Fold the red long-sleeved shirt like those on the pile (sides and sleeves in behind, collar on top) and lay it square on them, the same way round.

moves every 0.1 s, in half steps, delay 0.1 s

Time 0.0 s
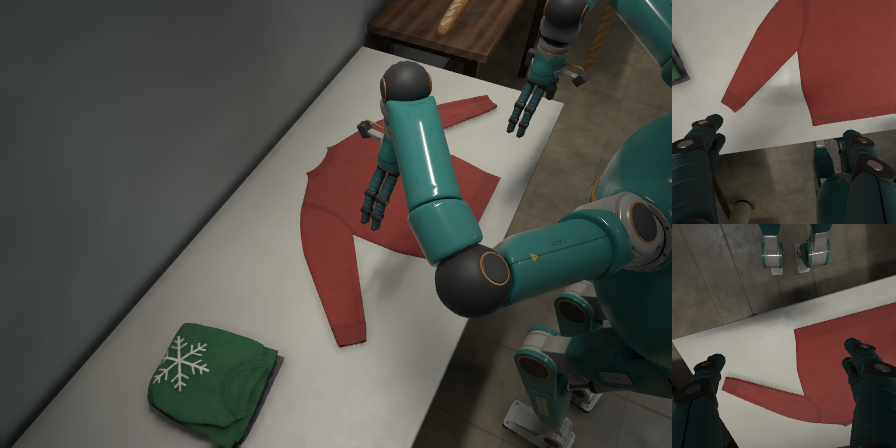C551 R602698487500600501434501425126t500425646i512574647m488574647e647653545 L523686416501600500566500575126t500575645i512426647m488426647e540649347

hold
B500502506
B501506521
B502510539
B503514551
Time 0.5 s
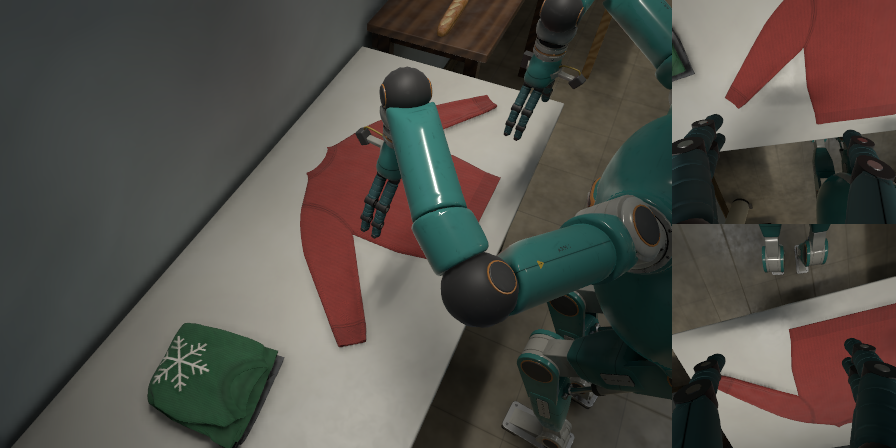C551 R598698484500600501438500422126t500425646i512574647m488574647e643653544 L522685409501600500562500578126t500575645i512426647m488426647e541649344

B503515555
B503514550
B502510537
B501504518
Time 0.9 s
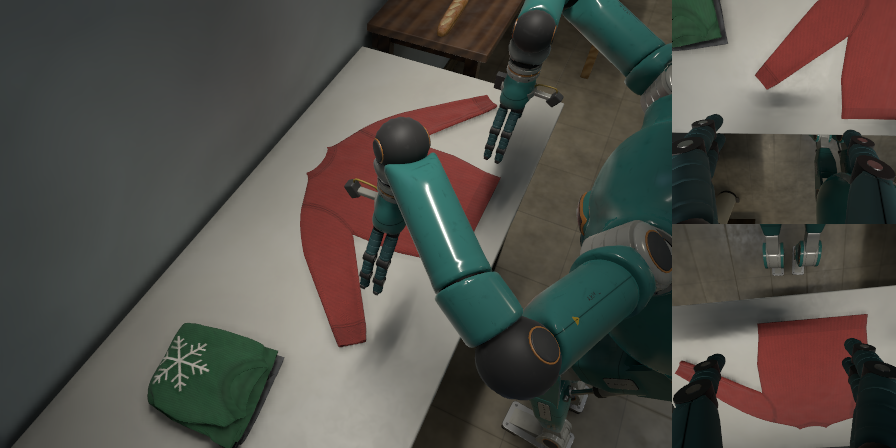C551 R582698467500600501452501413126t500425646i512574647m488574647e614653533 L520686381501600500549499587126t500575645i512426647m488426647e551649318

hold
hold
hold
hold
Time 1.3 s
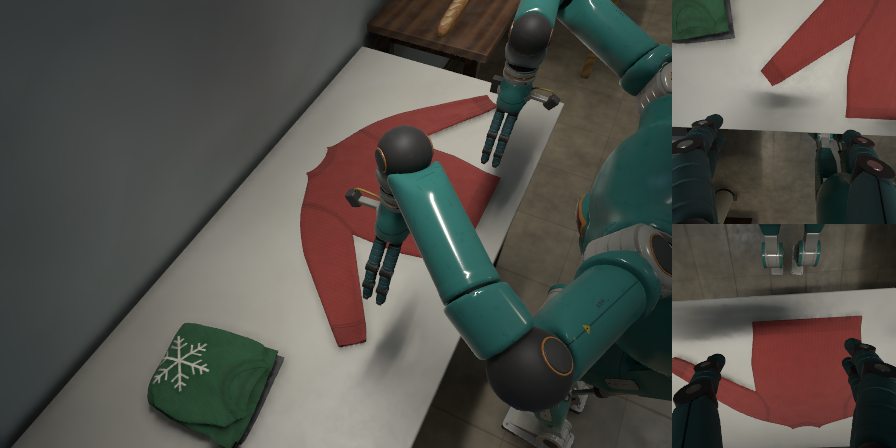C551 R582698467500600501452501412126t500425646i512574647m488574647e613653533 L520686381501600500548500588126t500575645i512426647m488426647e551649318

R496502493t500502500i500498500m500498500 L496502501500504500500t500499500i500501500m500501500
R492504486t500505502i500496501m500496501 L493502504500510500500t500495502i500504502m500504502
R487508477t500503500i500497500m500497500 L487506507500514500500t500497500i500503500m500503500
R481512468t500508500i500492500m500492500 L481508509500520500500t500492503i500506502m500506502
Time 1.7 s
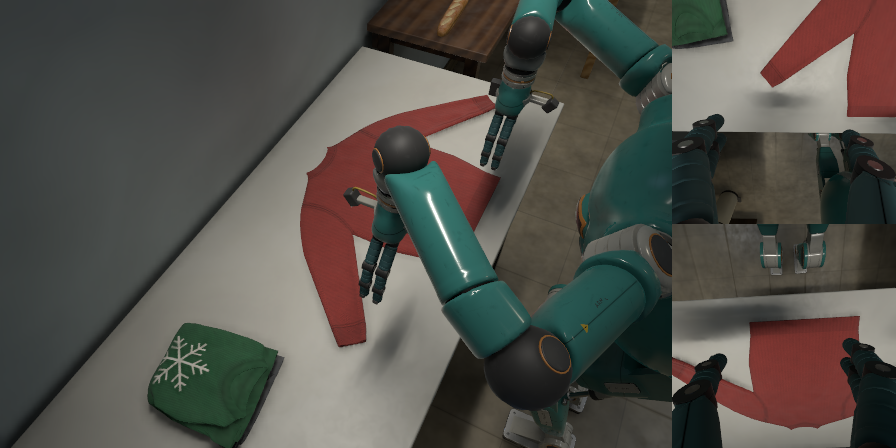C551 R581698465500600501452501412126t500428646i512571647m488571647e612653532 L519686382501600500552500585126t500573646i512428647m488428647e551649318

R478516461t500507501i500497501m500497501 L480514510500524500500t500482505i500514504m500514504e487506512
R475520455t500514503i500490502m500490502 L477520510500526500500t500496499i500504499m500504499
R474522454t500502499i500496499m500496499 L476524509501528501500t500498499i500498499m500498499
R473524456t500506498i500492499m500492499 L477526510501528501500t500498500i500502500m500502500
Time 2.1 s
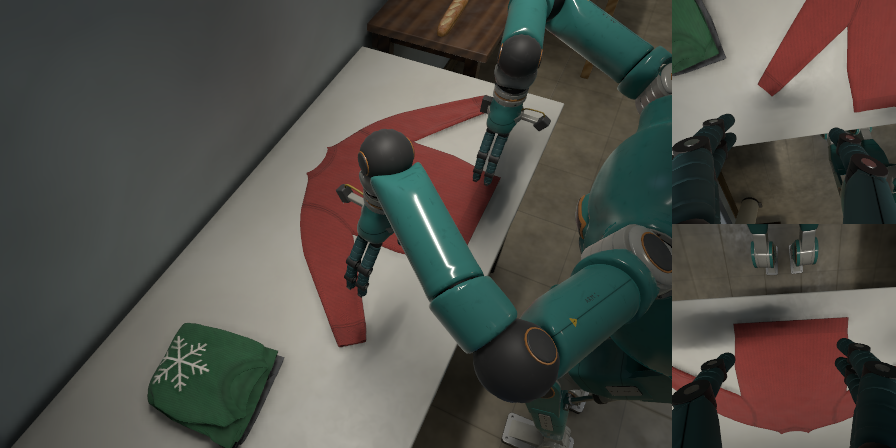C551 R576702456500600501452501412108t500438648i512564648m488564648e604655525 L514690384501600500567499574107t500562649i512437649m488437649e548650321

R475526458499500501500t500503497i500493498m500493498 L480532508499526501500t500501498i500501498m500501498
R476528459t500506499i500491499m500491499 L481534506499526501500t500493498i500508499m500508499
R476528462t500507499i500490499m500490499e474506466 L483538505500526500500t500493497i500506498m500506498
R476528462t500507500i500489500m500489500 L483540502501524501500t500492498i500509499m500509499
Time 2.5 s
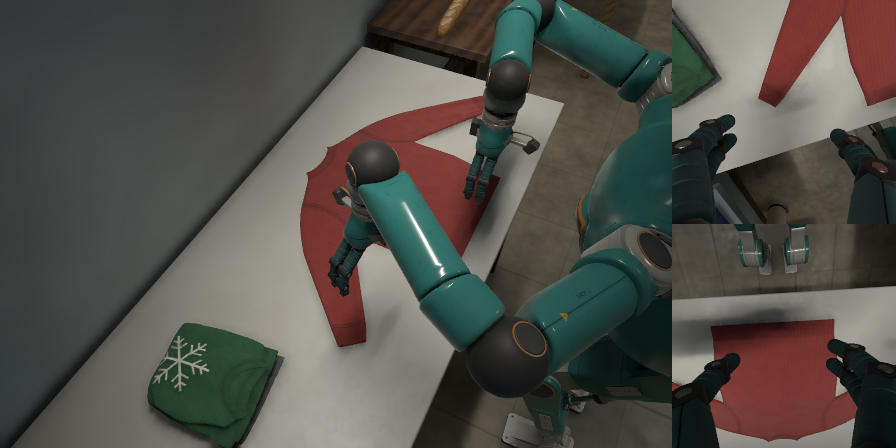C551 R570709446500600501452501412091t500444646i512552647m488552647e596658515 L509698386501600500582500557100t500558646i512441647m488441647e546651323

R476528462t500507500i500489500m500489500 L483542502501522501500t500494499i500510499m500510499
R479532465t500507500 L487544501500522500500t500495500i500511500m500511500
R479532468t500507500i500495500m500495500 L489544500500522500500t500495500i500505500m500505500
R477534469t500508500i500492500m500492500 L490544498500520500500t500494500i500505500m500505500
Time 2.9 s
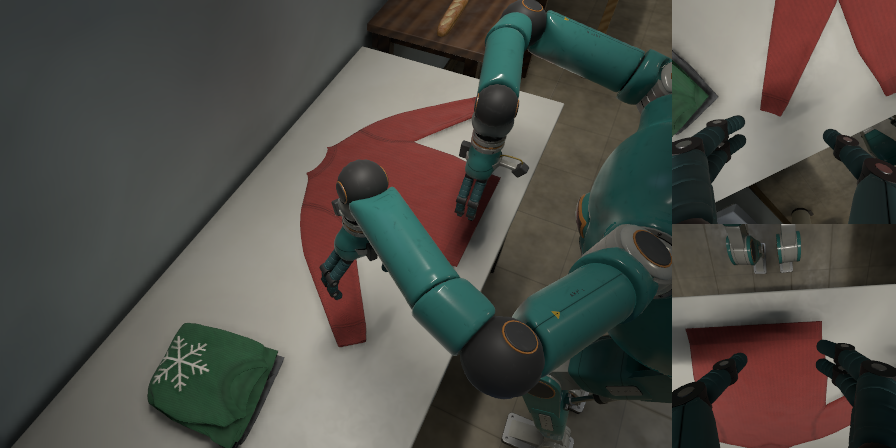C551 R564715438500600501452500412073t500453645i512542647m488542647e590661508 L506707386500600500591500542082t500551646i512452647m488452647e545653323

R477538469t500508500i500495500m500495500 L492546494500520500500t500493500i500505500m500505500
R477540469t500509500i500492500m500492500 L492552491500520500500t500493500i500509500m500509500
R479542471t500511500 L489560488501518501500t500492500i500505500m500505500
R480542472t500512500i500491500m500491500 L488564484501518501500t500493500i500508500m500508500
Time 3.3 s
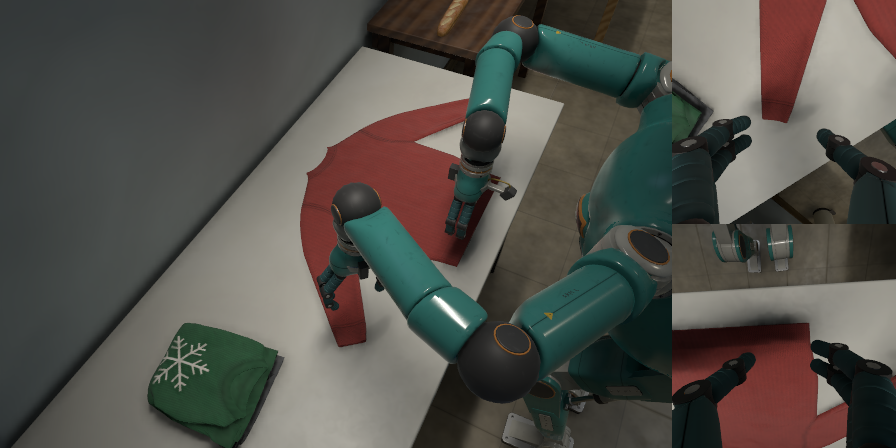C551 R559724431500600500452500412055t500463646i512535647m488535647e586666501 L504719384500600500596500528068t500543645i512458647m488458647e545655322

R481540477t500505500i500495500m500495500 L488562481500516500500t500496500i500505500m500505500
R484534482t500505500i500495500m500495500 L489556483500512500500t500496500i500505500m500505500
R489526488i500498500m500498500 L492542486500508500500t500495500i500505500m500505500
R493516493t500511497i500492498m500492498 L496526490500506500500i500505500m500505500
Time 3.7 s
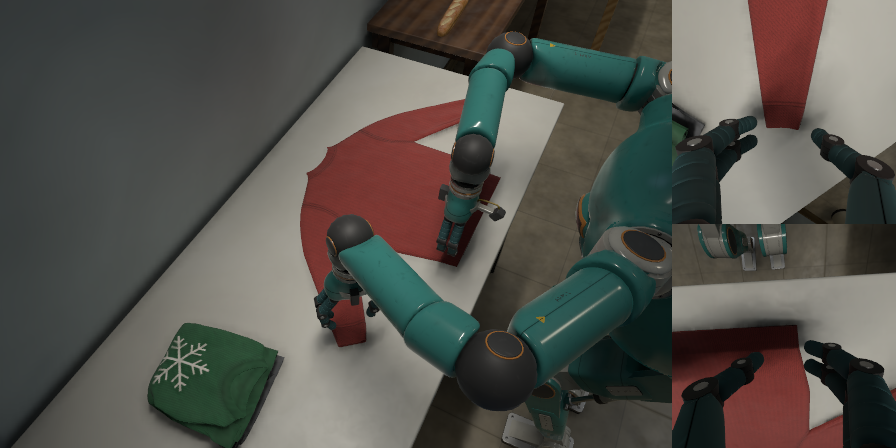C551 R556731427500600500452500412043t500470646i512530647m488530647e584670497 L502730381500600500598500519058t500538645i512463647m488463647e544658321

R496508496t500503500i500497500m500497500 L499514496i500503500m500503500
Rt500508498i500494499m500494499 Lt500487497i500510498m500510498
Rt500497501i500501501m500501501 L500500500t500495499i500504499m500504499
Lt500488497i500509498m500509498
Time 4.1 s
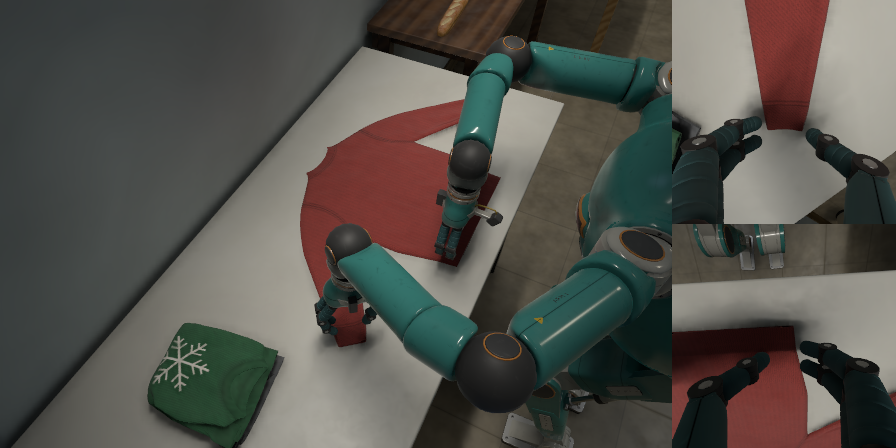C551 R555733426500600500452500412031t500477644i512524646m488524646e584672496 L502733380500600500599500517042t500530644i512470646m488470646e544659321

R500502500 L500500500t500505501i500496501m500497501
R501510501 L500510500i500496501m500496501
R501518501 L500520503t500508502
R501526501e500510503 L501526504
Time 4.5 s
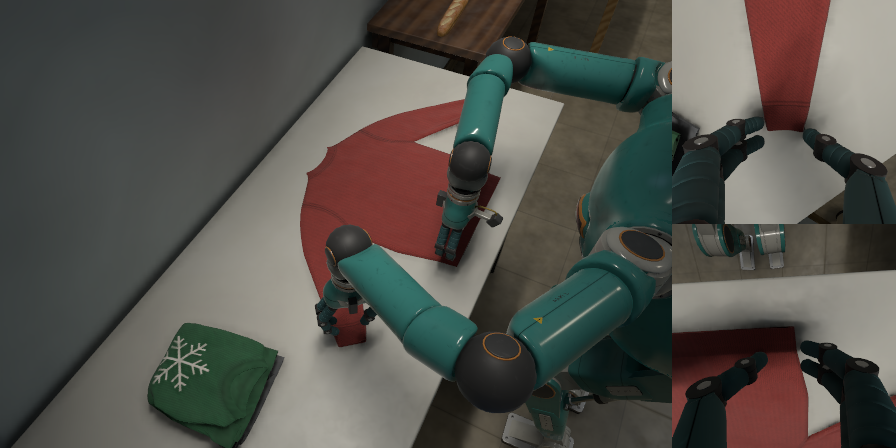C551 R556734427500600500452500412036t500473645i512526647m488526647e584672496 L502734380500600500599500517044t500531645i512469646m488470646e544659321

R501530501e499510501 L503530503e494500508
R500528503e499512499 L501530501
R500526503 L500524503
R501520501 L501520501
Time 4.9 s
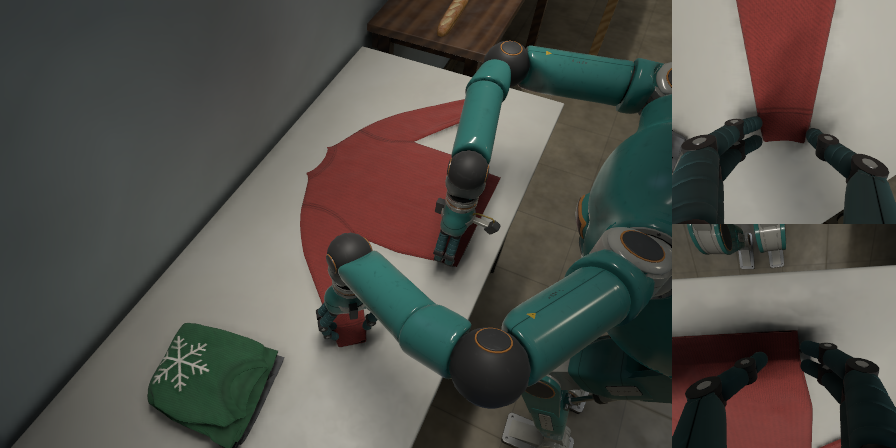C551 R556740427500600500452500412036t500473645i512526647m488526647e584675496 L502740380500600500599500517048t500533645i512468646m488468646e543659323

R500512500 L501512501
R500504500
R500502500 L500502500
hold
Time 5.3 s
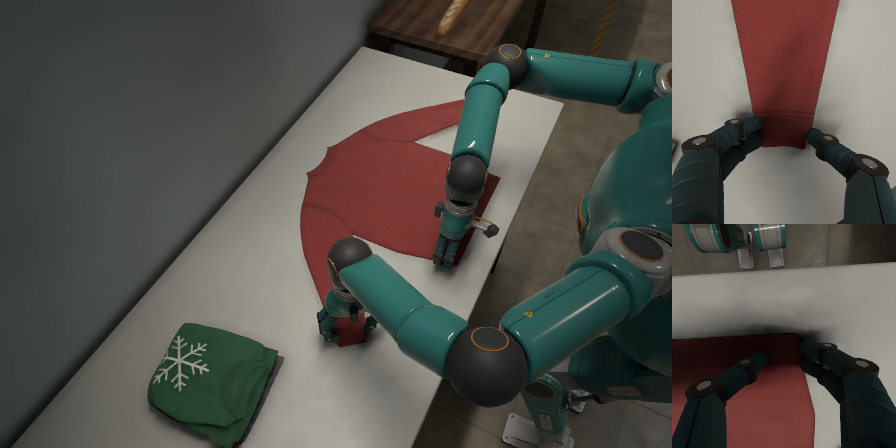C551 R556743427500600500452500412036t500473645i512526647m488526647e584676496 L502743381500600500599500517048t500533645i512468646m488468646e542660323

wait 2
R500502500 L500502500
R500506500 L500504500
R500508500 L500506500
R500506500 L500506500
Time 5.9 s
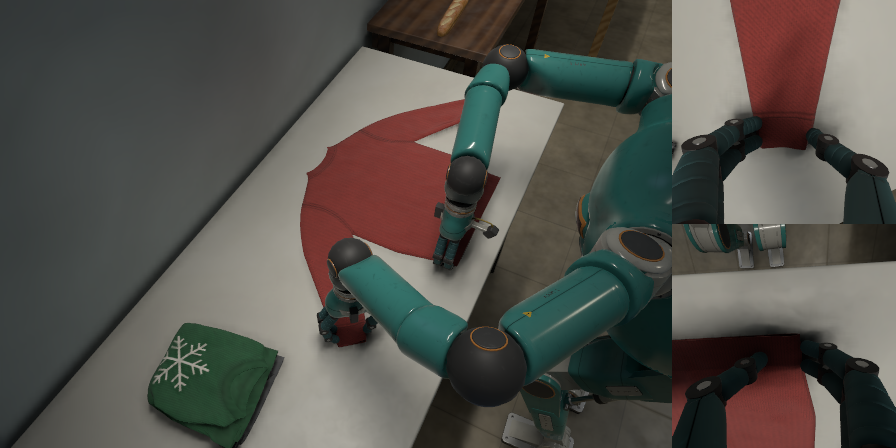C551 R556743427500600500452500412036t500473645i512526647m488526647e584677496 L502744381500600500599500517048t500533645i512468646m488468646e542660323

R500508500 L500506500
L500508500
R500506500t500499501 L500508500
hold
Li500499501
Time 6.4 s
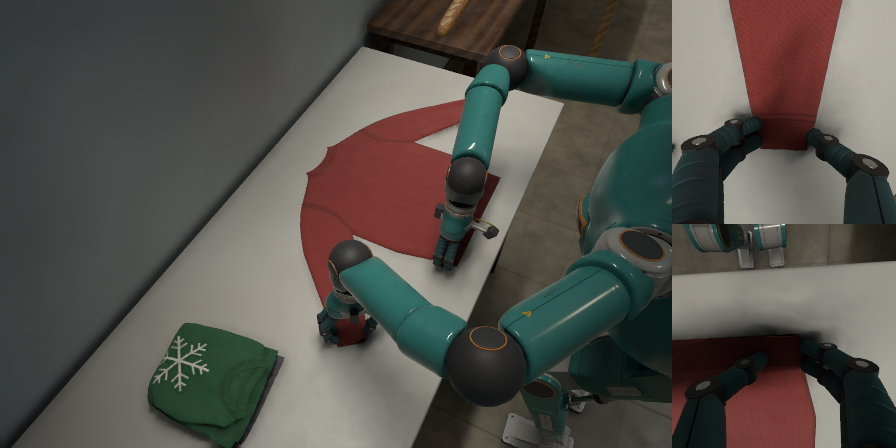C551 R556744427500600501452501412035t500473645i512526647m488526647e584677496 L502744381500600500599500517048t500533645i512469646m488468646e542660324

hold
Rt500499501 L500506500
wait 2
Rt500502500i500498500m500498500 Lt500497500i500502501m500502500
R501506501t500507498i500494498m500494498 Lt500490498i500507499m500507499
Rt500512497i500490498m500490498 L500504500t500483496i500512498m500513498
Lt500484495i500513497m500513497
Rt500510497i500492498m500492498 L501504499t500489497i500511498m500510498
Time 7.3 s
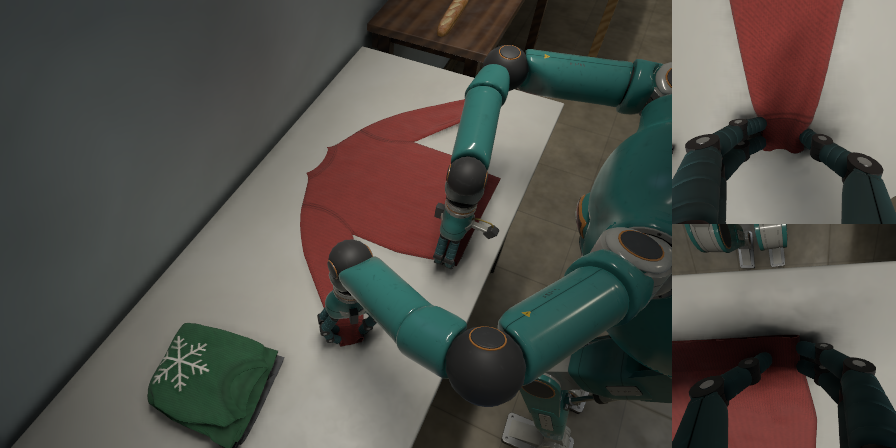C551 R556744428500600501452501412019t500482643i512518645m488518645e584677496 L502745381500600500599500517024t500519642i512478644m488478645e542660324

R500504500t500505499i500495499m500495499 L501504499t500496500i500505500m500505500
Rt500501501i500498500m500498500 L500504500t500501502i500501501m500501501
R500504500t500498502i500501501m500500501 L500504500t500503503i500499502
R500506500t500497502m500502501 L500506500t500503502m500498501
Ri500502501m500502501 Lt500503502i500498502
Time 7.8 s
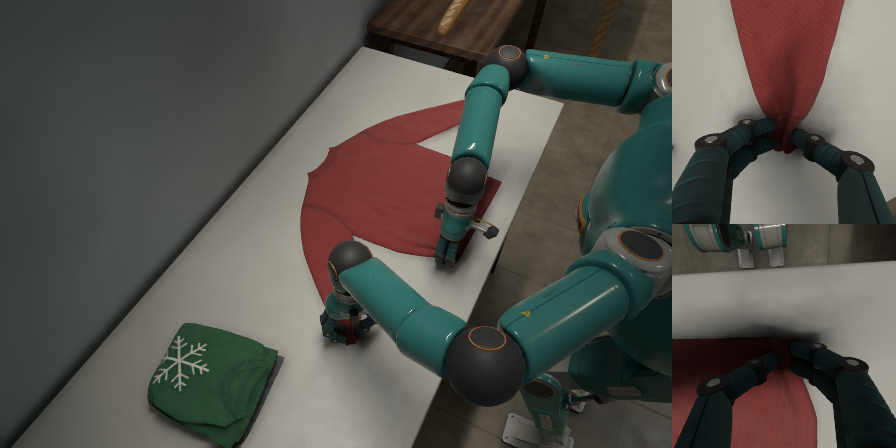C551 R556744428500600500452500412012t500486642i512515645m488516645e584677496 L502745381500600500599500517017t500517643i512483644m488482645e542660324

Rt500496502
Ri500502501m500502501
Rt500495502 Lt500504502i500497502m500498502
R501506501t500494502i500504501m500503501 Lt500506502i500494502m500496502
Rt500492503i500505501m500505501 L500506500t500509502i500492502m500493501
Rt500492503i500505501m500505501 Lt500510502i500491502m500492501
Rt500492503i500505501m500505501 L500506500t500510502i500491502m500491501
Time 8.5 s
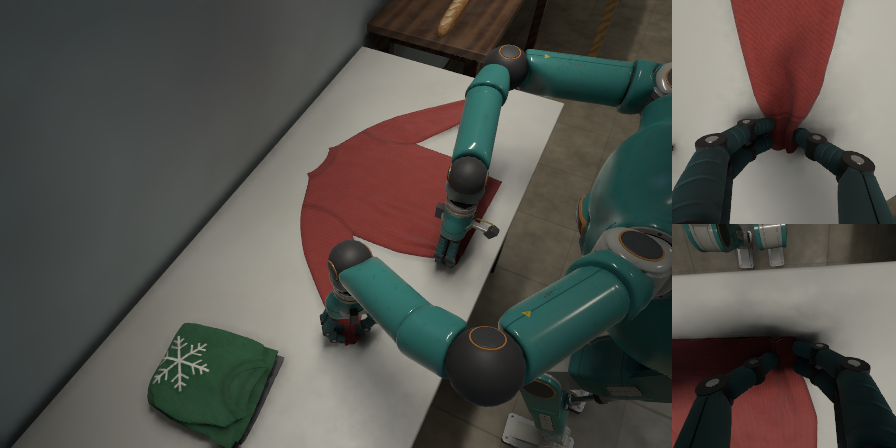C551 R556744428500600500452500412017t500484643i512518646m488518646e584677497 L502745381500600500599500517023t500520644i512481645m488480646e542660324

Rt500491503i500504501m500504501 Lt500509501i500491502m500493501
Rt500490503i500504501m500504501 Lt500508501i500492502m500494501
R500508503t500490503 Lt500507501i500492502
R500506503t500498501i500499500m500499500 Lt500498500i500500501m500501500
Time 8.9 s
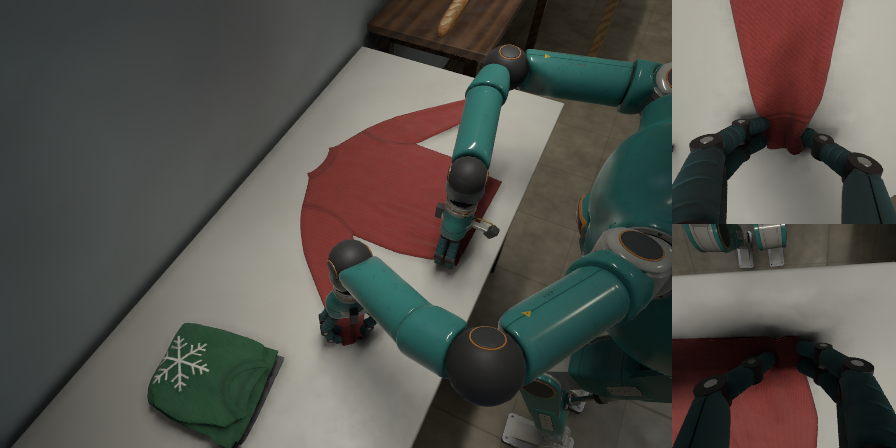C551 R556744428500600500452500412024t500481644i512522646m488522646e584677496 L502744381500600500599500517036t500528645i512476646m488473646e542660324

Rt500504500i500495499m500495499 Lt500488498i500507499m500508499
R500508503t500510497i500491497m500490497 L500506497t500479493i500514496m500516496
Rt500513496i500489497m500489497 Lt500475490i500519494m500519494
Rt500513496i500489497m500489497 L500504500t500482493i500516496m500516495
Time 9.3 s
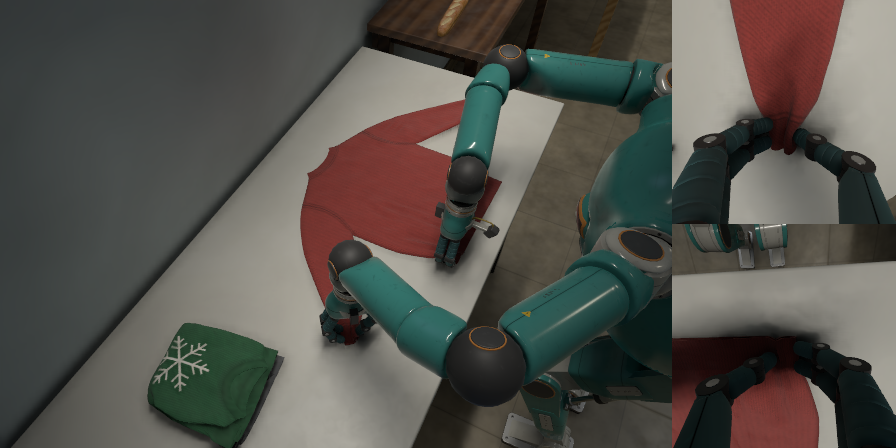C551 R556744428500600501452500412014t500486643i512517645m488516645e584677497 L502745381500600500599500517014t500514642i512483644m488483645e542660324

R501502501t500507498i500494498m500494498 L499502501t500494499i500507499m500507499
R501502501t500501501i500498500m500498500 L500504500t500501503i500501501m500501501
R500504500t500498502i500500501m500500501 L500506500t500503503i500500501m500499501
R500506500t500497503i500502502m500502502 Lt500504503i500498502m500498501
Rt500496503 Lt500504503m500498502
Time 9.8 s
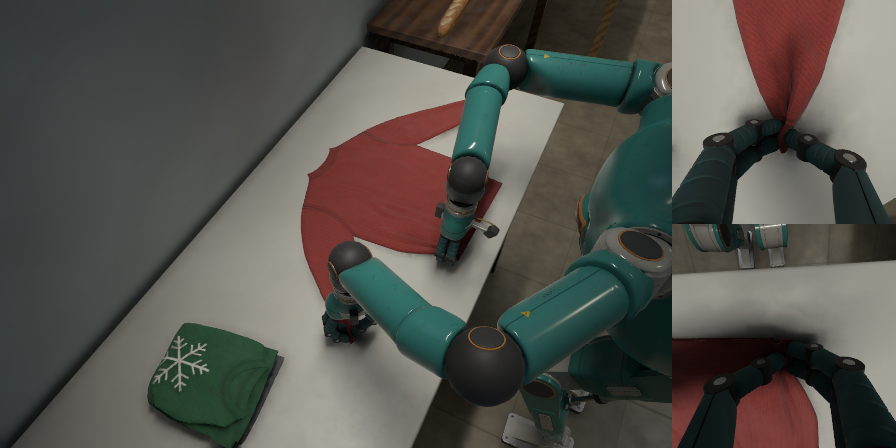C551 R556744428500600500452500412002t500492642i512512645m488511645e584678497 L502745381500600500599500517003t500510642i512490643m488489644e542660324

Lt500504502i500497503m500497502
Rt500495502 L501508499t500504502i500496503m500497502
Rt500495502i500502501m500501501 Lt500505502
Rt500493502i500503501m500503501 L500508500t500507502i500493502m500495502
R500506503t500491503i500504501m500504501 L500506500t500509503i500491503m500493502
Rt500491503i500505501m500505501 Lt500509503i500490503m500492502
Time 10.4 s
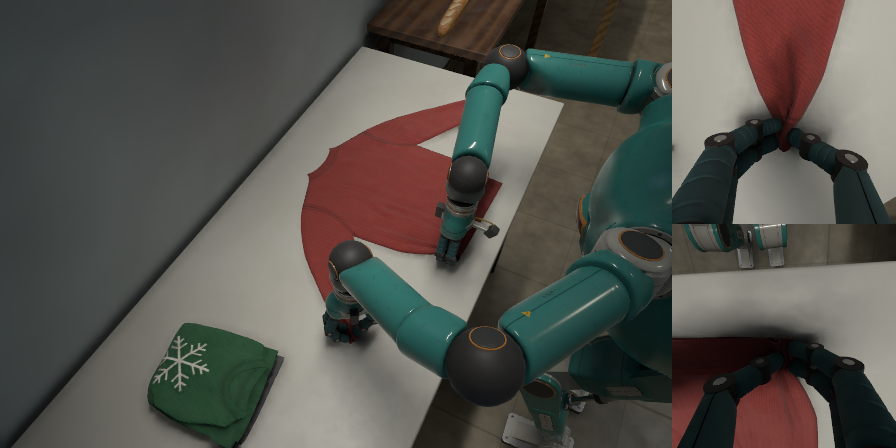C551 R556744428499600500452500412005t500490643i512512645m488512645e584678497 L502745381500600500599500517008t500513643i512489644m488487645e542660324

Rt500491503i500505501m500505501 Lt500509502i500491502m500492501
Rt500490503i500504501m500505501 L500508497t500509502i500491502m500493501
Rt500490504i500503502 L500508497t500509502i500491502m500494501
Rt500490504i500503502m500503502 L500506497i500492502
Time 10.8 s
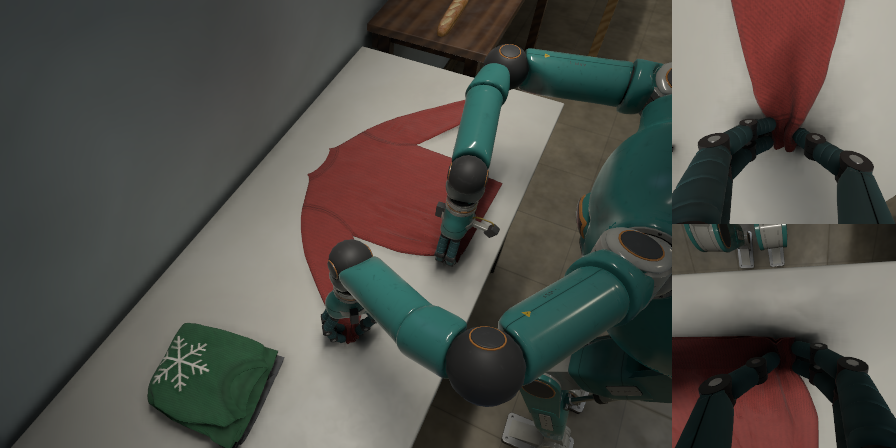C551 R556744428500600500452500412014t500485644i512517646m488517646e584677497 L502745381500600501599500517022t500519645i512482645m488480646e542660324

Rt500498501i500499500m500499500 Lt500500501i500499501m500500501
R501508504t500507498i500494498m500492498 Lt500489497i500507499m500508498
R501508504t500513495i500488496m500487496 Lt500480492i500515495m500516495
R501506501i500490496m500489496 Lt500475488i500519493m500520492
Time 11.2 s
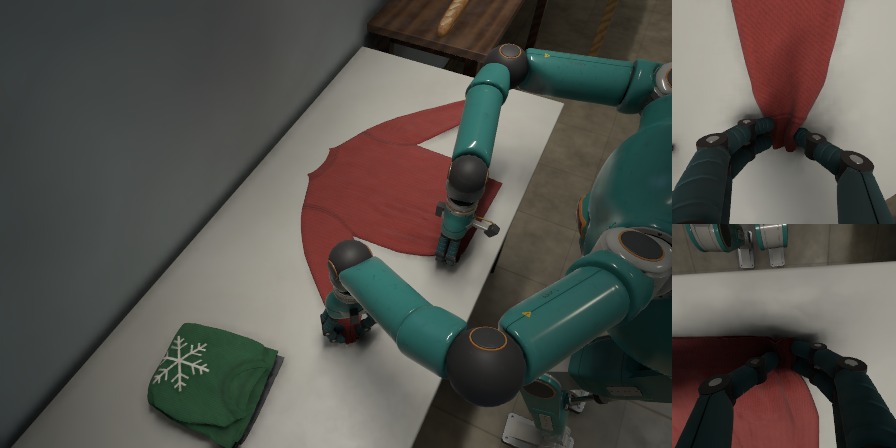C551 R556744429500600500452500412010t500488643i512514646m488515646e584677497 L502745381500600500599500517017t500516644i512483645m488482646e542660324

Rt500511495i500490496m500490496 Lt500481491i500516494m500517494
Rt500506498i500494498m500494498 L500502500t500489496i500510497m500510497
R500504503t500503499i500496499m500496499 L500504500t500493498i500508499m500506499
Rt500501501i500498500m500498500 L500506500t500496499i500506499m500504499
R500506500t500499501i500499500m500499500 Lt500498500i500503500m500502500
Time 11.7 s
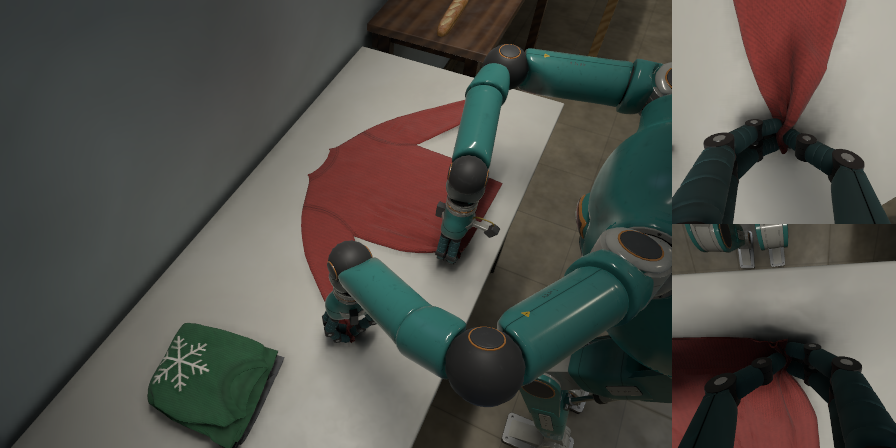C551 R556744429500600500452500412000t500493641i512509644m488510644e584678498 L502745381500600500599500517001t500507642i512490644m488490644e542660324

Rt500498502i500501501m500500501 Lt500500501i500501501m500501501
Rt500497502m500501501 Lt500501501i500500501m500500501
Rt500496502i500502501 Lt500502501i500499501m500499501
Rt500500501i500499500m500499500 Lt500502501i500499501m500498501
R500506503 Lt500503502i500497502
Rt500504499i500496499m500496499 L500506500t500502501
Rt500509496i500491496m500491496 Lt500496499i500502500m500503499
R500508503i500491497m500491497 Lt500491496i500506498m500508497
R500506503t500507497i500492497m500492497 Lt500490496i500506498
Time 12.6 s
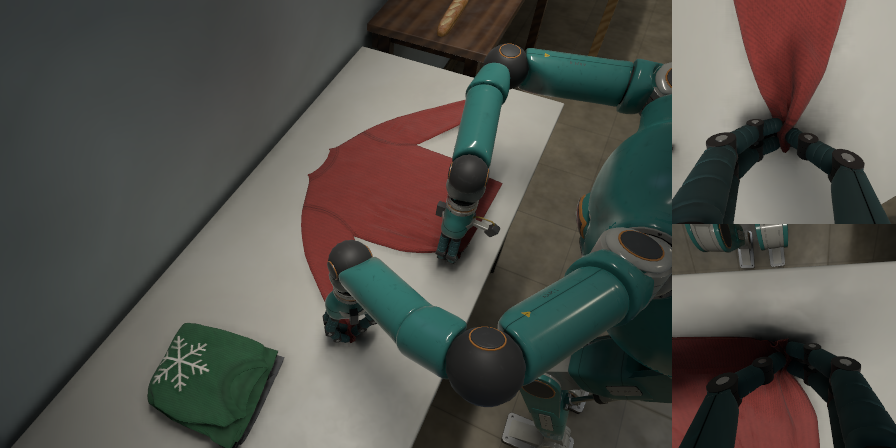C551 R557744429500600500452500412000t500494642i512509645m488509645e584678498 L502745381500600500599500517002t500509643i512490645m488490645e542660324

R500506503t500513494i500488495m500488495 Lt500485492i500511496m500513495
Rt500514492i500487494m500486494 Lt500482490i500514494m500515493
R501506504t500522486i500481490m500480490 Lt500476485i500519491m500520490
Rt500523485i500479489m500479489 Lt500475484i500520490m500520489
Rm500479489
Lt500475484
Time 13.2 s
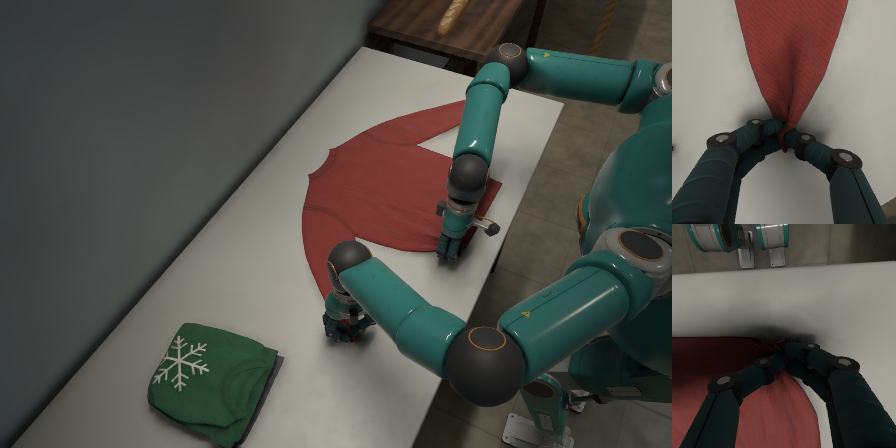C551 R557744429499600500452500412000t500495642i512508645m488508645e584678498 L502745381500600500599500517000t500507643i512491644m488492644e542660324

R501506501 L501506499
hold
L501508499
hold
R500508503 Lm500520490
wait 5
L501500501
R500506503 L504492504
L504478507
R500504503499498499500 L504466510500498500500i500520490
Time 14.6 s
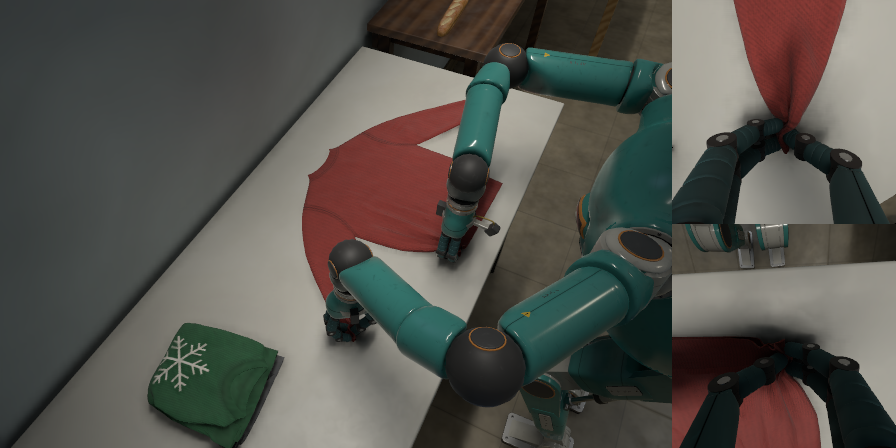C551 R557744429500600500452500412000t500495642i512508645m488508645e585678499 L503744381500600500599500517000t500507643i512491644m488492644e542660323

L508458514
R500502503499500501500 L509452519500498500500
R500500503499500501500 L510444523499496499500
R500498503497500500500 L513442526499496499500
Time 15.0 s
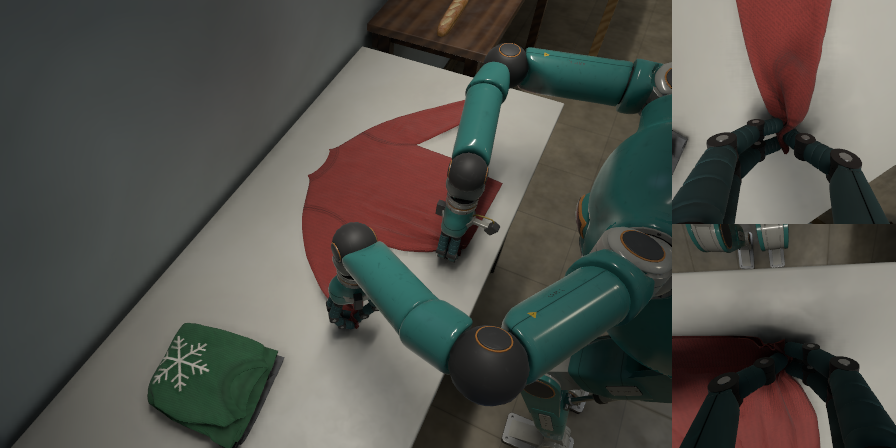C551 R557744430499600499453498412000t500495642i512508645m488508645e585678500 L504734385500600500598500519000t500507643i512491644m488492644e543658324

R500498503496500501500 L514442527500496500500
R500496503497500503500 L516442529500496500500
R501496501497500503500 L519440532500494500500
R501496501494500503500 L520438536500494500500
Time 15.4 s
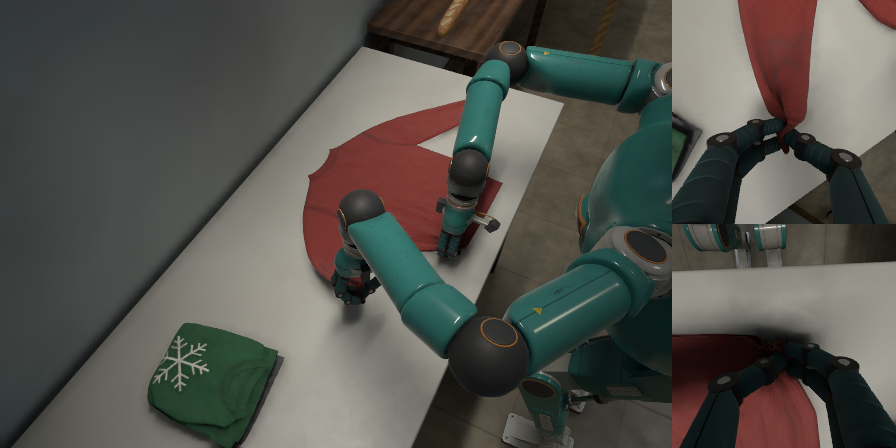C551 R557743430498600496453496412000t500495642i512508645m488508645e586678502 L508721391500600500598500522000t500507643i512491644m488492644e542655326

R500496503493500504500 L520438539500494500500e493474525
R501496504493500504500 L521438540500492500500
R501496504493500504500 L522440542500492500500
R501496504493500504500 L524444543500492497500
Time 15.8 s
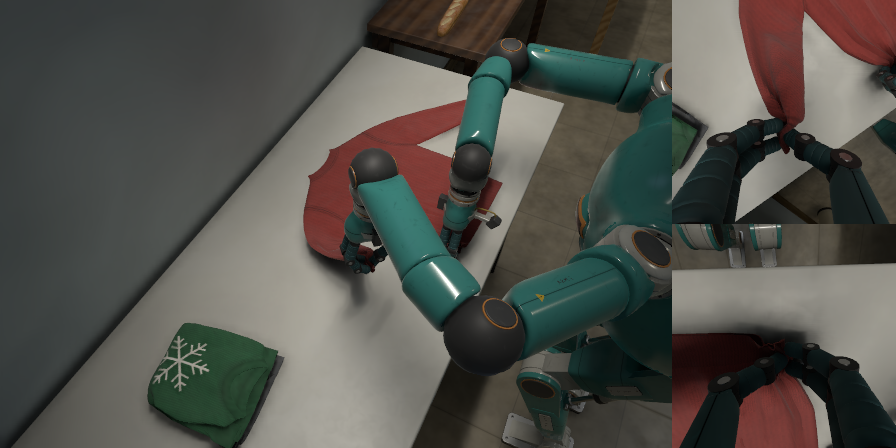C551 R557743431496599491453490412000t500495642i512508645m488508645e587679506 L512707399500600500596500527000t500507643i512491644m488492644e540650332

R501498504493500504500 L525448545500492497500
R503498503493500504500 L525452548500490500500
R501496504493500504500 L525456548500490500500
R503496506493500504500 L526460549500492500500
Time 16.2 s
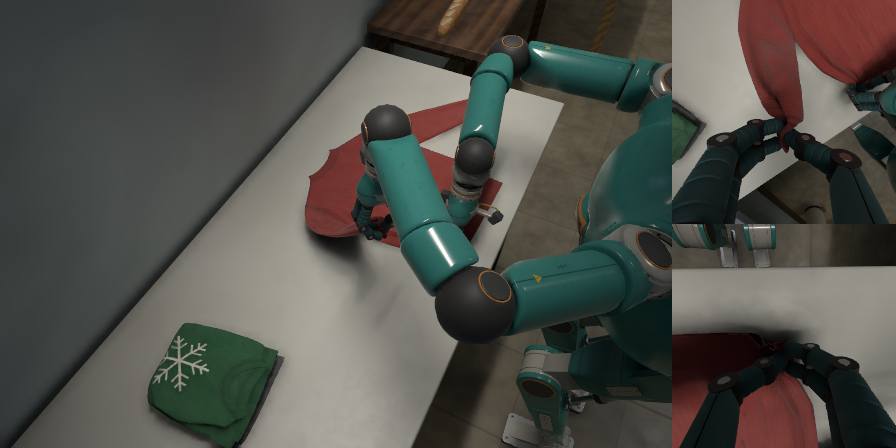C551 R557742431493599486453484413000t500495642i512508645m488508645e589679509 L517697408500600500595500533000t500507643i512491644m488492644e538646338

R503496506490500504500 L528460551500492500500e497470544
R503496506490500504500 L530460554500490500500
R503496506491500505500 L530462556500490500500
R503496506491500505500 L530466556501490499500
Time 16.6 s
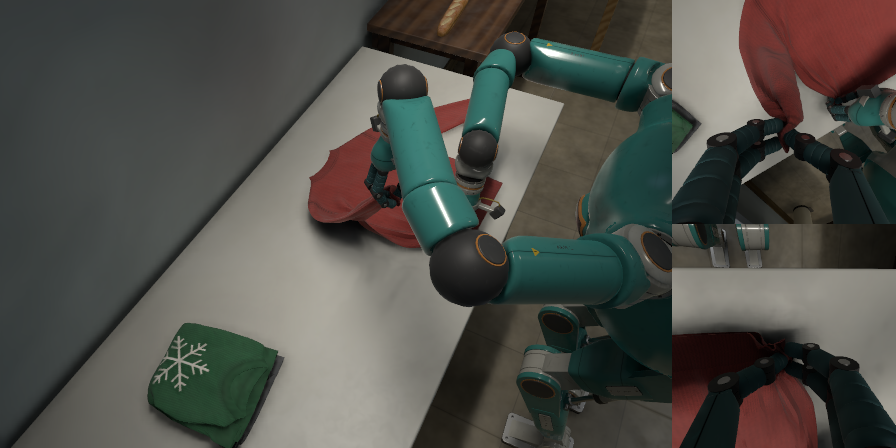C551 R558741432489597479454476414000t500495642i512508645m488508645e592681515 L524686421500600499592500540000t500507643i512491644m488492644e537639351

R501496507491500505500 L532466558501490499500
R504498507488500505500 L532472558500490500500e506472554
R504498507488500505500 L533478559500488500500
R504498507491500505500 L533482559500488500500
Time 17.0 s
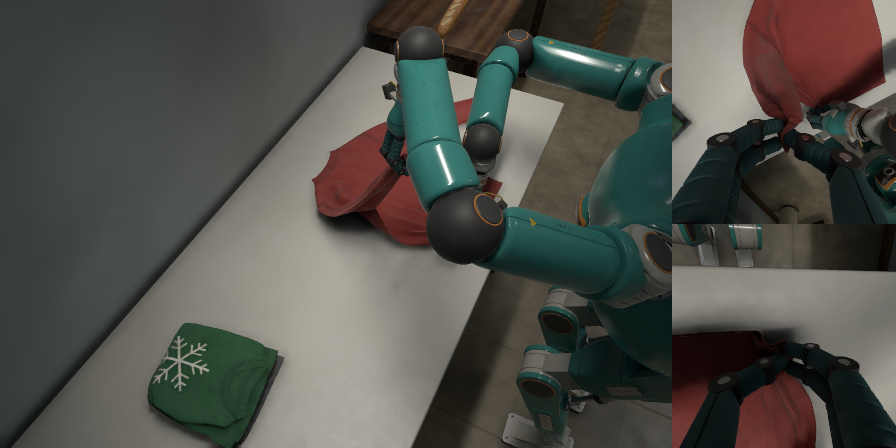C551 R558740433486595472455469416000t500495642i512508645m488508645e595683519 L530680432501600499589500546000t500507643i512491644m488492644e538635360

R504500507493500504500 L532490558501490501500
R504500507493500504500 L532496558501490501500
R502500509493500504500 L532500558501488499500
R504500507493500504500 L532502558501488499500e513488553
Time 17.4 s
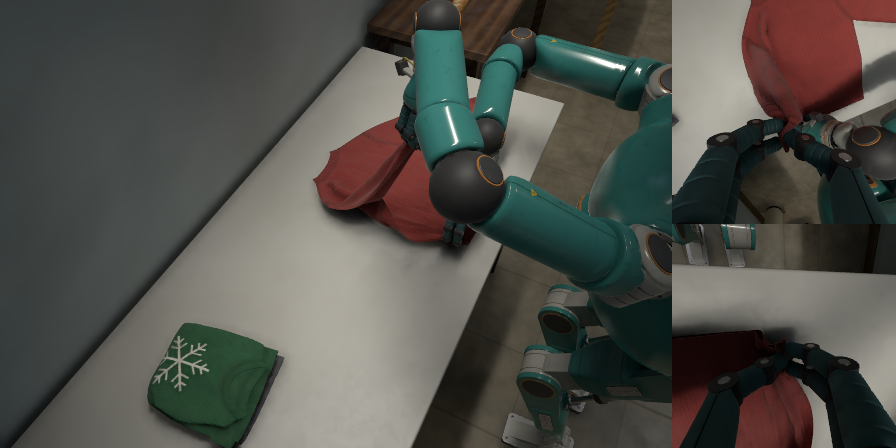C551 R559740435483593467456462418000t500495642i512508645m488508645e598685524 L537678445500600499585500553000t500507643i512491644m488492645e539631372

R505502509493500504500 L532506558500488500500
R505502509493500504500 L532506558500488500500
R505502509493500504500 L533508559503488500500
R504504510493500504500 L532512558503490500500
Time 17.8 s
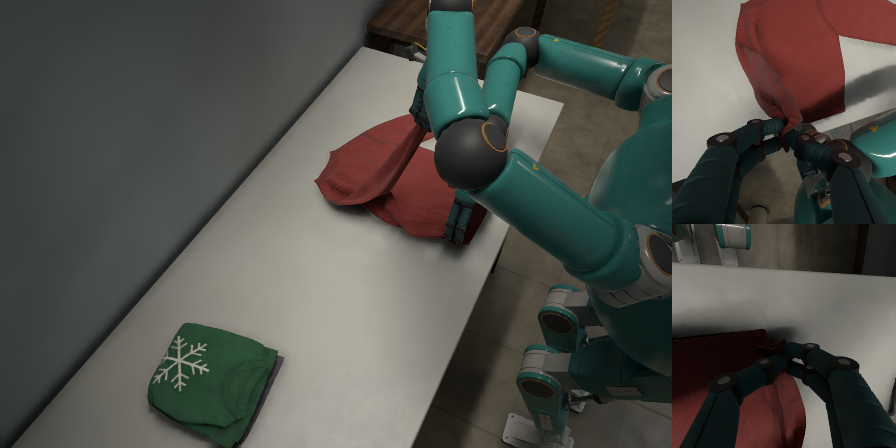C551 R560740437479590461458456421000t500495641i512508645m488508645e603687529 L545679460501600500578500562000t500507642i512491644m488492645e543629388

R505504509493500504500 L530516556500490500500
R505504509493500504500 L529518555500488500500e522498556
R505504509494500503500 L526518549500490500500
R504504507496500501500 L524516541500492500500
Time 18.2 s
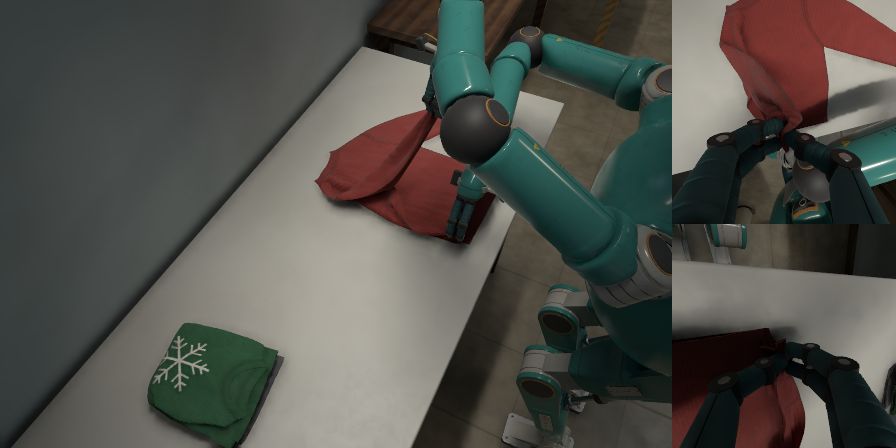C551 R561741439477587456459450424000t500496641i512508645m488508645e607690532 L551682472500600500573500568000t500507642i512491644m488492645e547630400

R503502506497500503500 L519516532500492500500
R501502504497500503500 L514514527503494500500
R501502504 L510510520503496500500
R501502501 L508508514500496500500
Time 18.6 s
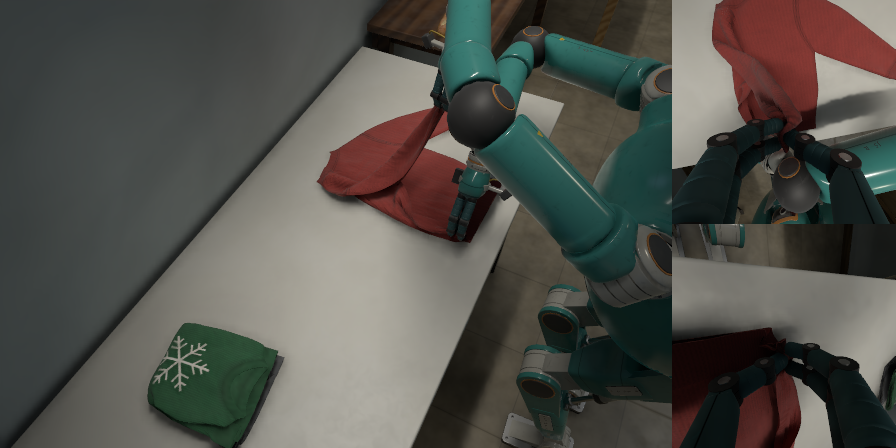C551 R561741440476585454460448425000t500496641i512508645m488508645e609691534 L555685479500600500570500572000t500507642i512491644m488492645e549631406

L504504507
hold
R500500500
hold
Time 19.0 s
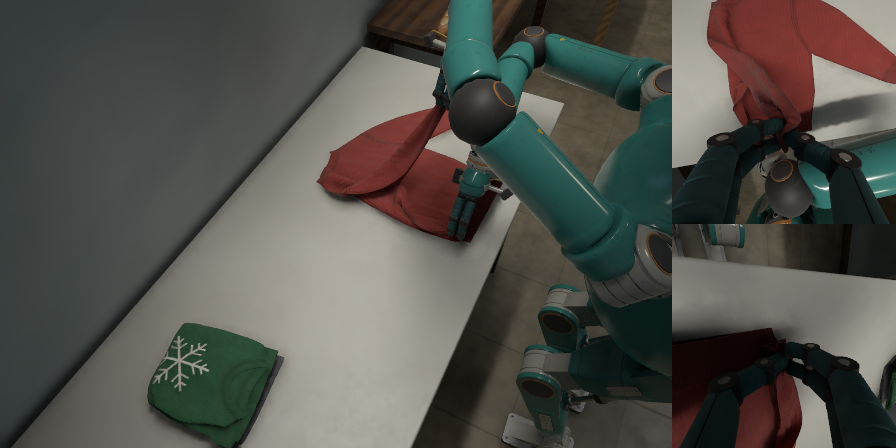C551 R561742440476585454460448425000t500496641i512508645m488508645e609691534 L556686481500600500568500573000t500507642i512491644m488492645e550631407

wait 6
R501500501 L496500504
R503500503499500501500 L488500511501500501500
R503500503 L479502519504500504500
R504498504497500500500t500522486 L474504524507500507500
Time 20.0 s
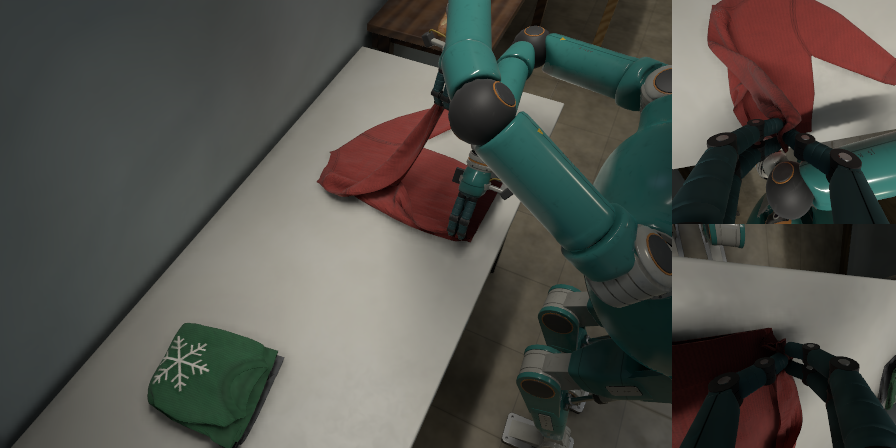C551 R562742440475585454460447425000t500496641i512508645m488508645e610691535 L555686482500600500569500573000t500507642i512491644m488492645e550632407

R503498506 L466504528510500507500
R504498507499500501500 L462504532511500509500
R505498506499500501500i500479489 L462506535511500509500
R505500506499500501500 L463506537511500509500
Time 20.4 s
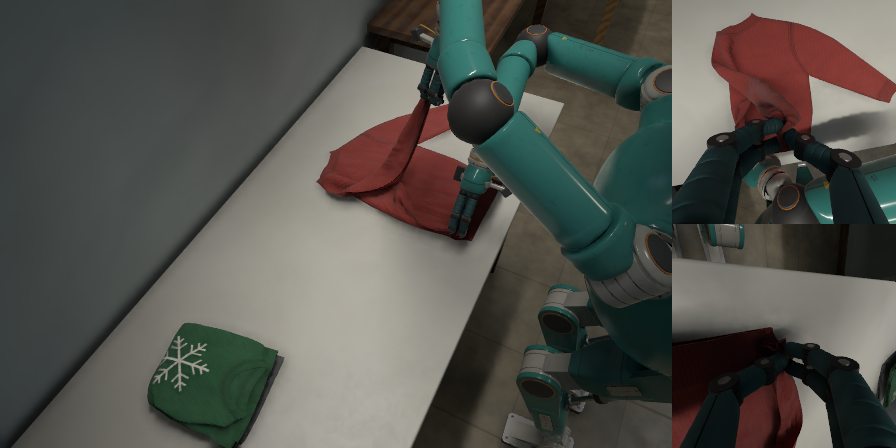C551 R562741441475584452460446426000t500496641i512508645m488508645e611691536 L547687488494600507569499573000t500507642i512491644m488492645e550634410

R505500506497500503500e511496509 L462508535512500510500
R505500506 L462508535512500510500
R504500507497500500500 L462510535514500509500
R504502507497500500500 L463510534515500511500
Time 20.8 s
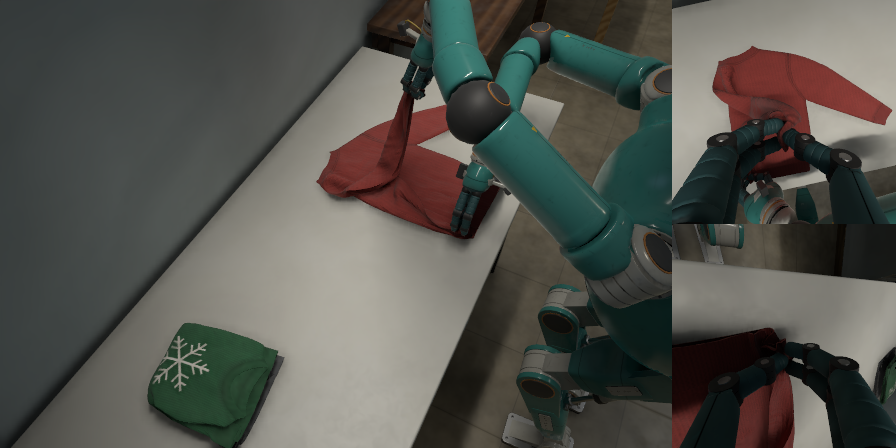C551 R564741443474583451461444427000t500496641i512508645m488508645e614690538 L539689496487598515569498573000t500507642i512491644m488492645e550637413

R504502504 L463512534515500511500e500506503
R504500504497500503500 L465514533515500511500
R504500504 L471512527514500509500
R504502504 L476512522512500508500
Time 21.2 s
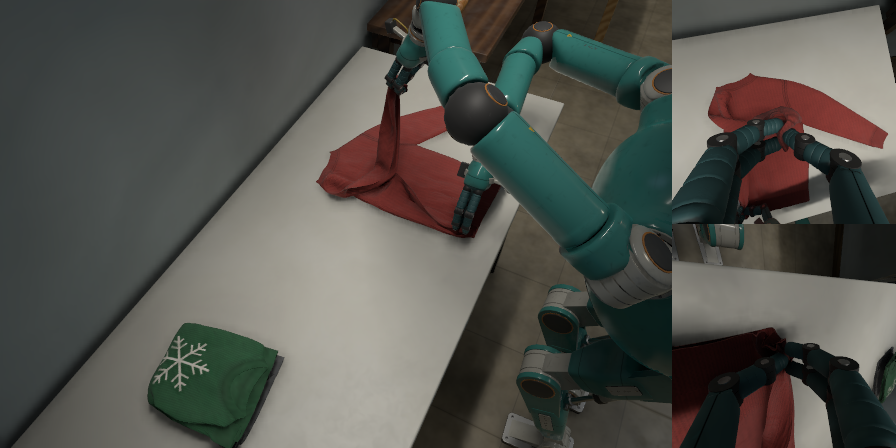C551 R564741444473582449461443428000t500496641i512508645m488508645e616691539 L530691504480595526569495572000t500507642i512491644m488492645e550639415

L482506516508500506500
R501502501 L490504509506500503500
L495502507
L499502501501500501500
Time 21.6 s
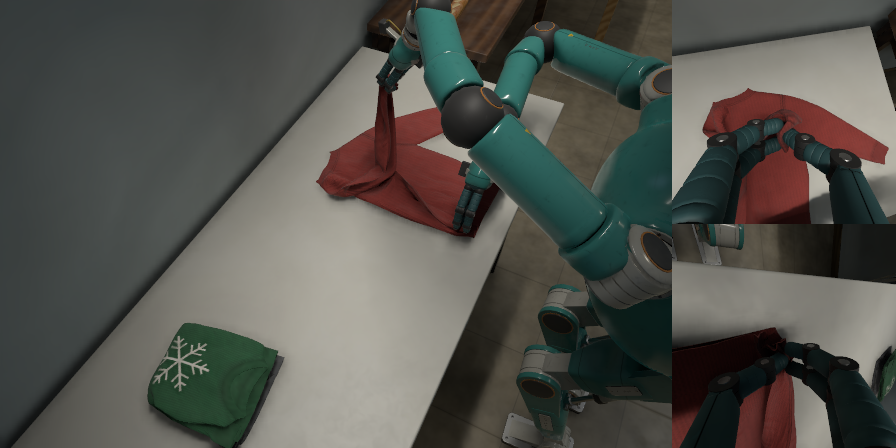C551 R565741444473582449461442428000t500496641i512508645m488508645e617691540 L526693508476592532569493572000t500507642i512491644m488492644e549641415

hold
hold
L500498500
hold
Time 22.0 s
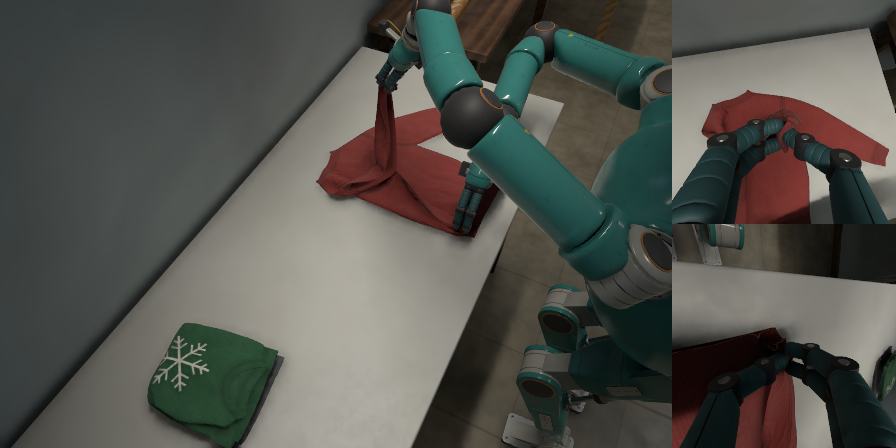C551 R565741444473582449461442428000t500496641i512508645m488508645e617691540 L526693508475591532569493572000t500507642i512491644m488492644e549641415

hold
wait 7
R499500499t500520487i500481490m500481490
R497498494t500517490i500483492m500484492
R496496493t500511494i500488495m500489495
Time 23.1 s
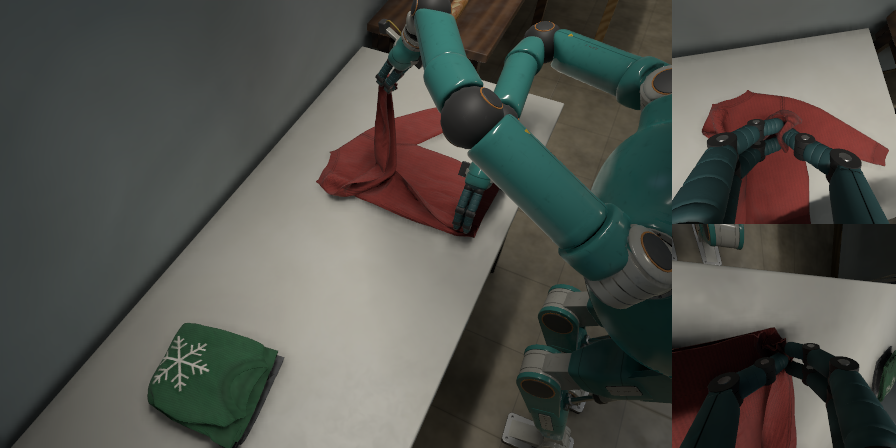C551 R565741444473582449461442428000t500496641i512508645m488508645e616691540 L526693508475591532569493572000t500507642i512491644m488492644e549641415

R496496493t500498500i500499499m500500499
R496498493497500500500t500488503i500508501m500508501
R496496493t500487504m500508502
R496496493500500500500t500482504i500513502m500513502
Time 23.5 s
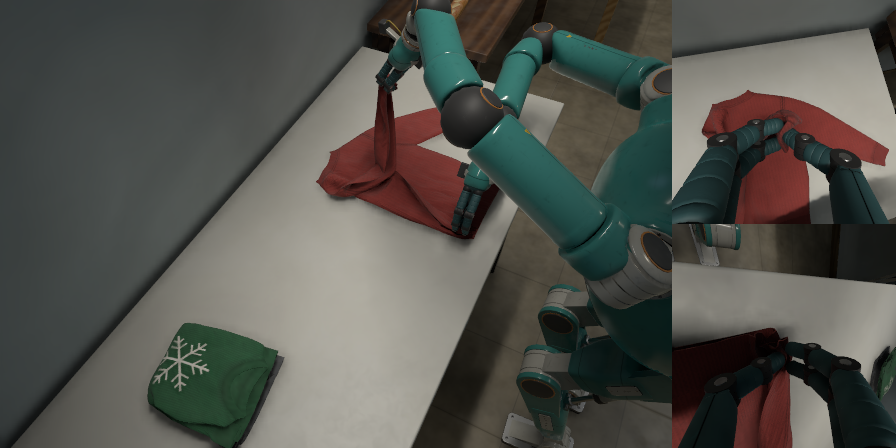C551 R564740442473581448461441429009t500487644i512513646m488513645e615691539 L526693508475591532569493572000t500507642i512491644m488492644e549641415

R496494493t500492502i500506501m500507501
R497494494t500492500i500508500m500508500
R499494496t500497500i500504500m500504500
R499490499t500495500i500506500m500505500
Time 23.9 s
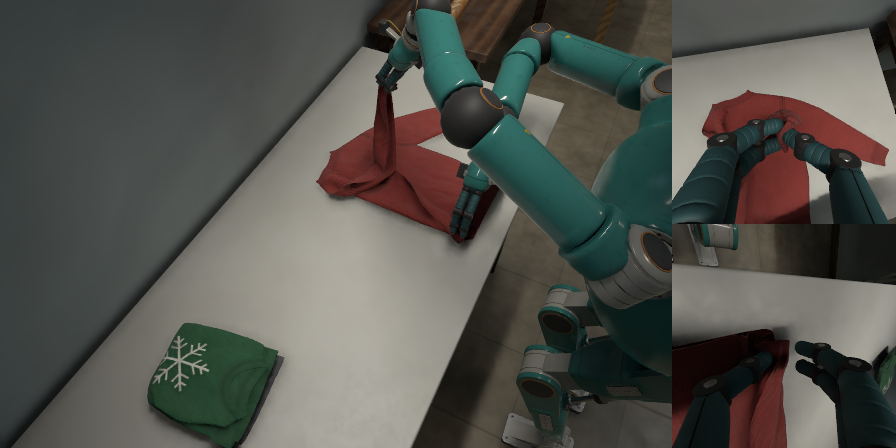C551 R563739441473581448461442429027t500477646i512521646m488521646e614691538 L526693508475591532569493572000t500507642i512491644m488492644e549641415

R500486500501500499500m500504500
R503480503504500499500t500496500i500504500m500504500
R504474504506500497500t500497500i500503500m500504500
R502470509507500496500
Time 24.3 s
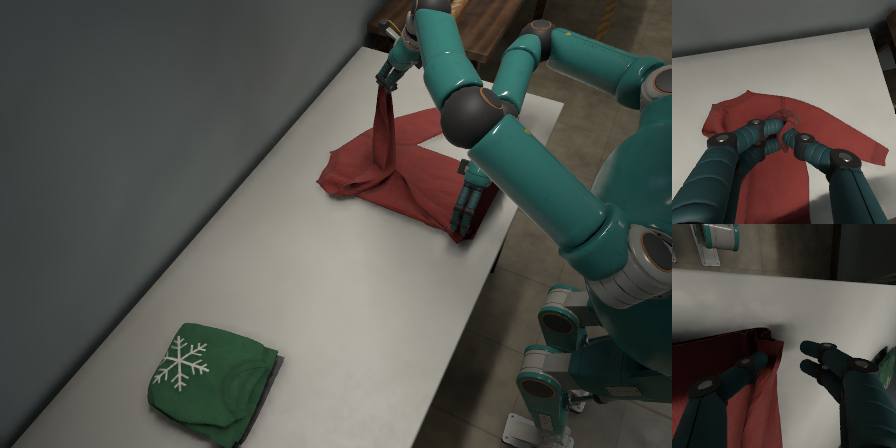C551 R564735442474583451461444427037t500472646i512526647m488526647e613687538 L526693508475591532569493572000t500507642i512491644m488492644e549641415

R502472509507500496500
R503482506i500501500
hold
hold
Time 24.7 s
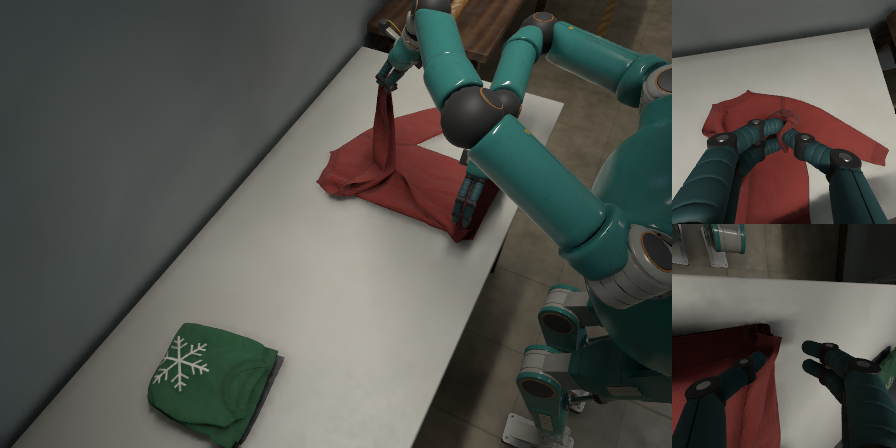C551 R564731443475585453460447425039t500471646i512528647m488528647e612684537 L526693508475591532569493572000t500507642i512491644m488492644e549641415

hold
R507494513501500499500
R514486530 L502500496499500499500
R523476549501500499500 L505500493
R533470565503500497500e563466539 L509500489499498496500
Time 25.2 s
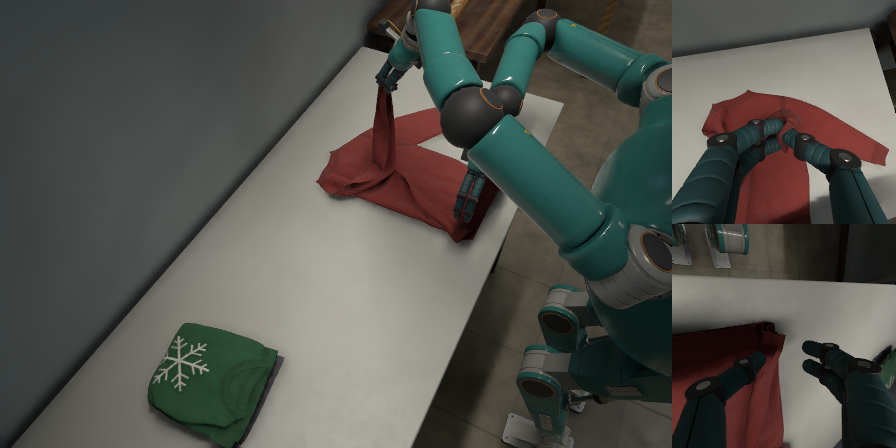C551 R566730446476585454459448425040t500471646i512528647m488528647e615682539 L526693507476592532569493572000t500507642i512491644m488492644e549641415

R539466581506500497500e580460543 L513500482499498493500
R539464589506498497500e592460541 L517500477499498493500
R535470588507498496500e589468535 L520500471498496491500
R529478582507500496500 L525502466496496490500
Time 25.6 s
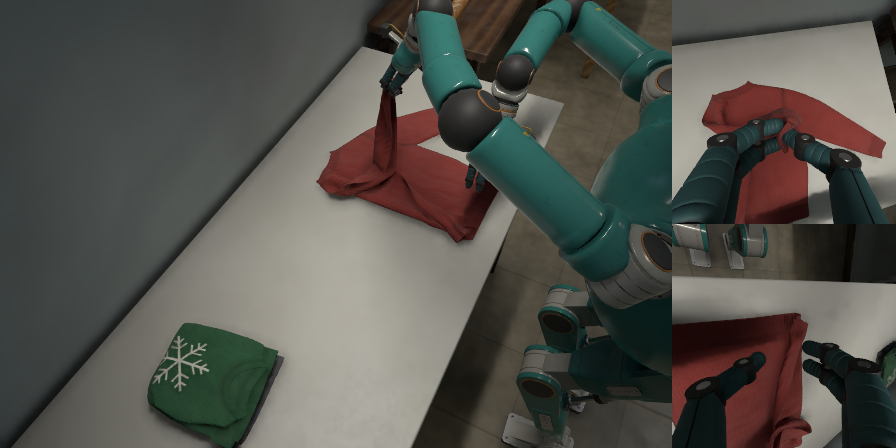C551 R574722463477587457459451423040t500471646i512528647m488528647e632674548 L529693504479593531568491573000t500507642i512491644m488492644e547639412

R515486584510502496500 L533506456495496486500
R499490591511502498500 L540508446497494481500
R481492594514500501500 L548514440498492480500
R468494598515502502500 L552518436497492479500
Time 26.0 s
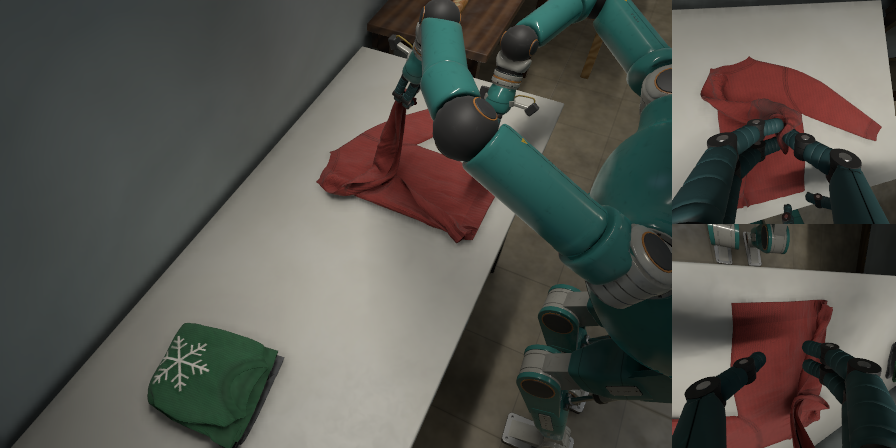C551 R577718485478591464458458420040t500471646i512528647m488528647e649670552 L538695493489595528563485576000t500507642i512491644m488492644e542637400

R454494594517504504500 L555520436497494479500e482492445
R446496586518502505500 L552524438498494480500
R441498568517502504500 L546526441499494484500
R437500550517504504500e456502491 L542530445501494486500
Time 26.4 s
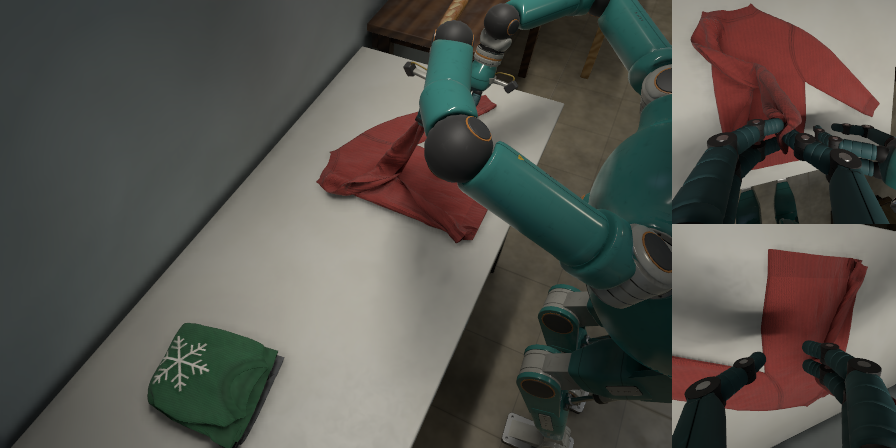C551 R567717503475593474458465416040t500471646i512528647m488528647e648670552 L549699480501597526557478579000t500507642i512491644m488492644e539636391

R431502534517504504500e445498488 L539536448501494486500
R427504521514502503500 L537544449499494487500
R422508510514502503500 L536548451500496489500
R421512500514502503500 L532552455500496489500
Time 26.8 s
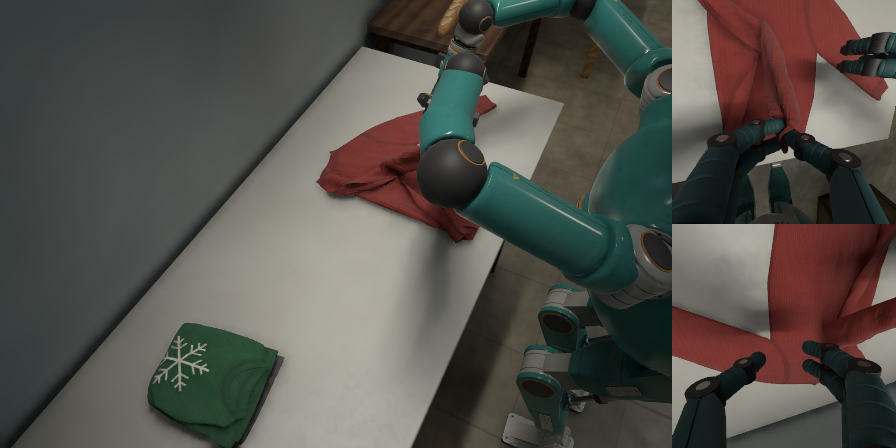C551 R552717512473595485457474414040t500471646i512528647m488528647e637670550 L558707468509596527551473581000t500507642i512492644m488492644e536638381

R425510490511502503500 L527550461502496490500e490514474
R433510486508502503500 L524546467503496492500e494510479
R443510485508502503500 L521538473
R450506484507502502500 L515532478502498496500
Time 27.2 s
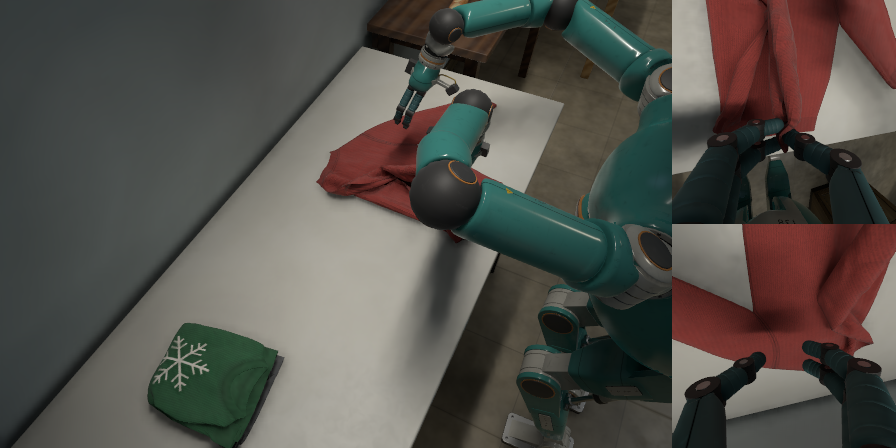C551 R536720510471596493456480412040t500471646i512528647m488528647e621672543 L565718459515595529546468582000t500507642i512492644m488492644e534641375

R464504487504500502500 L509524486
R476504489503500503500 L506516492500500497500
R487502495 L504508496
hold
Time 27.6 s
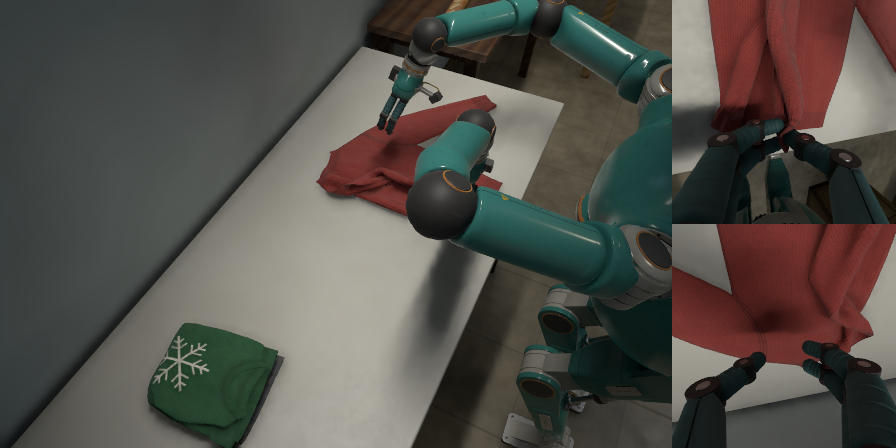C551 R527721508470595497456483412040t500471646i512528647m488528647e614673538 L567723456517594530545466583000t500507642i512492644m488492644e532643373

hold
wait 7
R499500499
R492500491501500499500
R484500480
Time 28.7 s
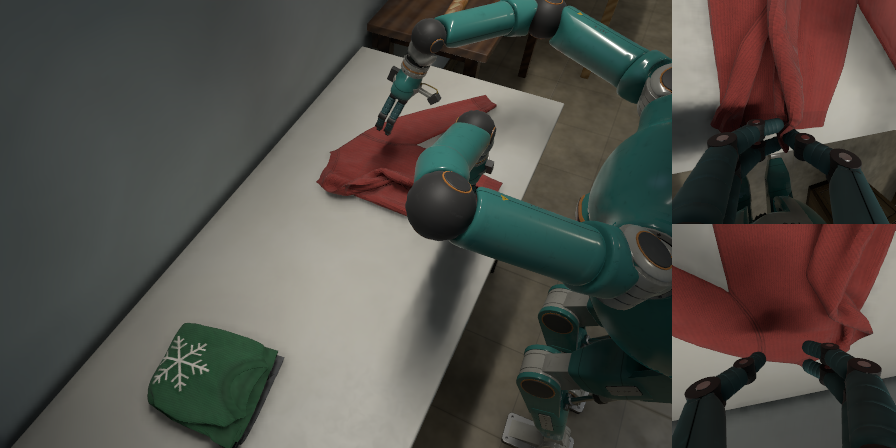C551 R527721507470595497456483412040t500471646i512528647m488528647e613673538 L567724456517594530545466583000t500507642i512492644m488492644e532643373

R473502465503500500500e467494473
R462504453504500502500e458494463
R456504446e454496456
R453506443504502502500
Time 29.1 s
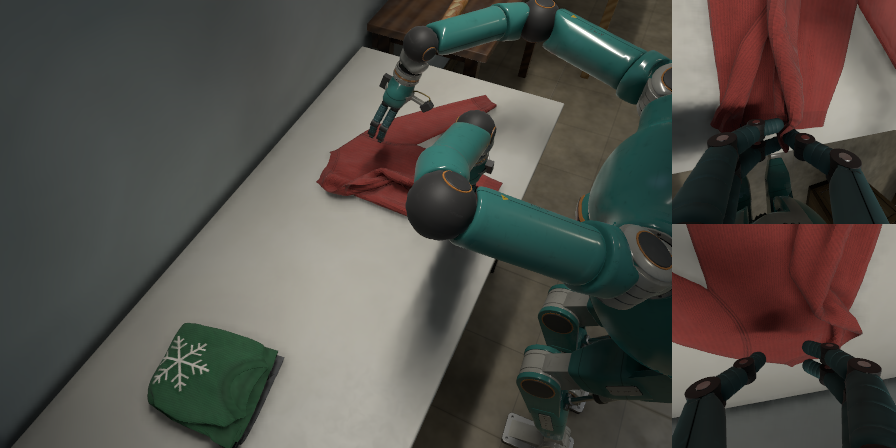C551 R520722499470595499456485412040t500471646i512528647m488528647e604672530 L567724456517594530545466583000t500507642i512492644m488492644e532643373

R451506441506502503500
R453508440506500503500
R456510443506500503500
R456512443506502503500t500501500i500499500m500499500
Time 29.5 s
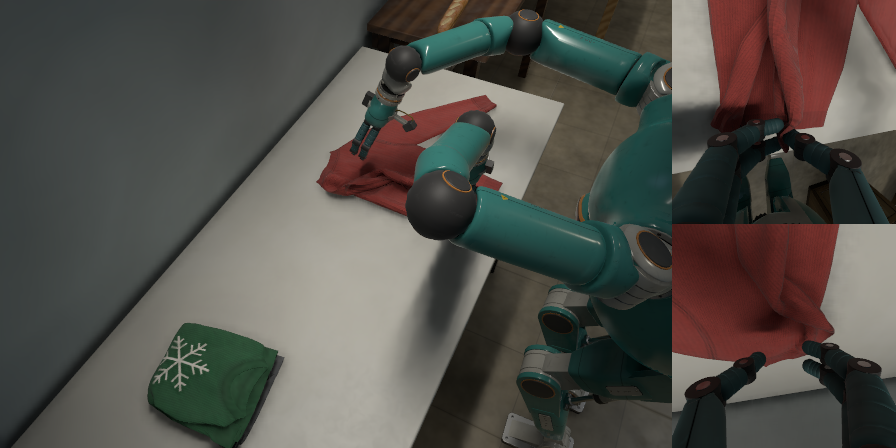C551 R510723488469595502455487412040t500471646i512528647m488528647e596673520 L567724456517594530545466583000t500507642i512492644m488492644e532643373

R458520446504502502500t500505499i500497500m500497500
R462526450504500502500t500503500
R469528458506500503500t500507498i500495499m500495499
R474526466t500501500i500498500m500498500
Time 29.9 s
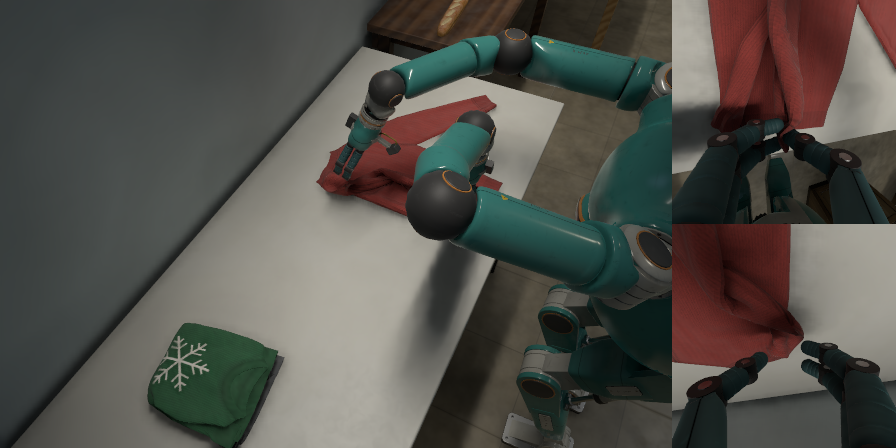C551 R500728474467594506455490411034t500475645i512525647m488526647e586676503 L567724456517594530545466583000t500507642i512492644m488492644e532643373

R483520478504500502500t500503499i500497499m500497499
R489514485t500498501i500500501m500500501
R496506493
R499502499
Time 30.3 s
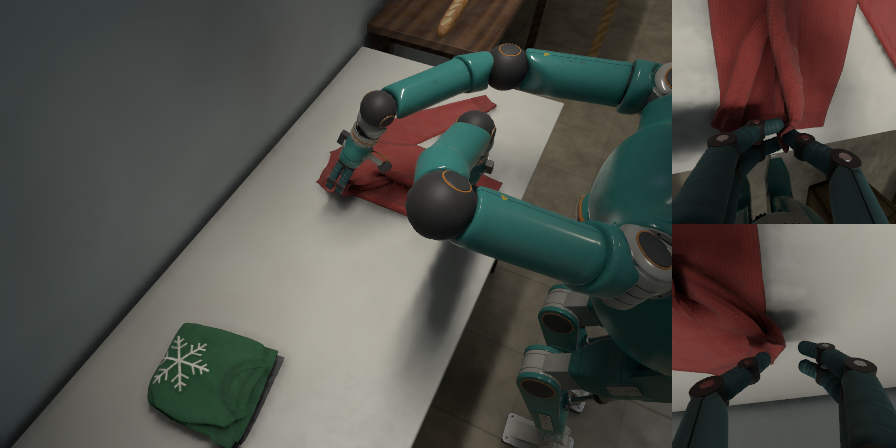C551 R497732470467594509454492411029t500477645i512523646m488523646e584678497 L567724456517594530545466583000t500507642i512492644m488492644e532643373

hold
hold
R499508501
R496518501
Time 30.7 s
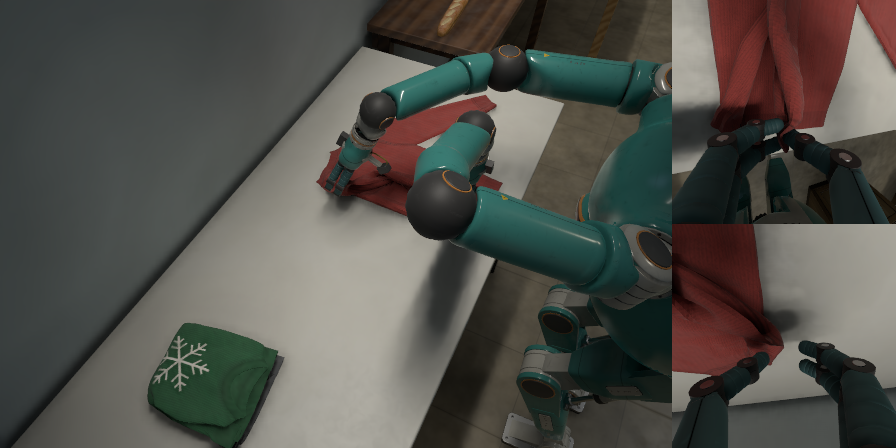C551 R497732470466594509455492411032t500475646i512524647m488524647e584678497 L567724456517594530545466583000t500507642i512492644m488492644e532643373

R494526503
R494530503
R494530503
R493526501
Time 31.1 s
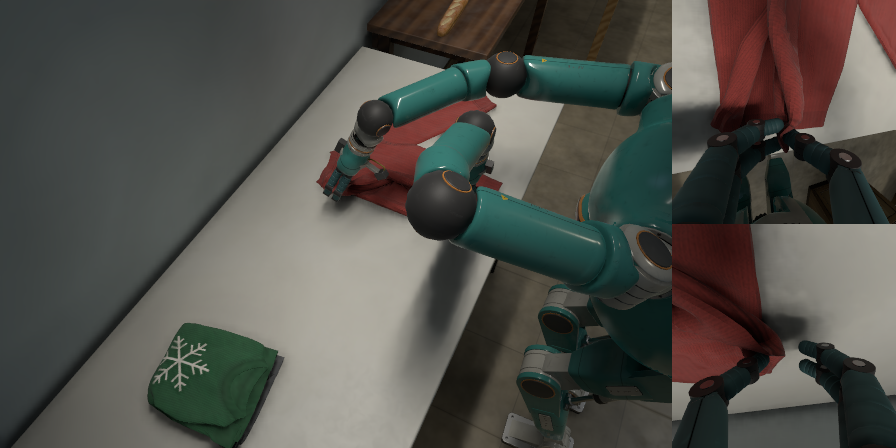C551 R495738471467594509454492411032t500475646i512524647m488524647e584681496 L567724456517594530545466583000t500507642i512492644m488492644e532643373

R496520501e496504493
R497514500
R499506501
hold
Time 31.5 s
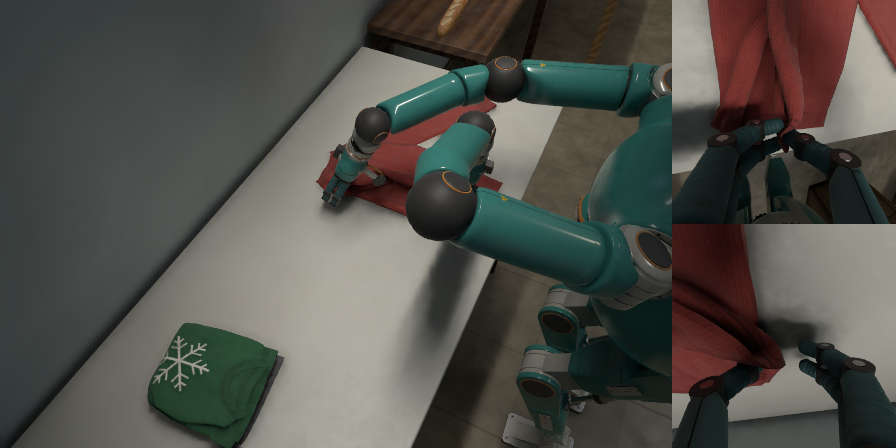C551 R494742471466594509455492411032t500475646i512524647m488524647e583683494 L567724456517594530545466583000t500507642i512492644m488492644e532643373

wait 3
Rt500502499i500497499m500497499
Rt500506498i500494498m500494498
R501500501t500503499i500497499m500497499
Rt500510497i500492498m500492498
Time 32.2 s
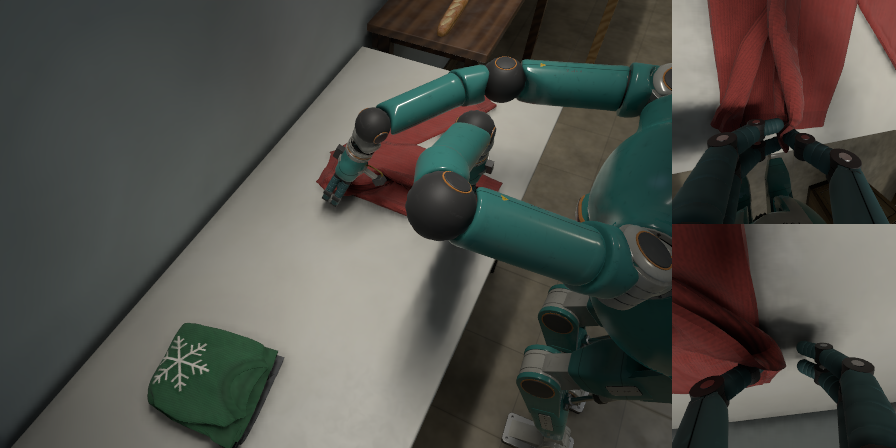C551 R495742471466594509454492411025t500478644i512520646m488521646e583683494 L567724456517594530545466583000t500507642i512492644m488492644e532643373

Rt500500501i500500501m500500501
Rt500504499i500496499m500496499
Rt500498502i500501501m500501501
Rt500503499i500497499m500497499
R501500499t500499502i500501501m500501501
Rt500504499i500497499m500497499
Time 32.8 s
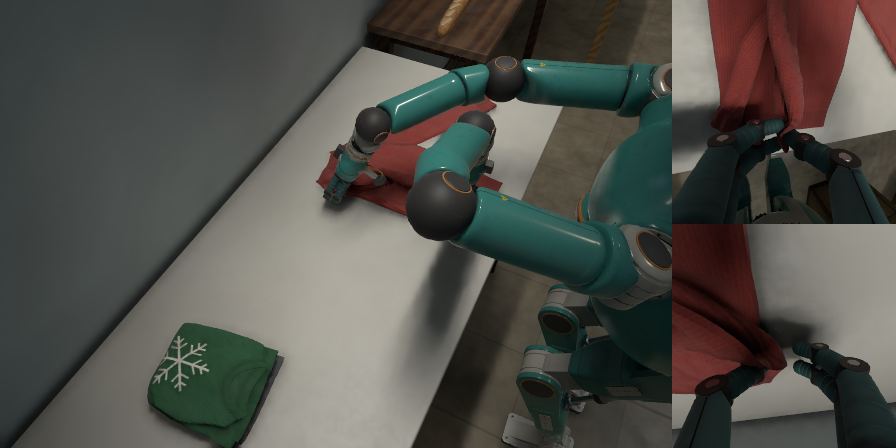C551 R495742471466594509454492411017t500483644i512517646m488517646e583683495 L567724456517594530545466583000t500507642i512492644m488492644e532643373

R501500501t500500501i500499501m500499501
R501502501t500505498i500496499m500496499
Rt500499501i500500501m500500501
Rt500505499i500497499m500497499
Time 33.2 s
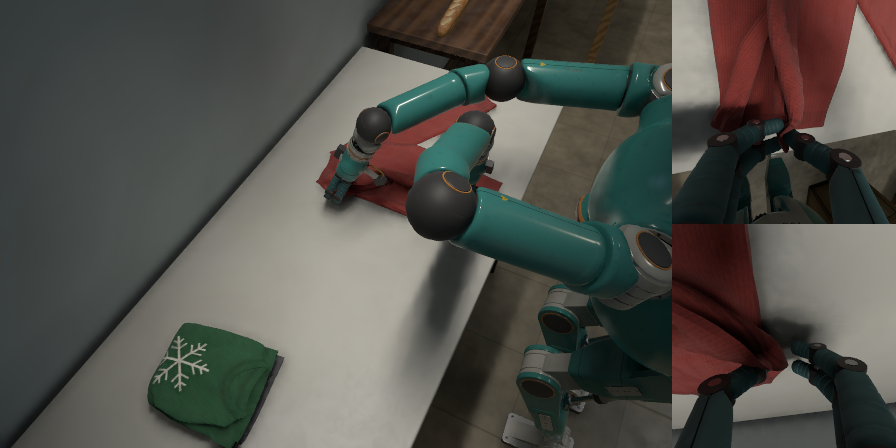C551 R495742471466594509454492411011t500486644i512514646m488515646e583683495 L567724456517594530545466583000t500507642i512492644m488492644e532643373

Rt500499502i500499501m500499501
Rt500504499i500496499m500497499
Rt500500501i500499501m500499501
R501500501t500504498i500497499m500497499
Rt500510496i500493498m500492498
Rt500517492i500487495m500487495
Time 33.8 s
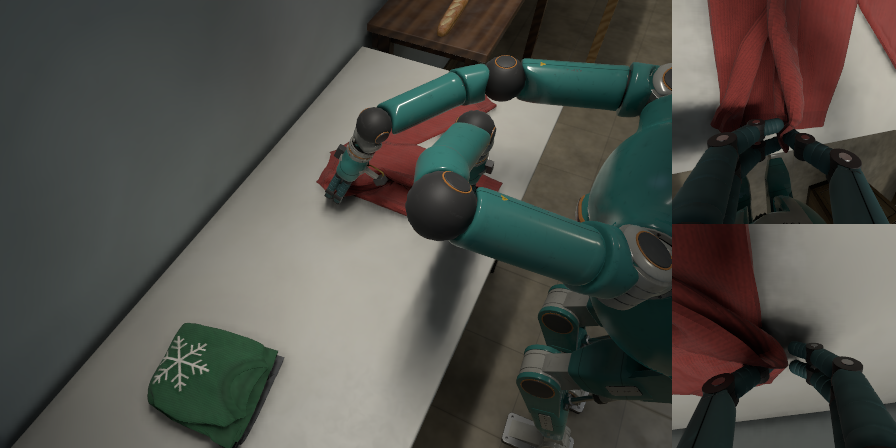C551 R495742471466594509454492411007t500488644i512512646m488512646e584683495 L567724456517594530545466583000t500507642i512492644m488492644e532643373

Rt500517492i500487494m500487494
Rt500516492i500486494m500486494
R503500500t500518490i500485493m500485493
Rt500521487i500481491m500481491
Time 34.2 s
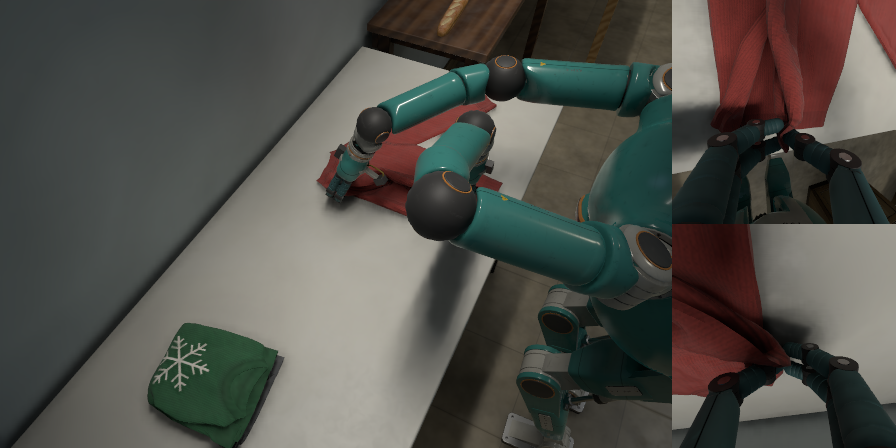C551 R495742471466594509454492411000t500496641i512507644m488507644e584683496 L567724456517594530545466583000t500507642i512492644m488492644e532643373

Rt500522486i500480490m500480490
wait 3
Ri500480489
hold
hold
R497498500 L499498499
R492494500500500503500 L497496500
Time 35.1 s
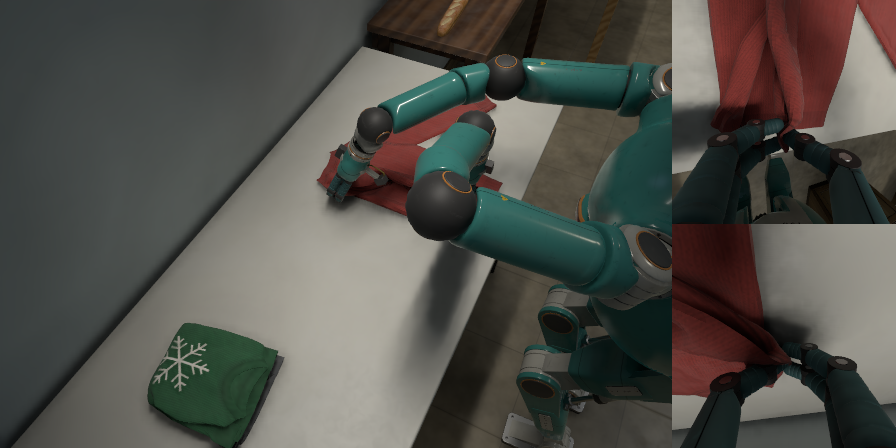C551 R496742471466594509454492411000t500497641i512506644m488506644e584683496 L567724456517594530545466583000t500507642i512492644m488492644e532643373

R485490498501500507500 L494494500
R479488498502500509500 L494490500
R473488497502500509500t500522486 L493488498
R472488496501500510500 L492490500
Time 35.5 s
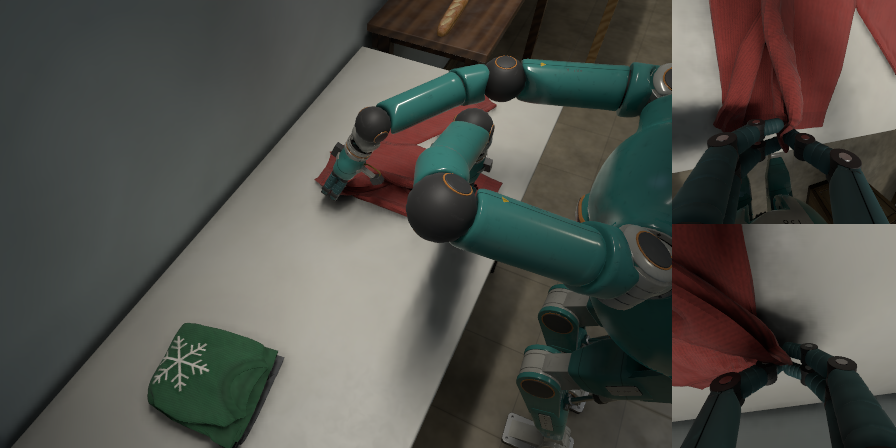C551 R492740471462592510455491411000t500497641i512506644m488506644e583682494 L566722456517594530545466583000t500507642i512492644m488492644e532643372

R471492495501500510500 L492490500
R472498493502500511500 L490490498
R472500493502500511500 L490490498500498500500
R472500493501500510500 L490492498
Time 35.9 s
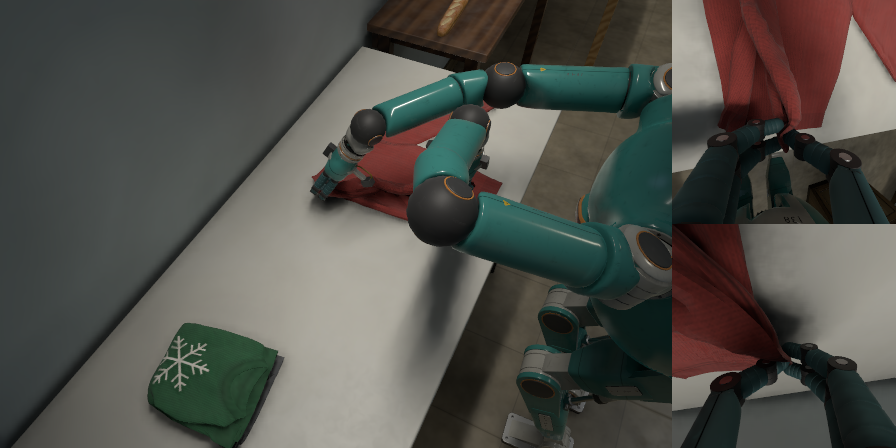C551 R485739470455589511456488411000t500497641i512506644m488506644e582683489 L564720455517594530545466583000t500507642i512492644m488492644e532643371

R472500490500500511500 L490492498
R475500490500498511500 L490492498
R479502492501498507500 L492494500
R485502495500500506500 L494496500
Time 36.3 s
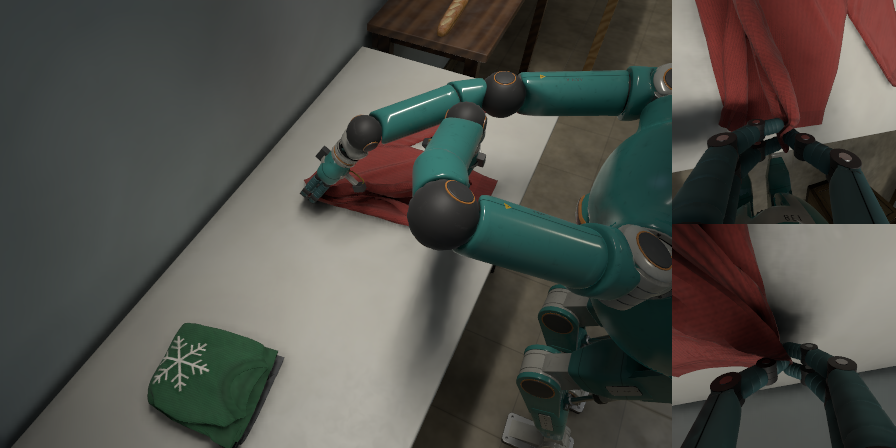C551 R479739468448585510457485411000t500497641i512506644m488506644e581684484 L562718455517594530544466583000t500507642i512492644m488492644e533643369

R489500494500500506500 L496498498
R493500498 L497498500
R496500498
hold
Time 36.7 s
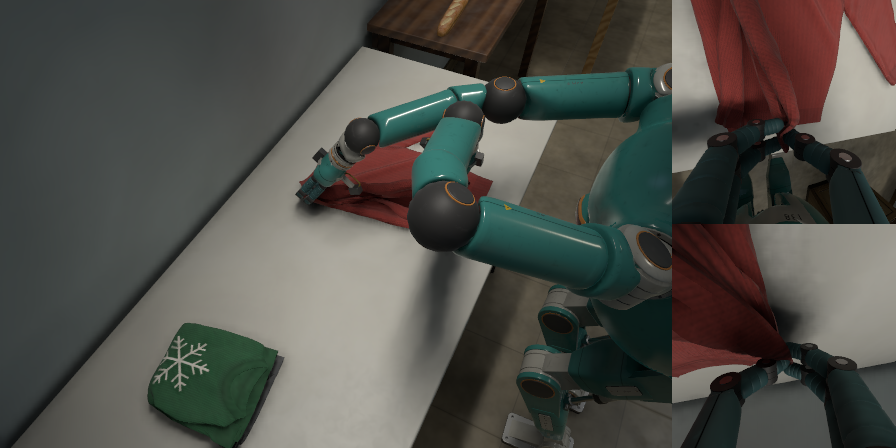C551 R477739467446584511458484411000t500497641i512506644m488506644e581685479 L561717455517594530544466583000t500507642i512492644m488492644e533643368

hold
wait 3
R500500503497500500500 L500504500
R501500504493498501500 L501508499
R501500507487496501500 L503516497499500501500
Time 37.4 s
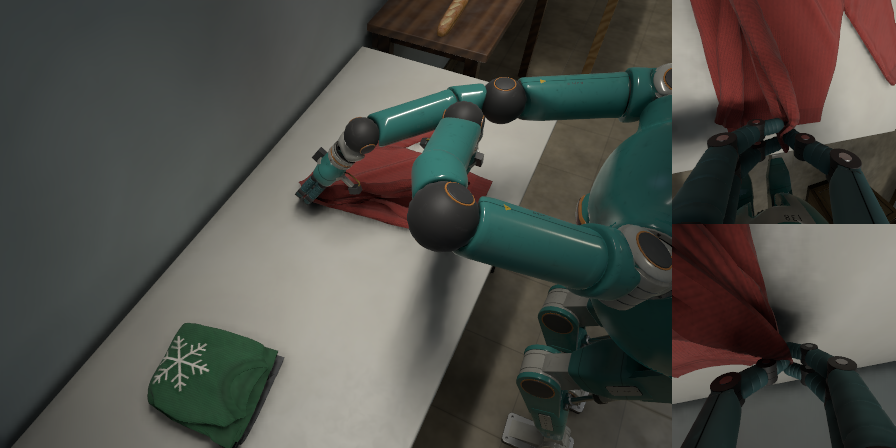C551 R477739467446584509458483411000t500497641i512506644m488506644e581685480 L561718455517594530544466583000t500507642i512492644m488492644e532643368

R501498510484496501500 L503522497497500503500
R502498514480494502500 L506528497496500501500
R504500516477494502500 L504532496496500501500
R505500517477494502500 L504532496496500501500e498502513
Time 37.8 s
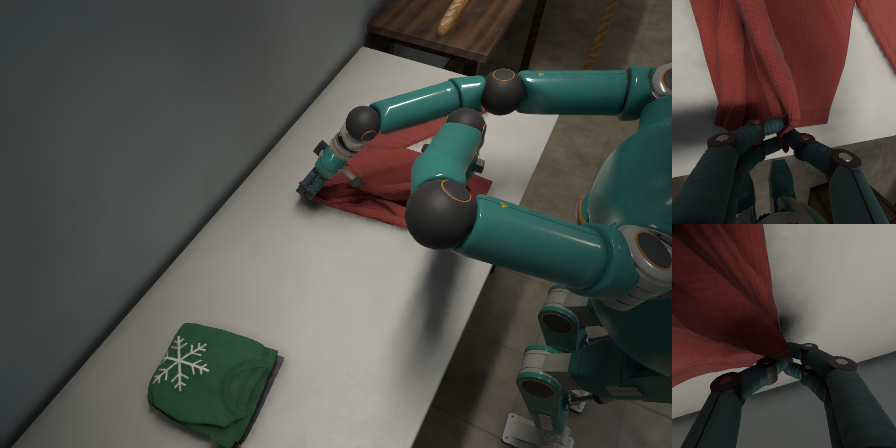C551 R477738469445583496462471412000t500497641i512506644m488506644e582686488 L562723454516595527545468584000t500507642i512492644m488492644e532644370

R504500516477492502500 L504530496497500503500e501498516
R504500516476492500500 L503530497497500503500
R505504517477494499500 L502532496496500501500
R505506517477494499500 L500532494496500501500
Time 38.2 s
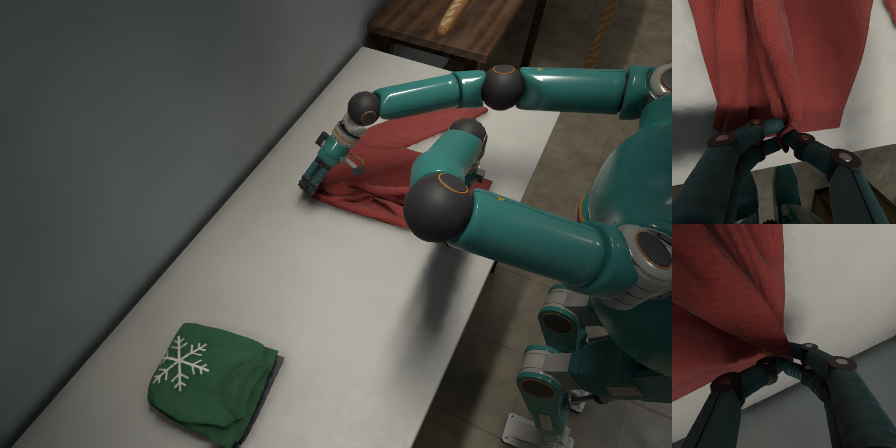C551 R478738472445581478466455417000t500497641i512506644m488506644e584689496 L563730453514596525545472585000t500507642i512492644m488492644e532645374

R505508514477494499500 L500530494497500503500
R505508512479494498500 L500528494497500503500
R504510510482494498500t500522485 L500524494
R502508509486494499500 L500520494499500501500
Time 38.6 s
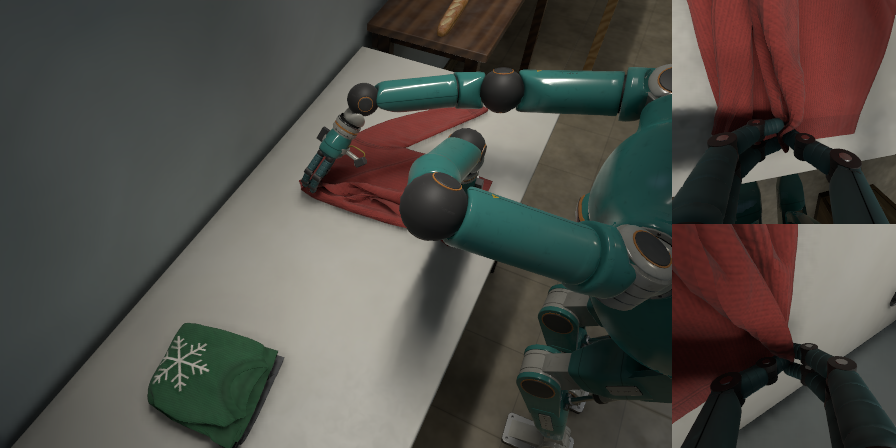C551 R479739475448577463470443424000t500497641i512506644m488506644e585692497 L563737452513597522546474585000t500507642i512492644m488492644e531647376

R504506507490496498500 L500516497
R504504504493498498500 L499510499499500501500
R501502501494500500500 L499506499
R500502500497500500500
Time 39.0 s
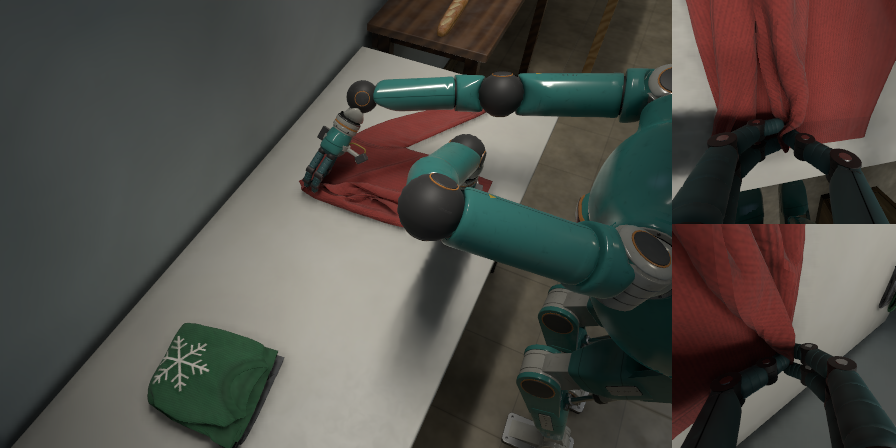C551 R480741476449574456471437428000t500497641i512506644m488506644e584692493 L563740451512597521546476585000t500507642i512492644m488492644e530649378

hold
R500500500
L500500500
Rt500522486m500481490 Lt500478486i500518492m500519491
R500500500t500515491i500485493m500486493 Lt500481490i500515494m500515493
R499498499t500501500i500497499m500498499 L500500500497500500500t500483491i500514495m500514494
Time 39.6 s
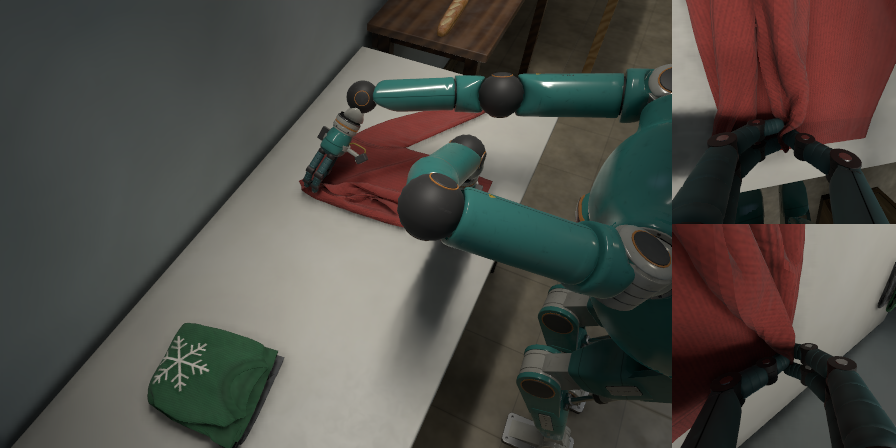C551 R480741476449574455471437428000t500497641i512506644m488506644e584691493 L563740451512597521546476585000t500507642i512492644m488492645e530649378

R497496497t500490504i500505502m500506502 Lt500488494i500509496m500510496
R497496497501500501500t500486504i500509502m500509502 Lt500501500i500499500m500499500
R500496497t500484504i500510502m500510502 L500500500499500501500t500509502i500493501m500492501
R500496500500500503500t500491502i500507501m500506501 Lt500510503i500492502m500492502
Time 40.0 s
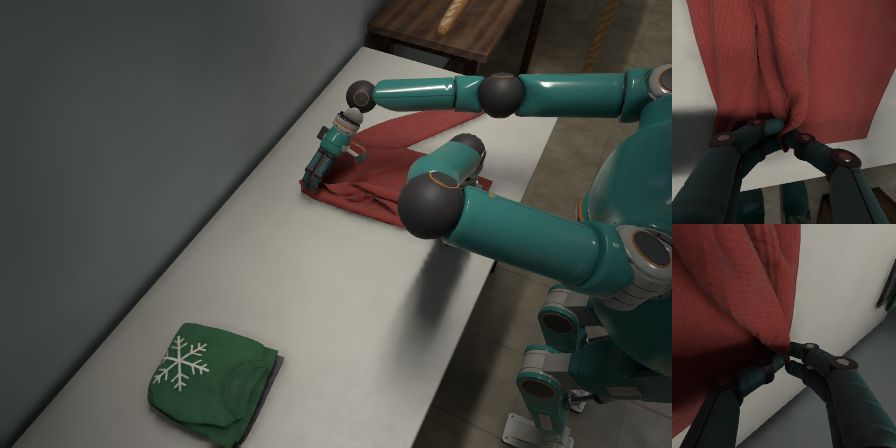C551 R480740476449574456471437428002t500490644i512510646m488510646e584691492 L563740451512597520546477586000t500508643i512491645m488491645e530649378

R500496500500502503500t500495500i500505500m500505500 L500500500499500501500t500515502i500488502m500489501
R499496501503502503500t500497500i500504500m500504500 Lt500507501i500494501m500494501
R497496500t500497500i500504500m500505500 L501498499497500500500t500507500i500493500m500493500
R497496500503502503500t500497500i500504500 L503498500496500501500t500503500i500497500m500496500
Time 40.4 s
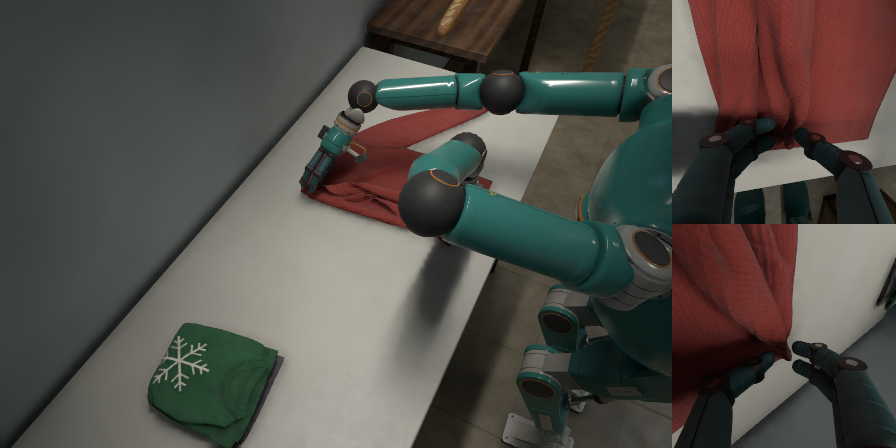C551 R480739476447573457472437427021t500480646i512518647m488518646e585693497 L563740451511598519546478586023t500521646i512481647m488481647e531648379

R497494500503502503500t500496500i500504500m500504500 L503498500t500505500i500494500m500494500
R500496503503502503500m500503500 L503496500499500501500i500496500m500496500
R500492503506502503500t500497500i500503500m500503500 L501494499497500503500t500506500i500494500m500494500
R501490507506502503500t500497500i500504500m500503500 L501494499t500503500i500497500m500497500
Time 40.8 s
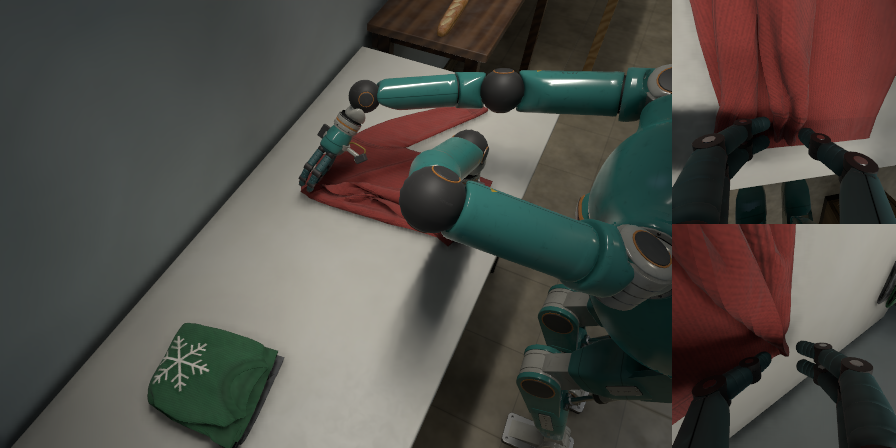C551 R479738476445573459472438427028t500477646i512522647m488522647e586693499 L563739451510598517547480586032t500525646i512476647m488476647e531648380

R504486516507502502500m500503500 L503490497499500501500t500506500i500494500m500494500
R509486522508502500500t500498500 L504486496496500501500t500503500i500496500m500497500
R512482527510504499500m500502500e513482534 L504482496t500505500i500494500m500495500
R516482529511504498500 L503480497499500501500
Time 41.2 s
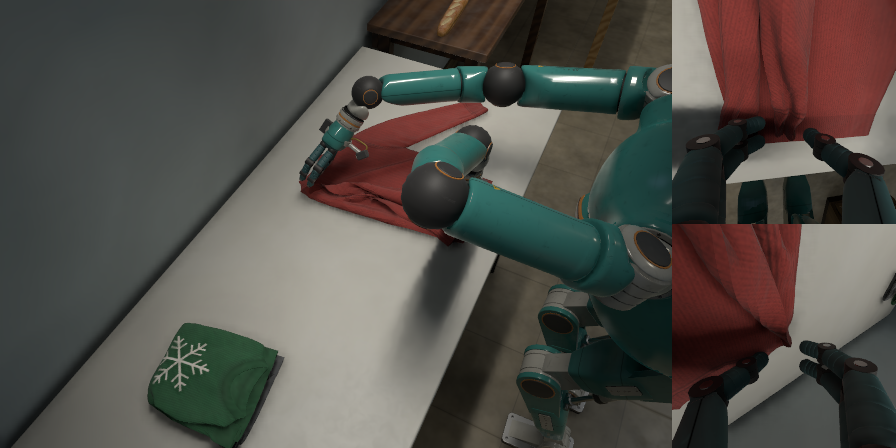C551 R480736479444575465472442424034t500474646i512525647m488525647e588693505 L564737450508599515547483587043t500531646i512471647m488471647e532646381

R520478531512502495500 L502478496499500501500m500497500e507482496
R528476531510500491500 L499476493i500499500e509480492
R540472531509500489500 L492472488499500501500
R553472530509500486500 L491470484
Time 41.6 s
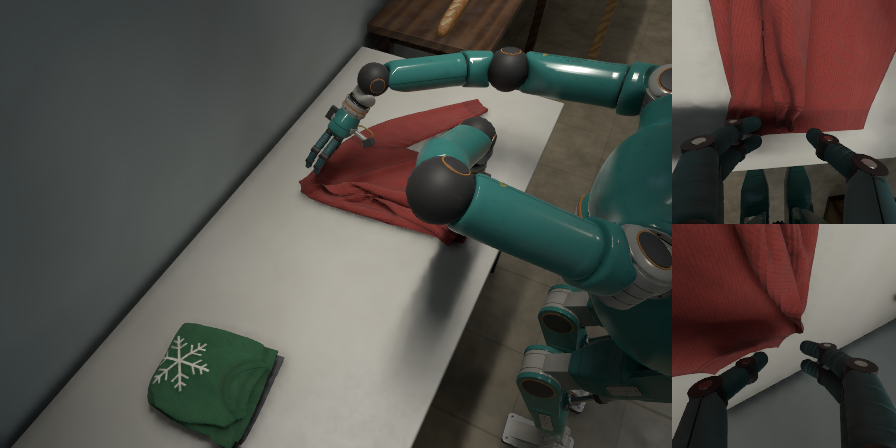C551 R485731486446579472468450420035t500473646i512526647m488526647e591688512 L564732449508599513547484587049t500534646i512467647m488468647e533642380

R560468529508500482500 L489466483497500500500
R563470527506500480500 L490466480
R553474522506500483500 L489472483
R536482516505500487500 L495480488
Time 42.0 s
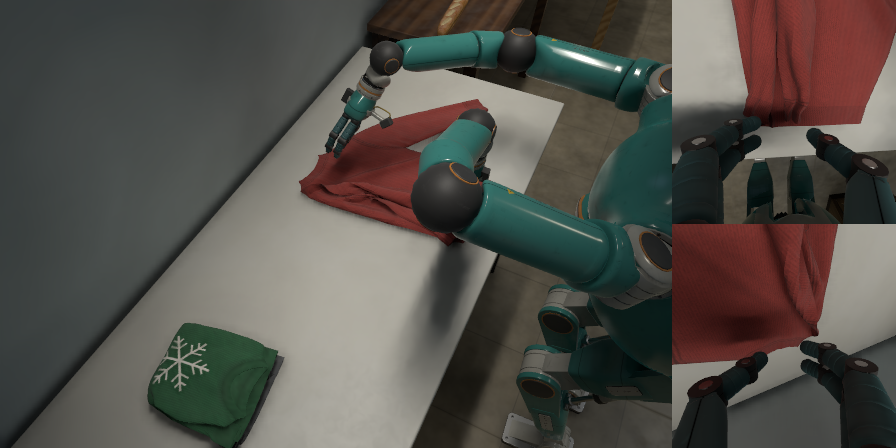C551 R498725493456587478462459417035t500473646i512526647m488526647e596682521 L562725445507599512547486587049t500534646i512467647m488467647e534640373

R518492508 L497490494
hold
hold
hold
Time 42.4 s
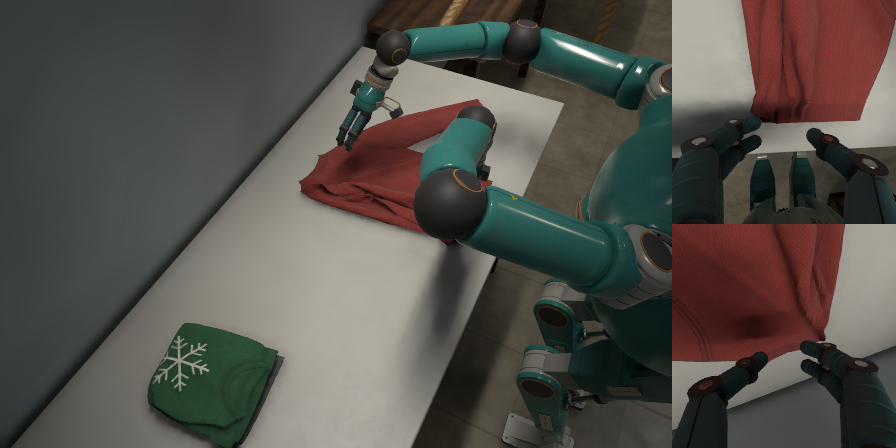C551 R503723495461590480460463416035t500473646i512526647m488526647e598680524 L561722444508599512547486587049t500534646i512467647m488467647e534639370

B501499500
B509497500
L499500501 B523493500
B533490499
B533490499
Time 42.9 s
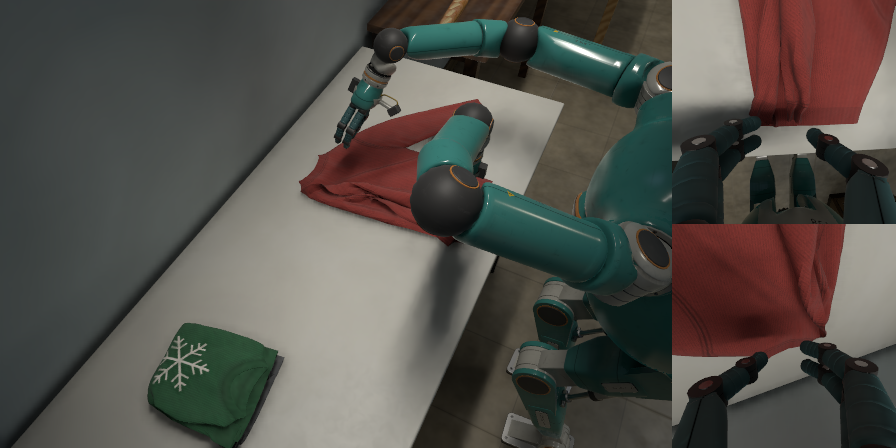C551 R499722499461590480460464416035t500473646i512526647m488526647e592680530 L557722448507599512547486587049t500534646i512467647m488467647e528639377

B523493500
hold
hold
hold
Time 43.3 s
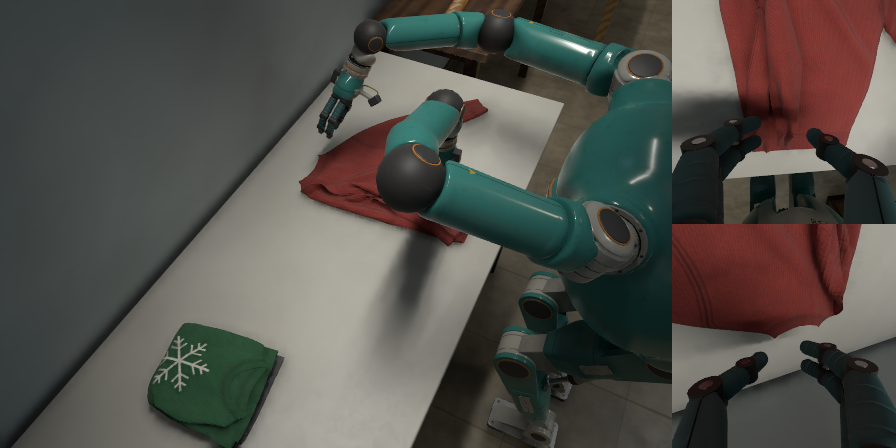C551 R492723506461590479460463416035t500473646i512526647m488526647e588680535 L550722455508599512547486587049t500534646i512467647m488467647e524639381

hold
hold
hold
hold
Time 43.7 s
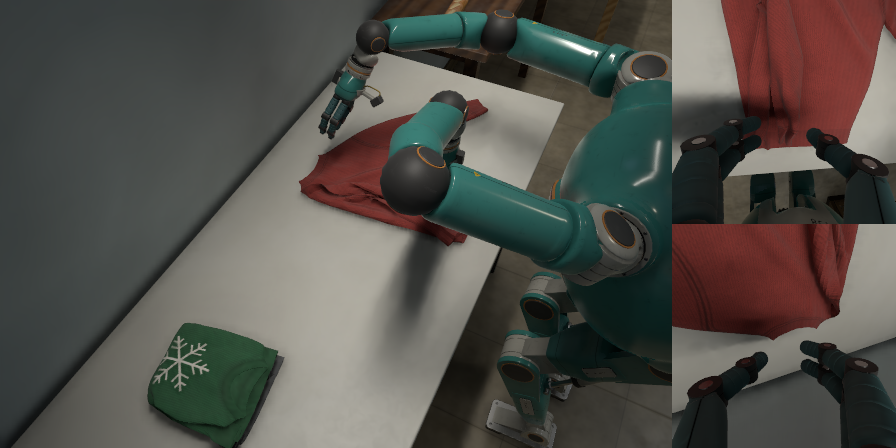C551 R493723506461590480460463416035t500473646i512526647m488526647e588680534 L551722454508599512547486587049t500534646i512467647m488467647e524639381

hold
hold
R508498503501498499500 L496500498
R517496506503496500500 L492498494i500501500
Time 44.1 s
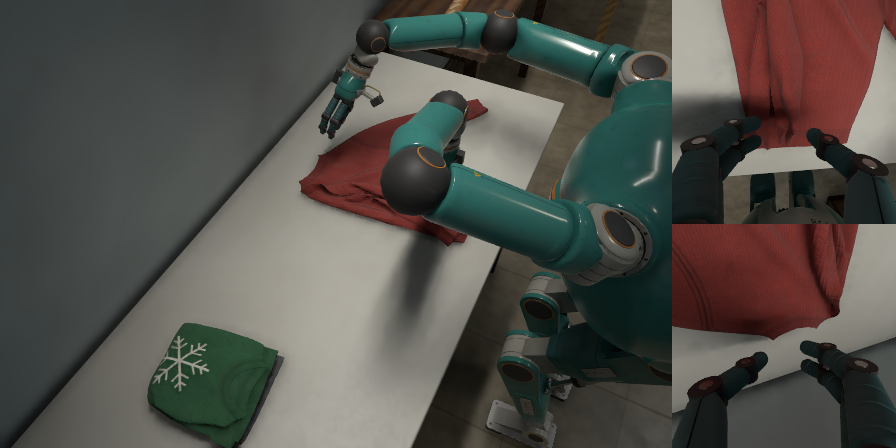C551 R493723506461590480460463416035t500473646i512526647m488526647e588680534 L551722454508599512547486587049t500534646i512467647m488467647e524639381

R528496510504492499500 L488496492
R538494511506488497500 L482494492501502501500t500499500m500501500
R549492515507486499500 L475492493
R559492517509482498500 L471492495500502503500
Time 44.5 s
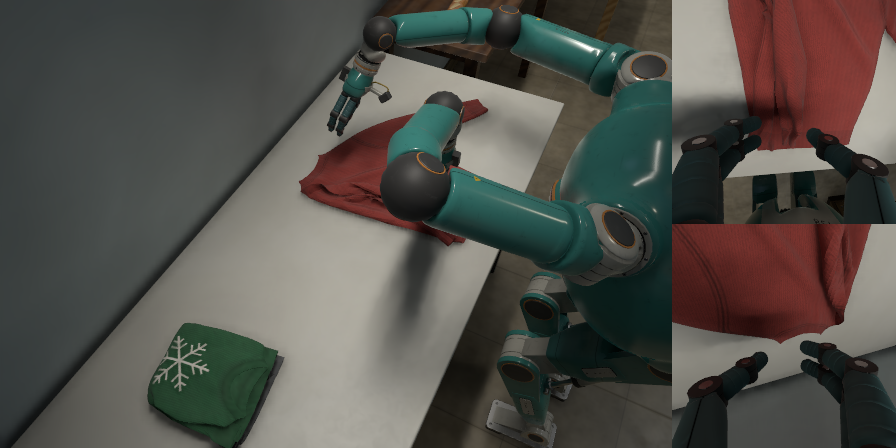C551 R499722508463591480465467413035t500473646i512526647m488526647e592679539 L548722453507599512548486587049t500534646i512468647m488467647e524640378

R567492517510478496500 L469494499501504504500t500496499i500504499m500503499
R570492514513476496500 L466494504501504504500t500498500i500502500m500502500
R572492510513476496500 L463494510501504504500t500495499i500503499m500503499
R571494506512474495500e544484530 L463496513501504504500t500499500i500501500m500501500
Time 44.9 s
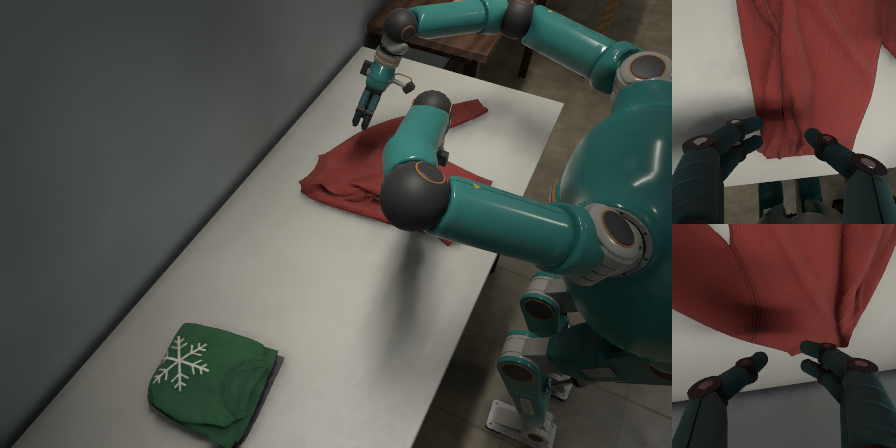C551 R515720512468593483480476405035t500473646i512526647m488526647e604678550 L540720453505599513551486585044t500531645i512470646m488470646e523641375

R569496499512472495500 L463496515501506504500t500497500i500503500m500502500
R567496493512472495500 L462498518501506504500t500501501i500499501m500499501
R567498487510472493500 L461500525503506506500t500497500i500502500m500502500
R567500482512470492500 L459500532503506506500t500500501i500501500m500502500e499502525
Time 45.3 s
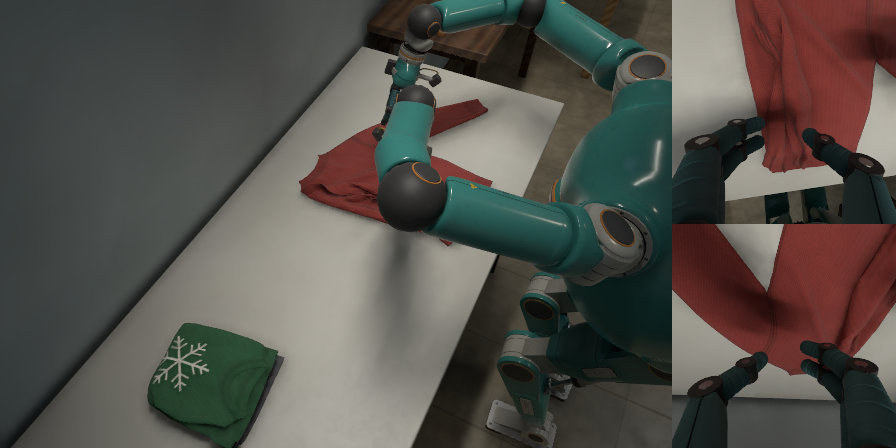C551 R529719511473595485498484401035t500473646i512526647m488526647e611675554 L532719456503599514554487583041t500529645i512471646m488471646e523642377

R570502476513468493500 L458502546501508507500t500496499i500503499e498502540
R573502473513468493500 L458502558502508509500t500499500i500502500m500502500e498506551
R573502473512466492500 L459504568502510509500
R572504472509466492500 L462506573501510510500i500499500m500499500
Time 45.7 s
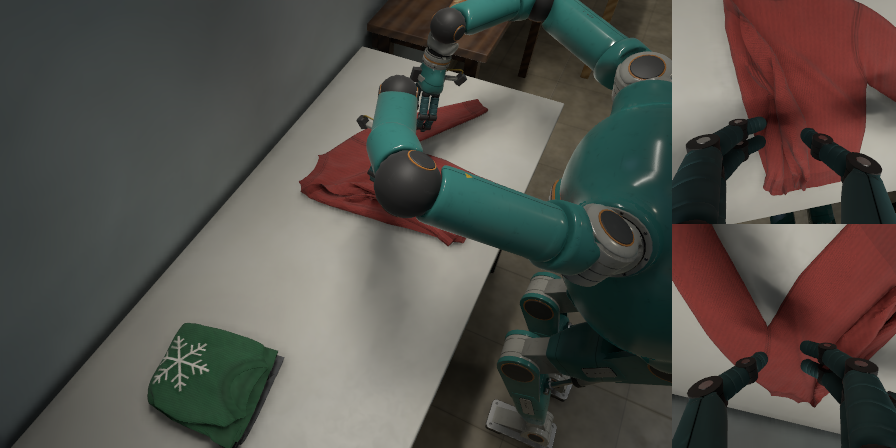C551 R545719507480598490521494402035t500473646i512526647m488526647e616673556 L523720466499599515559488580037t500526645i512473646m488472646e522643385

R571506470509466492500 L463506578501510510500t500496499i500502500m500502500
R568506470509466492500e511486503 L466506578501510510500t500499500
R561506469509468492500 L472508572500510508500t500496499i500503500m500503500
R554508470507468493500 L477508567501508507500t500501500
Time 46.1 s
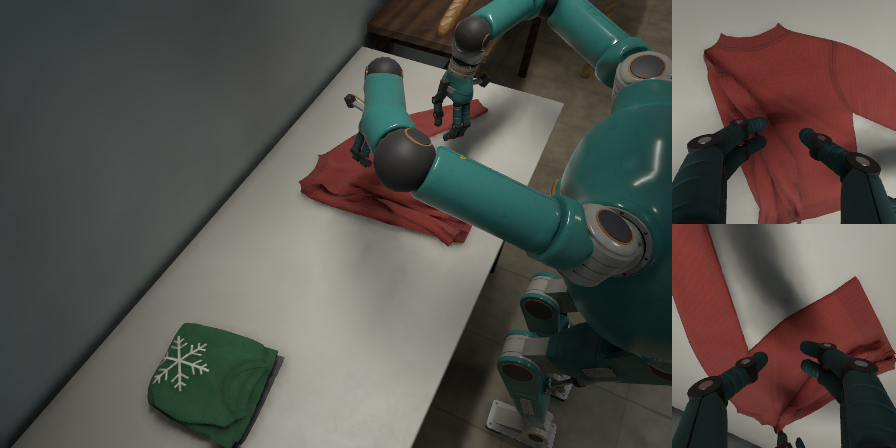C551 R563721500489599494548500412035t500473646i512526647m488526647e620671558 L514721485493598516567493574034t500525645i512475646m488474646e524648405

R549512471506468495500 L480512561501508507500t500497500m500502500
R545514469506470495500 L483512562501508507500t500501500i500499500m500499500
R541518468505470493500 L488516560500506506500t500497500i500502500m500502500
R538520468503470494500m500499500 L489520559498506504500t500501500i500500501m500501500
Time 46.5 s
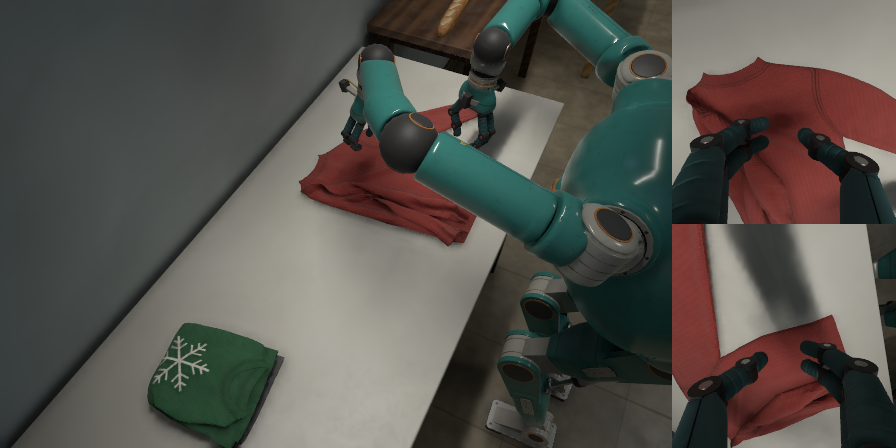C551 R573724493494600497567502426035t500473646i512526647m488526647e618672557 L509724499490598516572496570031t500524645i512476646m488475646e527654419

R534522469503472494500 L491522555500506503500m500501500
R528524469504474496500 L494524552501506504500t500501500
R521522473503478497500 L497522547501506504500t500501501i500501500
R517520477500482497500 L501518540500504503500
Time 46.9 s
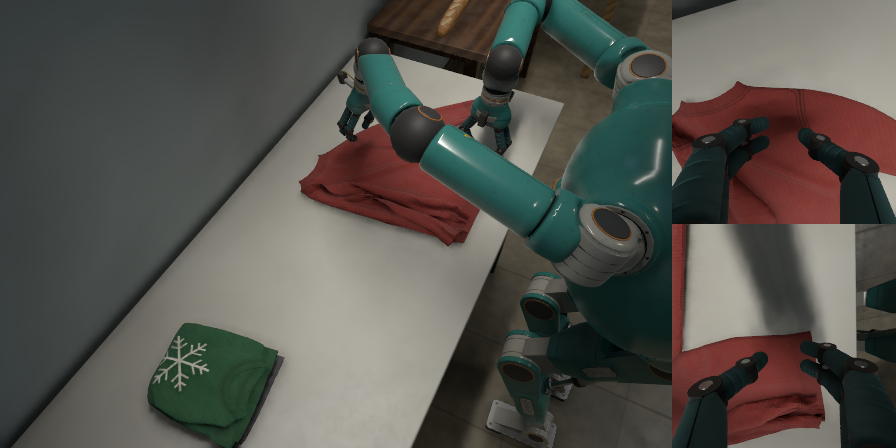C551 R580728487498600499580501440035t500473646i512526647m488525647e614674555 L508728509488598516575498567031t500524645i512476647m488476646e532660428

R514518479500484497500 L502516531500504503500
R509514483501488499500 L500512524
R505510487501492499500 L501510518499502501500
R503506492500494500500 L501508513
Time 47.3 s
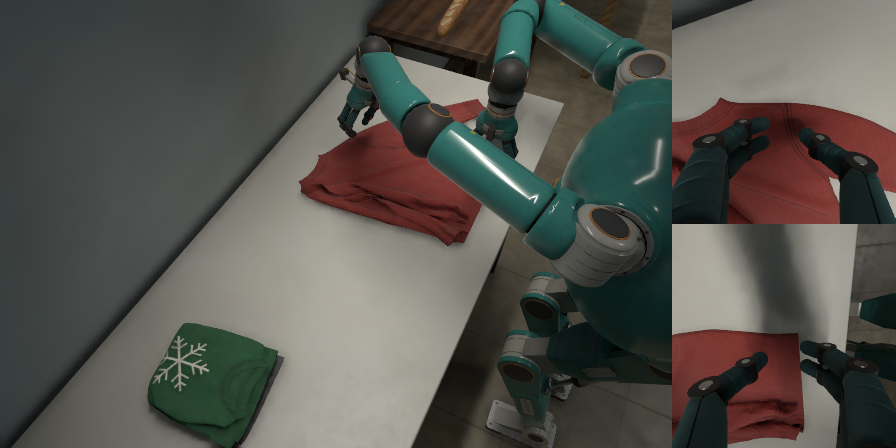C551 R583732482500600500587500451035t500473646i512526647m488525647e609677553 L508732517487598516577499564031t500525646i512477647m488476646e539667438

L501504507
hold
hold
R499510501t500501500i500499500 L497508503
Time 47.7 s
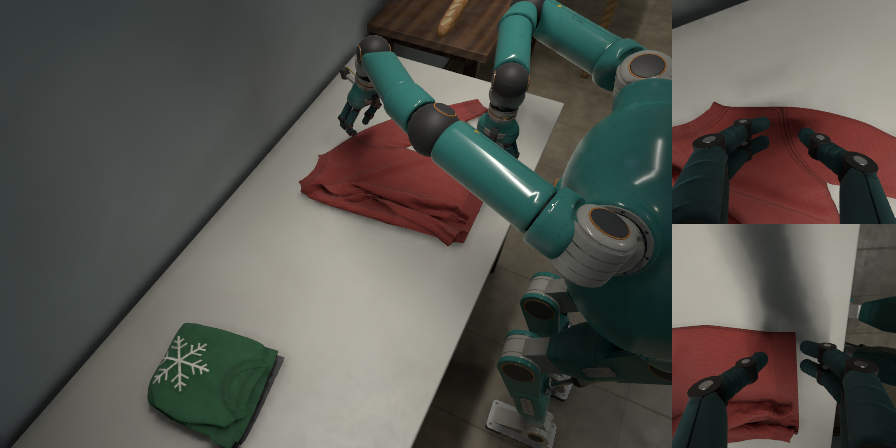C551 R583733482500600500588500453035t500473646i512526647m488525647e609678552 L508733519487598515577500564031t500525646i512477647m488476646e540668439

R500520503m500499500 L497520506
R500528506 L497528508499500501500
R500530506e503512500 L497530508
R498530504 L497530508499500501500
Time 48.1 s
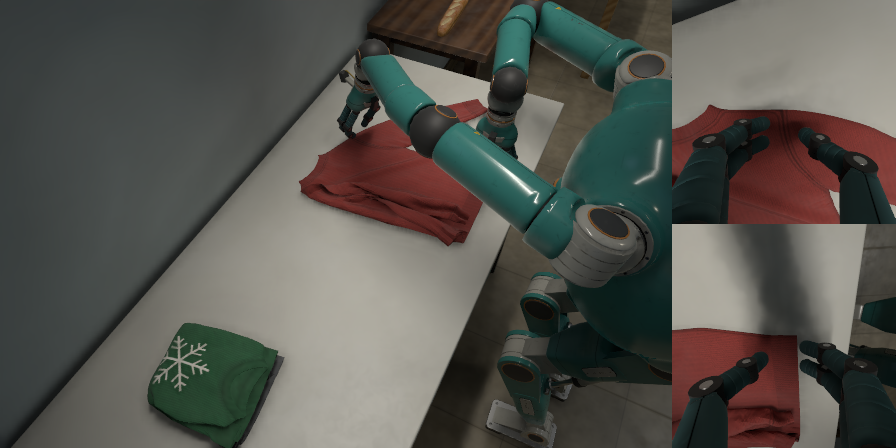C551 R583737482500600500588500453033t500474646i512525647m488525647e609680553 L507736520487598515577501564031t500525646i512477647m488476646e542671441

R498526504500500500500i500499500 L497526508499500501500
R498518504 L498518507499500501500
R500512503 L500512503
L499506501
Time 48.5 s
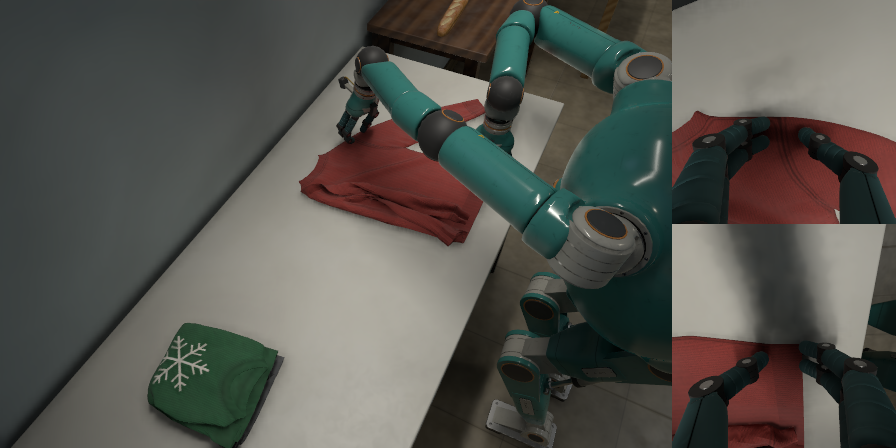C551 R583742483500600500588500453033t500474646i512524647m488524647e610683553 L507742521486598514577502564031t500525646i512477647m488476646e546678446

hold
R500500500
hold
hold
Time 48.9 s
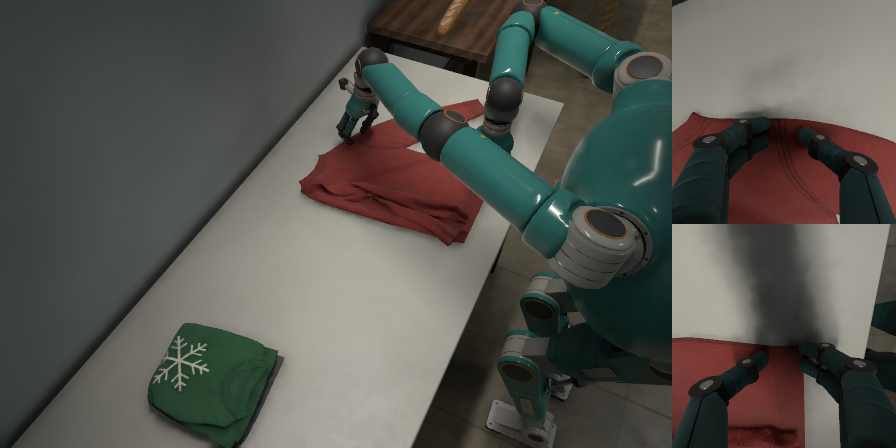C551 R583743483500600500588500453033t500474646i512524647m488524647e610683553 L507743522486598514577502564031t500525646i512477647m488476646e547678446

R500502500 L500502500
R500504500 L500504500
R500506500 L500506500
R500506500 L499506501
R500506500 L499506501
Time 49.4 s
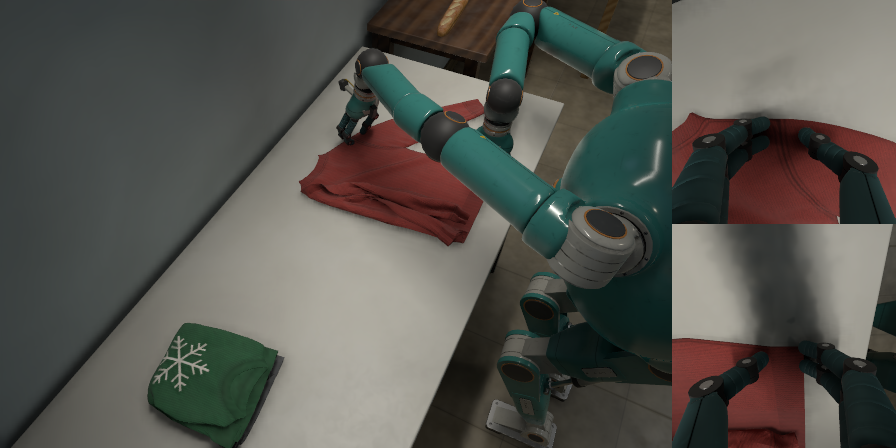C551 R583743483500600500588500453033t500475646i512524647m488524647e610684553 L506744522486598514577502564031t500525646i512477647m488476646e548679447

L499508501
Rt500501500m500499500 L499508501
R500504500 L501508501m500500501
Lt500500499
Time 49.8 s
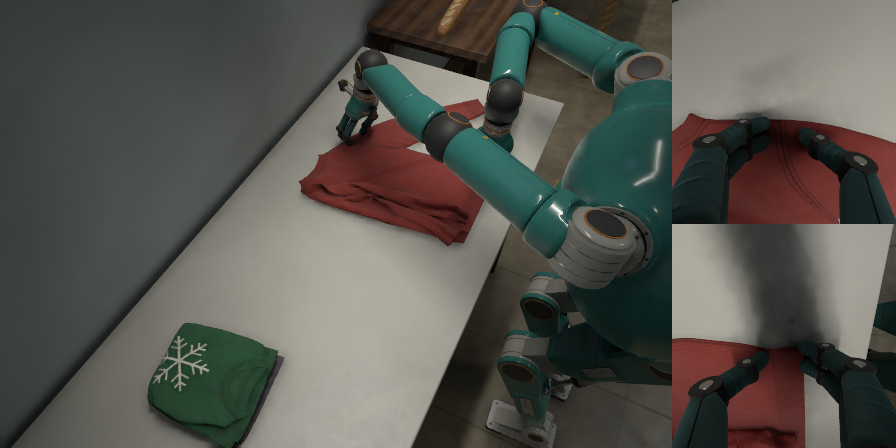C551 R583743483499600500588500453032t500475646i512524647m488524646e610684553 L506744522486598514577502564031t500524646i512477647m488477646e549680448

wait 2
Lm500499502
Rt500501499
hold
R500506500 Lt500498501i500502500m500501501
R499504501t500506499i500495499m500496499 L499508501t500493499i500507498m500505499
R497504503t500514496i500489497m500490498 Lt500484495i500514496m500513496
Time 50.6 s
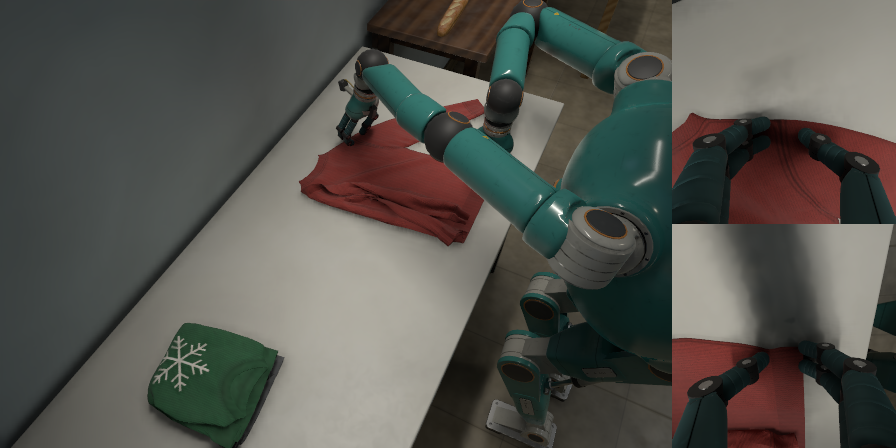C551 R583744483500600500588500453031t500475645i512524647m488524646e610684553 L506744522485598514577503564029t500524645i512477647m488478646e549680448

Rt500524491i500481493m500482494 L500508500t500475489i500521492m500521493
R497504503t500529485i500477490m500477491 L500506500t500476488i500520492m500521492
R496504501t500521490i500482493m500482493 L497502500t500486494i500513496m500514496
R496502501t500509497i500491498m500490497 L497502500t500496500i500505500m500506499
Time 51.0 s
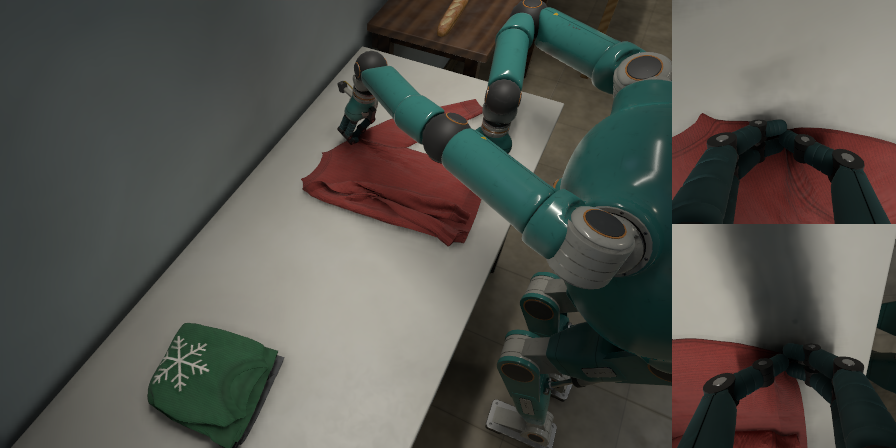C551 R582744484500600500588500453000t500497637i512505640m488509642e610684553 L506745521486598514577502564000t500502637i512497640m488494641e548680447

R497502503t500504500i500497501m500492499 L499504499t500501503i500500502m500503501
R497504503t500503500i500498501m500493499 L499506499t500502503m500502501
R496506501t500503500 L497506500t500503503i500499501m500501501
R496506501m500492498 L497506500i500500501
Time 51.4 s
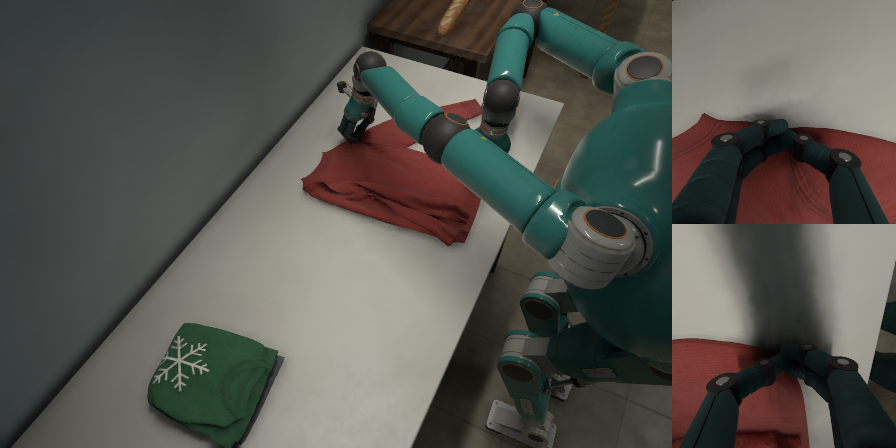C551 R582745484500600500588500453000t500497639i512504642m488509644e610684553 L505745521486598514577502564000t500504640i512496643m488495643e548680447

R496506504t500504499i500496499 L496508498m500500501
R496506504t500507498i500494498m500489497 Lt500499500i500502500m500501501
R494506503t500512494i500489495m500485494 Lt500494497i500506498m500504499
R494506503t500516491i500487493m500482492 L496506498t500490496i500508497m500506499
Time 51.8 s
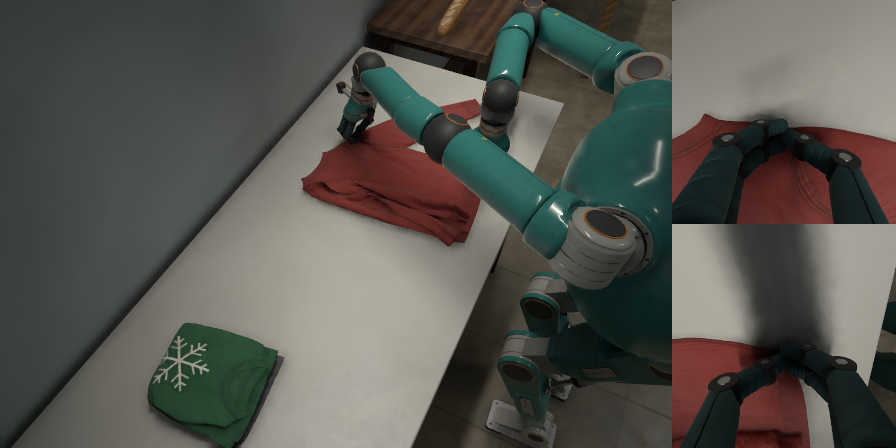C551 R581744484500600499588500453000t500498640i512504643m488510644e611684554 L505745521486598514577502564000t500505641i512496644m488497642e548681447

R493506504t500518488i500485492m500479490 Lt500481489i500515492m500513494
R493504504t500518488i500485492m500478490 L497508500t500480488i500516491m500515493
Rt500518488 Lt500481488i500517491m500515493
L500506500t500482488m500515493
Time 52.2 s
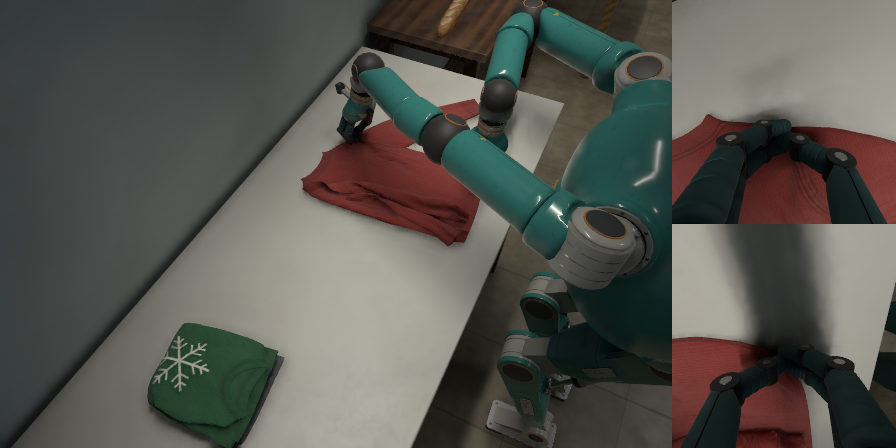C551 R580744484500600499588500453000t500499640i512502642m488510644e610684554 L504745520486598514577502564000t500500640i512500643m488500642e548681447

Lt500482488
Li500516491m500515492
Lm500515492
Lt500481488
hold
Lt500481487
L499506501i500517491m500516492
L500496500500498503500t500481487
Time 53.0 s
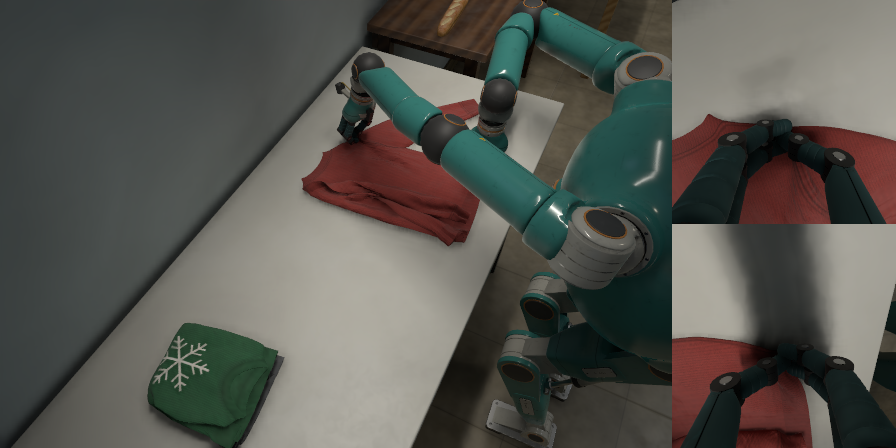C551 R580744484500600499588500453000t500499640i512502642m488510644e610684554 L504745520486598514577502564000t500500640i512500643m488500642e547680446

L501486499i500517490
L500482497501500504500t500480487
L501484499501500504500
L503488500503500503500t500487492i500511494m500509495
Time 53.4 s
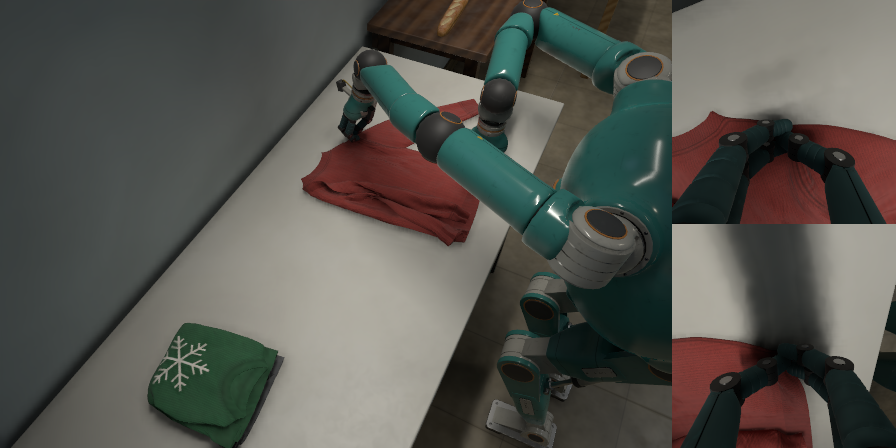C551 R580744485500600499588500453000t500499640i512502642m488510644e610684554 L505742520484598514577504564000t500500640i512501643m488502642e544677444

L504494502t500501500i500498500m500497501
L504496502501500501500t500514504i500487503m500486504
L506498503501500501500t500512505i500490503m500488504
L505498506501500501500t500518504i500485502m500483503
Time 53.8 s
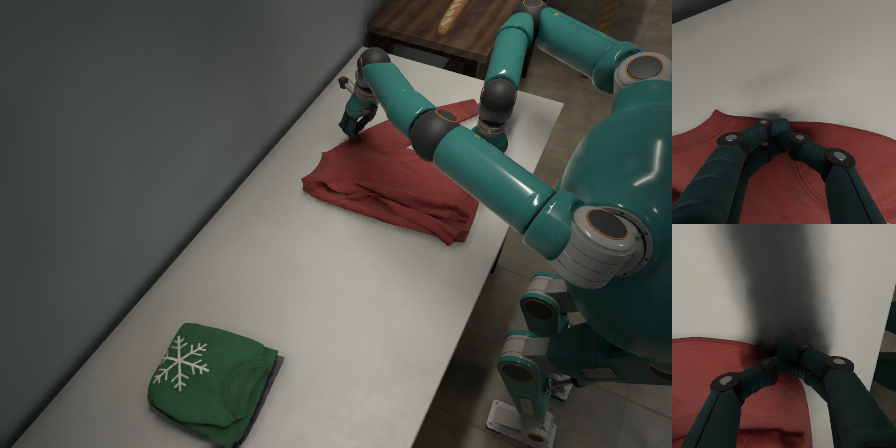C551 R580744485500600499588500453000t500499640i512502642m488510644e610684554 L506740520482597516576504564000t500503642i512495645m488497644e541673441

Ri500486492 L505498506501500501500t500508502i500494501m500493501
L507498507501500501500t500511500i500489500m500488500
L505500506501500501500t500503500i500496500m500496500
L505500506501500501500t500511500i500489500m500489500
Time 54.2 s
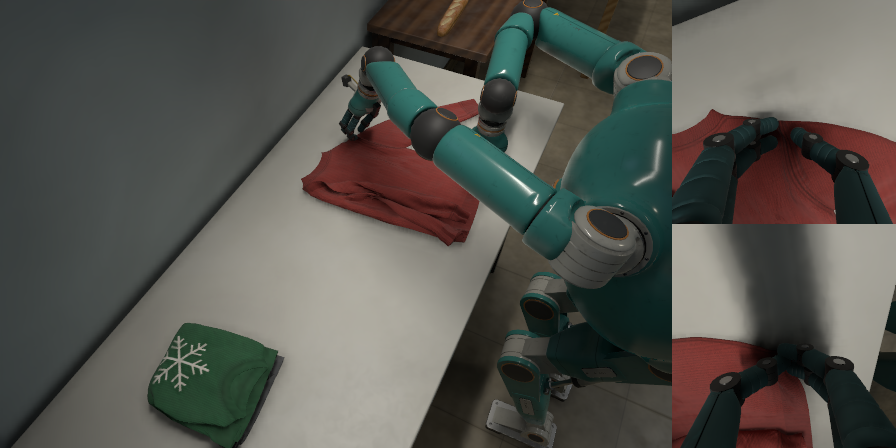C551 R580744485500600499588500453000t500499640i512501642m488510644e610684554 L507740521481597516576504564015t500517645i512485647m488485646e542673442

L505500506t500504500i500496500m500496500
L505502506501500501500t500511500i500489500m500489500
L507504507t500503500i500496500m500496500
L505502506t500511500i500489500m500489500
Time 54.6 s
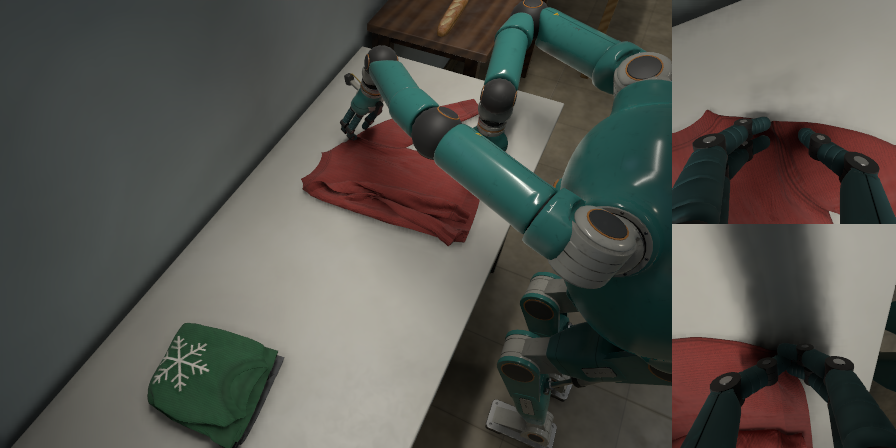C551 R580744485500600499588500453000t500499640i512501642m488509644e610684554 L508740523479596517576505565036t500527645i512475647m488474646e542672442

L508504506501500499500t500503500i500496500m500496500
L507504505503500500500t500510500i500490500m500490500
L503504503t500503500i500496500m500497500
L500504503t500506500i500494500m500494500
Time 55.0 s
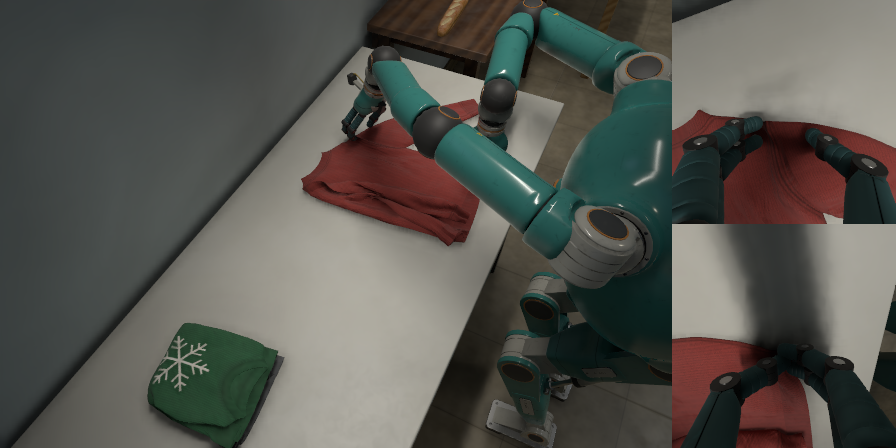C551 R580744485500600499588500453000t500499640i512501642m488509644e610684554 L510741524479596518576504565048t500533645i512468647m488468647e542672442

L503506503
L501508501
L500510503
L499510501
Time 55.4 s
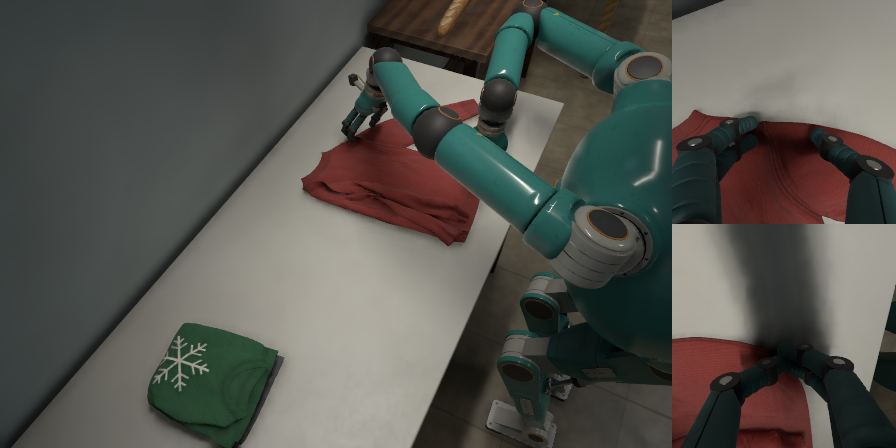C551 R580744485500600499588500453000t500499640i512501642m488509644e610684554 L510742524479596519576504565059t500539645i512463647m488463647e543674443

L500508500
L500504500
hold
hold
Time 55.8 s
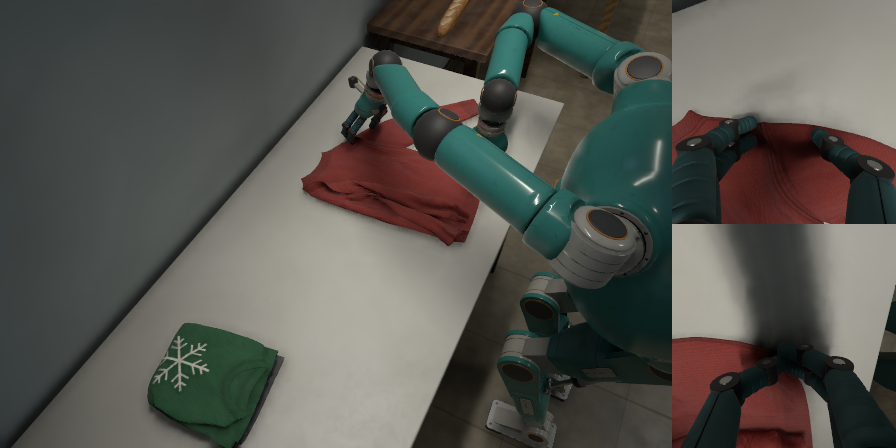C551 R580744485500600499588500453000t500499640i512501642m488509644e610684554 L510743524479596519576504565059t500539645i512463647m488462646e543674443

hold
L499504501
L499508501
L499510501
L499510501
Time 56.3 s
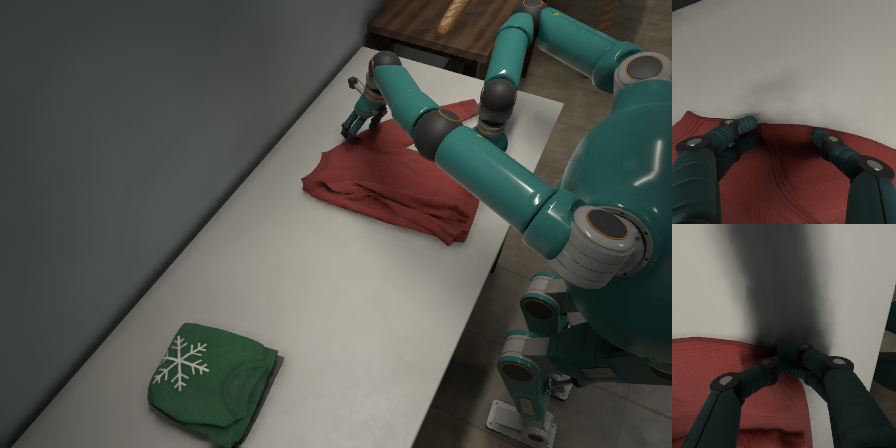C551 R580744485500600499588500453000t500499640i512501642m488509644e610684554 L510744524479596519576504565059t500539645i512463647m488462646e543675443

L499510501
Rt500519488
L499510501
hold
Rm500478489 Lt500501500
Lm500500501
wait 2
L497510500t500497500i500502500m500502501
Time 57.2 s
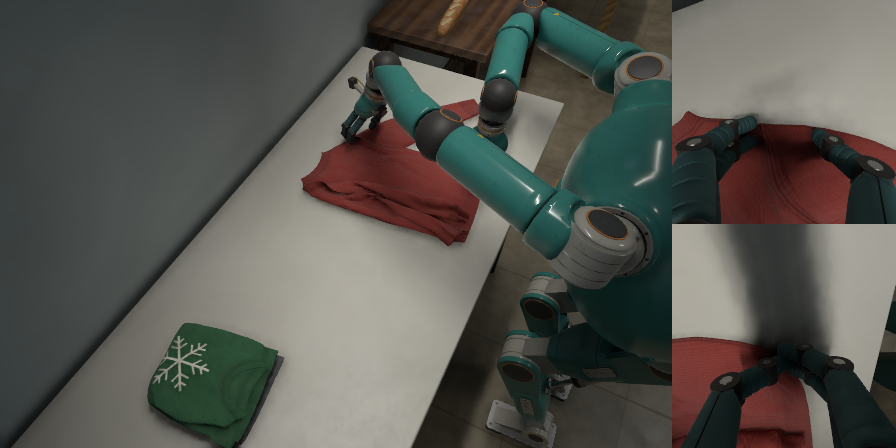C551 R580744485500600500588500453000t500499640i512501642m488509645e610684554 L510744525479596518576504565059t500539645i512463647m488462646e544675444

Lt500490499i500507499m500507500
L496510498t500481496i500515497m500514498
L494510497t500471491i500523495m500524495
L496510498t500473491i500522495m500525495
L497508500t500485496i500514497m500517497
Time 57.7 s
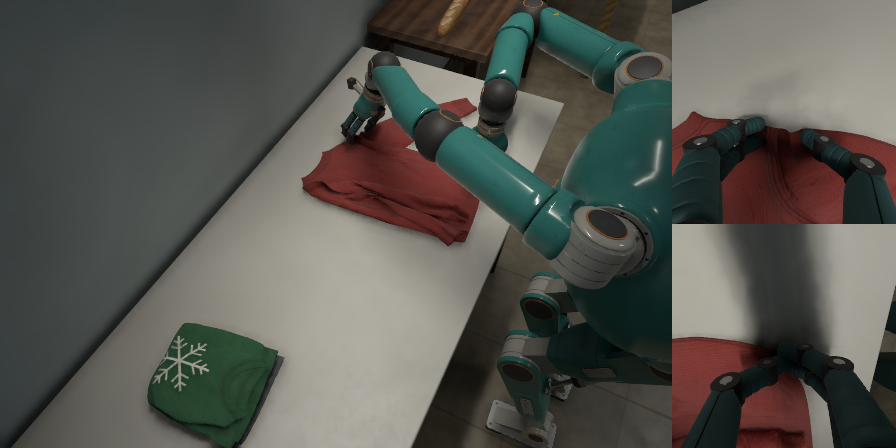C551 R580744485500600500588500453000t500499640i512501642m488510645e610684554 L509744524478596518576505565031t500522642i512475644m488472645e543675443

L499506499t500496500i500505499m500507499
L497506497t500510505i500494503m500495503
L496504498t500518507i500487505m500488505
L496504498t500519507i500485505m500485506
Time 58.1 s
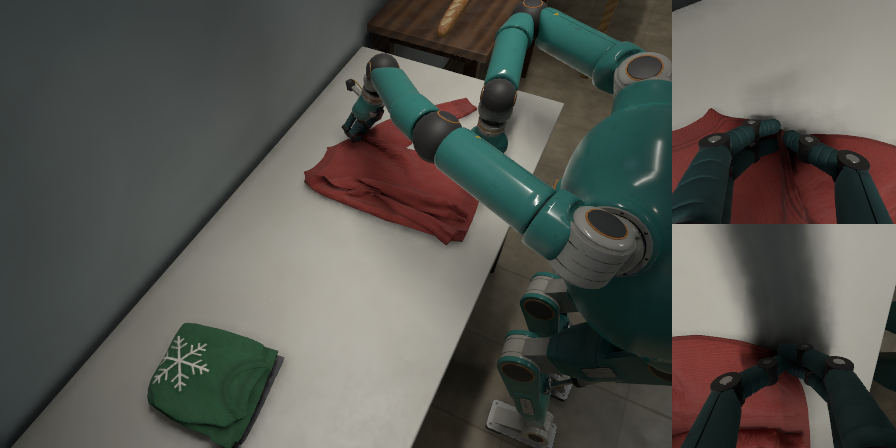C551 R580744485500600500588500453000t500499640i512501642m488510645e610684554 L508745524479596519576504564008t500512640i512485643m488487641e543676443

L496506496t500511504i500492502
L496508496t500505502i500497501m500487505
L494510497t500499500i500503499m500496502
L493512495t500493499i500507499m500502501
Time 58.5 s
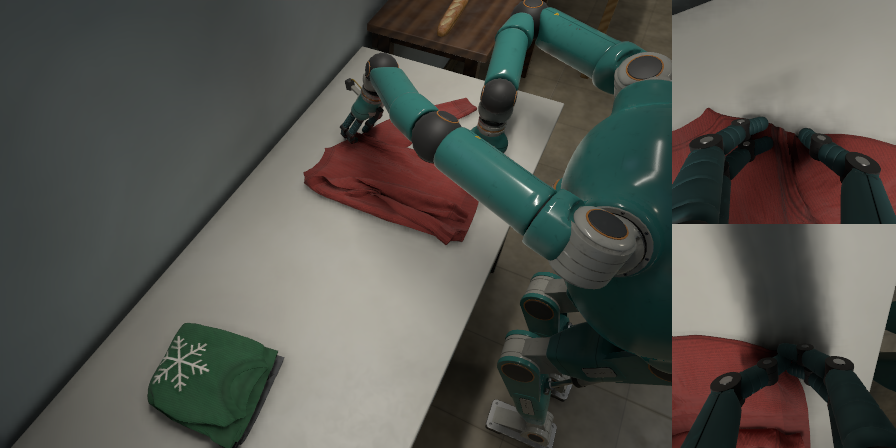C551 R580744485500600500588500453000t500499640i512501642m488509645e610684554 L508744523479596519576504565030t500525645i512475646m488481645e542675442

L493512495t500484495i500513496m500509498
L493510495t500476490i500519494m500515495
Lt500474487i500521492m500518493
L497508497t500485493i500514495m500513496
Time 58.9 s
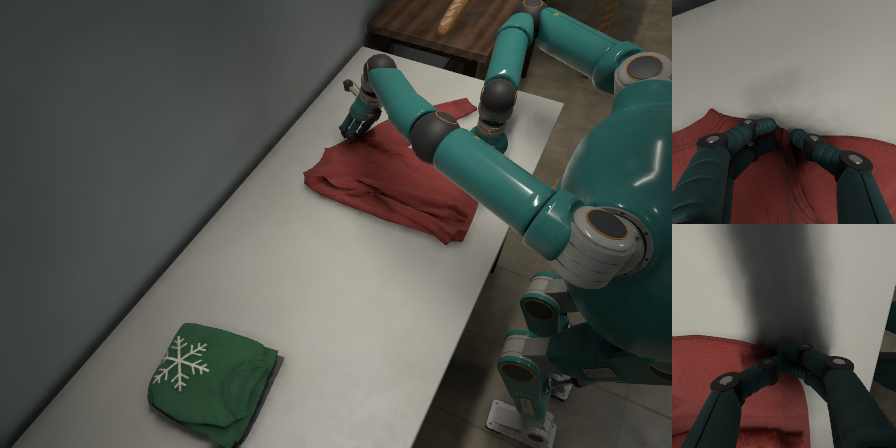C551 R580744485500600500588500453000t500499640i512501642m488510645e610684554 L507744522479596519576504565007t500511641i512486643m488488643e542675442

L497506497t500491497i500508498m500509498
L494508497t500496500i500500502m500507500
Lt500494499i500501502m500509499
L494510497m500508499
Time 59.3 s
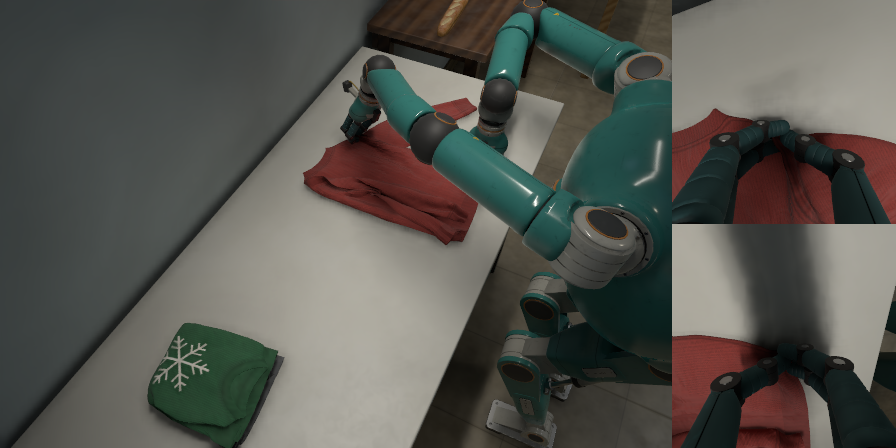C551 R580744485500600500588500453000t500499640i512501642m488509645e610684554 L507745522479596519576504565000t500505639i512497641m488492642e541675441

L493510495t500489495i500505498m500511496
L493512495t500489496i500505498m500511497
L493512495t500484492i500508496m500515494
L493510495m500516494
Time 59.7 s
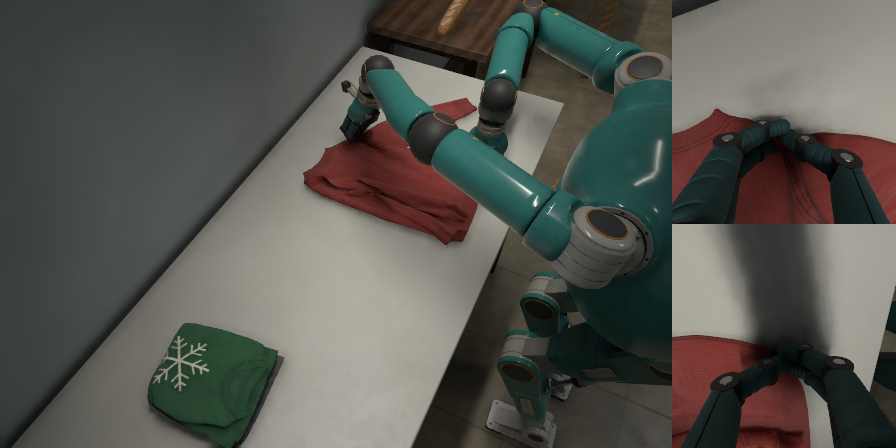C551 R580744485500600500588500453000t500499640i512501642m488509645e610684554 L506744522479596519576504565000t500505640i512499641m488492643e541675441

L493512495t500480488i500510495m500520491
L493512495t500480487i500511494
L495510494t500479487m500521490
hold
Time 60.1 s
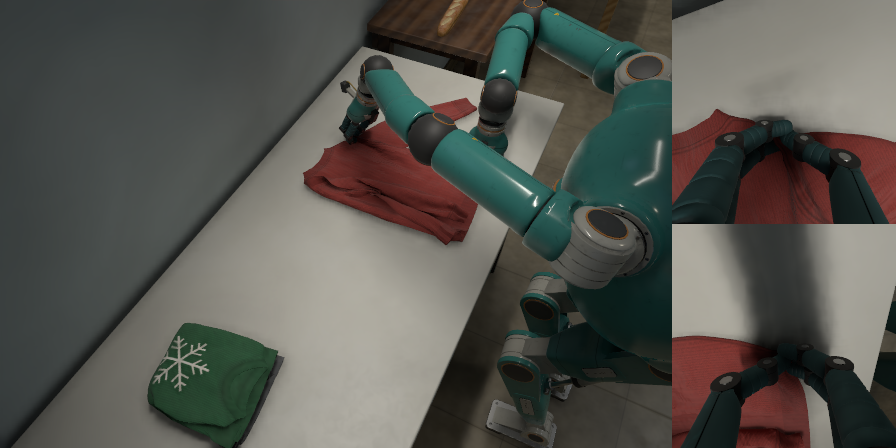C551 R580744485500600500588500453000t500499640i512501642m488509645e610684554 L505744521479596519576504565000t500504641i512501641m488492644e540675440

L496512498
hold
hold
hold
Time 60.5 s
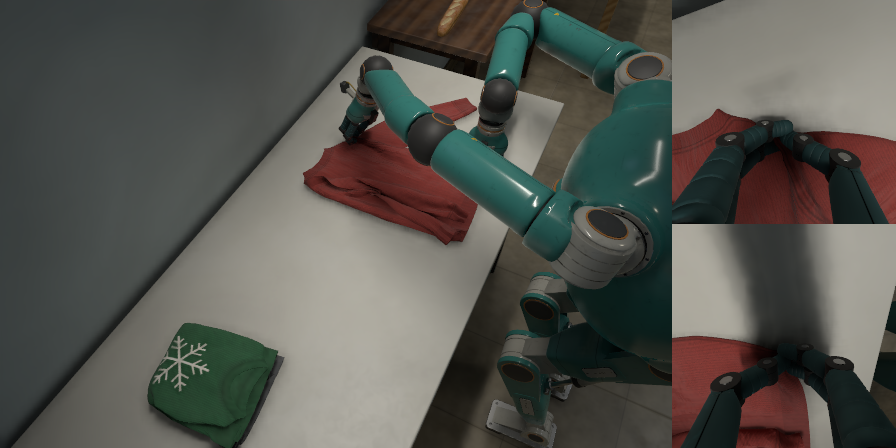C551 R580744485500600500588500453000t500499640i512501642m488509645e610684553 L505744521479596519576504565000t500504641i512501641m488492644e540675440

R499502501501500499500 L496508498
R497496500503500497500 L496504498503498497500
R497488497506500497500 L496500496507498496500
R497482494507500496500m500477489 L496494496509498495500m500522490
R496478493509500495500i500485492 L496488496510496493500
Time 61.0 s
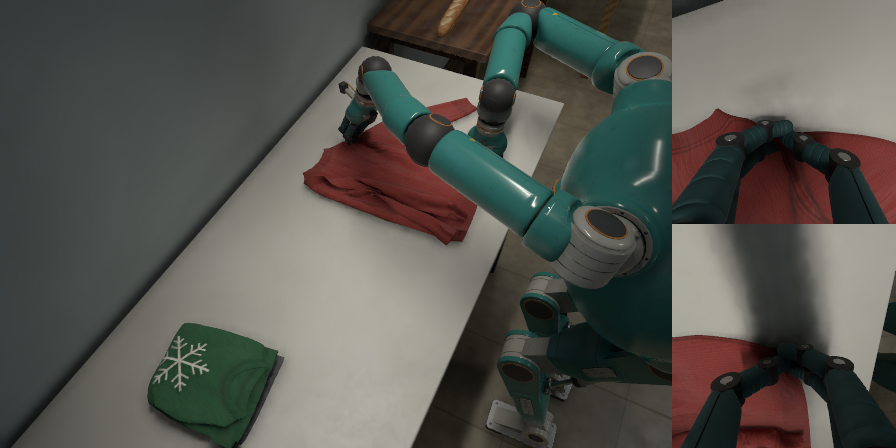C551 R580743484501600502588500453000t500499640i512502642m488509645e608683552 L505744521480596521576501565000t500504641i512501641m488492644e538674439

R493478490510500496500 L497486497513494493500
R492482488512500495500 L496486496514494492500t500479487i500511494m500523489
R493486487510500493500 L496488496513494491500
R494488484510500493500t500520487 L496492493515492489500
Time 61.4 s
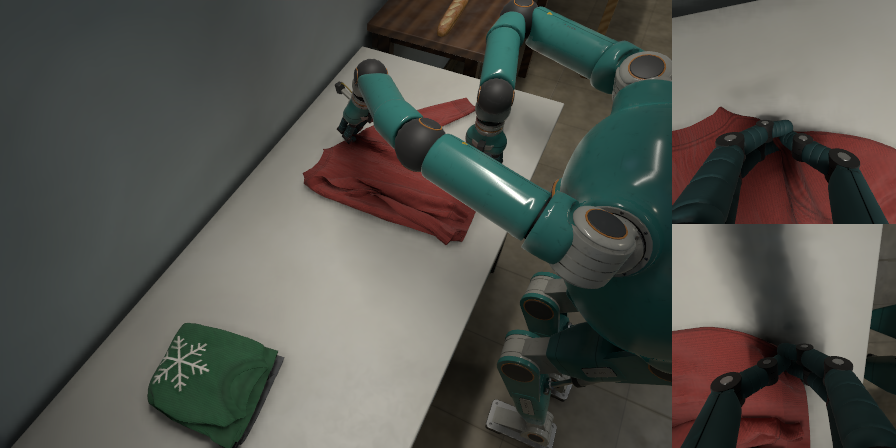C551 R579739483505599509588500453000t500499640i512501643m488509645e602680548 L504741520484595529573492568000t500504641i512501641m488492645e533671433

R491490481513500493500 L495494491515492486500t500479486i500512494
R488492478513500493500e458484460 L492494488515494486500
R487494477513500493500m500477488e461478460 L492496488513494485500
R488496478512500492500i500485491e464476457 L493498487513492485500t500478486m500524488
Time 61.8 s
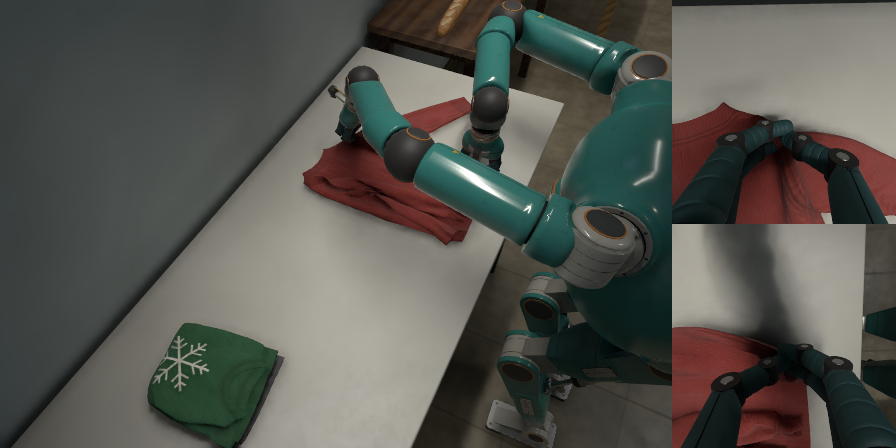C551 R577736478510598520588500453000t500499640i512501643m488509645e591676538 L503739518492592539567476570000t500504641i512501641m488492645e527672424

R487498477510500493500e466476458 L495498488515492484500i500512493
R488500475512500495500e468480456 L493502487515492484500
R490502477512500495500e471482456 L492502488513492485500
R490508477512500495500e472486455 L492504488512492484500
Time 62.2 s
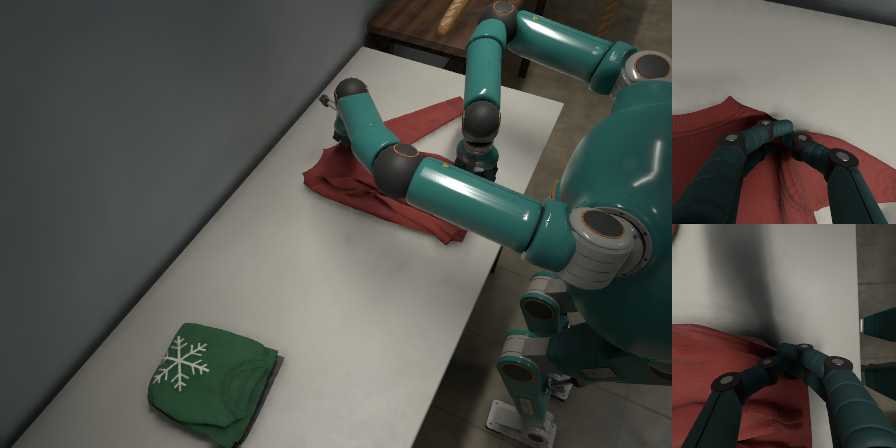C551 R574735474514595527588500453000t500499640i512501643m488509645e585673530 L502739516499588548560462571000t500503641i512501642m488492646e523673418

R488514478510500493500e474490454 L493506487512494484500
R488514478509500495500e478490458 L493506487512494486500
R491514481507500496500e482494462 L496506490510494488500
R492512486506500497500e486490467 L496506490508494488500
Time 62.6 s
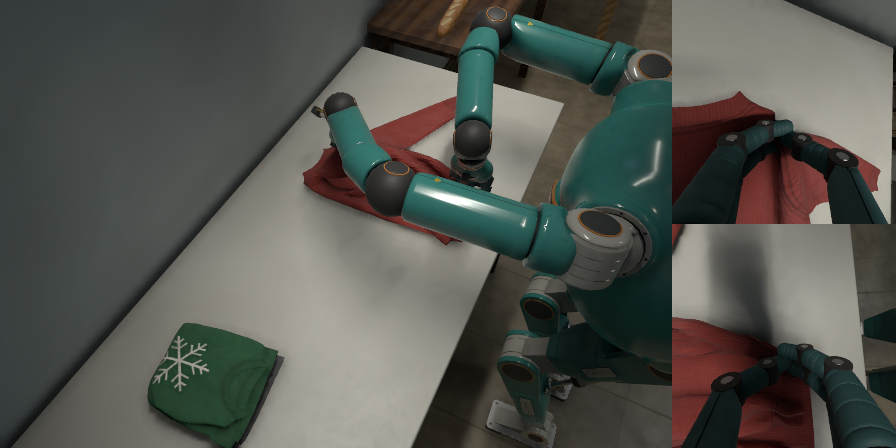C551 R572738469519592535588500452000t500499640i512501643m488509645e579670520 L501740513506583556551449570000t500503641i512501642m488492646e520677411

R495512488504500499500e490490474 L496504493507496490500
R496510490503500497500e492496480 L497506494505498493500
R496506493e495502488 L499504499502498496500
hold
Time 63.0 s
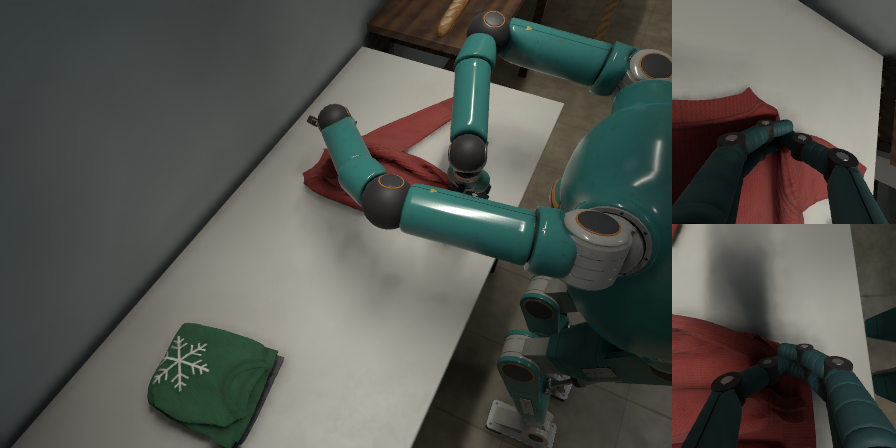C551 R571740467521590538588500452000t500499640i512501643m488509645e577668514 L500741512510579560545442568000t500503641i512501642m488492646e519680408

hold
hold
hold
hold
hold
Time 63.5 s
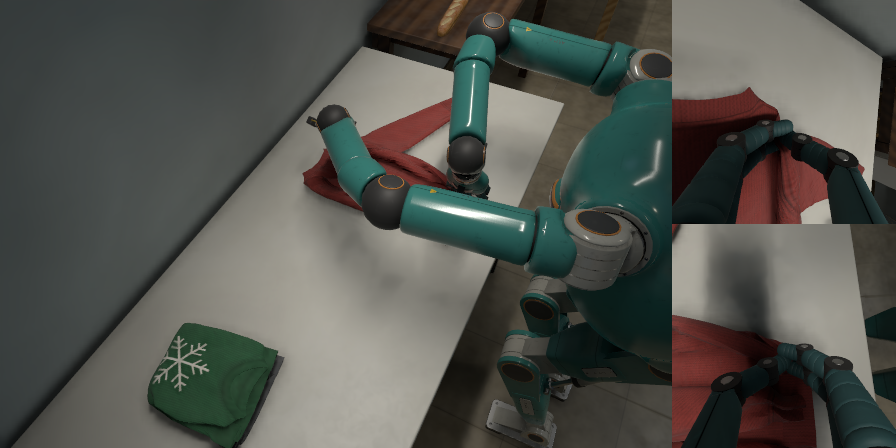C551 R570740466521590538588500452000t500499640i512501643m488509645e577669514 L500741512510579560544442569000t500503641i512501642m488492646e519680408

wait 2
Rt500517489i500487493m500479490
R503500500t500506497i500497498m500489495
Rt500492504i500508503m500501500
R503498500t500486505i500512504m500505501
R504498499t500481505i500513503m500509501
Rt500486503i500508501m500506501
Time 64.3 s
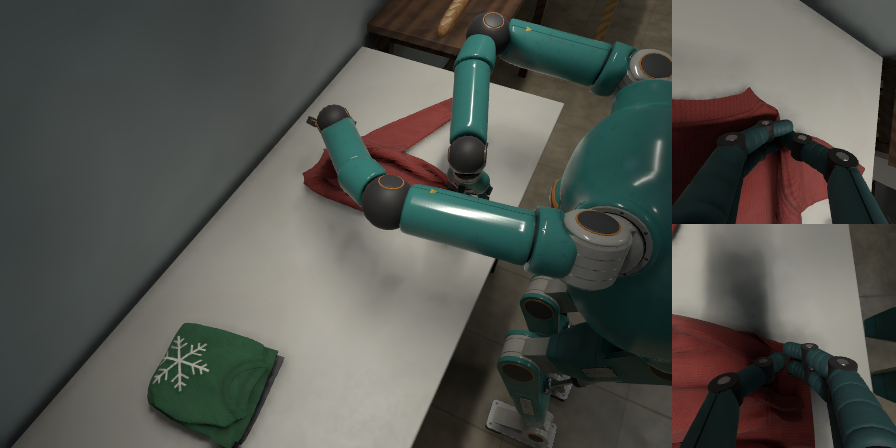C551 R571740466521590538588500452007t500488645i512511646m488513646e577669514 L500741512510579560544442569000t500503641i512501642m488492646e519680408

R503496497t500490501i500509500m500508500
R503494497t500497500i500505500m500504500
R501494499t500496500i500507500m500506500
R501492499
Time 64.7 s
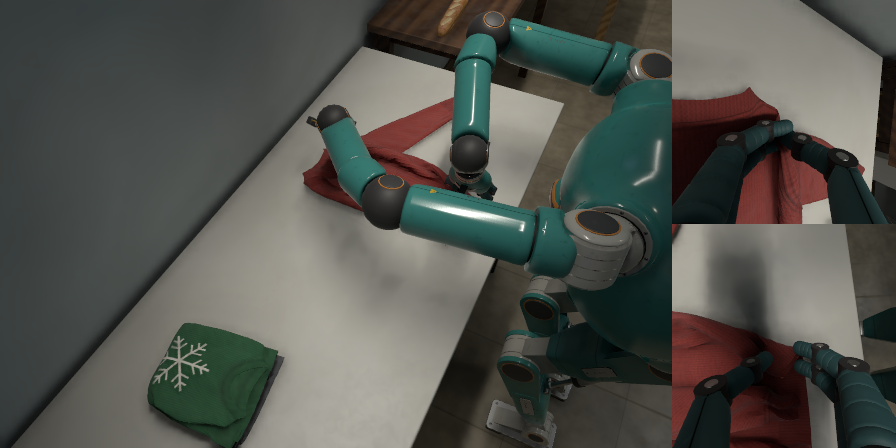C551 R572739466521590538588500452023t500479646i512519646m488519646e577668514 L500741512510579560544442569000t500503641i512501642m488492646e519680408

R500486500499500501500t500495500i500505500m500505500
R499478499497500503500i500504500
R499472499494500503500t500496500i500504500m500504500
R499470499494500503500t500498500
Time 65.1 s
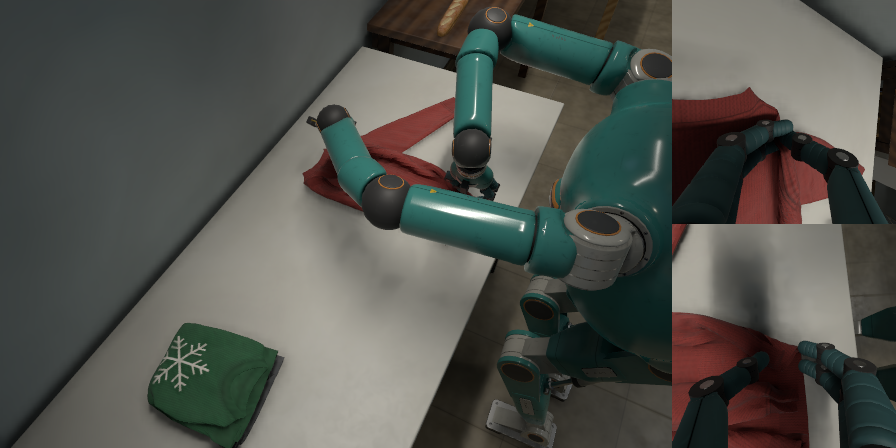C551 R572736466520591537588500452032t500474646i512524646m488524647e577666515 L500741512510579560544442569000t500503641i512501642m488492646e519680408

R499480499
hold
hold
hold
R501494510497502503500t500499500
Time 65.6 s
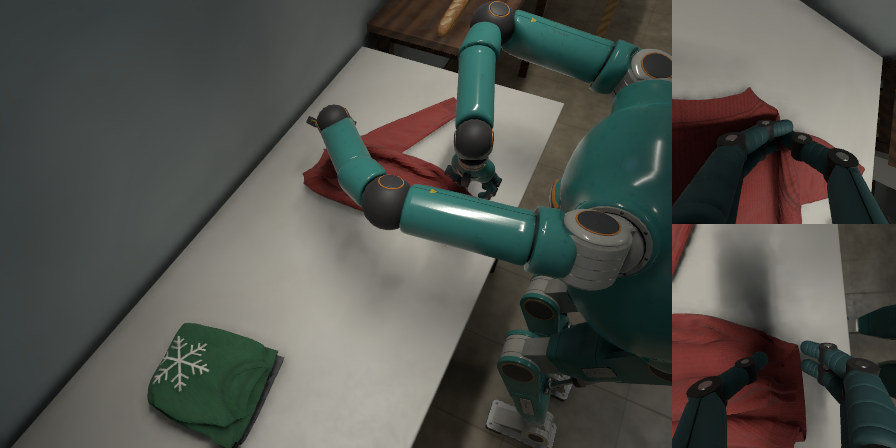C551 R571732465519592535588500452036t500473646i512526646m488526647e578664516 L500741512510579560544442569000t500503641i512501642m488492646e519680408

R503484521496504504500t500498500i500502500m500502500
R505474538493506507500
R505468553490508509500t500498500i500503500m500503500
R506468568488510511500t500498500
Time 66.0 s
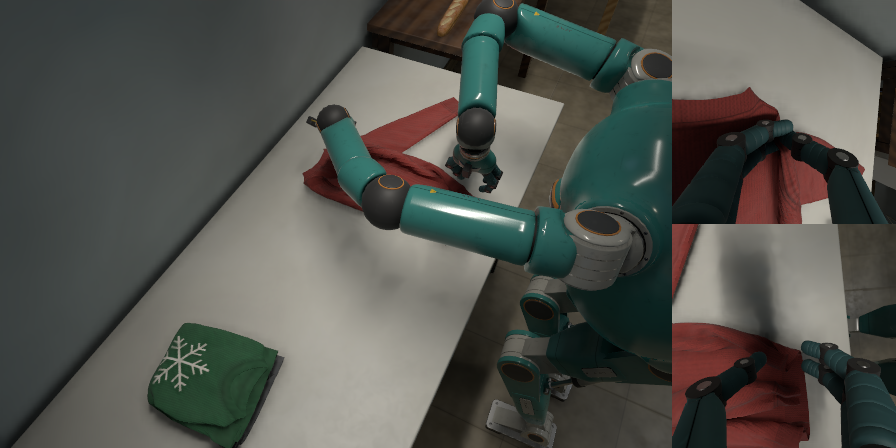C551 R572728471516594530586502449039t500471646i512527646m488528647e585661527 L500741512510579560544442569000t500503641i512501642m488492646e519680408

R505472577490512509500t500498500i500502500m500502500e570482582
R504482584490512509500t500498500e577488578
R502492585491512508500t500498500i500502500m500502500e581496573
R499498588491512508500t500498500
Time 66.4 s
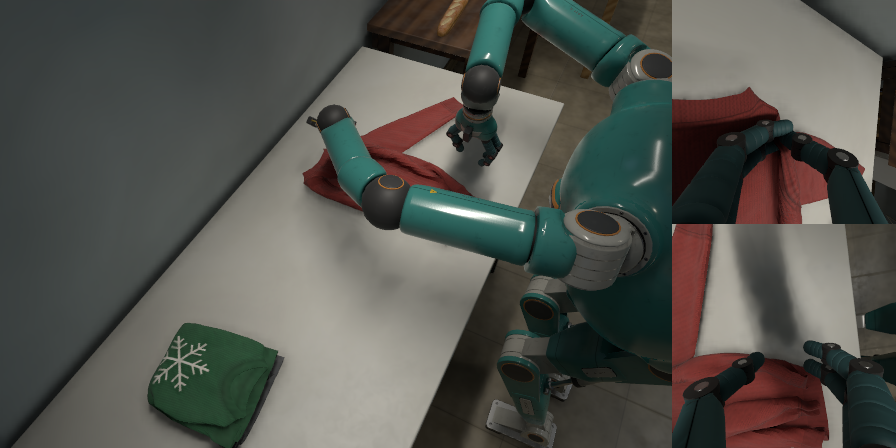C551 R573723488511597521581503442043t500469646i512529646m488530647e602659545 L500741512510579560544442569000t500503641i512501642m488492646e519681408

R498500589491512508500t500498500i500503500m500502500
R498498592493512507500i500502500m500502500
R498498589494510505500t500498500i500502500m500502500
R498498589494510505500
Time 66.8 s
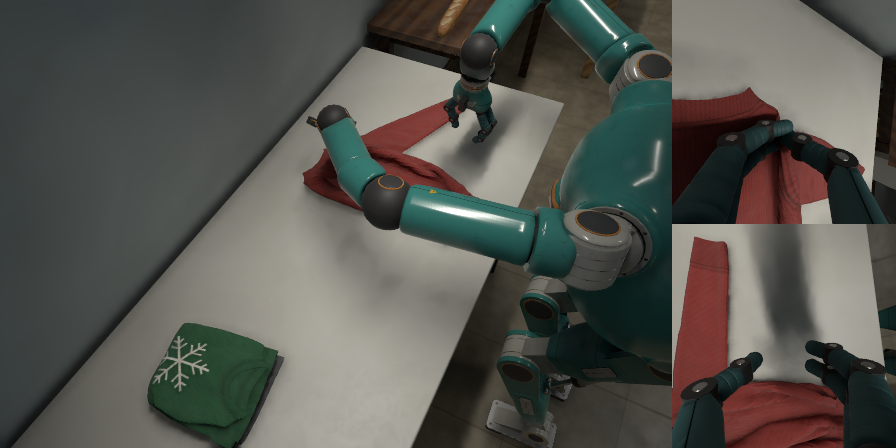C551 R572723507507599513575503434047t500467646i512532646m488532647e620661556 L500741512510579560544442569000t500503641i512501642m488492646e518681408

R499500591494510505500
R501500586494510505500
R502502585494512505500e563500515
R505510582494512505500e555498509
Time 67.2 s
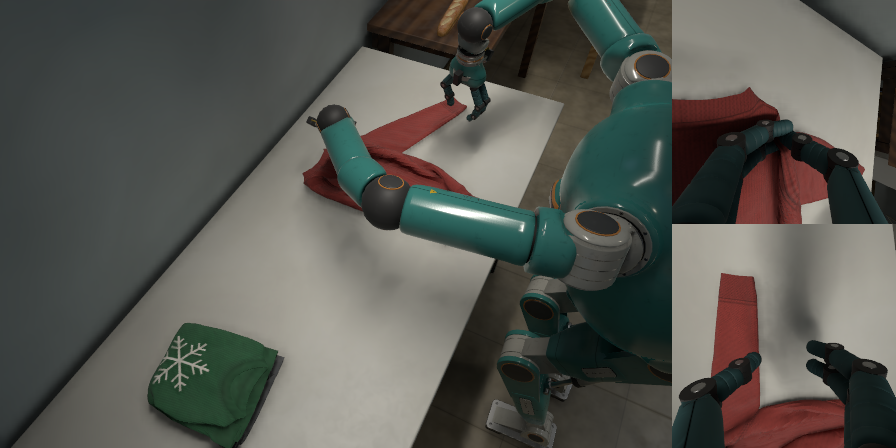C551 R572723524504600508571503429049t500466646i512532646m488532647e632662560 L500741512510579560544442569000t500503641i512501642m488492646e518681408

R507520578494510503500
R508528571494508503500
R507532564496508504500
R506530551498506504500
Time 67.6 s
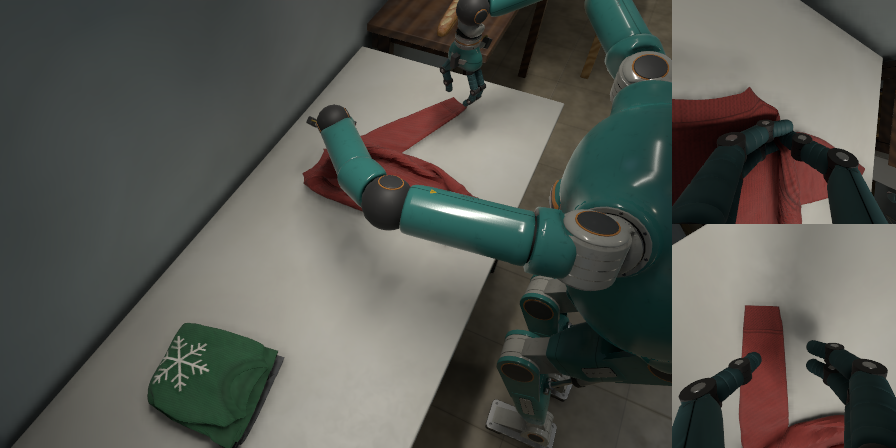C551 R573727541502600502565500424049t500466646i512532646m488532647e643663563 L500741512510579560544442569000t500503641i512501642m488492646e518681408

R507526540499506501500
R506518527
R502512517500502500500
hold
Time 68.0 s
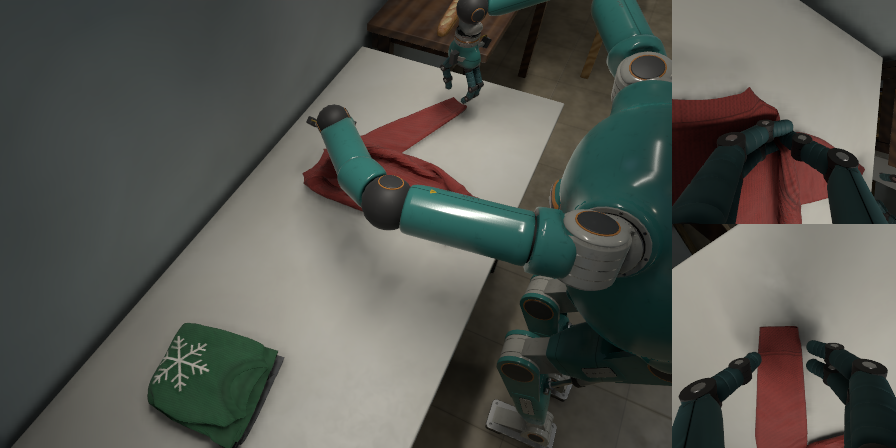C551 R575732550501600500561500421049t500466646i512532646m488532647e647665563 L500741512510579560544442569000t500503641i512501642m488492646e518681408

R501502501
hold
R500500500
R500502500
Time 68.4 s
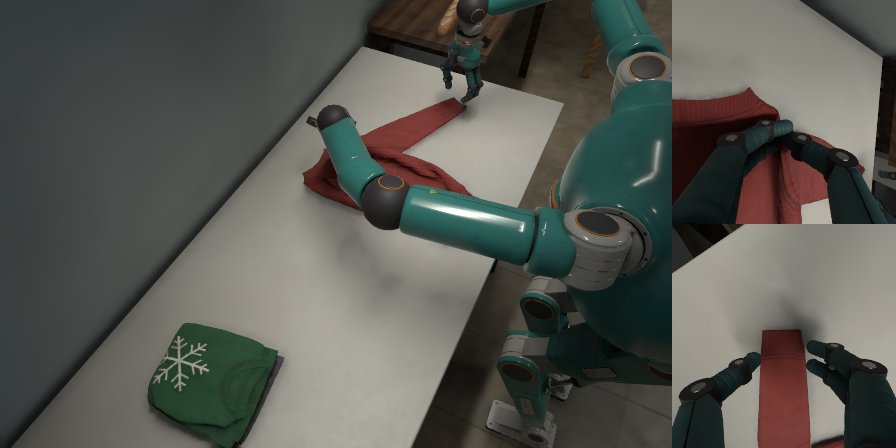C551 R575733552500600501561500421049t500466646i512532646m488532647e648665563 L500741512510579560544442569000t500503641i512501642m488492646e518681408

R499510501500502500500
R499518501
R497526500500504500500
R497530500500506500500
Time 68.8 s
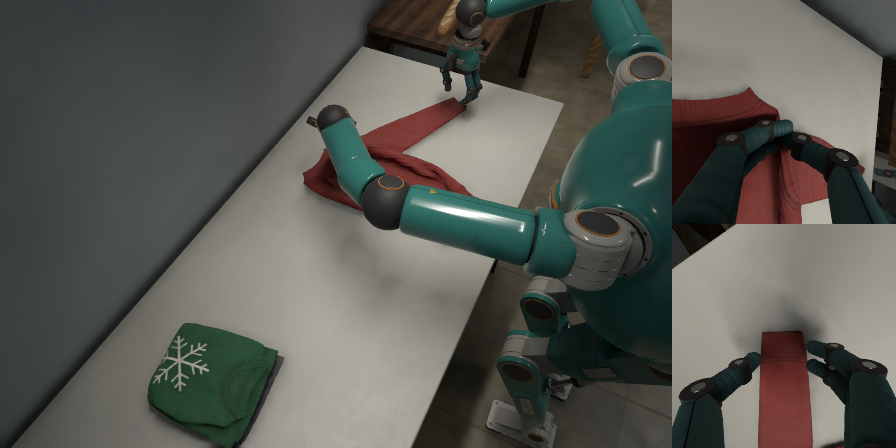C551 R575736552500600501560500420049t500466646i512532646m488532647e647666563 L500741512510579560544442569000t500503641i512501642m488492646e518681408

R499530501
R499526501499504501500
R500520500
R500512500501502501500
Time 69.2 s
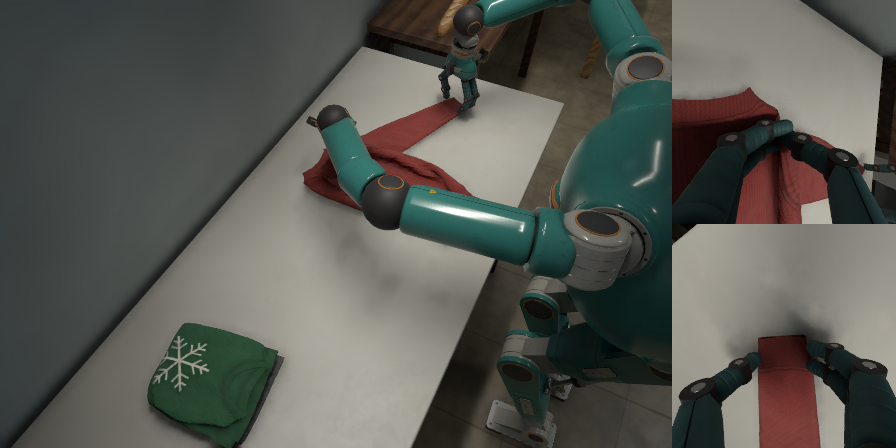C551 R574742552500600500557500418049t500466646i512532646m488532647e646668564 L500741512510579560544442569000t500503641i512501642m488492646e518681408

hold
hold
R500500500
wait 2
R500504500
R500506500
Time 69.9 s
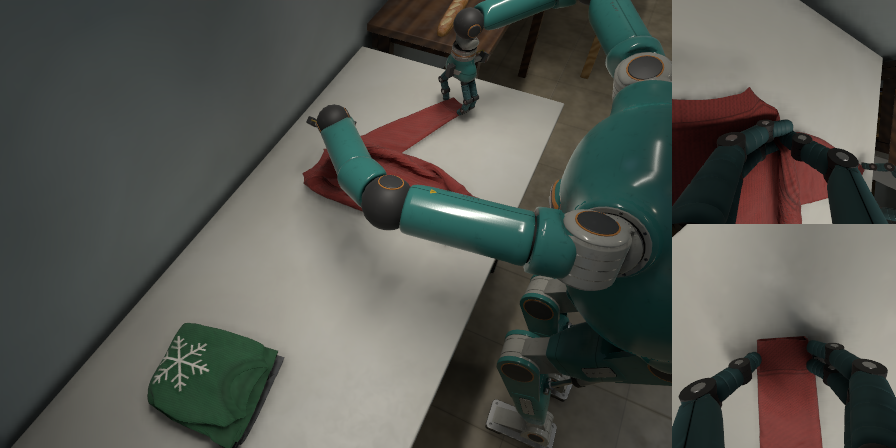C551 R574743552500600501557501418049t500466646i512532646m488532647e646669564 L500741512510579560544442569000t500503641i512501642m488492646e518681408

R500506500
R500508500
hold
hold
Rm500501501
hold
L500500500
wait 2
Rt500501500
Rt500506499i500496500m500497500
Rt500512497i500492498m500492499
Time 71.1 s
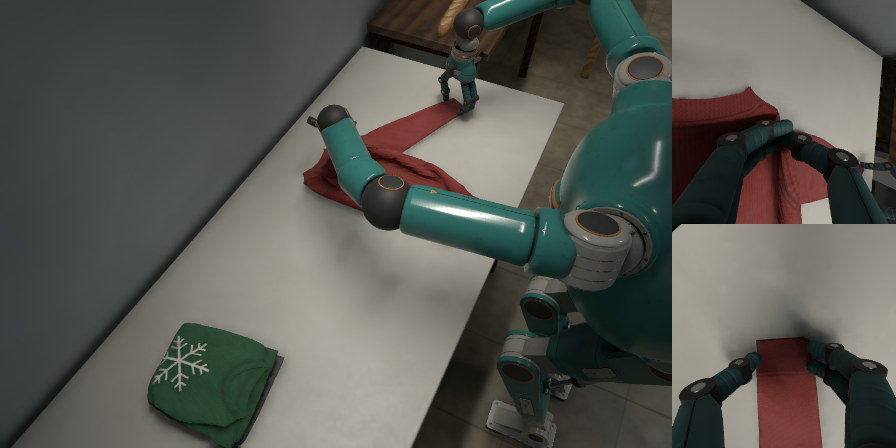C551 R574744552500600500557500418049t500466646i512532646m488532646e646669564 L500741512510579560544442569000t500503641i512501642m488492646e518681408

Rt500515496i500489498m500489498
Rt500513497i500489498m500488499
Rt500507499
R500506500t500502501i500497501m500496501
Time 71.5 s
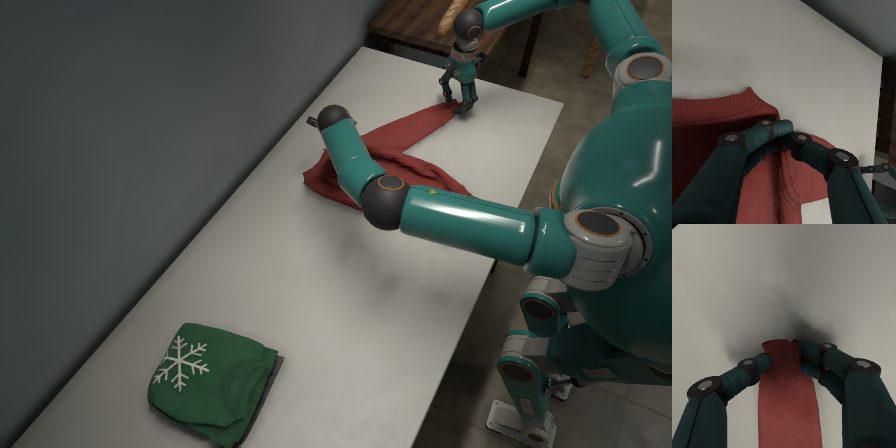C551 R574744552500600500557500418026t500480642i512523645m488524644e646669564 L500741512510579560544442569000t500503641i512501642m488492646e518681408

Rt500499502
R500506503t500498502
hold
R501508501t500498501m500501502
Rt500497501i500502501m500502502
Rt500494501i500505501m500505502
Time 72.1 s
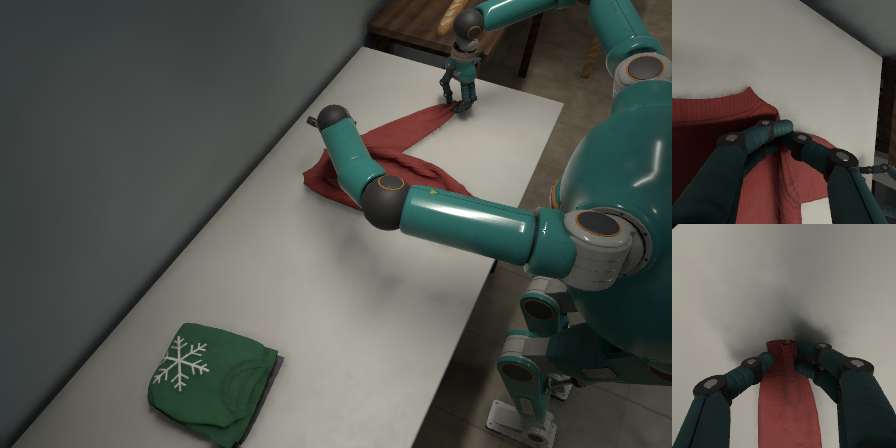C551 R574744552500600500557500418022t500480645i512520645m488519645e646669564 L500741512510579560544442569000t500503641i512501642m488492646e518681408

Rt500492501i500507501m500507502
R501508501t500492501i500507501m500508502
R501506501t500493501i500507501m500509502
Ri500506501m500509502
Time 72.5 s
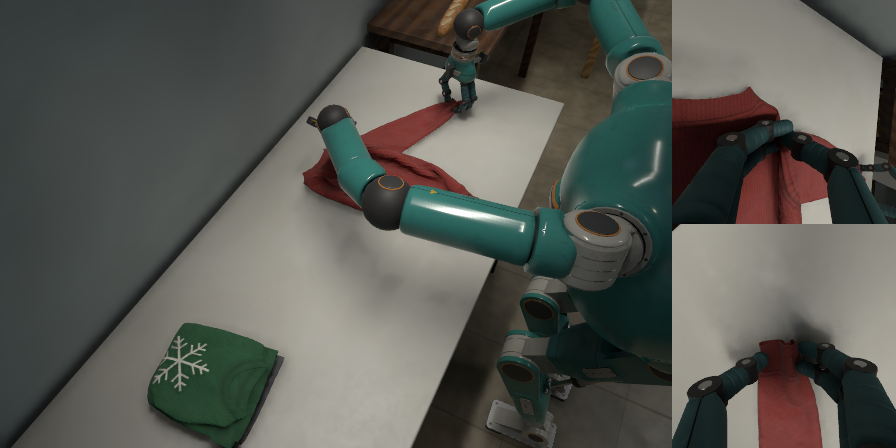C551 R574744552499600500557501418032t500474645i512524646m488521645e646669564 L500741512510579560544442569000t500503641i512501642m488492646e518681408

R501508499i500506501m500509502
R501508499t500499500i500503501m500505502
Rt500507498i500496499m500498500
Rt500515496i500490498m500491499
Rt500521493i500484496m500486496
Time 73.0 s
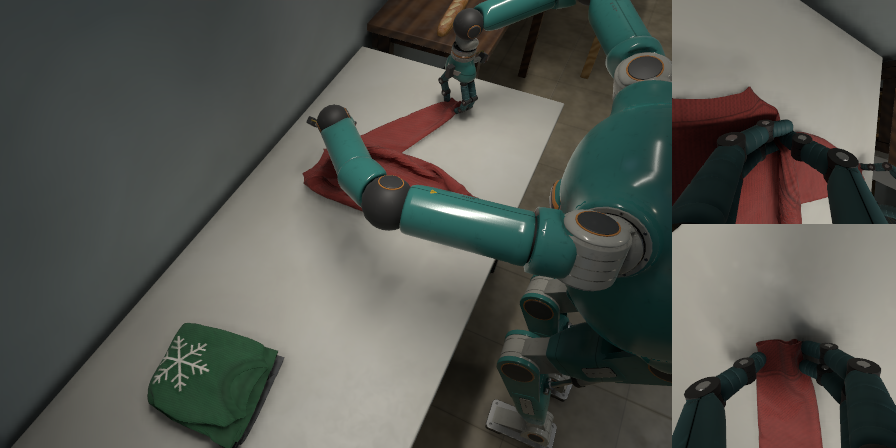C551 R574744552500600500557500418034t500474645i512526646m488523645e646669564 L500741512510579560544442569000t500503641i512501642m488492646e518681408

Rt500521492i500483495m500484495
Rt500513495i500488497m500488497
Rt500503500i500496500m500495500
R500502500t500497503i500500502m500500502
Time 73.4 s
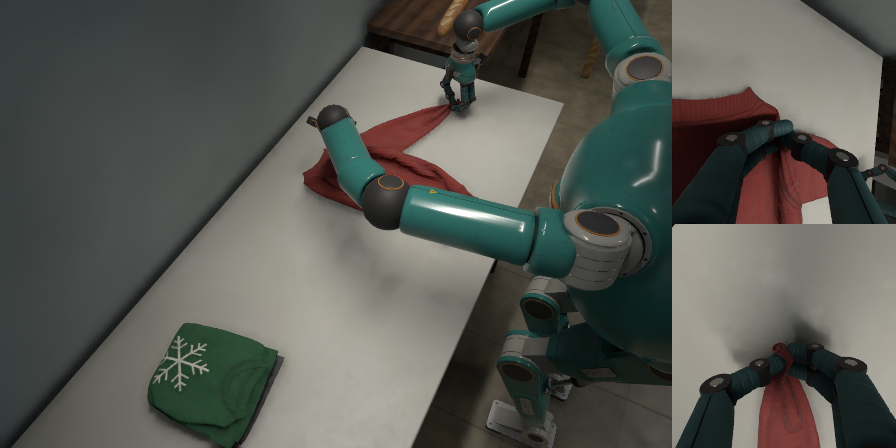C551 R574744552500600501557501418002t500491640i512511643m488510643e646669564 L500741512510579560544442569000t500503641i512501642m488492646e518681408

R500506500t500496504i500502502m500501503
Rt500495504m500503503
Rt500496503i500503502
hold
Rt500497502
R500508500t500495502i500504502m500505502
R500506500t500492502i500507502m500508503
Rt500490502i500509502m500510502
Rt500491502m500510503
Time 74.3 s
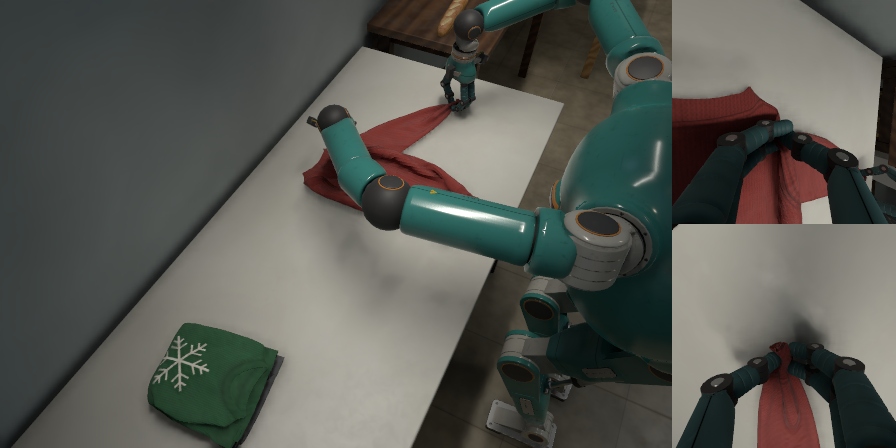C551 R574744552499600501557501418010t500486644i512513645m488512644e646669564 L500741512510579560544442569000t500503641i512501642m488492646e518681408

Rt500492502i500508502m500511503
Rt500495502i500505502m500508503
Rt500497501m500505502
R503508500t500504499i500499500m500499500
Rt500509497i500495499m500495499
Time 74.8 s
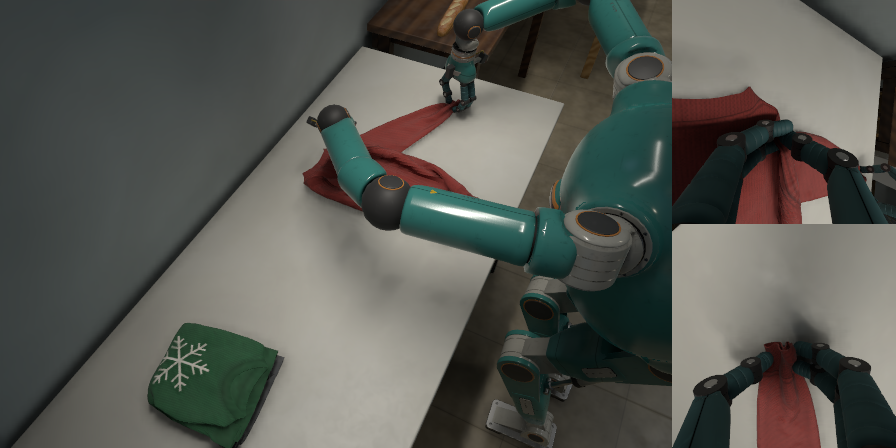C551 R574744552499600501557501418021t500480645i512518646m488517645e646669564 L500741512510579560544442569000t500503641i512501642m488492646e518681408

R503506500t500514495i500491497m500491498
R501506501t500519491i500485494m500486495
Rt500520490i500483493m500484494
R500504500t500515493
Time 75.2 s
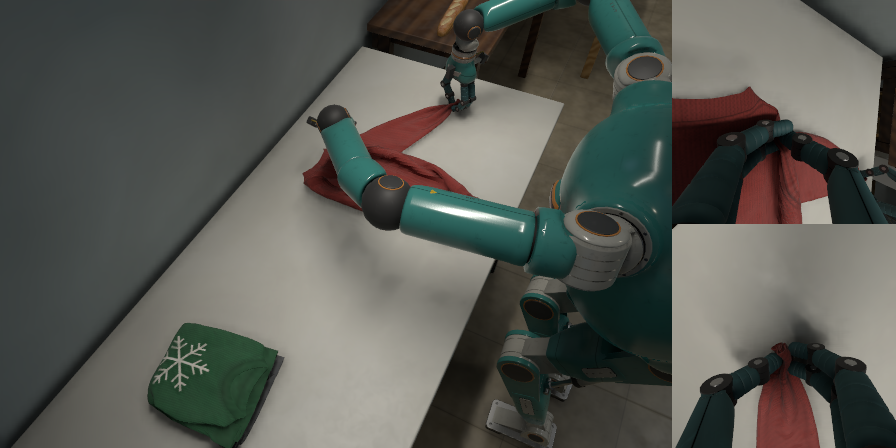C551 R574744552500600500557501418000t500492641i512510643m488509643e646669564 L500741512510579560544442569000t500503641i512501642m488492646e518681408

R500504500t500512495i500490497m500489496
R500506500t500510496i500491497m500491497
Rt500508497i500492498m500492498
Rt500506498i500494499m500494499
Rt500508497i500493498m500493498
Rt500510496i500491497m500491497
Rt500513494i500489496m500489496
R499506501t500519490i500484493m500484493
Rt500521487i500482491m500482491
Rt500523486i500480490m500480490
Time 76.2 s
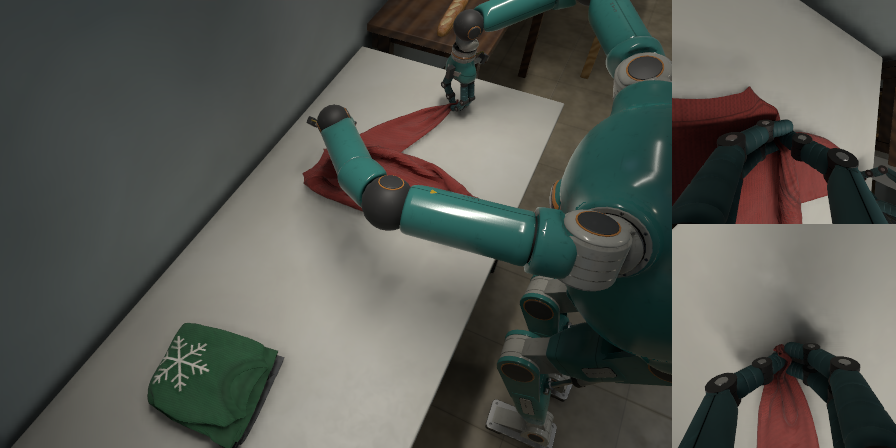C551 R574744552500600501557501418000t500493642i512508644m488508644e646669564 L500741512510579560544442569000t500503641i512501642m488492646e518681408

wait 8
R500504500
R499496499
R496486496499502499500
R493470490499506499500m500479490
R491458484500508500500
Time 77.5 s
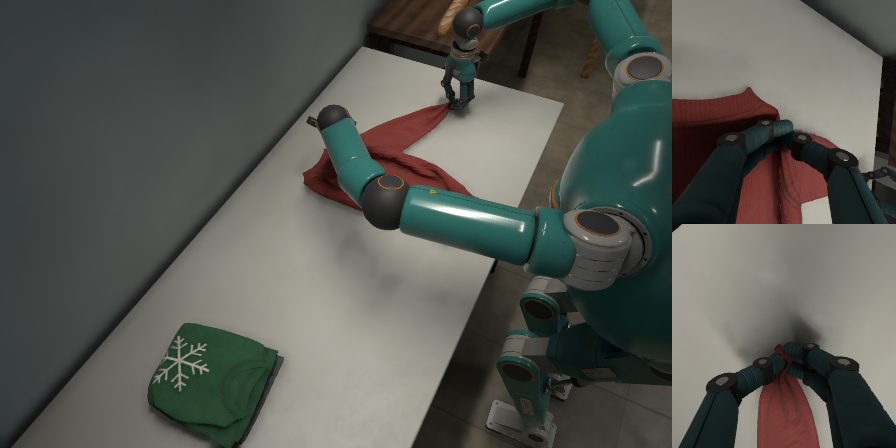C551 R573741551500600500555500417000t500494642i512508644m488508644e646668564 L500741512510579560544442569000t500503641i512501642m488492646e518681408

R487448480500508500500i500480490
R484444474500510500500t500523485
R480440469500512500500
R480442467500514500500
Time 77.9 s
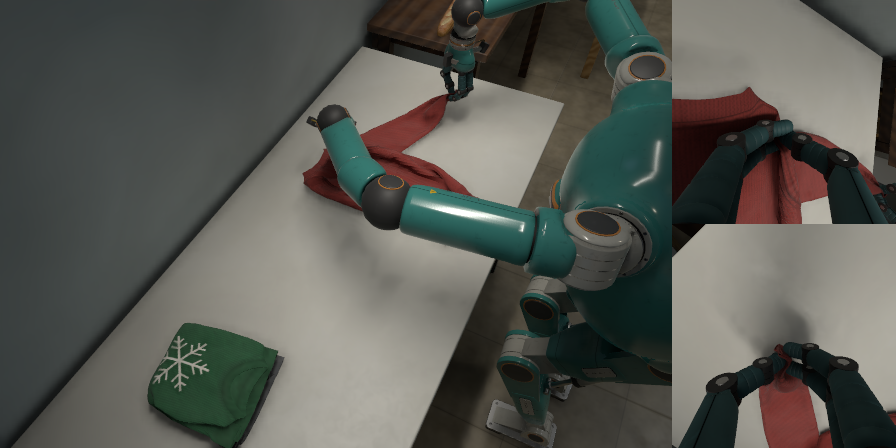C551 R570729545500600500549500413000t500493642i512507644m488508645e643665563 L500741512510579560544442569000t500503641i512501642m488492646e518681408

R479444462499514501500e478478493
R478446458497514503500
R478446455494516508500
R477450451492518512500
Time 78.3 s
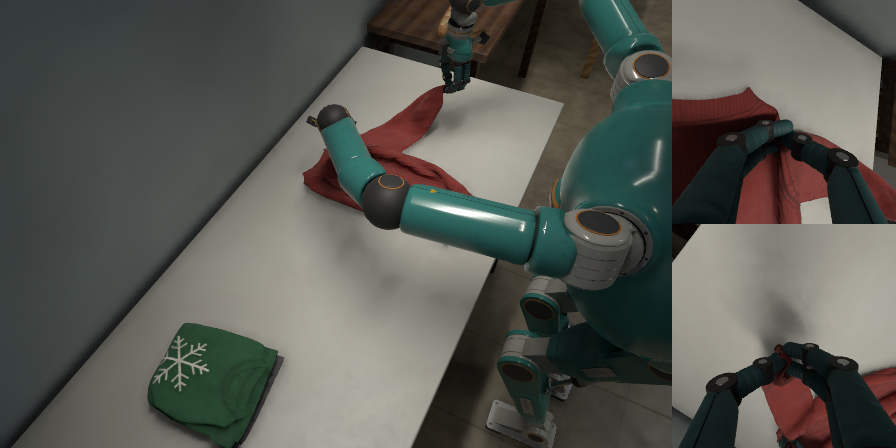C551 R565717536497600498539500408000t500493642i512507644m488507645e638661561 L500741512510579560544442569000t500503641i512501642m488492646e519680408

R474450448492520515500
R474452445489520518500
R474458442488520519500
R473466444486520521500
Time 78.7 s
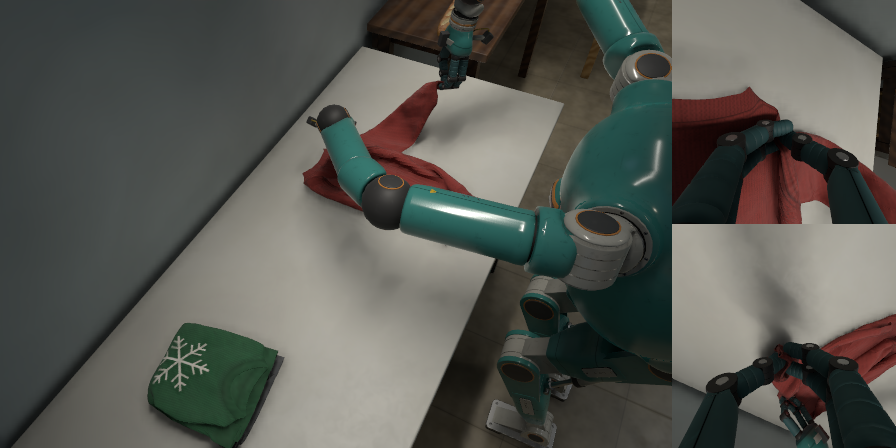C551 R559706524483598493524497403000t500494642i512507644m488507645e636659561 L500741512510579560544442569000t500503641i512501642m488492646e519680408

R473476444485518519500e496488496
R474484442487518518500
R474492442488518516500
R474498445488516516500
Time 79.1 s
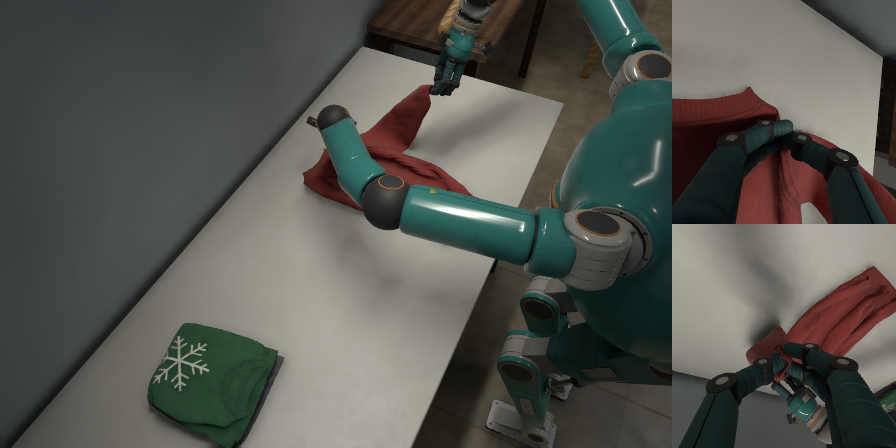C551 R554702513470595487513491401000t500494642i512507644m488507645e635657560 L500741512510579560544442569000t500503641i512501642m488492646e518681408

R474502445487516515500m500479489
R474502442485516516500
R474502442487516518500
R474502442487516518500
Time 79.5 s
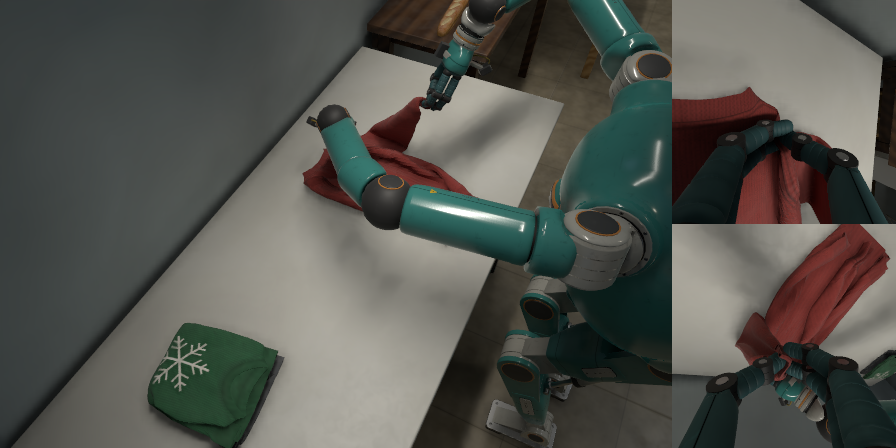C551 R547702499455588483501481402000t500494642i512507644m488507645e629659559 L500741512510579560544442569000t500503641i512501642m488492646e518680408

R474504442485514516500e468504489
R471504442485514516500e464504487
R471504442487516515500e461504487
R473506441485514514500
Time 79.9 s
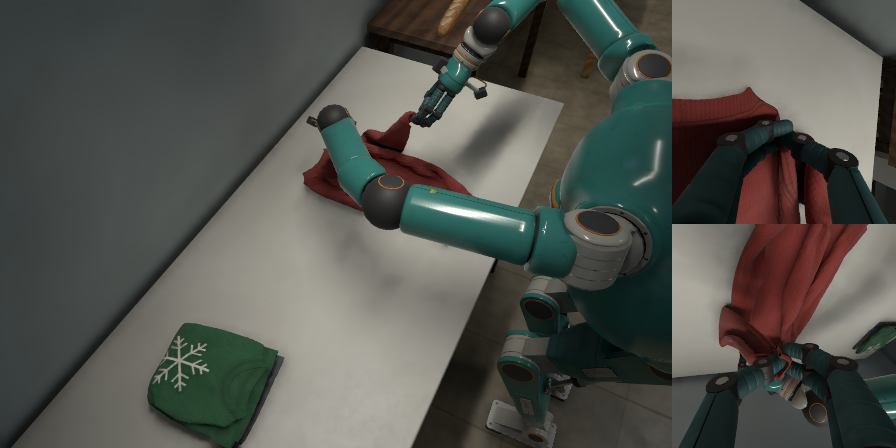C551 R541703487444581480494472404000t500494642i512507644m488507645e623659557 L500741512510579560544442569000t500503641i512501642m488492646e519680408

R471508442485514514500
R470512444487514512500
R465522445487516512500
R463530445485516514500
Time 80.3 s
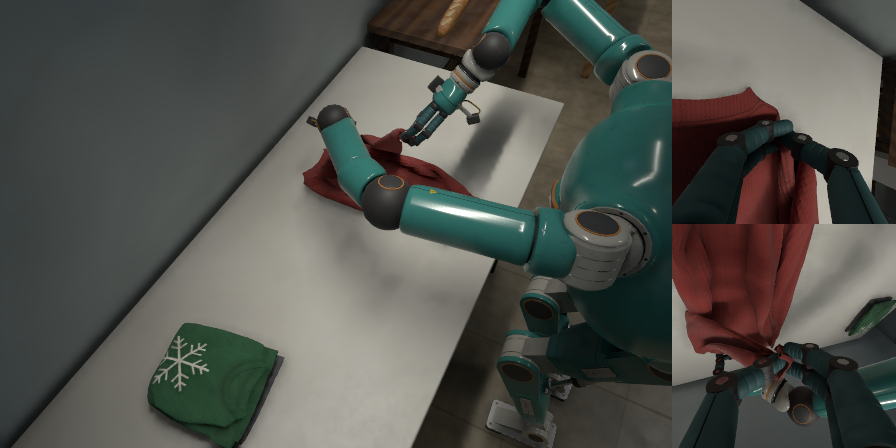C551 R535705474435573479487461409000t500494642i512507644m488507645e612663552 L500741512510579560544442569000t500503641i512501642m488492646e518681408

R461534446488514514500
R461538446490512512500
R461536449491510511500e445542455
R462532450494510508500
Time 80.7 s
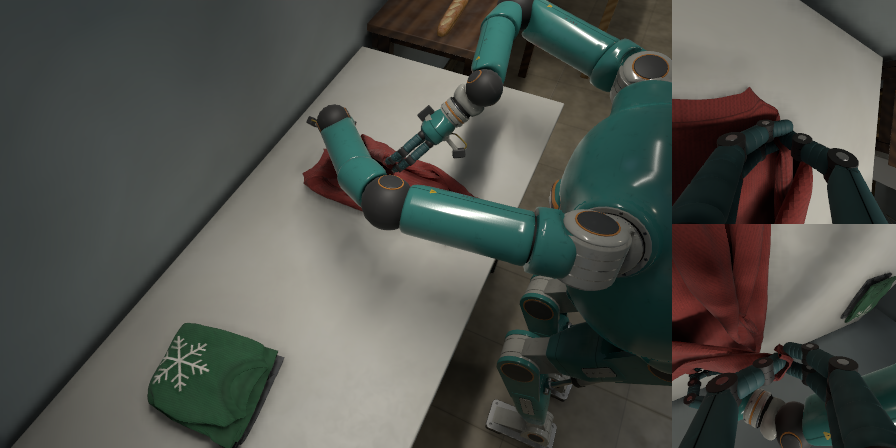C551 R526713462426564479482452414000t500494642i512507644m488507645e598672545 L500741512510579560544442569000t500503641i512501642m488492646e518681408

R466526455495508507500
R469524461497506506500
R473520468498504504500
R477518472500504503500
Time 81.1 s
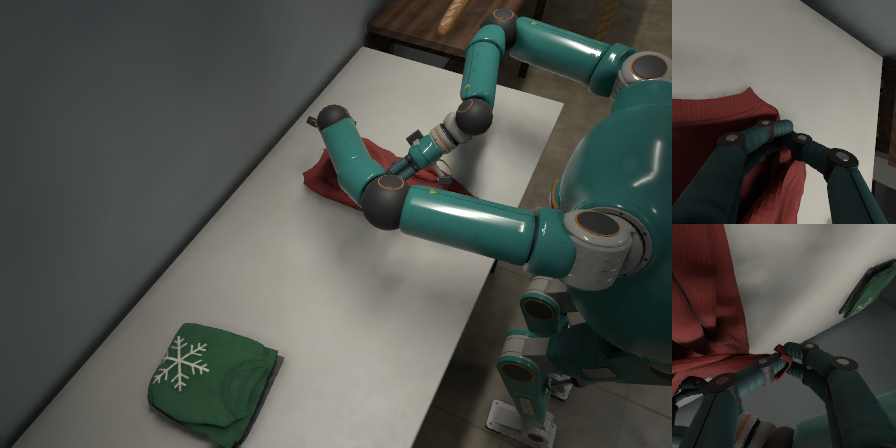C551 R518718453422560482479448417000t500494642i512507644m488507645e589680535 L500741512510579560544442569000t500503641i512501642m488492646e518681408

R481514477501504504500
R485510481
R488508487
R492506491499500501500
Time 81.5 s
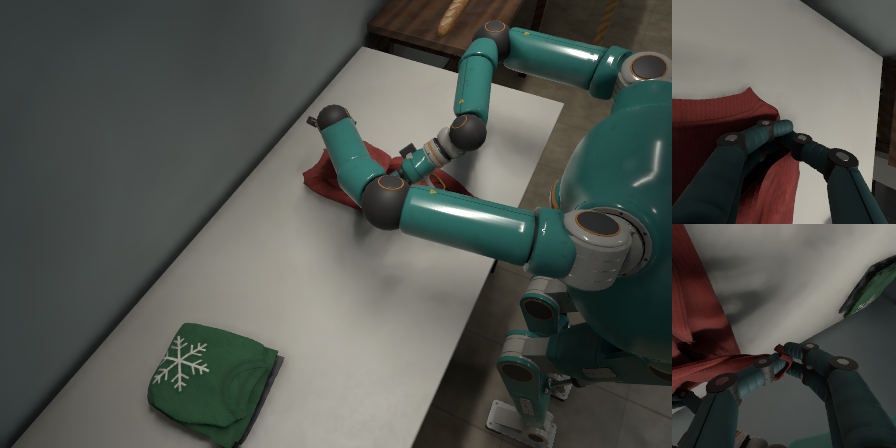C551 R514721448421559484479448417000t500494642i512507644m488507645e584684528 L500741512510579560544442569000t500503641i512501642m488492646e518681408

R496504496
hold
hold
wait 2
R497502494
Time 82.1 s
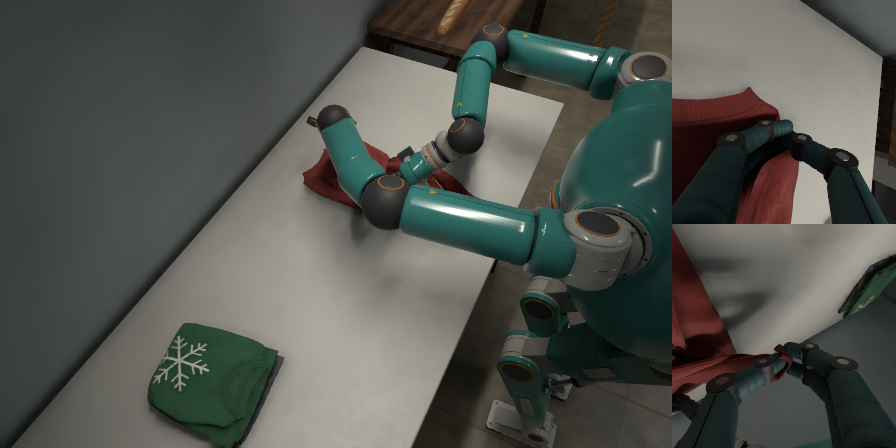C551 R513722447420558483479448417000t500494642i512507644m488507645e583685528 L500741512510579560544442569000t500503641i512501642m488492646e518681408

R493504490
R488508484e489498483
R485510481
R484510480
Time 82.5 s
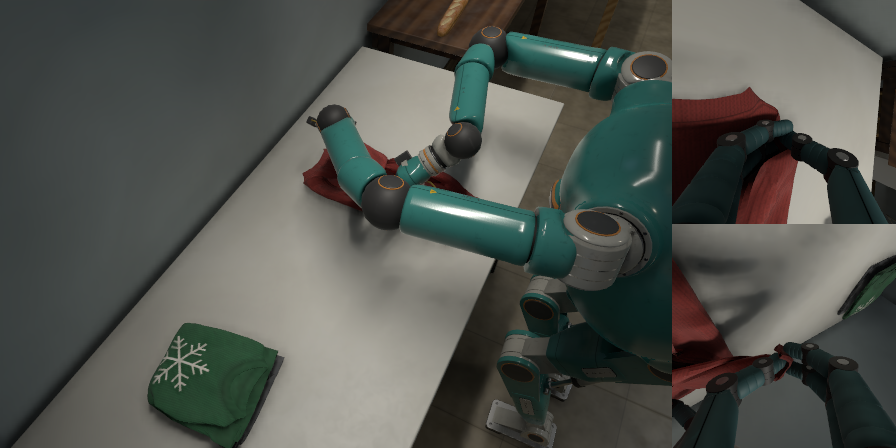C551 R511723444420558483479448417000t500494642i512507644m488507645e581685525 L500741512510579560544442569000t500503641i512501642m488492646e518680408

R485510481
R489508485
R495506491
hold
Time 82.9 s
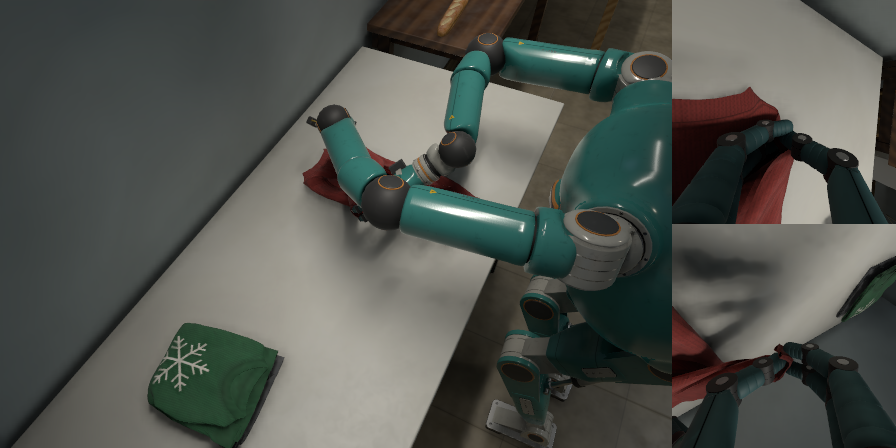C551 R509725441420558484479448417000t500494642i512507644m488507645e580686521 L500741512510579560544442569000t500503641i512501642m488492646e518681408

R499500499
hold
hold
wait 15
R507498502500500497500
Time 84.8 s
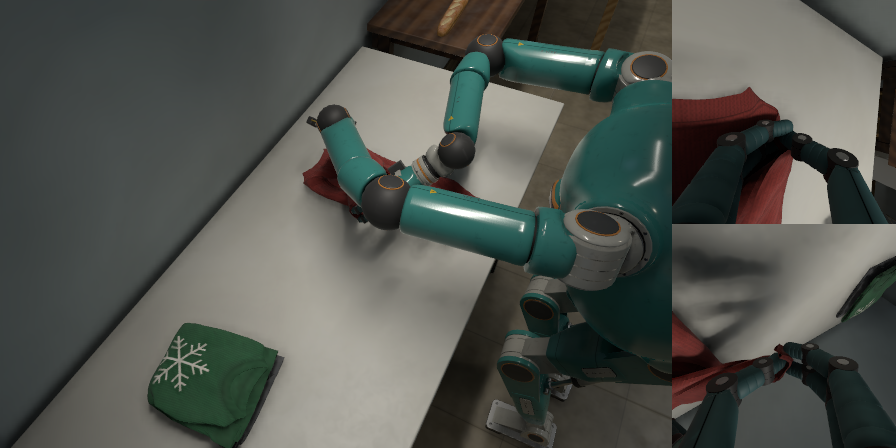C551 R508725441420558483479448417000t500494642i512507644m488507645e580686521 L500741512510579560544442569000t500503641i512501642m488492646e518681408

R517496504502500496500
R528492507503498492500
R538490509503498486500
R548490510504498483500
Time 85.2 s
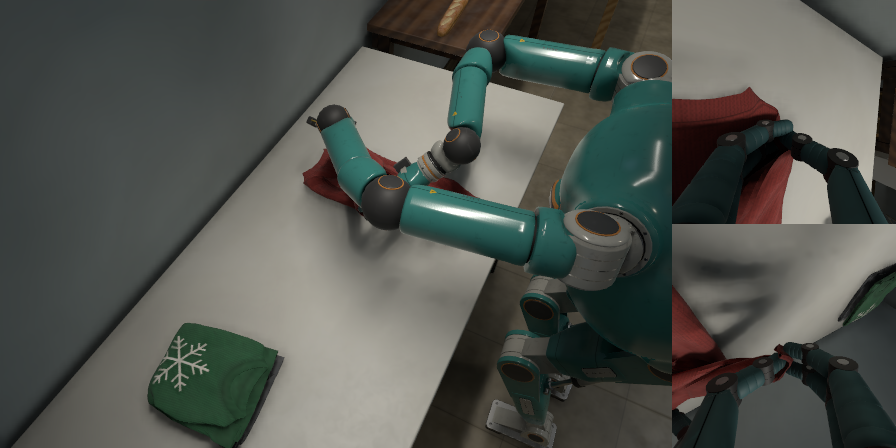C551 R514724442424564484476451416000t500494642i512507644m488507645e580683523 L500741512510579560544442569000t500503641i512501642m488492646e518681408

R555490512505496482500
R555492515505496479500
R553494516505496479500e512468519
R552498518505496479500
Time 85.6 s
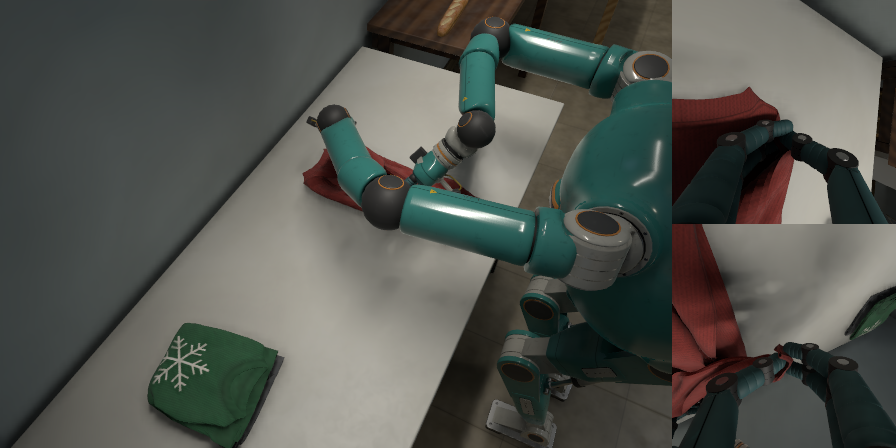C551 R527722445435575484472458414000t500494642i512507644m488507645e583677527 L500741512510579560544442569000t500503641i512501642m488492646e518680408

R550500516505496479500
R550502516505496479500
R547502516506496480500
R545504516505496479500
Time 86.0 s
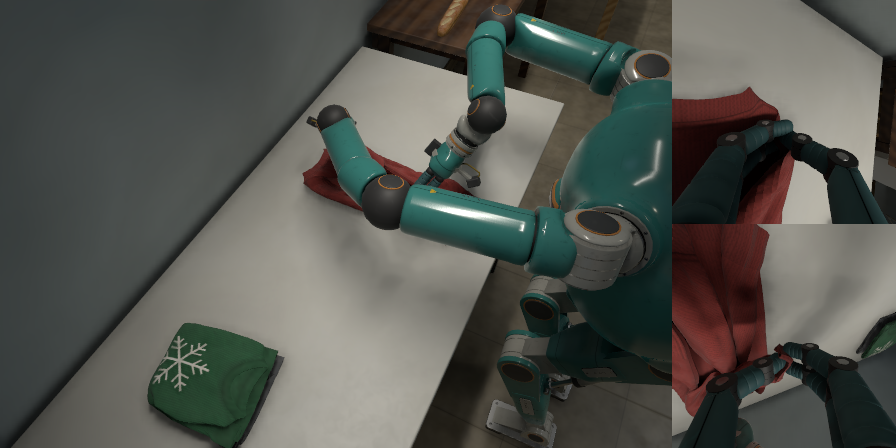C551 R537723449446583486470465411000t500494642i512507644m488507645e585674530 L500741512510579560544442569000t500503641i512501642m488492646e519680408

R543506517505494479500
R542508522505494479500
R540510520505496479500
R539514521505496479500
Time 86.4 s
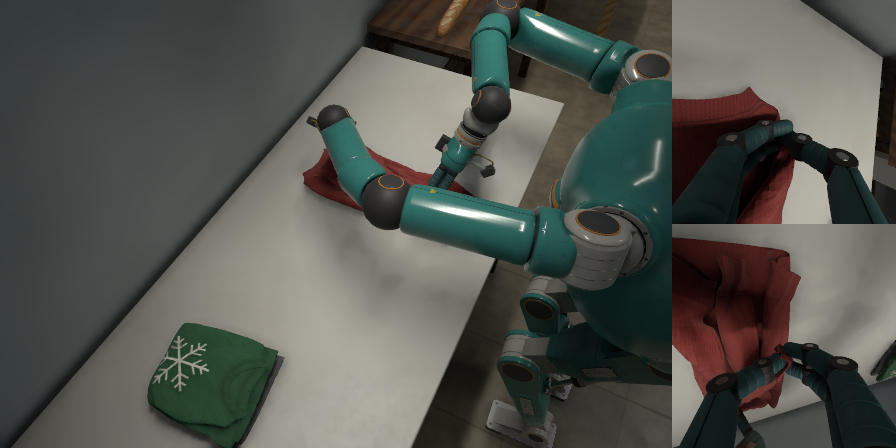C551 R547725453460591487468473409000t500494642i512507644m488507645e587672533 L500741512510579560544442569000t500503641i512501642m488492646e519680408

R539520521504496480500
R536526521504496480500
R533530521504494480500
R527532521502496482500e509508510
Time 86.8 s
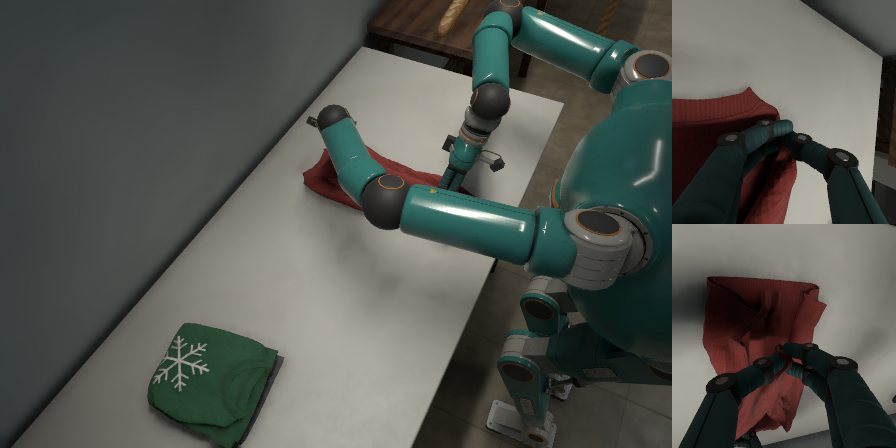C551 R555729458475596489468481407000t500494642i512507644m488507645e590673536 L500741512510579560544442569000t500503641i512501642m488492646e519680408

R523530519504496483500
R519526515502496487500
R515522511502498490500
R511516509500498492500
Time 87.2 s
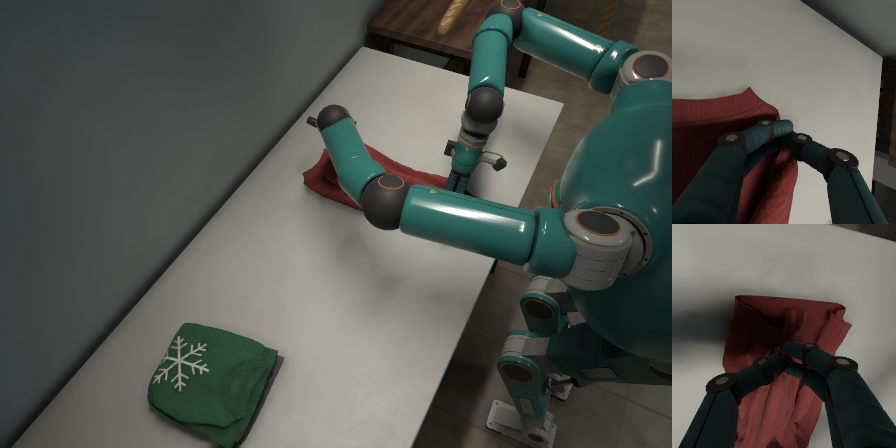C551 R561736462486598490469486406000t500494642i512507644m488507645e592676539 L500741512510579560544442569000t500503641i512501642m488492646e518680408

R505510506
R503506503500500497500
hold
hold
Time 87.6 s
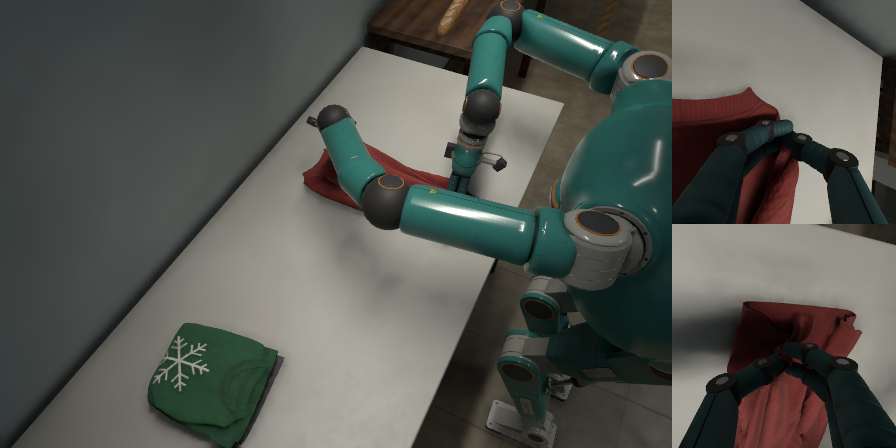C551 R562738463490599490469487406000t500494642i512507644m488507645e592677539 L500741512510579560544442569000t500503641i512501642m488492646e518680408

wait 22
Rt500520489i500484492m500482491 L497500497
R500502500t500518490i500485493m500484492 L496500493499500501500
R500504500t500513494i500490495m500489495 L496500490
R501504499t500501500i500500499m500499499 L496500493496500501500
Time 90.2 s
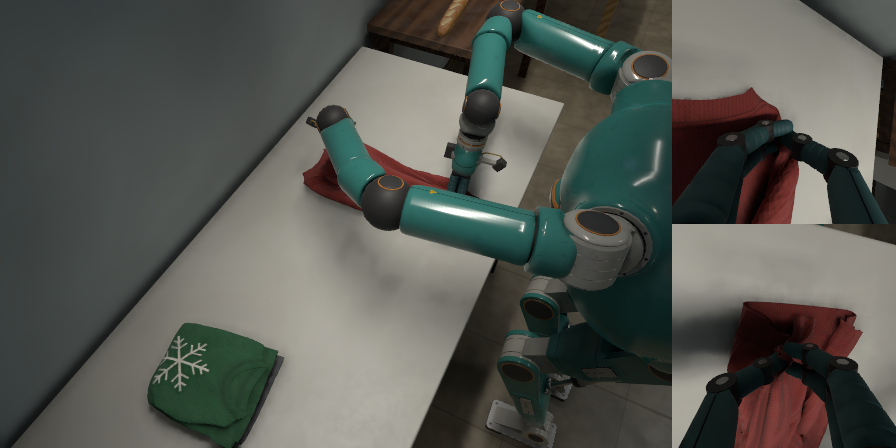C551 R562738463490599490469487406000t500494642i512507645m488507645e592677539 L500741511510580560544443569000t500503641i512501642m488492646e518680407

Rt500492503i500507502m500507502 L496500493496500501500
Rt500489503i500509502m500509502 L497498497497500503500
Rt500486503i500511502m500511502 L497498497496498504500t500484491i500507496m500519491
Rt500493502i500506501m500506501 L499498499494498503500t500499500i500495502m500505498
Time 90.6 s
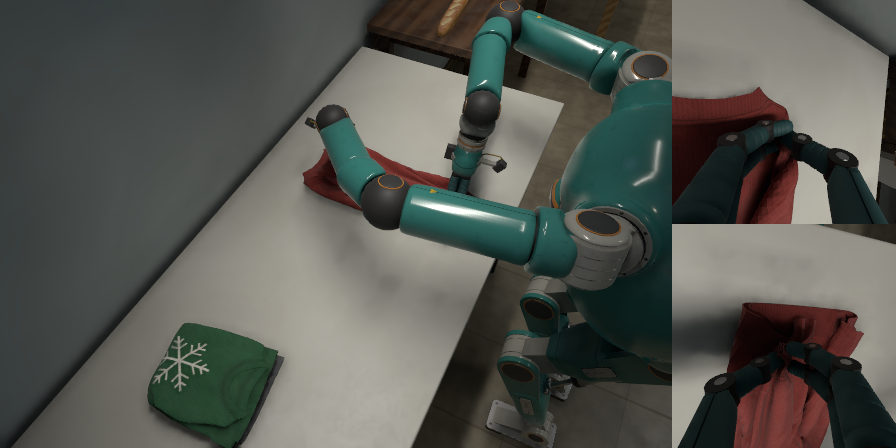C551 R562738462490599490469487406007t500488644i512512646m488512646e592678539 L499741509509581558545445570000t500503641i512501642m488492646e518679407

Rt500494500i500506500m500506500 L497496500493500504500t500510504i500487505m500496501
R503500500 L497496500493500504500t500512504i500486505m500494501
R503498500t500495500i500505500m500505500 L497496500494500503500t500515504i500487504m500492501
R501496499t500497500m500503500 L496496501494498503500t500508502i500493501m500495500
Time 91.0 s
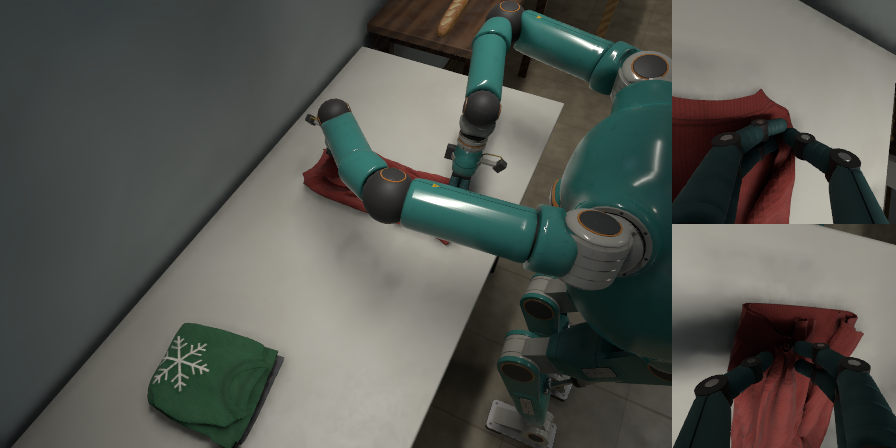C551 R562738462490599490469487406024t500479646i512520647m488520647e592678539 L498740509506584554546450573003t500510644i512492645m488489647e519677409

R501494499t500494500i500506500m500506500 L496496501t500506500i500493500m500495500
R503492497t500497500i500504500m500504500 L494496500497500503500t500502500i500496500
R503490497t500495500i500506500m500506500 L494494500496500504500t500504499i500494500m500495500
R504488499i500503500m500503500 L494492500497500506500
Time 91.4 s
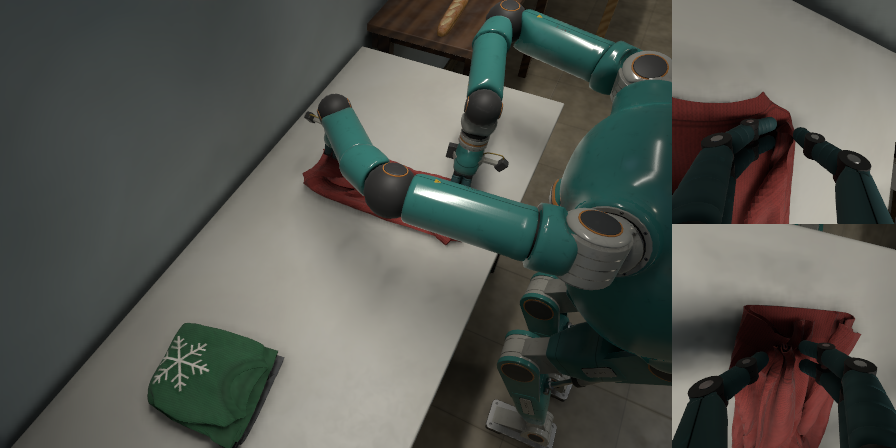C551 R563737462490599490469487406034t500474646i512525647m488525647e592677539 L497740509505586551546453575019t500519646i512483647m488483647e520676411

R503486500t500496500i500504500m500504500 L494490497498498504500t500504500i500496500m500496500
R501482501t500497500i500503500 L495488494497498503500t500503500i500496500m500497500
R501478504501498501500 L492482491497500503500t500503500m500497500
R503476506t500498500m500502500 L491476490497500503500t500503500i500497500m500497500
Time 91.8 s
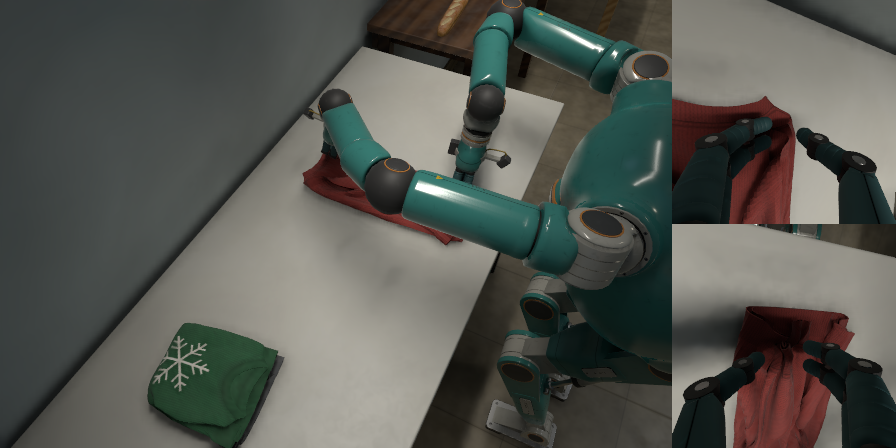C551 R563734462490599490469487406042t500470646i512529647m488529647e592675539 L496737508501587549547456577027t500523645i512478647m488478647e520673411

R504472507500498500500 L491470487497498503500
R502468509500496500500 L491468484497498503500i500498500
R504472507500496500500 L491470484497500503500t500501500
R504478507 L492476488
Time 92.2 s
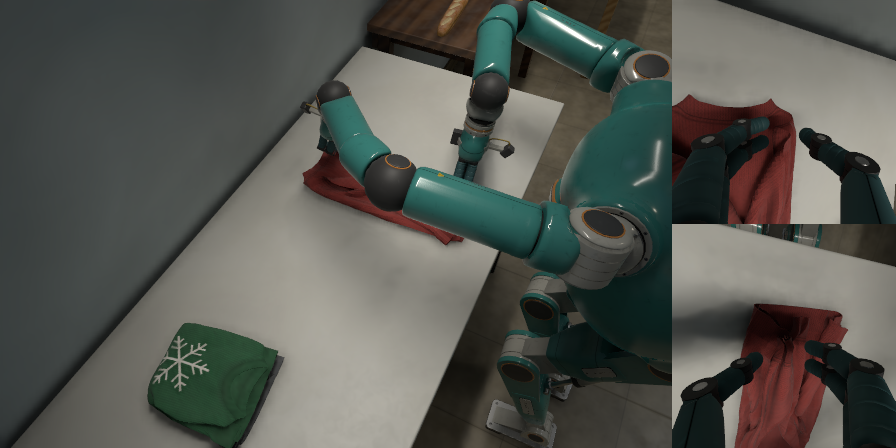C551 R564728464489599490471488405045t500468646i512530647m488531647e594671540 L494731506499588547547459578033t500526645i512476647m488476647e519669409

R501486504 L497488494
hold
R500500500
hold
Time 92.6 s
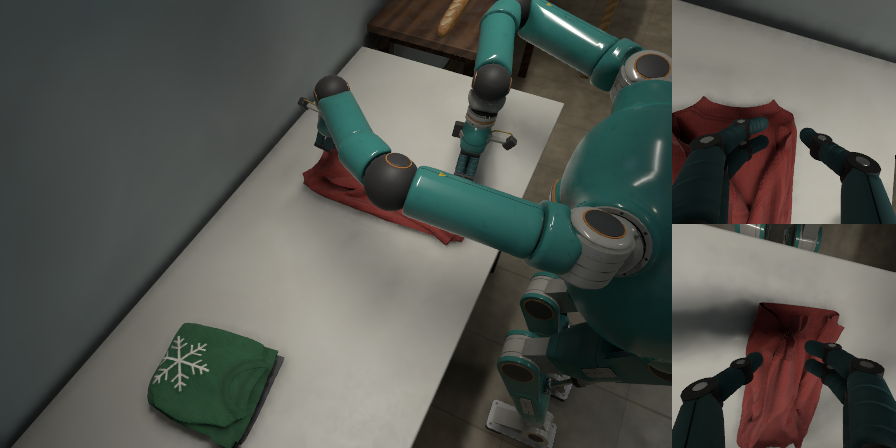C551 R565725465489599490472488405046t500468646i512530647m488531647e595670541 L493728504499588547548460578034t500526645i512475647m488475647e519667407

L500498500
R497498506500498500500 L499498496499496499500
R491496514499494501500 L496496493499492496500
R485496522500492503500 L493494490499486493500
R482494528500492503500 L493492487499482490500
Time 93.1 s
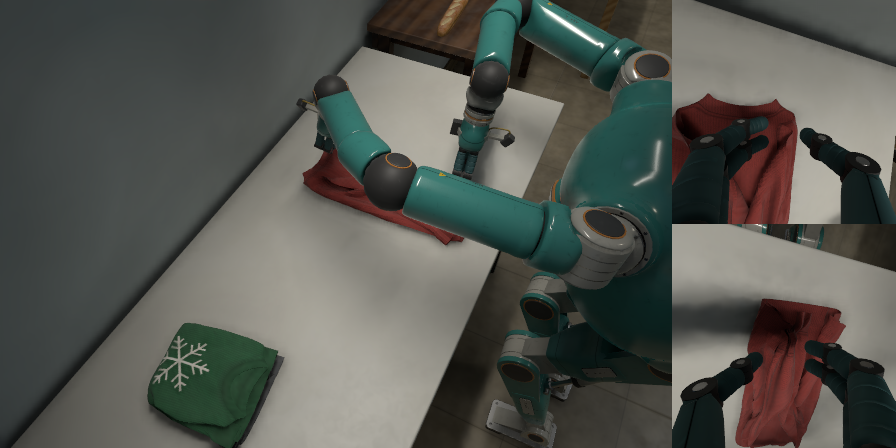C551 R563724467489599489475487404046t500468646i512530647m488531647e596670542 L492727503499589546544459580034t500526645i512475647m488475647e519667407

R476492533498490504500 L494490481499478487500
R471490540498486504500 L491490478499474484500
R469490543498484504500e526494519 L490490480498470483500
R469492543498486504500e523496517 L490490480498470483500
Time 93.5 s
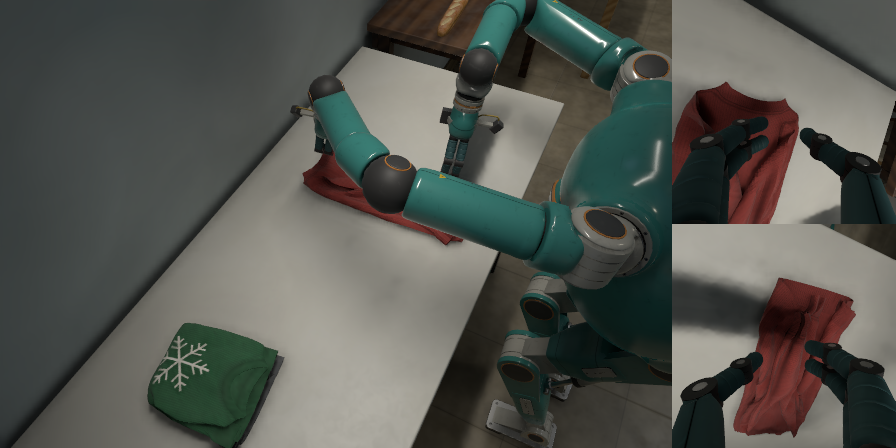C551 R557722475487598487486485402046t500468646i512530647m488531647e602670547 L490725498500589545520456588034t500526645i512475647m488475647e518665404

R467494541498486504500 L490490480498472483500
R467496541498484504500 L491494478498472483500
R464494541498484504500 L490490480498470483500
R464494538498486504500 L490492480498472483500
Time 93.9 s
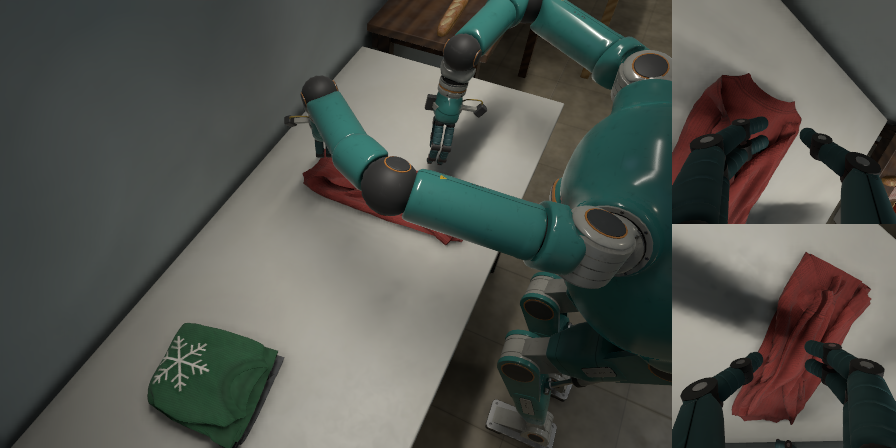C551 R549720484486598483498483401046t500468646i512530647m488531647e606671550 L488723494501590544494457590034t500526645i512475647m488475647e518663401

R465496535500486506500 L491496481496472484500
R463498534500484506500 L491498481496472484500
R460500534500484506500 L489498483496472484500
R459502532500484506500 L489498483496472484500
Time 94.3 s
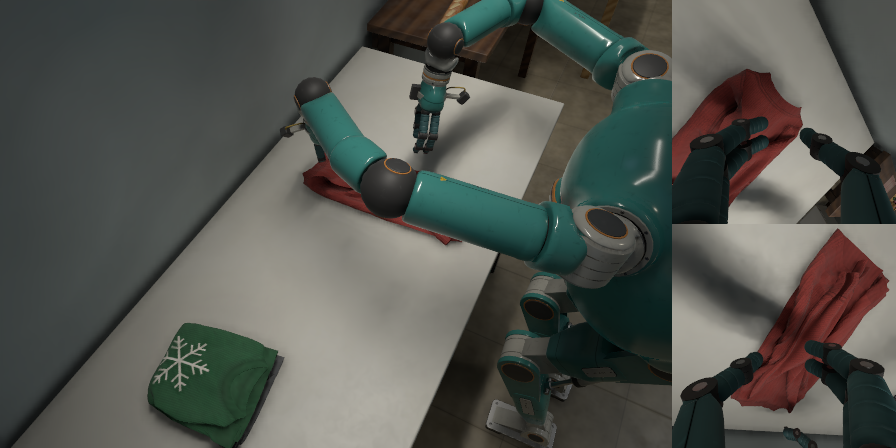C551 R542720491485597481508482402046t500468646i512530647m488531647e607672551 L486722490503591542473460588034t500526645i512475647m488475647e518662399

R456502532500484506500 L489500483496472484500e502492496
R456502532500484506500e489506494 L489500483496472484500
R455502534500484506500e486502491 L489500483494472484500
R453502535500484506500e485504489 L489496483494472484500
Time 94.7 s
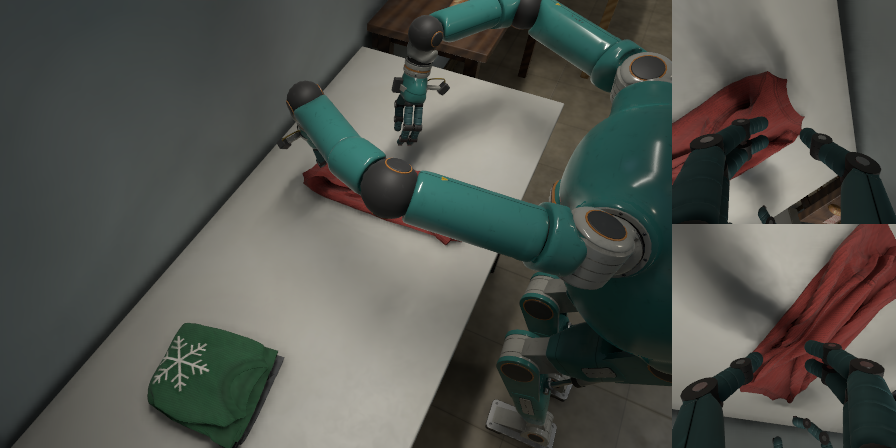C551 R532720498484596478521482404046t500468646i512530647m488531647e605675550 L484722486505591540450468580034t500526645i512475647m488475647e518661398

R453506535498484504500e484508488 L489500483495472483500
R455508534498484504500e482508487 L489504483495472486500
R455506531500484506500 L491502484495472486500
R458508528500484506500 L492500486494474484500
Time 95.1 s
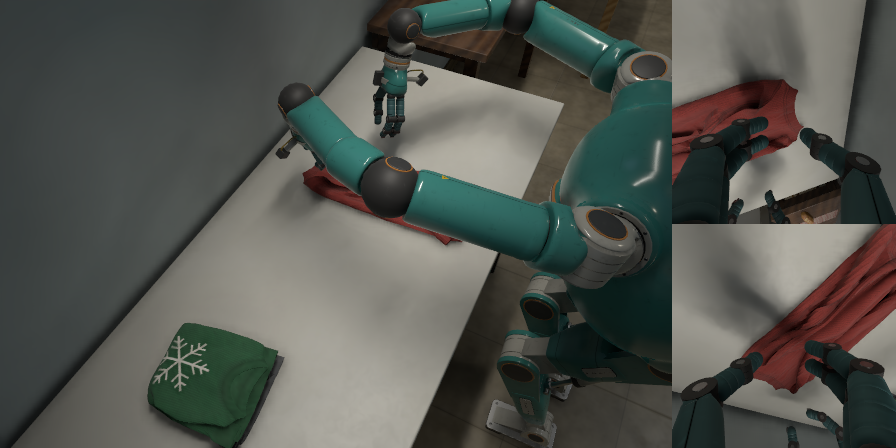C551 R522721505484595475534482408046t500468646i512530647m488531647e601676547 L482722482508592538430478568034t500526645i512475647m488475647e518661398

R458508528501484504500 L491500487492474486500
R461508525501484504500 L493502490492472486500
R465506521500486506500 L493502493493472487500
R468508519501486504500t500501500m500499500 L495502494493474487500
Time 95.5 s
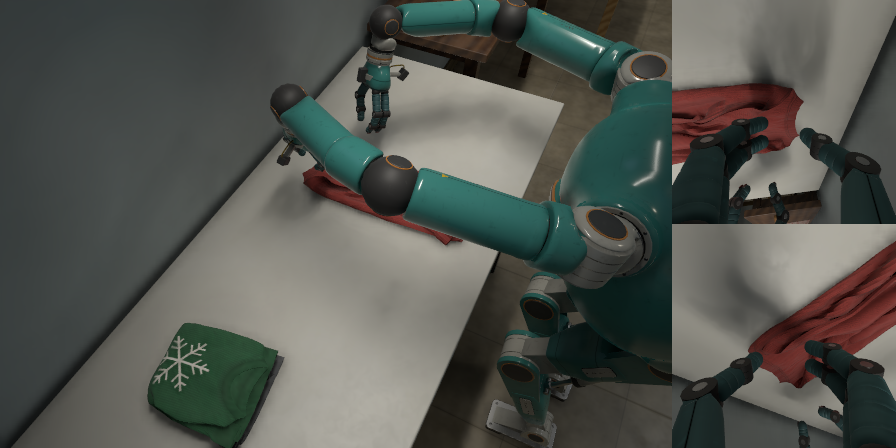C551 R513723511484595473546483413046t500468646i512530647m488531647e596678543 L480722479511593535416490553034t500526645i512475647m488475647e518661399

R470510517501486504500 L496504496492474486500
R473512514500488503500i500499500 L495508494492474486500m500499500
R475514512500488503500t500504499i500496499m500496499 L494512497493474487500
R477516510500488503500t500503500i500497500m500497500 L496516498493474487500
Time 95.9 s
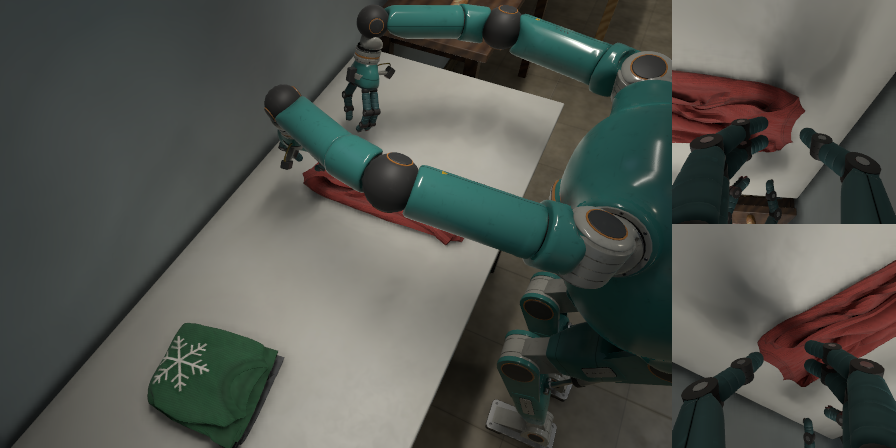C551 R506725515484594470556484419043t500469646i512530647m488530647e589679536 L479724478514594532406503533034t500526645i512475647m488475647e519663403

R480516508500490503500t500506499i500496499m500495499 L496516498493476490500
R483516505501492501500t500502500i500498500m500498500 L497516500495480491500t500501500i500499500
R487514504501492501500t500505499i500496499m500496499 L497514500495484491500
R491512502500494500500t500499500i500501500m500500501 L499512499496488493500
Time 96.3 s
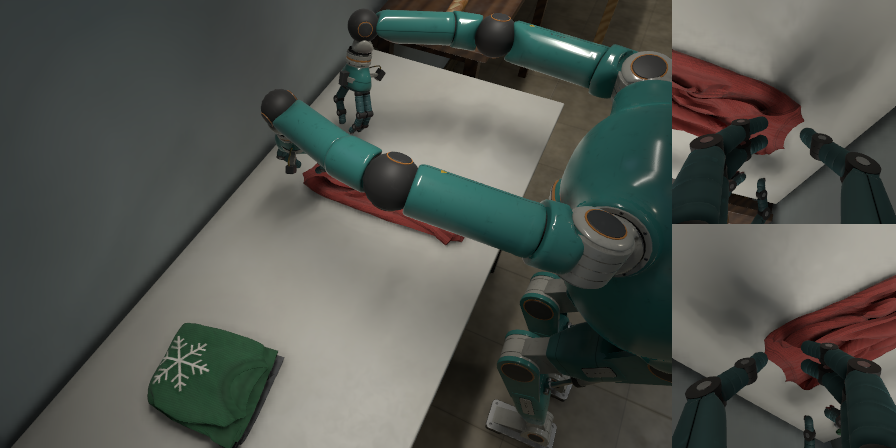C551 R502729516485594469562485423035t500474645i512526646m488526646e585681530 L478727478517594530402512517035t500527645i512474647m488475647e519666406

R493508501500496500500i500500501m500500501 L499508501496490496500
R494504500t500498501i500501501 L499506501497492497500
hold
Rm500500499
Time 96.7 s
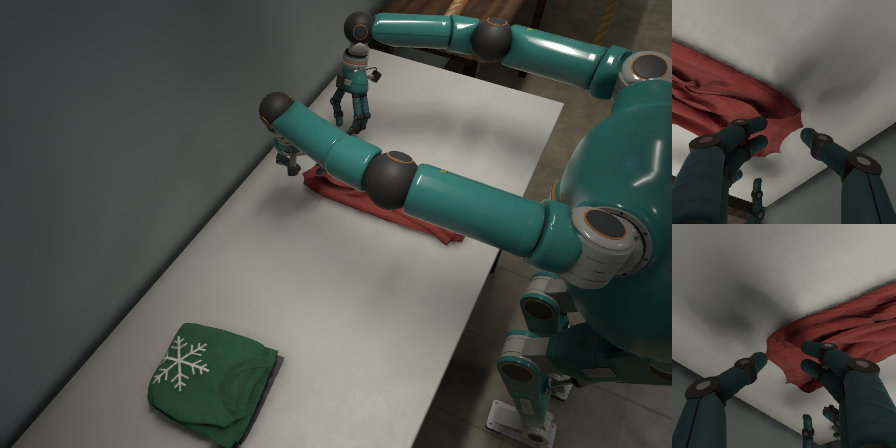C551 R501730516486594469563485424036t500473645i512526647m488526647e583681528 L478729478518594529402515511036t500527646i512474647m488475647e519667408

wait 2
R497508497 L500508503
R495516494 L501516504
R493524493 L502524509
R492526491 L504528510
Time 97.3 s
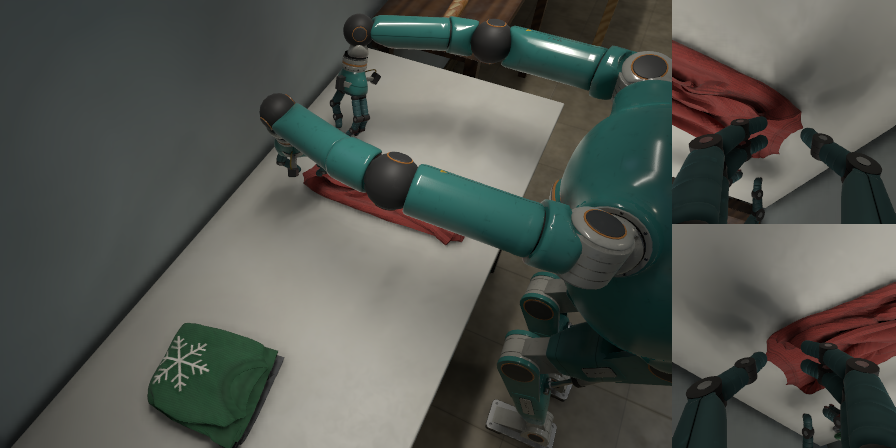C551 R500732515486594469563485424036t500473646i512526647m488526646e582682526 L478731479518594529402515511036t500527646i512474647m488475647e520669409

R493528493 L504530510
R496528493 L502530509
R497526494 L503526506
R497522497 L503520503
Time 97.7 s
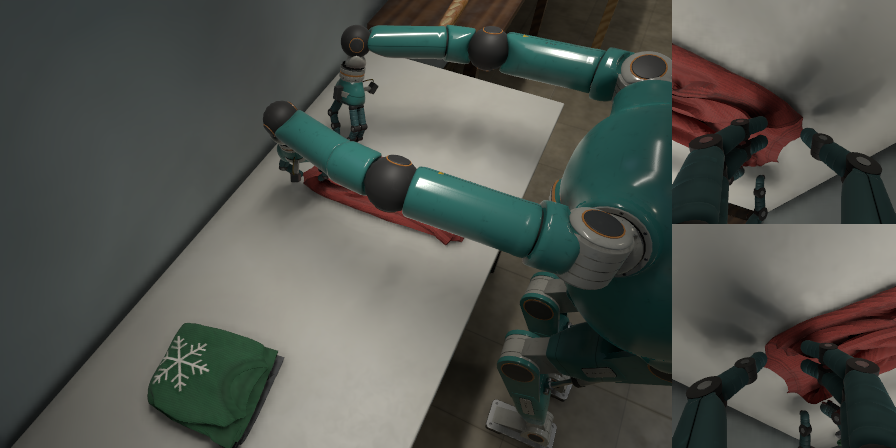C551 R499738514486594469563485424036t500473646i512526647m488526646e581685525 L479737481518594529402515511036t500527646i512474647m488475647e520672410

R497514497 L501514501
R500508497 L501510501
hold
R500502500 L500502500
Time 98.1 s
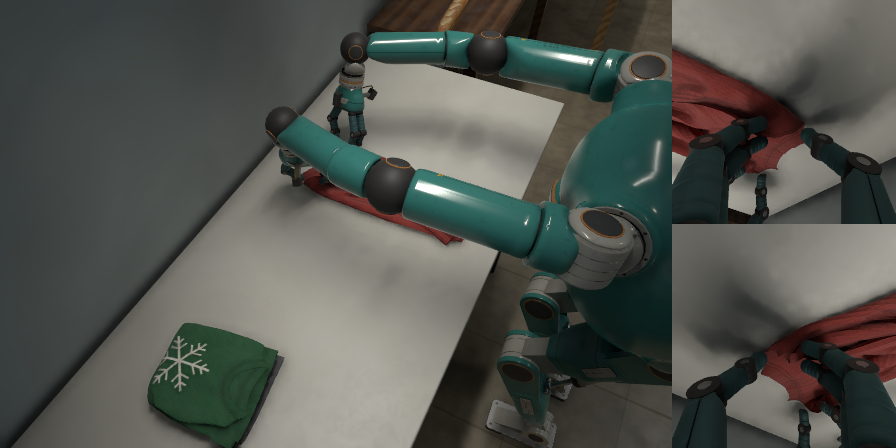C551 R498741513486594469563485424036t500473646i512526647m488526646e581687524 L479740481518594529402515511036t500527646i512474647m488475647e520673411

hold
hold
hold
R500502500 L500502500
R499504499 L500504503
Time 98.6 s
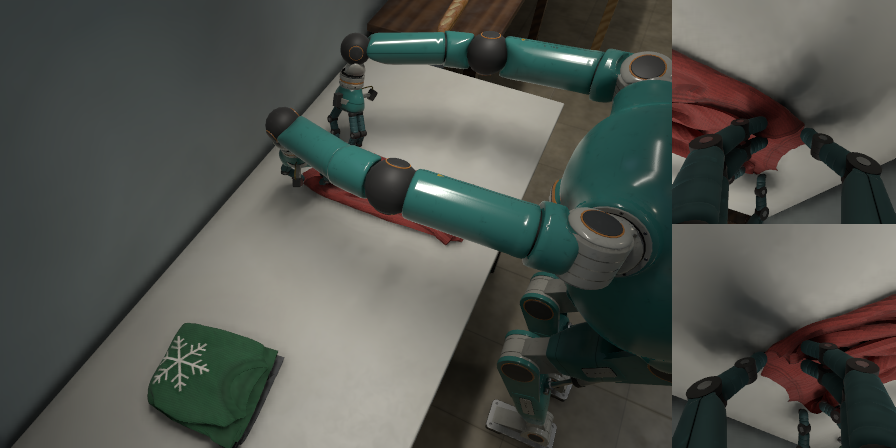C551 R498741513486594469563485424036t500473646i512526647m488526646e581687524 L479741481517594529402515511036t500527646i512474647m488475647e520674411

R499508499 L500506503
R499508499i500499500 L501506501
R500508497 L501506501
L501506501
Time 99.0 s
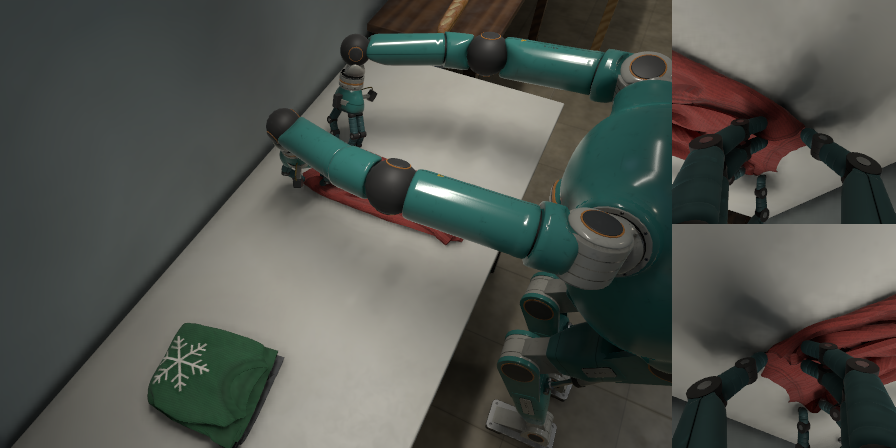C551 R498742513485594469563485424036t500473645i512526647m488526646e581687523 L480742482517594529402515511036t500527646i512474647m488475647e520675411

L500506503
L500506503
L500506503
L501508501
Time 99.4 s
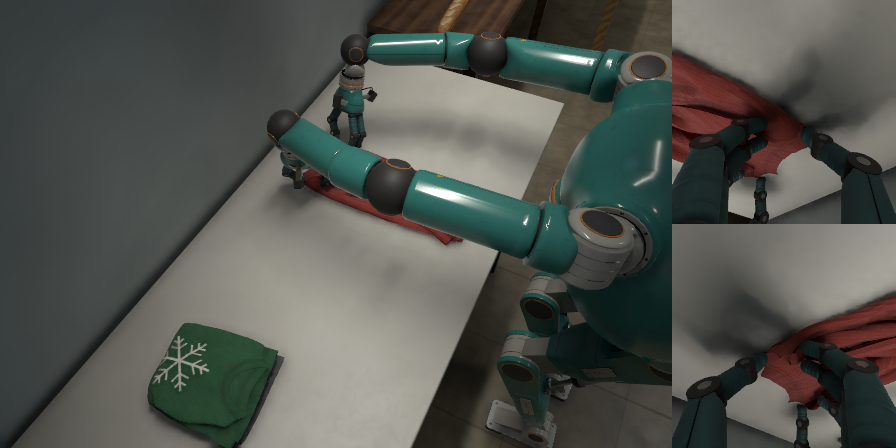C551 R498742513485594469563485424036t500473645i512526647m488526646e581687523 L480743482517594529402515511036t500527646i512474647m488475647e520675412

L501508501
L501508501
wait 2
Rt500499500
hold
Ri500500499 Li500501500
Lt500501501
Lm500501500
Rt500507498i500494499m500495499 Lt500496499i500504499m500505499
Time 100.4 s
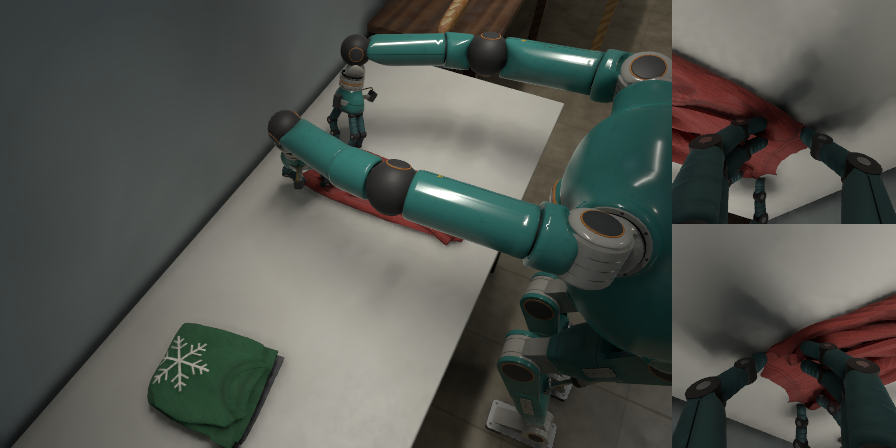C551 R498742513485594469563485424036t500473645i512526646m488526646e581687523 L480743482517594529402514511035t500526645i512474647m488475647e520675412

R500510497t500515496i500488498m500489498 L504508502t500491498i500508498m500509498
Rt500522492i500483495m500483495 Lt500489497i500509498m500510498
Rt500517494i500485496 Lt500492498m500506498
Rt500506499i500491499m500494499 Lt500497500i500504500m500503500
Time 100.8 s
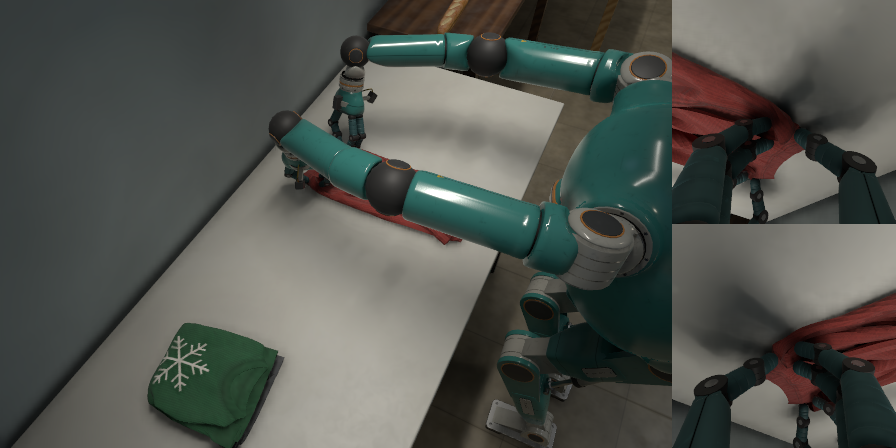C551 R498742512486594469563485424004t500491639i512514643m488512643e581687523 L480744482517594529402515511018t500517643i512480645m488484645e520675412

Rt500498503i500498502m500500502 L499506501t500501501
R499506501t500495504i500500502m500503503 Li500501501m500499501
R499508501t500495503i500501502 L499508501t500502501
hold
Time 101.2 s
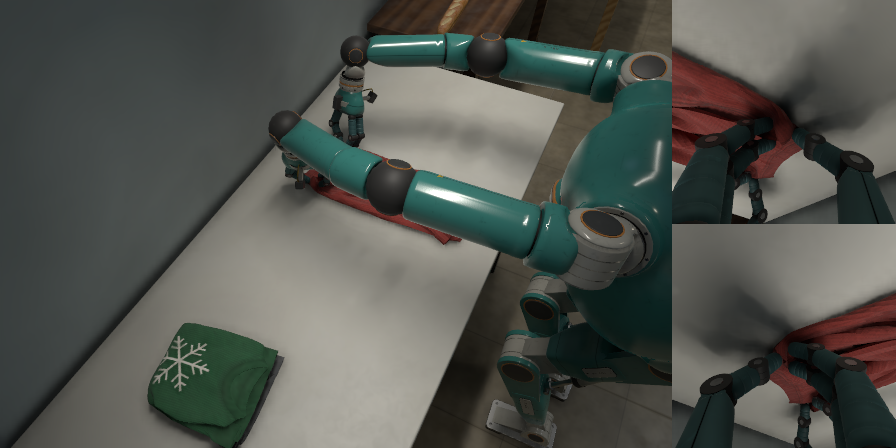C551 R498742512486594469563485424006t500489642i512512644m488512644e581687523 L480744482518594529402515511018t500518644i512481645m488484646e520676412

Rt500497502i500502502m500502501 Lt500502501
Rt500497502 Li500500501m500499501
Rm500503501 Lt500502501
R500510500t500497501i500504502m500504501 L500510500t500503501i500499501m500498501
Rt500494501i500507502m500506501 Lt500504501i500498501m500497500
R500510500t500492501i500510502m500507501 Lt500505501i500497501m500495500
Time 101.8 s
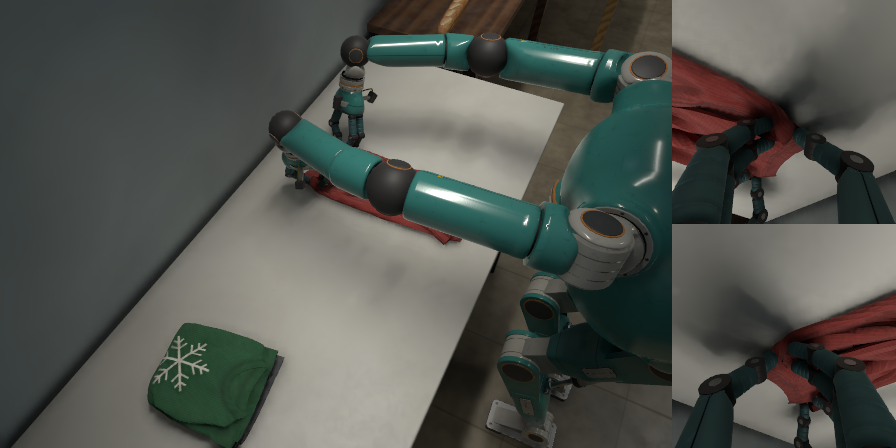C551 R498742512486594469563485424012t500484645i512512644m488516646e581687523 L480744482517594529402515511020t500519644i512481646m488482647e520676412

R500508500t500492501i500510503m500506501 Lt500505501i500496501
Rt500492501i500510502 L499508501t500506501
Rt500492501i500509502 Lt500506502i500495501
Ri500509502 Lt500506502
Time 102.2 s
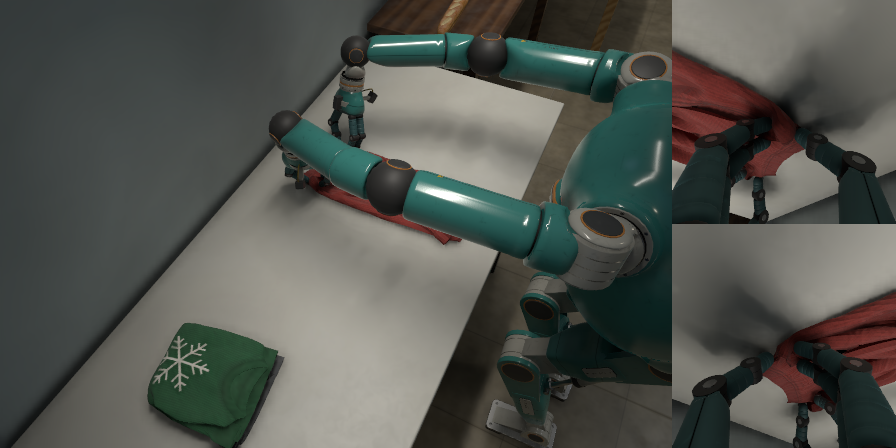C551 R498742512486594469563485424024t500480644i512520645m488522647e581687523 L480744483517594529402515511025t500521644i512480646m488478647e520676412

Rt500496502i500504502m500499500 Lt500504502i500498501m500501500
Rt500503500i500497500m500496499 Lt500497500i500503500m500505499
R500510500t500510497i500491498m500491497 L500510500t500491497i500508498m500509497
Rt500517494i500486496m500486495 Lt500488496i500511497m500511497
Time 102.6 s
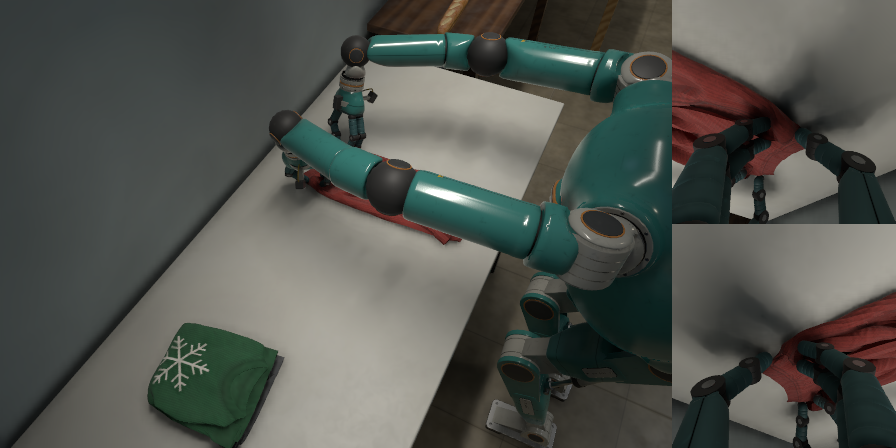C551 R498742512485594469563485424022t500481644i512521646m488519646e581687524 L480744483517594529402514511021t500519644i512479646m488481646e520675412

Rt500512496i500488497m500490497 L501508499t500488496i500512497m500510497
hold
R500508503t500502500m500497500 L499508499t500495499i500508499m500505499
R501508501t500501501i500496500 Lm500503500
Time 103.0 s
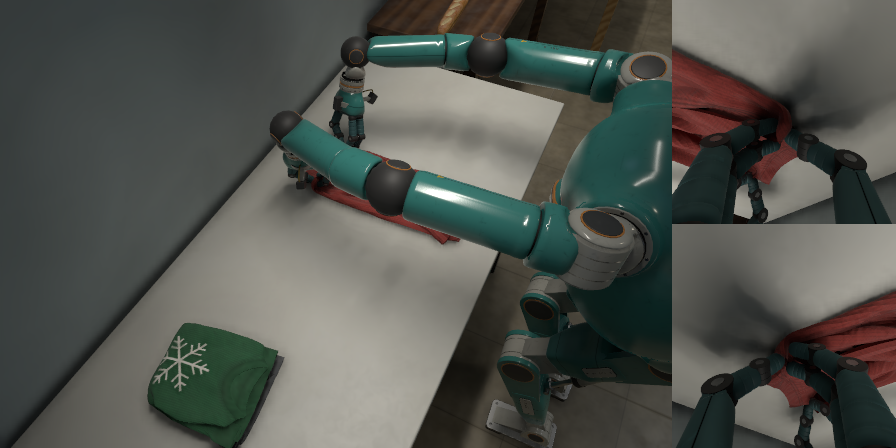C551 R498743512486594469563484424002t500492640i512513643m488509643e581688524 L481744483518594529402515511002t500508641i512487644m488490643e520675411

R501510501t500499502i500497501m500500501 Lt500500501i500503500m500500501
Rt500498502i500499501m500502501 L499510501t500502502i500502501m500498502
Ri500499501m500501501 Lt500503502i500501501
Rm500501501 Lm500498501
R499510501t500501500i500498501m500499501 L500510500i500502501m500500501
R500510500t500506498i500494500m500495499 Lt500496499i500505500m500503499
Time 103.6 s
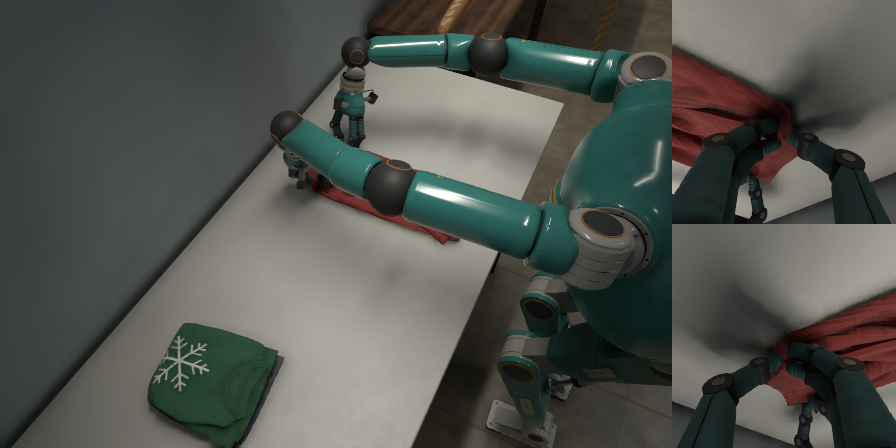C551 R499742511486594469563485424004t500490643i512512644m488510644e581688524 L481744483518594529402515511005t500510643i512488644m488489645e520675411

Rt500512494i500490497m500491496 L500510500t500492497i500507499m500506498
Rt500517491i500485495m500487494 Lt500485493i500512496m500512495
Rt500518490i500484493m500485493 L499510499t500483491i500516494m500514494
R500510500t500520488i500482492m500484492 L499508499t500483490i500517493m500513494
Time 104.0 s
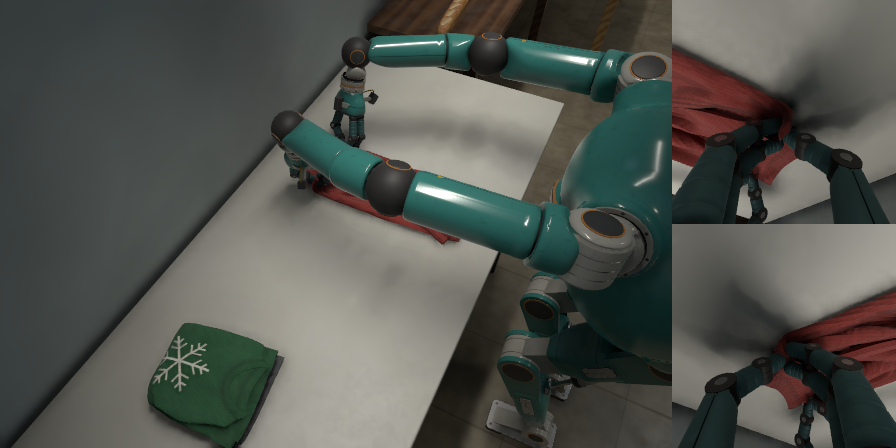C551 R499742511486594469563484424000t500493642i512510644m488507644e582688524 L482744483518594529402515511000t500506642i512490644m488494644e520675411

Rt500521487i500481492m500482491 Lt500482489i500520492m500511494
Rt500522486i500481491m500482491 L500510500t500480487i500522491m500511494
R501510501 Lt500479487i500522490m500512494
Ri500481491 Lt500479486i500522490
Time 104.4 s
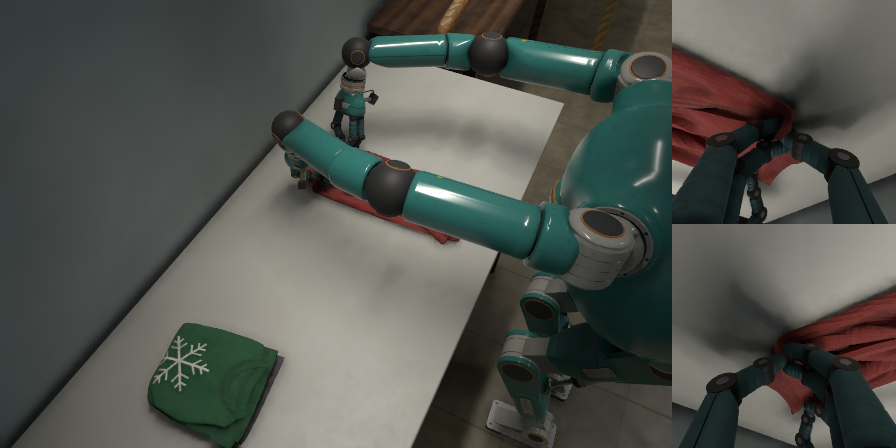C551 R499742511486594469563485424000t500494642i512508644m488506644e582688525 L482744483517594529402515511000t500504641i512491644m488500641e520675411

L499508499
Li500523489
Rt500523486 Lm500511493
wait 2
R501504501m500481490 L500504500
R501498501501500501500 L501498499
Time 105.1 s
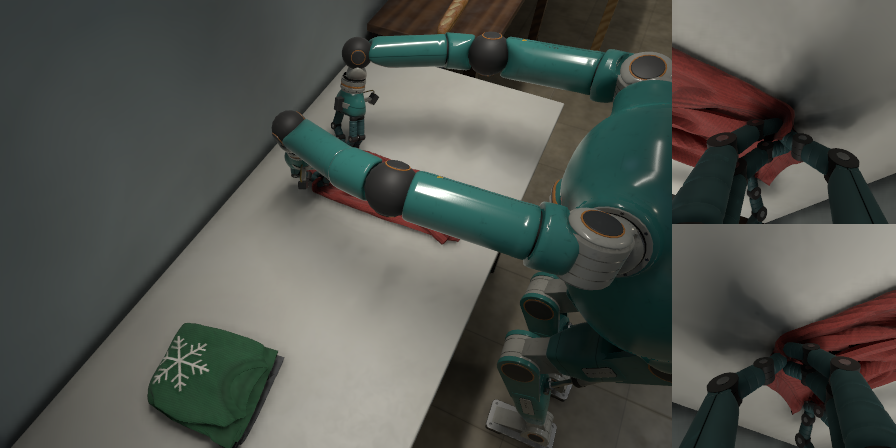C551 R499742511486594469563485424000t500494642i512508644m488506644e582688525 L482744482517594529402515511000t500504641i512491644m488501641e520674410

R501490499t500523485i500480490 L503488497501500501500
R504478499503500503500 L504476496501500504500
R507464496503500506500 L509466495503500506500t500483490i500519492m500508496
R509458495503500506500 L510460493504498504500t500488494i500514495m500503499
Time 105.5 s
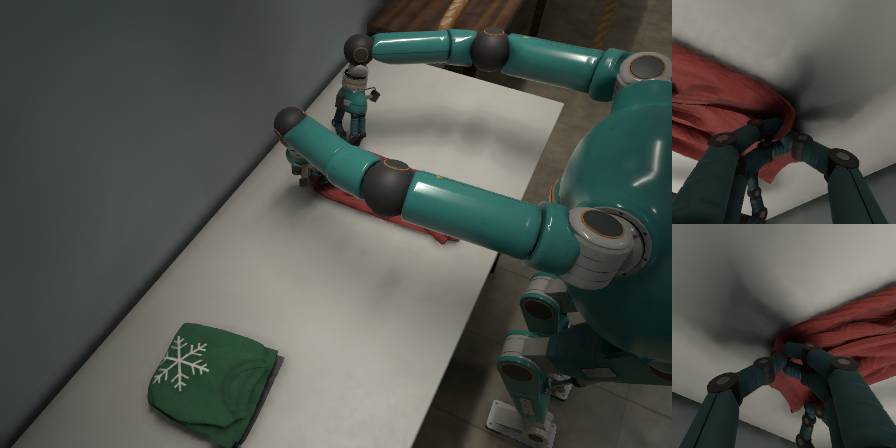C551 R500738510483594471564488424000t500494642i512507644m488506644e585686530 L483739482515594530401512511000t500504641i512491645m488501641e518669406

R512456492503502506500 L513456491504498504500t500493497i500510497m500499501
R513454488504502507500 L516454491503500506500
R516454488504500507500 L519454488503500506500i500511496m500501499
R519458488503500506500 L520458487504498507500m500502499
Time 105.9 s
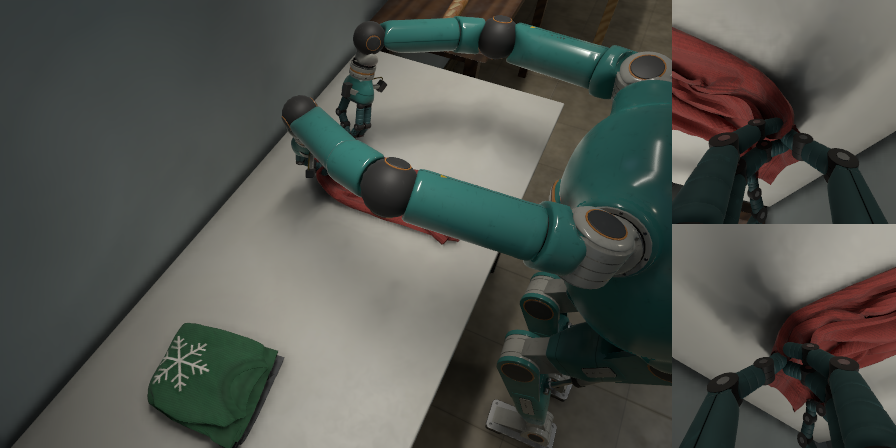C551 R503729509479594473563493423000t500494642i512507644m488506644e588684534 L486730480511594532401508511000t500505642i512491645m488499643e518662400

R520460487503500506500e523478525 L522460485504500507500t500491496
R523460484504500507500 L525460485504500507500
R528462483502500509500 L529462484504500507500
R530464483502498509500 L532464481504502507500
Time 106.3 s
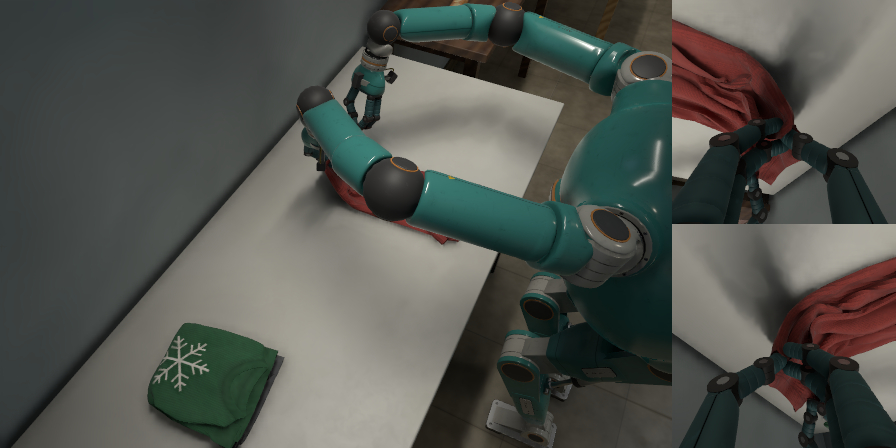C551 R508719505473593476563499423000t500494642i512507644m488506644e595678542 L492720476505593536401501510000t500504643i512491646m488499643e519652389

R532466481504498507500 L532466479504502507500m500503499
R532466479505498509500 L535468479504502507500
R533468480505498509500 L535470479504502507500
R533472480504498507500 L533474480504502507500e516468467
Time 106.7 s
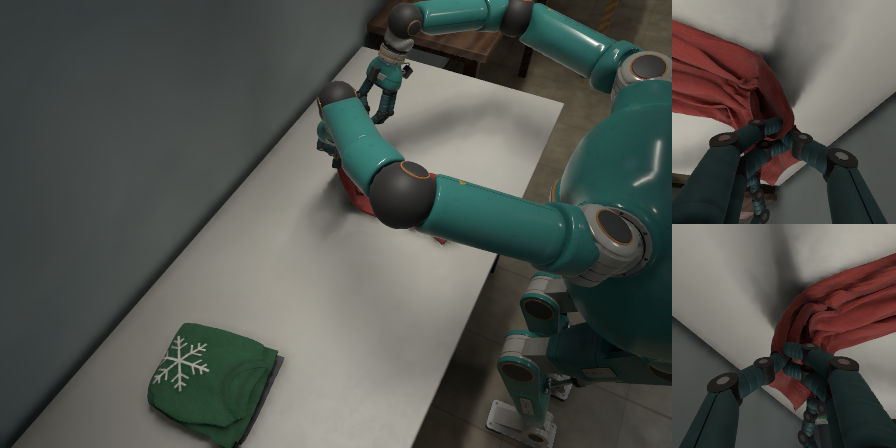C551 R516712501467592479564506424000t500494642i512507644m488506644e600675546 L500713472500592539401495512000t500505643i512491646m488499643e521645379

R528480483504498504500 L526480484503500506500i500512496e514474474
R523486487503500503500 L523484487501500504500
R516490488501500501500 L517488489501502504500
R510494493501498501500 L510494493t500490495
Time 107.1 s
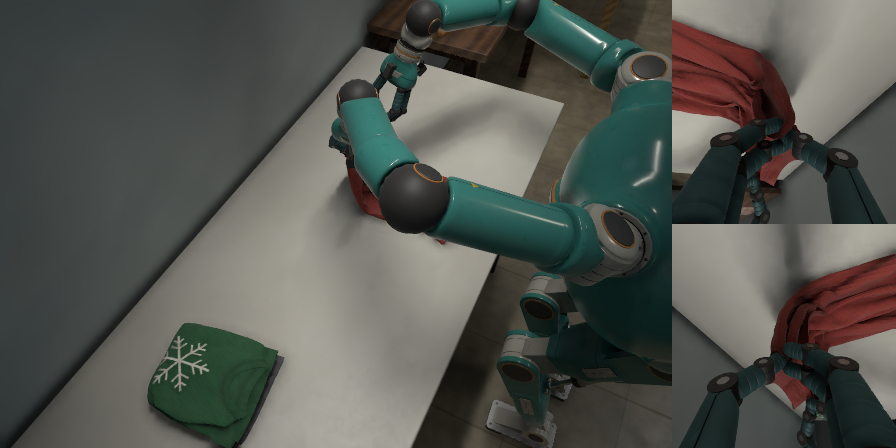C551 R521708498464591481564510424000t500494642i512507644m488506644e603674548 L505709469496591541401490512000t500505643i512492646m488500643e524641374

R506496497 L506496497m500503499
L501500499500500500500i500512495
L500500500
hold
hold
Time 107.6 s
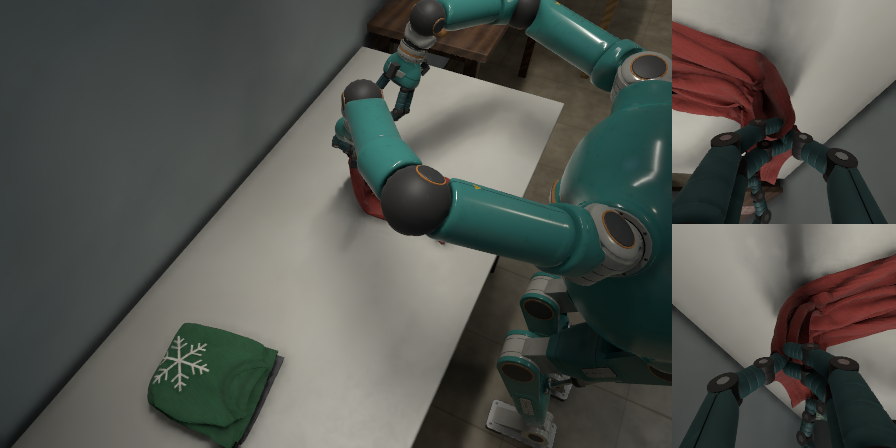C551 R522708497464591481565511425000t500494642i512507644m488506644e603673549 L505709468496591541401490513000t500505643i512492646m488500643e524641373

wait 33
B497500500
B486500500
B471501500
B457501500
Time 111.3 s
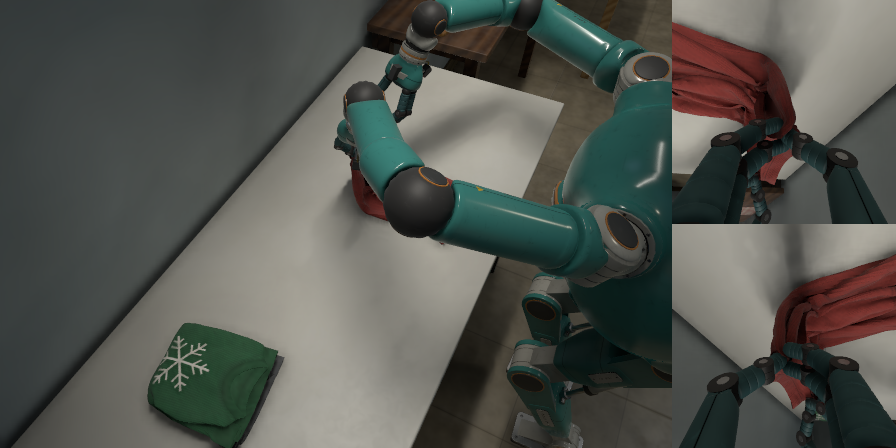C551 R524708496464591481565510425000t500494642i512507644m488506644e605673547 L508710467496591540401490513000t500505643i512492646m488500643e526641372

B448501501
B445502501
R500500500 B449502500
B457501500
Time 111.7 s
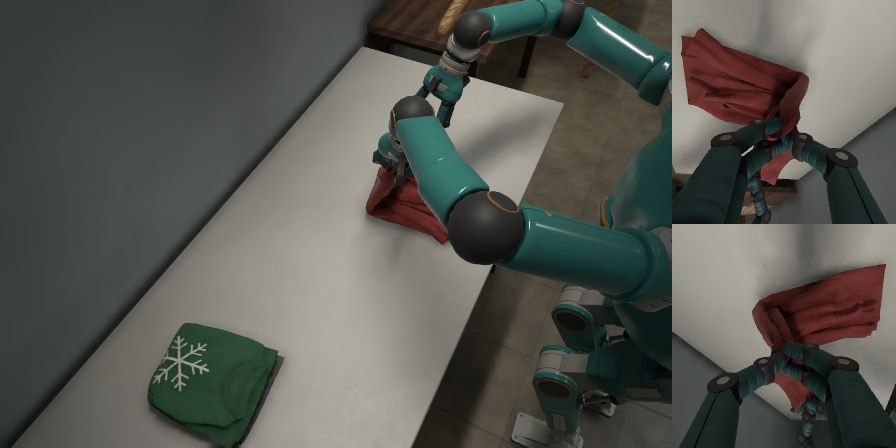C551 R545707483464591481565511425000t500494642i512507644m488506644e623673536 L529709455495591541401490512000t500505643i512492646m488500643e544641361

B468501501
B484500500
L494504503500500500500
hold
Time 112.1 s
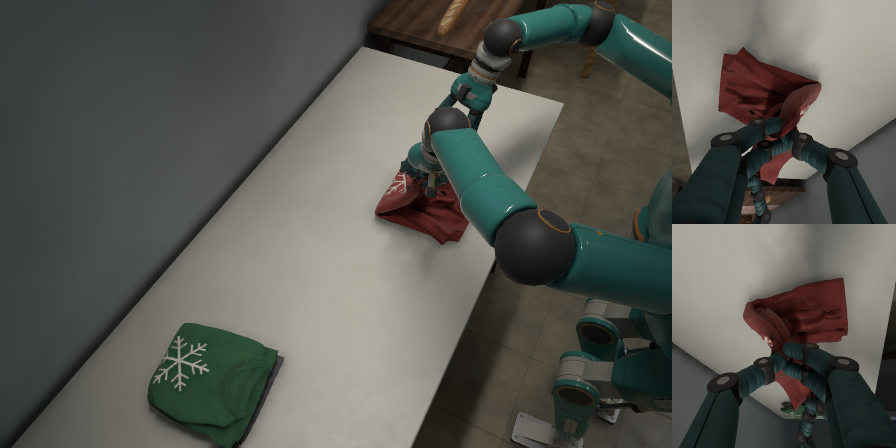C551 R555707477463591482565511425000t500494642i512507644m488506644e636673529 L539708448495591541401489512000t500505643i512492646m488500643e557641354

hold
hold
hold
hold
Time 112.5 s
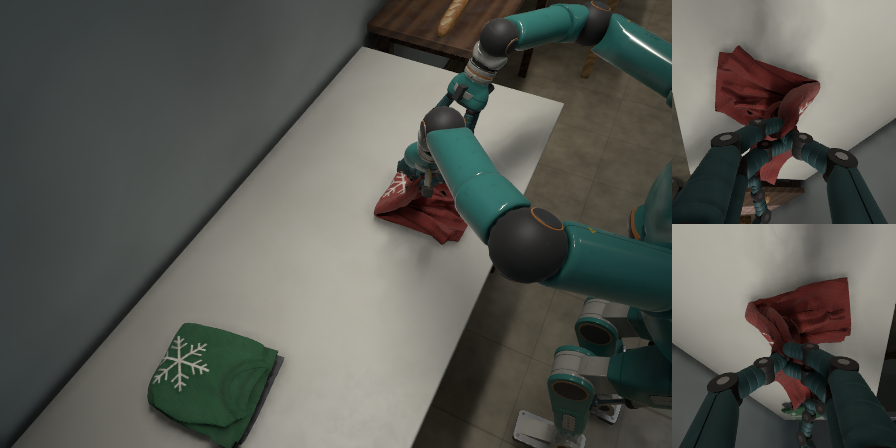C551 R554707478464591481565511425000t500494642i512507644m488506644e635673530 L538709449495591541401489512000t500505643i512492646m488500643e557641354

hold
hold
hold
hold
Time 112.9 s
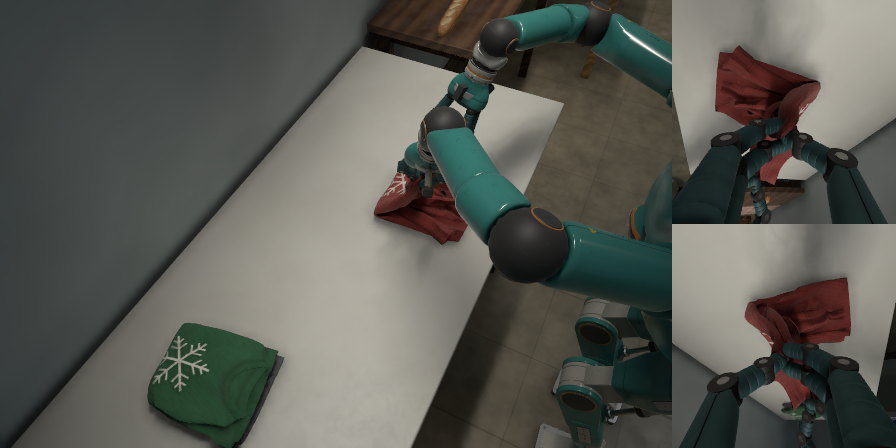C551 R554708478464591481565511425000t500494642i512507644m488506644e636673529 L538709449495591541401489512000t500505643i512492646m488500643e557641354

R503502497501500501500 L503502497501500501500
R507504496503500503500 L507504496501500504500
R512506495504498507500 L510506493504502507500
R514508492505498512500 L514510492505502512500
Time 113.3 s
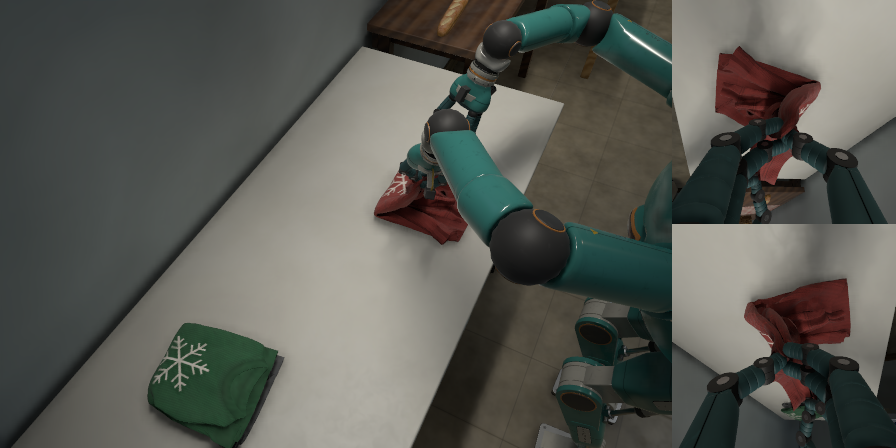C551 R555708477462591483565513425000t500494642i512507644m488506644e636673530 L539710449493591542402487512000t500505643i512492646m488500643e557640353

R519514488508498514500 L519514488505502514500
R523518487511498515500 L523516487506502516500
R523522484511498515500 L525522485508502517500e502504476
R522524485509498516500 L523524487508504517500e497514476
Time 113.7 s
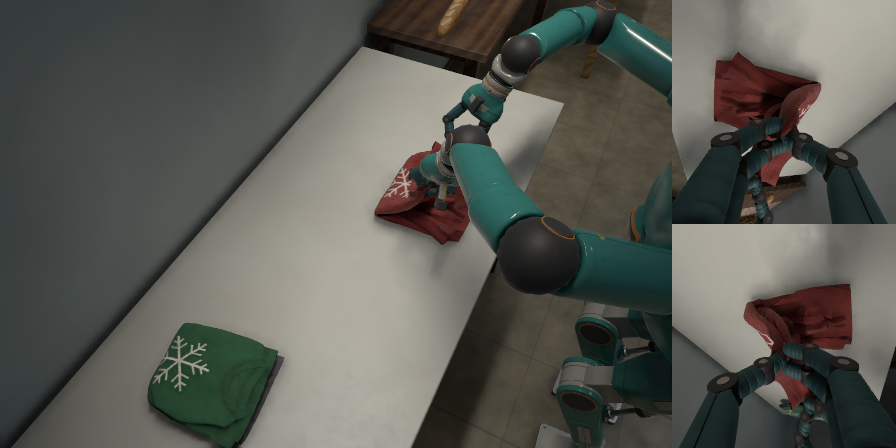C551 R559711475453587488564525427000t500494642i512507644m488506644e640675533 L543713446484587546404475513000t500505643i512492646m488500643e558639349

R522524485509498516500 L522526485508502517500
R523526487512498516500 L522526485508502517500
R522530488512498516500 L520528487508502517500
R520530487511500515500 L519530488506502519500
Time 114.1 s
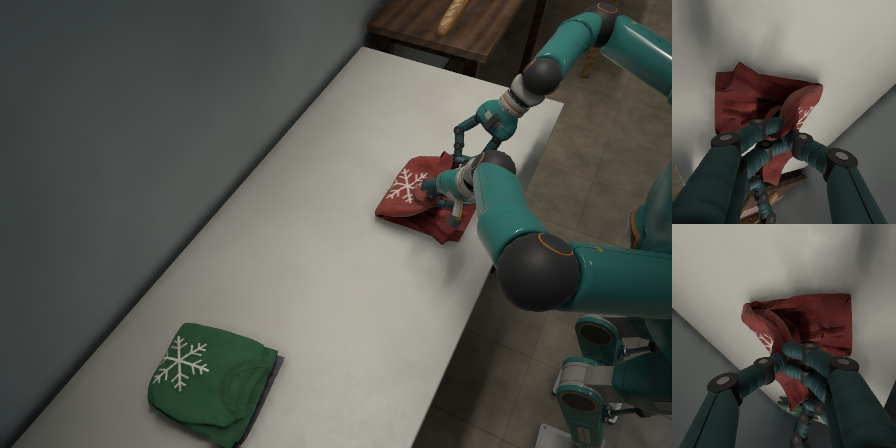C551 R564718472441581495561540432000t500494642i512507644m488505644e643679535 L548719443472581552409460513000t500505643i512492646m488500643e557643344

R519534488511500515500 L519534488506502519500
R519536488512500516500 L520536490506500519500
R519540488514500515500 L517536489506500519500e485532511
R516540488512500513500 L516538491506500519500e484532515
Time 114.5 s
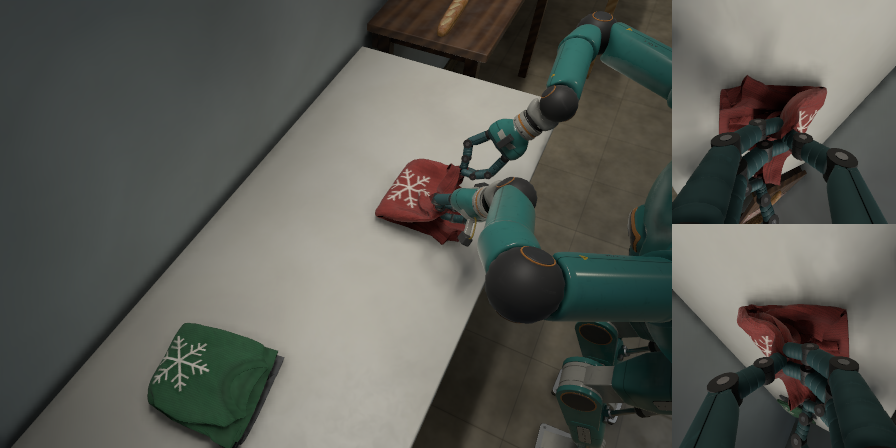C551 R568726469432573502555553436000t500494642i512507644m488505644e643685535 L552727440461574556416447511000t500505643i512492646m488500643e554649345

R513536491511500512500 L514536492504500516500
R512534492511500509500 L513532493502500514500
R510530493510500507500 L509526495504500513500
R509524495507500507500 L507522496502500509500
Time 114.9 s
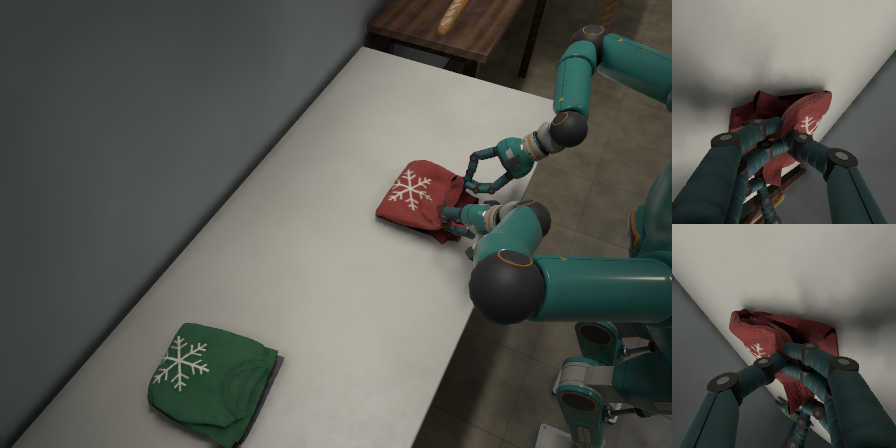C551 R571732468427568507551561440000t500494642i512507644m488505644e642690533 L555733439454568557422439510000t500505643i512492646m488500643e552655348

R506516497505500506500 L506516497501500507500
R503510497 L504510499501500504500
R503506497 L501506499
R501502499
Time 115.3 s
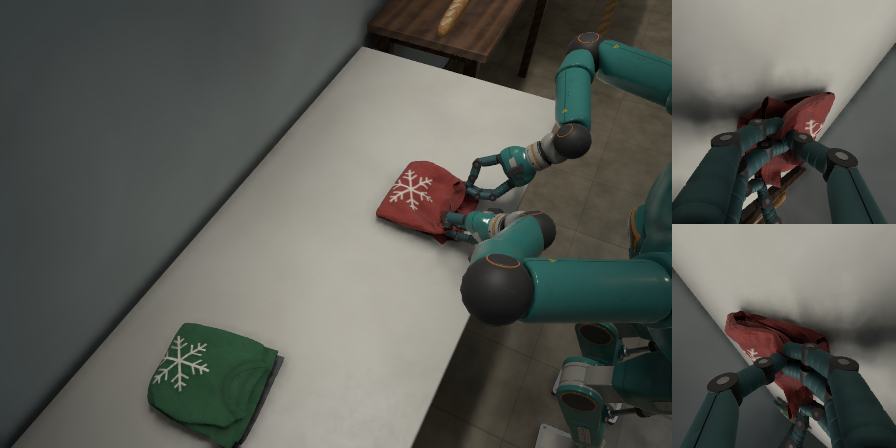C551 R572736467425565509549565442000t500494642i512507644m488505644e641694532 L556736438451565558424435509000t500505643i512492646m488500643e550660350

hold
hold
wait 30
R503502500 L503502497
R506502497499500499500 L507502496499500499500
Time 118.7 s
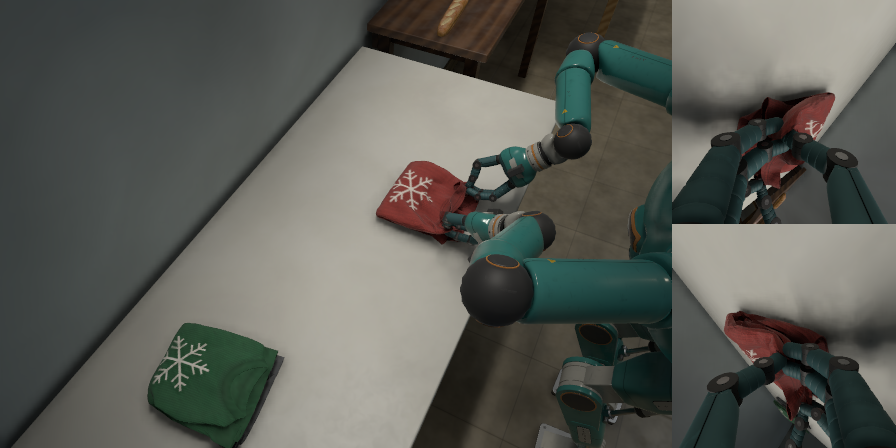C551 R572736467425565509549565442000t500494642i512507644m488505644e641694532 L556736438451565558424435509000t500505643i512492646m488500643e550660350

R507504496497500497500 L507502496497500497500
R507502496499500496500 L507502496496500496500e501490501
R507502496499500496500 L506502497e501488504
R504500496 L506502497500500497500
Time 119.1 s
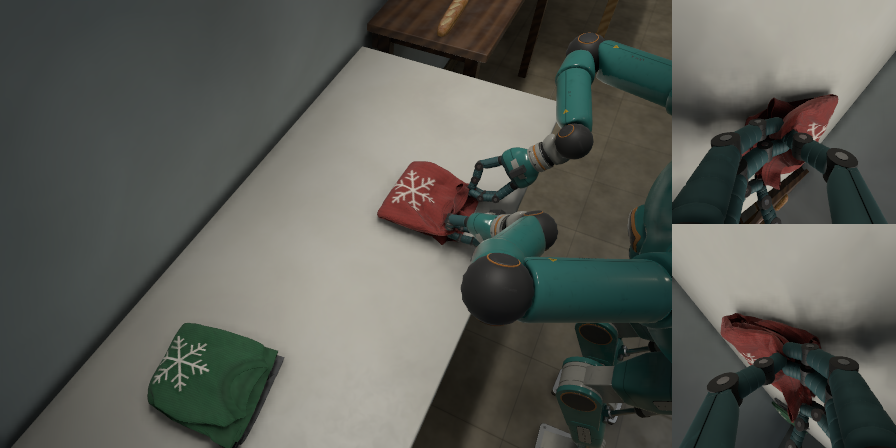C551 R574736466427567508551563441000t500494642i512507644m488505644e641694532 L557737437453568557423437510000t500505643i512492646m488500643e550659351

R504502499497500497500t500517491i500486494m500487494 L506502497499502496500t500494497i500509497m500500499
R504502499t500502499i500498500m500499500 L503502497t500502500i500501499m500493502
R504500499500498497500t500492503i500506502m500508502 L503500497499500499500t500509502i500496500m500487503
R504500496500498497500t500488503i500509502m500511502 L506500497499500499500m500489503
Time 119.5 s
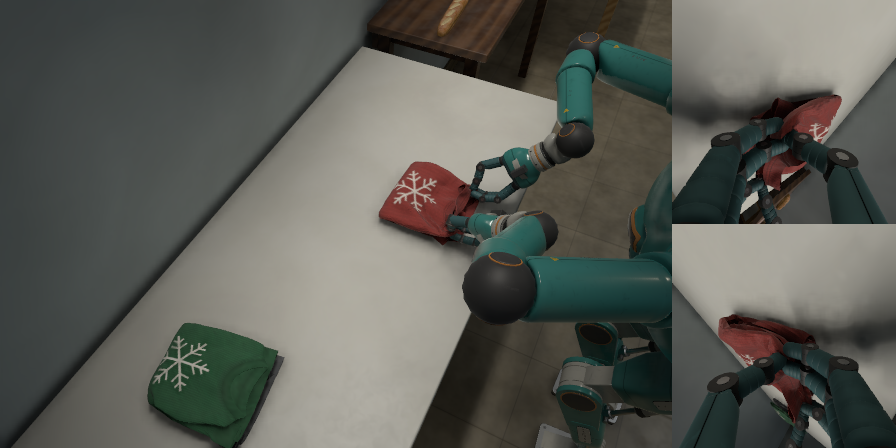C551 R575737466428569507553561441000t500493643i512508645m488507645e642694532 L558737437455569557421439511000t500507644i512491646m488495644e551658350

R504500496497500497500t500486503i500512502m500513502 L506498497497500497500t500512502i500492500m500489502e504482507
R506500497497500497500t500492501i500507501m500507501 L506500497497500497500t500506501i500495500m500494501e505466514
R507498499497500494500t500494501i500506501m500506501 L506500497497502494500t500507500i500493500m500493500e512460519
R507498496497498494500t500496500i500504500m500504500 L507500496497502494500t500503500m500495500e512458516
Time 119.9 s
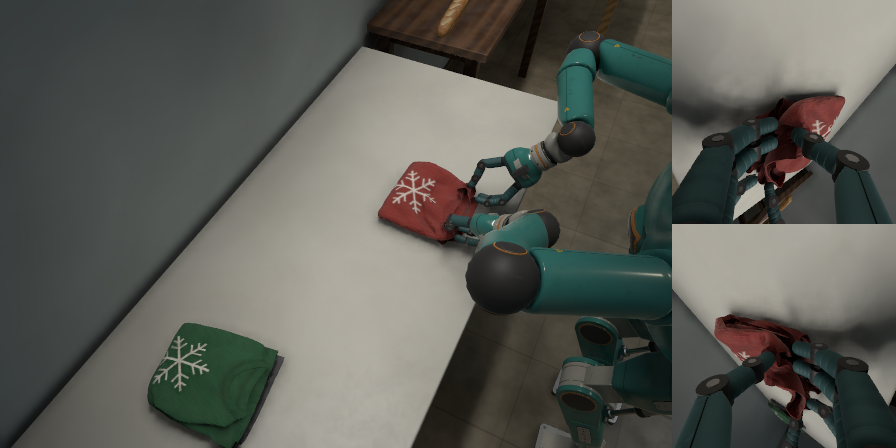C551 R576737465429571506554559440020t500481645i512518647m488518646e642694533 L560737436457571556420441512015t500517646i512485646m488485646e551655352

R507498496497498494500t500496500i500504500m500504500 L506498495496500493500t500505500i500495500m500494500e514458515
R510498496496498493500t500497500i500504500m500504500 L512498495495502491500t500504500i500496500m500495500e518452519
R516496494493498490500t500497500i500503500 L521498497496504490500t500504500i500496500m500496500e535420552
R521496494493498487500t500497500i500504500m500504500 L519496488492502488500t500504500i500496500m500496500e557392570
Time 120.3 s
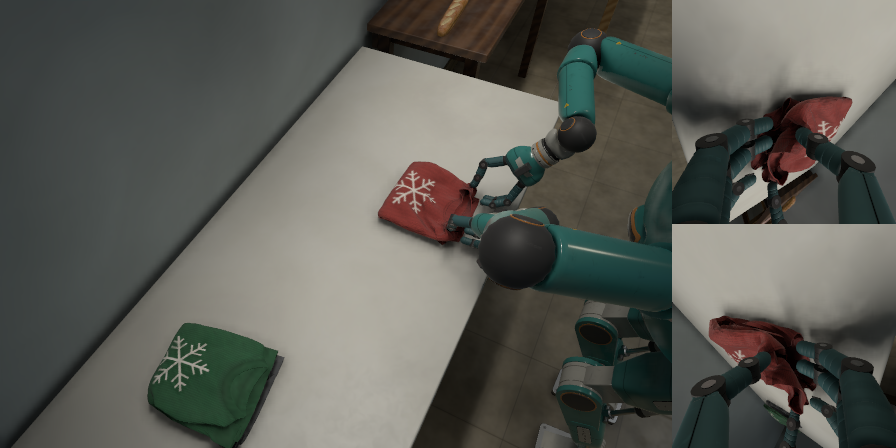C551 R579736464434575502559553439029t500476646i512522647m488522647e642692533 L563737435463575555416447516027t500523645i512479646m488479646e557640359

R526494493492498486500 L514492477488502487500e552416533
R527492491489496483500t500497500i500503500m500503500 L515492475488502481500t500503500i500497500m500497500e529458484
R521490494489496483500 L514490479491502481500e512484459
R515488502489498483500t500498500i500502500m500502500 L506488483492504483500t500502500i500497500m500498500e508494452
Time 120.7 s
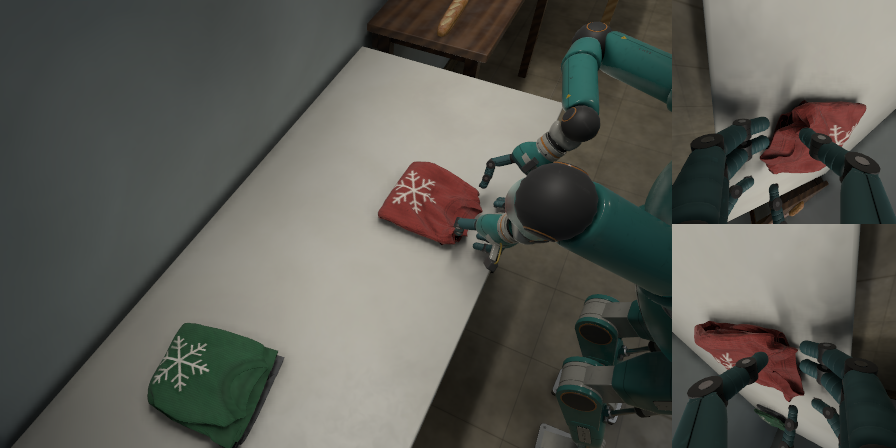C551 R584735462443582496565543437035t500474646i512525647m488525647e644689534 L566736431472582549411458520033t500526645i512476646m488476646e564629361

R514484512487498482500 L499484484494502481500m500498500e507500442
R511478517485498484500t500498500i500502500m500502500 L492478483494500481500t500502500i500498500m500498500e504508434
R512474522485500484500t500499500i500501500 L488472478494500479500m500498500e509508430
R513470526484502485500 L485468475495498477500t500502500i500498500m500498500e513508431
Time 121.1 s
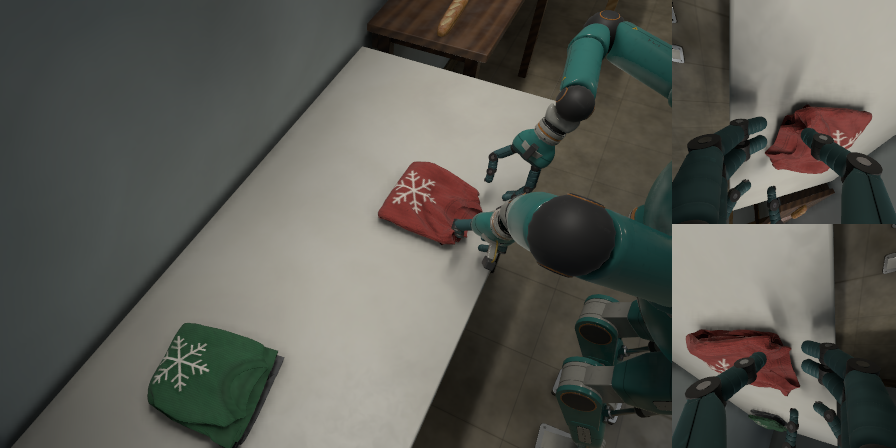C551 R587731465454588487570527435039t500472646i512527647m488527647e649684538 L566732427485588546407472523037t500528645i512473646m488474646e565629349

R512472525486502488500 L487472477498498480500e510516440
R508476520489502491500 L491478481496498484500i500499500e504524448
R505486512492502494500 L495486488498498491500
L499496496499500496500
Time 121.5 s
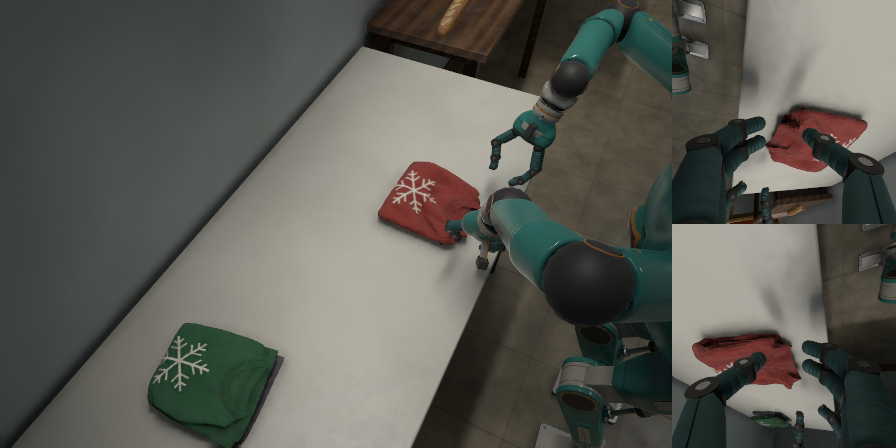C551 R590725469461590478571514431039t500471646i512528647m488528647e658679541 L564726422496590544403486521040t500529645i512472646m488472646e567633334

hold
hold
hold
hold
R494498503499504499500t500499500i500501500m500501500 L497498503500496497500
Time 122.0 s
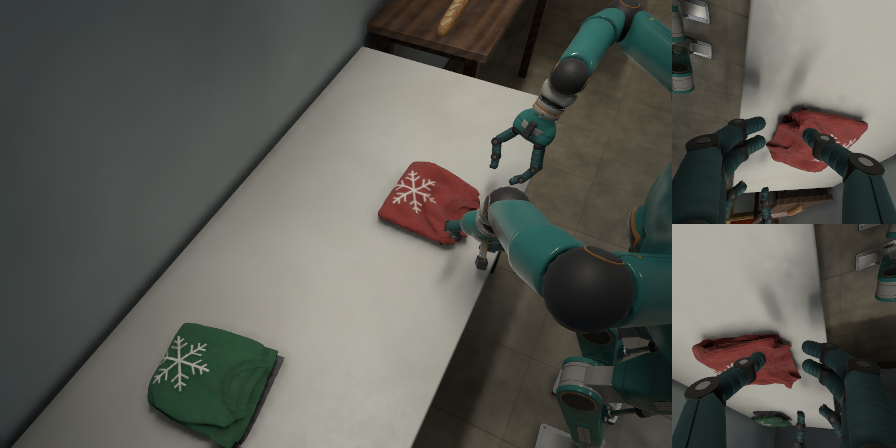C551 R590725469461590478571514431039t500471646i512528647m488528647e658679542 L564726422497590544403486521040t500529645i512472646m488472646e567633333

R490496507494508497500t500498500i500502500m500502500e499492499 L490496507500492494500t500501500i500498500m500498500e492512494
R484494509490512495500 L481494509502488490500e488522492
R477492513488518492500t500497500i500503500m500502500 L475494512502482485500t500503500i500497500m500497500e487524495
R474492516486520491500m500502500 L474492516501478483500e486524499
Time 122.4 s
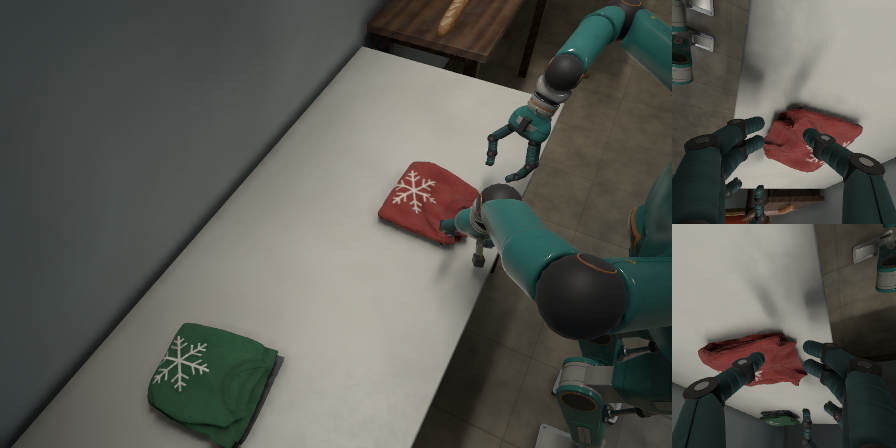C551 R587724471462590476566508425042t500470646i512529647m488529647e658678541 L561725424499590544401492514042t500530646i512471646m488471646e565636333

R472492517483522491500t500497500i500503500m500503500 L471492519502478482500t500503500i500498500m500498500e486524502
R471492516483524491500m500502500 L470492517502478482500e486522505
R471494516485524489500t500498500i500502500m500503500 L470494517499476482500t500502500i500498500m500498500e484522506
R471494516485522489500i500502500m500502500 L470496517499476482500t500502500m500498500e484522509
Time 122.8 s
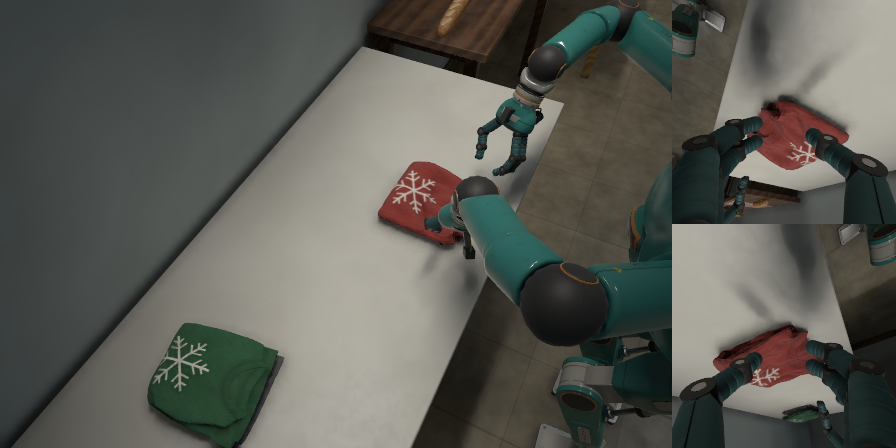C551 R581722474465589472552494415048t500467646i512532647m488532647e657678541 L554723427504589545400506497047t500533645i512469646m488469646e562641333

R472498517485522489500t500498500i500502500m500503500 L472498517499478482500t500503500i500497500m500497500e485520511
R472498517485524489500t500498500i500502500m500502500 L472498517499478482500t500502500
R471498516485524489500t500497500i500503500m500502500 L472498517499476482500t500502500i500497500m500497500
R471498516485522489500i500502500 L472500517499478482500m500498500
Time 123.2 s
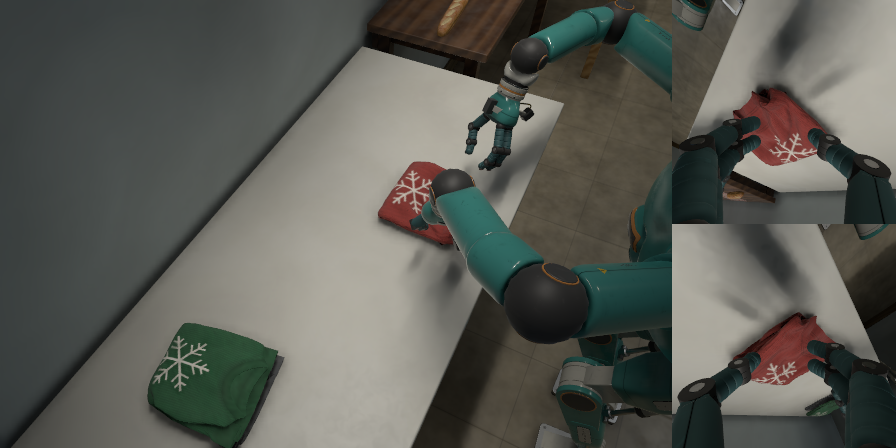C551 R574721478467588467533478408052t500465646i512534647m488534647e654680540 L547722432509589545405522477052t500535645i512466646m488466646e559645337

R473500514486522488500t500498500i500502500m500502500 L472500517499478482500t500502500i500498500m500498500
R474500516486522488500 L472500517498478483500
R474500516486522488500t500498500i500502500m500502500 L472500517498478483500t500502500i500498500m500498500
R473504514488522490500m500502500 L474502519498478483500t500502500
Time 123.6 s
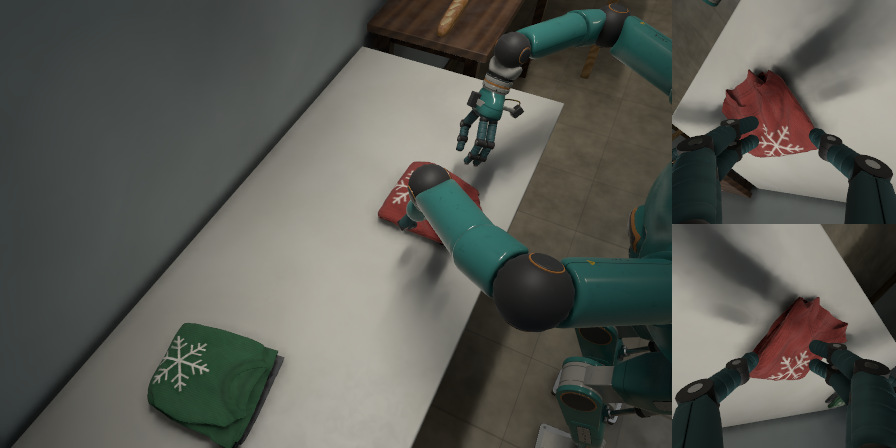C551 R568721481469588463517467407055t500463645i512535647m488536647e652681539 L542722435513588546413533463055t500537645i512464646m488464646e557646341

R471504513489522488500t500498500i500503500m500502500 L474504519497478481500t500502500i500498500m500498500
R471506513488522487500i500502500m500502500 L475506520495478483500t500502500m500498500
R473508512486522488500t500498500i500502500m500502500 L475508520496478484500t500502500i500498500m500498500
R471510510488522487500 L476510522496478484500
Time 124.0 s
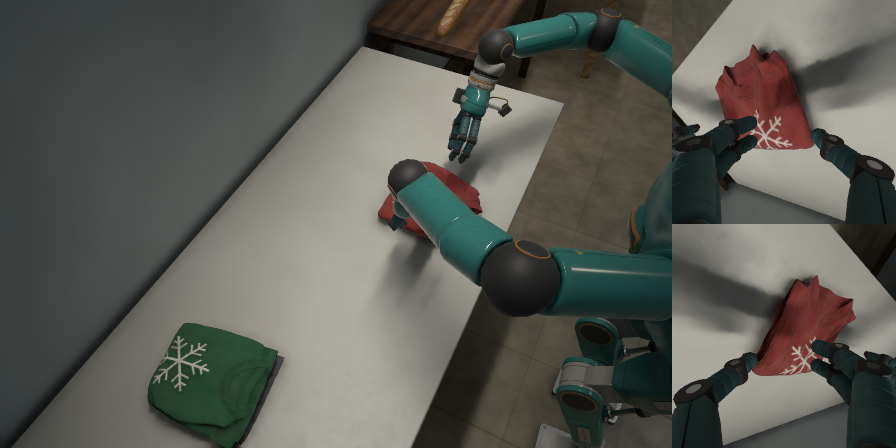C551 R562722484471587460498457410059t500461645i512538647m488537647e648682537 L536723439518587546426542448059t500539645i512463646m488462646e554648347

R471512510489520488500t500498500i500502500m500502500 L478512520495480483500t500502500i500498500m500498500
R471512507489520488500 L479512522496480484500
R471514507489520488500t500498500i500502500m500502500 L479514522496480484500t500502500i500498500m500498500
R471514507489520488500e481500488 L479514522496480484500
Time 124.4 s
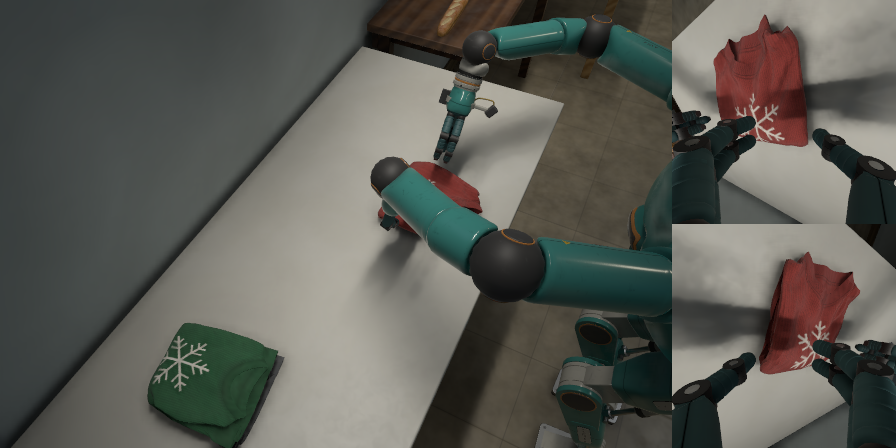C551 R556725486473586457479451416062t500460645i512539647m488539647e643684534 L532726444521586546441549436063t500541645i512461646m488461646e552651354

R474514507489520488500e481500488 L481516520496482484500
R477512505493516490500i500501500m500501500 L484512518496484487500
R481512503495512491500 L488510514496486490500
R486510502495508494500 L491508511497490494500
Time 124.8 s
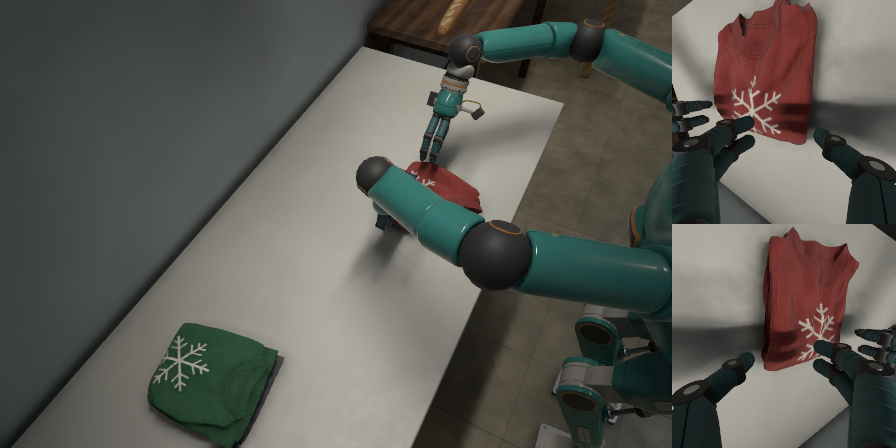C551 R550728487475585454464448423065t500459645i512540647m488540647e638685531 L528729448525585547455553428064t500541645i512460646m488460646e551655361

R491506502497506497500 L493506507499494496500
R496504501499504499500
hold
hold
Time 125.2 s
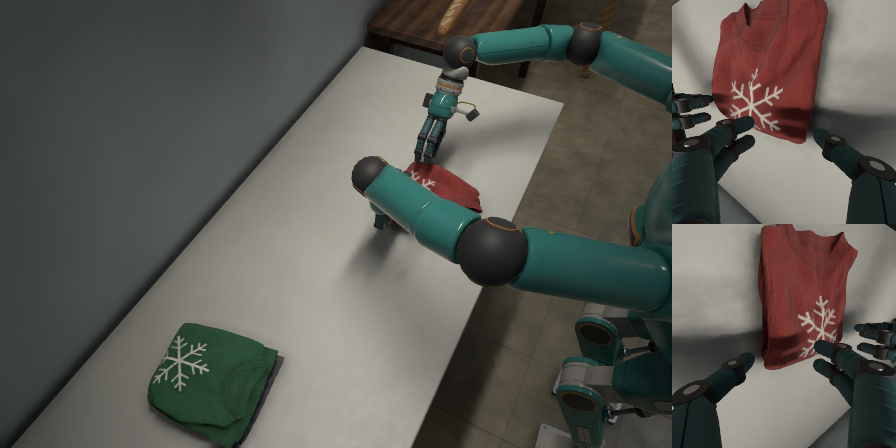C551 R548729487475585453460447426065t500459645i512540647m488540647e636686530 L527730450525585547460553426065t500541645i512460646m488460646e550656363

L500500500
L500502500
R500508497 L501508501
R499516496 L503516503
R497522494 L503522506
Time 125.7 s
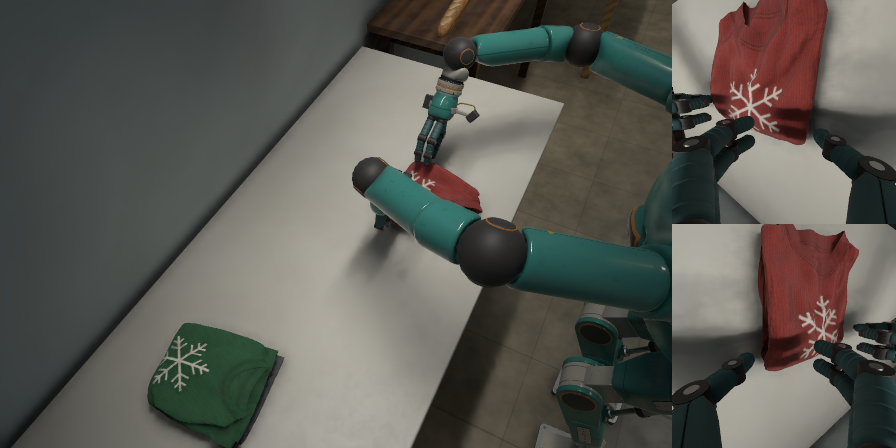C551 R549730487475585453460447425065t500459645i512540647m488540646e636687530 L527731450525585547460553426065t500541645i512460646m488460646e550656363

R497524494 L503524506
R497524494 L503524506
R496522496 L504520504
R497516497 L501514504
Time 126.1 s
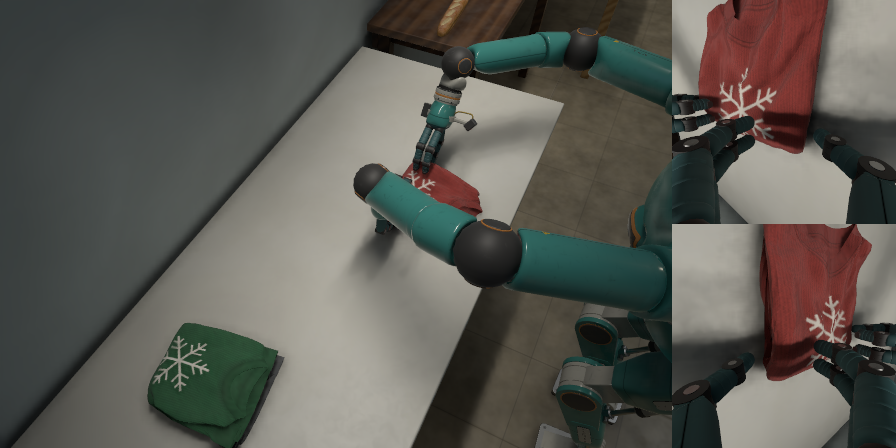C551 R548735486475585453460447425065t500459645i512540647m488540647e636689529 L527736451525585547460553426065t500541645i512460646m488460646e549659365

R500510497 L500510503
hold
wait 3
R499502499 L500502500
L501502501
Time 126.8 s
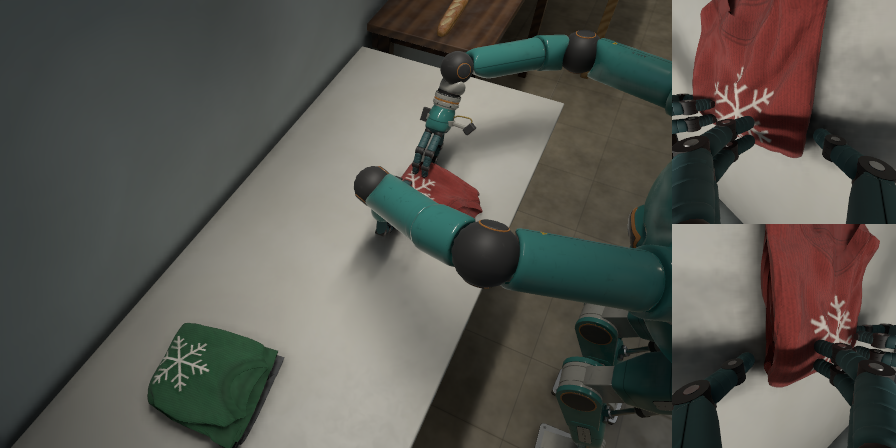C551 R548737485475585453460447425065t500459645i512540647m488540646e636691529 L528738451525585547460553426065t500541645i512460646m488460646e549660366

L501502501
R500502500 L501502501
R499504499
L500502500
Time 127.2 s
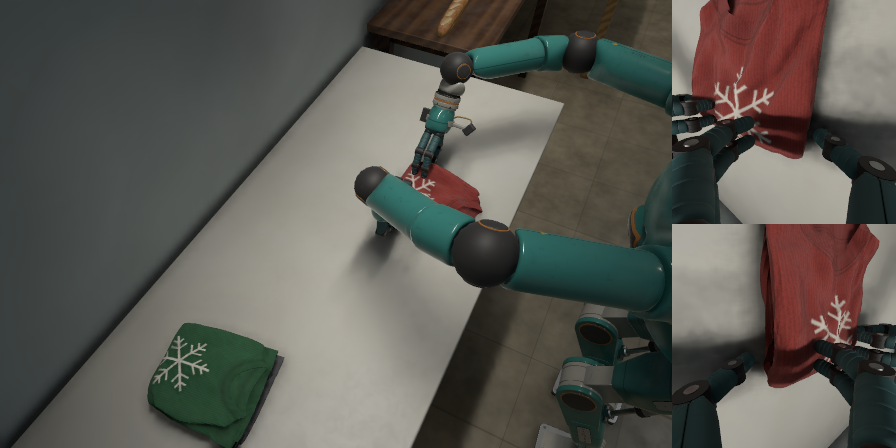C551 R547737485475585453460447425065t500459645i512540647m488540647e635691529 L528738452525585547460553426065t500541645i512460646m488460646e549660366

R499502499 L500502500
R499502499 L501502501
L501502501
R499504499t500499500
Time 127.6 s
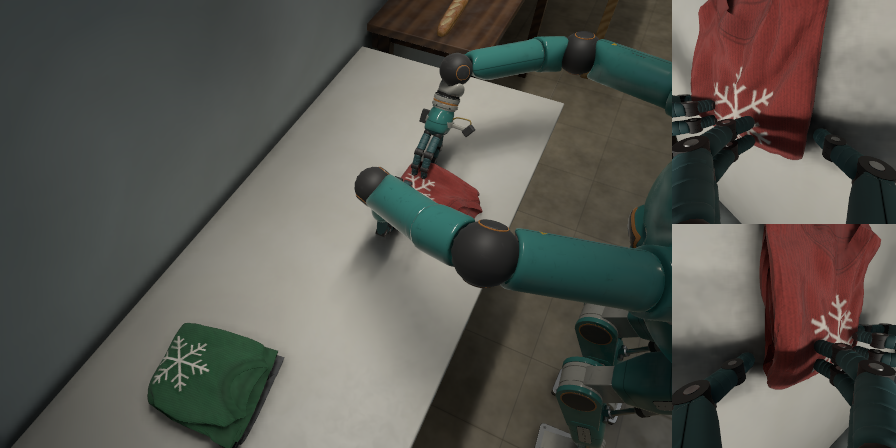C551 R547738485475585453460447425065t500459645i512540647m488540647e635691528 L528739452525585547460553426065t500541645i512460646m488460646e549661366

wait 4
Rt500498500
hold
R500502497 L500502503
R499502496t500499501i500499500m500499500 L501504504
R496504493 L504504507
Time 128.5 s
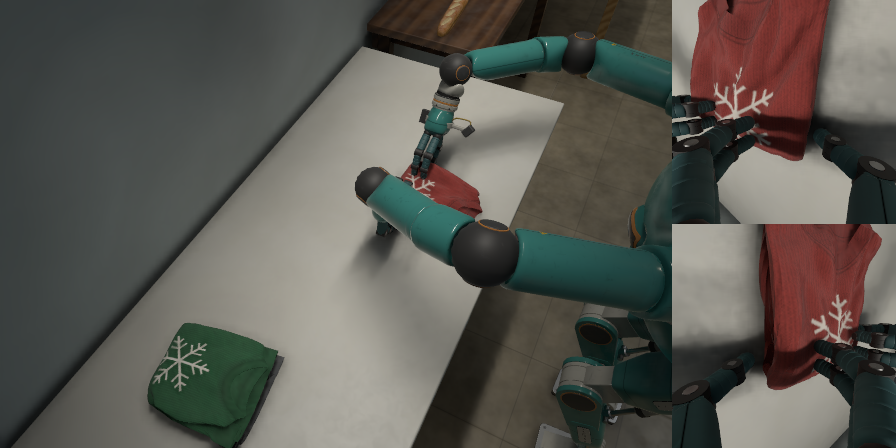C551 R547738485475585454460447425065t500459645i512540647m488540646e635691528 L528739452525585547460553426065t500541645i512460646m488460646e549661366

R495502491t500501500 L504504507t500498500i500501500m500501500
R496502490t500505500i500497500m500497500 L504502507t500499500
R495502491t500501500i500499500m500499500 L503502506t500499500
R495500491t500504500i500496500m500496500 L503500506
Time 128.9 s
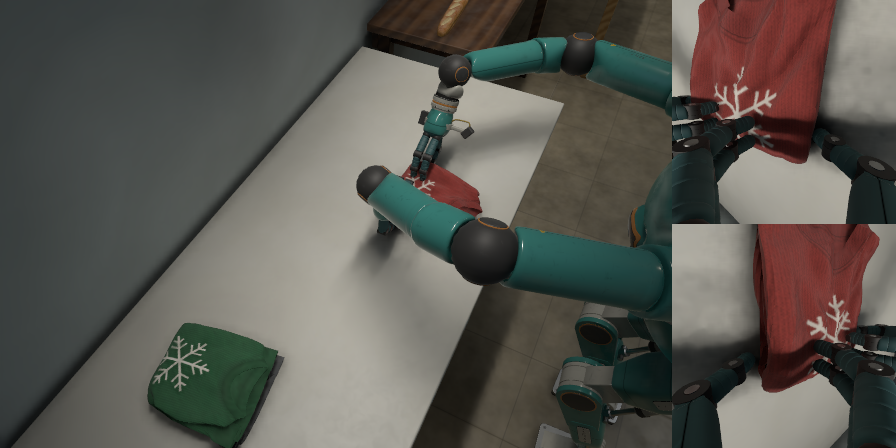C551 R546738483475585453460447425061t500461646i512539647m488539647e634691527 L529739454525585547460553425063t500540645i512460646m488460646e549661367

R495498491t500501500i500499500m500499500 L504500507t500499500
R495500491t500499500 L504500507t500495500i500503500m500503500
R493502490t500499500 L503500506t500492500i500506500m500506500
R493504490 L503500506t500487498i500510499m500510499
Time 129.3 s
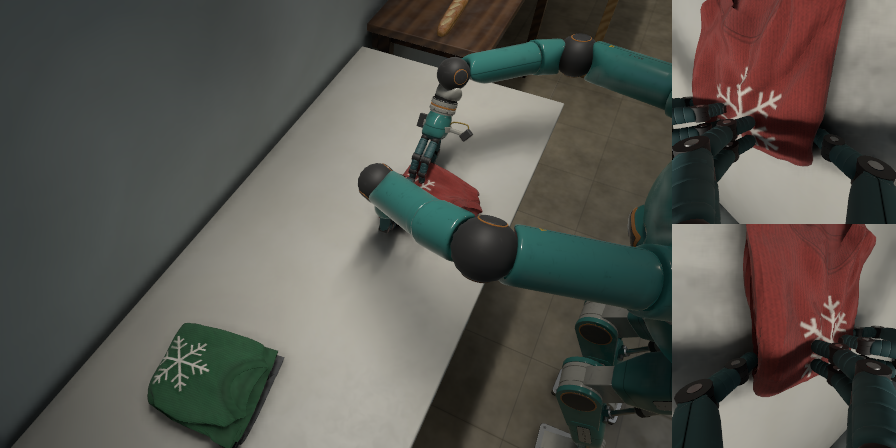C551 R545738481475585453460447425058t500462646i512537647m488537647e633691527 L529739455525585547460553425061t500539645i512461646m488461646e549661368

R493504490 L503500506t500488498i500510499m500510499
R495504491t500501500 L501500504t500492499
R497504494 L501500504i500505500m500505500
Lt500499501
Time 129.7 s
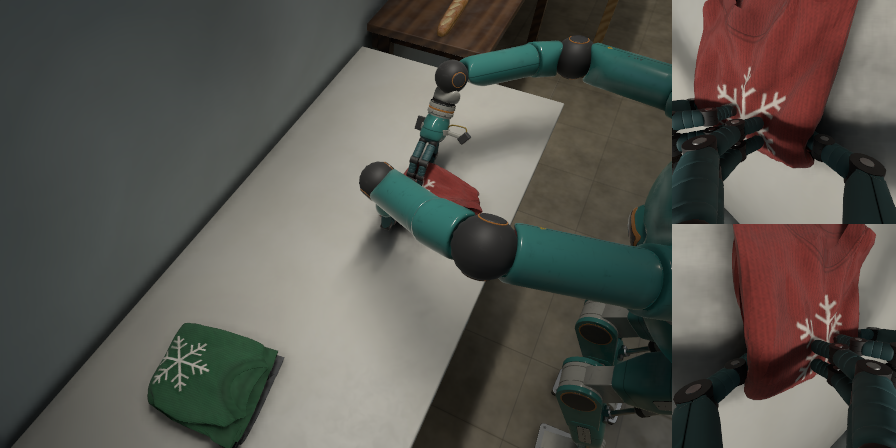C551 R544738479475585454460447425058t500462645i512537647m488537647e631692525 L530739456525585547460553426038t500526644i512471645m488471646e549661369

Lt500500501
Rt500499500 Li500501501
hold
Lt500501501m500500501
hold
Rt500503500i500498500m500498500 L500502500
R501506499t500512498i500491499m500491499 L500506500
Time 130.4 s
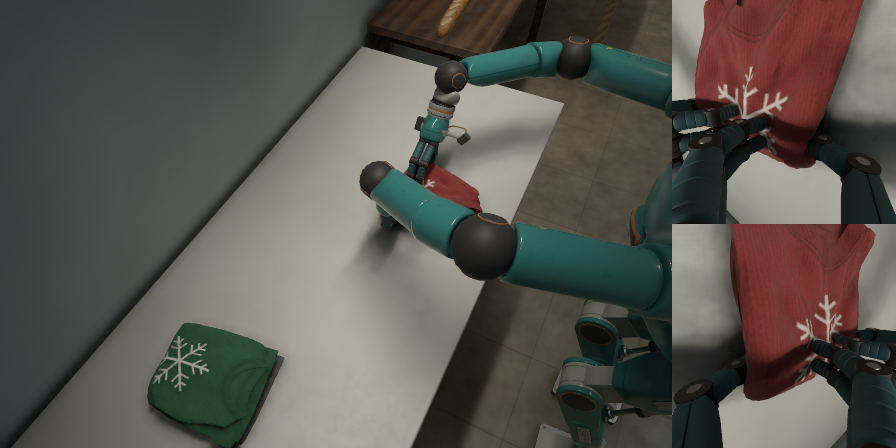C551 R544739479475585454460447425057t500463645i512537647m488537647e631692525 L530739456525585547460553426036t500527646i512474646m488473647e549661369

R501508499t500520495i500485497m500485497 L500508500m500501500
R500506500t500522494i500482496m500482496 L500506500
R500504500t500519495i500483497m500483497 L500504500t500497500i500501500m500502500
R499506499t500510498 L500504500t500492498i500505499m500505499
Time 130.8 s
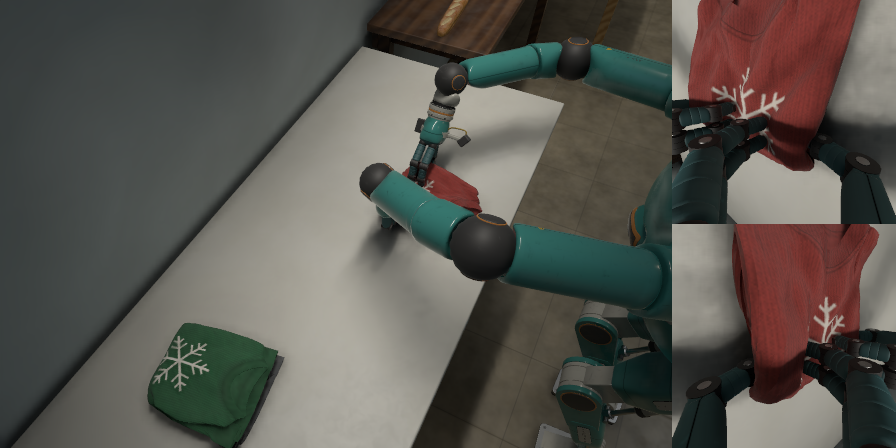C551 R544740479475585453460447425023t500482641i512523644m488523644e631692525 L530741456525585547460553426036t500526646i512474646m488474647e549662369

R499508499t500503501i500494500m500494500 L500506500t500486495i500510497m500510497
R499508499t500499503i500498501m500498501 L500506500t500481493i500515496m500515496
R499508499t500498503m500499501 L500504500t500484494i500514496m500515496
R499508499t500495502i500502501m500502501 L500504500t500491497i500510498m500510498
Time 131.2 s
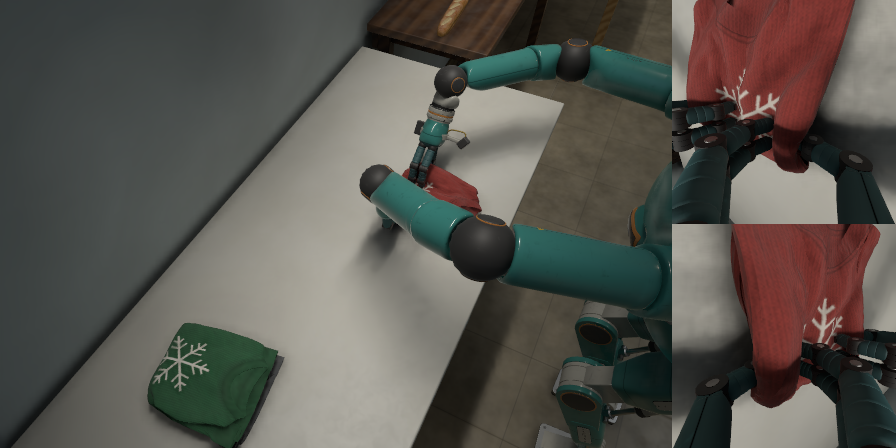C551 R544741478475585453460447426014t500486642i512517645m488518645e631693525 L530742456525585547460553426006t500509640i512485644m488485644e549662370

R500508500t500493503i500502502m500502502 L500504500t500496500
Rt500492503i500503502m500502502 L500506500t500501502i500503500m500503500
Rt500496502i500501501m500501501 L500506500497498500500i500502500
R501508501t500505499i500493498m500493498 Lt500501502i500501501m500502501
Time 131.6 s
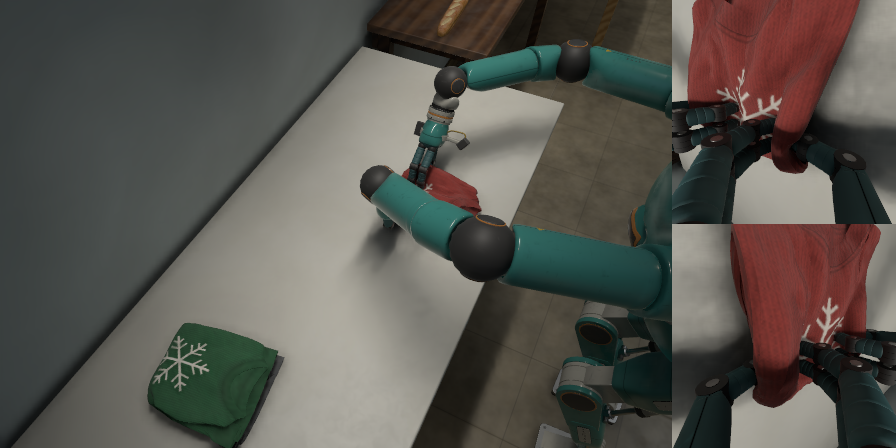C551 R544741478474585453460447426020t500484643i512521647m488521647e631694525 L530742456525585547460553425005t500509641i512487644m488487644e549662370

Rt500512496i500487496m500487496 L499504501500500500500t500502502i500500501m500500501
Rt500512496i500487496m500487496 Lt500503502i500500501
Rt500507498i500491497m500491497 L500504500t500503502
R500504500t500503500i500494499m500494499
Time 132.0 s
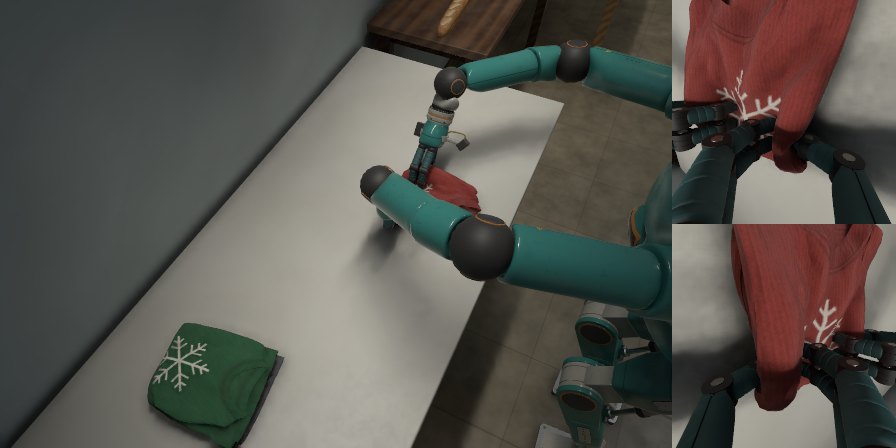C551 R544742478474585453460447426008t500490642i512516645m488516646e631694525 L530743456525585546460553425009t500511644i512485646m488486646e549663370

R500506500t500500501i500496499m500496499 Lt500502501i500500501m500500501
Rt500499501i500498500m500497500 L499504501t500502501
Rt500498501m500497499
Ri500498500m500498500
Rt500497502i500499500m500498500 L501504501
R500508500m500499500
Rt500500501i500497499m500497499
Lt500503501
Rt500504499i500494498m500493498 Li500502500m500502500
R500506500t500510496i500489496m500488496 Lt500503502
Rt500515493i500485494m500484494 Li500502500
R500506500i500485495 Lt500503502i500502500m500502500
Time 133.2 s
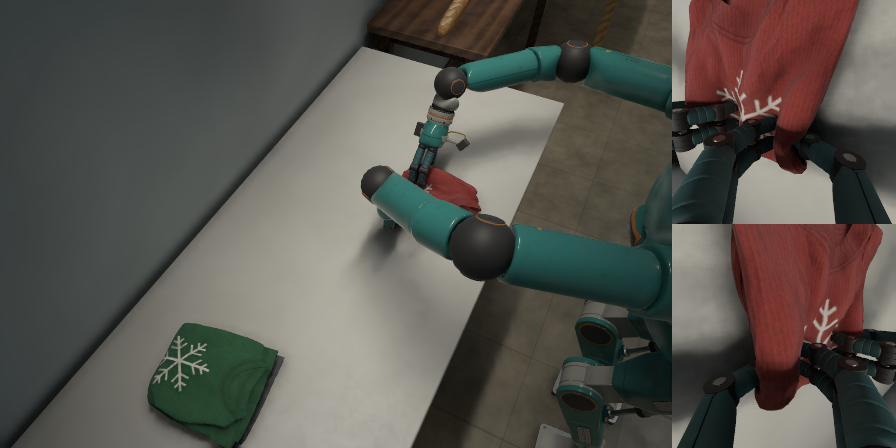C551 R544742478474585453460447426009t500490643i512516646m488516646e631694525 L531743456525585547460553425010t500513644i512485647m488486647e549663370

Rt500514493i500484495m500484494 Lt500499500i500504499m500503499
Rt500514493 Lt500491496i500510496m500510496
Ri500484494m500484494 Lt500484493i500515494m500515494
R500508500t500515492m500483493 Lt500485493i500514494
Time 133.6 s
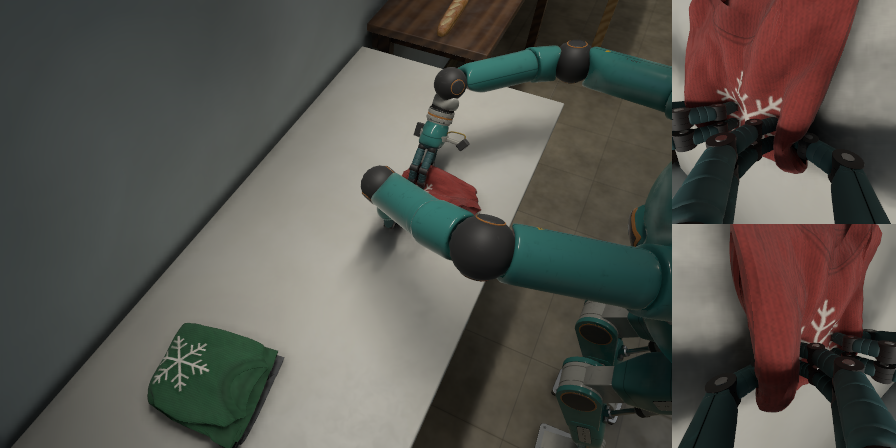C551 R544742478474584453460446426006t500491643i512514646m488515646e631694525 L531743456525585547460553425005t500510644i512488646m488488646e549663370

Lt500485493i500515494m500515494
Lt500485492
L499506501
Li500515493m500515493
Lt500484492
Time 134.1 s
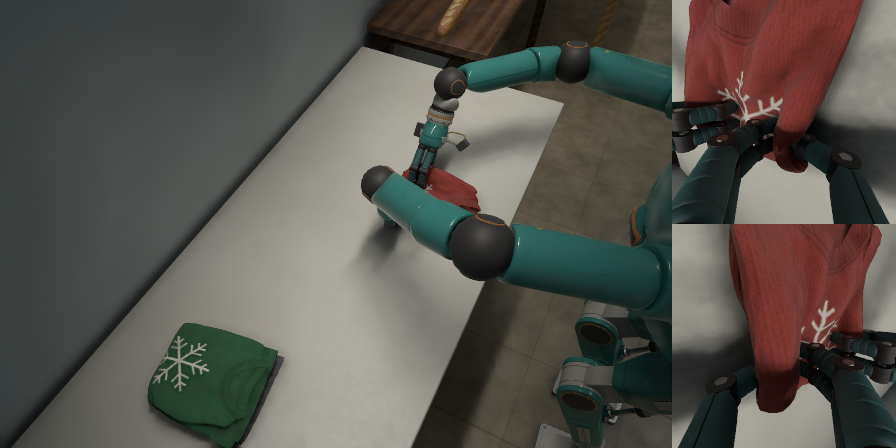C551 R544742478474584453460446426006t500491643i512514646m488515646e631694524 L531743457525585547460553425002t500508643i512489646m488489646e549663370

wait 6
R501502501 L499500499
R501494501 L499492499
R501484501503500500500 L501482499501500501500
R503474500 L503472497501500504500
R504460499503500503500 L503460497501498504500
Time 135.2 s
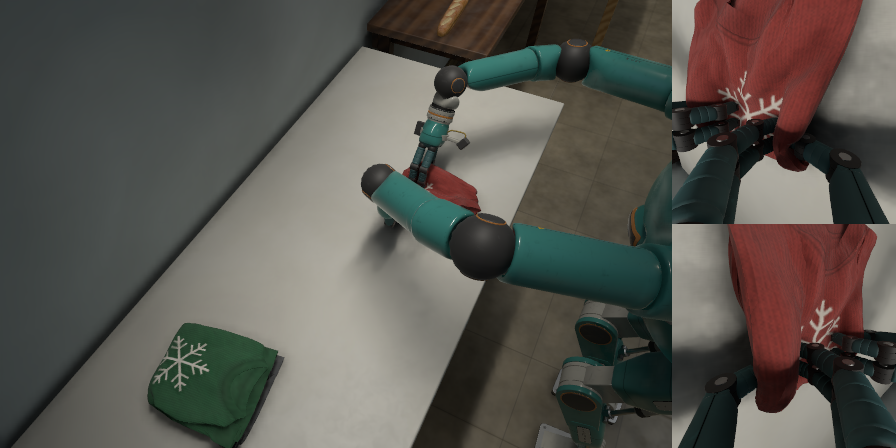C551 R544740478474585454460447425005t500491643i512513646m488515646e631693525 L531741457525585547460553425001t500508643i512489646m488489646e549661369

R506450497503502506500 L504452496501498504500
R509446498503502506500 L509446495503500506500
R510442496503502506500 L512442495504500504500
R512440495503502506500 L512440492504498504500
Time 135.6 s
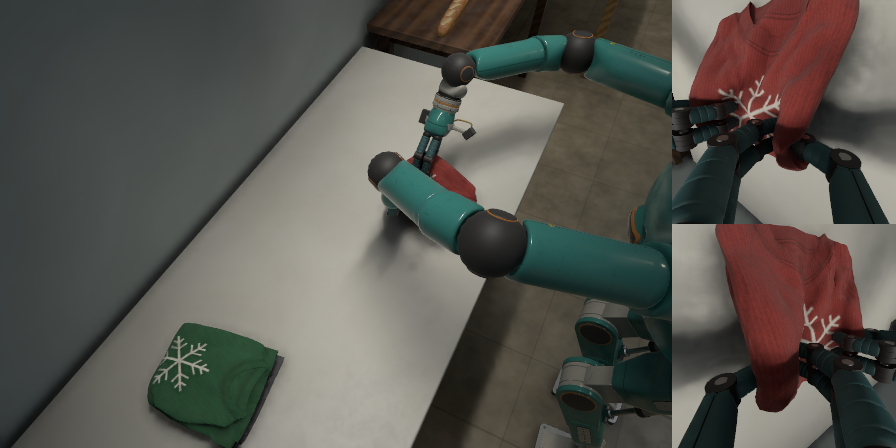C551 R545731477471585456461447425005t500491643i512513646m488514646e633688527 L532731456521585548458552426001t500508643i512489646m488489646e551654366

R513442491504502504500e508466509 L514442492503498506500
R516442491504502504500e512462510 L516444491503498506500
R520442490503500506500 L519444488504498507500
R520442490503500506500 L520444490504498507500
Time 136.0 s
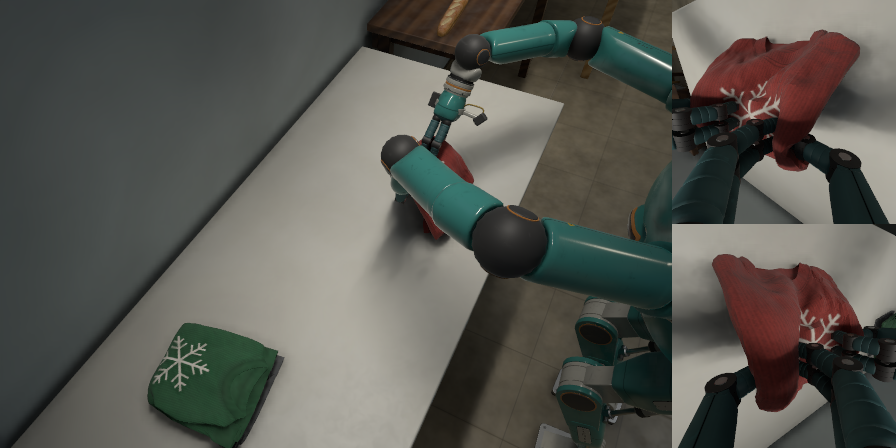C551 R548718476467585459462448424005t500491643i512513646m488514646e635681529 L535718454517584551458553426001t500508643i512489646m488489646e554646360

R519442488503502506500 L520442490
R516442491501502504500 L516442491503500503500
R513444493500500503500 L514444492503500503500e511486476
R512446495500500503500 L510446493e509490481
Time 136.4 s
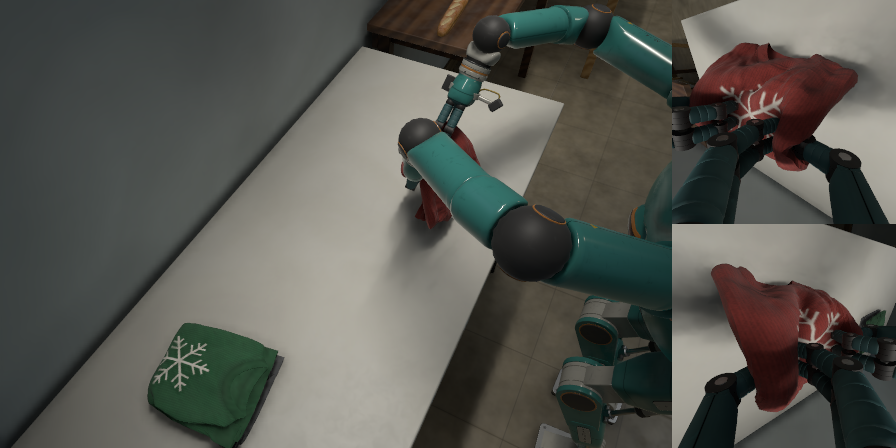C551 R552705473463584461463448423005t500491643i512513646m488514646e638675531 L539706452513584553456553427001t500508643i512489646m488489646e558639353

R509450495501500501500 L509450495499500501500e506494486
R506456495 L506458497e502500487
R503466497 L504466499501500501500
R501478499 L503478497
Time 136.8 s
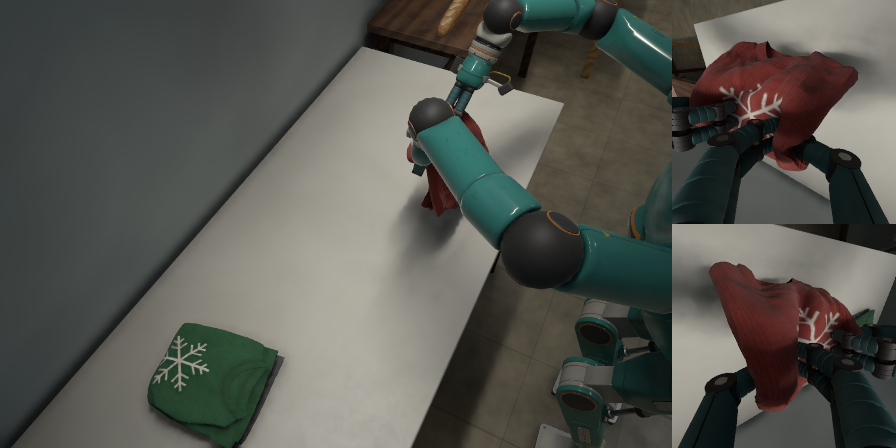C551 R554694472462584461464448423005t500491643i512513646m488514646e638670531 L541695451511584553456552427001t500508643i512489646m488489646e559637350

R501484499 L501484499500500500500
hold
L501498501
hold
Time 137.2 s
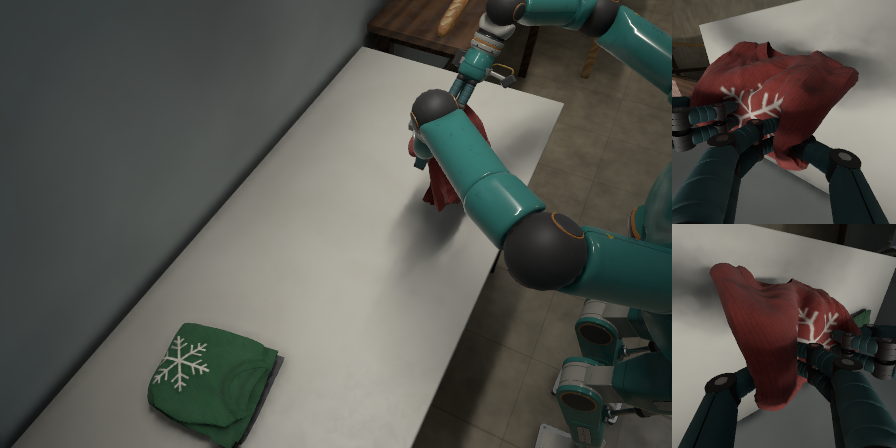C551 R554690472462584461464448423005t500491643i512513646m488514646e637668530 L541691451511583554455553428001t500508643i512489646m488489646e560637349

hold
hold
hold
hold
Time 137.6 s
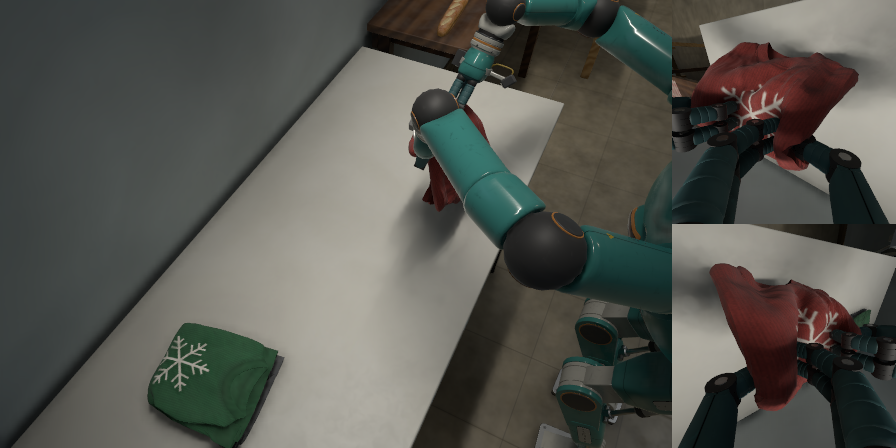C551 R554690472462584461464448423005t500491643i512513646m488514646e637668530 L542691451511583554455553428001t500508643i512489646m488489646e560637349

hold
hold
hold
hold
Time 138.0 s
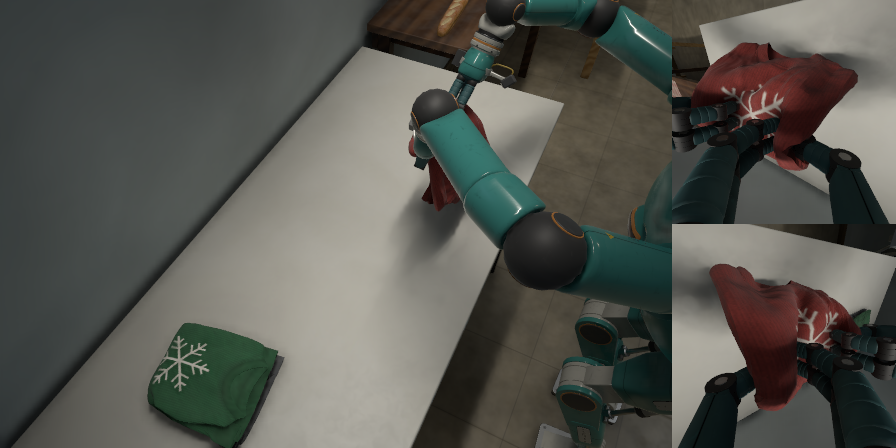C551 R554690472462584461464448423005t500491643i512513646m488514646e637668530 L542691451511584554455553428001t500508643i512489646m488489646e560637349

hold
hold
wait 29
B501501500
B502503502
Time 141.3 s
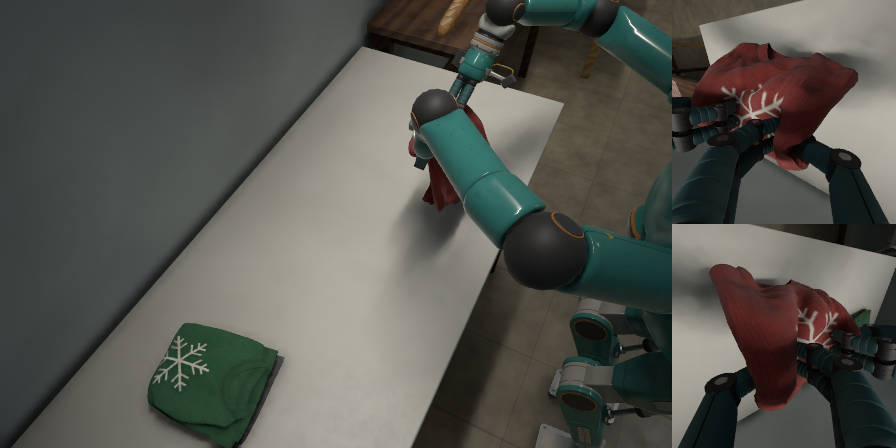C551 R554690472462584461464448423005t500491643i512513646m488514646e637668530 L542691451511584554455553428001t500508643i512489646m488489646e559637349

L499500499 B504507503
B506511505
B508515507
B510519509
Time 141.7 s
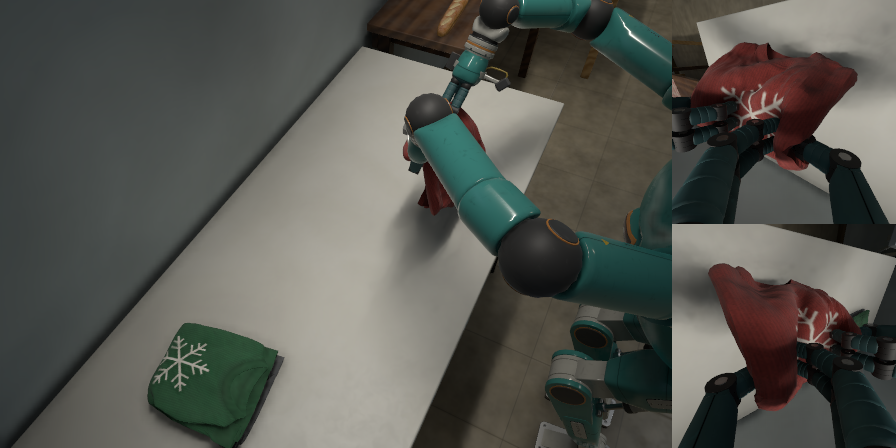C551 R550690469462584461465448422005t500491643i512513646m488514646e634668528 L538691447510584554456553427001t500508643i512489646m488489646e557637347

B512522510
B513525511
B515527512
B516530513
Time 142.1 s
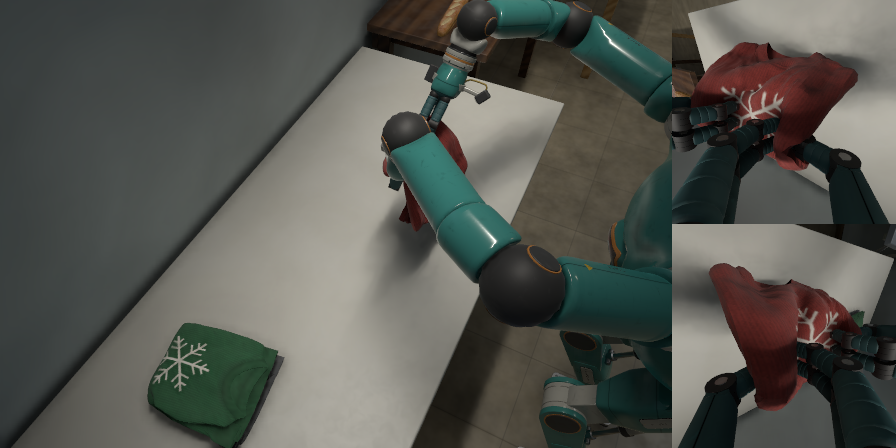C551 R539690458464584460467448421005t500491643i512513646m488514646e621668521 L527691436508584554459553426001t500508643i512489646m488489646e550637337

B517532515
B518534516
B519535516
Lm500515494 B519536516
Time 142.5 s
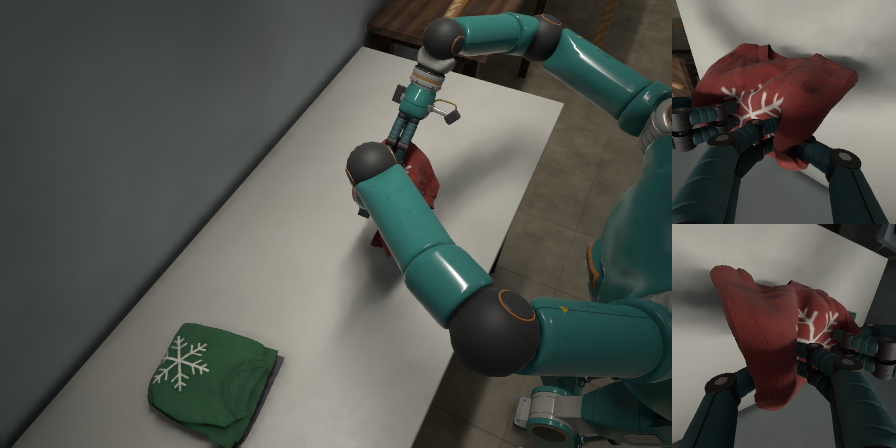C551 R522690442465584458471448420005t500491643i512513646m488514646e602668509 L511691420506584555462553424001t500508643i512489646m488489646e540637322

B520538517
B520538517
Li500515493 B520538517
Lm500515493 B520538518
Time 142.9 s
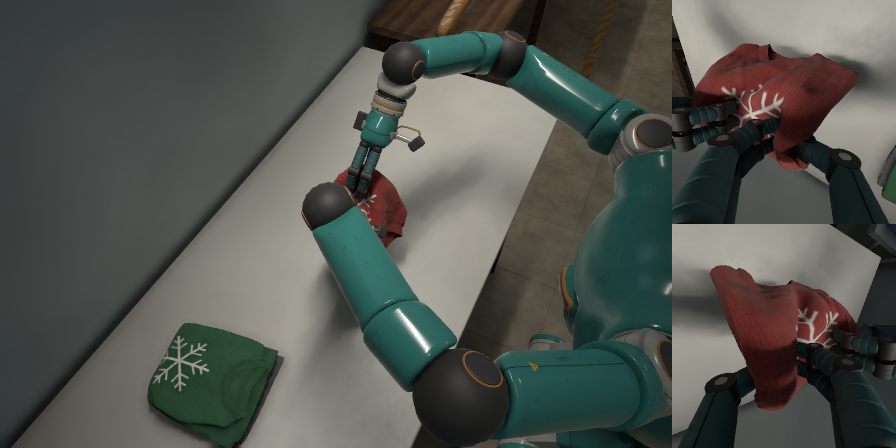C551 R505690424468584456475448418005t500491643i512513646m488514646e581668495 L495691401503583555466553422001t500508644i512490646m488490646e529637305

B520538517
B519536516
B518534516
B517533515
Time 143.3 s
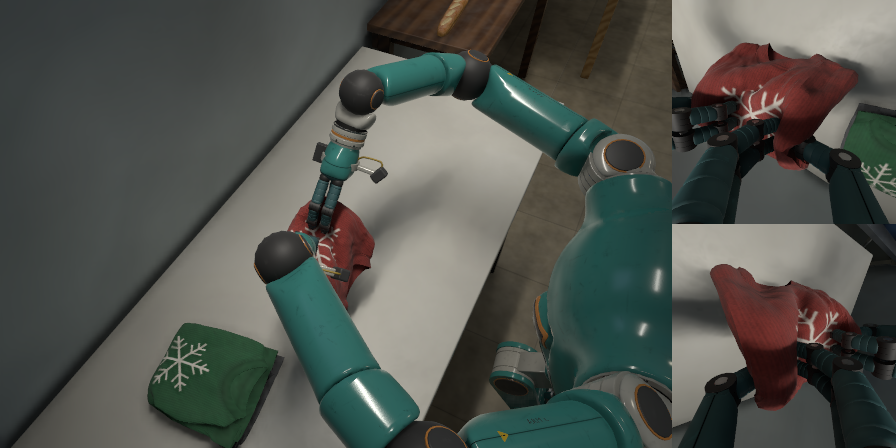C551 R487690402470584455480448417005t500491643i512513646m488514646e556668475 L478691378500583555471553420001t500508644i512490646m488490646e516637282

B516531514
B515528513
B514525512
B512522510
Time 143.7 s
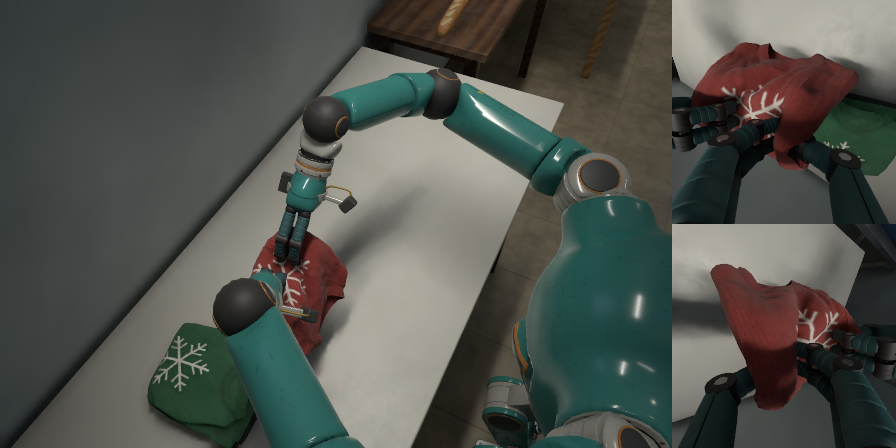C551 R475690386472584453483448416005t500491643i512513646m488514646e542668462 L467691362498583555474553419001t500508644i512490646m488490646e509637268

B510519509
B509516507
B507513505
B505509504
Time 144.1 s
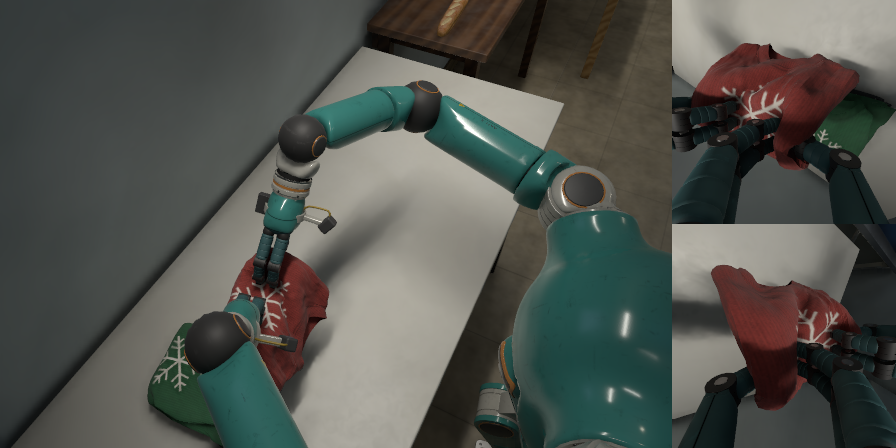C551 R469690377473584453485448416005t500491643i512513646m488514646e535668456 L462691353497583555476553419001t500508644i512490646m488490646e506637261

B502505502
hold
R503498503
hold
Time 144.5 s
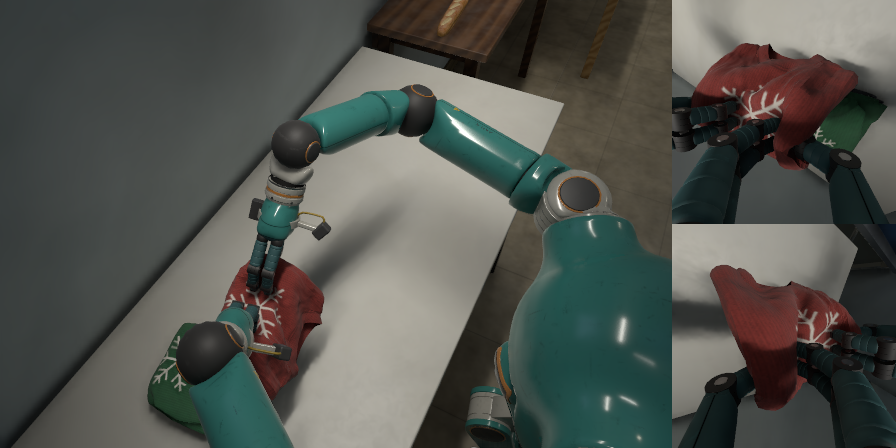C551 R467690375473584453486448416005t500491643i512513646m488514646e532668453 L461691351496583555476553418001t500508644i512490646m488490646e505637258

hold
hold
hold
hold
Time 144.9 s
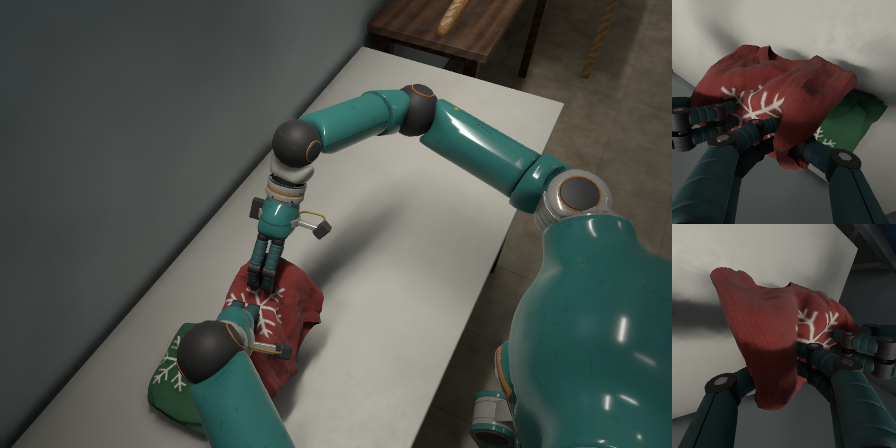C551 R467690375473584453486448416005t500491643i512513646m488514646e532668453 L461691351496583555476553418001t500508644i512490646m488490646e505637258

hold
hold
hold
hold
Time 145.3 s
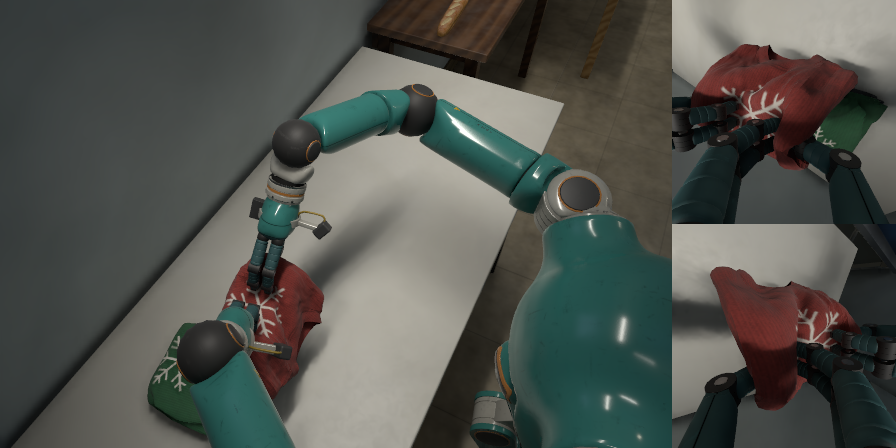C551 R467690375473584453486448416005t500491643i512513646m488514646e532668453 L461691351496583555476553418001t500508644i512490646m488490646e505637258

hold
hold
hold
hold
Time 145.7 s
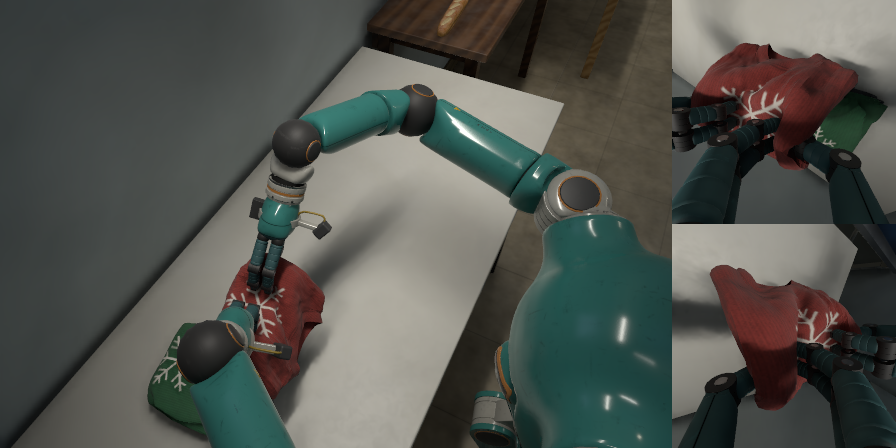C551 R467690375473584453486448416005t500491643i512513646m488514646e532668453 L461691351496583555476553418001t500508644i512490646m488490646e505637258

hold
hold
hold
R499502496 L496502496
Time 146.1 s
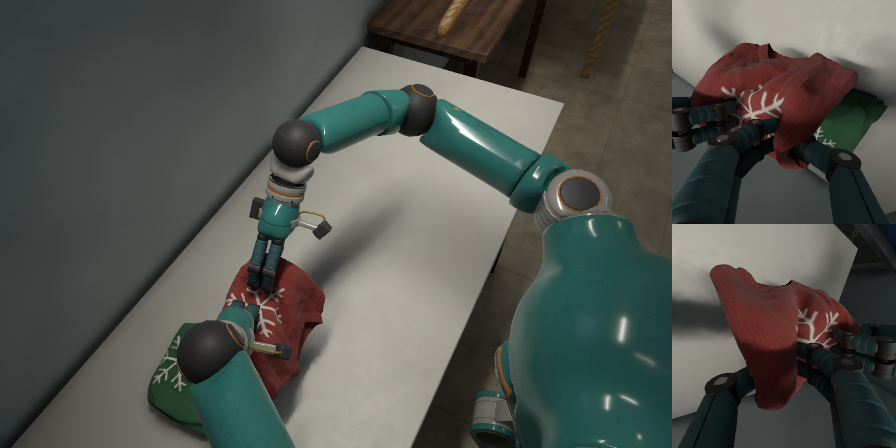C551 R467690375473584453486448416005t500491643i512513646m488514646e532668453 L461691351496583555476553418001t500508644i512490646m488490646e505637258

R495504491500502500500 L492504491500502500500
R489508483500504500500 L488508484500504500500
R485510475500504500500 L483510478500504500500
R484512471500504500500 L477512472500504500500
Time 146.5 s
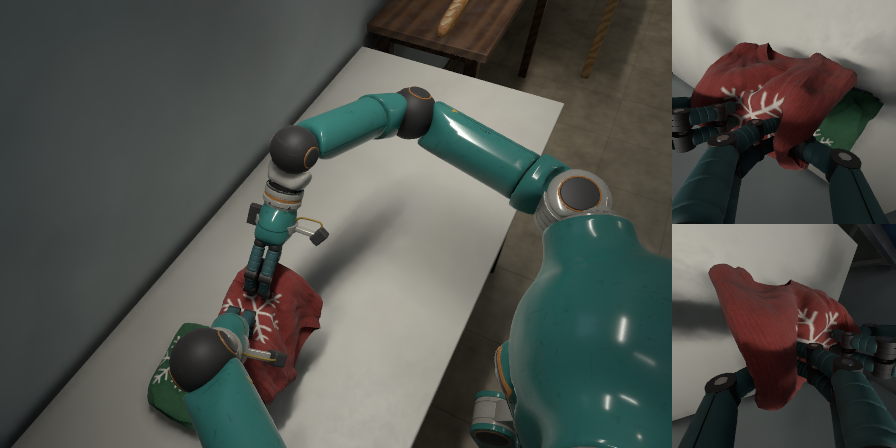C551 R465692372472584453484448416005t500491643i512513646m488514646e530669450 L458693348498584555474553419001t500508644i512490646m488490646e504639257

R481512468500506503500 L476514471500506500500
R480512467500508503500 L474514469500506500500
R481514468500506500500 L474516469500506500500
R483514470500506500500 L477516469500506500500
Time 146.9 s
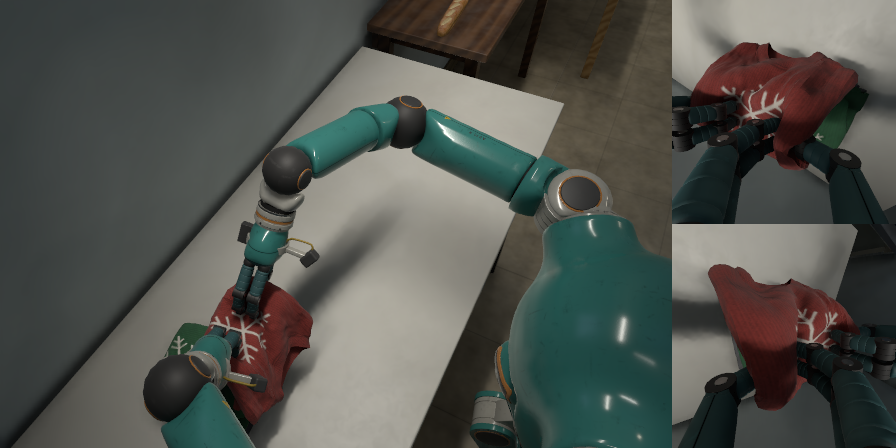C551 R462694366470584454480448417005t500491643i512513646m488514646e527669446 L453695342500583555471553420001t500508644i512490646m488490646e503642255

R483514470499506501500 L477514472
R485510475499504501500 L481510477499504501500
R488510481500504500500 L485508481
R492506486 L489506485500502500500
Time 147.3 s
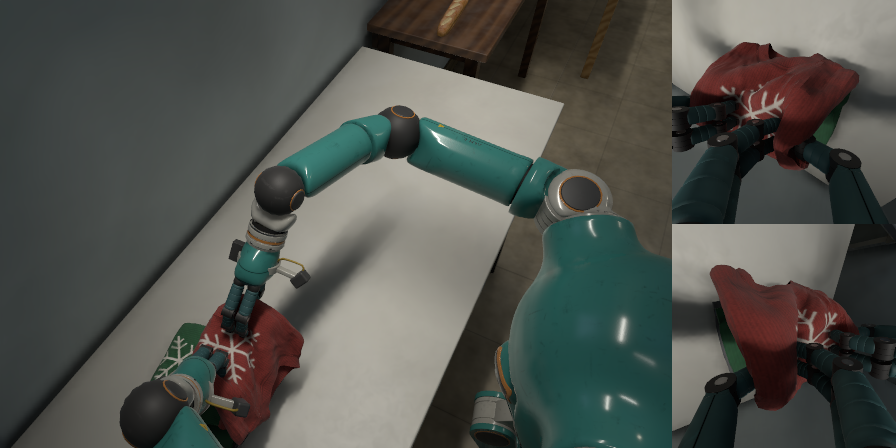C551 R458697360468583455477447418005t500491643i512513646m488514646e524670441 L449698337501583555468552421001t500508644i512490646m488490646e502645254

R496504490 L493504490
R497500497
hold
hold
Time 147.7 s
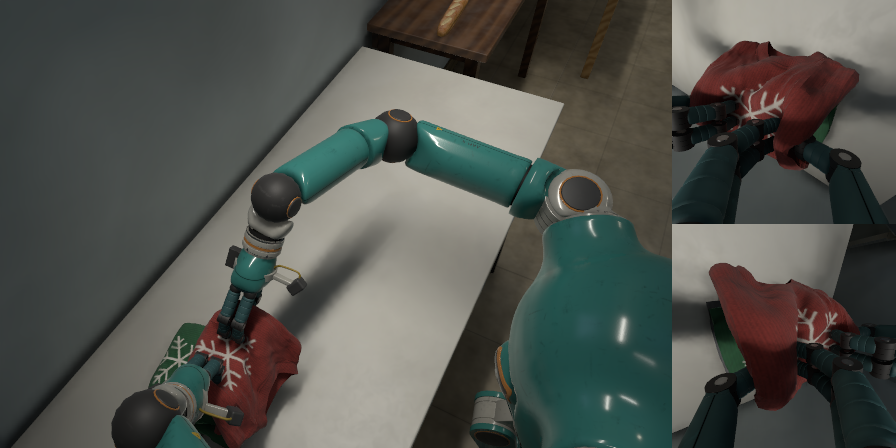C551 R457698358468584456477447418005t500491643i512513646m488514646e522671439 L448699335502583555468553421001t500508644i512490646m488490646e502646253

hold
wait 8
R501506501500502500500 L499506501500502500500
R500512503 L498512504
R498518507500502500500 L498518507
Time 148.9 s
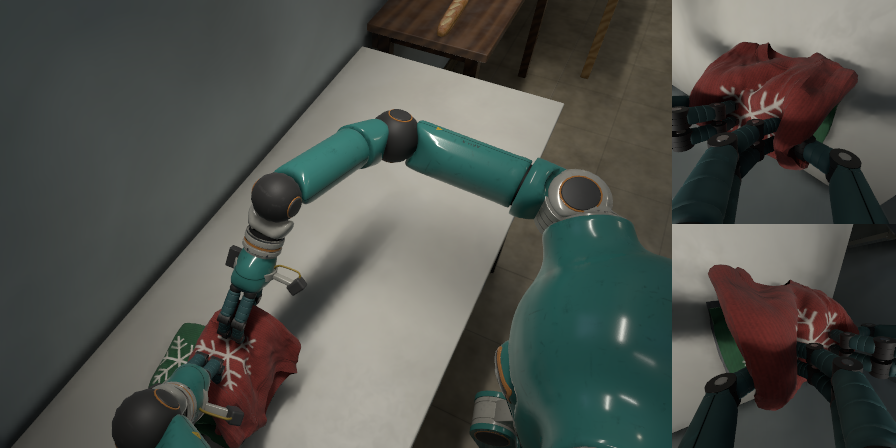C551 R457698358467583456476447418005t500491643i512513646m488514646e522671439 L447699335502583555467553422001t500508644i512490646m488490646e502646254

R497522508e507508513 L497524508500502500500
R495526510500502500500e504508510 L493528510e491508511
R493528510e503512506 L490528509
R488528508 L487526509
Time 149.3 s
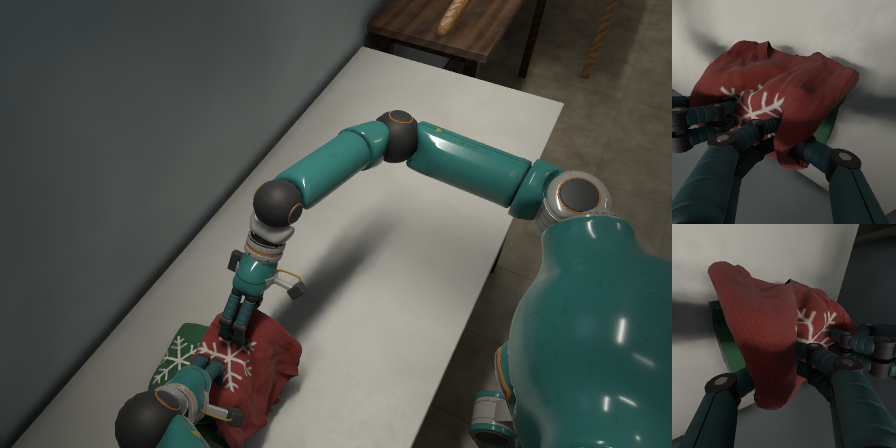C551 R456704360467584456475447419005t500491643i512513646m488514646e523673441 L447705337503583555467553422001t500508644i512490646m488490646e500648255

R486532508 L484530506
R481524506 L480526508500502500500
R478524509 L478526509
R477526510 L478524509499500499500
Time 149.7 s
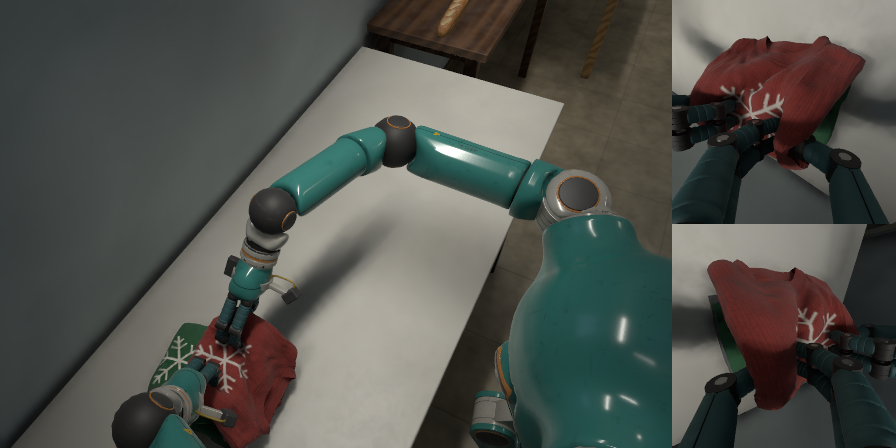C551 R453709361467583456475447419005t500491643i512513646m488514646e523676440 L443711339503583555466553422001t500508644i512490646m488490646e497651259

R477524510499500499500 L478522509
R477522510 L477524508
R477522510 L476524509
R476524509500500500500 L476522509500500500500
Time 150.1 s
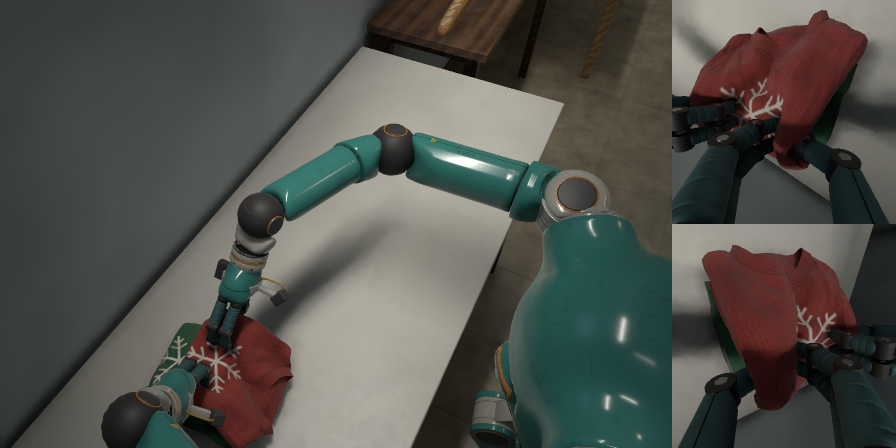C551 R448715363467583456475447419005t500491643i512513646m488514646e522680439 L438716341504584555466553422001t500508644i512490646m488490646e494655264

R476524509 L476522509499500499500
R477522510500500497500 L477522510
R477520510 L477522510
R477520510 L476522509501500499500
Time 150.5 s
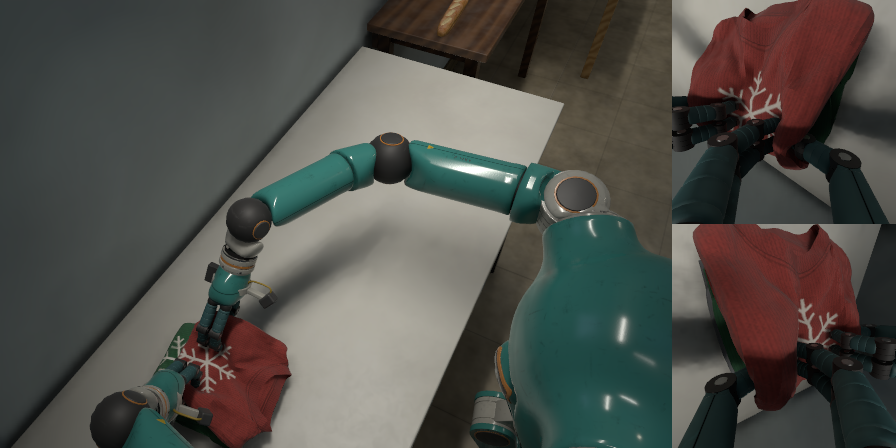C551 R442720365468584455474447419005t500491643i512513646m488514646e520682436 L433721343505584554467552422001t500508644i512490646m488490646e491659270

R475522512 L474520510
R474522510 L474520510
R475520512500500500500 L474520510
R478518509 L476518509
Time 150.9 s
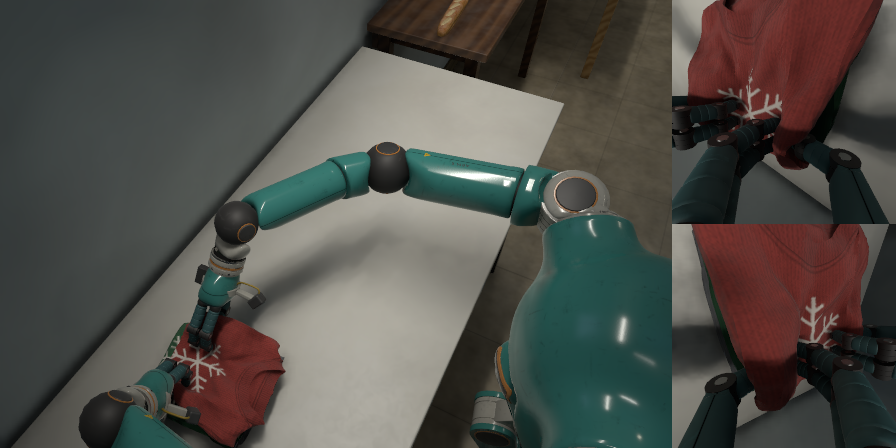C551 R437725368469584455474447419005t500491643i512513646m488514646e519685432 L427725345506584555467553422001t500508644i512490646m488490646e488665278

R478516509 L478516509
R480514508 L480516508
R483512508 L481514506
R487512507 L486512505497500500500
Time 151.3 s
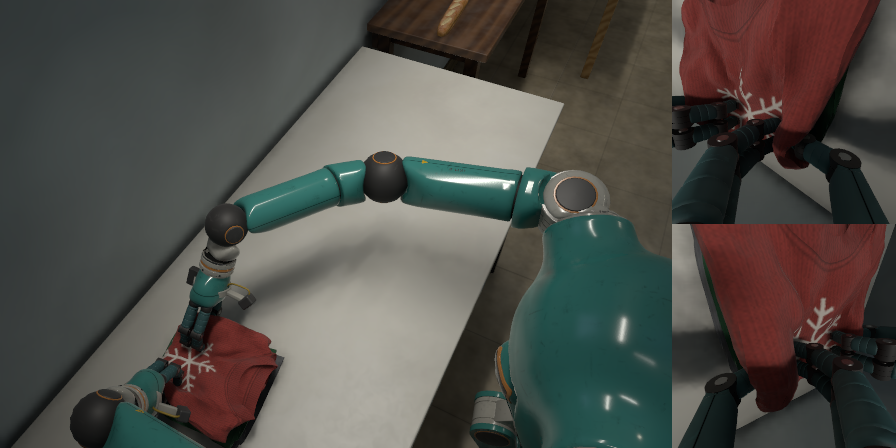C551 R432728370469584455474447419005t500491643i512513646m488514646e517687427 L422729347506583555467553422001t500508644i512490646m488490646e487672287

R488510505 L488508505
R491506505 L493506504500500500500
R493504504 L494506503
hold
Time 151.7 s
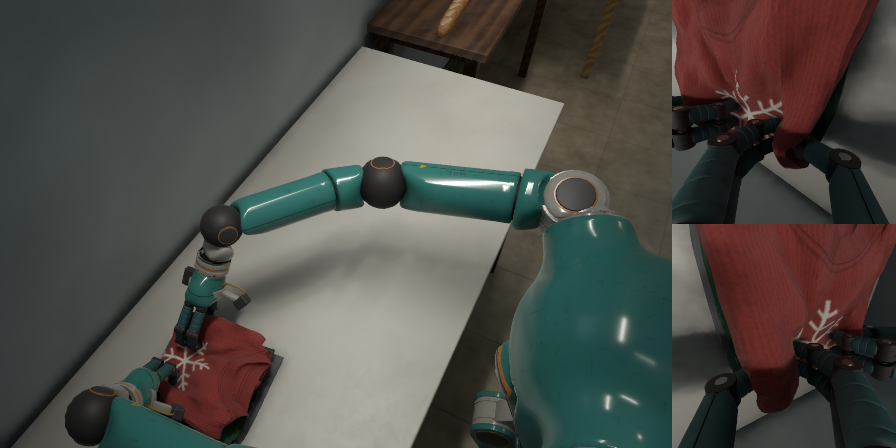C551 R430730371469584455474447419005t500491643i512513646m488514646e517687426 L420731348506584554467553422001t500508644i512490646m488490646e486675292

hold
hold
hold
hold
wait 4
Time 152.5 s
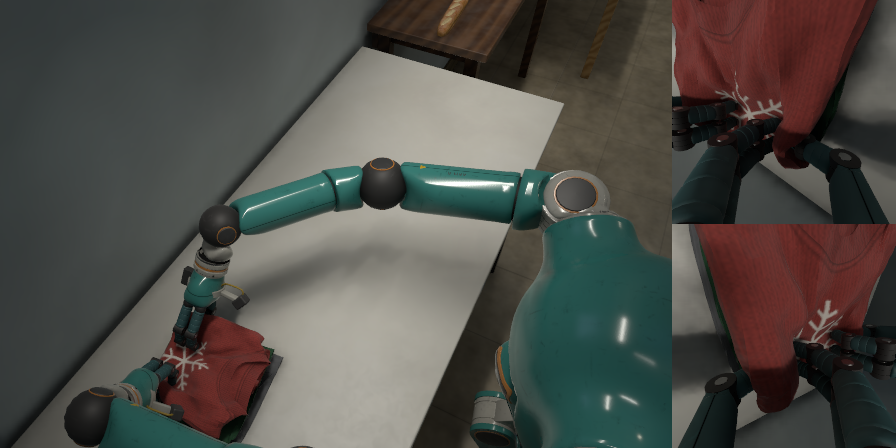C551 R429730371469584455474447419005t500491643i512513646m488514646e517687425 L419731348506584554467553422001t500508644i512490646m488490646e486675293

L499500499
L497500497t500486492i500514494m500514494
R501500504 L497500497t500489495i500511496m500511496
Rt500514493i500487494m500486494 L497500497t500490495i500510496m500510496
R501500507t500511496i500489496m500488496 L497500494t500494497i500507497m500507497
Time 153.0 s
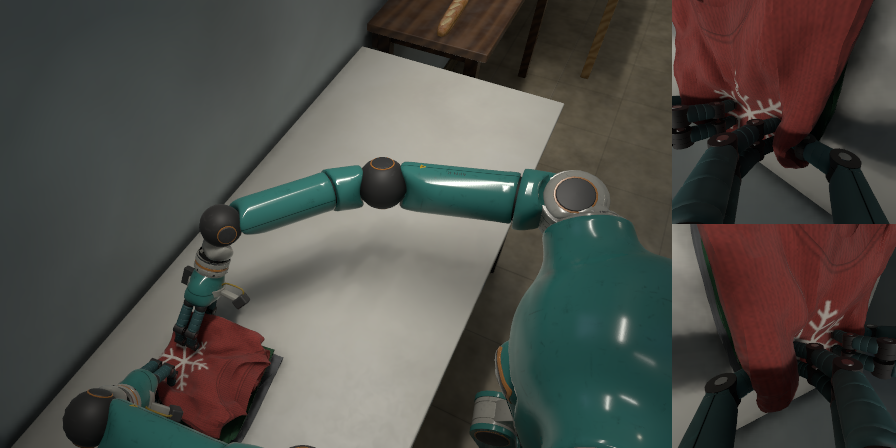C551 R430730371469584455474447419005t500491643i512513646m488514646e517687425 L419731348506584554467553422001t500508644i512489646m488490646e486676293

R501500507t500509496i500490496m500489496 L496500493t500502500i500500499m500500499
R502500509t500505498i500493497m500492497 L496500493t500507501i500496500m500496500
R502500509t500497500i500499499m500498499 L496500493t500509502i500496501m500495501
R502498509t500491502i500504500m500503500 L496498490t500511502i500494501m500493501
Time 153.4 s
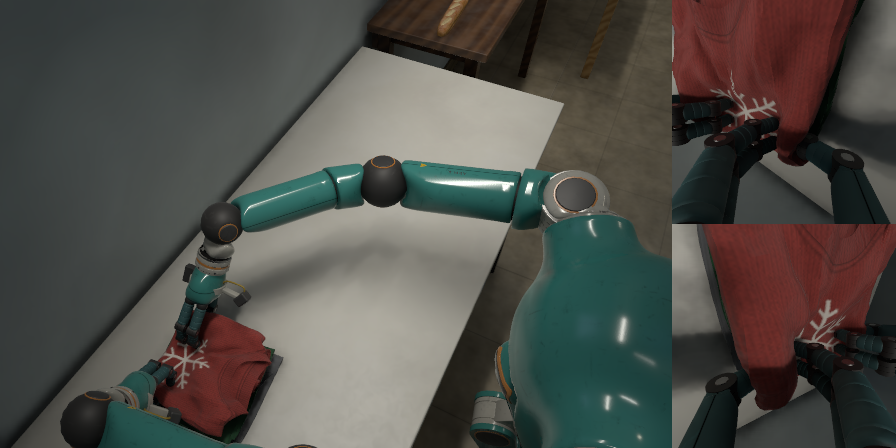C551 R430730372469584455474447419006t500491644i512513646m488515647e517687427 L419731346506584554467553422009t500512644i512486646m488487646e486676294

R502498509t500491502 L498496491t500507501i500495500m500493500
R502498509t500488501i500508500m500507500 L497496494t500506500i500492499m500493499
R503496506t500493501i500505500m500505500 L497496494t500502500i500495500m500497500
R503496506t500492500i500510500m500507500e502490509 L497496494t500506500i500494500m500495500
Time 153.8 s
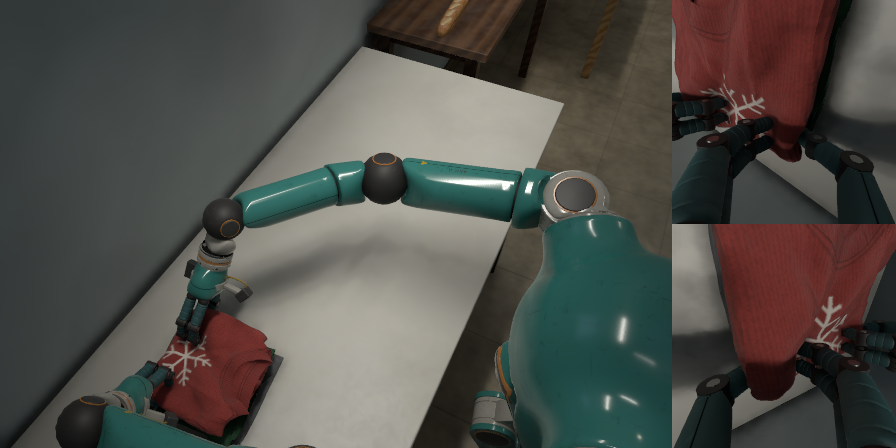C551 R431729374469584455474447419026t500478646i512521647m488521647e518687429 L418730345506584554467553422026t500522646i512478646m488479646e486676294

R503496506t500497500i500507500m500503500 L496496493i500497500
R504494507t500494500i500506500m500506500 L497496494501500501500t500507500i500495500m500494500
R504496507501500501500t500497500i500501500m500504500 L496496493t500503500i500498500m500497500
R504496507t500494500i500503500m500506500 L496496490t500506500i500494500m500494500
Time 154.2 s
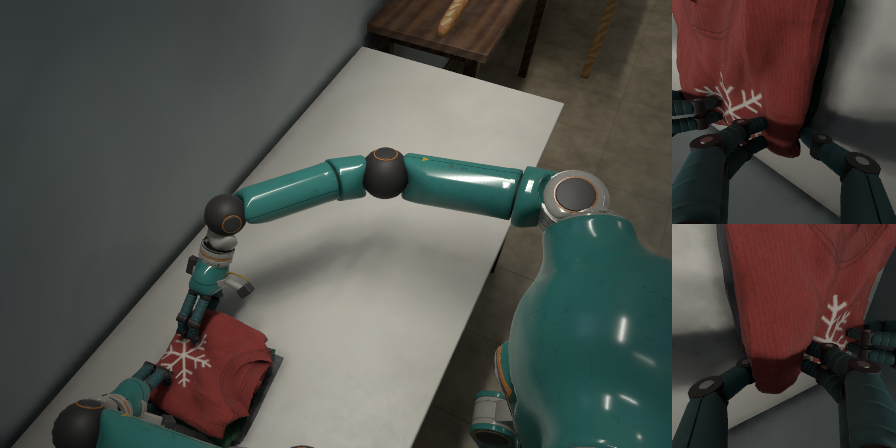C551 R431728376469584455474447419036t500473646i512528647m488525647e518686430 L417729343505584555467553422036t500527646i512474647m488475647e486676293

R505496509t500496500i500502500 L499498493t500503500i500497500m500496500
R504496510t500495500i500504500m500505500 L496496490500500503500t500505500i500495500m500495500
R504498510500500503500 L496496490
R504498510501500501500t500496500i500504500m500503500 L496498487499498501500t500504500i500496500m500496500
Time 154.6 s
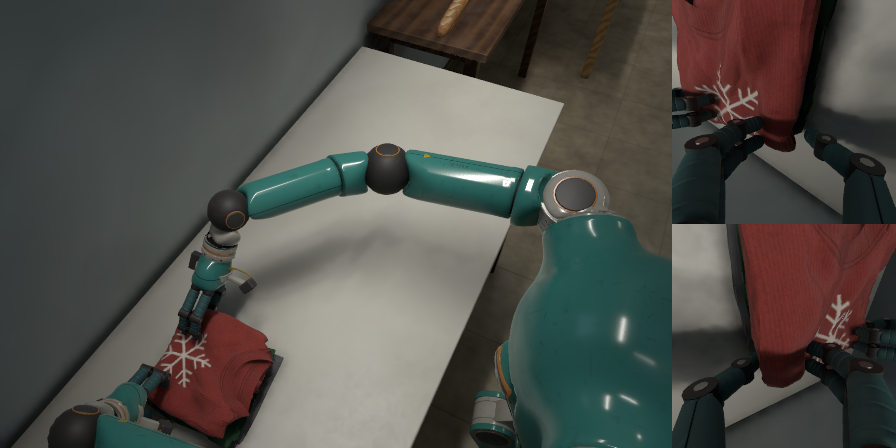C551 R432728378468584456474447419046t500468646i512531647m488531647e519686433 L416729341504584555466553422045t500532646i512470647m488470647e486676292

R504498513503502500500m500503500 L496498487499498501500t500503500i500496500m500496500
R507498513t500497500i500503500 L495498488500500503500t500503500
R507498513503500503500t500497500i500503500m500503500 L495498486498500504500t500503500i500497500m500497500
R505498514504500502500t500498500 L494498484t500502500
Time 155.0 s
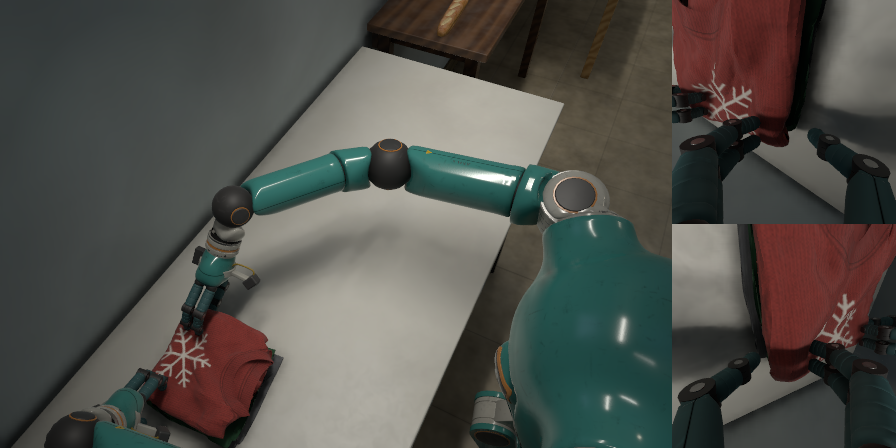C551 R433727380467584457474448418052t500465646i512534647m488534647e521685436 L416728338502584554466552422052t500535646i512466647m488466647e486675289

R508498514t500498500i500502500m500502500 L495496486497498503500t500502500i500498500m500498500
R508496514503500500500 L496500487
R508496514504502502500t500498500i500502500m500502500 L495496483498500504500t500502500i500498500m500498500
R508496514i500501500 L495496483t500501500
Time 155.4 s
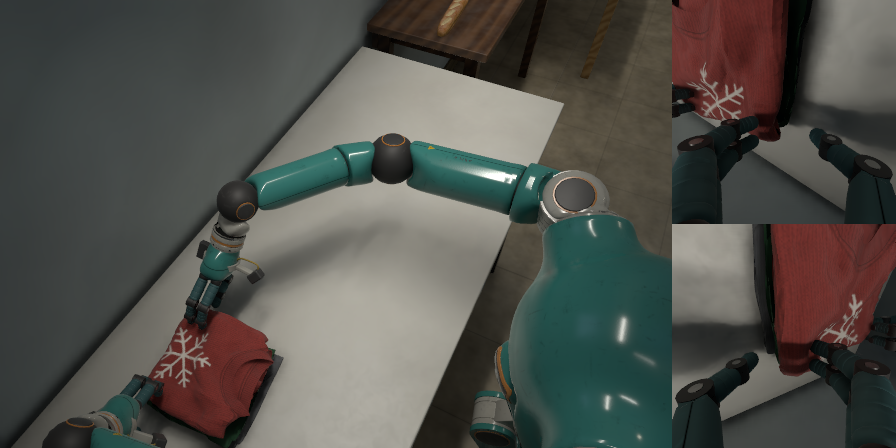C551 R435727384466585460475450417056t500463646i512536647m488536647e522685439 L414728335500585553465550420056t500537646i512464647m488464647e487673287

R509494516501500501500i500501500 L495492483500498503500t500501500
R508492517504500502500i500501500 L495494483500498503500t500501500m500499500
R508492517 L497492481498500504500
R509492513503500500500m500501500 L496492484497500503500
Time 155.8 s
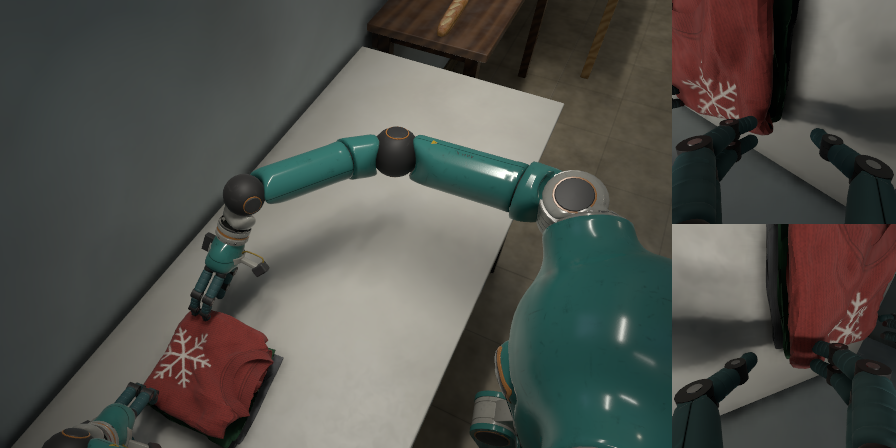C551 R437725387464585462475452416058t500462646i512537647m488537647e524684442 L413726331498585552465548420058t500538646i512463647m488463647e487672283

R507494513501502501500t500499500 L495492486i500499500m500499500
R505494509501500501500 L496494490499500501500
R503496506 L499496493
L499498496
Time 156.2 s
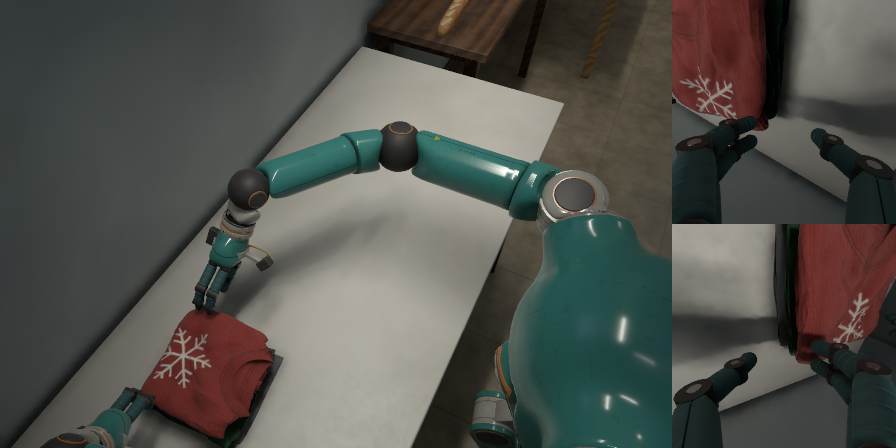C551 R438724390464586463475453415059t500461646i512537647m488537647e525683445 L412725328496586551464547419059t500539646i512463647m488462647e487671281

hold
R500500500
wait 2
R501494501 L501496499
R504488502503502500500 L501490499499500501500
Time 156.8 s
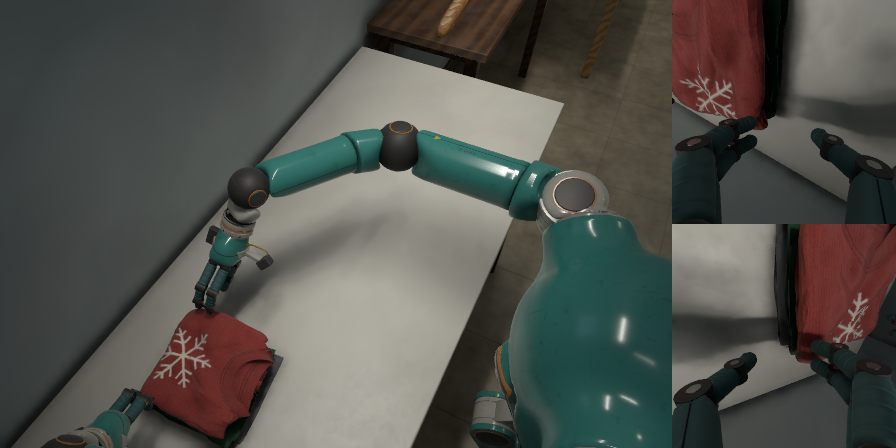C551 R438724390464586463475453415059t500461646i512537647m488537647e526683445 L412725328496586551464547419059t500539646i512462647m488462647e487670281

R507480499504500499500 L502482496497500500500
R511476498504500496500 L505476493496500498500
R518468499506500495500 L506468495493500498500
R524460500507498496500 L509460495492500500500
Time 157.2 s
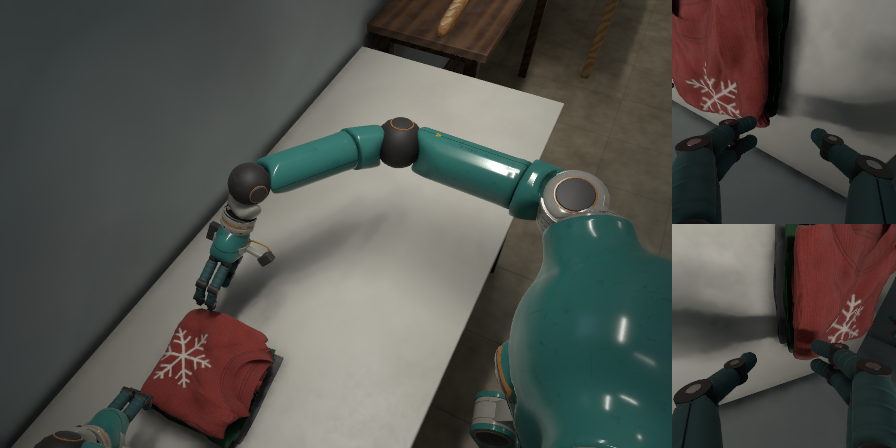C551 R440720390465587466474456414059t500461646i512537647m488537647e526680445 L413721327497587549464545418059t500539646i512462647m488462647e487668281

R530456497509498495500e504464504 L513458493492500500500
R534458496507500493500e505462506 L513458491490500498500e509464498
R538460497507498493500 L514458492490500498500
R541460497509498495500 L516454496490500498500
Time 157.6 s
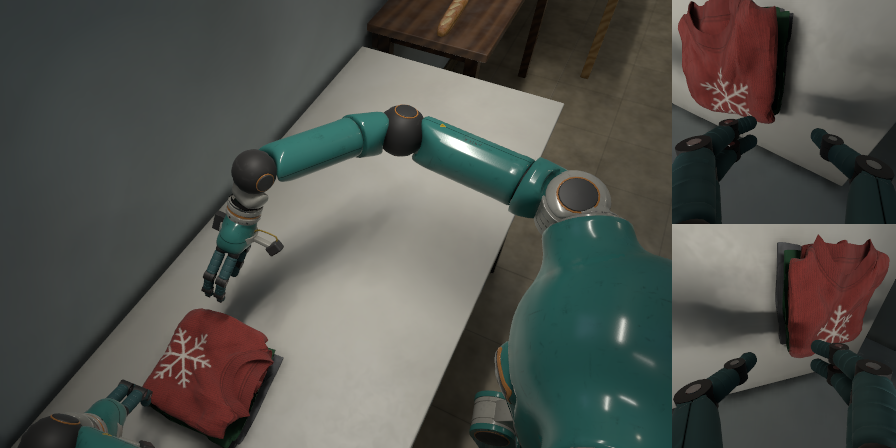C551 R447710390469591471473463411059t500461646i512537647m488537647e527672447 L416711325497590542465539415059t500539646i512462647m488462647e489659280

R548464496510498493500 L520460495489500497500
R554464494509498492500 L521458497489498500500
R563464494509496492500 L527458500489498500500
R568466494509496492500 L530458503489500497500
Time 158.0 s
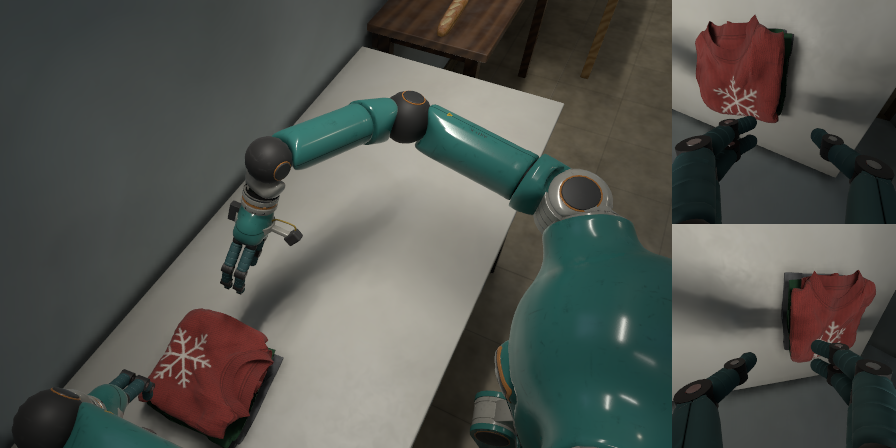C551 R457703389473593477472469409059t500461646i512537647m488537647e529667449 L419703324498593536465533412059t500539646i512462647m488462647e491653279

R572466493509496492500 L532458506489500497500
R575468490509496492500e518472513 L534460507489500500500
R583468489509496492500e521466514 L537460507489498500500
R587470491509494492500 L538460509487498498500
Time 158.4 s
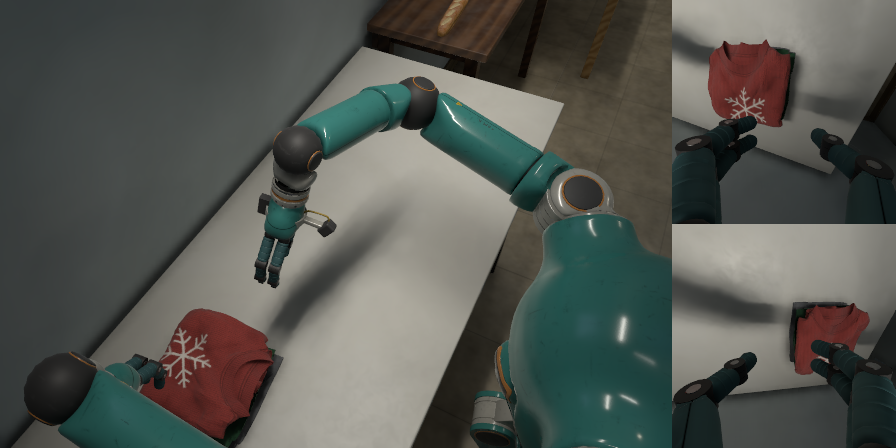C551 R473696388478596483474477406059t500461646i512537647m488537647e533662452 L426694325499596528466526410059t500539646i512462647m488462647e494645277

R582474492509494492500 L536464510489498497500
R574478492507496493500 L534468510490498498500
R565484491505496493500 L528476507493498498500
R554486494505496493500 L524480505493500498500
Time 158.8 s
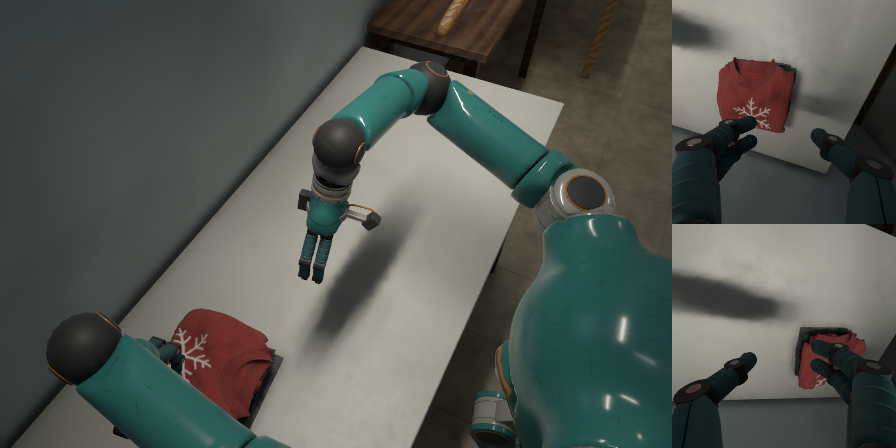C551 R493690386484598489477485404059t500461646i512537647m488537647e537656455 L435685327500598519468518407059t500539646i512462647m488462647e499637277

R537490496 L517486504
R524496497 L511490503497500500500
R513498499501500499500 L504496502
hold
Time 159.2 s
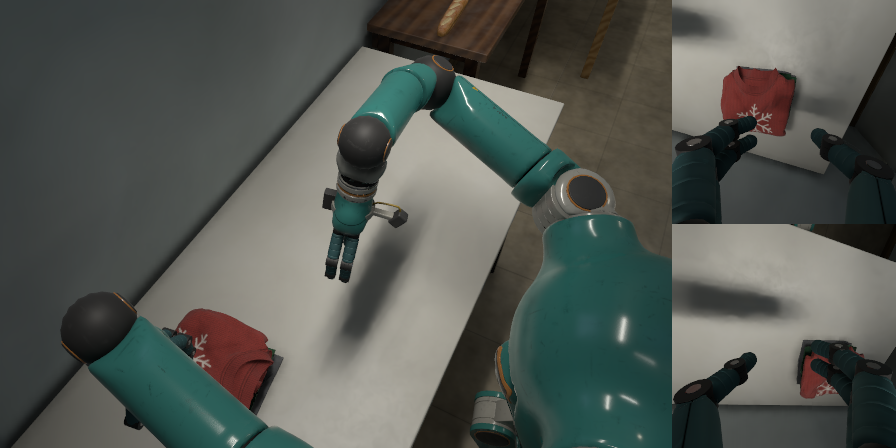C551 R501688385487599491477488403059t500461646i512537647m488537647e538654455 L439683328500599516468515406059t500539646i512462647m488462647e500635277

hold
hold
hold
hold
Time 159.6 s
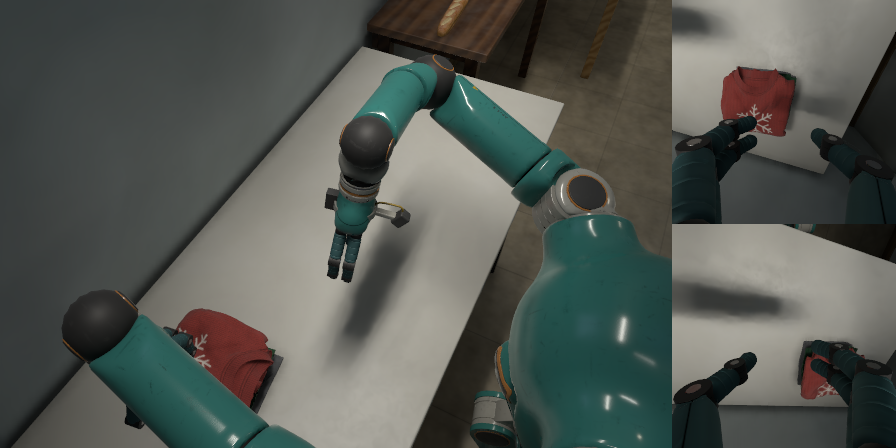C551 R501688385487599491477488403059t500461646i512537647m488537647e538654455 L439683328500599516468515406059t500539646i512462647m488462647e500635277

hold
hold
hold
hold
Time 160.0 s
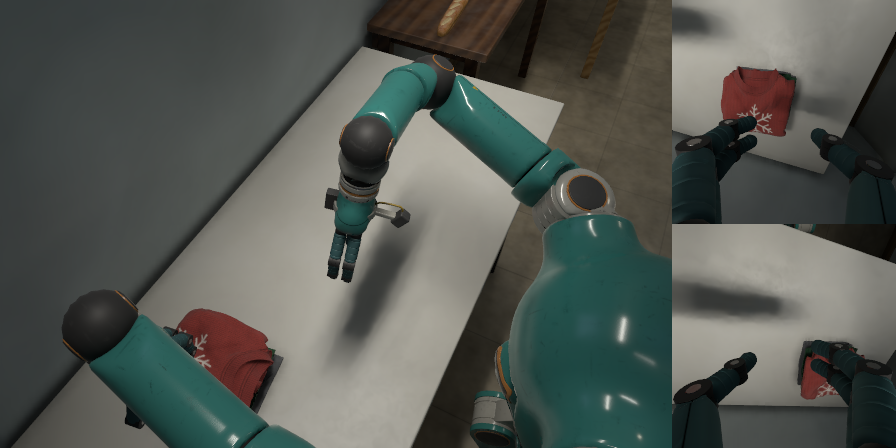C551 R501688385487599491477488403059t500461646i512537647m488537647e538654455 L439683328500599516468515406059t500539646i512462647m488462647e500635277

hold
hold
hold
hold
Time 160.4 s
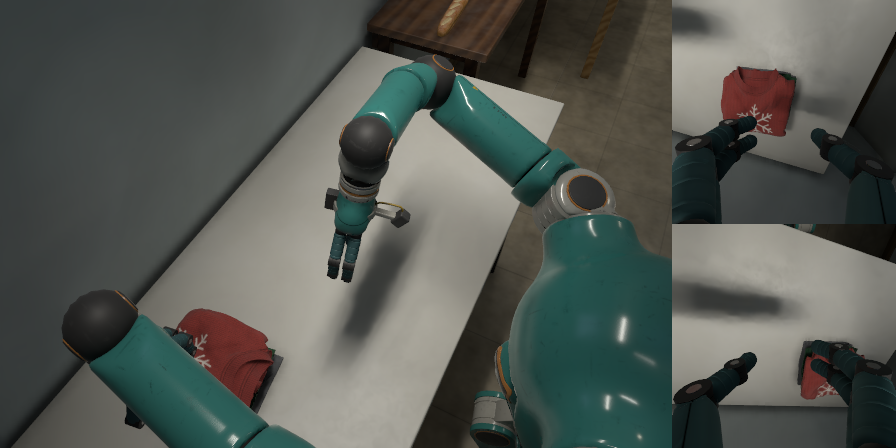C551 R501688385487599491477488403059t500461646i512537647m488537647e538654455 L439683328500599516468515406059t500539646i512462647m488462647e500635277

done
